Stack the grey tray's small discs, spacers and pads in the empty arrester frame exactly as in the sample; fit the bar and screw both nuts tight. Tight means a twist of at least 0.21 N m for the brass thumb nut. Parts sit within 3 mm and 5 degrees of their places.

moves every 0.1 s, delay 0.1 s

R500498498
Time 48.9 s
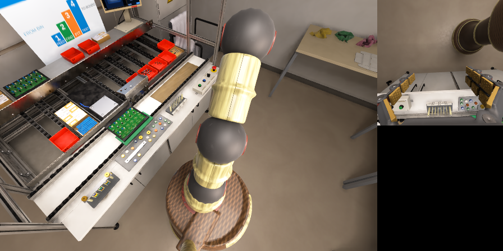C558 R551692406500600500444501417132e533544338

B502496500
B506486500
B511473500
B516460500
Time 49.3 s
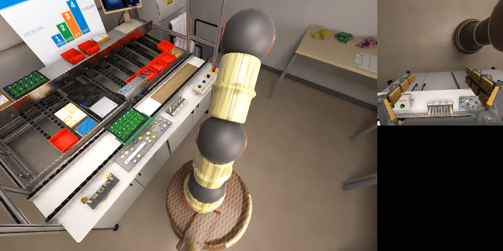C558 R552691407500600501444501417132e534544341

R502501504 B521450500
B523445501
B524443501
B523445500
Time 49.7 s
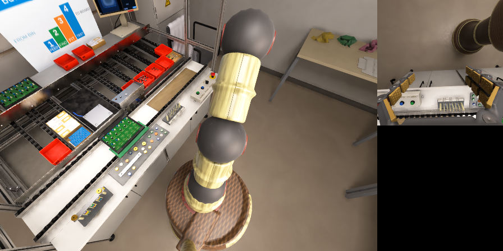C558 R551692406500600500444500417132e533545338

B520451500
B516461500
B511473500
hold
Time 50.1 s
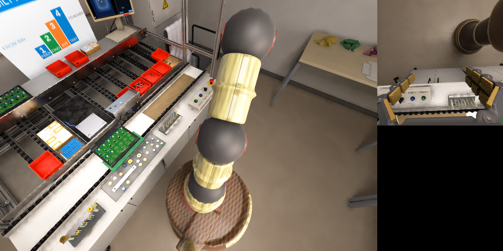C558 R551692404500600500444500417132e532544335

hold
hold
hold
hold
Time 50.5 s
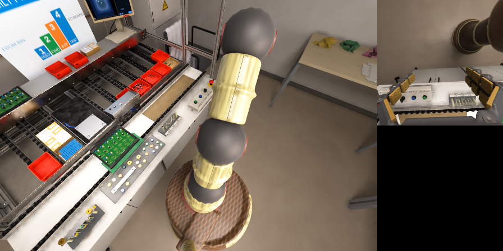C558 R551691406500600501444501417132e533544339

hold
hold
hold
hold
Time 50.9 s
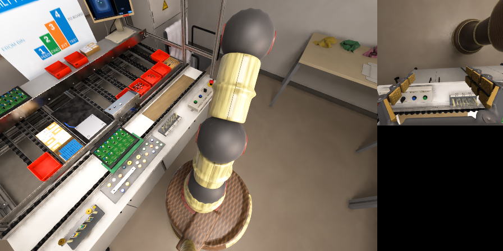C558 R551692406500600500444500417132e533544338

R496497496500499500460
R490497495500498500460
R478498491500496500460
R467498486500494500500
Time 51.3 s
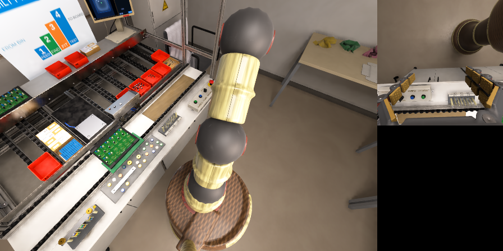C558 R547691404500600500447500415127e530543337

R454498480500490500460
R445497476500486500460
R440498474500480501460
R439498474500475501460
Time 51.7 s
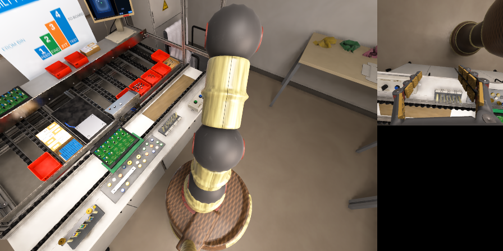C558 R522691394501600500469501405087e521540331

R439499474500470501460
R439498474500466501460
R440499474499463501460
R441499475499462502463
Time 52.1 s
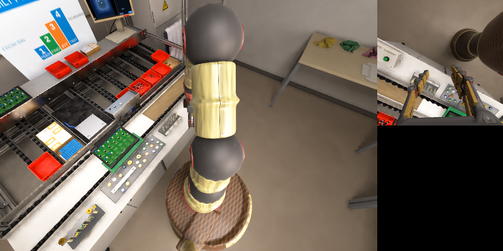C558 R500691385502600501511501401055e511537324

R441502475499462502500
R440505475499464502500
R440510475499467501500
R440515475500471501500
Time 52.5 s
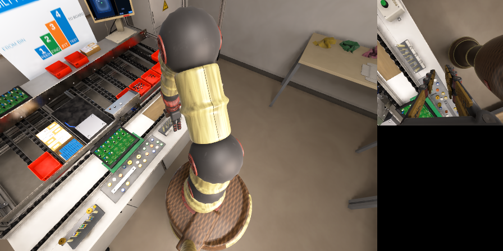C558 R476694374502600501558499419028e500538321

R442523476500476502500
R446531477499481502500
R452540480499486502500
R459547483499490502500
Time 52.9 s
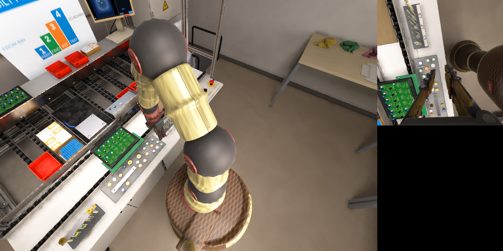C558 R453707365502600501579499439028e484546326

R469552487500494502500
R478553491500496502500
R487549493
R493543496500499502500
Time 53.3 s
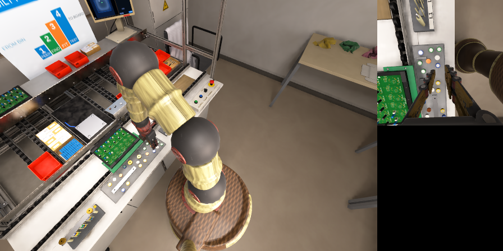C558 R443729360502600500583499444028e469561334

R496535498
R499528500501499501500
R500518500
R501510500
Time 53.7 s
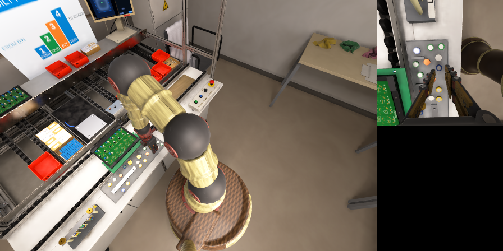C558 R442741359501600501584499445028e463571338

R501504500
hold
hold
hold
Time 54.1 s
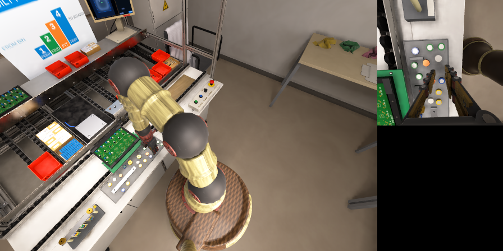C558 R442743360501600501584500445028e462573339

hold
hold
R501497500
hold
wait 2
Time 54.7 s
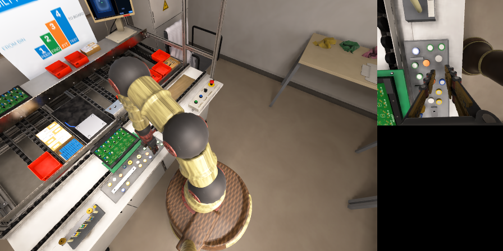C558 R442742360500600501584500445028e463572339

R500497503500500500505
R499497509
R496497521500498500500
R494498531499497500500
R493499538500496500500
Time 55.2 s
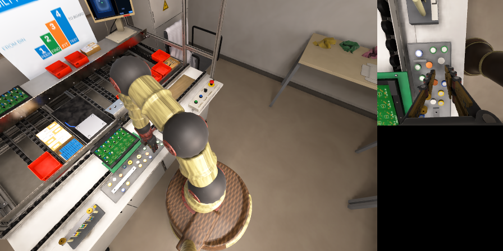C558 R441741366501600501585500447031e463573343

R493499539500495500500
R495499532500496500500
R496498525
R498499515501499500500
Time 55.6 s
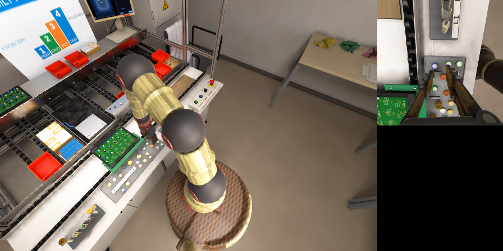C558 R438742380501600500587499451033e465577348

R498499508501499500503
R499499502501499500503
R500499500501500500503
R501499499500500500503
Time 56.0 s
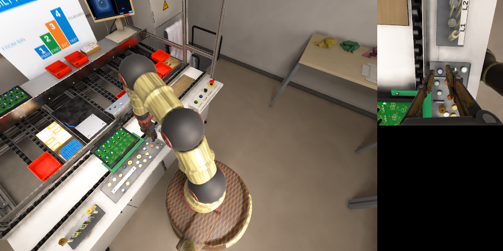C558 R437742384501600500588499452033e465578349

R501499499500500500497
hold
hold
R500498499
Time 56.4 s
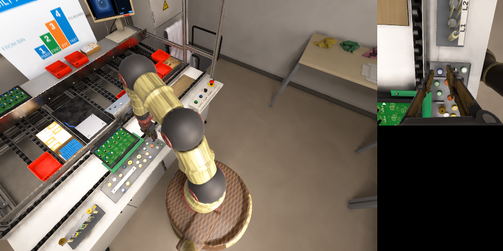C558 R437742384501600500588499452036e464578349

R500498499500500500505
R500498499500500500515
hold
hold
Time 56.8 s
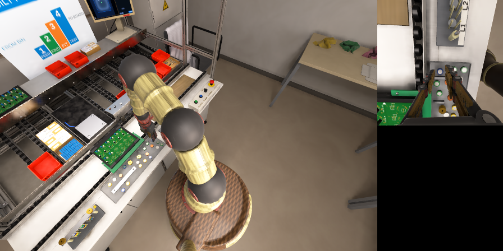C558 R437742384501600500588499452031e464578349

R501499499500500500497
hold
hold
hold
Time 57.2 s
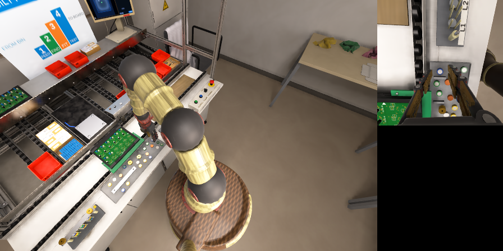C558 R437742384501600500588499452045e464578349

hold
hold
hold
hold
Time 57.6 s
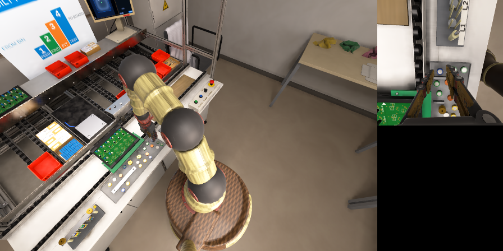C558 R437742384501600500588499452030e464578349

hold
R501502499
R501506499
R501510499
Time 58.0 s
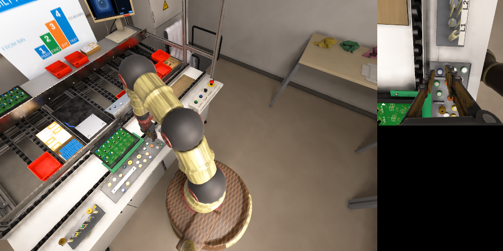C558 R437744384501600500588499452030e464579350

R500510500501500501487
R500507500
R501503499
R501500499500500500500
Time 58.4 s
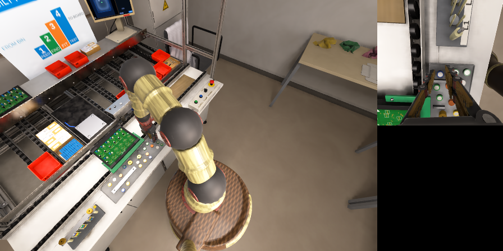C558 R437748384500600501588500452029e463582351

hold
hold
hold
hold
R500498499500500500494
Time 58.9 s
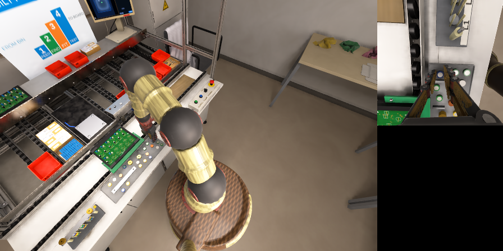C558 R437748384501600501588500452021e463582351

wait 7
R500493499
R500488499
R501478500
R503469501
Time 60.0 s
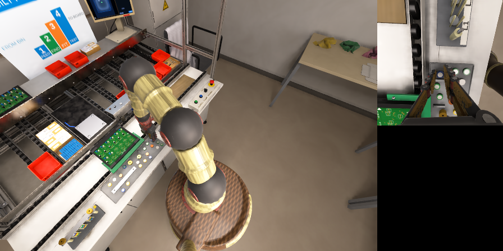C558 R437745383501600501588500452021e464578349

R508460507
R515458513500501500500
R523464522499502500500
R529474529499503500500
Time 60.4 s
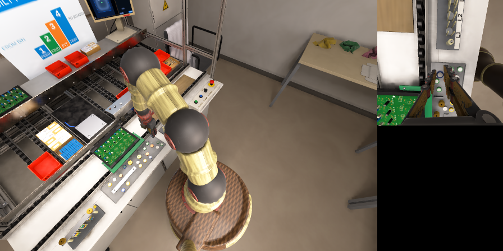C558 R441729388500600501587501452021e473567347

R533485533500504499500
R534493533500505499500
R531499529500504499500
R526502525501503500500
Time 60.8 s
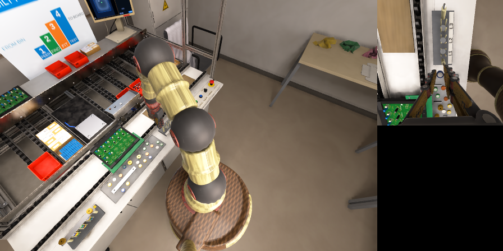C558 R454724401500600500584500446021e482566353

R519506518
R513509511
R507509505
R503506501
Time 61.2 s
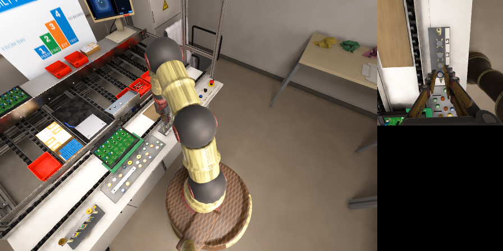C558 R461727409500600500583500445021e484570357

R501503499
hold
hold
hold
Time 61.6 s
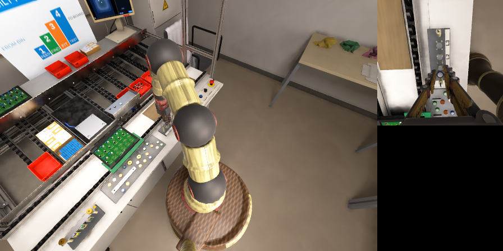C558 R461729409500600501584500445021e484571358

R500501498
R500505498
R501507498
R501508498
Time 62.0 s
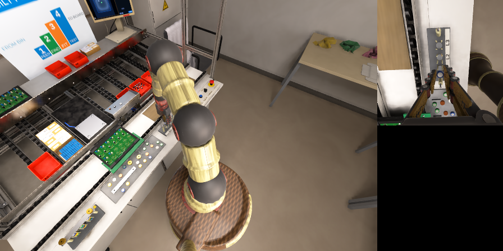C558 R461731409500600501584500445021e484572359

R501511498
R500515498
R500516498
R500516499
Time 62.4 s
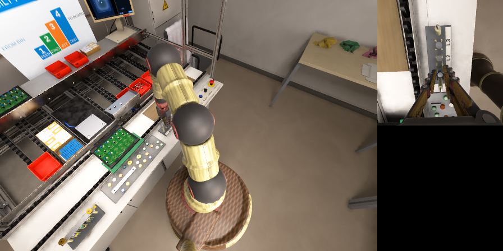C558 R461738409500600500584500445021e483577361

R501514499
R501511499500500500515
R501506498500500500509
R500501499
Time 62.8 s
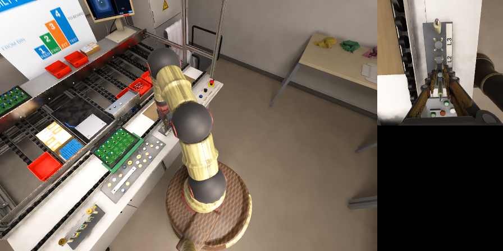C558 R461743409500600500584500445021e482581363

hold
hold
hold
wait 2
R500494498
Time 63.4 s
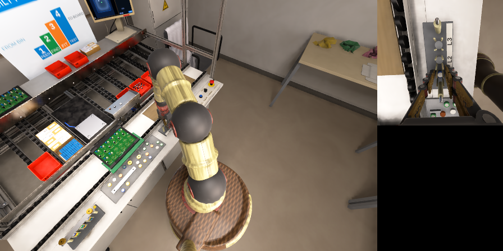C558 R461743409500600500584500445030e482581363

R500487498
R500476499
R500468498
R500463495500501500500
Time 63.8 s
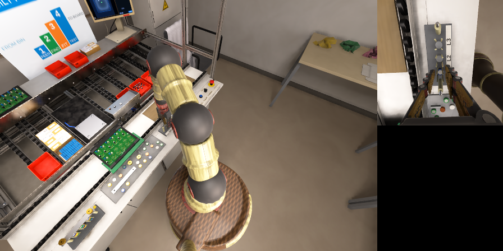C558 R461735409500600501584500445030e483575360

R499464489500503500500
R495473477500507500500
R492484463500513500500
R490494452499521500500
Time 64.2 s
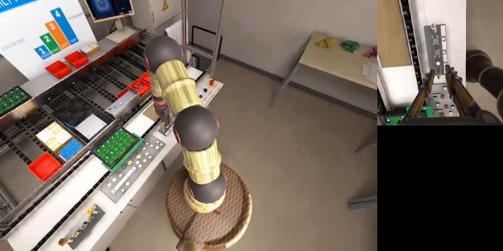C558 R459724400500600501577501437030e484565351

R489500450499528500500
R490509451500527500500
R492518456500521500500
R494525466499513500500
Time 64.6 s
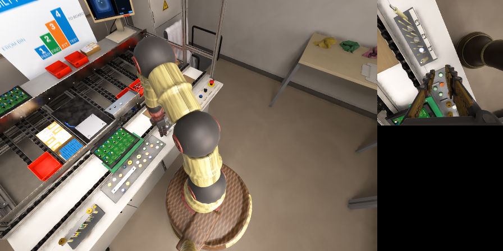C558 R456728381500600502550501413030e479563344

R496529478499507500500
R498527488
R500522494
R501514497
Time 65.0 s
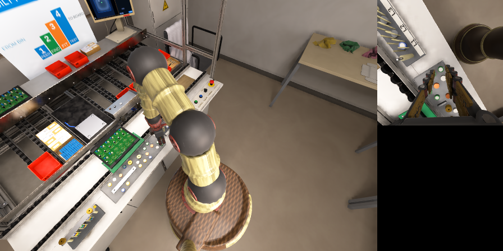C558 R454739374501600501545500410030e474571347

R502508498
R500502500
hold
hold
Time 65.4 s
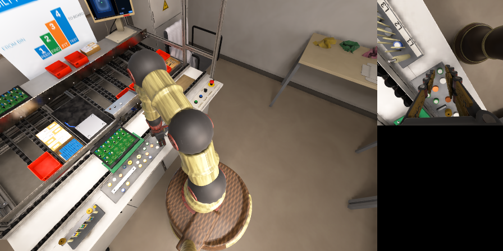C558 R454742374501600500545500411030e473573348

hold
R501502499
R501507500
R502511500
R501511499500500500487
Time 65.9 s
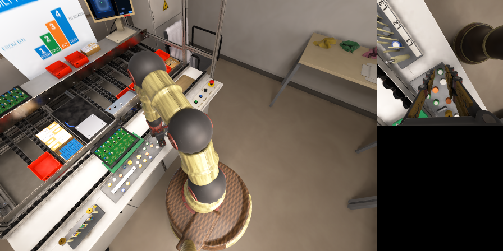C558 R455745375501600500545500411030e472576350

R501508499
hold
R501500499
hold
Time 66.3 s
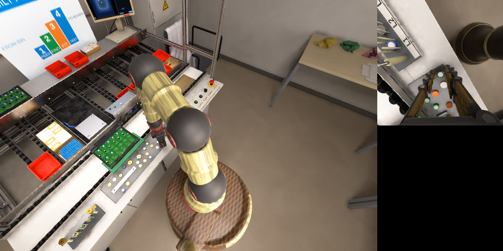C558 R455748374501600500545500411027e471578350

hold
hold
hold
R500498499500500500494
hold
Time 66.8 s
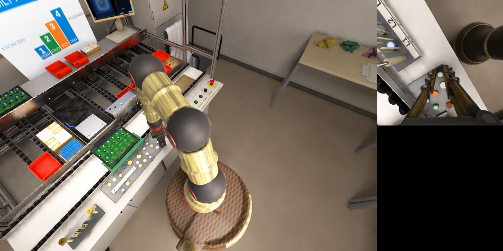C558 R455748374501600500545500411021e471578351

hold
R500494499
R500488499
R501477500
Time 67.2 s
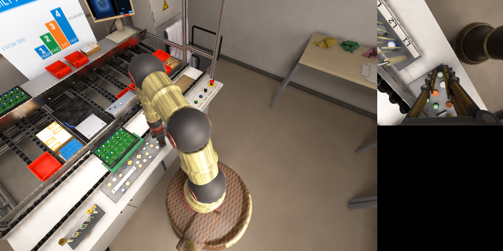C558 R455746374501600500545500411021e472576349

R502469502
R502460509500498500500
R504457518500495500500
R506463530500489500500
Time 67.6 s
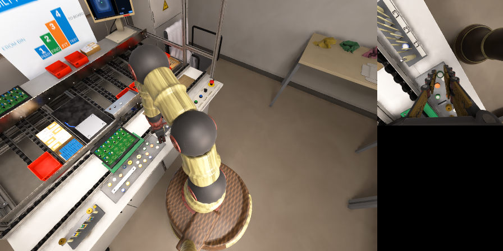C558 R456731378500600501548501412021e478565345

R508473540499482500500
R509485546499476499500
R510493547500473499500
R510499542501477500500
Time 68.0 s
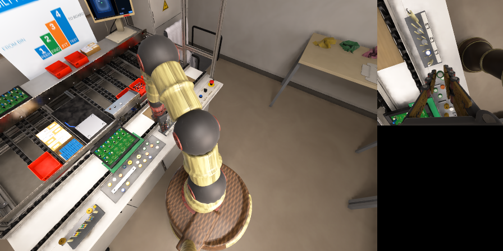C558 R458724396501600500573499431021e483564350

R508502535501484500500
R506506525501491500500
R504509516501495500500
R502509508
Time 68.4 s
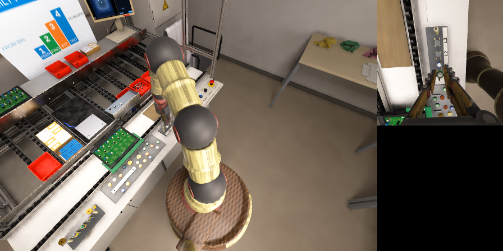C558 R461727408500600500583500444021e485569356

R501506503
R500502499
hold
hold
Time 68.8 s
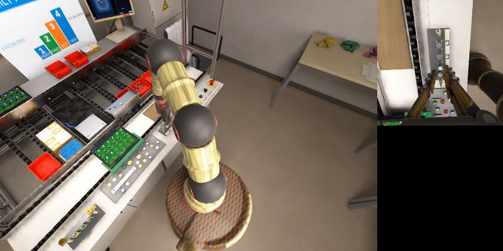C558 R461729409500600500583500445021e484571357

hold
R501503499
R501507498
R501509498
R500509499
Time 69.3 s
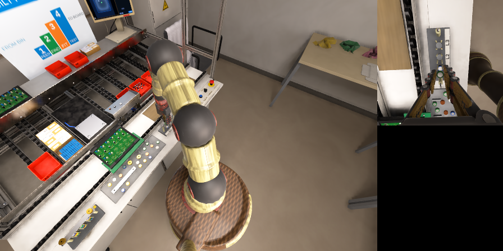C558 R461731409500600500583500445021e484573359

R501513498
R501517498
R501517498
R500514499501500500515
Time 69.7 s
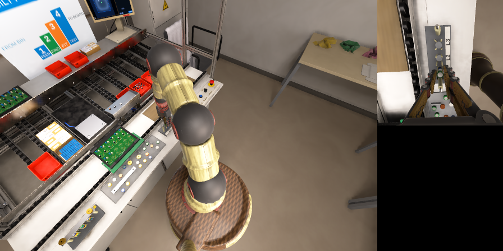C558 R461737409500600500583500445021e483578362

R500508499501500500509
hold
hold
hold
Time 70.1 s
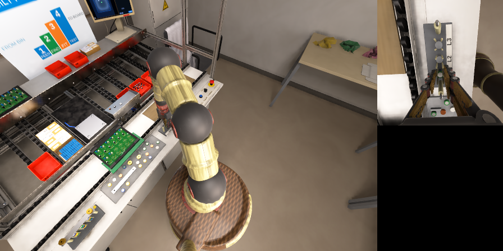C558 R461741409501600501583500445026e482580362

R500499499
hold
hold
hold
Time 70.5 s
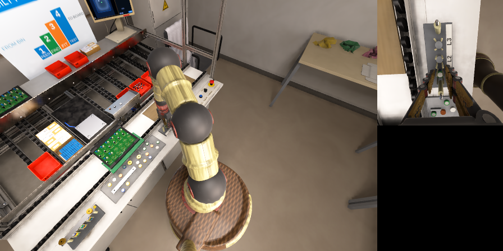C558 R461741409500600501583500445030e482580362

R501493498
R501486498500500500497
R500474499500500500507
R499465498
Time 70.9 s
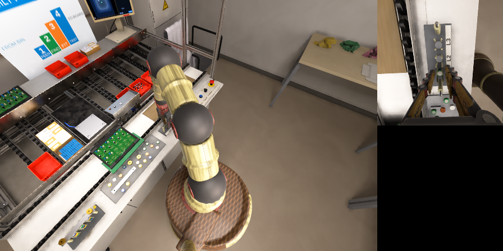C558 R461736408500600501583500445030e483576360

R495463491500499500500
R489468481
R480480468499497500500
R473491459499495500500
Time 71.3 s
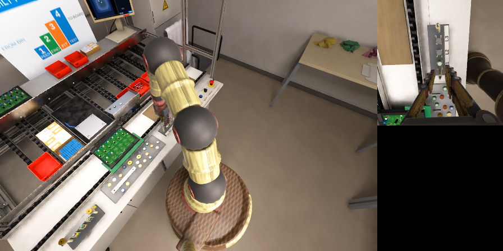C558 R456724402500600501584501446027e482566352

R470500453499493500500
R469503453500492500500
R471510454500492500500
R473516456499493500500
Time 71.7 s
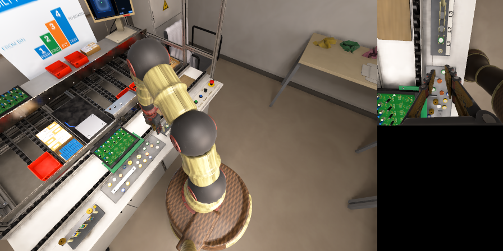C558 R445726383501600501590500456027e474564343

R477523463499495501500
R483527473
R490527483
R496524491
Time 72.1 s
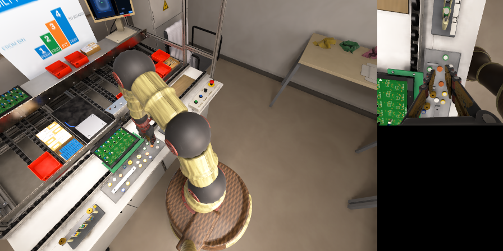C558 R437736371501600501591500460027e465571341

R499517496
R500510499
hold
R501500499500499500500
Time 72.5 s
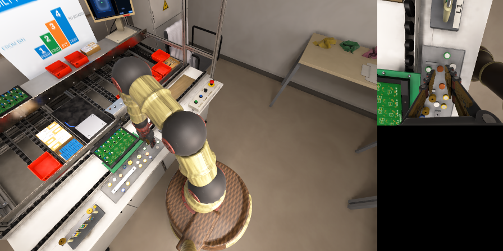C558 R437742370500600500591500460027e463575342

hold
hold
R501498499500491500500
R501497497500482500500
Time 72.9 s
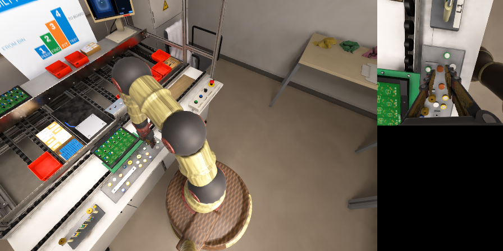C558 R437742370500600500593500464027e463575342

R500498497500477500500
R500499497500477500500
R500500498500485500500
hold
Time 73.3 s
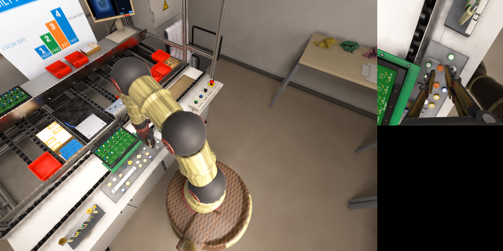C558 R436742369501600501600500493027e462575342

hold
hold
R502502499
R502507499
R501511499
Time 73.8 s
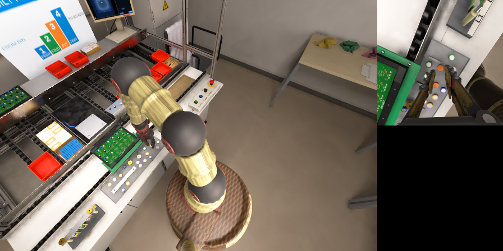C558 R437744369501600501600499493027e461576343

R500512500500500500490
R501509500
R501503500
R501499499
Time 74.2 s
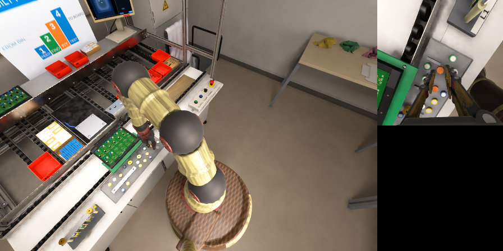C558 R437748369501600500600499493026e460580344

hold
hold
hold
R500499500500500501494
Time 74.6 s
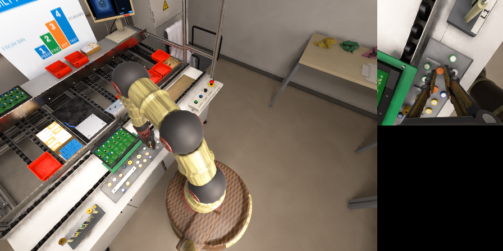C558 R437748369501600500600499493021e460580344

hold
hold
Re494501503
hold
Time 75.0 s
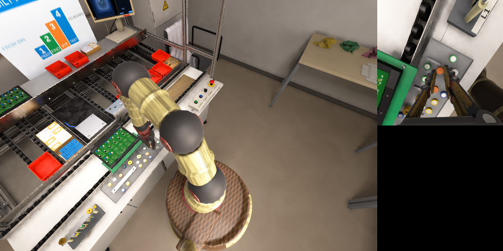C558 R436748369500600500600500493021e460579344

R501499499
R501498499
R501494499
R501487500
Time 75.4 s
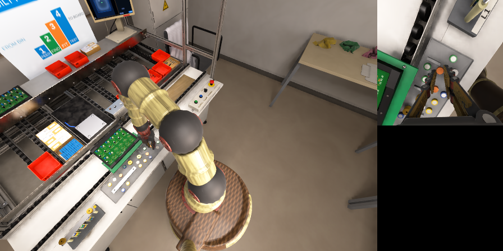C558 R437747369500600500600500493021e460579344

R502474501
R504464504
R510458515500503499500
R517460525500507499500
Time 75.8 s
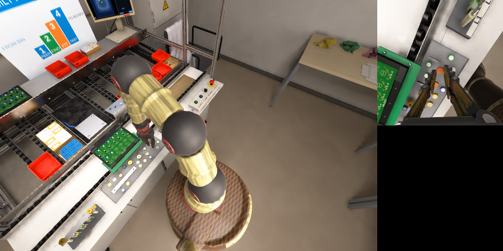C558 R438737370500600501600500493021e466569341

R523467536500513500500
R528478542499519500500
R530486546500524499500
R529492546500525499500
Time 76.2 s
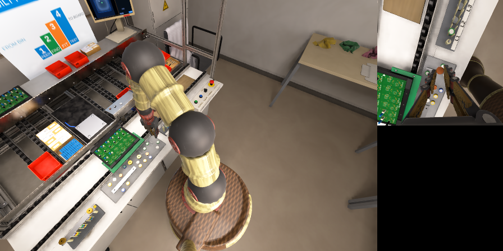C558 R447725386499600500596501472021e477563346

R527496541501521499500
R524500536501515500500
R518506526501509499500
R512510518501504499500
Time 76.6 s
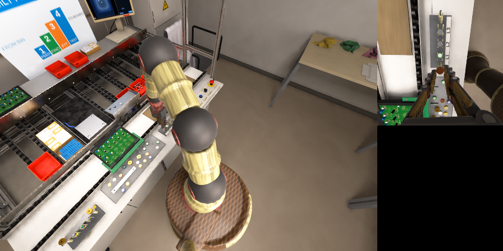C558 R457724403500600500585500447021e483567354

R506510509
R503507503501501500500
R501503499
hold
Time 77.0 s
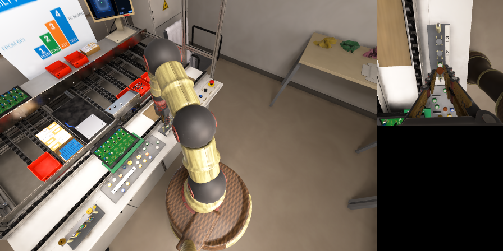C558 R459729406500600500583500445021e483570356

hold
hold
R501502499
R501505499
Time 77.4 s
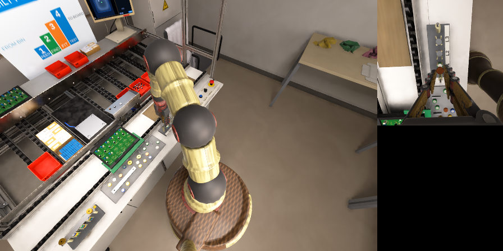C558 R459729407500600500583500445021e483570357

R501508498
R500509498
R500511498
R500512499
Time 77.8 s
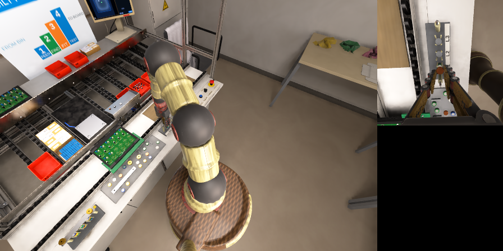C558 R460734406500600500583500445021e482574359

R501512499
R501511499500500500514
R500507498500500500509
R500502498
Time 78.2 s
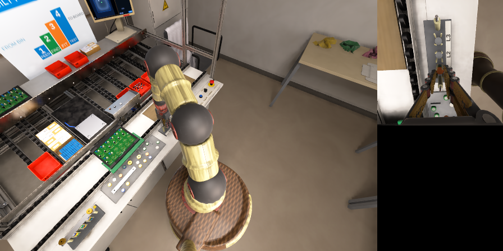C558 R460739406501600500583499445021e481578361

R500499499
hold
hold
hold
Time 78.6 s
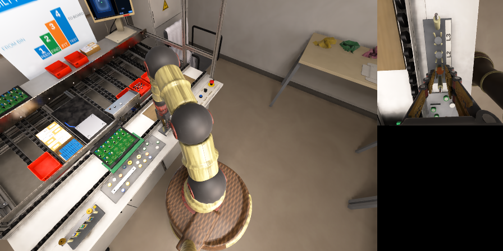C558 R460739406501600500583500445030e481578361

hold
hold
R500493498
R500486498
R500475499
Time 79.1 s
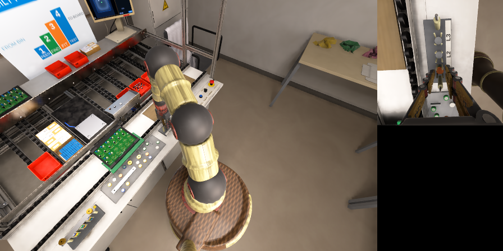C558 R460737406500600500583500445030e482576360

R500468496
R495467488
R489473477500500500500
R482483465
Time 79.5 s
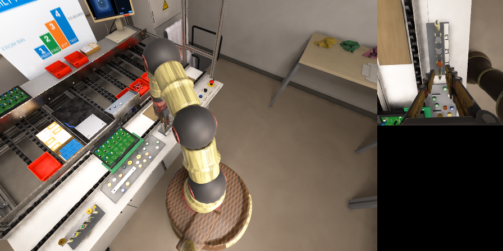C558 R457725402500600501583500445030e482566352

R478493455
R476499450
R475500451
R475502451
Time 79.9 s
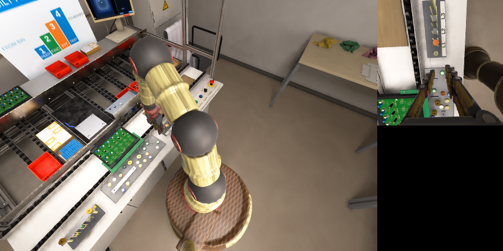C558 R448724383501600501583500445030e476562342

R476503450
R476505451
R476508451
R476512453
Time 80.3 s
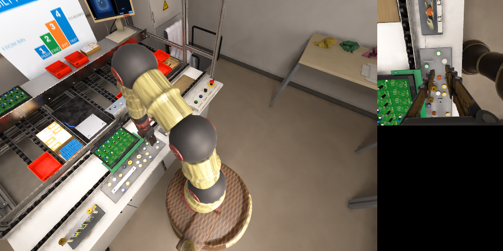C558 R438726363501600501583500445030e468561333

R478515455
R482519461
R485522470e473518493
R490523481e477519499
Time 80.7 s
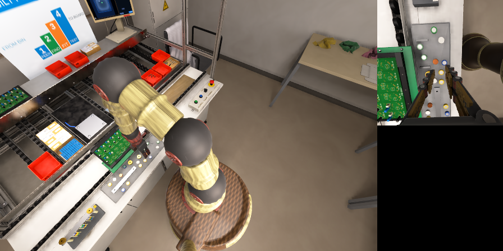C558 R430735347501600501583500445030e458566327

R495521489e483519503
R499516495e489517505
R501509499e493510504
Re496506503
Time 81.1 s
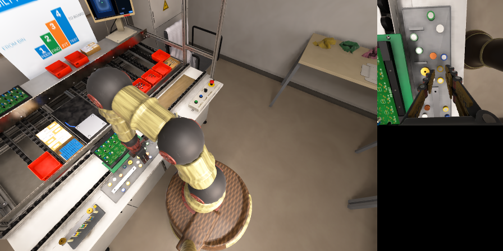C558 R429742343501600500583500445030e453572327

R501500500
hold
hold
hold
hold
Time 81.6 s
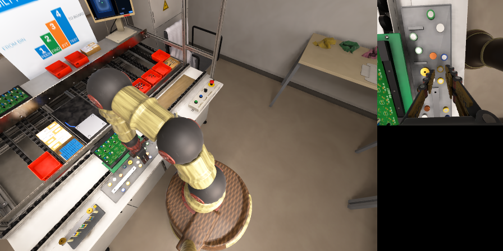C558 R429742343500600500583500445030e453572327

R502499501
hold
hold
R501498501
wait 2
R501503500
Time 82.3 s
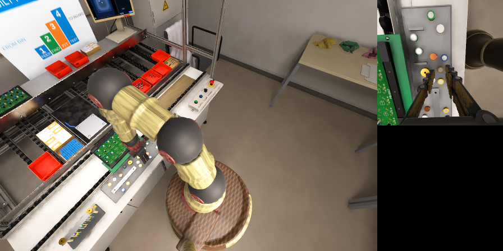C558 R429742344500600500583500445030e453572327

R501507500
R502511500
R501511500500500500487
R502508500
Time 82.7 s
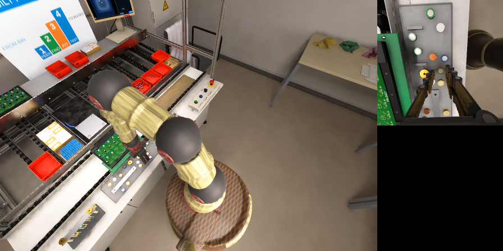C558 R429746344500600500583500445030e451576329

R501503500
hold
hold
hold
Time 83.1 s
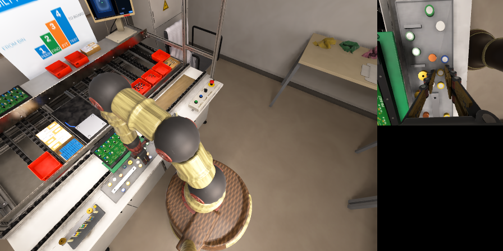C558 R429748344501600500583500445021e450577329

hold
hold
R501499500500500500495
hold
hold
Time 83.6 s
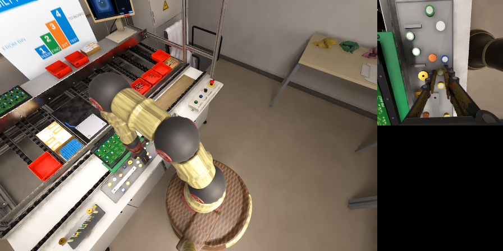C558 R429748344501600500583500445021e450577329

R501493500
R502486501
R503474504
R506465508
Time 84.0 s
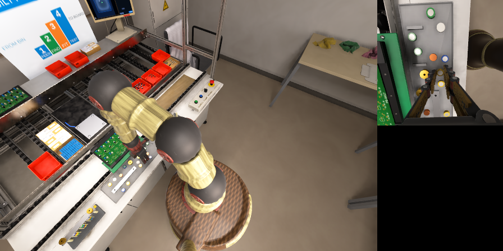C558 R429743344500600500583500445020e453573328

R512462521
R519465534500500500500
R523473545
R525480549
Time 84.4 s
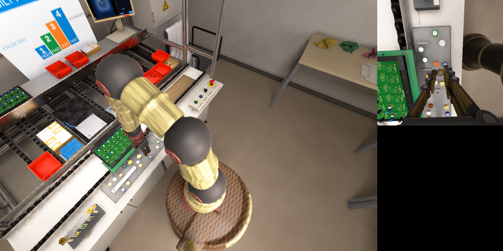C558 R435729357499600500583501445020e464562332

R527486550
R527489550
R528493550
R527494551
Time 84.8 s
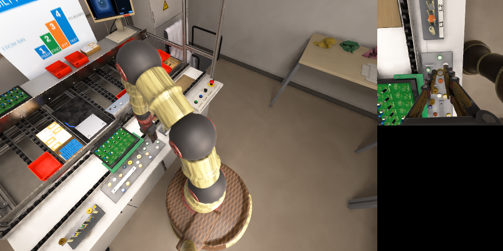C558 R445724378499600500583500445020e474561341

R527496551
R527497550
R525500546
R522502539
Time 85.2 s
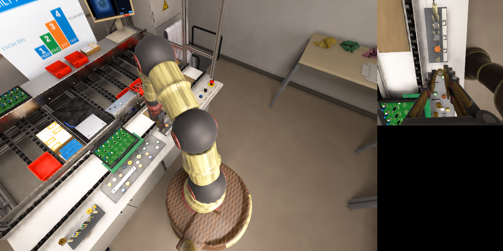C558 R456724400500600500583500445020e482564350

R516507529
R511511520
R506511510
R503508504
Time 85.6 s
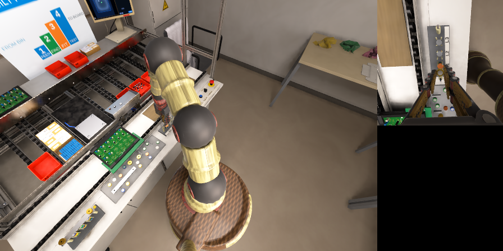C558 R460728408500600500583500445020e484570357

R501504500
hold
hold
hold
hold
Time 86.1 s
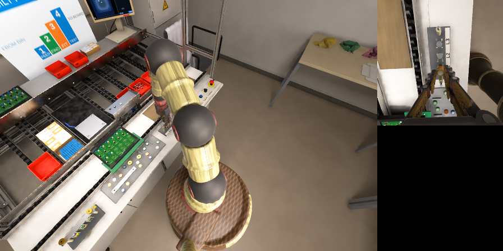C558 R460729408500600501583500445020e484571357

R500498498
R499498497
hold
hold
hold
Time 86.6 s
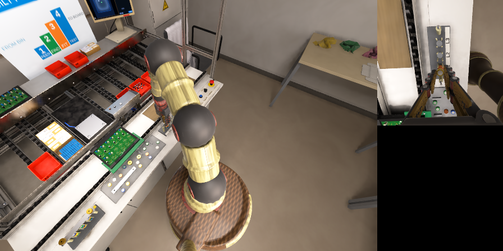C558 R460729408500600501583500445020e484571357

R501502499
R501506498
R501509498
R500510498
R500512498
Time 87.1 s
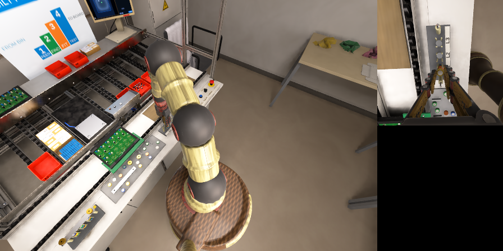C558 R460732408500600501583500445020e483573359

R500512499500500500514
R501508499500500500509
R501503499
hold
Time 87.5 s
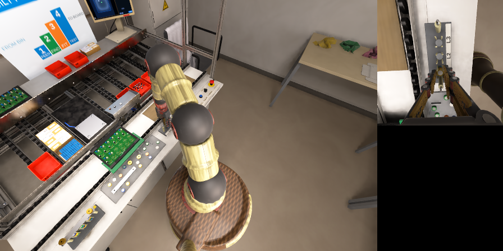C558 R460737407501600500583500445020e482576361

R500499498
hold
hold
hold
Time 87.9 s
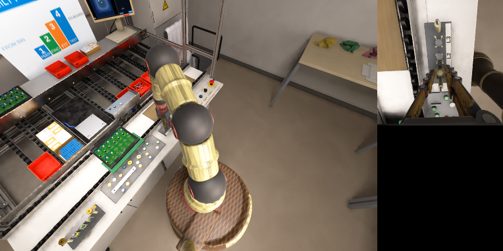C558 R460737407500600500583500445030e482577361

hold
R501493499
R500486499
R499475497
R498468493500499500500
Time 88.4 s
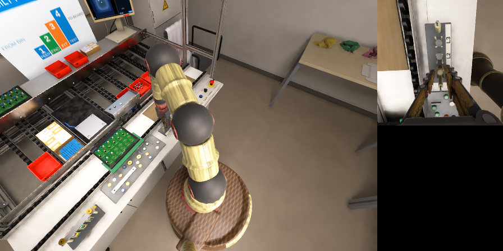C558 R460734407500600500583500445030e483573358

R493470483501497500500
R488478469500494500500
R482489457499490500500
R479495451499485500500
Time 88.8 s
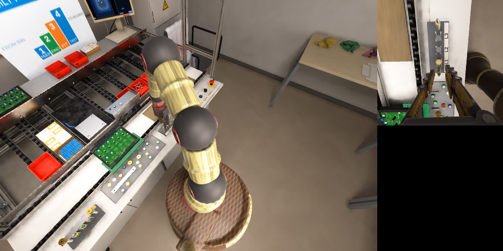C558 R456724399500600501586500450030e481564349

R479501448500479500500
R479502448500475500500
R479504447499474500500
R479506448499475500500
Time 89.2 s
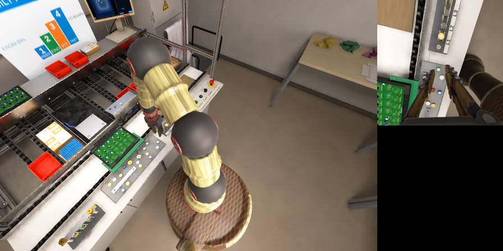C558 R448724378501600501598500479030e474561339

R479511450499479501500
R480515453499484501500
R484520459499489501500
R488524468499493501500
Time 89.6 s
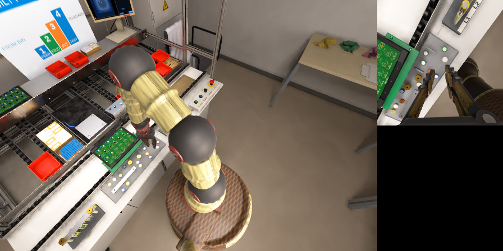C558 R439730358501600501600499506030e465563332

R492524480
R496522489500499500500
R499516495
R501510498
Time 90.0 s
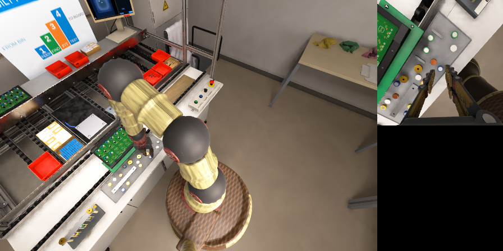C558 R437740350501600501599499511030e458571331

R501504500
R502500500499500501500
hold
hold
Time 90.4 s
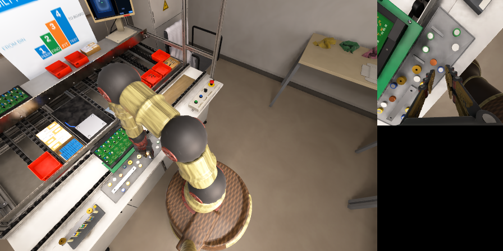C558 R437742350500600500599500511030e458572332

R501499500
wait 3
R502499501
hold
hold
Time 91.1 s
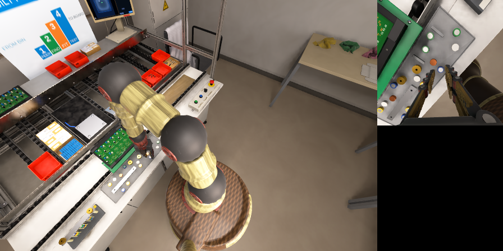C558 R437742350500600500599500511030e458572333

hold
R501502499
R501507499
R501511499
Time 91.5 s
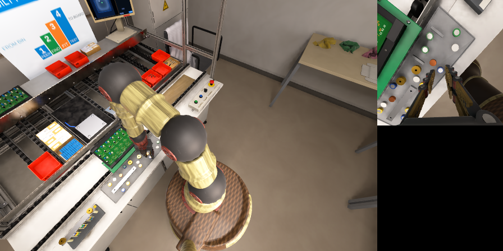C558 R437744350500600500599500511030e457573333

R501511500500500500488
R501508500
R501503500
hold
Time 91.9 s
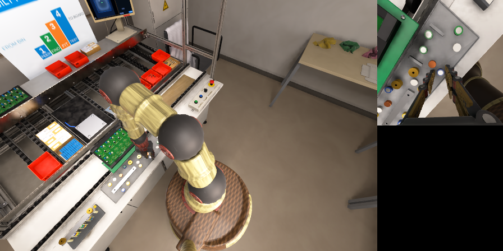C558 R437748350500600500599500511029e456577334

hold
hold
hold
R501499500500500500495
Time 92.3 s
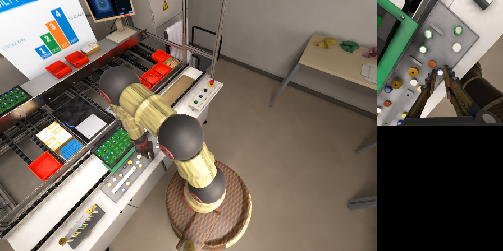C558 R437748350500600500599500511021e456577335

hold
hold
R501494500
R501488501
R501477502
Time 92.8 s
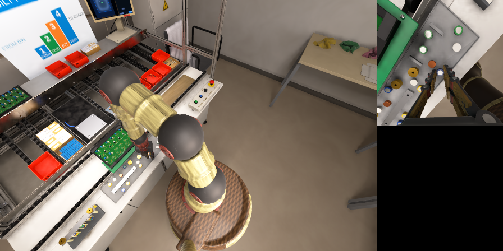C558 R437747350500600500599500511020e457575334

R503468506
R508463516500502500500
R513464528500505500500
R517470538500509500500
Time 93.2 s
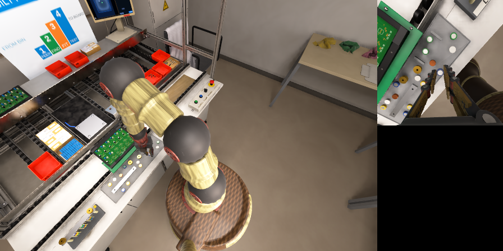C558 R439732356500600501600500508020e465564333

R519478544500513499500
R520484548500518499500
R521488549500522499500
R521492549501525500500
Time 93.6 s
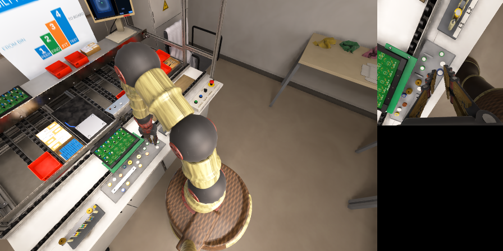C558 R446725373500600500599500488020e475561340

R522494548501525500500
R521496547501522499500
R520497546501519499500
R518501541501514499500
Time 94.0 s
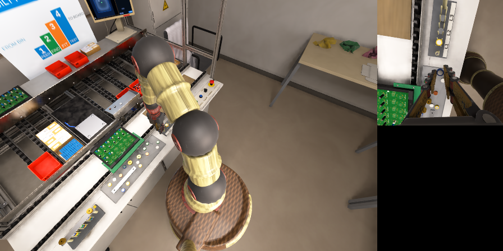C558 R455724395500600500588500453020e481564349

R515502536501509500500
R512507525501505500500
R508510516501503500500
R504509507
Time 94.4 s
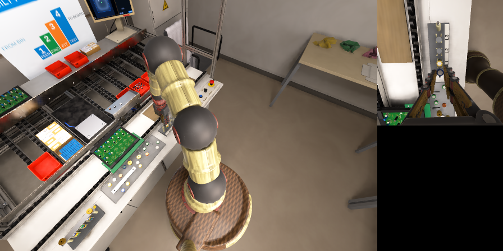C558 R460726406500600500584500445020e484569356

R501506503
hold
hold
hold
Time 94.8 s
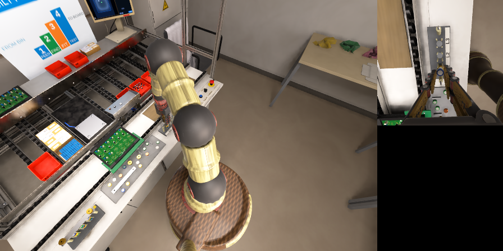C558 R460729408500600500583500445020e484570357

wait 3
R500498498
hold
R500498498
hold
hold
R500502498
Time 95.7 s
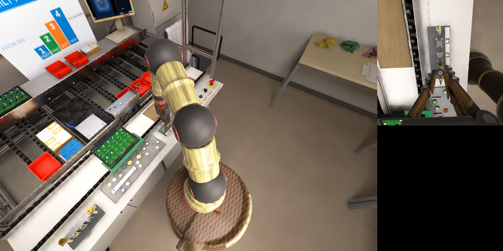C558 R460729408500600500583500445020e484570357

R500505498
R500507498
R500507499
R501508498
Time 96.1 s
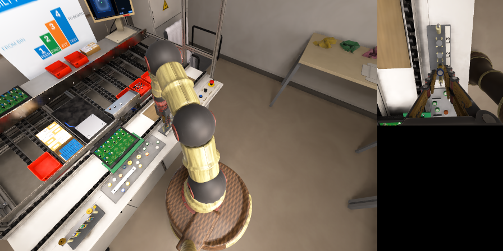C558 R460732408500600500583500445020e483573358

R501509498500500500514
R500506498500500500510
R500502499
R500499499501500500500
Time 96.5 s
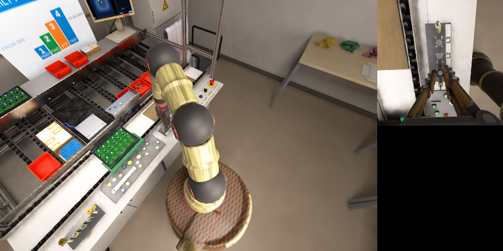C558 R460735407500600500583500445025e483575359

hold
hold
hold
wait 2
R501493498
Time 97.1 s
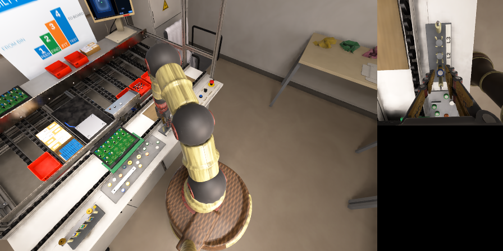C558 R460735408500600501583500445030e483575360

R500486498500500500497
R499476495500500500507
R496471488
R491475474
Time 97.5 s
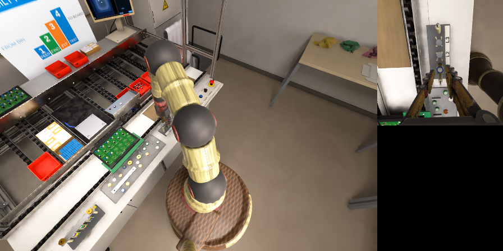C558 R459726404500600501583501445028e484569355

R486484459
R482495450
R480501448
R481509448
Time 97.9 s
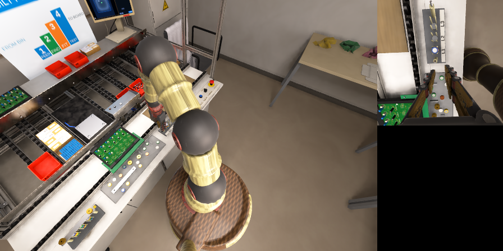C558 R453724387500600501583500445028e479562345

R483516450
R486523459
R490527469
R494528482
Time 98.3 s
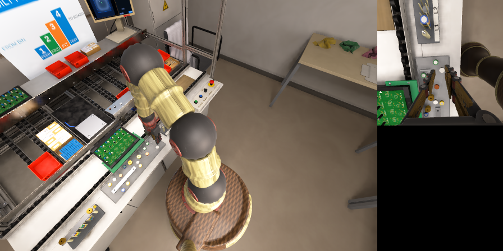C558 R447733370501600501583500445028e471566341

R497525491
R500518496
R501510498
hold
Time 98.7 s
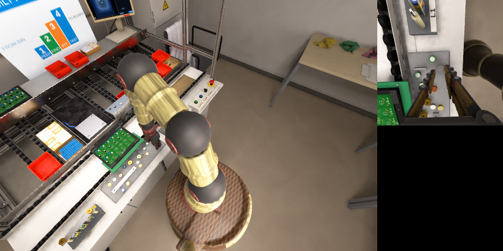C558 R446742367500600500583500445028e467573343

R501500499
R501499499
hold
hold
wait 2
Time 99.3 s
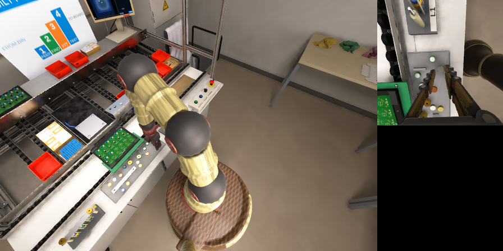C558 R446742368500600500583500445028e467573343

R501498500
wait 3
R501503500
R502507500
R502511500
R501512500500500500490
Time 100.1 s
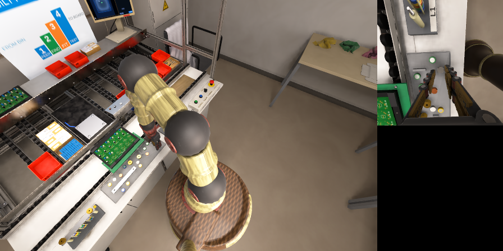C558 R446744368500600500583500445028e466576345

R501509499
hold
R501499499
hold
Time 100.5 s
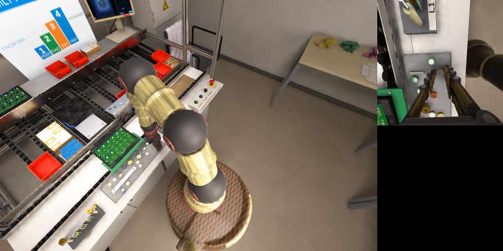C558 R447748368500600500583500445021e465578346

R501499500500500500495
R500499500
hold
hold
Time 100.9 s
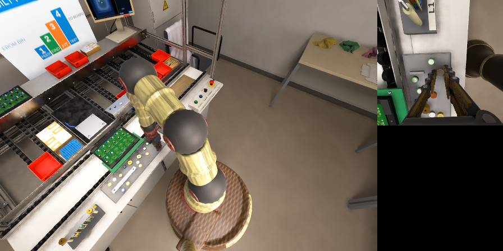C558 R446748368500600500583500445020e465578346

R500493499
R501487499
R501475501
R503466504
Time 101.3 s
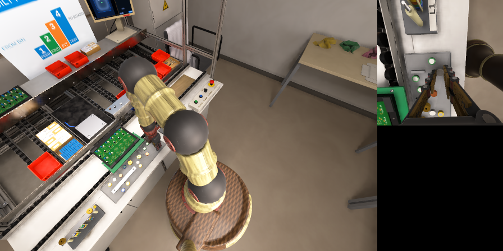C558 R447743368500600500583500445020e467574344

R506458514
R510458526500500500500
R514466538
R517476546
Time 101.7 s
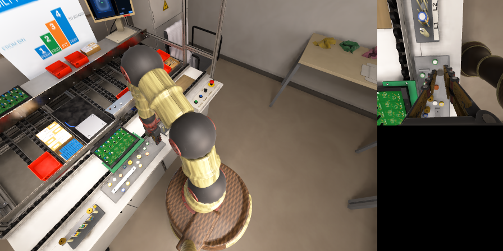C558 R449729376500600501583501445020e476563343

R519486550
R519492550
R517497545
R515501538
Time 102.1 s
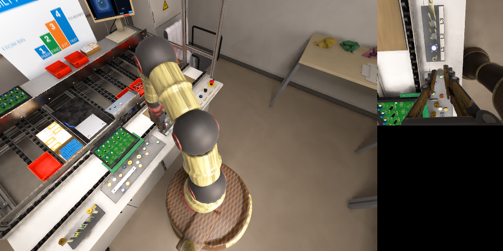C558 R456724396500600500583500445020e483565350

R511506528
R508510519
R504510509
R502507503
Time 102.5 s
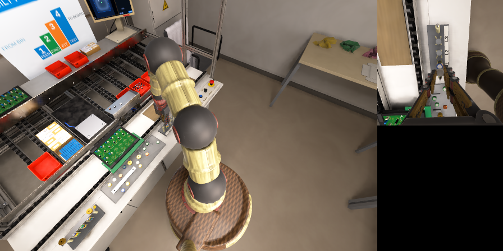C558 R460727407500600500583500445020e484570356

R500503499
hold
hold
hold
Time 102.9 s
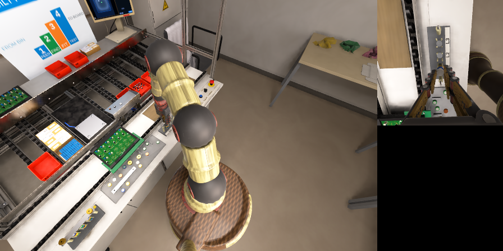C558 R460729408500600501583500445020e484571357

hold
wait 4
R500501498
R500505498
R500508498
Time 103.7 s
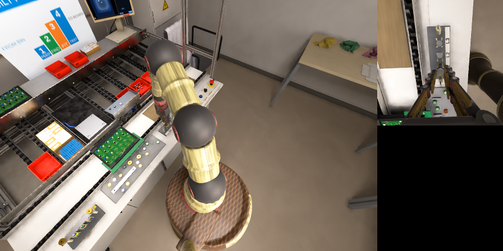C558 R460731408500600500583500445020e484572357

R500508499500500500515
R501505499500500500510
R501502498
hold
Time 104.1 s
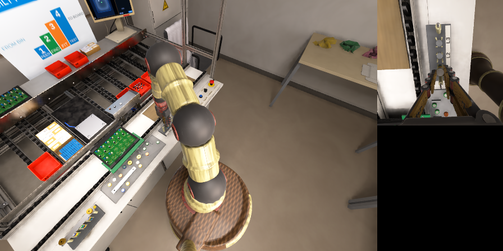C558 R460733408500600500583500445020e483574359

hold
hold
hold
hold
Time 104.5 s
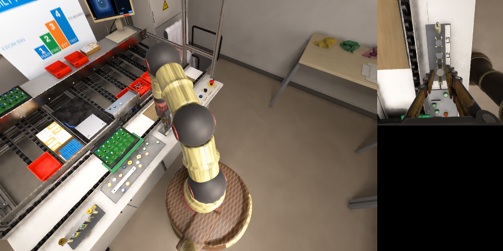C558 R460733407500600500583500445030e483574359

R500493499
R499487498
R496478494
R491474487
R481479475
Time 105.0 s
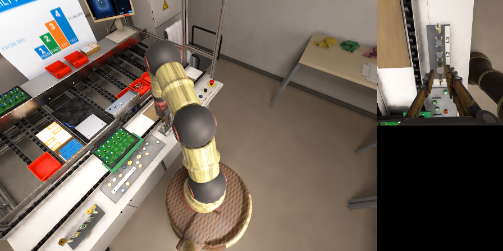C558 R459728406500600500583500445031e483568354

R472488462
R465495454500500500500
R461498451
R460500448
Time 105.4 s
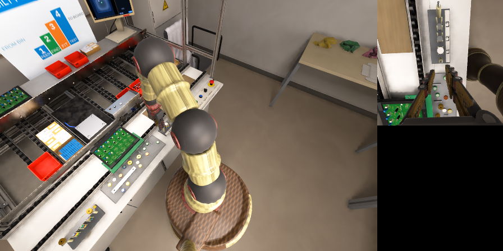C558 R447723391500600501583500445031e475564344

R460500448
R461500448
R461500448
R460501448
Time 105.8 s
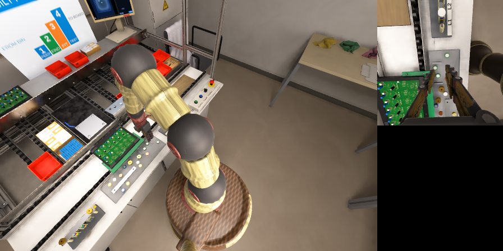C558 R431724369501600501583500445031e465562332

R460502449
R461503449
R460503449
R460504449
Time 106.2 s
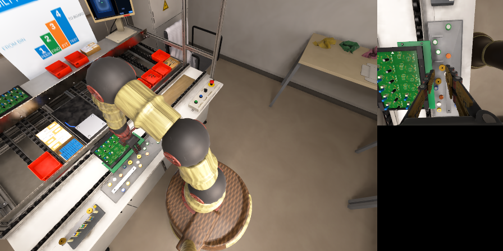C558 R414725348501600501583500445031e455563320

R461506450
R462508450
R461509451
R463511453
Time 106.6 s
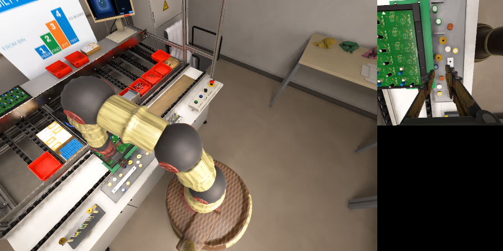C558 R398728326501600501583500445031e444568307

R466512457
R472514464
R477516471
R485518480
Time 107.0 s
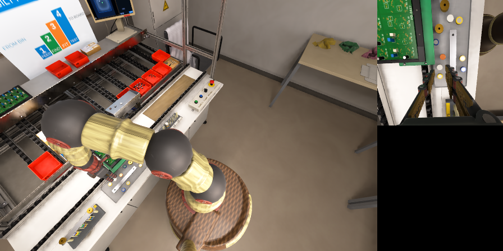C558 R385734310501600501583500445031e436575298

R490518488
R496514494
R499508498
hold
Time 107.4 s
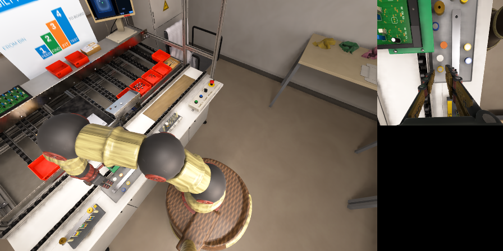C558 R381741304500600501583500445031e433581297

R502500501
Re492503500
R501499500
hold
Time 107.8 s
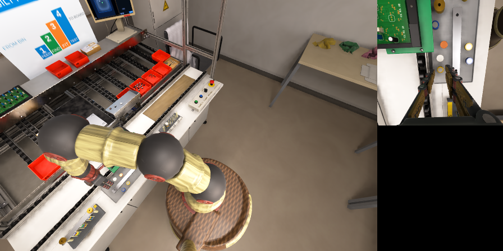C558 R381742305500600500583500445031e432581297

hold
R501501500
R501505500
R502510500
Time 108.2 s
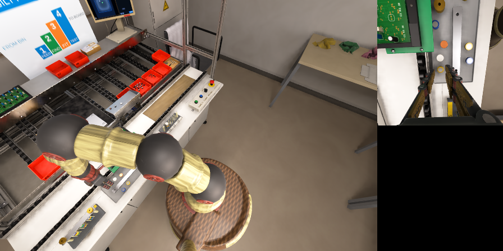C558 R381743304500600500583500445031e431582297

R501510500500500500487
R502507500
R501502501
R502500501
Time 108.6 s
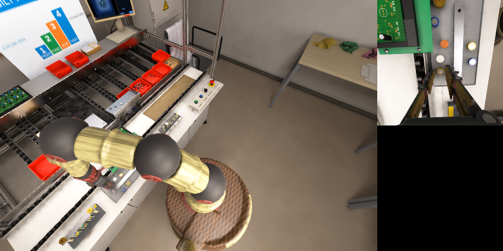C558 R382747304500600500583500445029e430585297

hold
hold
R501498500500500500494
hold
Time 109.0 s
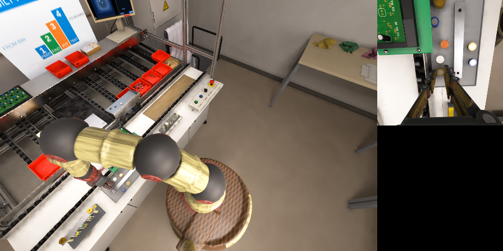C558 R381747305500600500583500445021e430585297

hold
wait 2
R502498501
R503498501
hold
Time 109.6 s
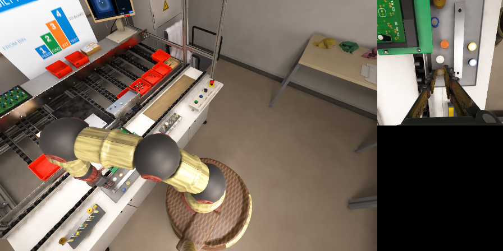C558 R382747305500600500583500445021e430585297

hold
hold
R501493500
R502486501
R505475505
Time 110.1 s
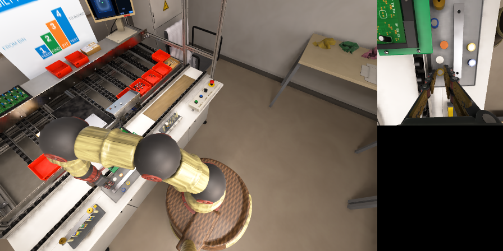C558 R382745305500600500583500445021e431583297

R511467512
R521465526
R532470540
R539477549
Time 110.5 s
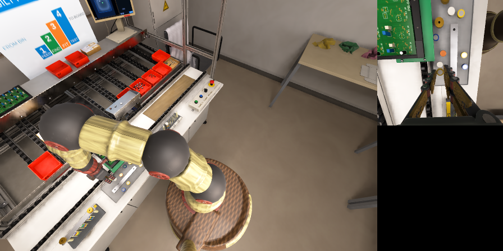C558 R390732315499600500583501445021e440571304

R541482552
R542487552
R543489552
R543491552
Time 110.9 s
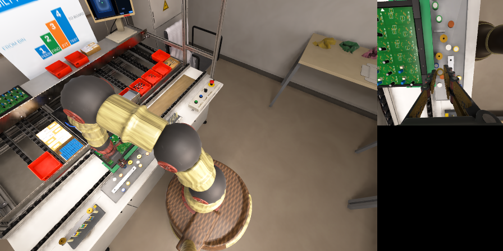C558 R406727336499600500583500445021e451565316

R543492553
R544494554
R544495554
R543496554
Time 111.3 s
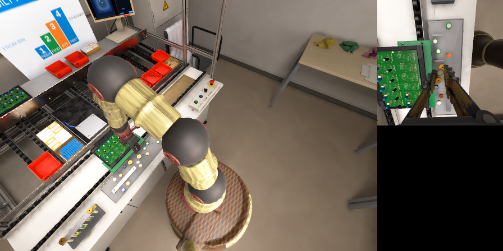C558 R423724359499600500583500445021e462562329

R543496554
R543497554
R543497554
R543498554
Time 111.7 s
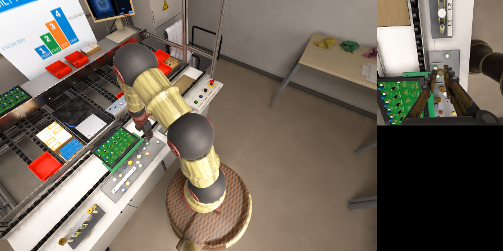C558 R440723381499600500583500445021e473563341

R543499553
R541499552
R539499549
R534499543
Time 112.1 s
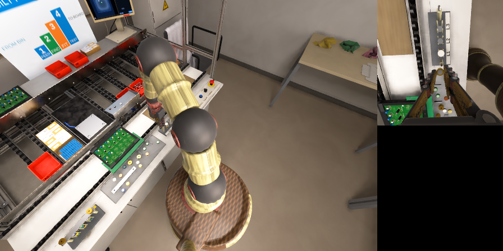C558 R456723403500600500583500445021e483566352

R529501535
R522506527
R516510519501500500500
R508510510
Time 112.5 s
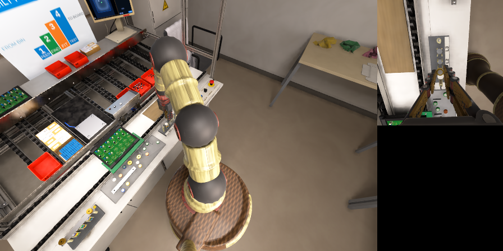C558 R465726415500600500583500445021e488571359

R503507504
R501504499
hold
hold
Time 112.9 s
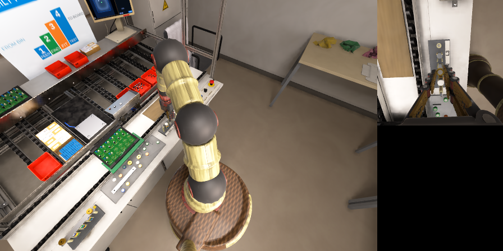C558 R466729417500600500583500445021e488573361

hold
R500498499
hold
R499498498
hold
R499498498
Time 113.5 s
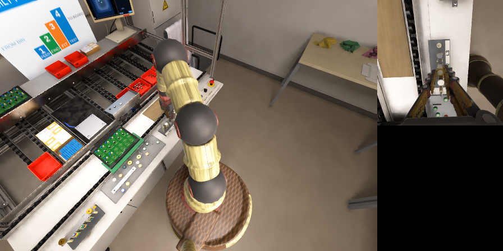C558 R466729416500600501583500445021e488573361

hold
hold
R500502498
R500505497
R500508497
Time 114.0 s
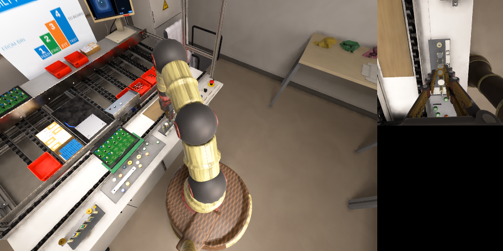C558 R466730416500600500583500445021e488574361

R500508499
R501511499
R501514499
R500516498
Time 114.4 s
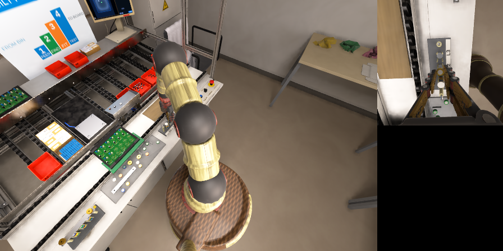C558 R466735416500600500583500445021e487577364

R500516498
R500514498
R500511499500500500514
R501506499500500500509
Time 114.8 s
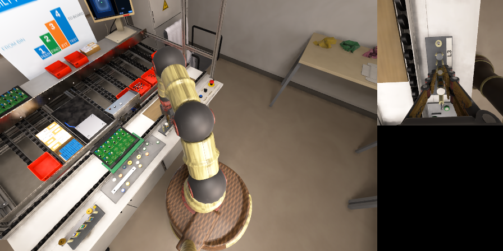C558 R466741416500600500583500445021e486582366

R501502499
hold
R500498498
hold
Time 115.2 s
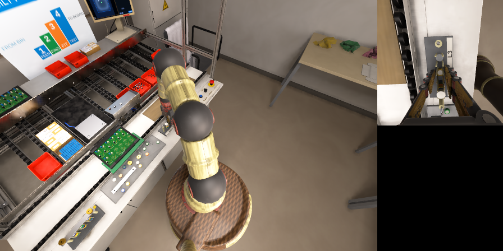C558 R466743416500600500583500445030e486583366

hold
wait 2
R500493499
R500485499
R500473499
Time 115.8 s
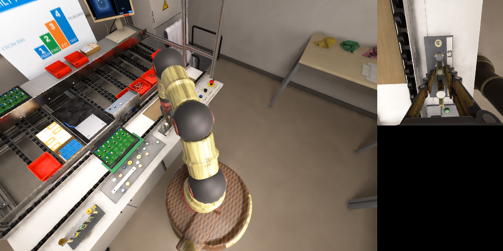C558 R466742416500600500583500445030e486581365

R500464497
R497460493
R492465485
R484476471
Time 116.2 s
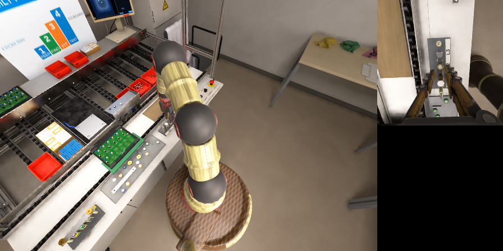C558 R465728414500600501583501445030e487570358

R476488460
R472496452
R471498450
R471499450
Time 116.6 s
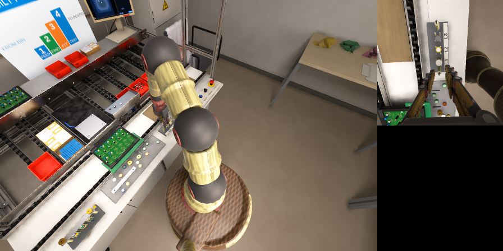C558 R455724398500600501583500445030e481564348

R471501450
R471504451
R471506451
R472511452
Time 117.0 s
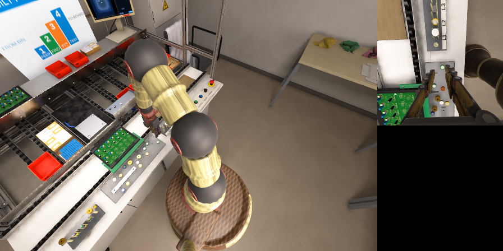C558 R443725378500600501583500445030e472562339

R473515454
R477521460
R482524468
R489525480
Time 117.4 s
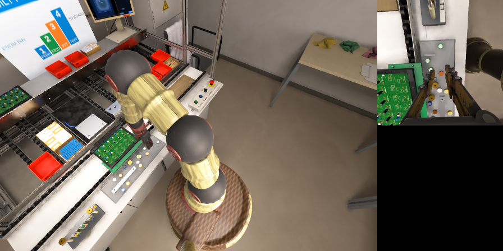C558 R433732360501600501583500445030e462567333

R494523489500500501500
R499517496
R501510498
R501503500
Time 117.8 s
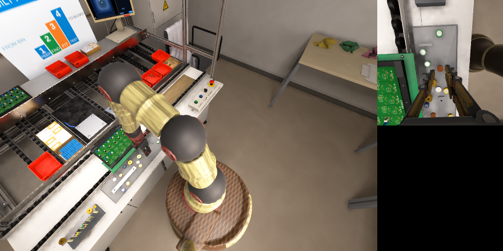C558 R431741355500600501583500445030e458573333

R501501500
hold
R501499500
hold
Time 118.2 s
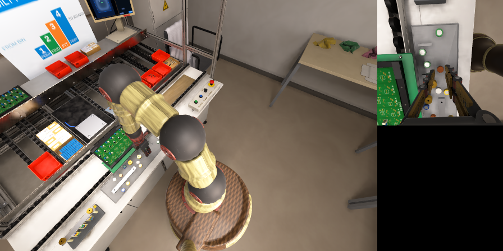C558 R431742355500600501583500445030e457574334

hold
R502498500
hold
R502499500
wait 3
R501502500
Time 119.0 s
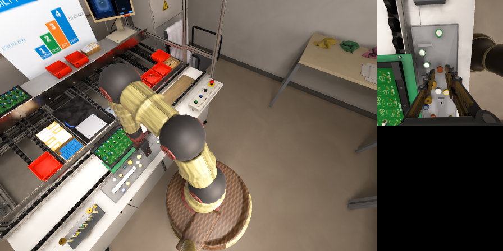C558 R431742355500600501583500445030e457574334

R501507500
R501511500
R501512500500500500487
R501508500
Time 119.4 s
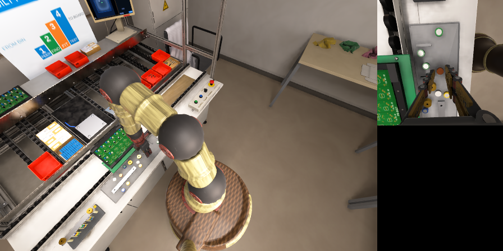C558 R431747356500600500583500445030e455578335

R501503499
hold
hold
Re495502506
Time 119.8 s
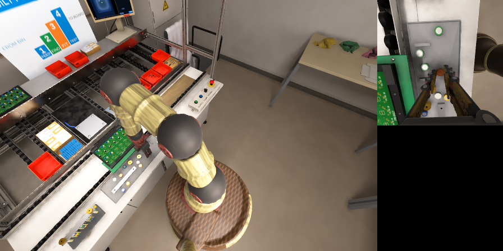C558 R431748355500600501583500445021e455578336

hold
R501499501500500500495
R501499500
hold
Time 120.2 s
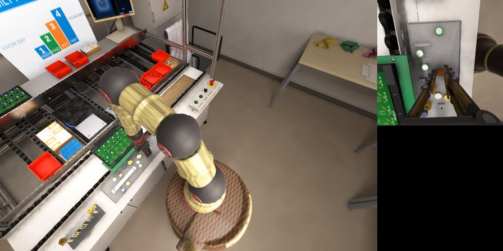C558 R431748355500600501583500445020e455578336

hold
R501493500
R501486500
R503474503
R506464507
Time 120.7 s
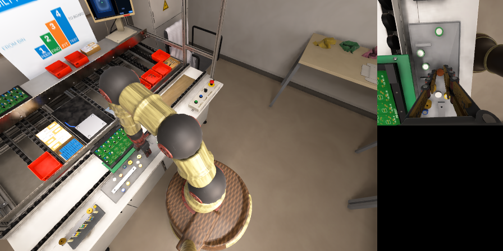C558 R431744355500600501583500445020e457574334

R512460519
R519463530
R525471541
R528479546
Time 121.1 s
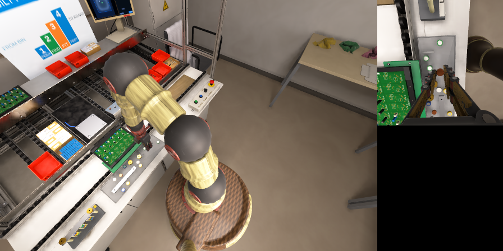C558 R436729365499600501583501445020e468563337

R529485548
R530489549
R531493549
R531496549
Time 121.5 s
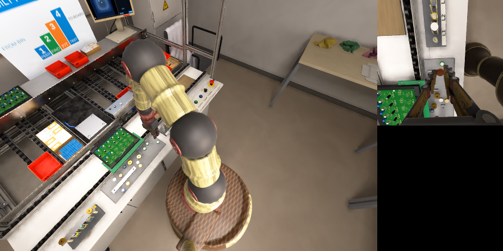C558 R448724385499600500583500445020e478563345

R530498548
R529499547
R527500543
R524502537
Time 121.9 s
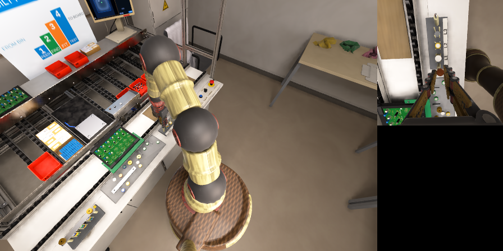C558 R459723405500600500583500445020e485567355

R518506528
R513510520
R507511510
R502508503
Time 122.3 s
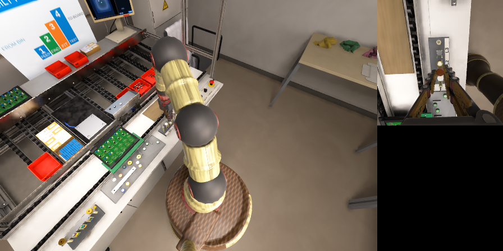C558 R466727416500600500583500445020e488572360

R500504499
R500500498
hold
hold
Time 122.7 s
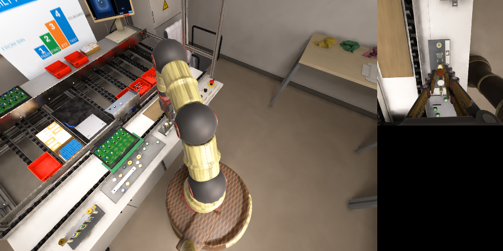C558 R466729416500600501583500445020e488573361

hold
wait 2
R499498498
hold
R500498498
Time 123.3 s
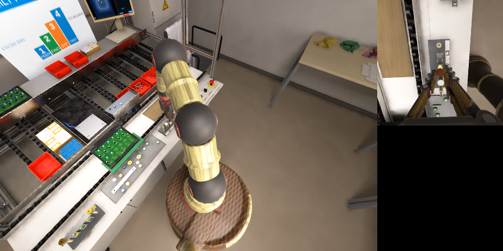C558 R466729416500600501583500445020e488573361

hold
hold
R501502499
R501506499
R500509498
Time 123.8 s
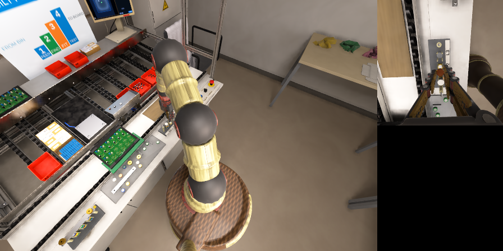C558 R466730416500600500583500445020e487574362

R500510499
R500513498
R500516499
R500516499
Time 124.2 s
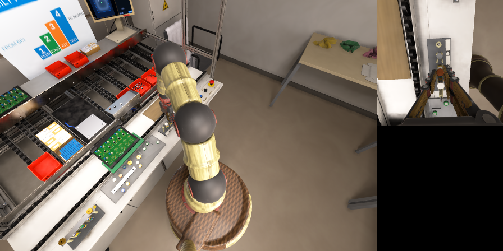C558 R466736416500600500583500445020e486578364

R500514499500500501515
R500508499500500501510
R501503499
hold
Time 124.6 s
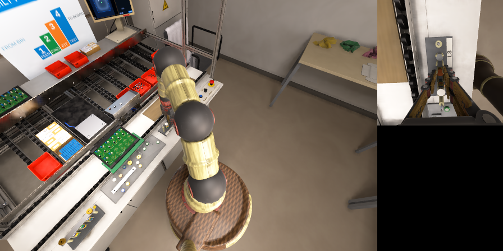C558 R466741416500600500583500445020e486582366

R500499498
hold
hold
hold
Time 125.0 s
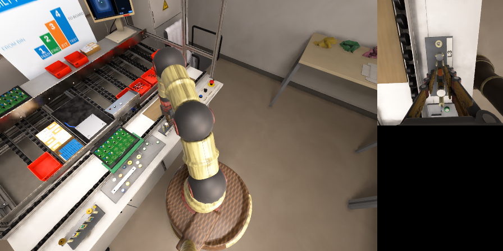C558 R466741416500600500583500445030e486582366

hold
hold
R500493499
R500486499501500500497
R500474499
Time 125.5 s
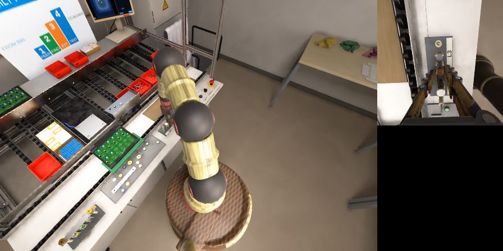C558 R466740416500600500583500445030e486580365

R500465497
R496463491500500500507
R491468482
R483479467
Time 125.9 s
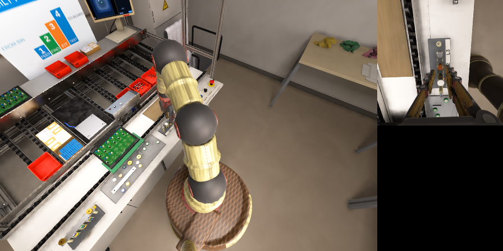C558 R465727414499600501583501445028e487569358

R476489455
R471496445
R469498443
R469499442499500500500
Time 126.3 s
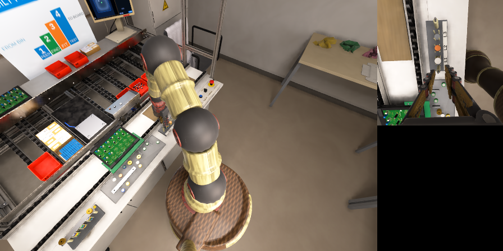C558 R453723392500600501583501445028e480563347

R470500441
R469500441
R469500440
R469500441
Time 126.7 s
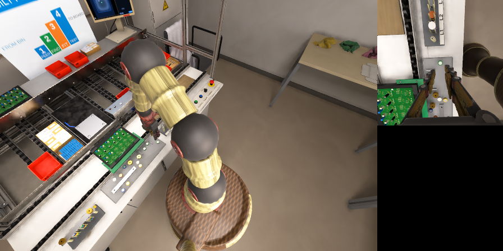C558 R442724371500600501583500445028e471560334

R469501441
R468502442
R469504442
R469504442
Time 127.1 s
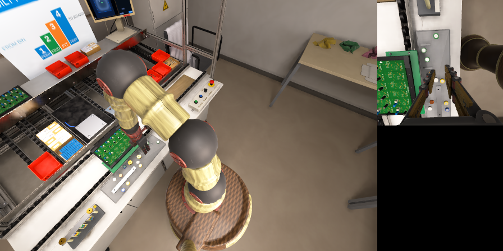C558 R429725347501600501583500445028e462559321

R469505442
R469507443
R470509444
R471511446
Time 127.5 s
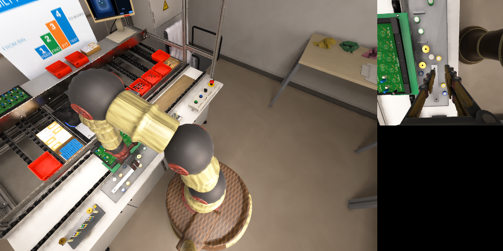C558 R417728323500600501583500445028e452562306

R473513450
R478516458
R482517466
R488518476
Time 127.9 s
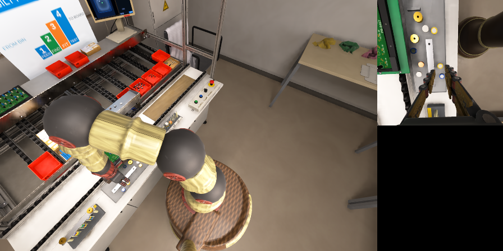C558 R407734303501600501583500445028e444568295

R492518485
R497514493
R499508498
R501503500500500500500
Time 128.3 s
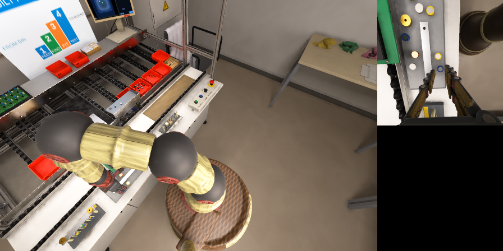C558 R404741297500600500583500445028e440574293

hold
hold
hold
hold
hold
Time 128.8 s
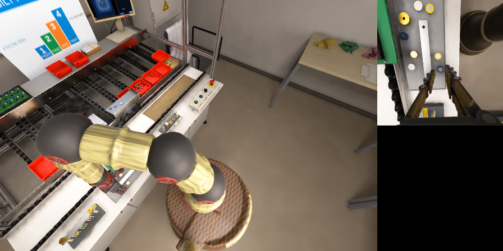C558 R404742297500600501583500445028e439574293

R501498502
hold
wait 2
R502503500
R502507499
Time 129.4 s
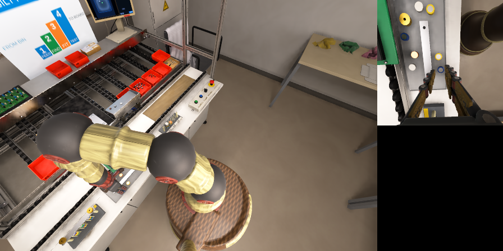C558 R403742297500600501583500445028e439574293

R502511499
R501511500500500501490
R502508500
R502503501
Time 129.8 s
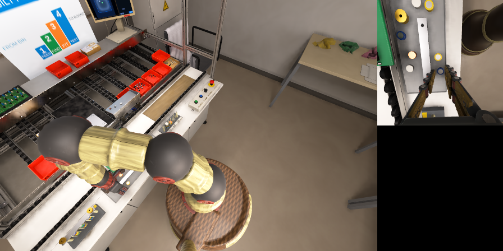C558 R404747297500600500583500445028e437578293

hold
hold
hold
hold
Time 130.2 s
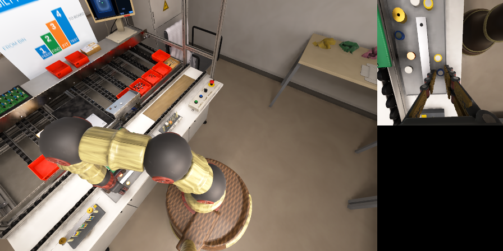C558 R404747297500600500583501445021e437579293

R501498500500500500495
hold
hold
R501493500
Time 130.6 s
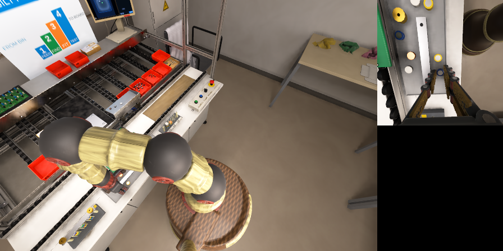C558 R404747297500600501583500445020e437579293

R502487501
R504476505
R508468511
R515466526
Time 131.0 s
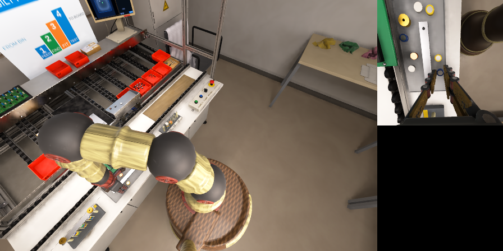C558 R405739300499600501583501445020e442571295

R523470541
R529476552
R531481556
R532486557
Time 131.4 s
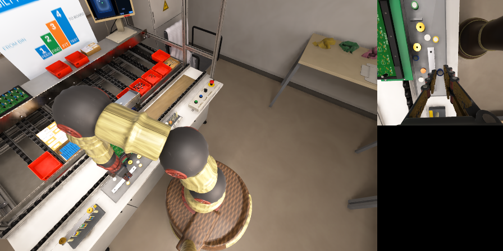C558 R415729319499600500583501445020e452562307

R532489557
R533491557
R533492557
R533493558
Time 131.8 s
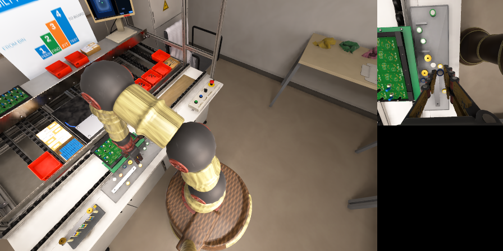C558 R427725343499600500583501445020e462559321

R533494559
R533496559
R533497559
R533497559
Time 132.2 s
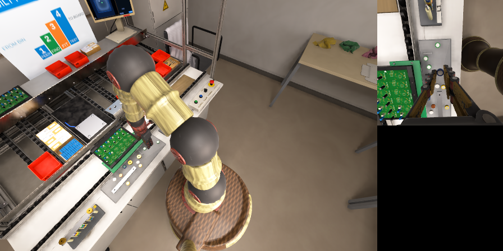C558 R440724367499600500583501445020e472560334

R533497558
R533498558
R532499558
R530499556
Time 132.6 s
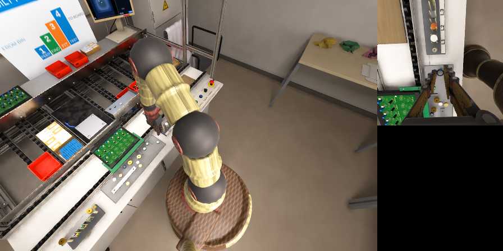C558 R453723391499600500583500445020e481563347

R528499552
R525500545
R522502538
R516506529
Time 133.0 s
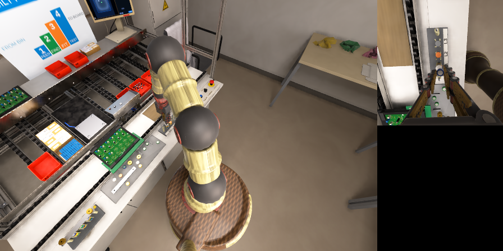C558 R463724411500600500583500445020e487568356

R511509519
R506510509
R502507503
R500503500
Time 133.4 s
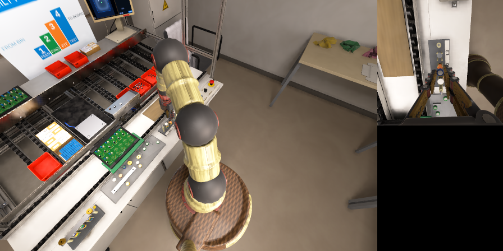C558 R466728416500600500583500445020e488572360

R500500499500500500500
hold
hold
hold
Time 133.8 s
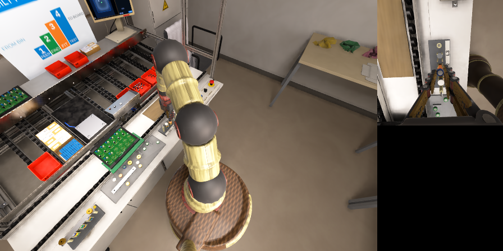C558 R466729417500600500583500445020e488573361

R500498498
R499498497
hold
R500499497
hold
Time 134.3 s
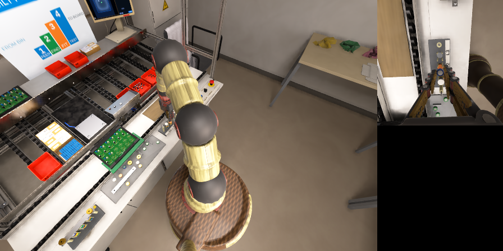C558 R466729416500600500583500445020e488573360

hold
R501501499
R501505499
R500508499
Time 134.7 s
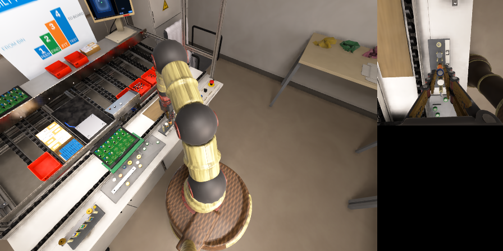C558 R466730416500600500583500445020e488574361

R500509499
R500510499
R501512499
R501512499
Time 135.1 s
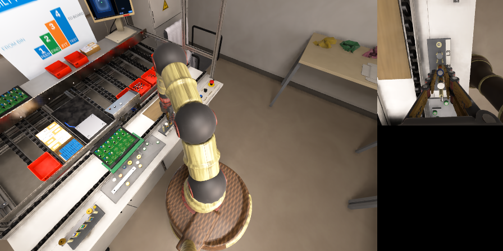C558 R466735416500600500583500445020e487578363

R500511499500500500514
R500506499501500500509
R500502498
hold
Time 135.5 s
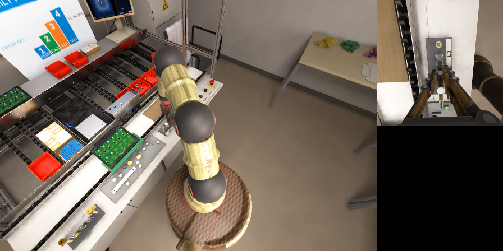C558 R466739416500600501583500445021e486580364

Re498502507
hold
hold
hold
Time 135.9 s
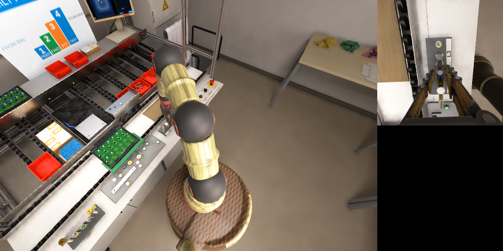C558 R466739416500600501583500445030e486580365

hold
R500493499
R500487499
R500476499
R499468496
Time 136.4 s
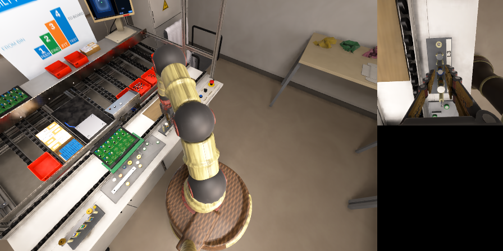C558 R466736416500600501583500445030e487576363

R494467488500501500500
R489473477499502500500
R482484465499505500500
R477492456500509500500
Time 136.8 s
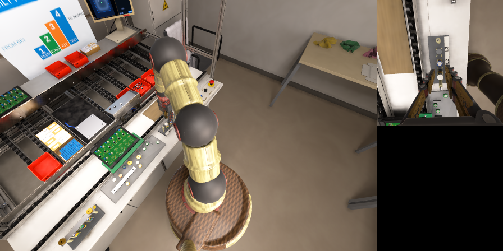C558 R463724410500600501582500443030e486567355

R475498451500512500500
R475501451500513500500
R476509454499511500500
R478517457499508501500
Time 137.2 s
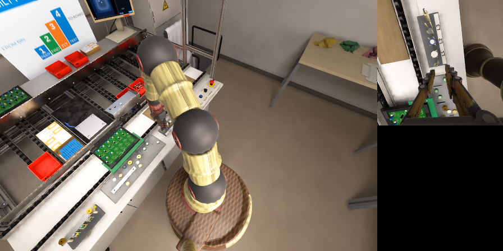C558 R453724391501600501571501430030e478563346

R483526467499505501500
R489530478500503501500
R495529488
R498523494
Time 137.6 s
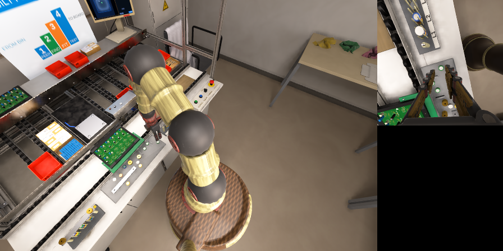C558 R446735379500600501567501425030e471571346

R500515497
R500509499
R501503499500500500500
R501500499
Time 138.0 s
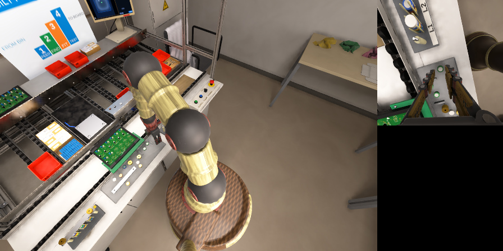C558 R446742378500600501567501425030e469575348

hold
hold
R501503499
R501507499
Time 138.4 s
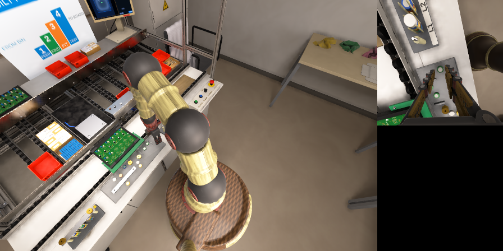C558 R446742378500600501566500425030e469575348

R501510499
R500511500500500500488
R501508500
R501503500
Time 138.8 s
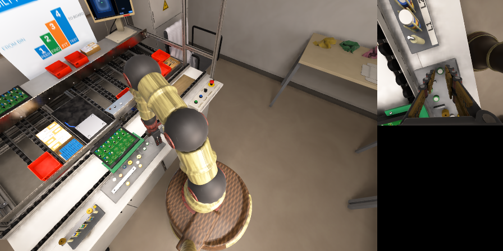C558 R446747378500600500566500425030e467579350

hold
R501499498
hold
R500499499500500500494
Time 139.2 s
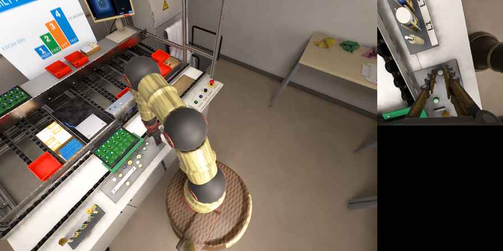C558 R446748378500600500566500425021e467580350

hold
hold
R500493499
R500486499
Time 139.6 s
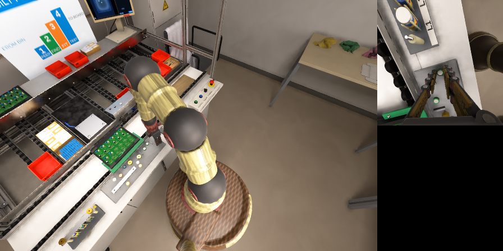C558 R446747378500600500566500425020e468579350

R501474500
R503463503
R508456512500499500500
R513456523500497500500
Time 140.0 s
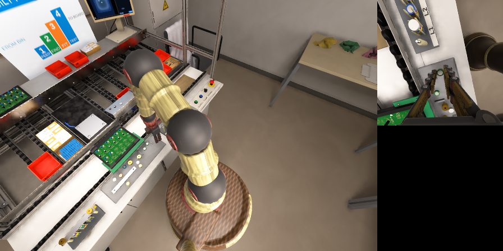C558 R448734380500600501567501426020e473568346

R519465535499494500500
R523477544499491500500
R526489548500489499500
R527496548501487499500
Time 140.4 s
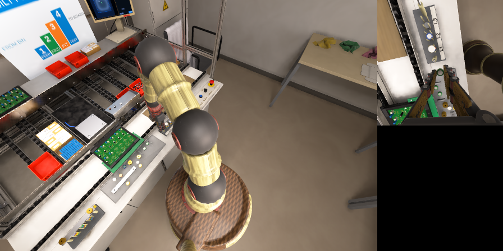C558 R457723400500600500577500436020e482564350

R525499543501489500500
R521501538501492500500
R517505528501495499500
R512509519
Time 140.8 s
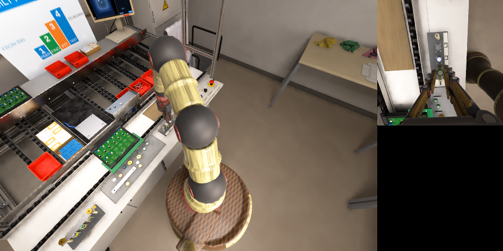C558 R464725413500600500583500444020e487569358

R506510510
R502507503501500500500
R500503499
hold
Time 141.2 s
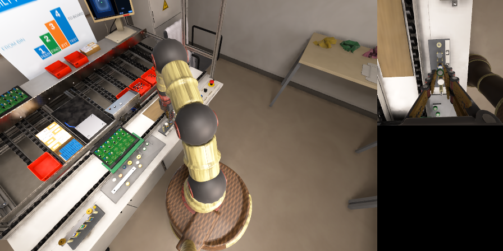C558 R466729416500600500583500445020e488572360

hold
hold
R501502499
R501506499
R501510499
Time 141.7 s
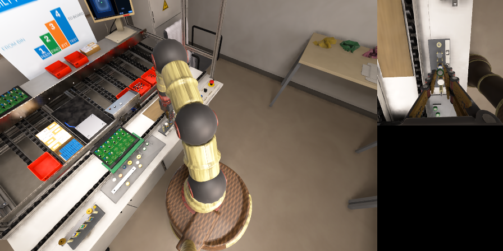C558 R466730416500600500583500445020e488574361

R500510499
R500512499
R500512498500500500515
R500508498500500500510
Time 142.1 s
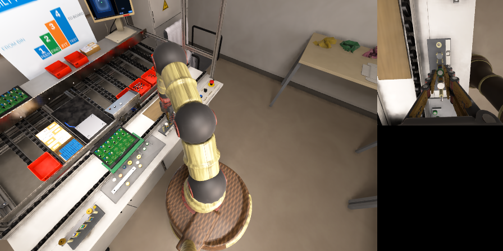C558 R466735416500600500583500445020e487578364

R500503499
hold
hold
hold
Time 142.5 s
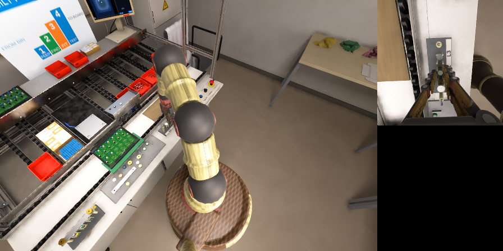C558 R466737416500600500583500445026e487579364

hold
hold
hold
R500492498
R500485498500500500497
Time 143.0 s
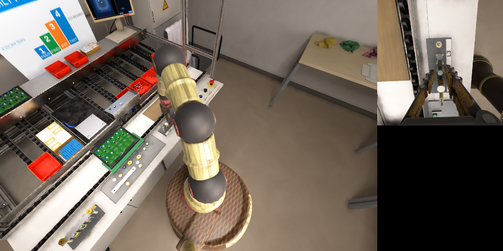C558 R466736416500600500583500445030e487578364

R499474497
R496468492500502500500
R485471481501507500500
R475480469500512500500
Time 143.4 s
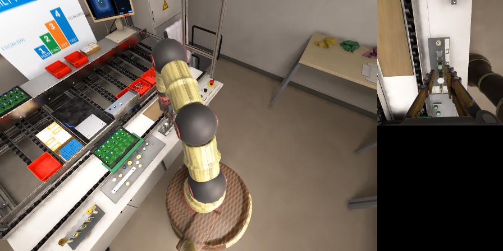C558 R463726413500600501581501441028e486569357

R468490461500521500500
R465496458500529500500
R467500458499534500500
R470499462499537501500
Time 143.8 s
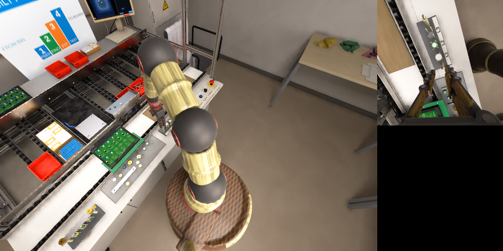C558 R450723397501600501553501415028e479565349

R472499465500539501500
R472501464500539500500
R469503462499537500500
R467505460499534501500
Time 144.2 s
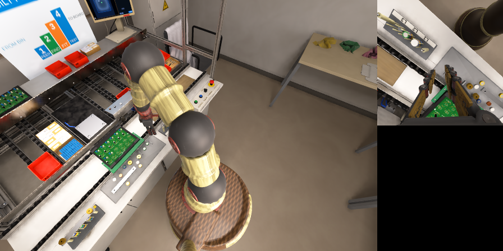C558 R438724382501600501501501400028e471564341

R469508461500527501500
R472510465500519501500
R479514473499512501500
R486515482499507501500
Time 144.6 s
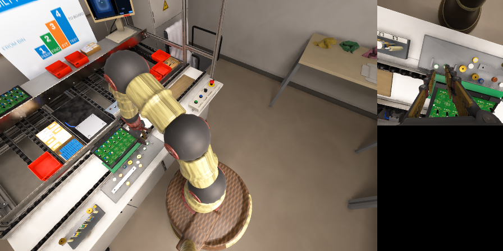C558 R426729368501600501471501404028e462567335

R494514491
R498509497
R501504499
hold
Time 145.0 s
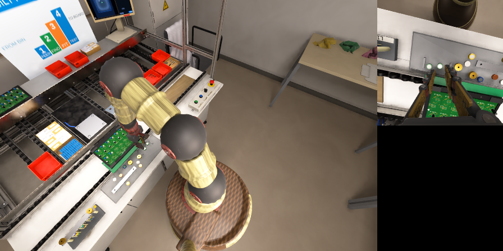C558 R424734365500600501469501405028e459570335

hold
hold
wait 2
R501499501
hold
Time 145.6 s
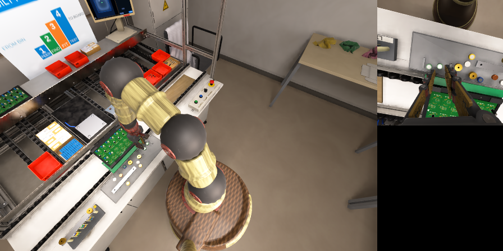C558 R424734365500600500469500405028e459570335

hold
R501498500
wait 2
R502502500
R502507500
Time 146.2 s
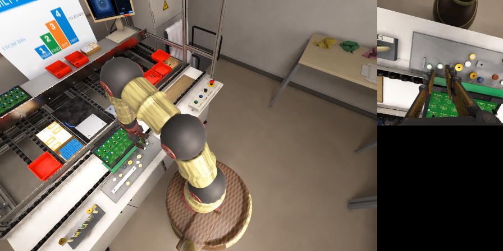C558 R425734365500600500469500405028e459570335

R502514499
R501518499
R501519499
R501518500
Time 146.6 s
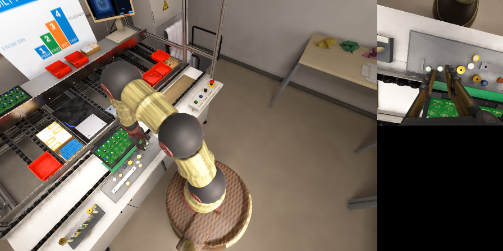C558 R425742365500600500469500405028e456576338

R501515500
R502512499500500500490
R501507500
R501503500
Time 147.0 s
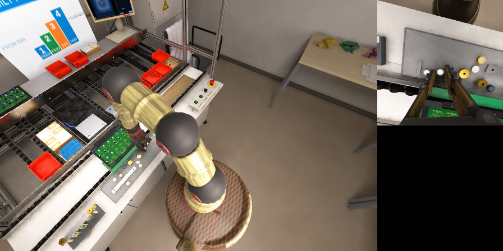C558 R425748365500600500469500405028e454581339

hold
hold
hold
R500498500500500500494
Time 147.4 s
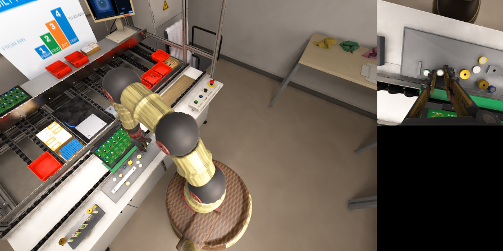C558 R425748365500600500469500405021e454581340

hold
hold
hold
R502493499
R502485500
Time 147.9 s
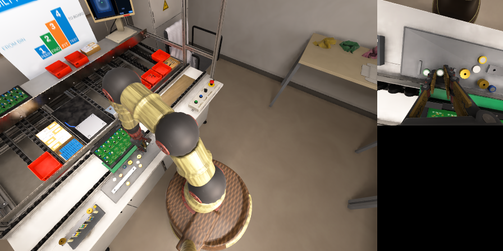C558 R425748365500600500469500405020e455581339

R503473502
R506463506500498500500
R515459517500494500500
R524462528500489500500
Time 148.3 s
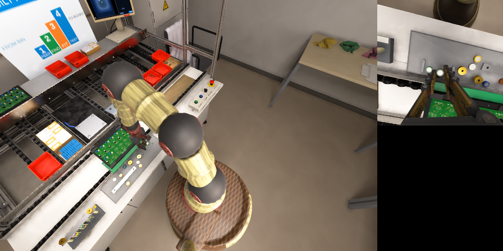C558 R426736367500600501471501404020e462570337

R532471537500480500500
R535479541500472499500
R534487540500467499500
R531491537500463499500
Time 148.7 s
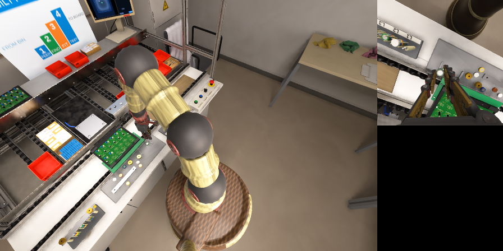C558 R438725382499600500502500400020e473565343

R530494534501461499500
R529496534501461500500
R532498536501462500500
R534499539501465499500
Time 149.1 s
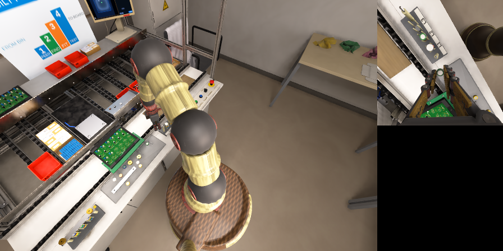C558 R452723399499600500560500420020e481566350

R533499538501472499500
R530501534500480499500
R523506526501487500500
R516510518501493500500
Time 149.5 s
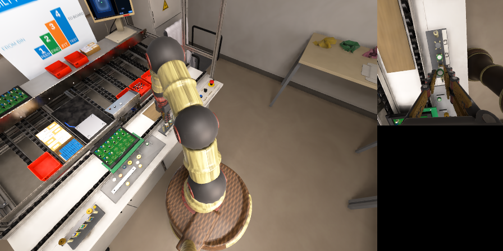C558 R463724413500600500581500441020e488570358

R509511509501497499500
R504508503
hold
R500500498
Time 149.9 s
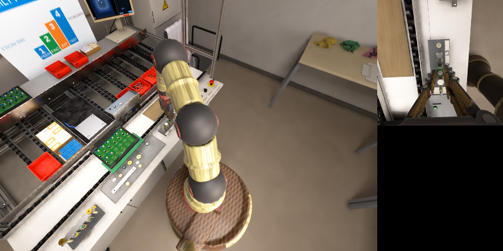C558 R466729417500600500583500445020e488573360

hold
hold
R500498499
hold
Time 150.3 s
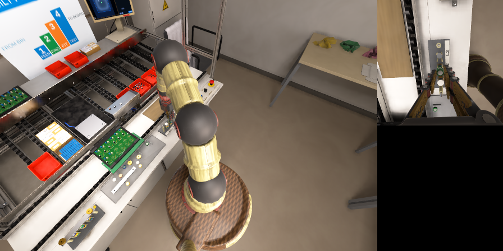C558 R466729417500600500583500445020e488573361

hold
R499498498
Re498499505
hold
hold
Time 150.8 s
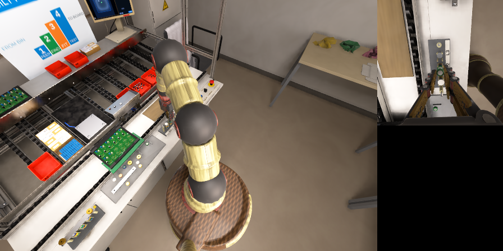C558 R466729417500600500583500445020e488573361

hold
R501501498
R501504498
R500507498
R500508499
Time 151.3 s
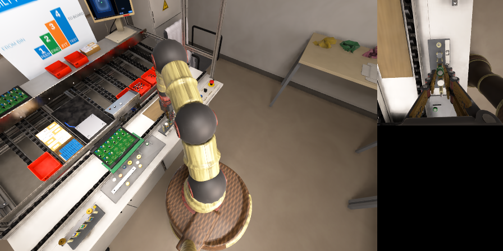C558 R466730416500600500583500445020e487574362

R500509499
R500508499501500501515
R500505499501500501509
hold
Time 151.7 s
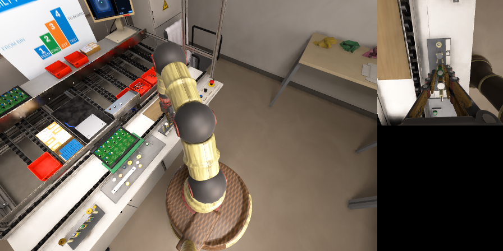C558 R466735416500600500583501444020e487577363

R500499499
hold
hold
hold
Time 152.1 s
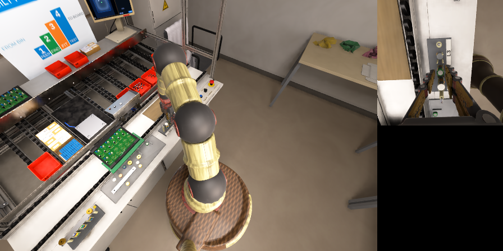C558 R466735416500600501583501445030e487577363

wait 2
R501492499
R500485498
R497475495
R492470489
R482475476
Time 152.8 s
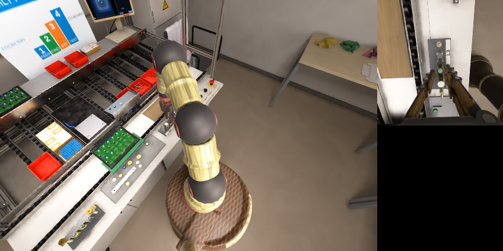C558 R464727414499600501583501445030e487570359

R472485463
R464494452
R459497448
R458499445
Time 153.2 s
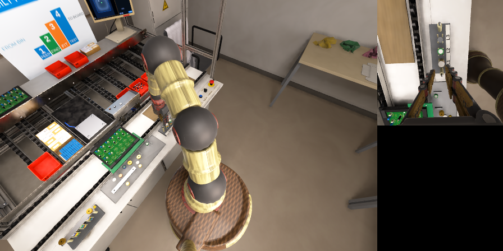C558 R453723400500600501583501445030e479565349

R459499444
R459498444
R458498444
R457499445499499500500
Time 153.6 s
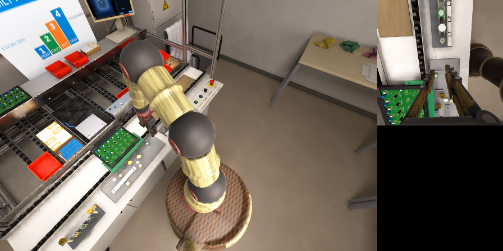C558 R436723377500600502583501445030e469562336

R457499446
R458499445
R458499445
R458500445
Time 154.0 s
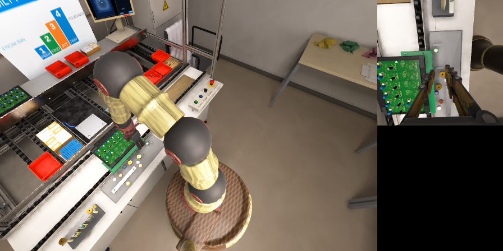C558 R419723354501600502584500445030e458562323

R458502446
R458504447
R458506447
R461509450
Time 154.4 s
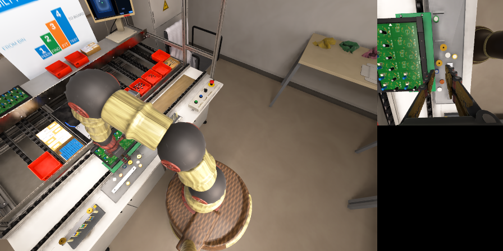C558 R401725331501600502584500445030e448565310

R465512455
R473518465
R481524475
R491527487
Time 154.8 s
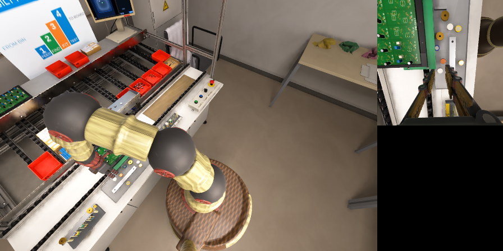C558 R388731314501600501584500445030e439572301

R497525496
R501519501
R502511501
R501504501
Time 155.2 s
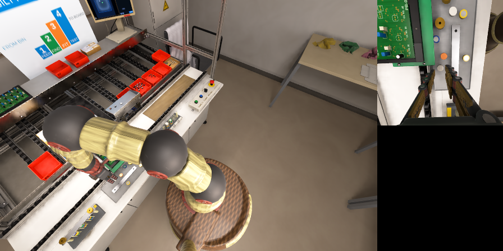C558 R387741312500600501584500445030e435579301

hold
hold
hold
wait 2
R502498501
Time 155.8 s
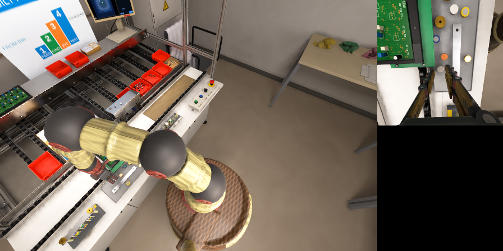C558 R386742312500600500584500445030e435580302

hold
R502498501
hold
hold
R502503500
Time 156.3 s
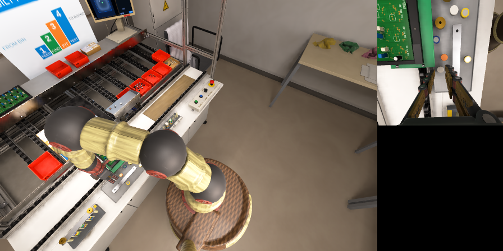C558 R387742312500600500584500445030e435579302

R503507501
R503510501
R501510501500500500487
R502508500
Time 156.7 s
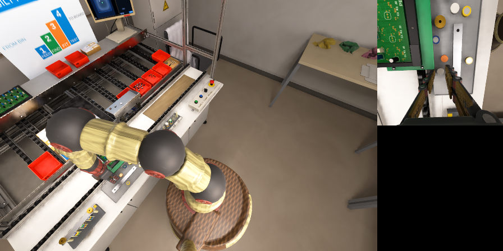C558 R387746313500600500584500445030e433583302

R501504500
hold
hold
hold
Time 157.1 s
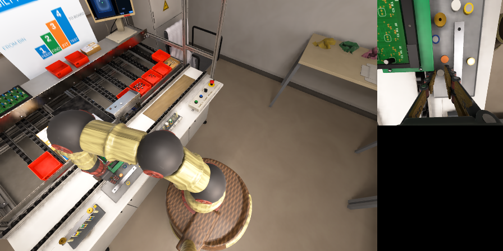C558 R387748313500600500584500445021e432584302

hold
hold
R501498500500500500495
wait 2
R502493500
R502485500
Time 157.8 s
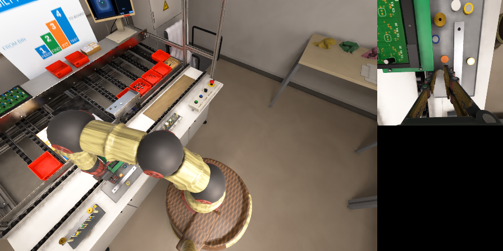C558 R387747312500600500584500445021e433583302

R501473500
R502464502
R508461509
R517464520
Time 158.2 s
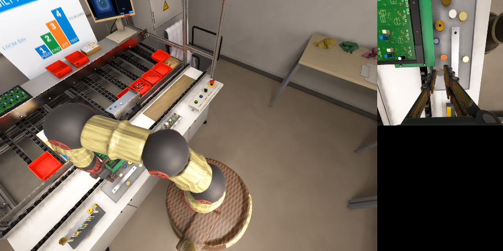C558 R388734314500600501584501445021e439573302

R528472534
R536478545500501500500
R542485551
R543489553
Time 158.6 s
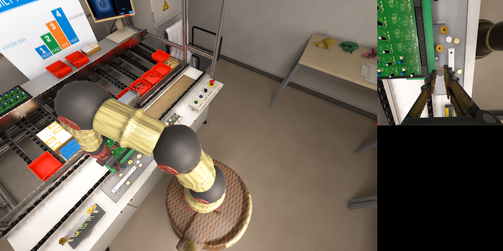C558 R401725331499600500583501445021e450564312

R544493553
R543496553
R544498553
R544498554
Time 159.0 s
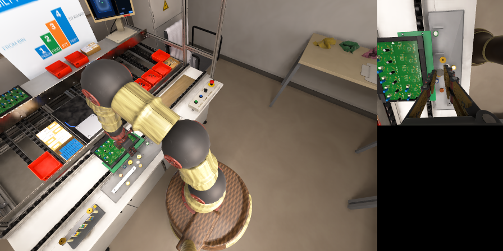C558 R418723353499600500583501445021e460562325

R544499554
R544499554
R543499554
R543499555
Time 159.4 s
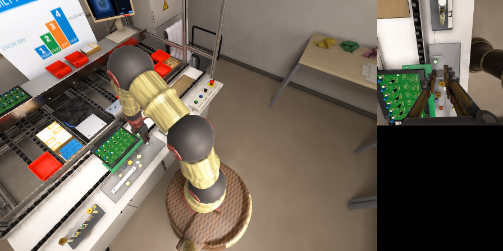C558 R435723376499600500583501445021e470562338

R543500554
R543499554
R542499552
R539499549
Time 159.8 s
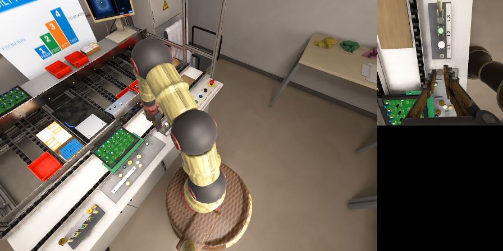C558 R452723398499600500583501445021e481565349

R535501542
R529501536
R522506527
R515510519
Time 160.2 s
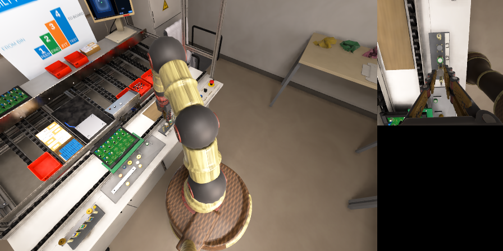C558 R464724414500600500583500445021e488569358

R508511509
R503508503
Re497505509
hold
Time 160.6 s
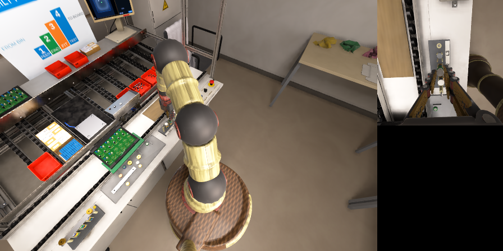C558 R466729417500600501583500445021e488573361

hold
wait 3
R500499498
R499498497
hold
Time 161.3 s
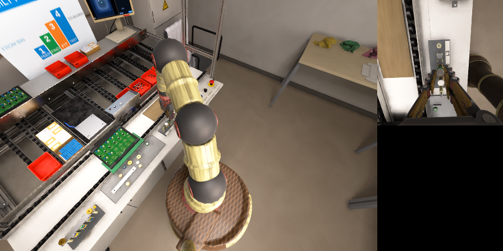C558 R466729416500600501583500445021e488572361

R500498498
hold
hold
R501501499
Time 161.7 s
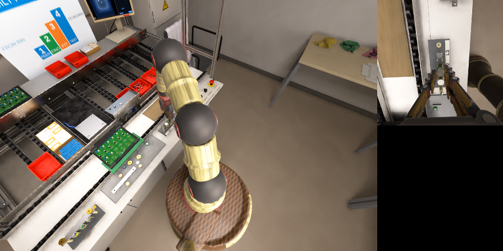C558 R466729416500600501583500445021e488572361

R501505499
R500508498
R500508499500500500515
R500505499500500500509
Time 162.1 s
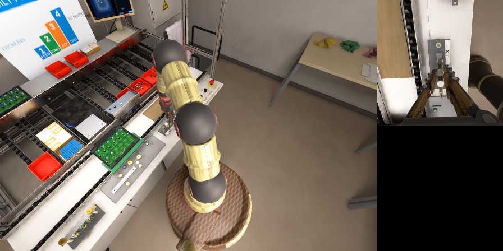C558 R466732416500600501583500445021e487575362

R501502499
hold
hold
hold
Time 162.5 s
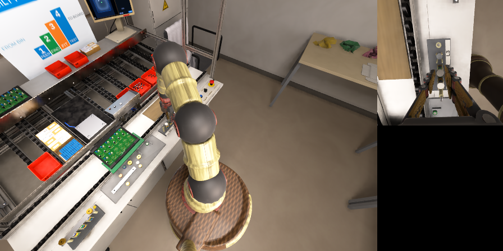C558 R466733416500600500583500445030e487576363

hold
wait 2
R500493498500500500497
R499487497500499500507
R495478493500498500500
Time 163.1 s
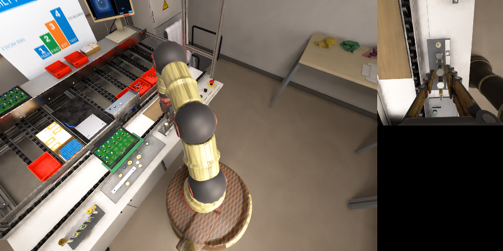C558 R466731416500600501584500445030e488574361

R490475486500496500500
R480479475500492500500
R472489464500486500500
R466496458500477500500
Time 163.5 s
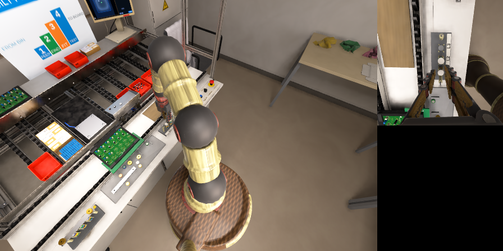C558 R457724405500600501591500459027e484567354

R465498457499470500500
R467499459499466500500
R468501460499464500500
R468502459499466501500
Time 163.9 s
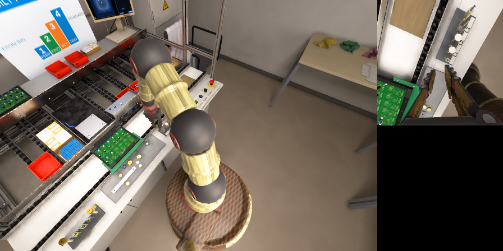C558 R443724388501600501600499507027e475564345

R467505459499471501500
R471509462500479501500
R475512468500486500500
R482514477499492501500
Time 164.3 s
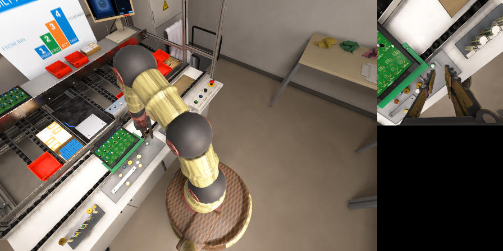C558 R433728375501600501594499533027e466566339

R488515485499496501500
R495513492
R499509497
hold
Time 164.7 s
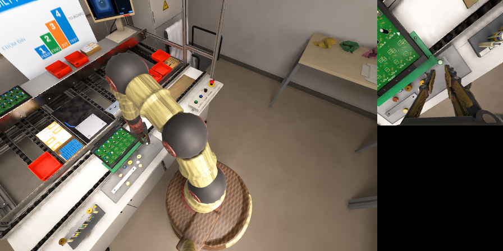C558 R429733370500600501593500537027e462570338

hold
R501498500
hold
hold
hold
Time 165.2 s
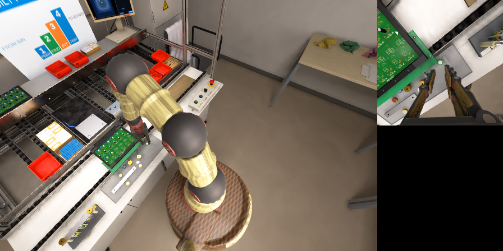C558 R429734370500600500593500536027e462570339

hold
R501499501
hold
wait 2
R502498501499512500500
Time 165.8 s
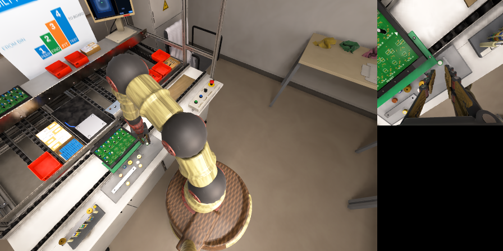C558 R429734371500600500593500536027e462570339

R503498503498525499500
R503498504496534499500
R502498504495537499500
R502498503494538499500
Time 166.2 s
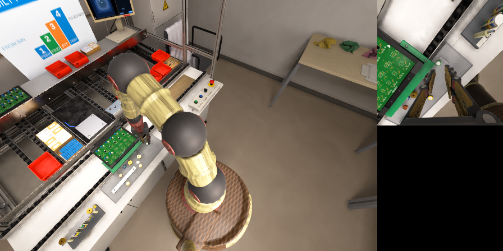C558 R430734372500600496600500500027e463571342

R502498502492538500500
R501498501491538502500
R501498501491538504500
R502499501492538505500
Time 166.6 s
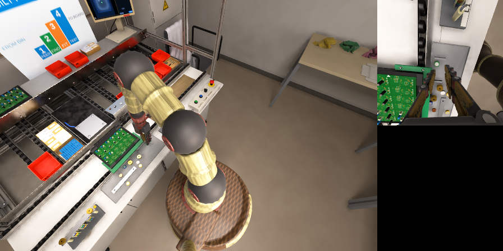C558 R430734373495599486585497447027e467572346

R502498502493538505500
R501498502495538505500
R501498503496537505500
R502498504498534504500
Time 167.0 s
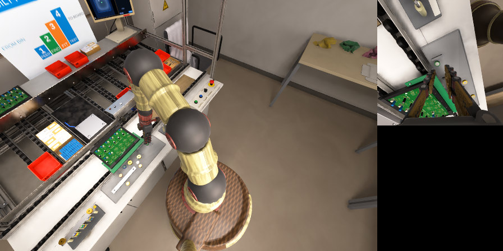C558 R430734374477596485539495408027e473572348

R502498504499528503500
R502498502499517502500
hold
hold
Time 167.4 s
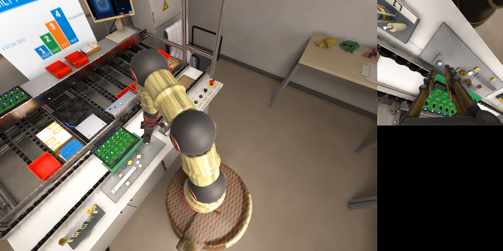C558 R431733376471595490512494401027e475572347

hold
hold
hold
Re494499504
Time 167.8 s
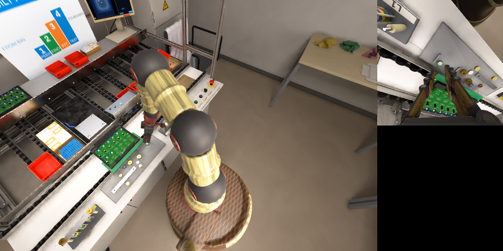C558 R431733376471595490513494401027e475572347

R500498497
hold
hold
hold
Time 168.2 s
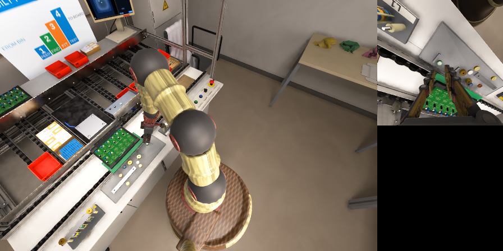C558 R431733376471595490513494401027e475572347

R500504499
R499509499
R497514498
R495515498
R496517497
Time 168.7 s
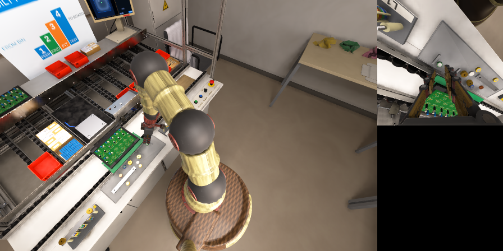C558 R429739375471595490513493401027e473577349

R496516497e491516506
R496514498e490515506
R496512498501500500490e492513506
R498508498
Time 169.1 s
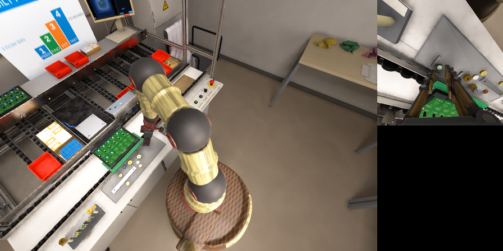C558 R427745375471595490513494401027e470582351

R499502498
hold
R501499499
R501499499
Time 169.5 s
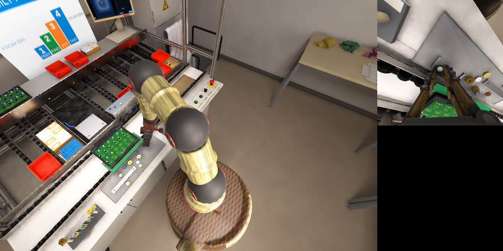C558 R427747374471595490513494401021e470583351

hold
R500499499500500500494
hold
hold
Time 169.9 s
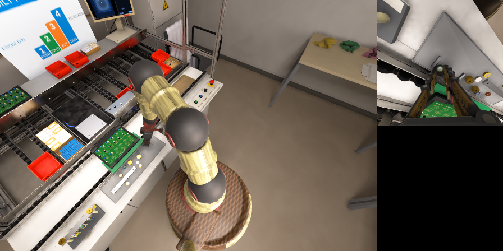C558 R427747374471595490513494401021e469583351

R502498496
R504497492
R506497488
R507497487
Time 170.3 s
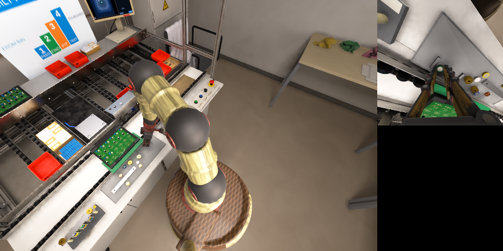C558 R428746372471595490513494401020e470582349

R507498486
R505499488
R503500491
R502500495
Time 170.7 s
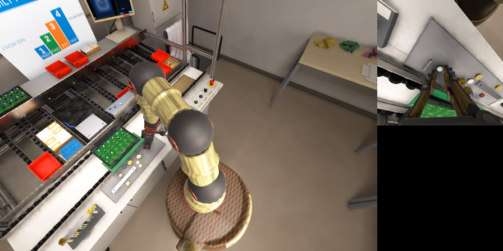C558 R430746368471595490513494401020e471582347

hold
hold
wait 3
R501499499
hold
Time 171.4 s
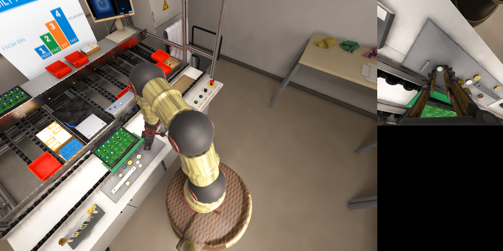C558 R430747367471595490513494401020e471582347

hold
R501499499500500500515
R501499499500500500509
hold
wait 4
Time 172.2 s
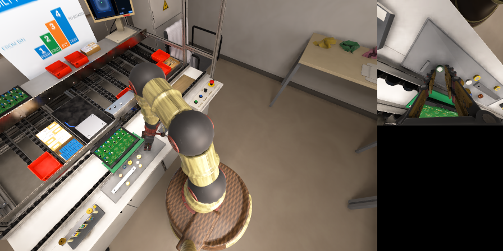C558 R430747367471595490513494401030e471582347

hold
R502495500502494500500
R503491500505486498500
R503491500508475495500
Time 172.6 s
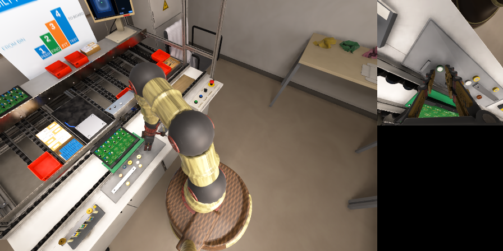C558 R431745367473596491522497403030e471580346

R502493499510467492500
R502496498510465491500
R501496499509467490500
R501495499508471490500
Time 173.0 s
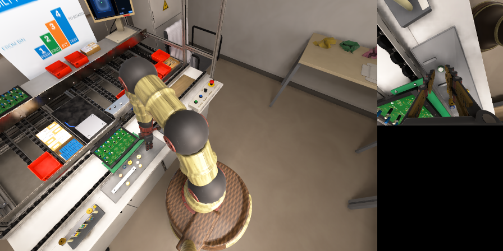C558 R432743368490599496568504427030e463576345

R501495499506475491500
R502495498505480492500
R502496498503489495500
R501497499501496498500
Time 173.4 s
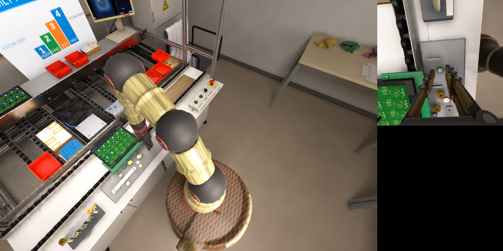C558 R432742367499600500583501444030e457573344

hold
hold
Re492502505
hold
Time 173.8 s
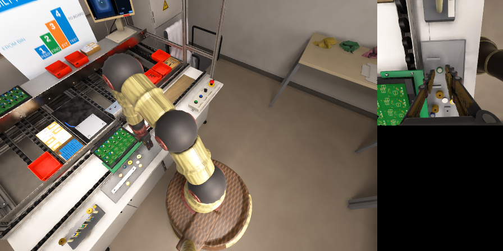C558 R432742367500600500583500445030e456573344

hold
R500499500
R500502499
R500507499
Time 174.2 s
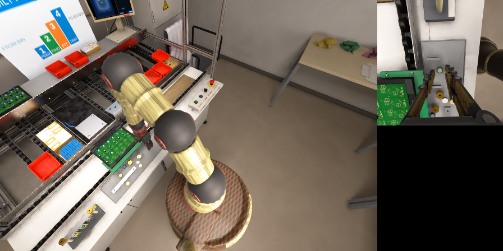C558 R432743367500600500583500445030e456574345

R500511499
R500512499500500500487
R501508499
R501503499
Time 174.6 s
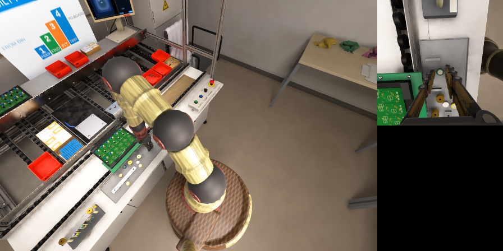C558 R432748367500600500583500445029e454578346

hold
hold
hold
hold
R501499500501500500495
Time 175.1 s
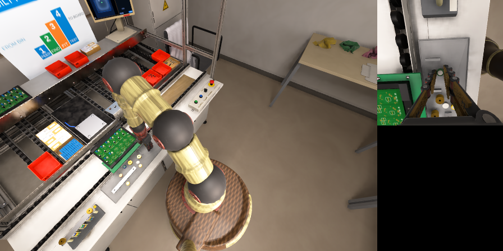C558 R432748367500600500583500445021e454578346

hold
R501499500500500500500
hold
hold
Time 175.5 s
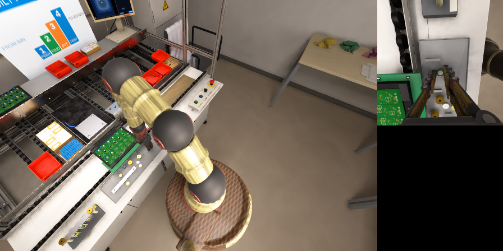C558 R432748367500600500583500445020e453578346

hold
R501493499
R501486500
R502473502
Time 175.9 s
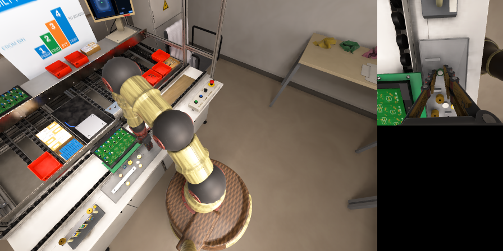C558 R432746367500600501583501445020e455576345

R505463505
R512458516
R521460527
R528469537
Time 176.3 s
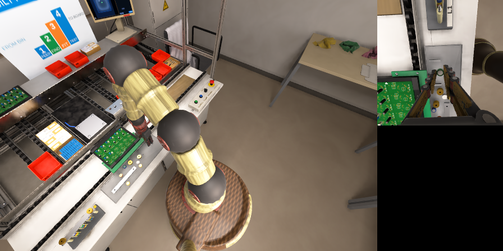C558 R436730374499600501583501445020e464564344

R532478543
R533487546
R534492547
R535496546
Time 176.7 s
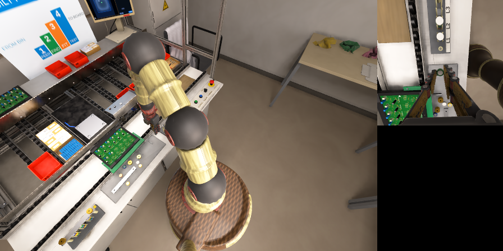C558 R449724392499600500583500445020e476562351

R535497546
R534498546
R534499545
R531500541
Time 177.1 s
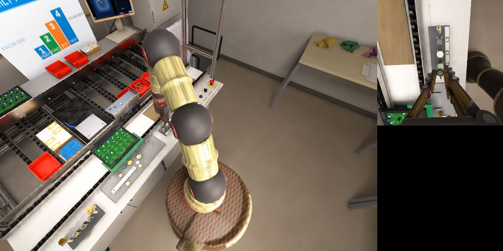C558 R462723411499600500583500445020e485565360

R527501536
R520506527
R514510518
R508511508
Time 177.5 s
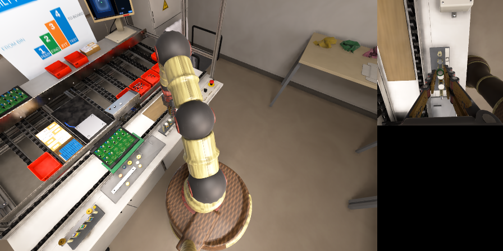C558 R471727424500600500583500445020e490571366

R503507504
R501504499
hold
hold
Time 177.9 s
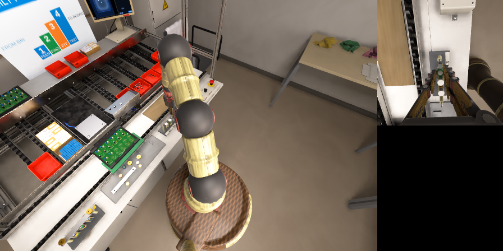C558 R472729425500600500583500445020e491573368

hold
R500498499
hold
R499498499
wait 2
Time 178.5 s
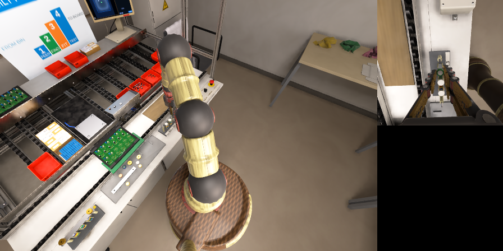C558 R472729425500600500583500445020e490573368

hold
R501501499
R501505499
R500508498
R500509499
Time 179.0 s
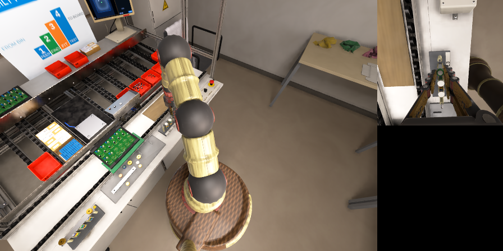C558 R472732425500600500583500445020e490575369

R500511499
R500514499
R500515499
R500516499
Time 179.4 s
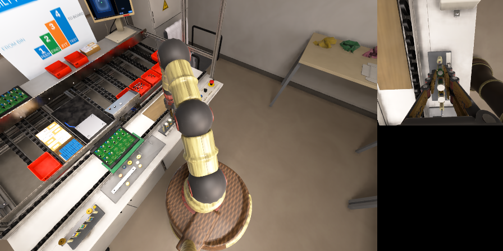C558 R472738425500600500583500445020e489579372

R500513499
R500510499501500500515
R500506499501500500509
R500502499
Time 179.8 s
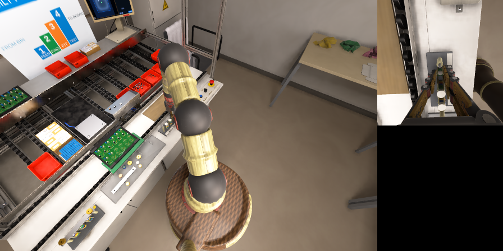C558 R472743425500600501583500445020e489583373

Re499502507
hold
hold
hold
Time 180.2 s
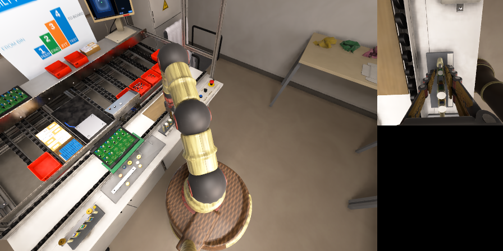C558 R472743425500600501583500445030e488583374

hold
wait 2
R500493499
R500486498
R500474499
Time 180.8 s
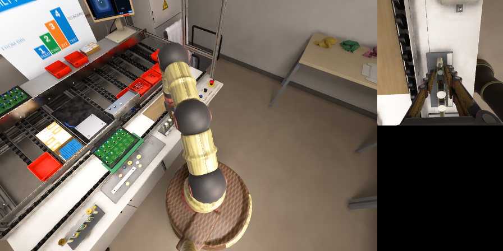C558 R472741425500600501583500445030e489581373

R500466497
R498461494
R494464486499499500500
R486474474499497500500
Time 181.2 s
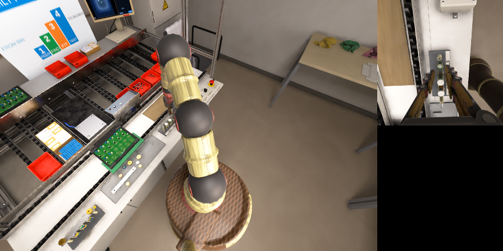C558 R470727423500600501584501445030e490570366

R478486460499495500500
R471495448500493500500
R468497444500490500500
R468498441499487500500
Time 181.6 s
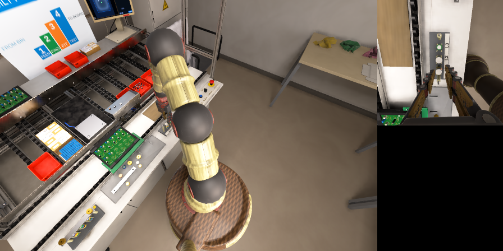C558 R460723403500600501589500454030e483563356

R469498442499485500500
R469500442499482500500
R468501442499480501500
R468502441499480501500
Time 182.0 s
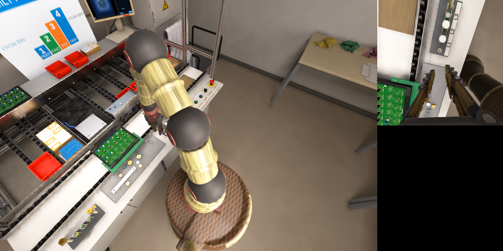C558 R447724380500600501597500477030e473559345

R468503442500482501500
R468506442500483501500
R469509443499485500500
R470512447499489500500
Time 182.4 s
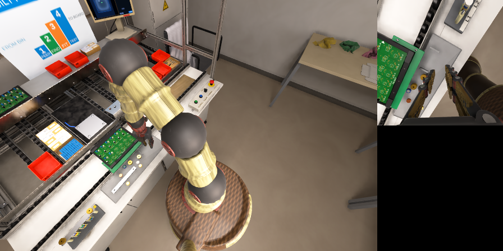C558 R434727356501600502600499502030e461559332

R472515451499492501500
R477519459499495501500
R483521468499496501500
R490522479
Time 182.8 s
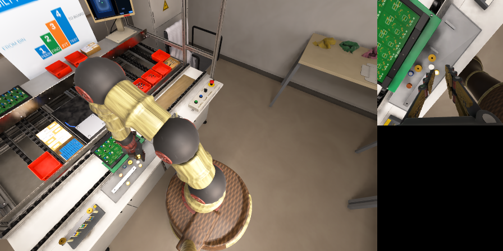C558 R425734338501600501599499510030e450565323

R494520489499499501500
R498516495
R500510499
R501504500
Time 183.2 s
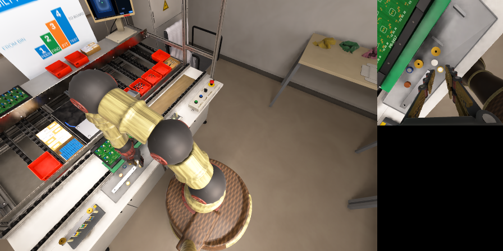C558 R423742335500600501599500511030e445571323

hold
hold
R501498500
hold
hold
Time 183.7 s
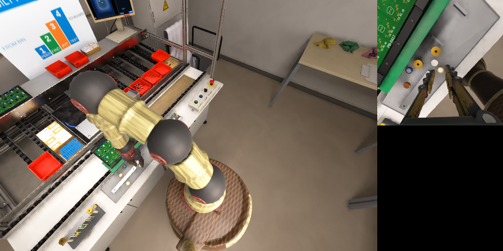C558 R423742335500600501599500511030e444571323

R502499501
hold
hold
hold
R502502500
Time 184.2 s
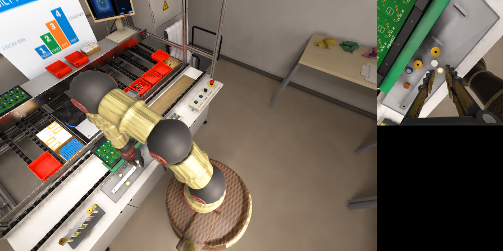C558 R423742335500600501599500511030e445571323

R502506500
R501510500
R500511501500500500487
R501508500
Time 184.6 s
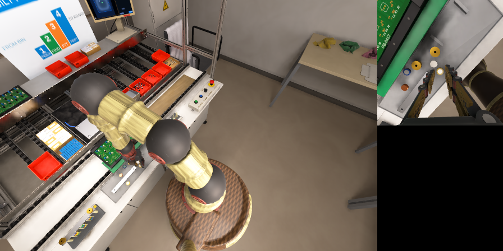C558 R423746335500600500599500511030e442575324

R502503500
R501499500
hold
hold
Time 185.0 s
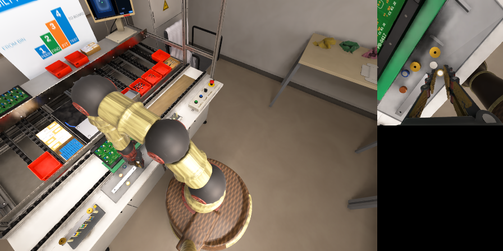C558 R423747335500600500599500511021e442576325

hold
R501499501500500501495
Re492500504
hold
hold
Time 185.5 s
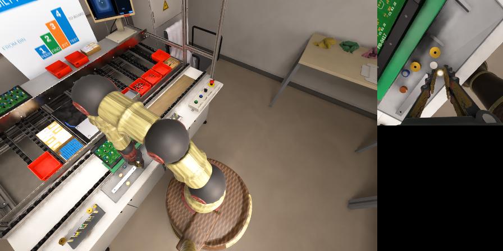C558 R423748335500600500599500511021e441576325

hold
R501494499500500500500
R502487500
R503476503
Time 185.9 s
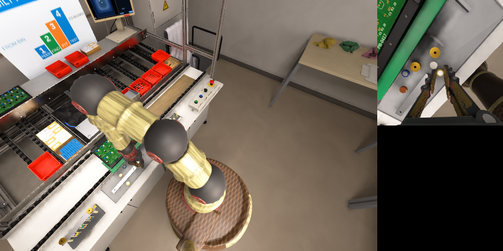C558 R423746335500600501599500511021e442574324

R507467508500501500500
R513463522500502500500
R521465536500504500500
R527471548499506500500
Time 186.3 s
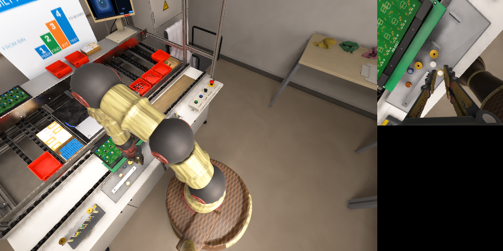C558 R428732344499600501600501509021e453562327

R531478553500509499500
R532485555500512499500
R532489556501514499500
R533492557501516499500
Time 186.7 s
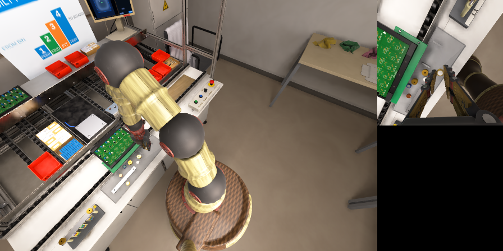C558 R438725363499600500600501495021e467558338

R534494557501518499500
R534496556501520499500
R533497557501520499500
R533498557501518499500
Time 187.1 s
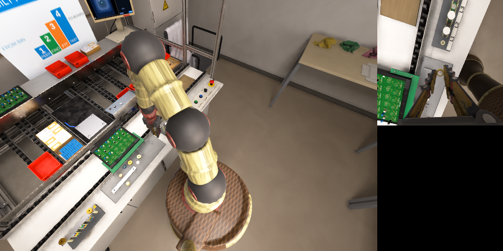C558 R451723387499600500595501469021e478560350

R532498556501515499500
R531499553501512499500
R529499549501510500500
R525500542501507500500
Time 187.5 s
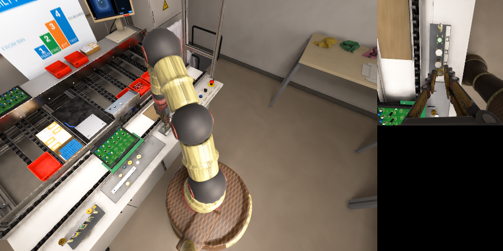C558 R463723409500600500587500451021e487565360

R521502536501505499500
R516506527501503499500
R511510518
R506510508
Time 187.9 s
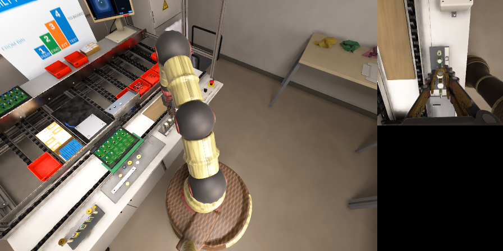C558 R471725423500600500584500445021e491571366

R502507503
hold
hold
hold
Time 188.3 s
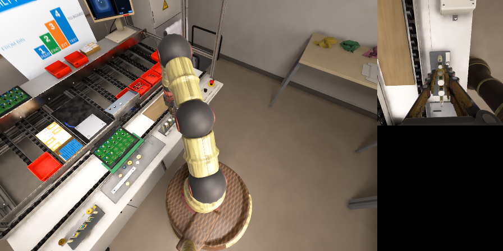C558 R472728425500600500584500445021e491573368

hold
hold
R500499497
hold
hold
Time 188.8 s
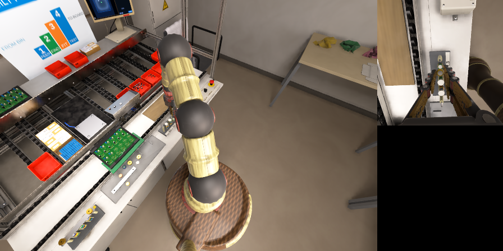C558 R472729425500600500584500445021e491573368

hold
hold
R501502499
R501506499
R501509499
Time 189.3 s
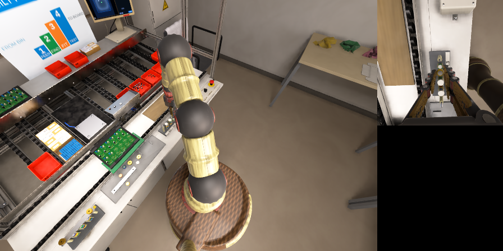C558 R472730425500600500584500445021e491574369

R500510500
R500513499
R500516498
R500516498
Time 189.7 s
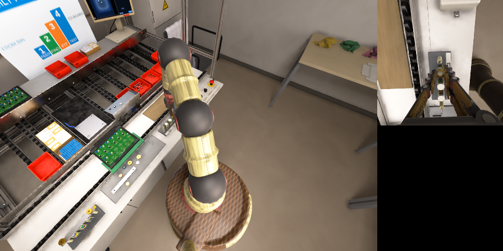C558 R472736425500600500584500445021e490578371

R500514499501501500514
R500507499501501500509
R500502499
hold
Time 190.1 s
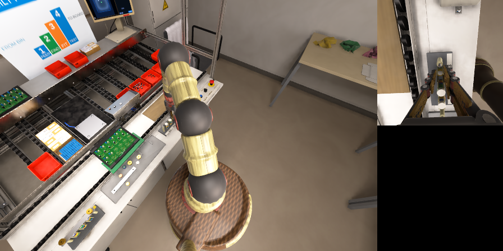C558 R472741425500600501583500445027e489582372

R501499498
hold
hold
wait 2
R500493499
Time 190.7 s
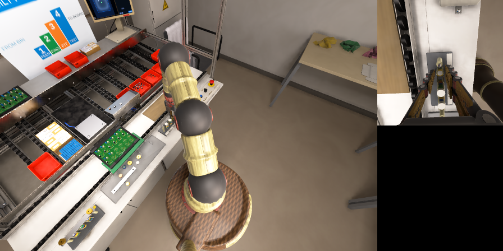C558 R472741425500600501583500445030e489582372

R500486499
R500474499
R499465497
R496463491
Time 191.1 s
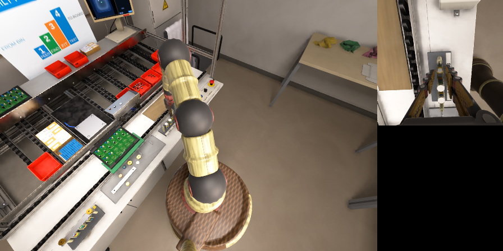C558 R472732425500600501583501445030e490575368

R491469481499502500500
R482480467499504500500
R475490455500506500500
R470496445500508500500
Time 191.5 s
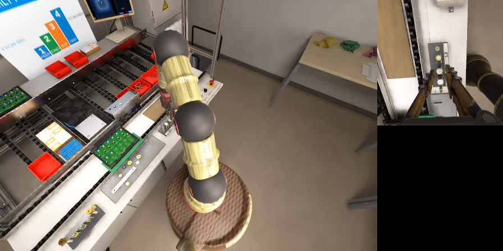C558 R465724413500600501580501440030e486566360

R469498442500511500500
R468498441500514500500
R469499441499517500500
R469499442499520501500
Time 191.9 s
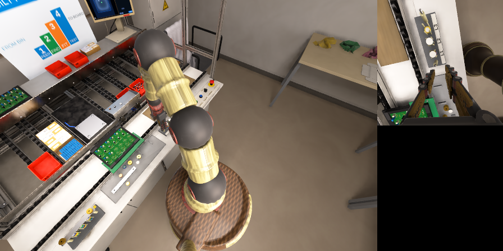C558 R452723389501600501567501426030e477560348

R469500442499522501500
R468500441499523501500
R468501441499524501500
R468502441499525501500
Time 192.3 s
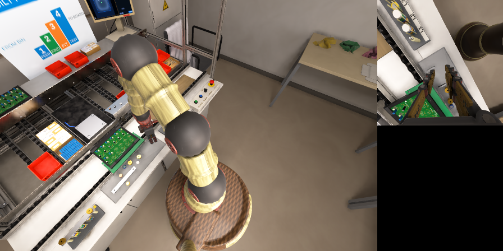C558 R440724365500600501540501408030e467558336

R468503442499525500500
R468504442499523500500
R468505443499520501500
R469507443499517501500
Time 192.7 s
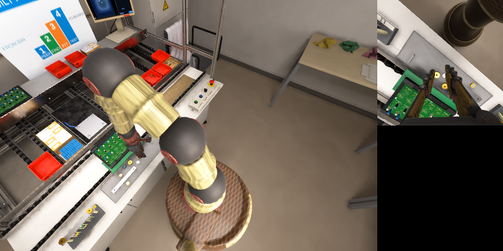C558 R427726341501600501508501400030e456558321

R470509444499514501500
R471511446499511501500
R473513451499509501500
R477516459499507501500
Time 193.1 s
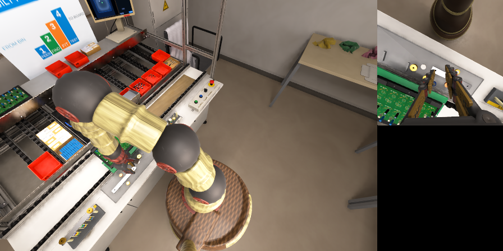C558 R414732316501600502489502401030e446562307

R482519467499504501500
R488519477499502501500
R492519485499502501500
R496514493
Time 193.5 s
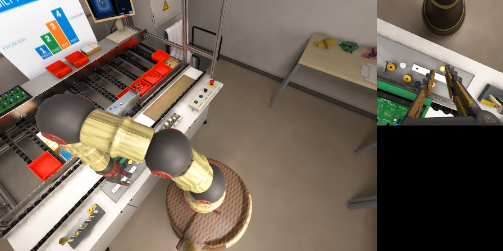C558 R409739307501600501486501401030e439570301

R499509498
R501503500
Re487502505
hold
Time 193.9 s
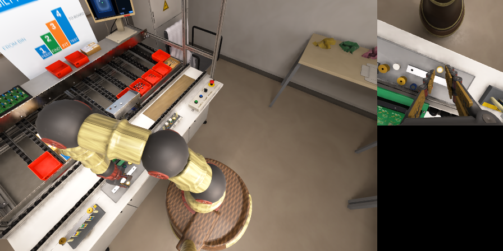C558 R409742307500600501485501401030e436572300

hold
R502503500
R502507500
R502511500
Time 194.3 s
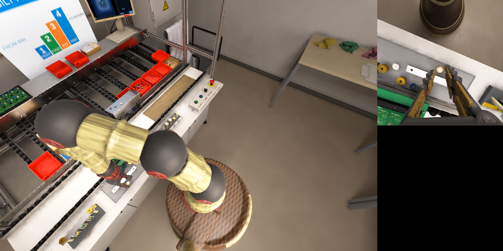C558 R409744307500600501485501401030e435573301

R501511500500500500487
R502508500
R501503500
hold
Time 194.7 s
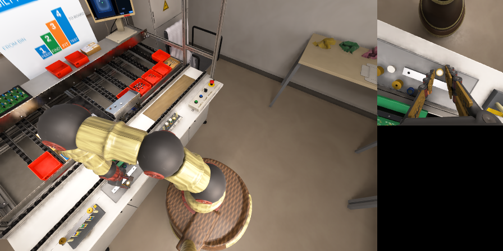C558 R409748307500600501485501401030e434577301

hold
hold
hold
hold
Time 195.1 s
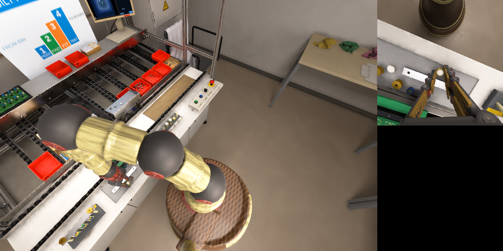C558 R409748307500600501485501401021e433577301

hold
R502499500500500500495
R502499501
Re490500505
Re489500505
R502499501
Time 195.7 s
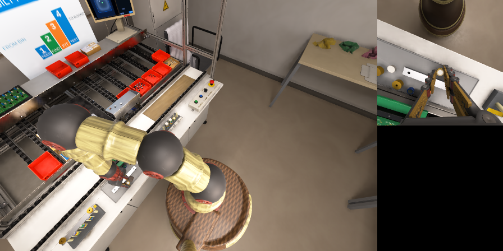C558 R409748307500600501485501401020e433576301

hold
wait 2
R502494500
R502487501
R503476505500499501500
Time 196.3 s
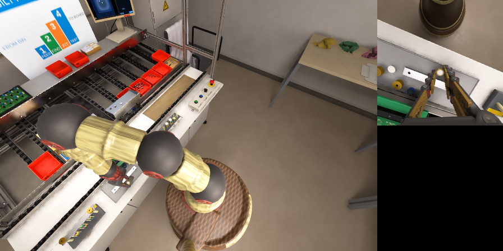C558 R409746307500600501485501401020e434575301

R507468511
R515465526500497500500
R523468540500495499500
R529475551499492499500
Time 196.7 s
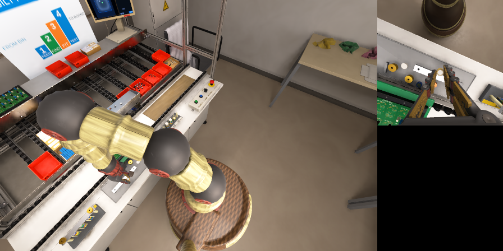C558 R414733317499600501490501401020e444563308

R531481555500490500500
R532486557501488500500
R533488557501485499500
R533491557501482499500
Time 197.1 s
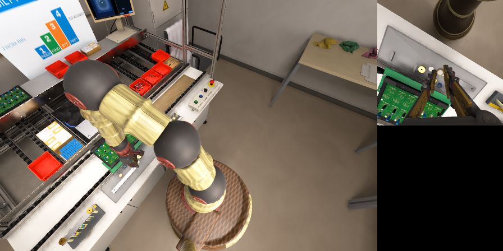C558 R425727337499600500504500400020e456558323

R533492558501479499500
R534494558501477499500
R534495559501476500500
R533496559501475500500
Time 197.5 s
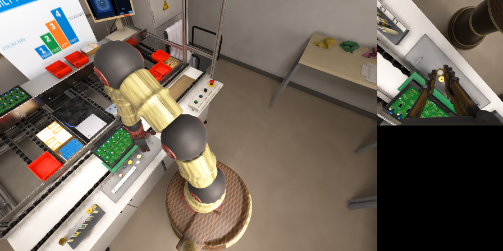C558 R438724361500600499534499406020e467558337

R533496559502475499500
R533498558502476499500
R533498558501478499500
R533499558501481499500
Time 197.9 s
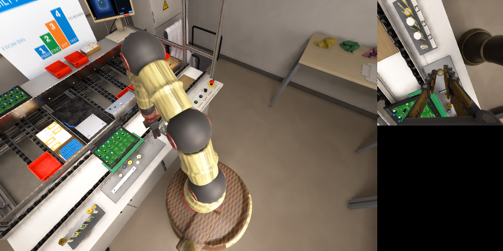C558 R451723385499600500564500423020e478560349

R532499558501484500500
R531499554501487500500
R529499551501490499500
R525499545502493499500
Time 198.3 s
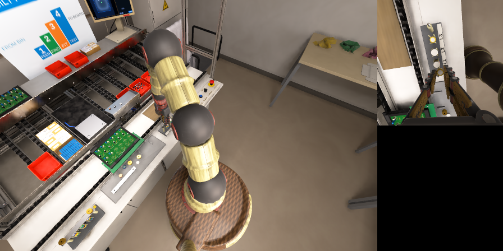C558 R465723411499600499580500440020e487565359

R521502537501495499500
R516506528501496500500
R511510519501497500500
R506510510
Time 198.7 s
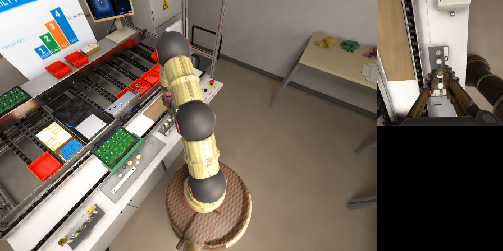C558 R471726423499600500583500444020e491571366

R502507503
Re495504509
R500500498
hold
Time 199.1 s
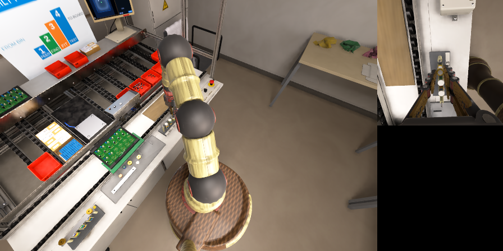C558 R472729425500600500583500445020e491573368

hold
hold
hold
R500498498
R499498497
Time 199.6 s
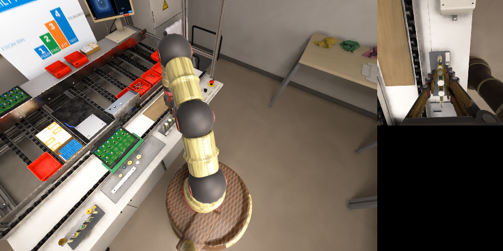C558 R472729425500600500583501445020e491573368

hold
hold
hold
R500501499
R500505498
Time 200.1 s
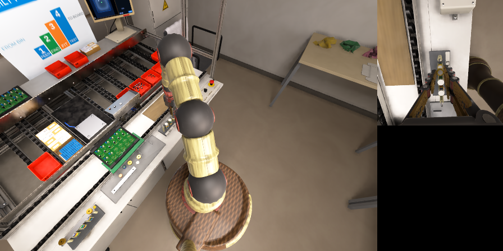C558 R472729425500600500583501445020e491573368

R500508498
R500509498
R500510499
R500512499
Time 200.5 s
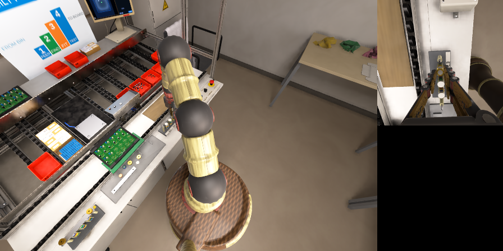C558 R472733425500600500583500445020e490576370

R501512499
R501511499500500500514
R500507498500500500509
R500502498
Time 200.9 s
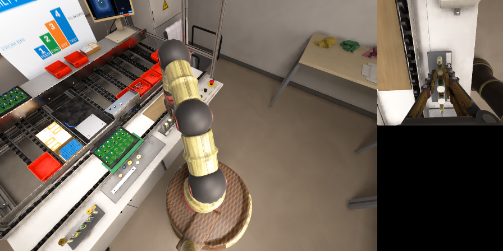C558 R472738425500600500583500445020e489580372

hold
hold
hold
hold
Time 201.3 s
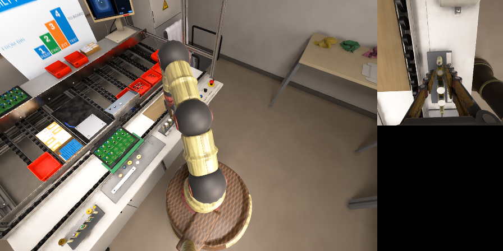C558 R472739425500600500583500445030e489580372

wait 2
R500493499
R500486499
R500474498
R499466495
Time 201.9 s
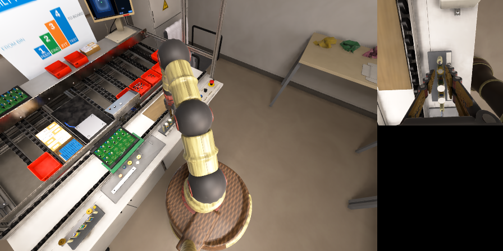C558 R472734424500600500583500445030e490576370

R491466487500502500500
R482474475500504500500
R472485462500508499500
R465494452500511500500
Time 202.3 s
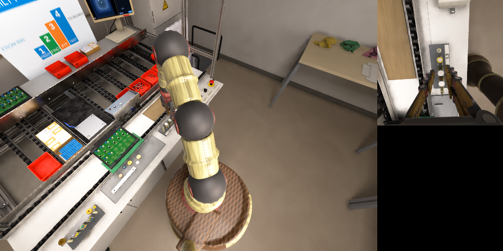C558 R465723415500600501580501440030e486566361

R461498447500515500500
R460498446500519500500
R460498445499523500500
R461499445499527501500
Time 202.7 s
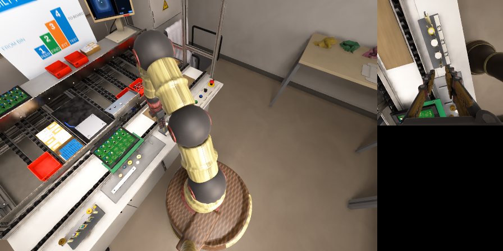C558 R449723393501600501561501421030e476562350

R460500445499531501500
R460500445499534501500
R459500445500536501500
R460500444500536501500
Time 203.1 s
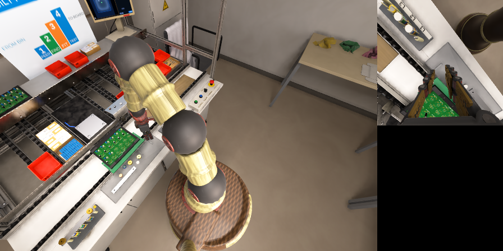C558 R433724371500600501518501402030e464560338

R460500445499535501500
R460501446499533501500
R460503446499529501500
R460504446499524501500
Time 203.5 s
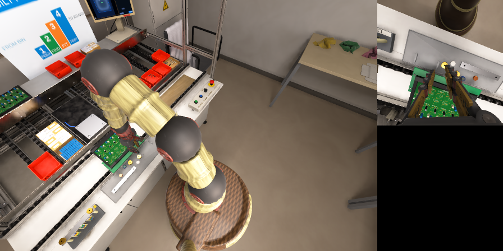C558 R416725348501600502472502404030e453560324

R462505449499520501500
R464506452499516501500
R469507458499511501500
R474508465499508501500
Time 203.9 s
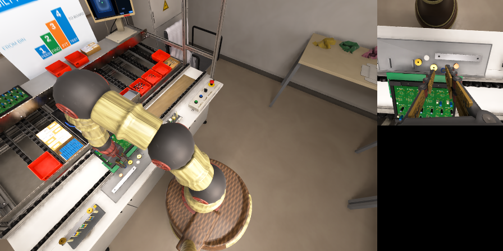C558 R402728328501600502450502413030e444564311

R480510473499505501500
R486511481499504501500
R493510489
R497507496
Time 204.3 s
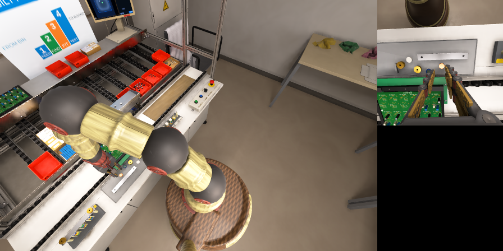C558 R395732319501600501445502417030e439568306

R500503500499500501500
hold
R501498500
hold
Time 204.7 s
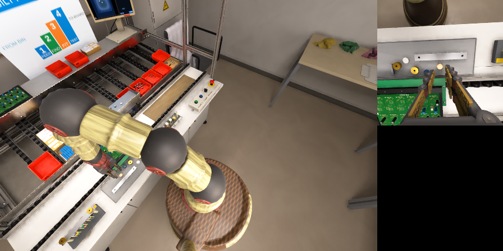C558 R395734318500600501445500417030e438569306

hold
hold
R502499502
hold
hold
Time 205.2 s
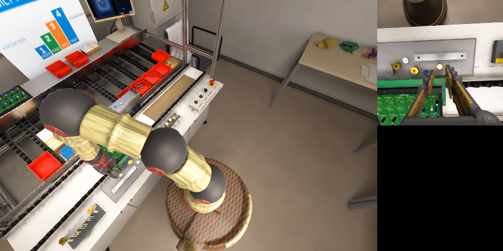C558 R395734319500600501445500417030e438569307

R501498501
hold
hold
R501502500
R501507500
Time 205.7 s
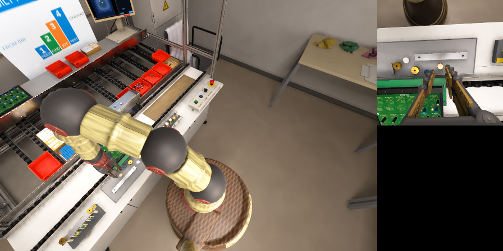C558 R395734319500600501445500417030e438570307

R502513500
R502517500
R502519500
R501518500
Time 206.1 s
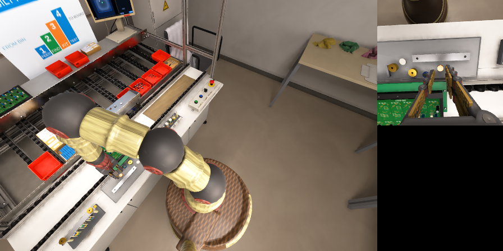C558 R395741319500600500445501417030e434575308

R501515500
R502512500500500500488
R502507500
R501503500500500501500
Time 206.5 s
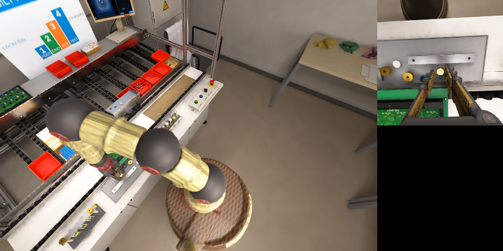C558 R395747319501600500445501417030e432580308

hold
hold
hold
R501498501500500500494
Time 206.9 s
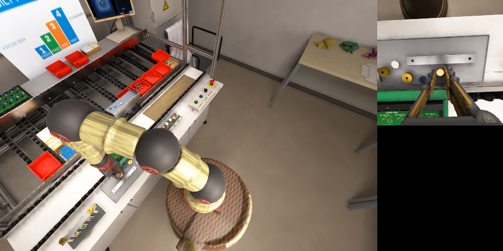C558 R395748319500600500445500417021e432580308

hold
hold
hold
R501493500
R502486500
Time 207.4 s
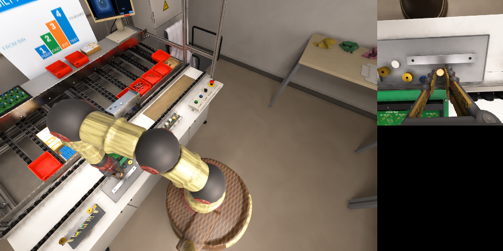C558 R395747319500600500445500417021e432580308

R504476503500499500500
R508468509500498500500
R518465522500496500500
R528468535500493499500
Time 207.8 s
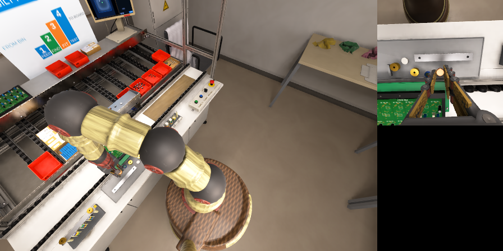C558 R398736324499600501447500415021e439570310

R535475546499490499500
R538480550500487500500
R540485551500483500500
R540488551501480499500
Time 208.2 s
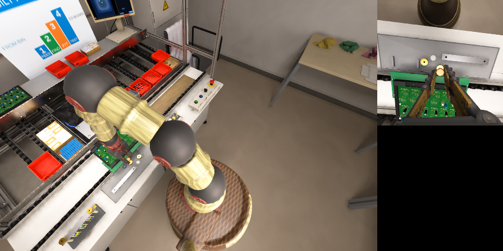C558 R412727343499600500464499407021e451562322

R540491551501475499500
R540493552501471499500
R541494552501468499500
R540494553501466500500
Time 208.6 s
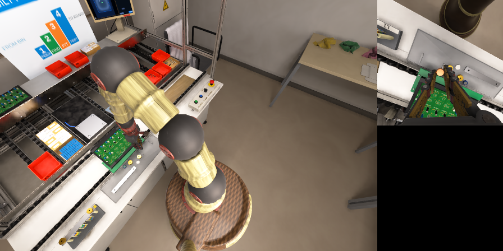C558 R430724367499600500510500400021e462560335

R540496553501465500500
R540497553501466499500
R541498552501468499500
R540498552501470499500
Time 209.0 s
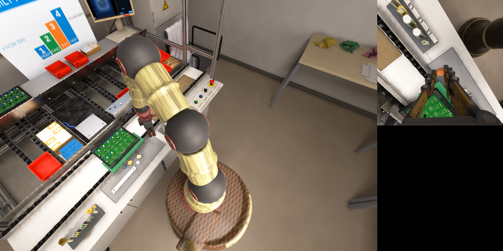C558 R444723387499600499550500413021e474562347

R540498552501473500500
R540498552501477500500
R538499550501482499500
R535500546502486499500
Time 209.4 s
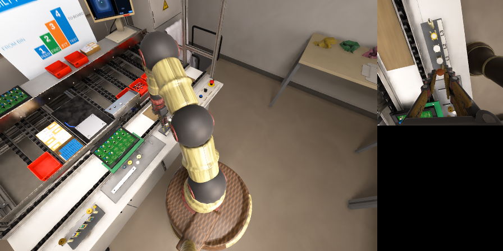C558 R460723408499600499576500434021e484566357

R530500540502490499500
R525502533501493500500
R519507524501495500500
R513511516501497499500
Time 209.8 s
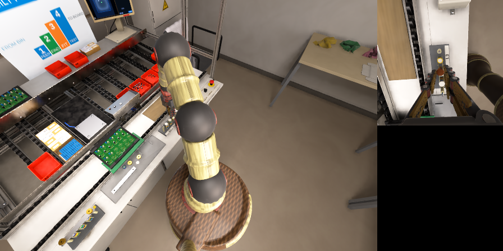C558 R471726424499600500583500444021e491571364

R507510508501498499500
R502507503
hold
hold
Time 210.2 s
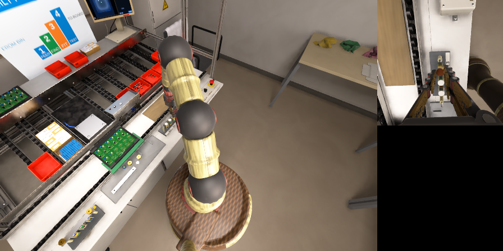C558 R472729425500600500584500445021e491574367

hold
hold
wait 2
R500498498
R499498497
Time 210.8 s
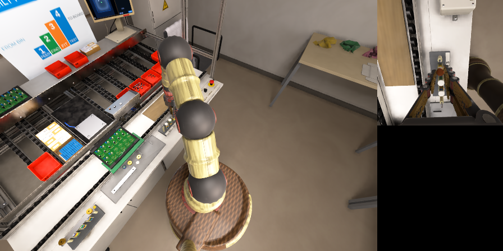C558 R472729425500600500584500445021e491574367

hold
hold
hold
R501503499
R501507498
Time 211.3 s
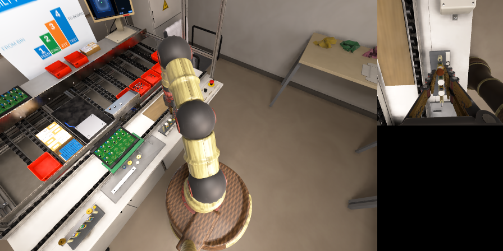C558 R472729425500600500584500445021e491574367

R500509498
R500509499
R500512498
R500513499500500500515
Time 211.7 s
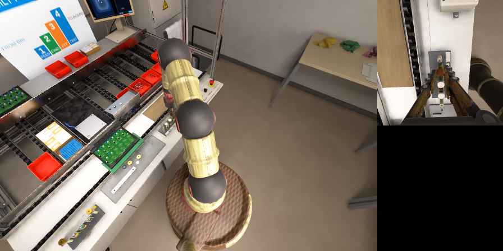C558 R472733425500600500584500445021e490578369

R500509499500500500509
R500503499
hold
hold
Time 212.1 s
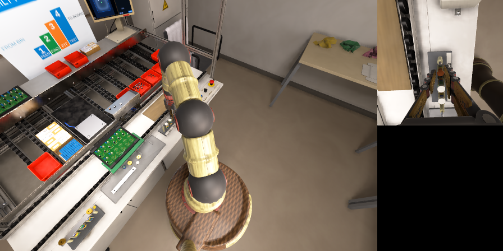C558 R472737425500600500584500445030e490580370

hold
hold
hold
hold
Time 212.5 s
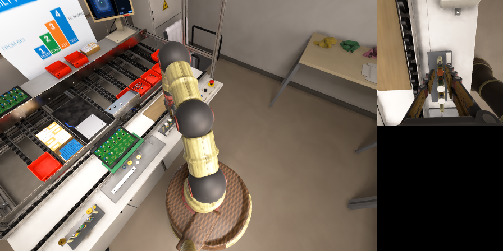C558 R472737425500600500584500445030e490580370

R501492499
R501485498
R499475497501500500503
R496468494500501500500
R488470484500503500500
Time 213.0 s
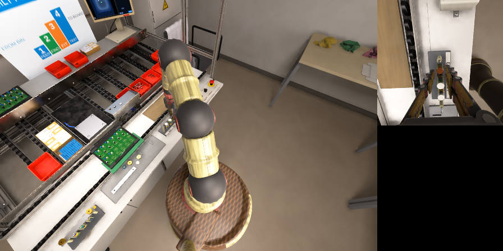C558 R471729424500600501583500445030e490573366

R479478471500506500500
R470489457500510500503
R463495450500514500503
R460499446499519500495
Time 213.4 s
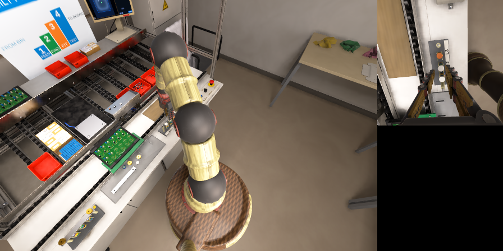C558 R462723411500600501577501436033e484565356

R460499446499523501500
R460498445499528502500
R461499445498533502504
R460499446498536503500
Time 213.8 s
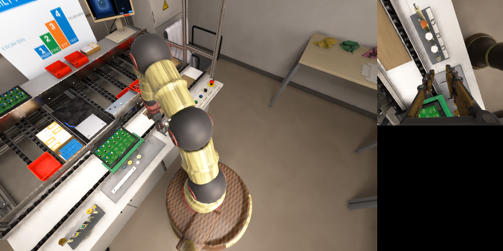C558 R445723389499600501549501413029e474562345

R461500447498537503514
R460501446499537504500
R460502446499535504500
R460502446500532504500
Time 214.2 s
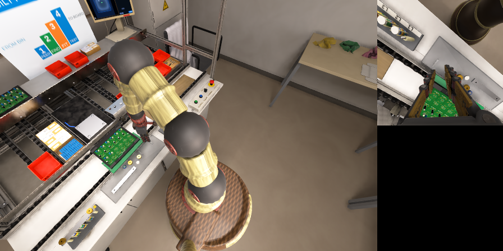C558 R429724366496600501499501400027e463560333

R460503447500528503503
R461505448500523503500
R463506452500518503492
R468507458500512503500
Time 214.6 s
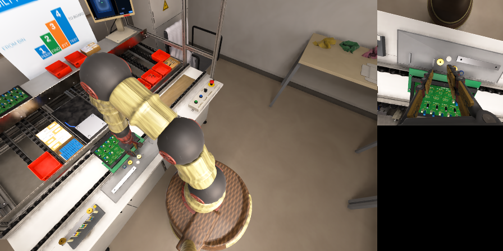C558 R413726345493600505462502408041e452561320

R474509465500508503500
R481511474499506502500
R487512482499504502500
R492510490
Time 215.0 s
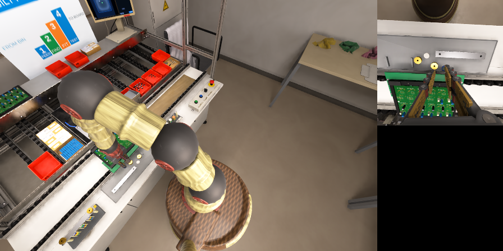C558 R403731331491599506451501413027e446565313

R497508495
R500503499
hold
hold
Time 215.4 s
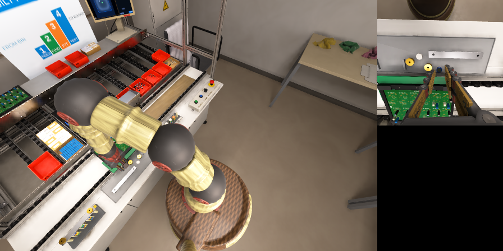C558 R402734329490599505450500413027e444567312

hold
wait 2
R502499501
R502499502
hold
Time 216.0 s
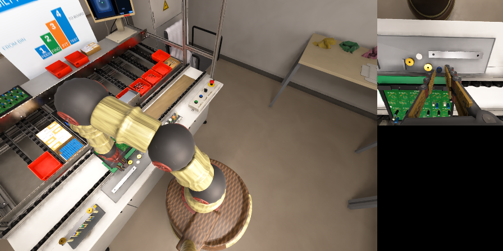C558 R402734330490599505451500413027e444567313

hold
hold
R502503499500501500497
R503508499500501499500
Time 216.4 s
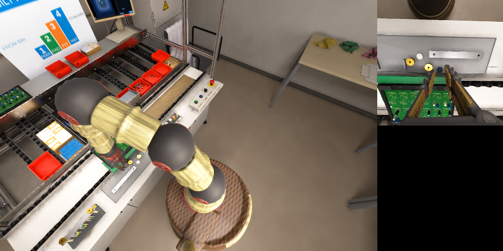C558 R402735330490599505450500413027e444568313

R503513499500501498500
R501516500
R501518501499501500500
R500517501
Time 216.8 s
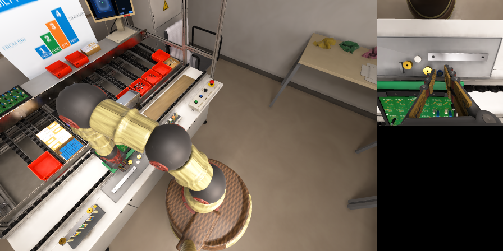C558 R402742330492600505449500414024e440574314

R500513502
R500511501501500500490
R499506501
R500503501500500500500
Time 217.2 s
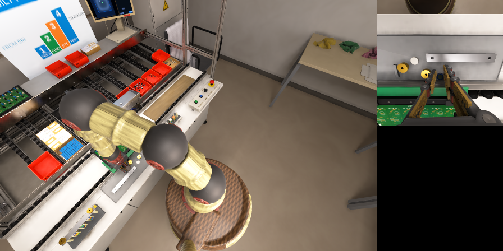C558 R401747330492600505449501414016e438578315

hold
hold
hold
R501500500500500500509
hold
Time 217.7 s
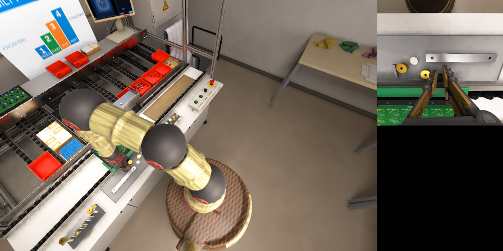C558 R401747330492600505449500414015e437579315

hold
hold
hold
hold
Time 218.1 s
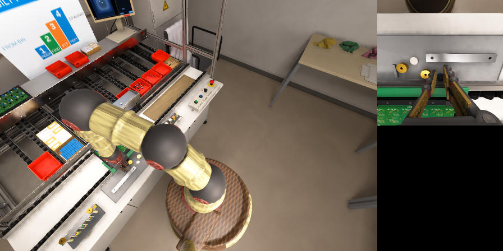C558 R401747330492600505449500414023e437579315

hold
hold
R501499501
hold
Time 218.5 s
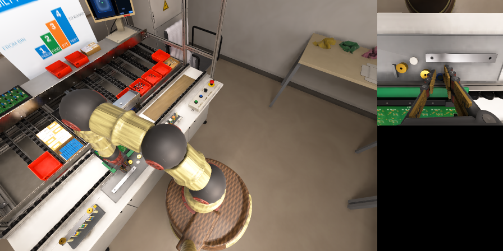C558 R401747330492600505449500414023e437579315

hold
hold
R501500500500500499500
R501501500499500498491
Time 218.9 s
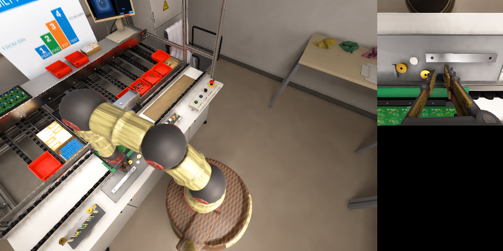C558 R401747330493600505449500414023e437579315

hold
R501500501
hold
hold
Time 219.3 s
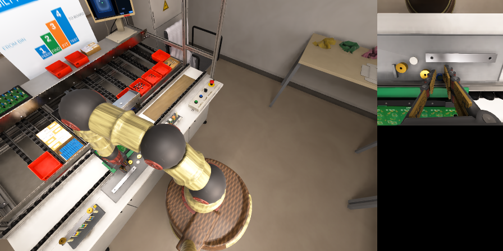C558 R401747330494600504449500414019e436579316

hold
R501501500500500500496
hold
hold
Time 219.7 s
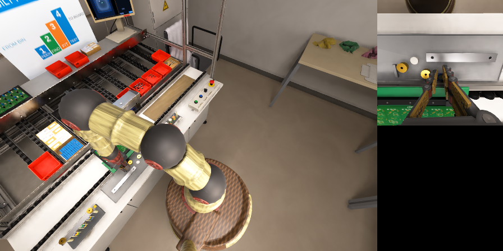C558 R401747330494600504449500414014e436579316

hold
R502502499
R503502498
R505501497
hold
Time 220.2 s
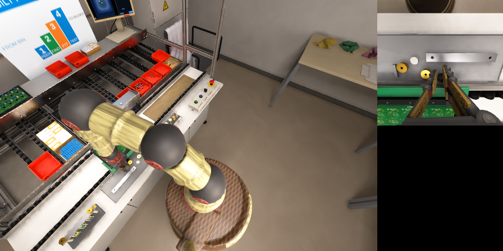C558 R401747330493600504449500414014e436579315

R505502497
hold
hold
R504501499499500499504
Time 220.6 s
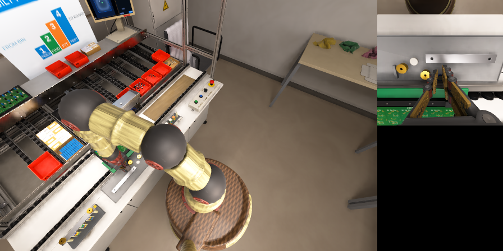C558 R401747330493600504449500414013e437579315

hold
hold
R504498500
R504495500500500499509
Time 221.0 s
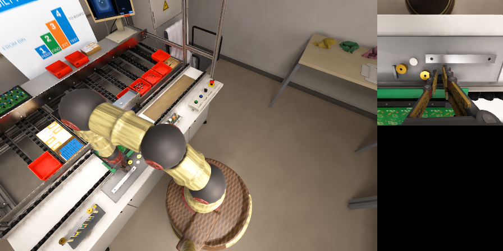C558 R402747330494600504449500414017e437578315

R502493500499501498500
R500493501498501497500
R499495501497502496500
R499497501498502496500
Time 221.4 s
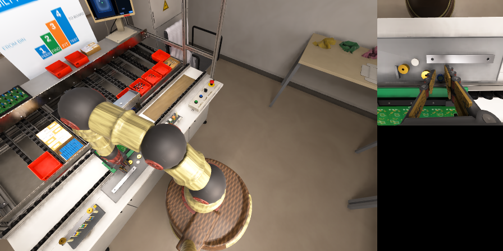C558 R402745330497600502448500415025e437577316

R499498501
R498498502499500500500
R499498502
R498498503
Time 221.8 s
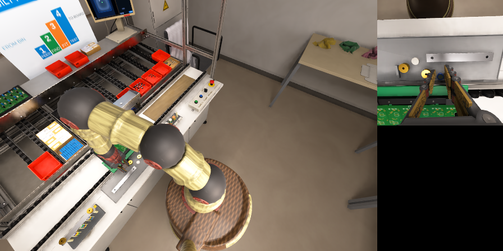C558 R401745330500600500447500416025e437578316

hold
hold
hold
R501499500
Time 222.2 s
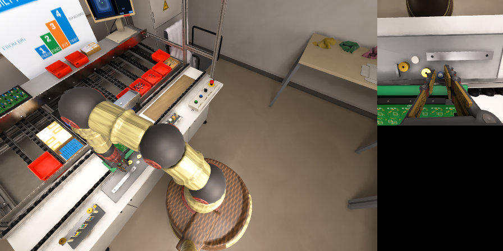C558 R400745331500600500447500415025e436578317

hold
hold
R500499501
R499499502
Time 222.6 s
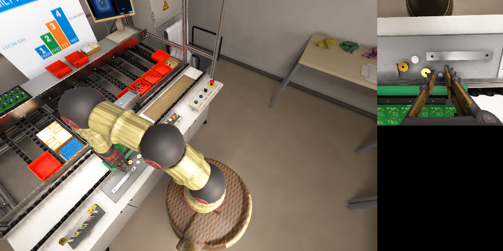C558 R400745331500600500447500415025e436578317

R497499503
hold
R499499502
R501500501
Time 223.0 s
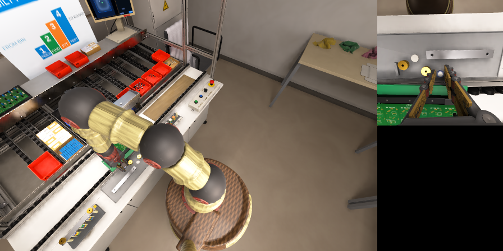C558 R399745331500600500447500415025e436579317

R502501500
R503502499
R502503499
R502503499
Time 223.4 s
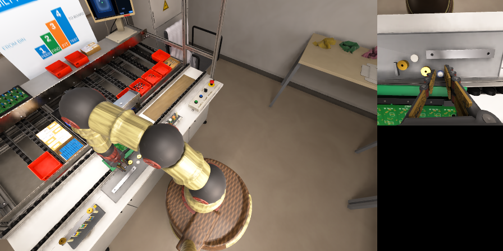C558 R400747331500600500447500415025e436580317

R502502500
R502501500
hold
hold
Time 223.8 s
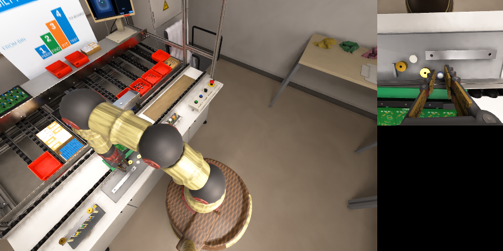C558 R400748331500600500447500415025e435581317

R501498501500500500492
hold
hold
hold
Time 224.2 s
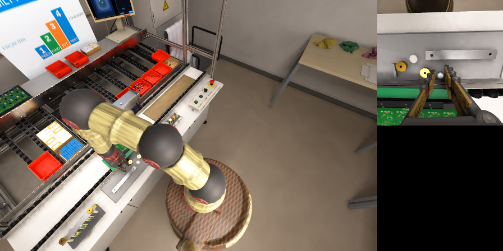C558 R400748331500600500447500416025e435581317

hold
hold
R501499500500500500493
hold
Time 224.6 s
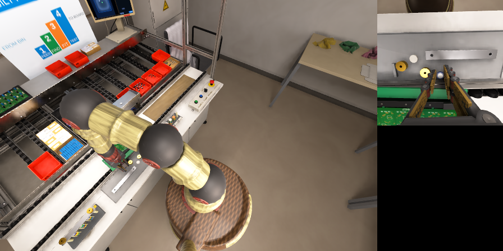C558 R400748331500600500447500416021e435581317

hold
hold
R503493499
R504487498
R503475499
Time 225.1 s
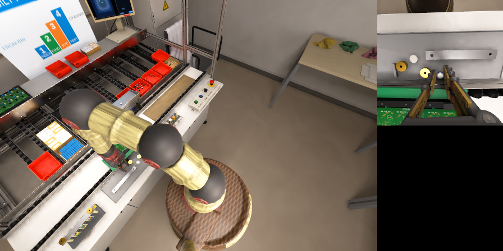C558 R400746331500600500447500415021e436579316

R503467501
R506464507500499500500
R513468515500497500500
R522474529500494500500
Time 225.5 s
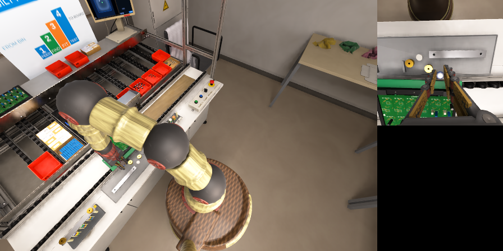C558 R402734333499600501448500415021e444568316

R530479541500491499500
R536485548500487499500
R540488551500483499500
R542491551501478500500
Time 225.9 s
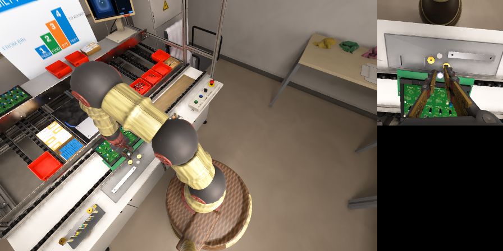C558 R414727350499600500461500408021e455562327

R542492551501473500500
R542494550501469499500
R541495551501466499500
R540497551501464499500
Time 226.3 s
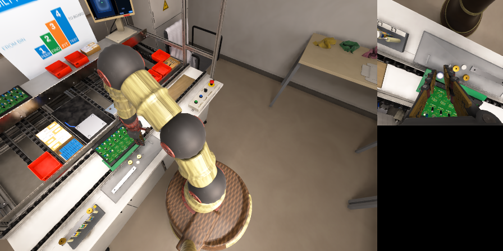C558 R430724371499600499500499400021e466561339

R540497550501463500500
R541498550501464500500
R541498551501466500500
R542499551501470499500
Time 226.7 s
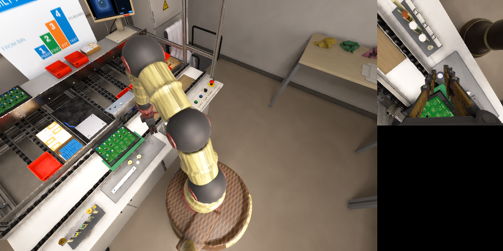C558 R446723392499600499550500413021e477563351

R541499551502474499500
R539499548502479499500
R536498545501484499500
R531500539501489499500
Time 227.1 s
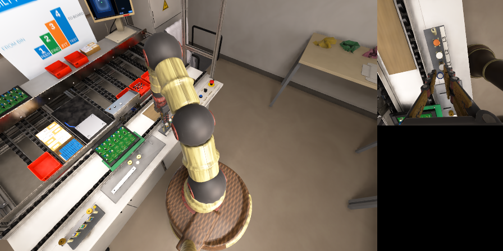C558 R462723413499600500576500435021e487568360

R527502533501492500500
R520506524501494500500
R513510516501496500500
R507511507
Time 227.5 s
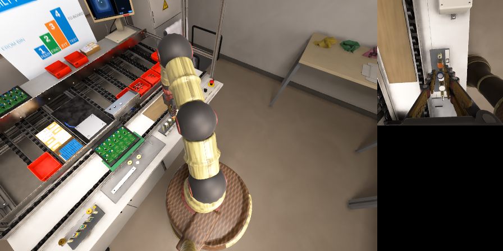C558 R472726426499600499583500444021e492573366

R503507502
R501503498
hold
Re495500510
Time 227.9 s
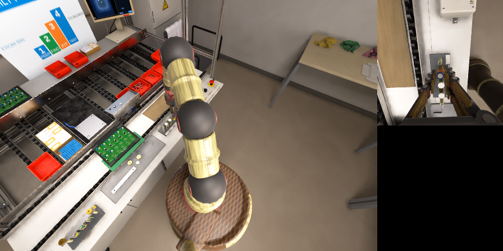C558 R473729427499600500583501445021e492575367

hold
hold
R500502499
R500505498
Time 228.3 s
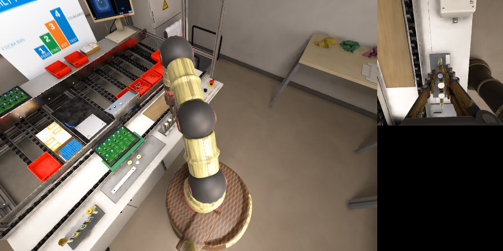C558 R473729427499600500583501445021e492575368

R500507498
R500507499
R501508499
R501508499501500500514
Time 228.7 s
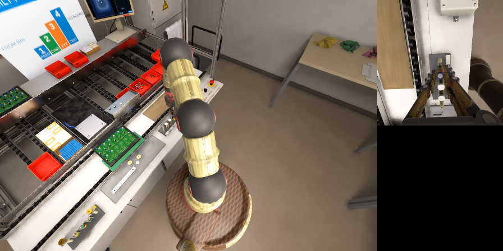C558 R473733427500600500583500445021e491578370

R500506500501500500509
R500503500
hold
hold
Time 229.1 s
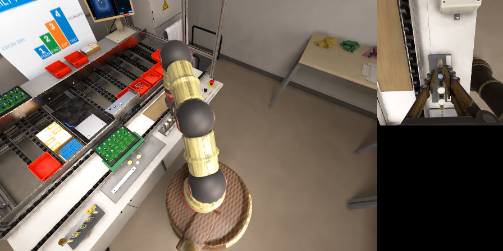C558 R473736427500600500583501445029e491579371

hold
hold
hold
hold
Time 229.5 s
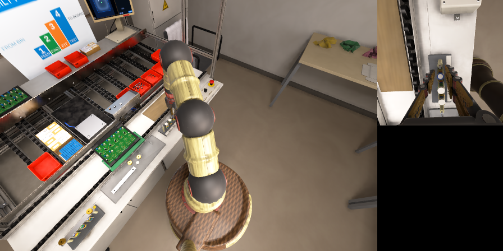C558 R473736427500600500583501445030e491579370

hold
R500498498
R500497497
hold
R500498498
hold
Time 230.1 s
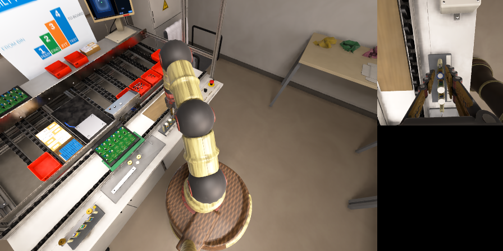C558 R473735427499600500583501445030e491579370

hold
R500493498
R500486498
R498475496
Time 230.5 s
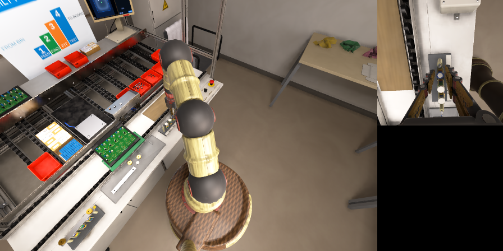C558 R473733426500600500583501445030e491577369

R495470490
R486474478
R477484464
R469492452
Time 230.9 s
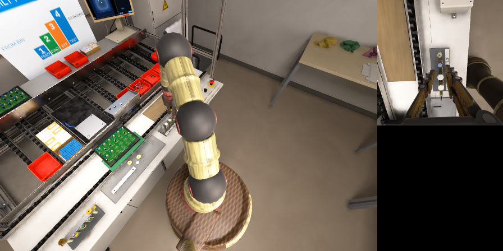C558 R467724418499600501583501445030e489568362

R465496446
R464498443
R464499444
R464500443499500500500
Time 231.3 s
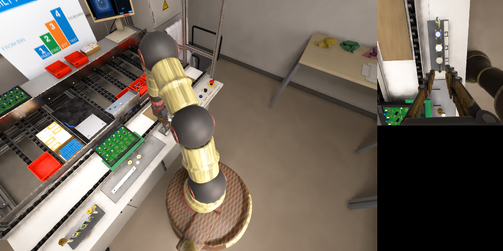C558 R453723396500600501583501445030e479562351

R463500443
R463501443
R463503444
R464506443
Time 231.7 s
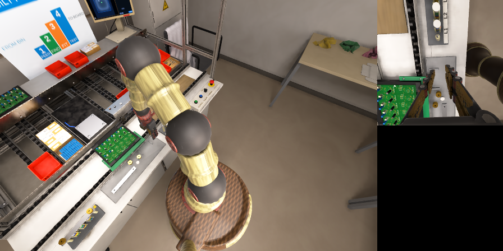C558 R436725370501600501583500445030e468560339

R464509444
R466512448
R469515452
R474518460
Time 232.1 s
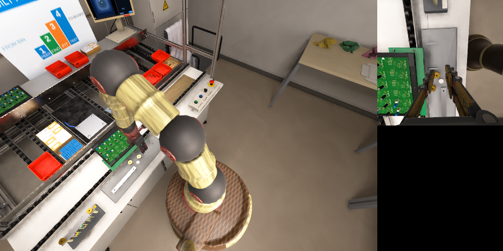C558 R424730351501600501583500445030e456563328

R480521468
R487523479
R493522488
R497516496
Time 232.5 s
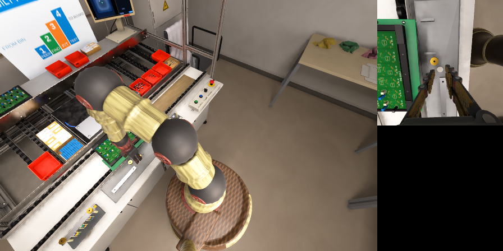C558 R418739341501600501583500445030e448571324

R500509499
R501503500
hold
hold
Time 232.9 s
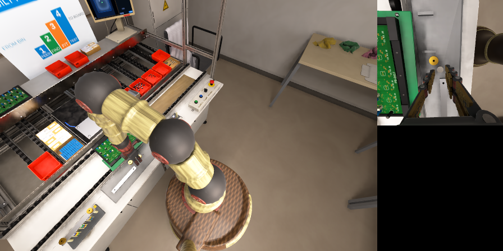C558 R418742340500600500583500445030e446573324

R501499500
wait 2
R502499501
R502499502
hold
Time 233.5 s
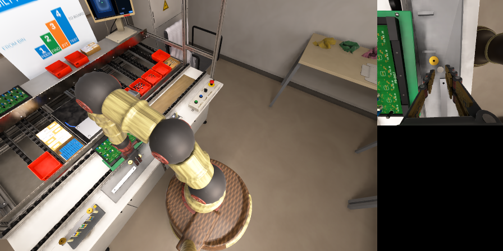C558 R418742341500600500583500445030e446573325

hold
hold
R502503500
R502507500
R502511500
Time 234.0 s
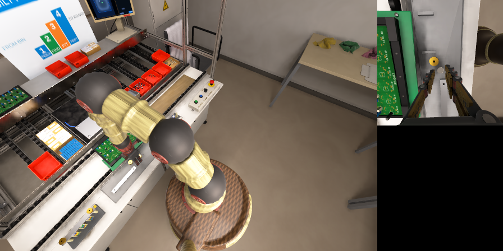C558 R418745341500600500583500445030e445575325

R501511500500500500487
R502508500
R501503500
hold
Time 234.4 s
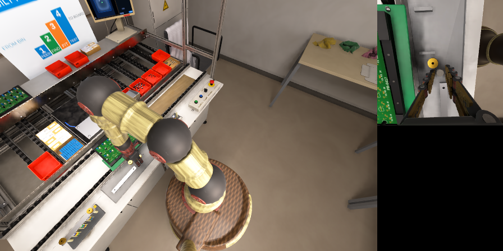C558 R418748341500600500583500445030e444578326

hold
hold
hold
hold
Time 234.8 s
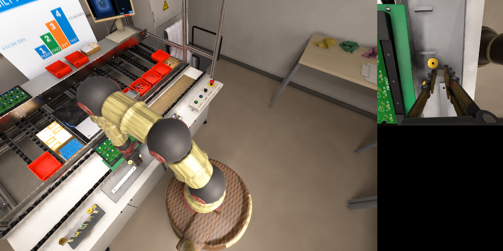C558 R418748341500600500583500445021e444578326

hold
R501494500500500500495
R502487500
R503476503
R507468507
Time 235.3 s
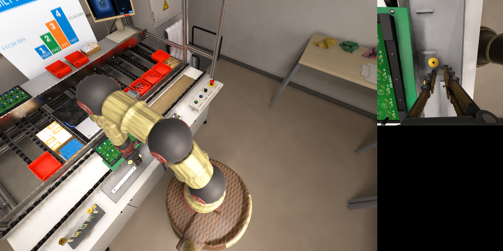C558 R419743341500600500584500445021e446574325

R514463520
R523464533500500500500
R530470544
R534478550
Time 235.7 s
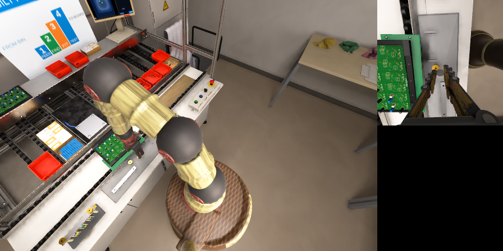C558 R426729353499600500584501445021e458563330

R535485552
R536489553
R536492554
R537493554
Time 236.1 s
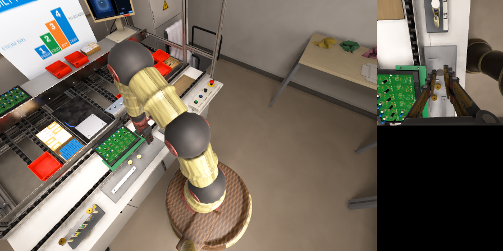C558 R440724375499600500584501445021e470561341

R537495554
R537497554
R536498553
R536499553
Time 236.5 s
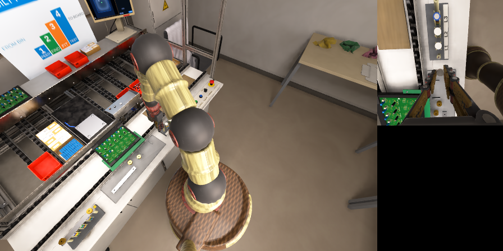C558 R454723397499600500584500445021e481563351

R534499550
R532499546
R527500540
R523503533
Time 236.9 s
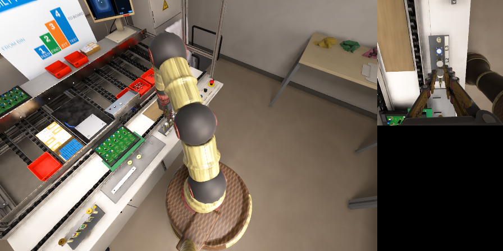C558 R467724417499600500584500445021e489568361

R517507525
R512510517
R507511507
R502507502
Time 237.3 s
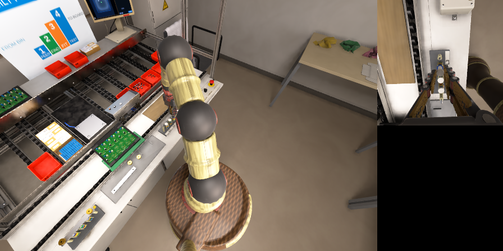C558 R472728425500600500584500445021e491574366

R500503498
hold
hold
hold
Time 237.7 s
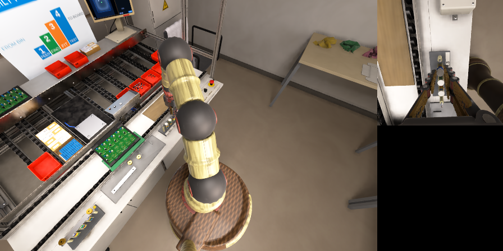C558 R472729425500600500584500445021e491574366

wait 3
R500498498
hold
R500498498
hold
hold
R500501498
R500505498
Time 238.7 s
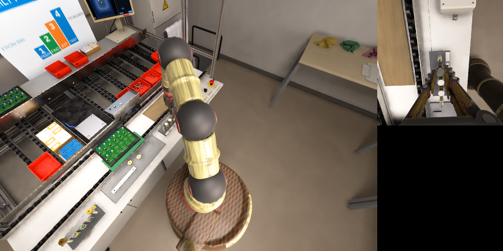C558 R472729425500600500584500445021e491574366

R500508499
R500508499500500500515
R500505499500500500509
R500502499
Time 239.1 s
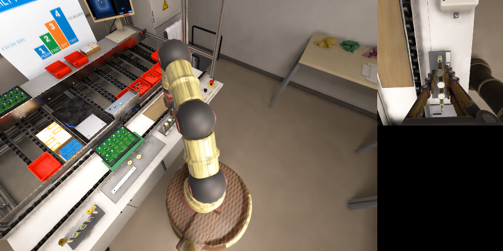C558 R472733425500600500584500445021e490577368

hold
hold
hold
hold
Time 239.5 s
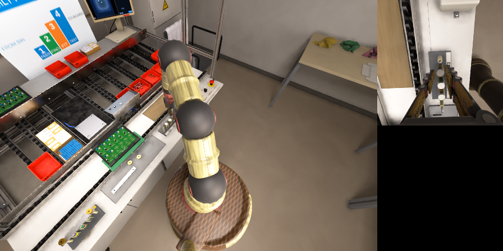C558 R472733425500600500584500445030e490578368

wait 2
R501492498500500501504
R500486497
R497478493
R492475485
R482479472
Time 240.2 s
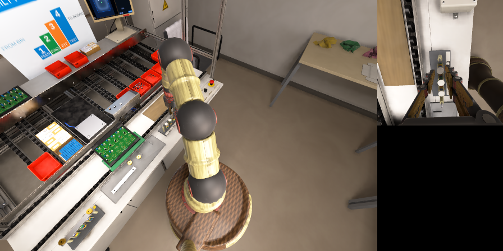C558 R471727423499600500584501445034e491571363

R474488459500500499500
R468495449
R466497445
R465499443
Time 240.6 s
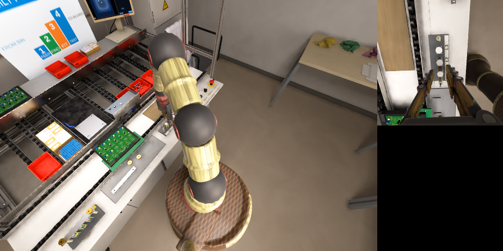C558 R460723406500600501584500445034e483564353

R466499443
R465499444
R465499444
R465500443
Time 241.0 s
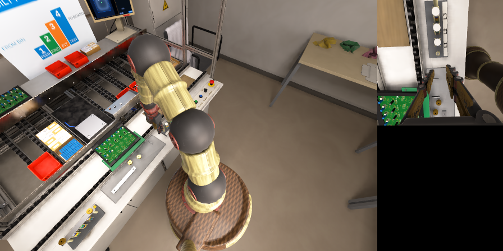C558 R445723383500600501584500445034e473561342

R464501444
R465502443
R465503444
R465504444
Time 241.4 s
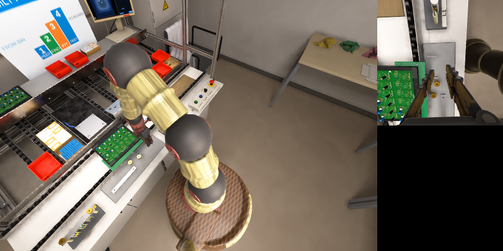C558 R431724360501600501584500445034e463560329

R465505445
R465507445
R465509446
R467511449
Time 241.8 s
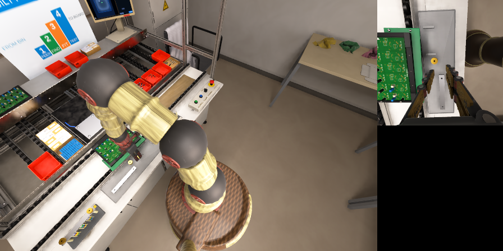C558 R417727337501600501584500445034e452562315

R470514453
R475516460
R480518468499501501500
R486519479
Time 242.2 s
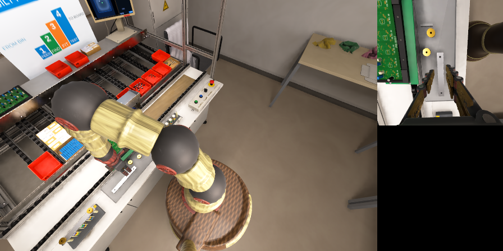C558 R405735317501600501583500445034e443568305

R492519487
R496514494
R499509498
R500503500
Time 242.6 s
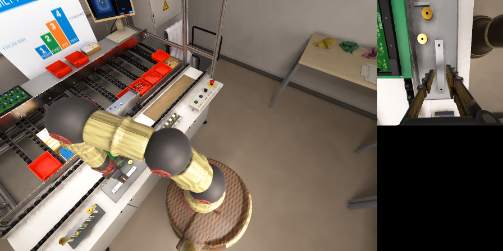C558 R402741313500600501583500444034e438574304

hold
hold
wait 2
R502499501
R502499502
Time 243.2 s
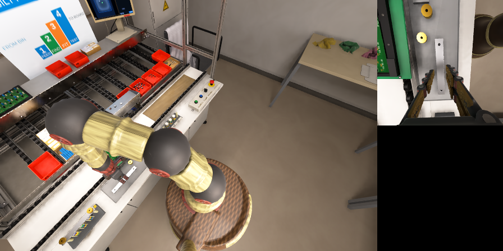C558 R402742313500600500583500444034e438574304

hold
hold
hold
R501502499
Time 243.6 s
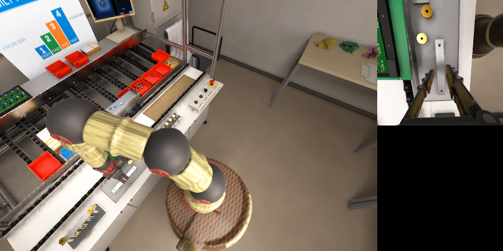C558 R402742313500600500583500444034e438575304

R501507499
R502511500
R501511500500500500482
R501507500
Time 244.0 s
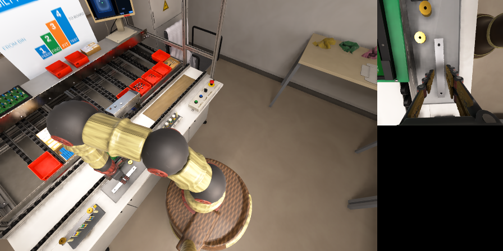C558 R402747313500600500583500444034e436578304

R501503500
hold
hold
hold
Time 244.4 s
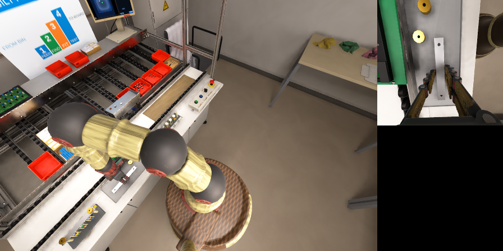C558 R402748313500600500583500444024e435579305

hold
hold
hold
R501493500
R501486501
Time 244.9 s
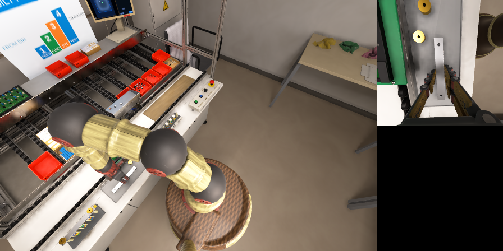C558 R402746313500600500583500444024e436579304

R502474503
R506465507
R515461521
R524464535
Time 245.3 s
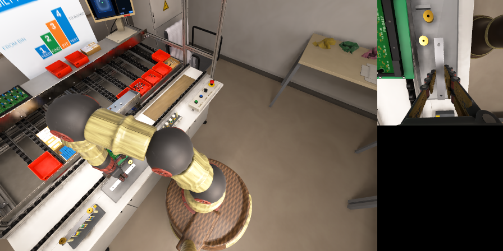C558 R405735317500600501583501444024e443568306

R531471547
R535478553
R537485555
R536488555
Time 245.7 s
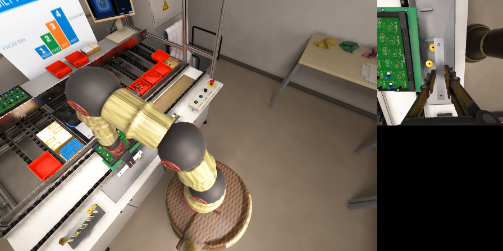C558 R417725338499600499583500444024e455560318

R537491555
R537493556
R538495557
R538496558
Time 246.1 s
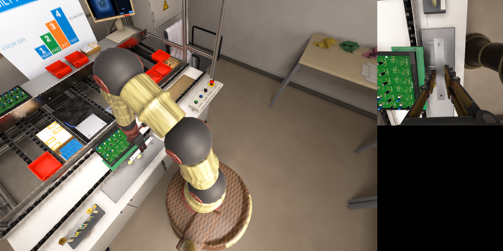C558 R431723361499600500583500444024e466559331

R538498557
R538499557501499500500
R537499557
R537499556
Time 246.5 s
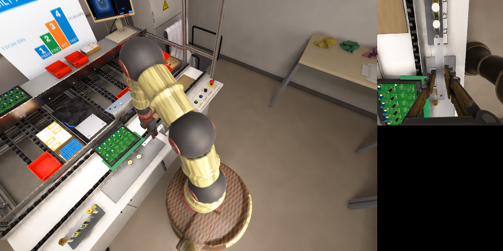C558 R446722384499600499584501445024e476561344

R535499554
R534499550
R529499544
R525499537
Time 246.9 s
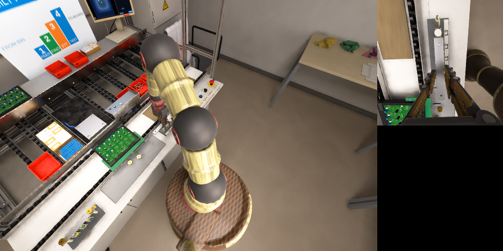C558 R459723406499600500584501445024e485565354

R520500529
R515501523
R509503514
R505503507
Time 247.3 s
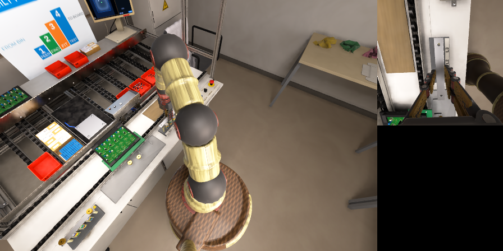C558 R465724416499600500584500445024e488569359

hold
hold
hold
R501498499
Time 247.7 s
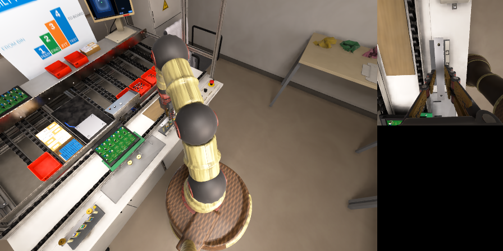C558 R466724417500600500584501445024e489569360

hold
R500498498
hold
hold
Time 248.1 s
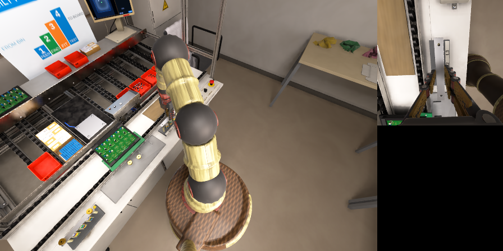C558 R466725416500600500584501445024e488569360

hold
R501500499
R501502498
R500504498
R500505499
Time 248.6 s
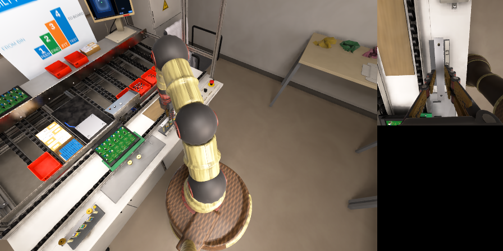C558 R466726416500600500584500445024e488570360

R500506499
R501506498
R501506498
R500506498
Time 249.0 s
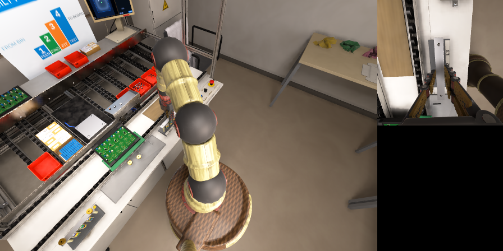C558 R466729416500600500584500445024e488572362

R500504499
R500502499
hold
hold
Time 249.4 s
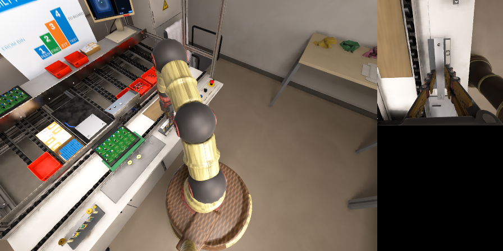C558 R466731416499600500584500445024e488574363

hold
R500497498
R500496498
hold
R501497499500501500500
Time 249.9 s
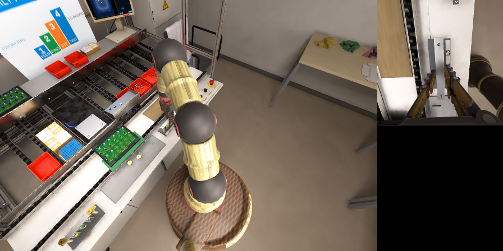C558 R466731416500600500584501445024e488573362

R501499499
R501500499
hold
hold
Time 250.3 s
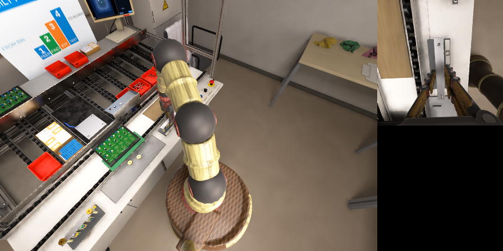C558 R466731416500600500583500444024e488574363

R500497498
R500496498
R500496499
R500497499500499500500
R500499499
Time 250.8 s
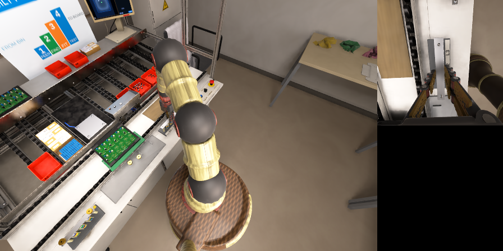C558 R466730416500600500583500445024e488573362

R500500499
R500500499
hold
hold
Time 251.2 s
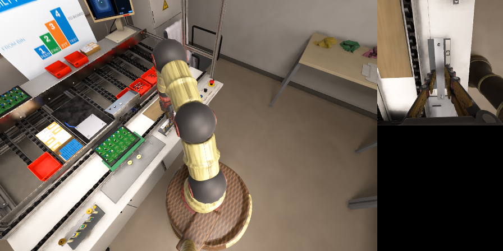C558 R466731416500600500584500445024e487574363

R500499498500500500514
R500499498500500500512
hold
hold
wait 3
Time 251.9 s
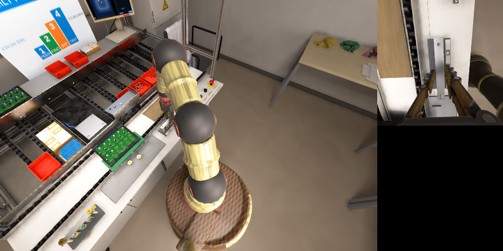C558 R466731416500600500584500445034e487574363

hold
hold
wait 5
R500492498
R499486497
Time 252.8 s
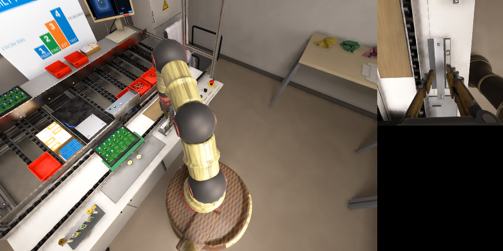C558 R466731416500600500584500445036e487573362

R494481491501499500500
R489480482500497500500
R479485470500495500500
R472492461500492500500
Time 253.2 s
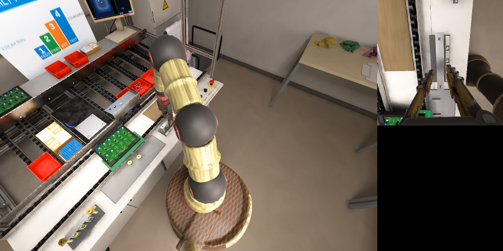C558 R461724409499600501586501448036e485567356

R468497455500488500500
R468498455500485500500
R468499454499482500500
R468500454499478500500
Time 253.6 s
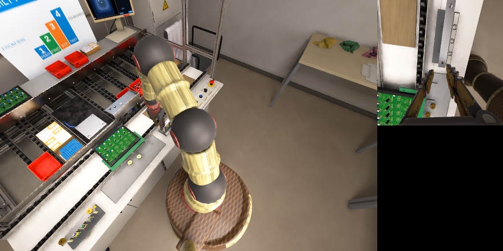C558 R446723389500600501596500471036e477563347

R468501455500477501500
R468503454499476501500
R468504454499478500500
R468506455499480500500
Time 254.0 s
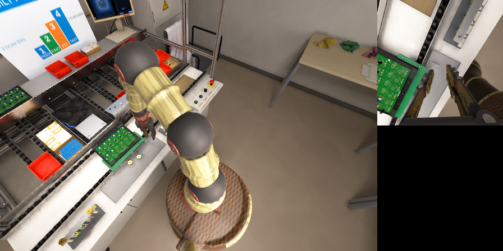C558 R435725372501600501600499500036e467562337

R469510456500484501500
R470513458499488501500
R475517463499492501500
R479520471499495501500
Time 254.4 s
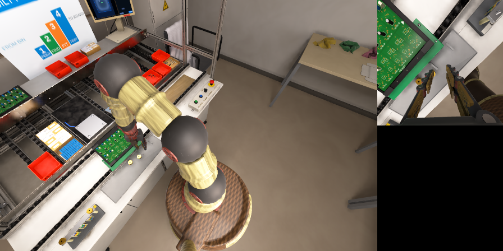C558 R423731355501600501598499519036e457566329

R487522481499497501500
R492520489
R498515495
R500509499500500501500
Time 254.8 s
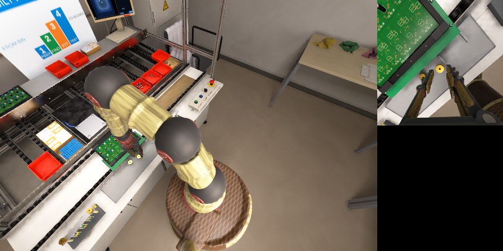C558 R419739349501600500598499522036e451572328

R502503500
R502500500
hold
hold
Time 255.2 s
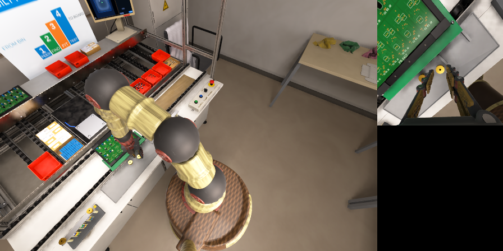C558 R419741349500600500598500522036e450573328

hold
hold
R502499502
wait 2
R501498500
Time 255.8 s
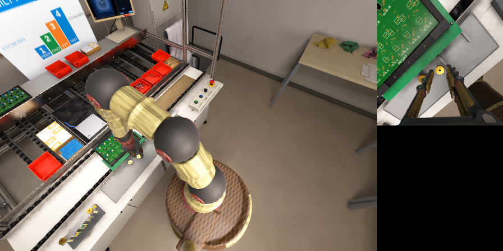C558 R419741349500600500598500522036e451574328

hold
R501499500
R501502500
R501506501
R501509501
R501510501500500500483
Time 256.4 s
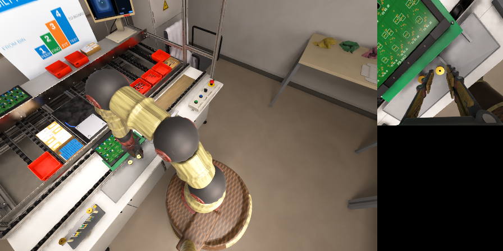C558 R419743350500600500598500522036e449576329

R500507500
R501503500
hold
hold
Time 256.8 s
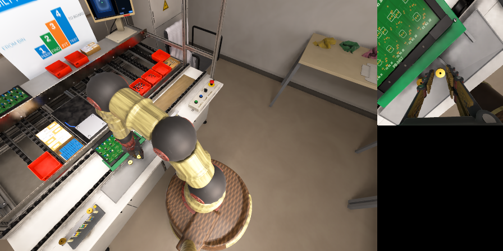C558 R419746350500600500598500522026e448578330

hold
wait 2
R501498500500500500490
hold
hold
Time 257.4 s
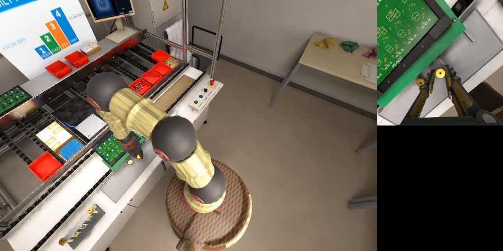C558 R419746350500600500598500522026e448578330

R501494500
R501487501
R503476503
R507468508
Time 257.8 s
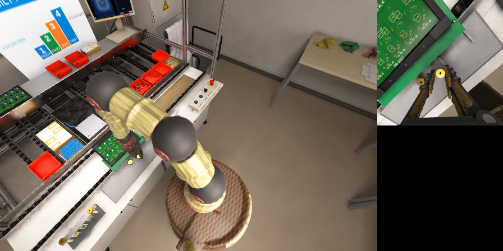C558 R419741350500600501598500522025e451574329

R515462519500501500500
R523462531500503500500
R531468541499505500500
R535476547499506500500
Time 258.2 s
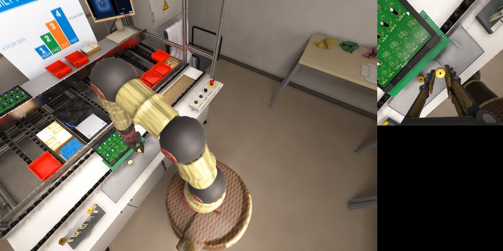C558 R425728359499600501598501519025e463563332

R537483550500508499500
R538488551501511499500
R538492551501513499500
R538494551501514499500
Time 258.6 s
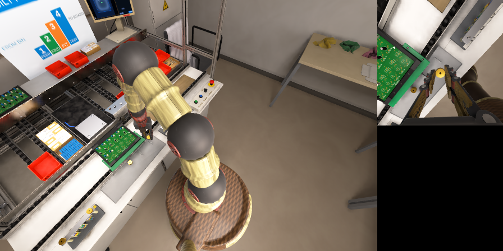C558 R440722380499600500600501506025e474561342

R539496551501515499500
R538497552501515499500
R538498551501514499500
R537499551501512499500
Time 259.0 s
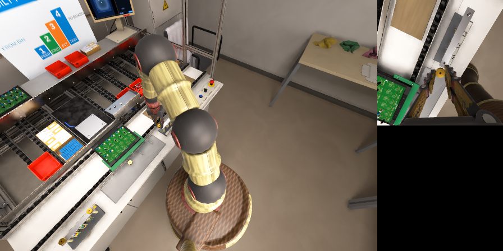C558 R455721402499600500599501485025e484564352

R536500547501510499500
R533499544501507500500
R529499538501505500500
R524499532501504499500
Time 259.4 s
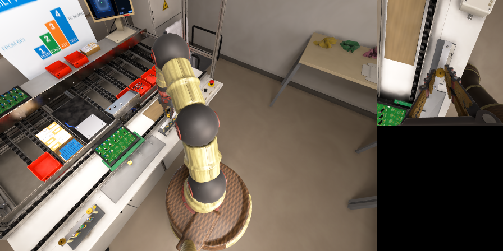C558 R469721421499600500596501473025e492569361

R519500525501503499500
R514500519
R510502511
R505502506501501500500
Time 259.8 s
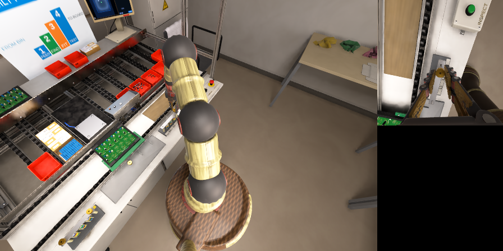C558 R476722431500600500595500470025e495573365

R502501501
hold
hold
hold
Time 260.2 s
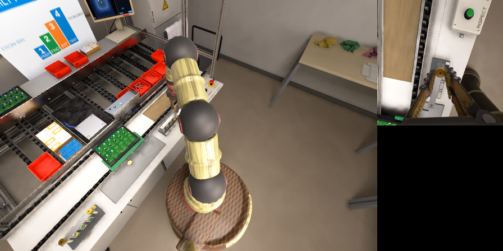C558 R477722433500600501595501469025e495573366

hold
hold
R500498498
R500498497
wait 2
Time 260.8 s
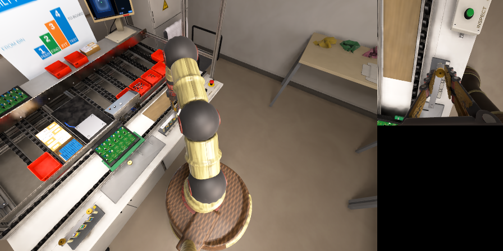C558 R477722432500600501595501469025e495573366

hold
R500501499
R500504499
R500506499
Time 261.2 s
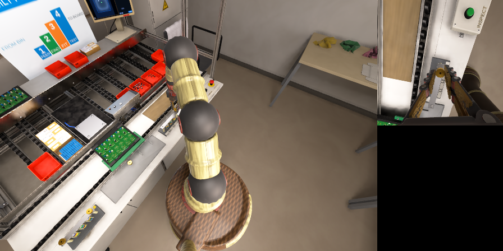C558 R477724432500600500595500469025e495574366

R500506499
R500504499
R500502498
Re496501510
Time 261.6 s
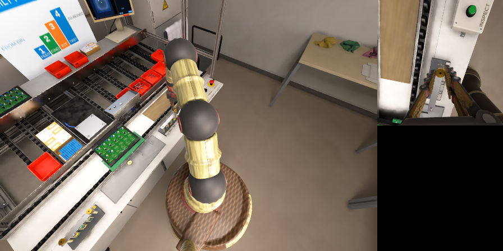C558 R476726433500600500595500469025e495576367

hold
hold
hold
R500500499500522500500
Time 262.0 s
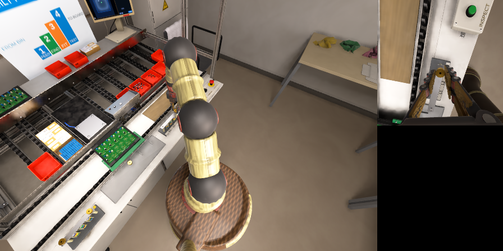C558 R476726433500600500595500469025e494575368

R500500499500545500500
R501500499500556500500
R501500499500557500500
R501500499500557500500
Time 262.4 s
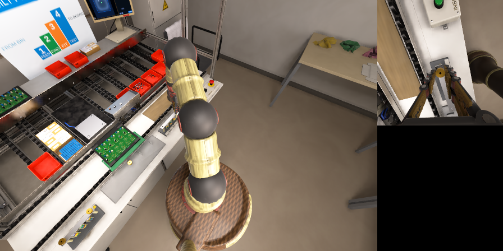C558 R477726433500600500552500414025e495575369

R500500499500557500500
R500500499500557500500
R500500499500557500500
R500500499500557500500
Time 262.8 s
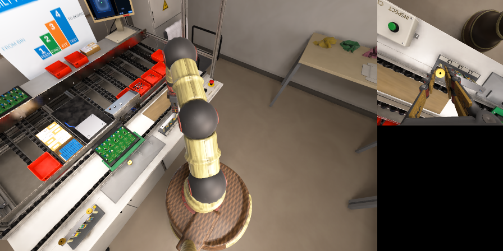C558 R477726433500600500473500404025e495575369

R501500499500557500500
R501499499500557500500
R501499499500557500500
R500499499501557500500
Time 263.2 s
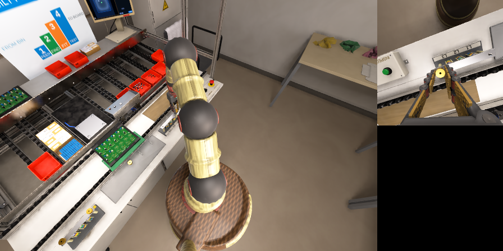C558 R477726432500600500412500453025e495575368

R500499499501557500500
R500499499500557500500
R501499499500558500500
R501499499501557500500
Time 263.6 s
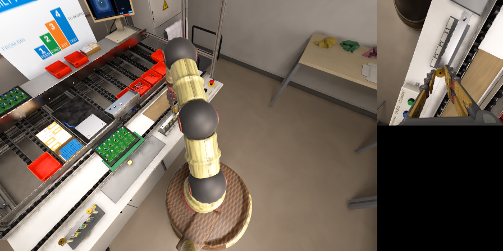C558 R477726432500600500406500533025e495575368

R501499499501557500500
R500499499500557500500
R500499499500557500500
R500499499500557500500
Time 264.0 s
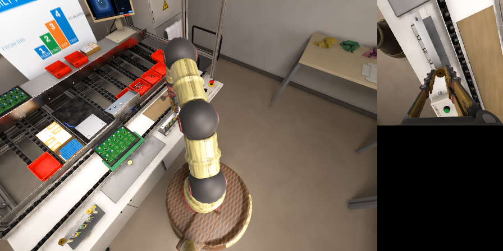C558 R477726432500600500459500591025e495575368

R500499499500557500500
R500499499500557500500
R500499499500557500500
R500499499500556499500
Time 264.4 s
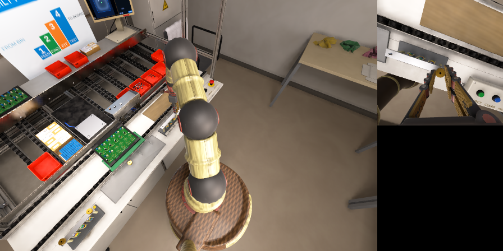C558 R476726432499600500539500592025e495576368

R500499499500553499514
R500499499500539500509
R501499498500523500500
R500499498500510500500
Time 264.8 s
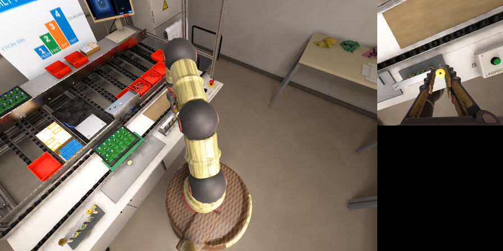C558 R476726432500600500583500556025e495576368

hold
hold
hold
hold
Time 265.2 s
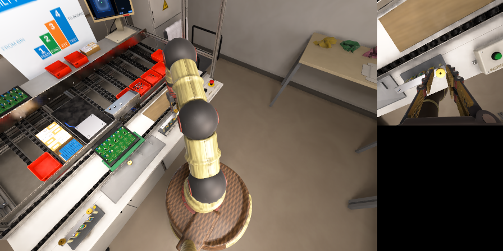C558 R476726432500600500584500554034e495576368

R501498499
hold
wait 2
R500498498501477500500
R500499498501454500500
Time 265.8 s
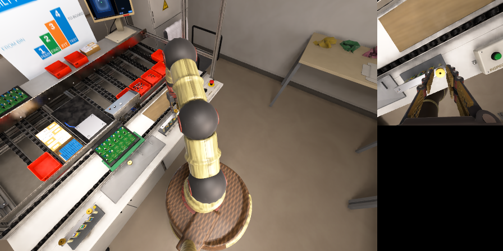C558 R476727432500600500578500563035e495576368

R501499498500443500500
R501499499500443500500
R501499499500443500500
R501499499500442500500
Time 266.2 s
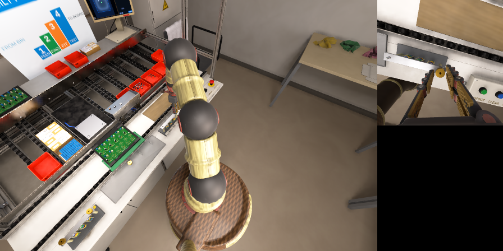C558 R477727432500600500507500600035e495576368

R500499499500442500500
R500499499500443500500
R500499499500443500500
R501499499500442501500
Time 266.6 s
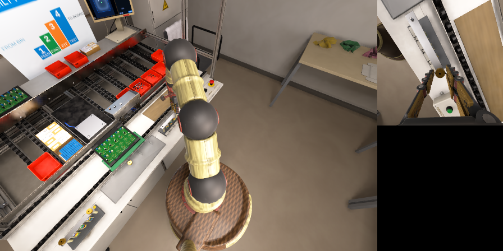C558 R477727432500600500431500572034e495576368

R501499499500442501500
R501499499500443500500
R500499499500443500500
R500499499500442500500
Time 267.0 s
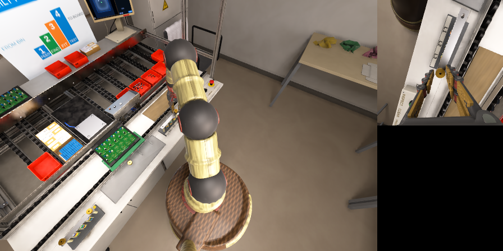C558 R477728432500600500400500497034e495577368

R500498499501442500500
R500498499501442500500
R500498498500443500500
R500498498500443500500
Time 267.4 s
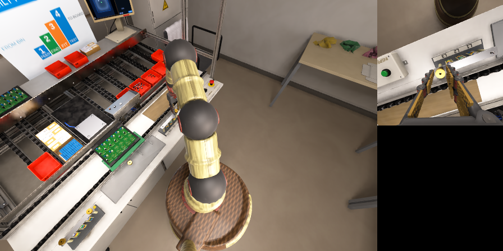C558 R477728432500600500435500424034e495577368

R500498499500442500500
R500498499500442500500
R501498499500443500500
R501498499501443501500
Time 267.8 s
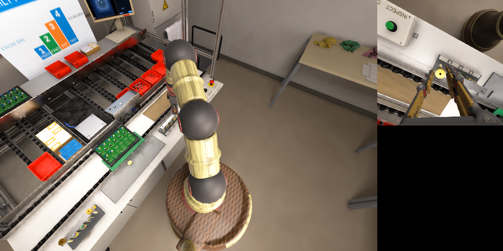C558 R477728432500600500513500401034e495577368

R500498499501442501500
R500498498500442500500
R500498498500442500500
R500498498500444500486
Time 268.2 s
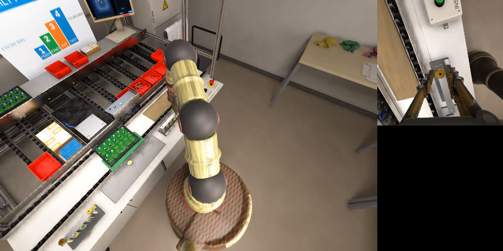C558 R477728432500600500582500443035e495577368

R501498499500451500500
R501498499500461500500
R500498498500477500500
R500498498
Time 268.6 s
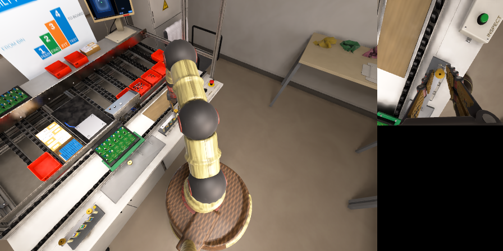C558 R477728432500600500600500496031e495577368

hold
hold
hold
R501498499501500500491
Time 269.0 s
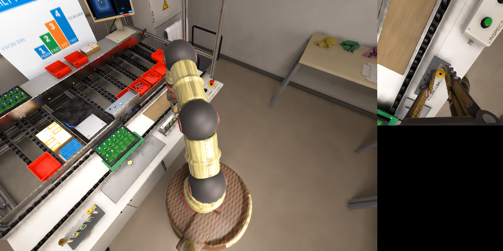C558 R477728432500600500600500497026e495577368

hold
hold
R501498499500522500500
R501498499500545500500
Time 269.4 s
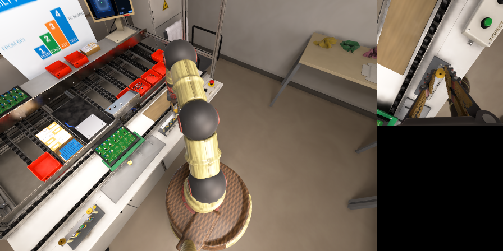C558 R477728432500600500599500487026e495577368

R501498499500555500500
R501498499500556500500
R501498498500556500500
R501498498500556500500
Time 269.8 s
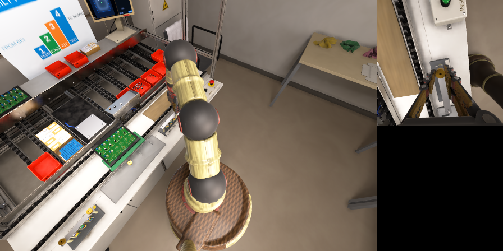C558 R477728432500600500560500420026e495577368

R501498498500555500500
R501498498500555500500
R501498498500555500500
R500498498500555500500
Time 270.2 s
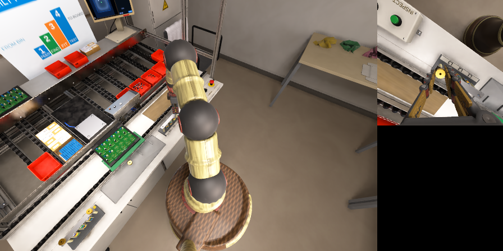C558 R477728432500600501484500401026e495577367

R500498498500555500500
R500498499500556500500
R500498499500556500500
R500498499500555500500
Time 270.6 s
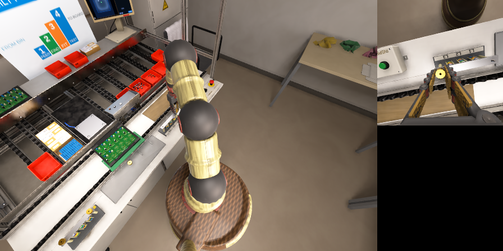C558 R477728432500600500413500451026e495577368

R500498499500555500500
R500498499500555500500
R500498499500555500500
R500498499500555500500
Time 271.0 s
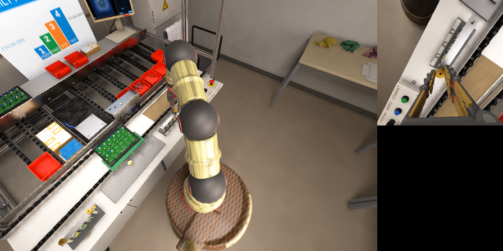C558 R477728432500600500402500519026e495577368

R500498500500556500500
R500498500500556500500
R500498500501555500500
R500498500501555499500
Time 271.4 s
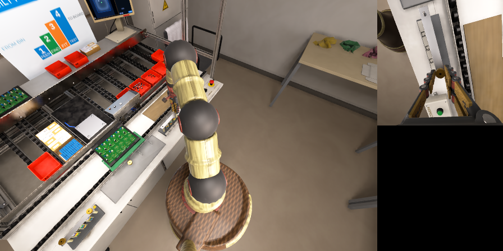C558 R477728432499600500445500584026e495577368

R500498500500555499500
R500498500500555500500
R501498500501555500500
R501498500501555500500
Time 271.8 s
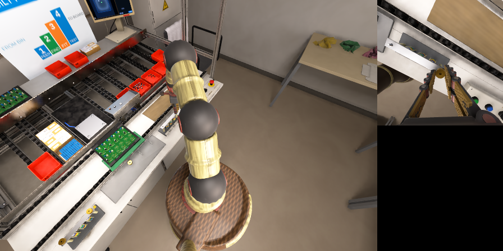C558 R477728432500600500522500598026e495577368

R501497500500555500500
R501497500500553500515
R501497500500539499508
R501497499501523499500
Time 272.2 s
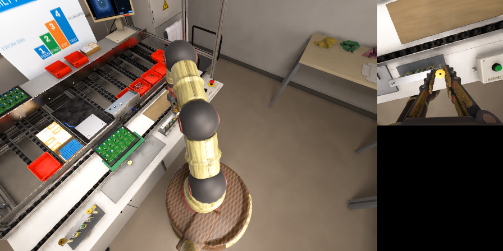C558 R477728432500600500580501560026e495577368

R501497499501510500500
R501498499
hold
hold
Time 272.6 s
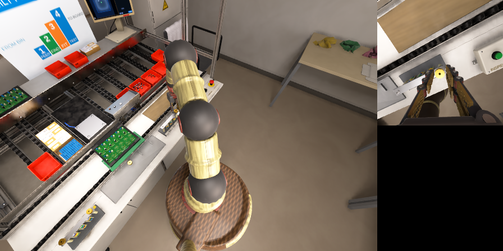C558 R477728433499600500585500552034e495577368

hold
hold
R500498498500477500500
R501498498500453500500
R501498499500443500500
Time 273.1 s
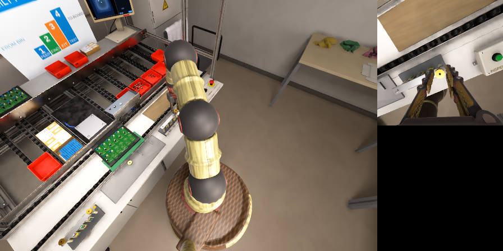C558 R477728432500600500572500570034e495577368

R500498499500442500500
R500498499500442500500
R500498498500442500500
R500498498500443500500
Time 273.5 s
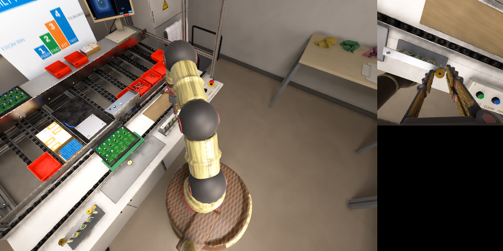C558 R477728432500600500496500600034e495577367

R500498498500443501500
R501498499500442501500
R501498499500442500500
R501498499501442500500
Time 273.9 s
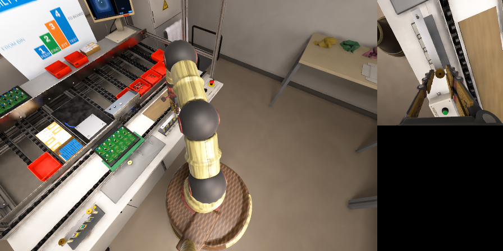C558 R477728432500600500423500564034e495577368

R500498499501442500500
R500498499500443500500
R500498499500443500500
R500498499500442500500
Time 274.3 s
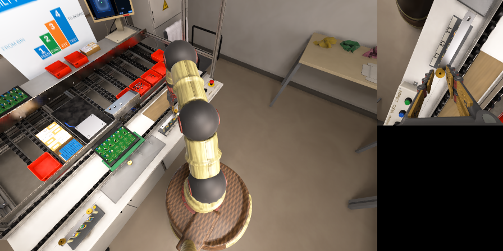C558 R477728433500600500401500487034e495577368

R500498498500442500500
R500498498500442500500
R501498498500443500500
R501498499501443500500
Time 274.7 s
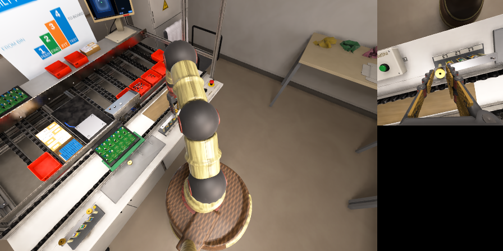C558 R477728432500600500444500417034e495578367

R500498499501442501500
R500498499500442500500
R500498499500442500500
R500498499500442500500
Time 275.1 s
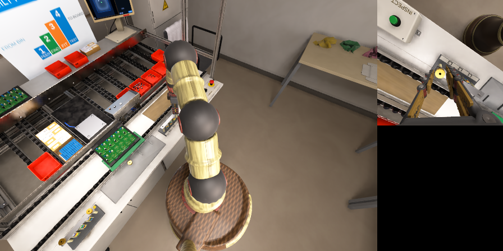C558 R477728432500600500523500403034e495578367

R500498498500443500500
R500498499500443500500
R500498499500444501486
R501498499500450501500
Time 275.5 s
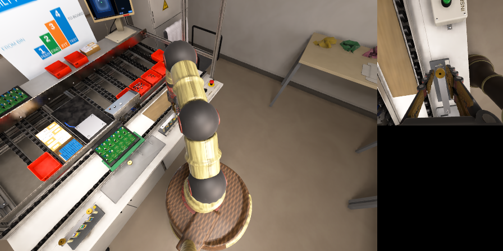C558 R477728433500600500588500452034e495578367

R501498498501460500500
R501498498501477500500
R500498498
R500498499500499500500
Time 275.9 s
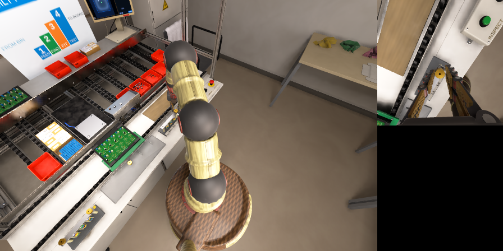C558 R477728432500600500600501497027e495577367

hold
hold
hold
R501498499500522500492
R501498499500545500500
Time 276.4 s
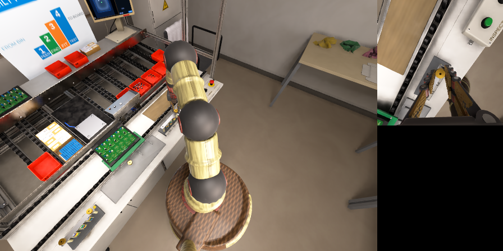C558 R477728432500600500600500495026e495578367

R501498499500555500500
R501498499500556500500
R501498499500555500500
R501498498500555499500
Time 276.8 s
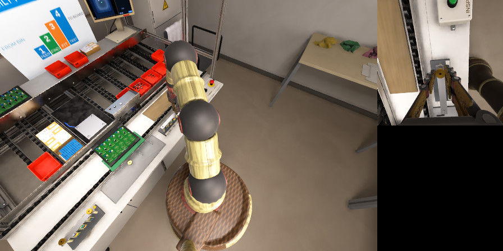C558 R477728432499600500567501426026e495578367

R501498498500555499500
R500498498499556500500
R500498499500556501500
R500498499500555500500
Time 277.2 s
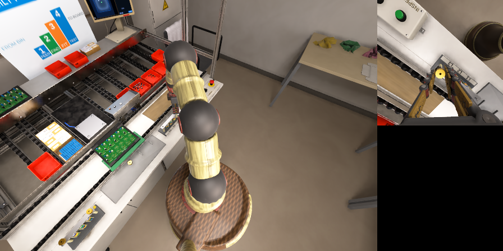C558 R477728432500600500493500400026e495578367

R500498499500555500500
R500497499500555500500
R500497499500555500500
R500497499500556500500
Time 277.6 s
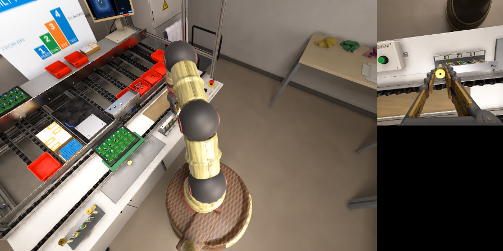C558 R477728432500600500424500435026e495578367

R500497499500556500500
R500497499501555500500
R500497499501555500500
R500497499500555500500
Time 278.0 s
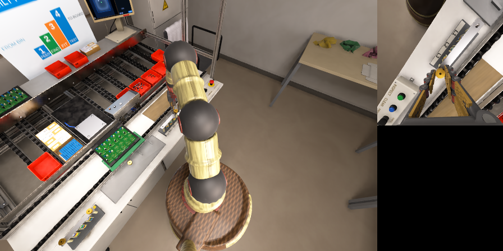C558 R477728432500600500400500509026e495578367

R500497499500556500500
R500497499500556500500
R500497500501555500500
R500497500501555500500
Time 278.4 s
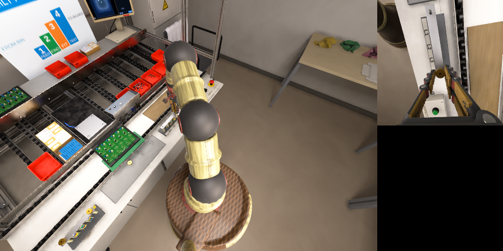C558 R477728432500600500438500578026e495578367

R500497500501555500500
R500497500500555500500
R500497500500555500500
R501497500500556500500
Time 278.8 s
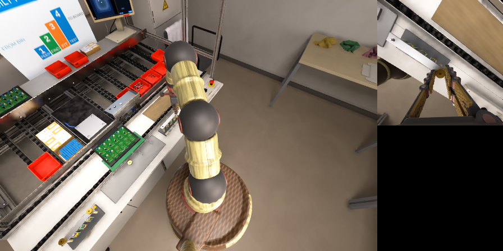C558 R477728432500600500512500599026e495578368

R501497500501556500500
R501497500501552499514
R501497500500538499508
R501497500500523500500
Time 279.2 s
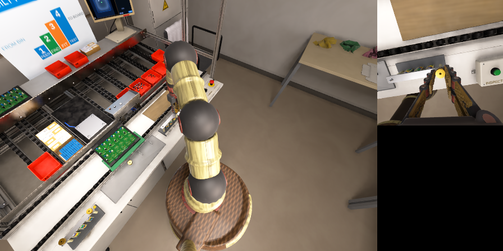C558 R477728432500600500577500563026e495578367

R501497499501510500500
hold
hold
hold
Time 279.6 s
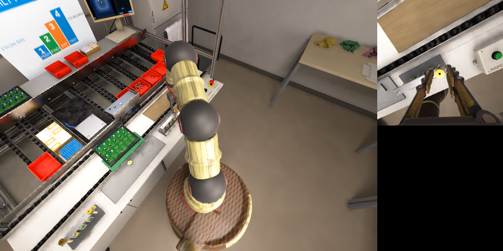C558 R477728432500600500585500552034e495578367

R500499499500500500500
hold
hold
hold
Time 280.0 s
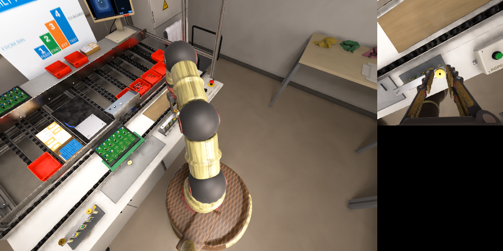C558 R477728432500600500585500552034e495578367

R500497498500478500500
R500498498500457500500
R500498499500447500500
R501498499500447500500
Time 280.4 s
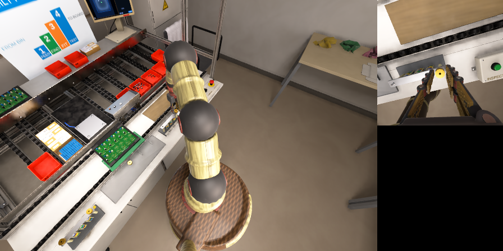C558 R477728432500600500559500581034e495578367

R501498499500446500500
R501498498500446500500
R500498498500446500500
R500498498500447501500
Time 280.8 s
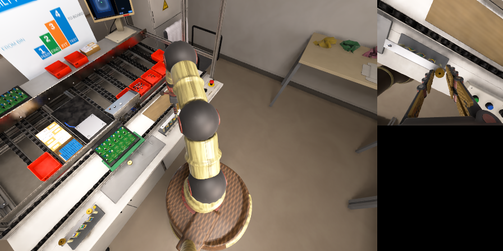C558 R477728432500600500485500599034e495578367

R500498498500447501500
R501498499500447500500
R501498499501446500500
R500498499500446500500
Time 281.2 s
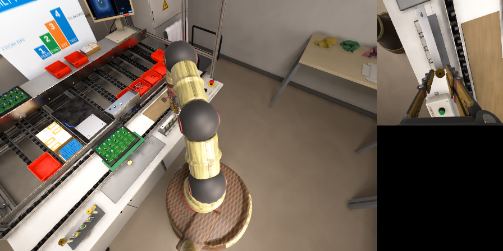C558 R477728432500600500420500560034e495578367

R500498498500446500500
R500498499500447500500
R500499498500447500500
R500498499500446500500
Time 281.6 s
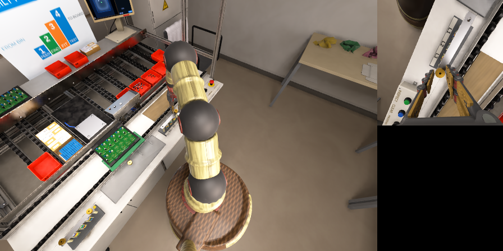C558 R477728432500600500401500487034e495578367

R500498499500446500500
R501498499501447500500
R501498498500447501500
R500498498500446500500
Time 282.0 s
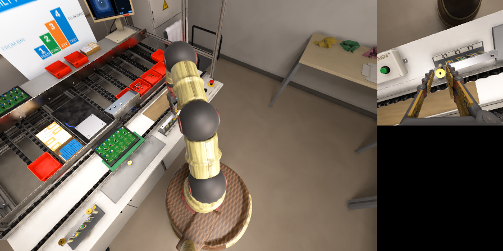C558 R477728432500600500438500421034e495578367

R500498499500446500500
R500498499501446500500
R500498499500447501500
R500498498500447500500
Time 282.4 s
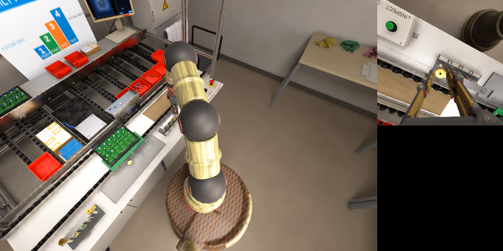C558 R477728432500600500512500401034e495578367

R501498498500447500500
R501498499501446500500
R500498499501446500500
R500498498500448500486
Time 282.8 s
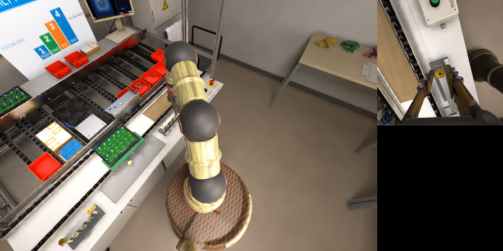C558 R477728432500600501584500445034e495578367

R500498498500453500500
R500498499500461500500
R500498499500477500500
hold
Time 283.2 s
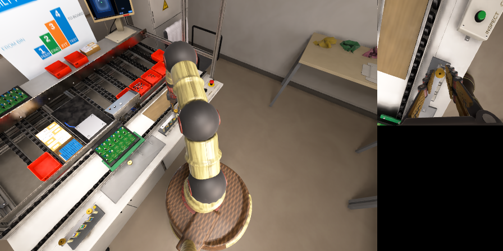C558 R477728432500600500600500495027e495578367

hold
R501498499
hold
R501498499500500500490
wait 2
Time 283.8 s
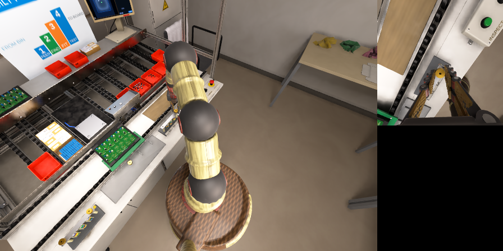C558 R477728432500600500600500497026e495578367

R501498499501522500500
R501498499501544500500
R501498499500555500500
R501498499500556500500
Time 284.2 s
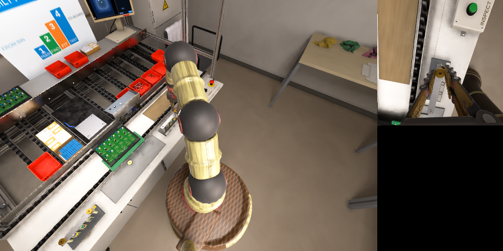C558 R477728432500600500587500450026e495578367

R501498499500556500500
R501498499500556500500
R501498499500556500500
R501498499500556500500
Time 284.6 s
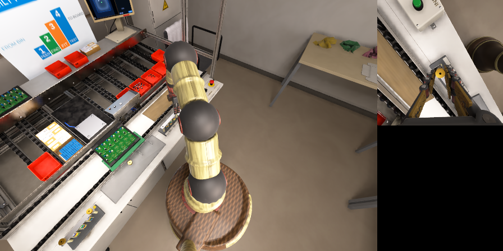C558 R477728432499600501524501403026e495578367

R501498499500555500500
R501498499499555500500
R501498499499555500500
R501498499500555500500
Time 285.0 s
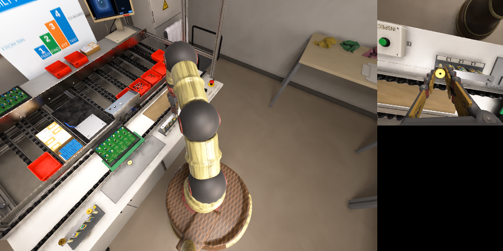C558 R477728432499600500447500415026e496578367

R500498499500556500500
R500498499500556500500
R500498499500555500500
R500498499500555500500
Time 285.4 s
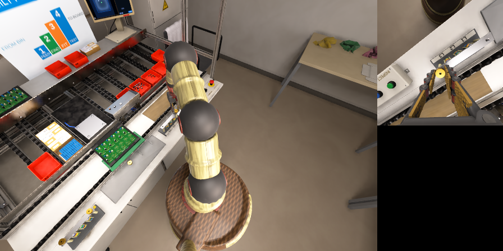C558 R477728432499600500402500479025e495578367

R500498499500555500500
R500498499500555500500
R500498499500555500500
R500498499500555499500
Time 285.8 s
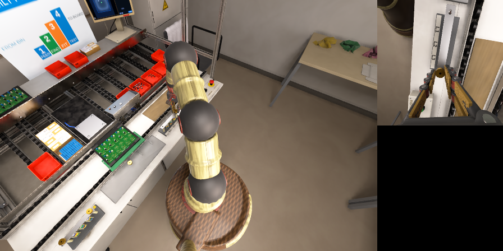C558 R477728432499600500422499563025e495578367

R500498499500556499500
R500498499500556500500
R500498499500555500500
R500497499500555500500
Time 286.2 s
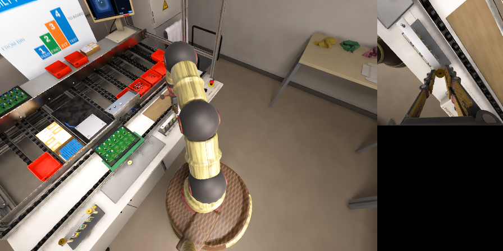C558 R477728432500600500482500598025e495578367

R500497499500555500500
R500497500501555500500
R500497500500555500500
R500497500500553500514
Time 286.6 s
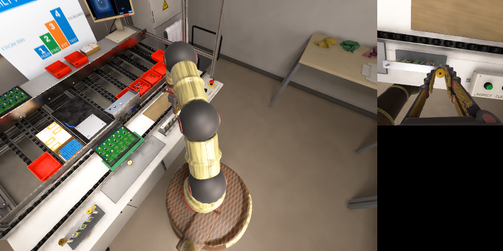C558 R477728432500600500557500582025e495578367

R500497500501539500509
R501497500501523500500
R501497500500510500500
hold
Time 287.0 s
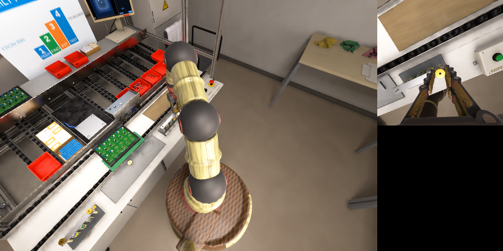C558 R477728433499600500585501553032e495578367

hold
hold
hold
hold
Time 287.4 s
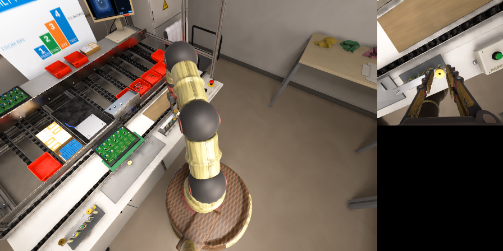C558 R477728432499600500585501553035e495578367

R500499498501477500500
R500499498501454500500
R500498498500443500500
R500497499500442500500
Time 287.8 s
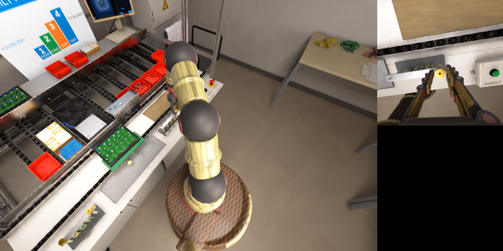C558 R477728432500600500547500588035e495578367

R500498499500442500500
R500498499500443500500
R501498499500443500500
R501498499500443500500
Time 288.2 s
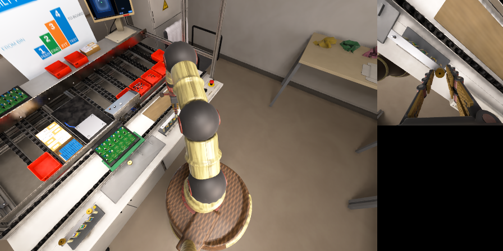C558 R477728432500600500466500594035e495578367

R500498498500443500500
R500498498500442501500
R500498499500442501500
R501498499500443500500
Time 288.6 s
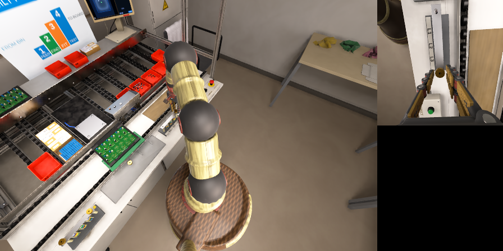C558 R477728432500600500404500528035e495578367

R501498499501443500500
R500498499501442500500
R500498498500442500500
R500498498500443500500
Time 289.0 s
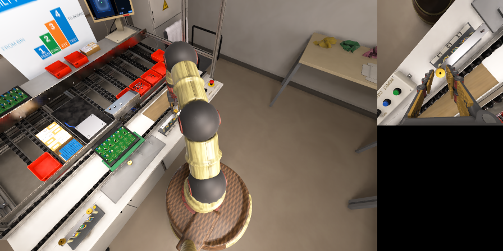C558 R477728432500600500410500457035e495578367

R500498499500443500500
R500498499500443500500
R500498499500443500500
R500498499500443500500
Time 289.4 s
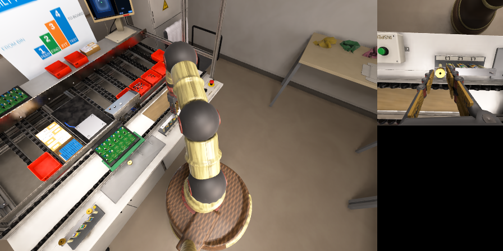C558 R477728432500600500470500405035e495578367

R501498499501442501500
R501498498501443501465
R501498498500451500500
R500498499500461500500
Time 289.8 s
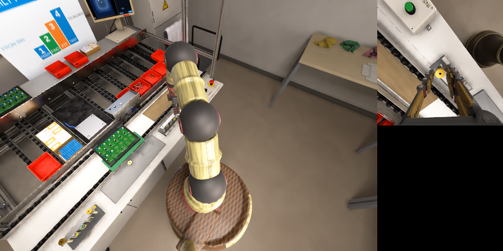C558 R477728432500600500547500412035e495578367

R500499499500477500500
hold
hold
hold
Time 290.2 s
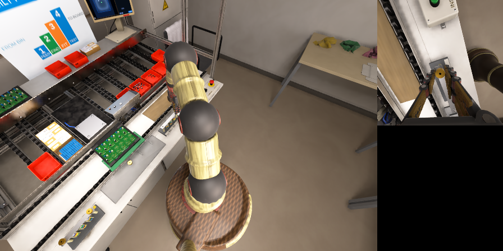C558 R477728432500600500564500423026e495578367

hold
hold
R500498499500523500500
R500498499500546500500
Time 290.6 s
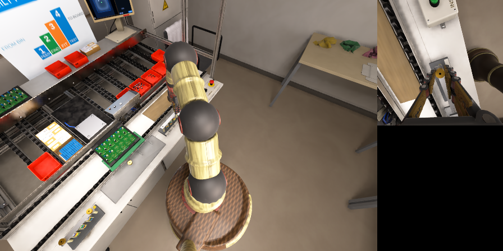C558 R477728432500600500554500416025e495578367

R500498499500556500500
R500498499500557500500
R500498499500557500500
R500498499500557500500
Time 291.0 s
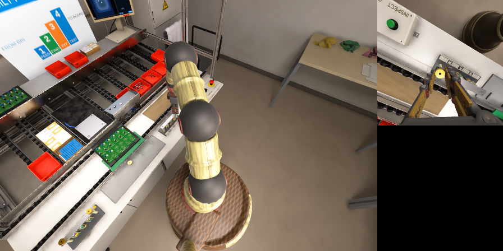C558 R477728432499600500476500403025e495578367

R500498499500557500500
R500498500500558500500
R500498500500558500500
R500498500500557500500
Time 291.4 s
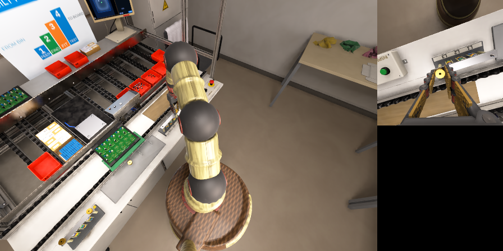C558 R477728432500600500412500453025e495578367

R500498500500557500500
R500497500500557500500
R500497500500558500500
R501497500500556500500
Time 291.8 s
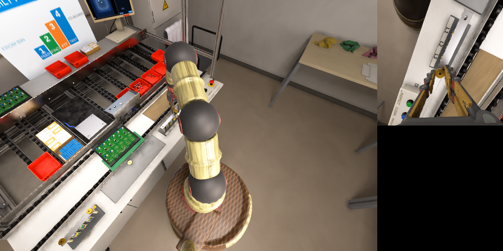C558 R477728432500600500406500533025e495578367

R501497500500547500500
R501497500500537500500
R501497500500532499500
R501497499500530499500
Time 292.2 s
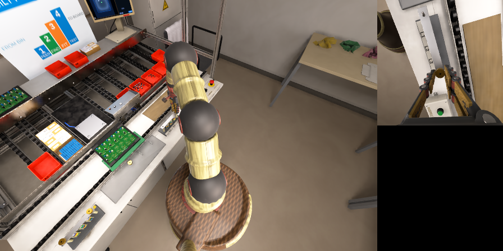C558 R477728432500600500439500579026e495578367

R501497499501520500500
Re497501505
hold
hold
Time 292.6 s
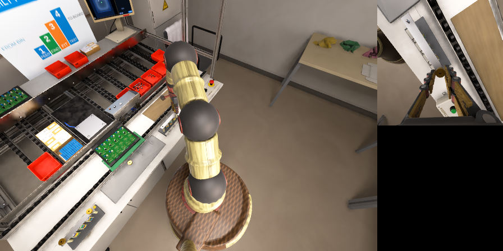C558 R477728432500600500454500589025e495578367

R500497499500512500500
R500497499500525500500
R500498500500531500500
R500498500501529500500
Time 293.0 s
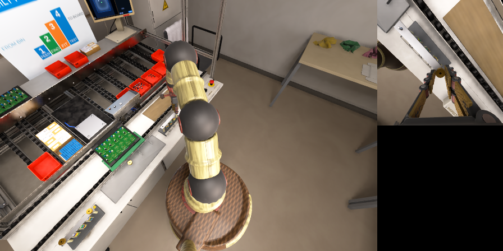C558 R477728432500600500480500598026e495578367

R500498500501518500500
hold
hold
R501498500500501500515
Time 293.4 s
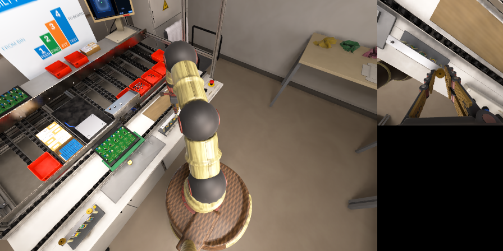C558 R477728432499600500496500600025e495578368

R501498500500501500511
hold
hold
hold
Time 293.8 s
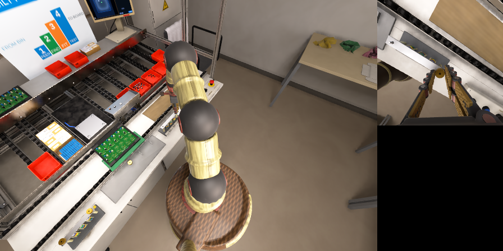C558 R477728433499600500497500600034e495578368

R501498497
hold
hold
hold
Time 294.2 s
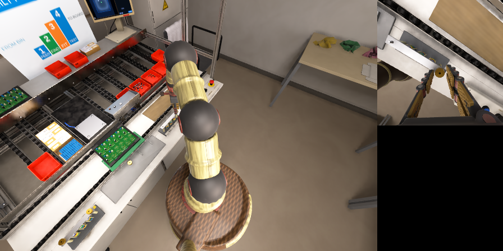C558 R477728432500600500496500600036e495578367

hold
R503498499500499500500
R505498499500498500464
hold
R502498498
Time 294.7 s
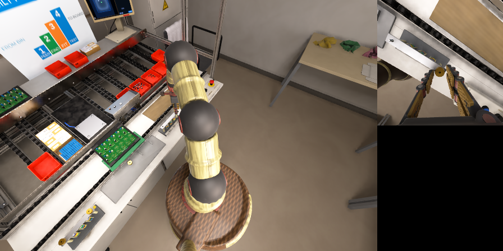C558 R478728432500600500495500600036e496578367

hold
hold
hold
hold
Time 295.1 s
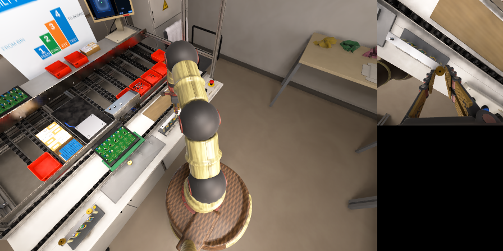C558 R478728432500600500495500600027e496578367

hold
hold
hold
R500498499501505500500
R500498498501510500500
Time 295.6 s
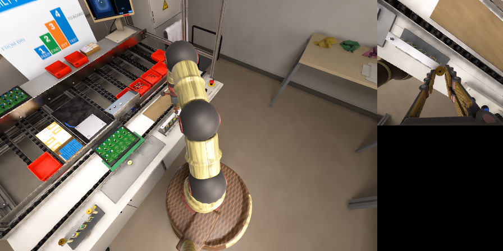C558 R478728432500600500495500600026e496577367

R500498498500513500500
R500498498500513500500
R501498498500512500500
R500498498500512500500
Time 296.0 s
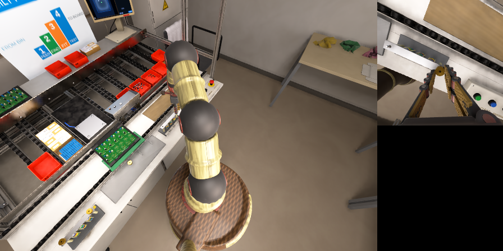C558 R478728432500600500513500599025e496577367

R500498498500509500500
hold
hold
R500498499500506500500
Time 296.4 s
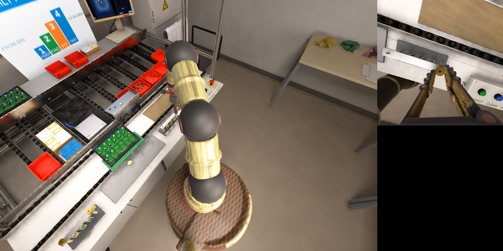C558 R478728432500600500522500598026e496577367

R500498498500511500500
R500498498500513500500
R500498498500513500500
R500498498500514500500
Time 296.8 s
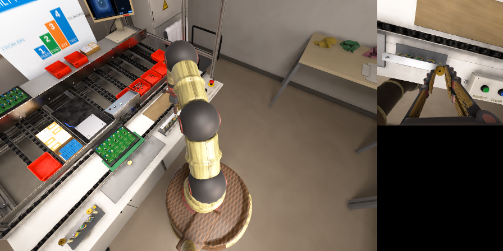C558 R478728432500600500534500594026e496577367

R500498498500514500500
R500498499500514500500
R500498499500513500500
R500498499501509500500
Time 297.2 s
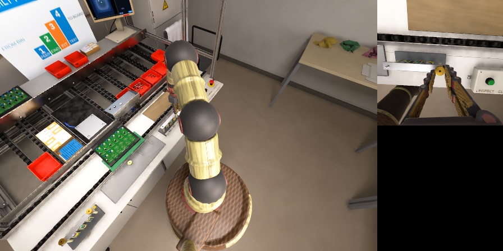C558 R478728432500600500550500587026e496577367

hold
hold
R500498499500503500515
R500498499500502500509
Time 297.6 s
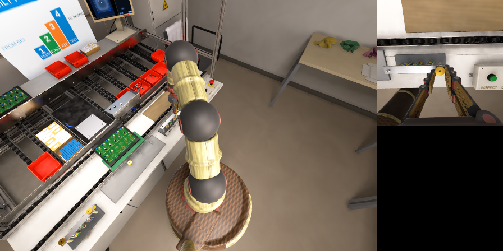C558 R478728432500600500554500584027e496577367

hold
hold
hold
hold
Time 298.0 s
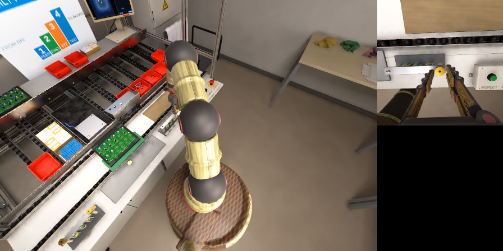C558 R478728432500600500555500584036e496577367

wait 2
R500493499
R499487498
R495481492500498500500
R489480484500494500500
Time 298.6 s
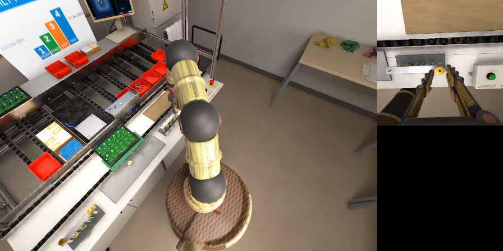C558 R478725431500600500555500584036e496574364

R479484471500487500500
R469492460500480500500
R464497454500472500500
R464498455500466500500
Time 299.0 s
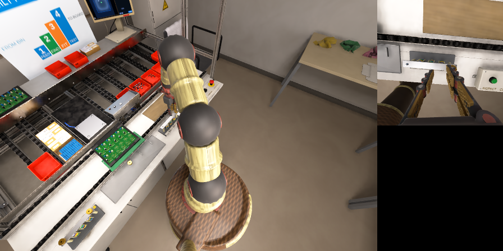C558 R468720419500600501535499594036e489567356

R468499458499463501500
R472499463499462501500
R475498468499462501500
R478498470499461500500
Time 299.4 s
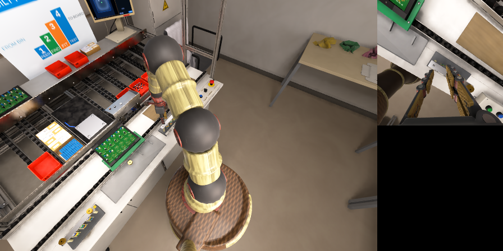C558 R455720402500600501482499598036e483564349

R479498473500461501500
R480499474500462501500
R481499475500462500500
R481499476500462500500
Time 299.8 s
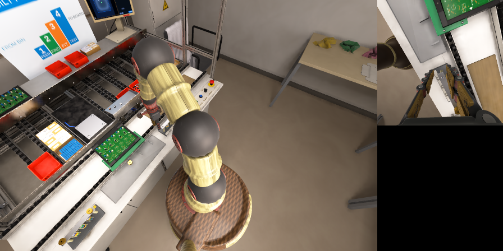C558 R446720391500600501433499574036e478562343

R482499476499462500500
R482500476499462500500
R482500476499461501500
R481500475500461501500
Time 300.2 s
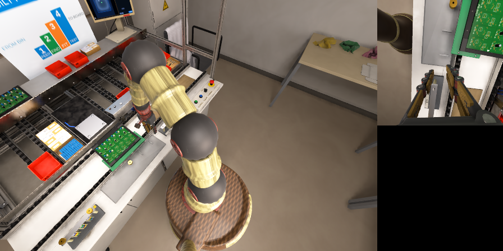C558 R439721382500600500404500527036e473562338

R481500474500462501500
R480501473500462500500
R478502472500462500500
R476503470500462500500
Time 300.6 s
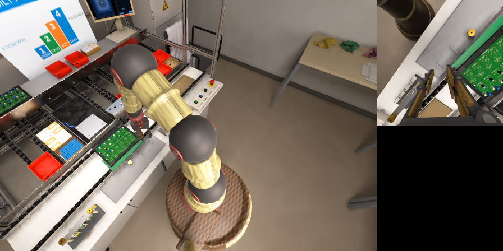C558 R430721371500600501404500471036e467562332

R474505466499462500500
R471507462499462500500
R467511458499465501500
R466516457500470501500
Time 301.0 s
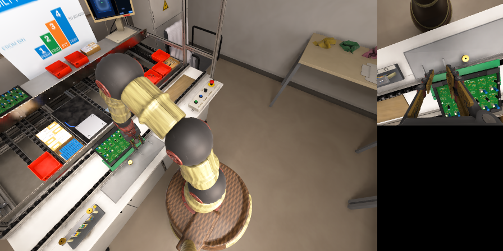C558 R419724356501600501434501425036e458564325

R470521461500478501500
R476523469499484501500
R485524480499491501500
R492522489499495501500
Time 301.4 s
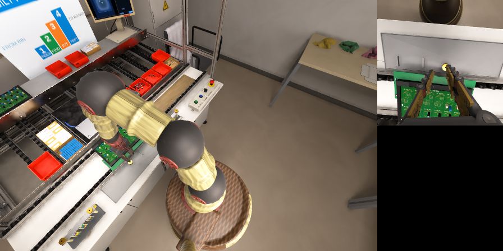C558 R407734341501600501460501408036e448572319

R497516495
R500510498
R501504500
hold
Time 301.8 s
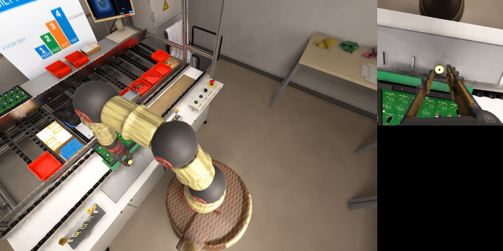C558 R406741339500600500462500407036e445576319

hold
hold
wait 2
R502499501
R502499502
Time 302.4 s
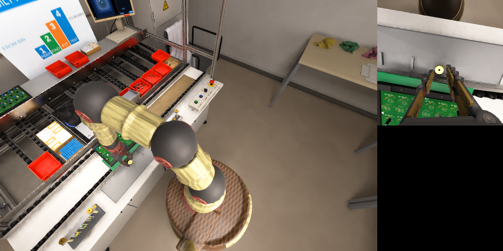C558 R406741339500600500462500408036e445576320

hold
hold
R502498500
hold
R502500500
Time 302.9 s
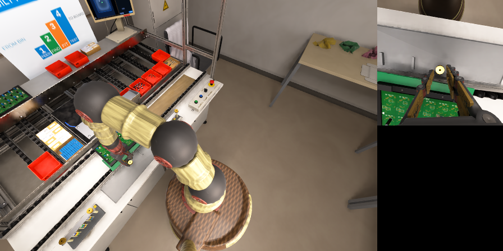C558 R406741339500600500462500408036e446576320

R501504500
R501507501
R502509501
R502509500500500500483
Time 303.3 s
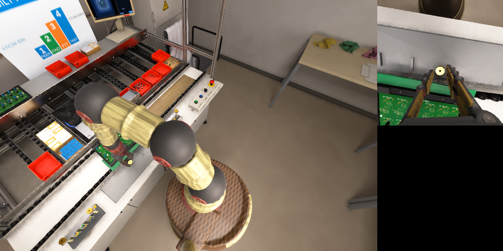C558 R406744340500600500462500408036e444579321

R502505500
R500501500
hold
hold
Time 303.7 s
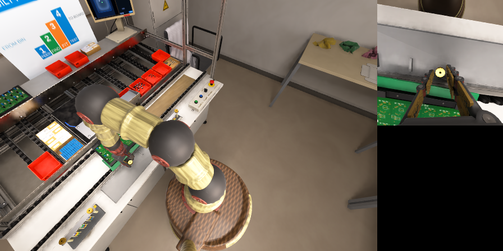C558 R406746339500600500462500408035e443580321

hold
hold
hold
hold
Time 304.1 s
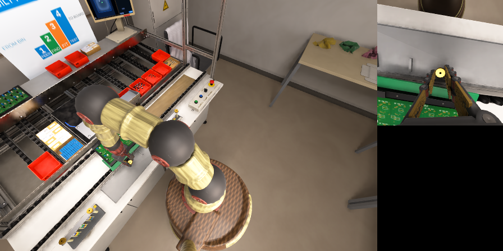C558 R406746339500600500462500408026e443580321

R502493501
R502485501500500500490
R504473504500499500500
R508464508500497500500
R517460518500492500500
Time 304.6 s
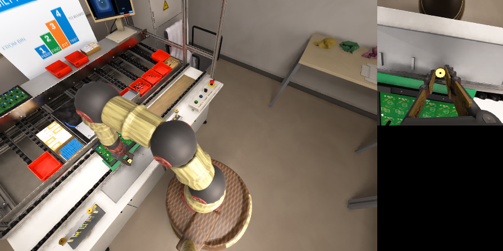C558 R407739340500600500463500407026e449573320

R525461527500487500500
R531468535500480500500
R533475539500473499500
R532483538500467499500
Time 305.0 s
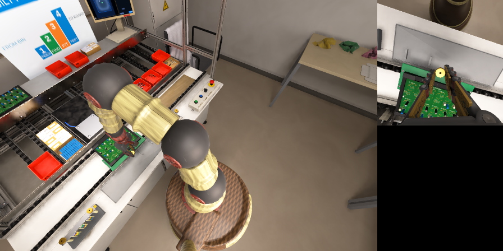C558 R416724352499600500485500401026e461562325

R529487535501464499500
R528491530501463499500
R526493528501462499500
R525494527500461500500
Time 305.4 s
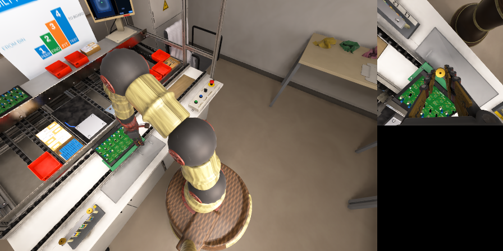C558 R428719366499600500535500406026e469560331

R524495528500461500500
R525496529501462500500
R527496530501463499500
R530496534501463499500
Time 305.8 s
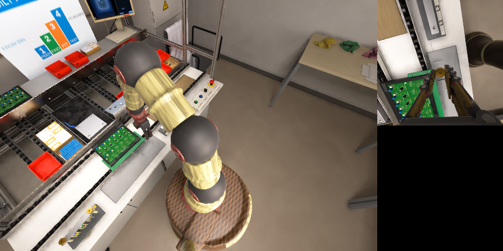C558 R438718378499600500579501439025e475560337

R532497538501465500500
R532498537500472500500
R530501533500480499500
R523505526501487499500
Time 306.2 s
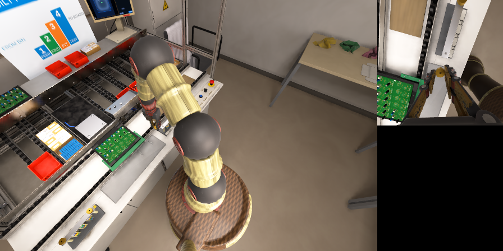C558 R450717394499600499598501480025e482561345

R517509517501492500500
R509509508
R503508502
R501504499501500499500
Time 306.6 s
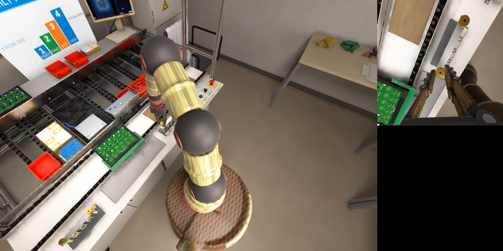C558 R456722400499600500599501490025e483565349

hold
hold
R500498499
hold
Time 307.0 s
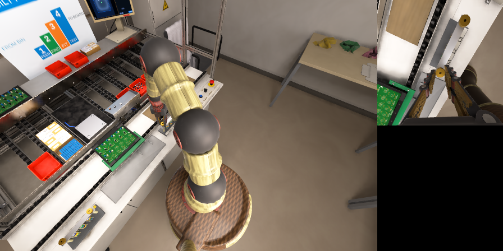C558 R456722401500600500600500490025e483565350

R499498499
R499498498
hold
hold
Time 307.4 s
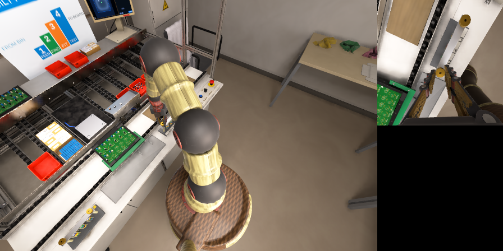C558 R456722401500600500600500490025e483565350

hold
R500500498
R499502498
R499504498
R499505498
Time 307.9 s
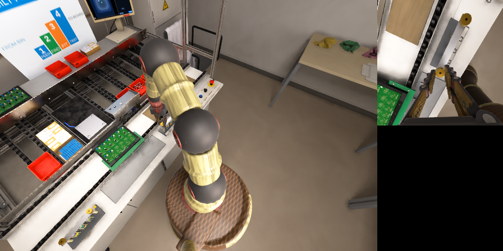C558 R455724401500600500599500490025e482566350

R500505498
R501504499
R501502499
hold
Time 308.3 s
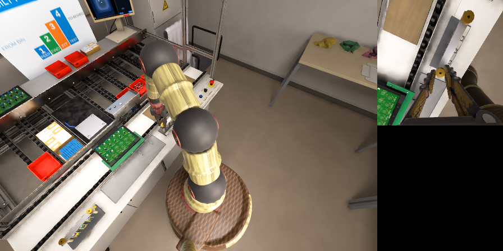C558 R455726400500600500600500490026e482568351

hold
R500500499500522500500
R500500500500545500500
R500500500501556500500
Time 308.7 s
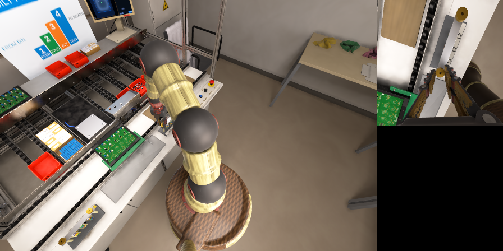C558 R455726401500600500592500461025e482568352

R501500500501557500500
R501500500500557500500
R501500500500557500500
R501500500501557500500
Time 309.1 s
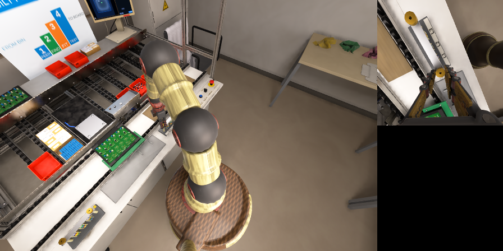C558 R455726401500600500535500406025e482568352

R501499500501557500500
R501499500500557500500
R501499500500557500500
R501499500501557500500
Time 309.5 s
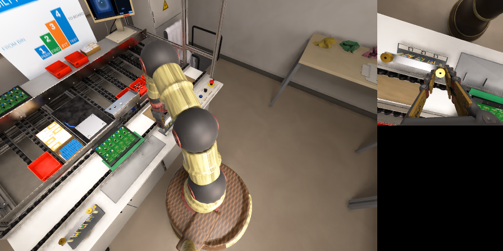C558 R455726401500600500456500410025e482568352

R501499500501557500500
R501499500501557500500
R501499499500557500500
R501499499500557500500
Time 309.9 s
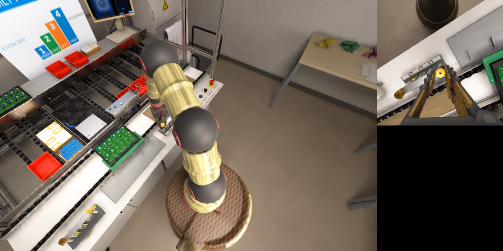C558 R456726401500600500404500471025e482568352

R501499499501557500500
R501499499501557500500
R501499499500557500500
R501499499500557500500
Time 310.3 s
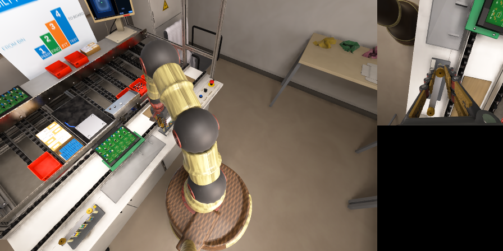C558 R456726400499600500414499550025e482568351

R501499499500556500500
R501499499500556499500
R501499499500557499500
R501499499500557500500
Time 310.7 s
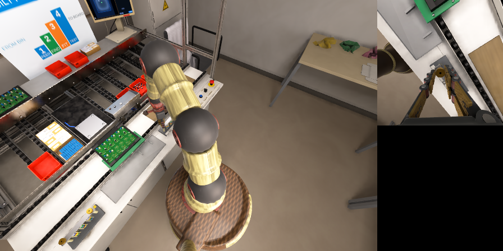C558 R456726400500600500477500597025e482568351

R501499499500556500500
R501499499500556500500
R500499499500554499515
R500499499500539499509
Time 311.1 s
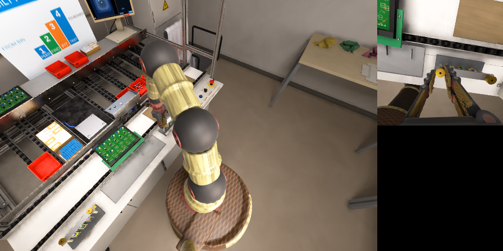C558 R455726400500600500554500584025e482568351

R501499499500522500500
R501499499500510500500
hold
Re495499504
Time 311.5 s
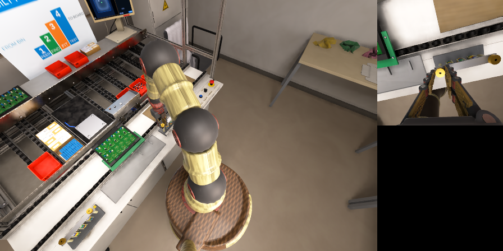C558 R455727400500600500571500571033e482568351

hold
R500498498
hold
hold
hold
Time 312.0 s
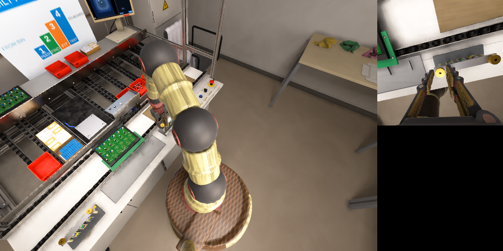C558 R455726400500600500571500571035e482568352

R500499499501477500500
R501499499500454500500
R501499498500443500500
R501499499500442501500
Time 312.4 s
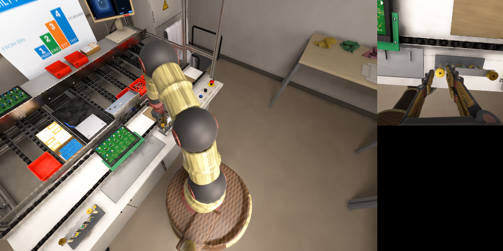C558 R455727400500600500526500597035e482568352

R501499499500442501500
R501499499500443500500
R500500499500443500500
R500500499500442500500
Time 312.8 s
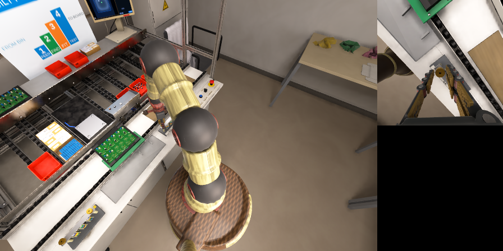C558 R455727400500600500446500584035e482568352

R500500499500442500500
R501499499500442500500
R501499498500443500500
R500499498500443500500
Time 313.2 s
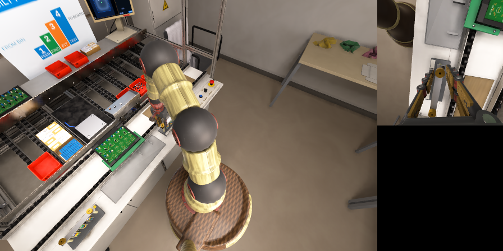C558 R456728400500600500400500506035e482569352

R500499498500442500500
R500499499500442500500
R500499499500442500500
R500498499500443501500
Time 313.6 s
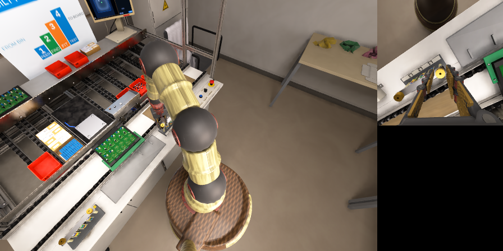C558 R455728400500600500422500437035e481569352

R501498499500443501500
R501498499500442500500
R500498498501442500500
R500498499501442500500
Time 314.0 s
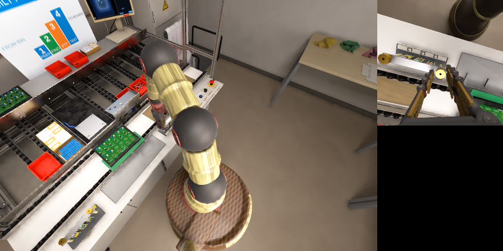C558 R455728400500600500494500400035e481569352

R500498498500443500500
R500498499500443500500
R500499499500442500500
R501499499500442500500
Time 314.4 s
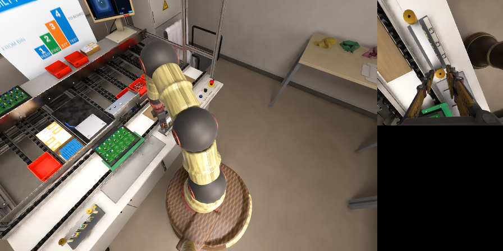C558 R455728400500600500570500429035e481569352

R501498498500443500500
R500498499500444501485
R500498499500450501500
R500498499500460500500
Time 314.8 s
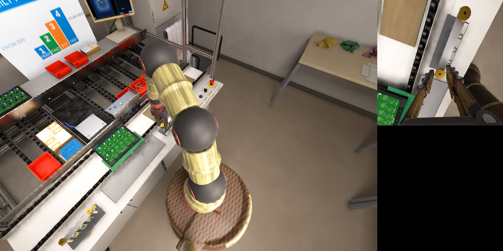C558 R455728400500600500600500500035e482569352

R500498498501477500500
hold
R501498498500499500500
R501498499
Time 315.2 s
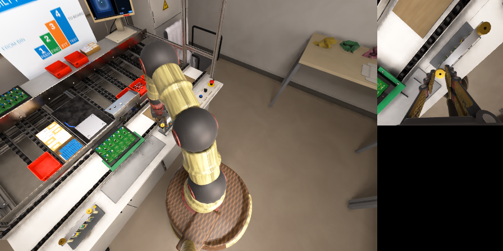C558 R455728400500600500598500520026e482569352

hold
hold
R501498499500523500492
R501498499500545500500
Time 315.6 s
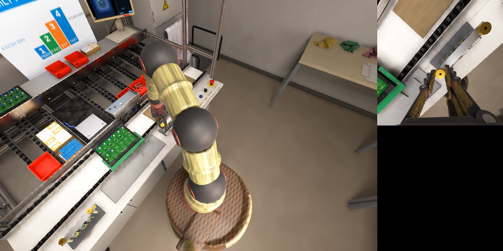C558 R455728400500600500600500509026e482569352

R501498499500555500500
R501498499500555500500
R501498499500556499500
R501498499500556499500
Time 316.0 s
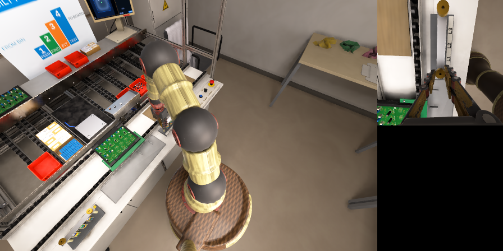C558 R455728400500600500576500435026e482569352

R501498499500555500500
R501498499500555500500
R501498499500556500500
R501498499500556500500
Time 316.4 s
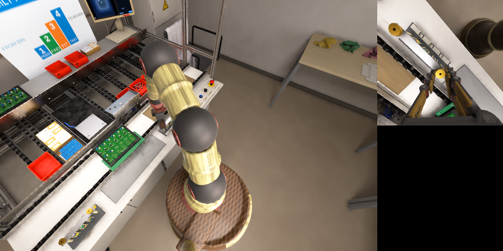C558 R456728400500600500496500400025e482569352

R500498499500555500500
R500498499500555500500
R500497499500555500500
R500497499500556500500
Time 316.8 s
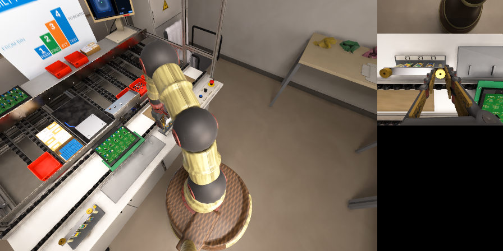C558 R456728400500600500426500433026e482569352

R500497499500556500500
R500497499500555500500
R500497499500555500500
R500497500501555500500
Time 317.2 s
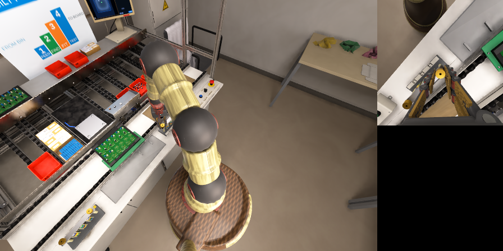C558 R456728400500600500400500497026e482569352

R500497500501556500500
R500497500500556500500
R500497500500555500500
R500497500500555500500
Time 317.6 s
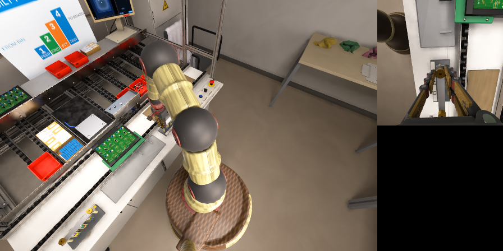C558 R456728400499600500428500570025e482569352

R500497500501555499500
R500497500501555499500
R500497500501555500500
R501497500500556500500
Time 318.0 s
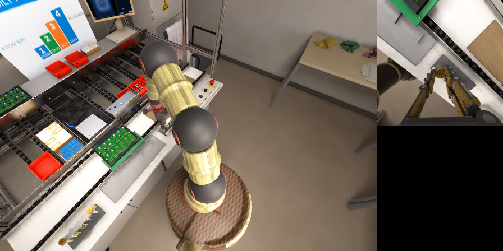C558 R456728400500600500500500600025e482569352

R501497500500556500500
R501497500501553500515
R501497500501539500509
R501497500500522500500
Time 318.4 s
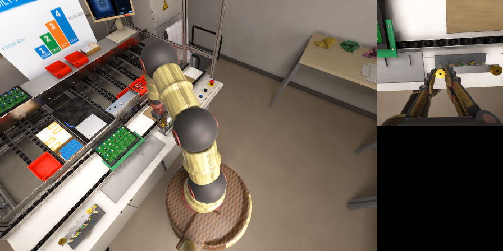C558 R456728400499600500566500575025e482569352

R501497500500509499500
hold
Re497499503
R500498497500500500500
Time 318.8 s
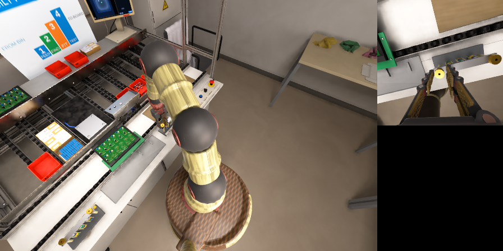C558 R455728401500600500572500570035e481569352

R500499498
hold
hold
hold
hold
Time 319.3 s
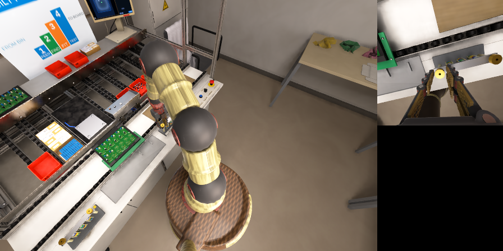C558 R455728400500600500572500570035e481569352

hold
R501498498
hold
R501498498
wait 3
R500498499500478500500
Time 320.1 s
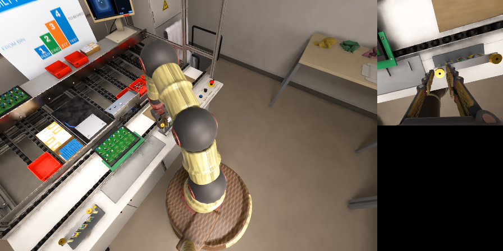C558 R456728400500600500572500570035e481569352

R500498499500457500500
R500498498500447501500
R500499498500447501500
R501498499500446500500
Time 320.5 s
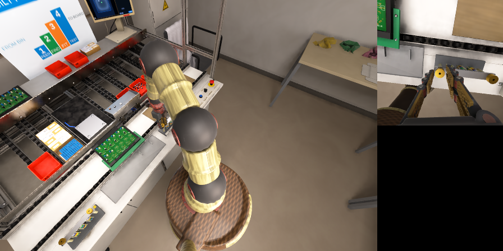C558 R455728400500600500521500598035e482569352

R501498499501446500500
R500498499500446500500
R500499498500447500500
R500498499500447500500
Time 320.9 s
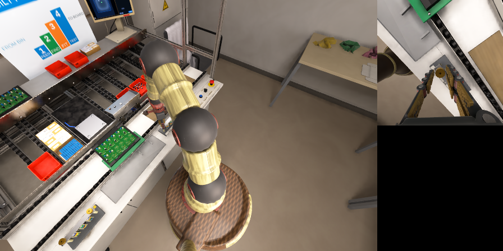C558 R455728400500600500446500584035e481569352

R501498498500446500500
R501498499500446500500
R500499499500447500500
R500498499500447500500
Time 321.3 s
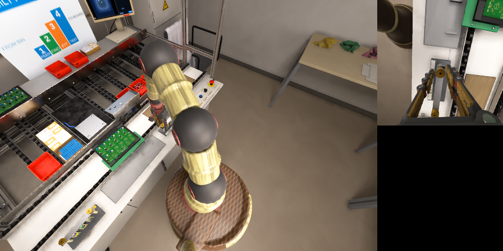C558 R456728400500600500403500523035e481569352

R500498498500446500500
R501498498500446500500
R501499499500446500500
R500498499500447500500
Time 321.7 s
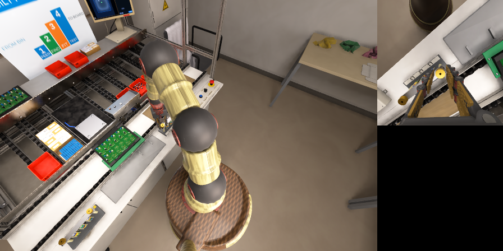C558 R456728400500600500415500448035e482569352

R500498499500447500500
R500498499500446500500
R500498499500446500500
R500498498500447500500
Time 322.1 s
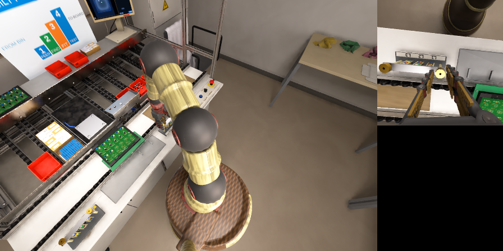C558 R456728400500600500476500403035e482569352

R500499498500447500500
R501499498500446500500
R501498499500446501500
R500498499500446501500
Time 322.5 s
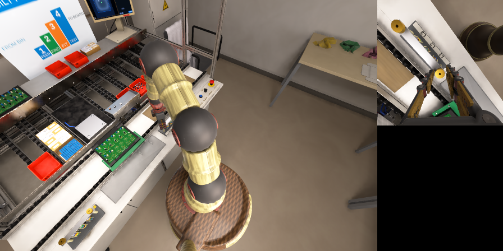C558 R456728400500600500551500414035e482569352

R500498499500447500500
R500498499501447500500
R500498499500447500486
R501498498500453500500
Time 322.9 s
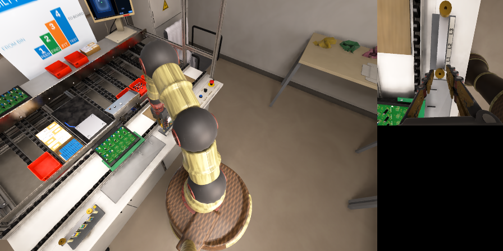C558 R455728400500600500597500474035e482569352

R500498499500461500500
R500499498500477500500
hold
hold
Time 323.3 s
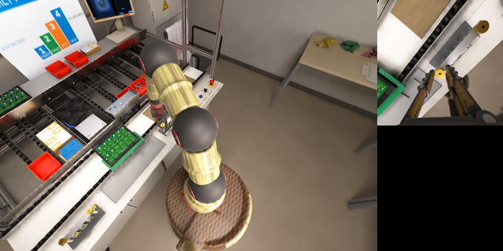C558 R455728400500600500598500520027e481569352

hold
R502498499
R502498499500500500491
hold
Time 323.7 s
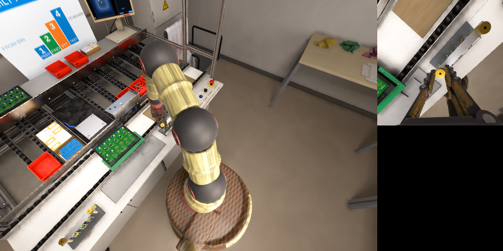C558 R456728400500600500598500520026e482569352

hold
R501498499501522500500
R501498499501545500500
R501498499500555500500
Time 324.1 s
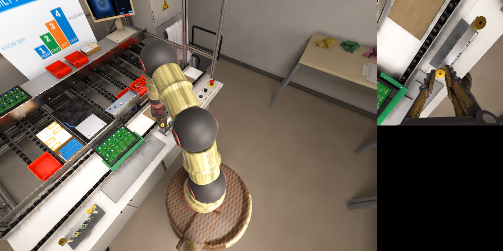C558 R456728400500600501599500490026e482569352

R502498499500556500500
R502498499500556500500
R502498499500556500500
R502498499500557500500
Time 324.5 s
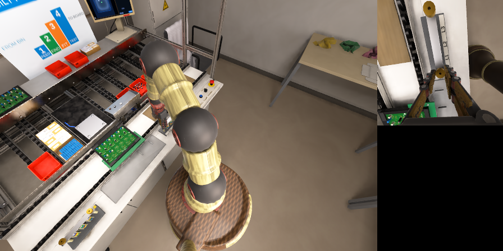C558 R456728400499600501562501422025e482569352

R502498498500557500500
R502498498500556499500
R501498498499556499500
R501498498499556500500
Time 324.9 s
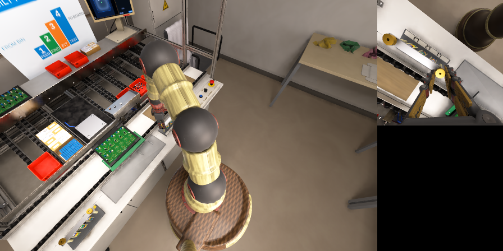C558 R456728400500600501487501401025e482569352

R501498498500556500500
R501498498500556500500
R501498498500557500500
R501498498500557500500
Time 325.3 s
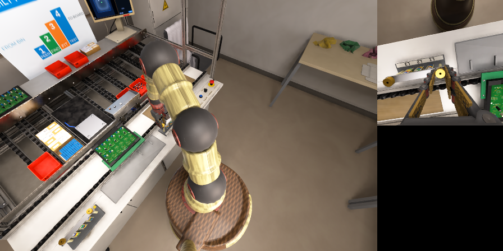C558 R456728400500600501420500440025e482569352

R501498498500556500500
R501498498500556500500
R501498498500556500500
R501498498500556500500
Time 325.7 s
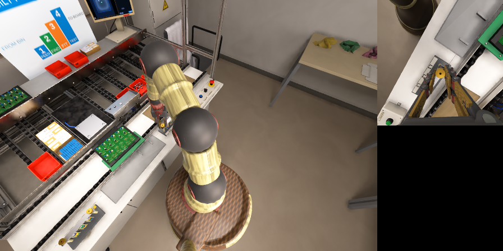C558 R456728400500600501403500526026e482569352

R501498498500556500500
R500497499500557500500
R500497499500557500500
R500497499500556500500
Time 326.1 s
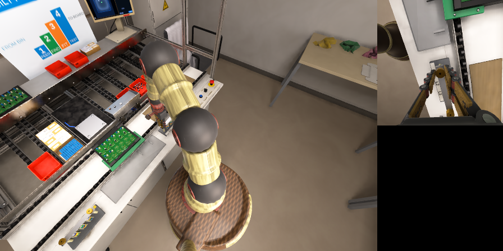C558 R456728400500600500444500583025e482569352

R501497499500555500500
R501497499500555500500
R501497499500556500500
R501497499500556500500
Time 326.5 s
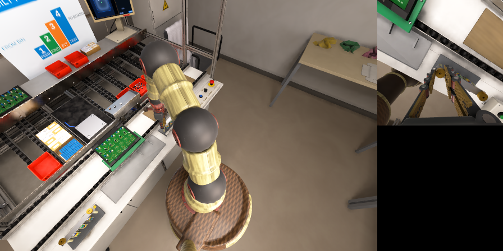C558 R456728400500600500520500598025e482569352

R501497499500553500515
R501497499500538500509
R501497499500522499500
R501497499500510499500
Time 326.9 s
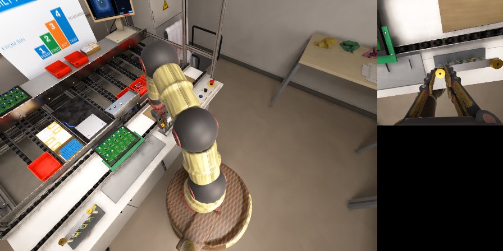C558 R456728400500600500570500572025e482569352

hold
hold
hold
hold
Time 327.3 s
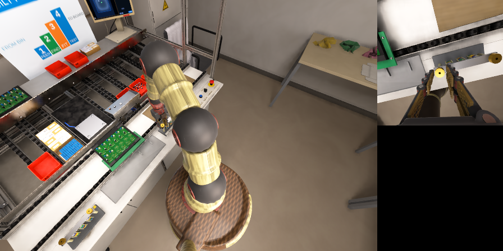C558 R456728400500600500572500570035e482569352

hold
hold
R500498499500478500500
R500498499500457500500
R500499499500447501500
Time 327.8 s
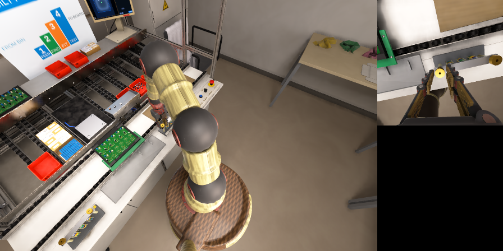C558 R455728400500600500556500583035e481569352

R501499498500446501500
R501498498500446500500
R501498499501446500500
R500498499500447500500
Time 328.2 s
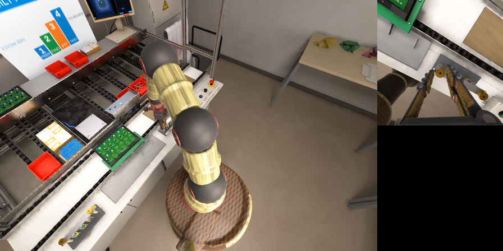C558 R456728400500600500482500598035e482569352

R500498499500447500500
R500498499500446500500
R501498498500446500500
R501498498500447500500
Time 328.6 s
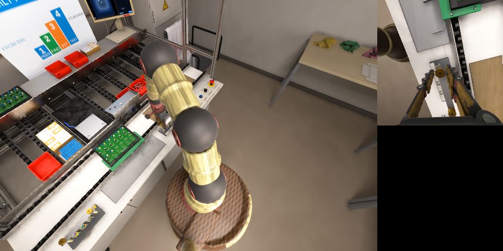C558 R456728400500600500418500557035e482569352

R500498499500447500500
R500499499500446500500
R500499499500446500500
R500498499500446500500
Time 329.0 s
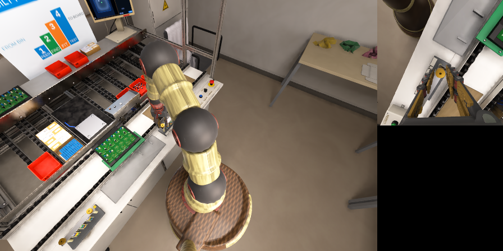C558 R456728400500600500403500474035e482569352

R500498499500447500500
R500498499500447500500
R501498498500446500500
R501498499500446500500
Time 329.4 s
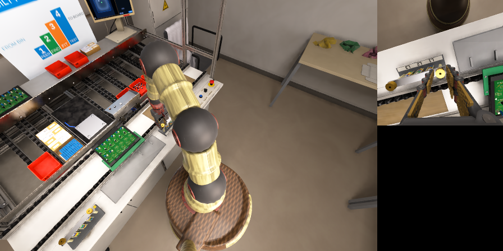C558 R455728400500600500441500419035e482569352

R500498499500447500500
R500498499500447500500
R500498498500446500500
R500499498500446500500
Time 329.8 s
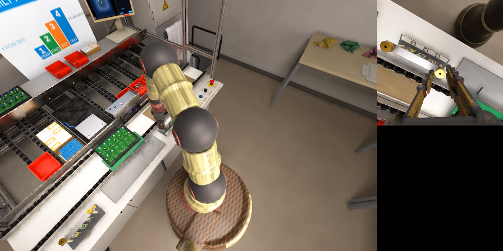C558 R456728400500600500524500403035e482569352

R500499499500446501500
R500498499500447501500
R501498499500447500500
R501498498501446500500
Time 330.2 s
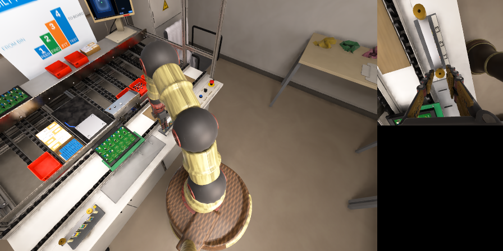C558 R455728400500600500580500439035e482569352

R500498498501447500485
R500498499500453500500
R500498499500462500500
R501498499500477500500
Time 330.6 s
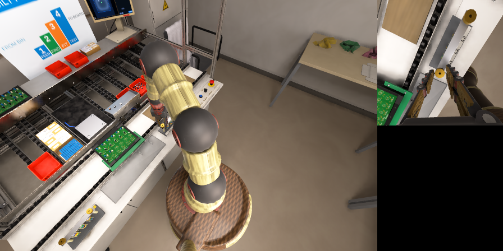C558 R455728400500600500600500507034e482569352

hold
hold
hold
hold
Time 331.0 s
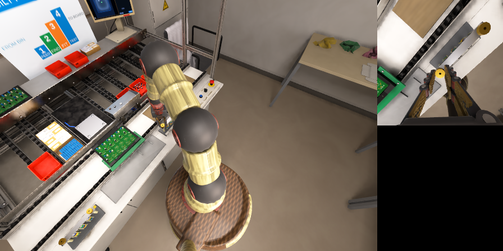C558 R456728400500600500598500521026e482569352

R501498498500500500492
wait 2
R501498498500523500500
R501498498500545500500
R501498499500555500500
R501498499500556500500
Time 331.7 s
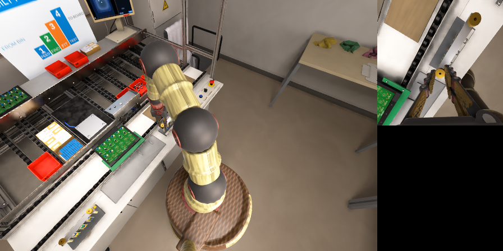C558 R456728400500600500598500481025e482569351

R501498499500557500500
R501498499500557500500
R501498499500556500500
R501498499500556500500
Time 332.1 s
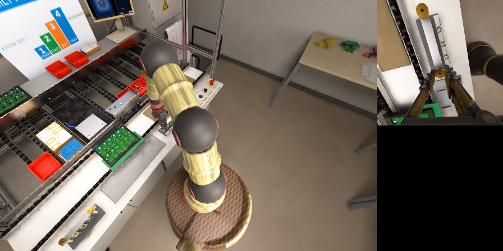C558 R456728400500600500554500416025e482569352

R501498499500556500500
R501498499500557500500
R501498499500557500500
R501498499500556500500
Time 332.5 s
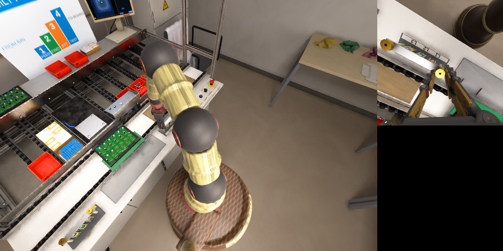C558 R456728400500600500477500403025e482569352

R501498499500556500500
R501498499500556500500
R501498499500556500500
R501498499500556500500
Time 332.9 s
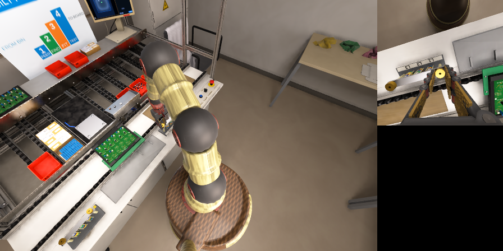C558 R456728400500600500415500448025e482569352

R501498499500557500500
R501498499500557500500
R501498499500556500500
R501498499500556500500
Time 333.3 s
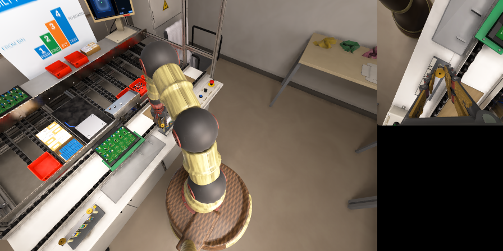C558 R456728400500600500406500535025e482569352

R501498499500556500500
R501498499500557500500
R501498499500557500500
R501498499500556500500
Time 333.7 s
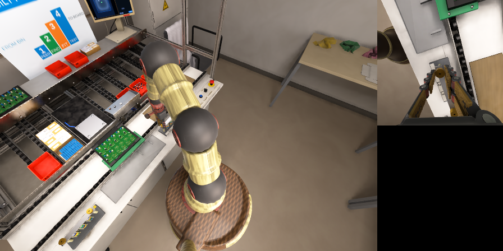C558 R456728400499600500451499587025e482569352

R501498499500556500500
R501498499500556499500
R501498499500555499500
R501498499500552500514
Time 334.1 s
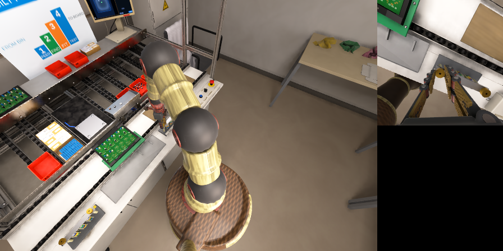C558 R456728400500600500539500592025e482569352

R501498498500539500508
R501498499500523500500
R501498499500510500500
R500498499
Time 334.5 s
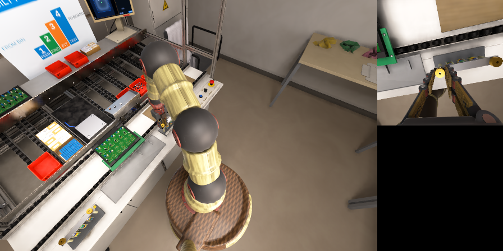C558 R456728400499600500571500570034e482569352

hold
hold
hold
hold
R501498499500477500500
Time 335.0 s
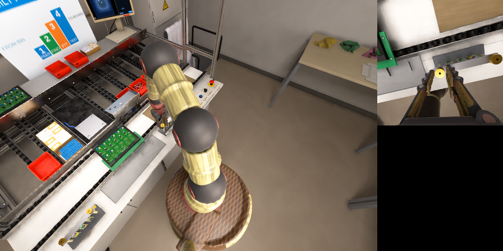C558 R456728400500600500571500570034e482569352

R500498499500454500500
R500498498500443500500
R500498498500442500500
R501498499500442500500
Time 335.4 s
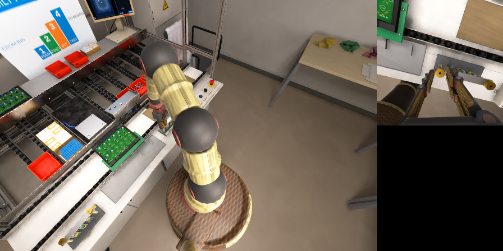C558 R456728400500600500506500600034e482569352

R500498499500443500500
R500498499500443500500
R500498499500443501500
R501498499500443501500
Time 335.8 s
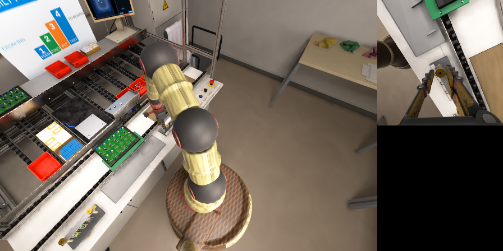C558 R455728400500600500430500572034e482569352

R501499498500443500500
R500499498500442500500
R500498499500442500500
R500498499500443500500
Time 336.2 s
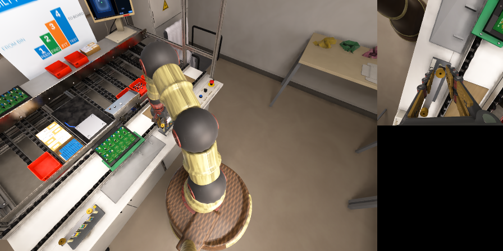C558 R455728400500600500400500497034e482569352

R501498499500443500500
R500498499500443501500
R500498499500443501500
R499498499501442500500
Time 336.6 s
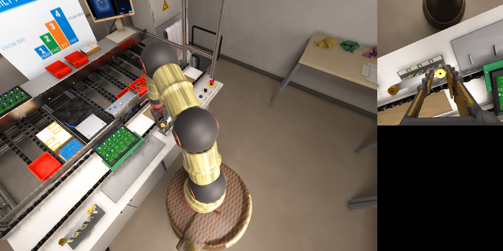C558 R455728400500600500435499424034e482569352

R499499499501442500500
R498498498500443500500
R498498497500443500500
R498498497500443500500
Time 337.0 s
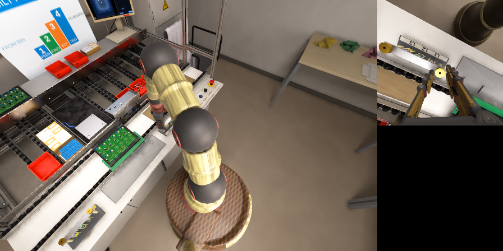C558 R455728400500600500512500401034e481569351

R499499496500444500466
R500498496500451500500
R501498496500460500500
R501498497500477501500
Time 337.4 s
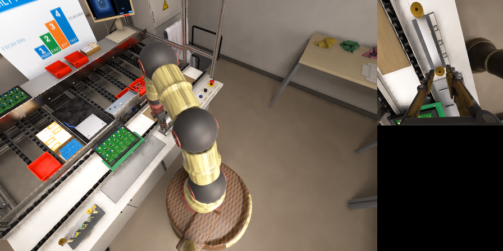C558 R455728399500600500574500433029e481569351

hold
R501499498500499500500
Re494499505
hold
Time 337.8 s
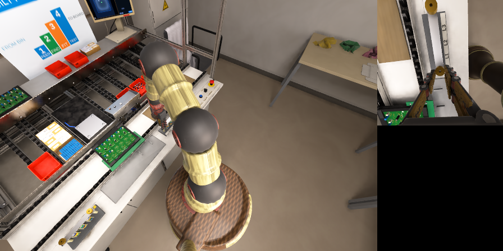C558 R455728399500600500579500438025e481569351

hold
hold
R500499499500523500500
R499499500500546500500
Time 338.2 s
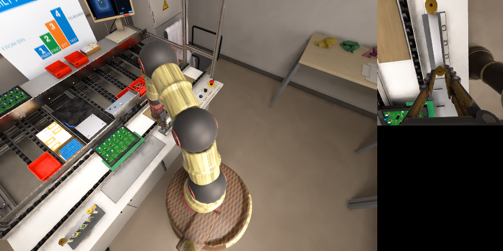C558 R454728399500600500564500423025e481568351

R499499501500557500500
R499499501500557500500
R500499501500557500500
R500499502500557500500
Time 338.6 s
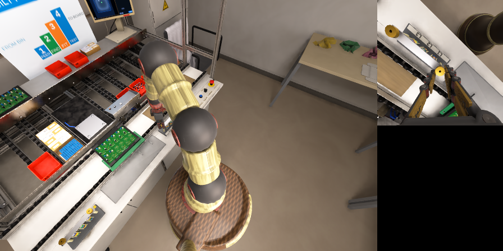C558 R454728400500600500497500400025e481569352

R501499502500557500500
R502499502500557500500
R502499501500558500500
R503498501500558500500
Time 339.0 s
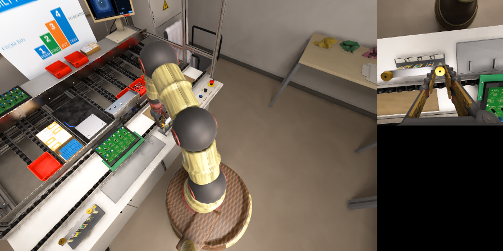C558 R454728401500600500425500434025e481569353

R503498500500557500500
R504498500500557500500
R504498499500557500500
R504498499500555500500
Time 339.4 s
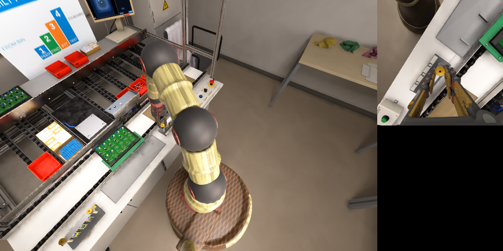C558 R456728402500600500401500511025e482569353

R503498499500542500500
R502498499500529499500
R502498498500522499500
R502498498501521500500
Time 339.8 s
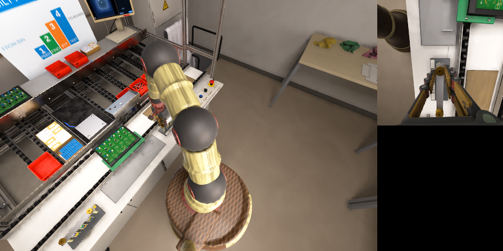C558 R456728401500600500418500557025e482569353

R502498498501521500500
R502498498500520500500
R501498498500513500500
hold
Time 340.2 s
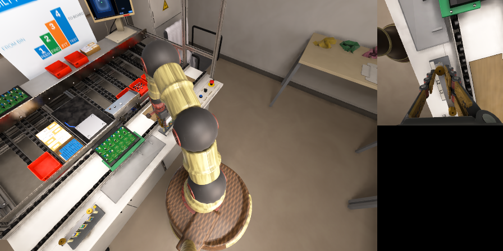C558 R457728401499600500434499575026e483569352

hold
R501498498500509500500
R501498498500517500500
R501498497500521500500
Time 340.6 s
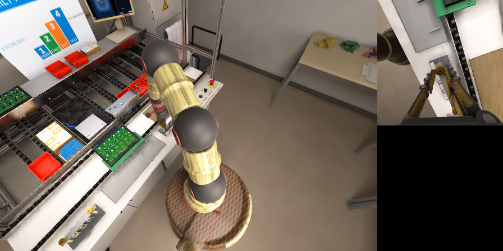C558 R457728401499600501443499582026e483569352

R501498498500521499500
R501498498500522500500
R501498498500521500500
R501498498500514500500
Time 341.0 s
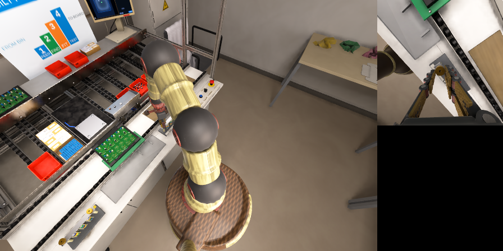C558 R457728401500600501471499596026e483569352

hold
hold
R501498499500503500515
R501498499500503500509
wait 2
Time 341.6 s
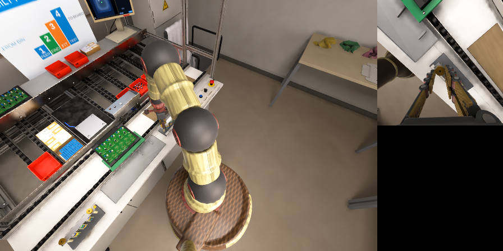C558 R457728401500600501472499596027e483568352

hold
hold
hold
hold
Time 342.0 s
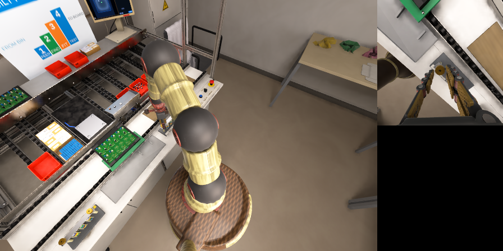C558 R457728401500600500474500597036e482569352

R500494498
R500488498500500500540
R500477498500500500540
R501468497500500500540
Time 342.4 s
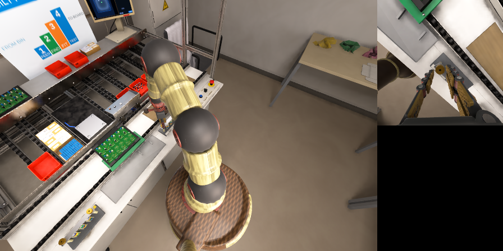C558 R457722400500600501474499597036e484565350

R504461492500500500540
R508460484500500500540
R512468477500500500540
R515480472499500500540
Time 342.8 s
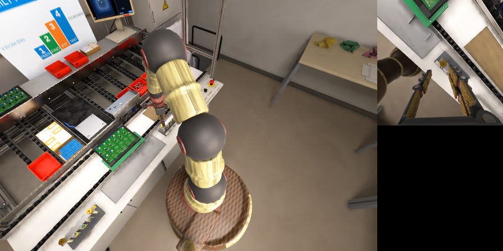C558 R460708395499600501474499597057e489554340

R514491473499500500540
R511496478499500499540
R507499485499500499540
R504499490500500500540
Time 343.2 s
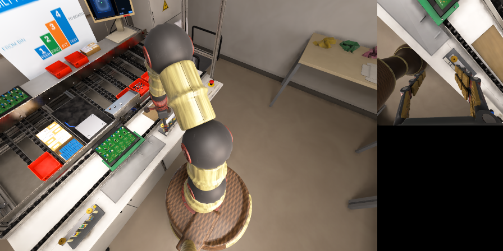C558 R464706387500600500474500597092e491550335

R503499495500500500540
R502498497
hold
hold
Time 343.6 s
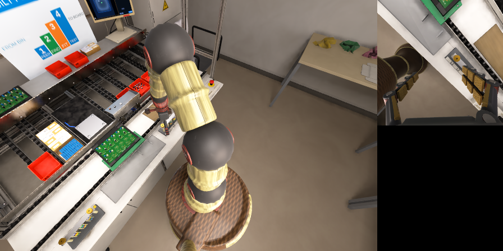C558 R465706386500600500474499597127e492550334

hold
hold
hold
hold
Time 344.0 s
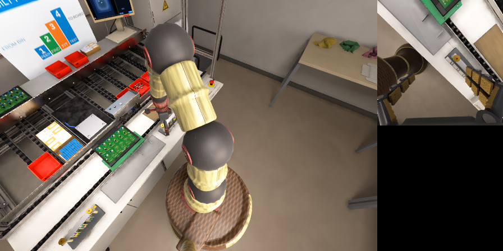C558 R465706386500600500474500597132e492550334

hold
hold
hold
hold
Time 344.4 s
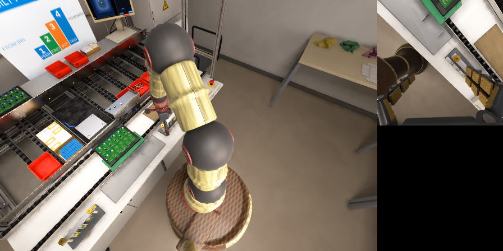C558 R465706386500600500474500597132e492550334

hold
hold
hold
hold
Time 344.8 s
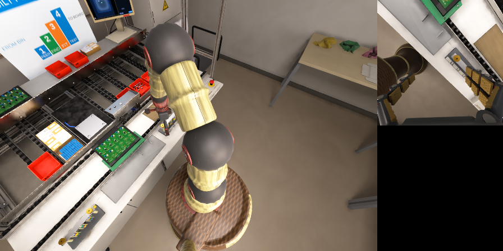C558 R465706386500600500474500597132e492550334

done
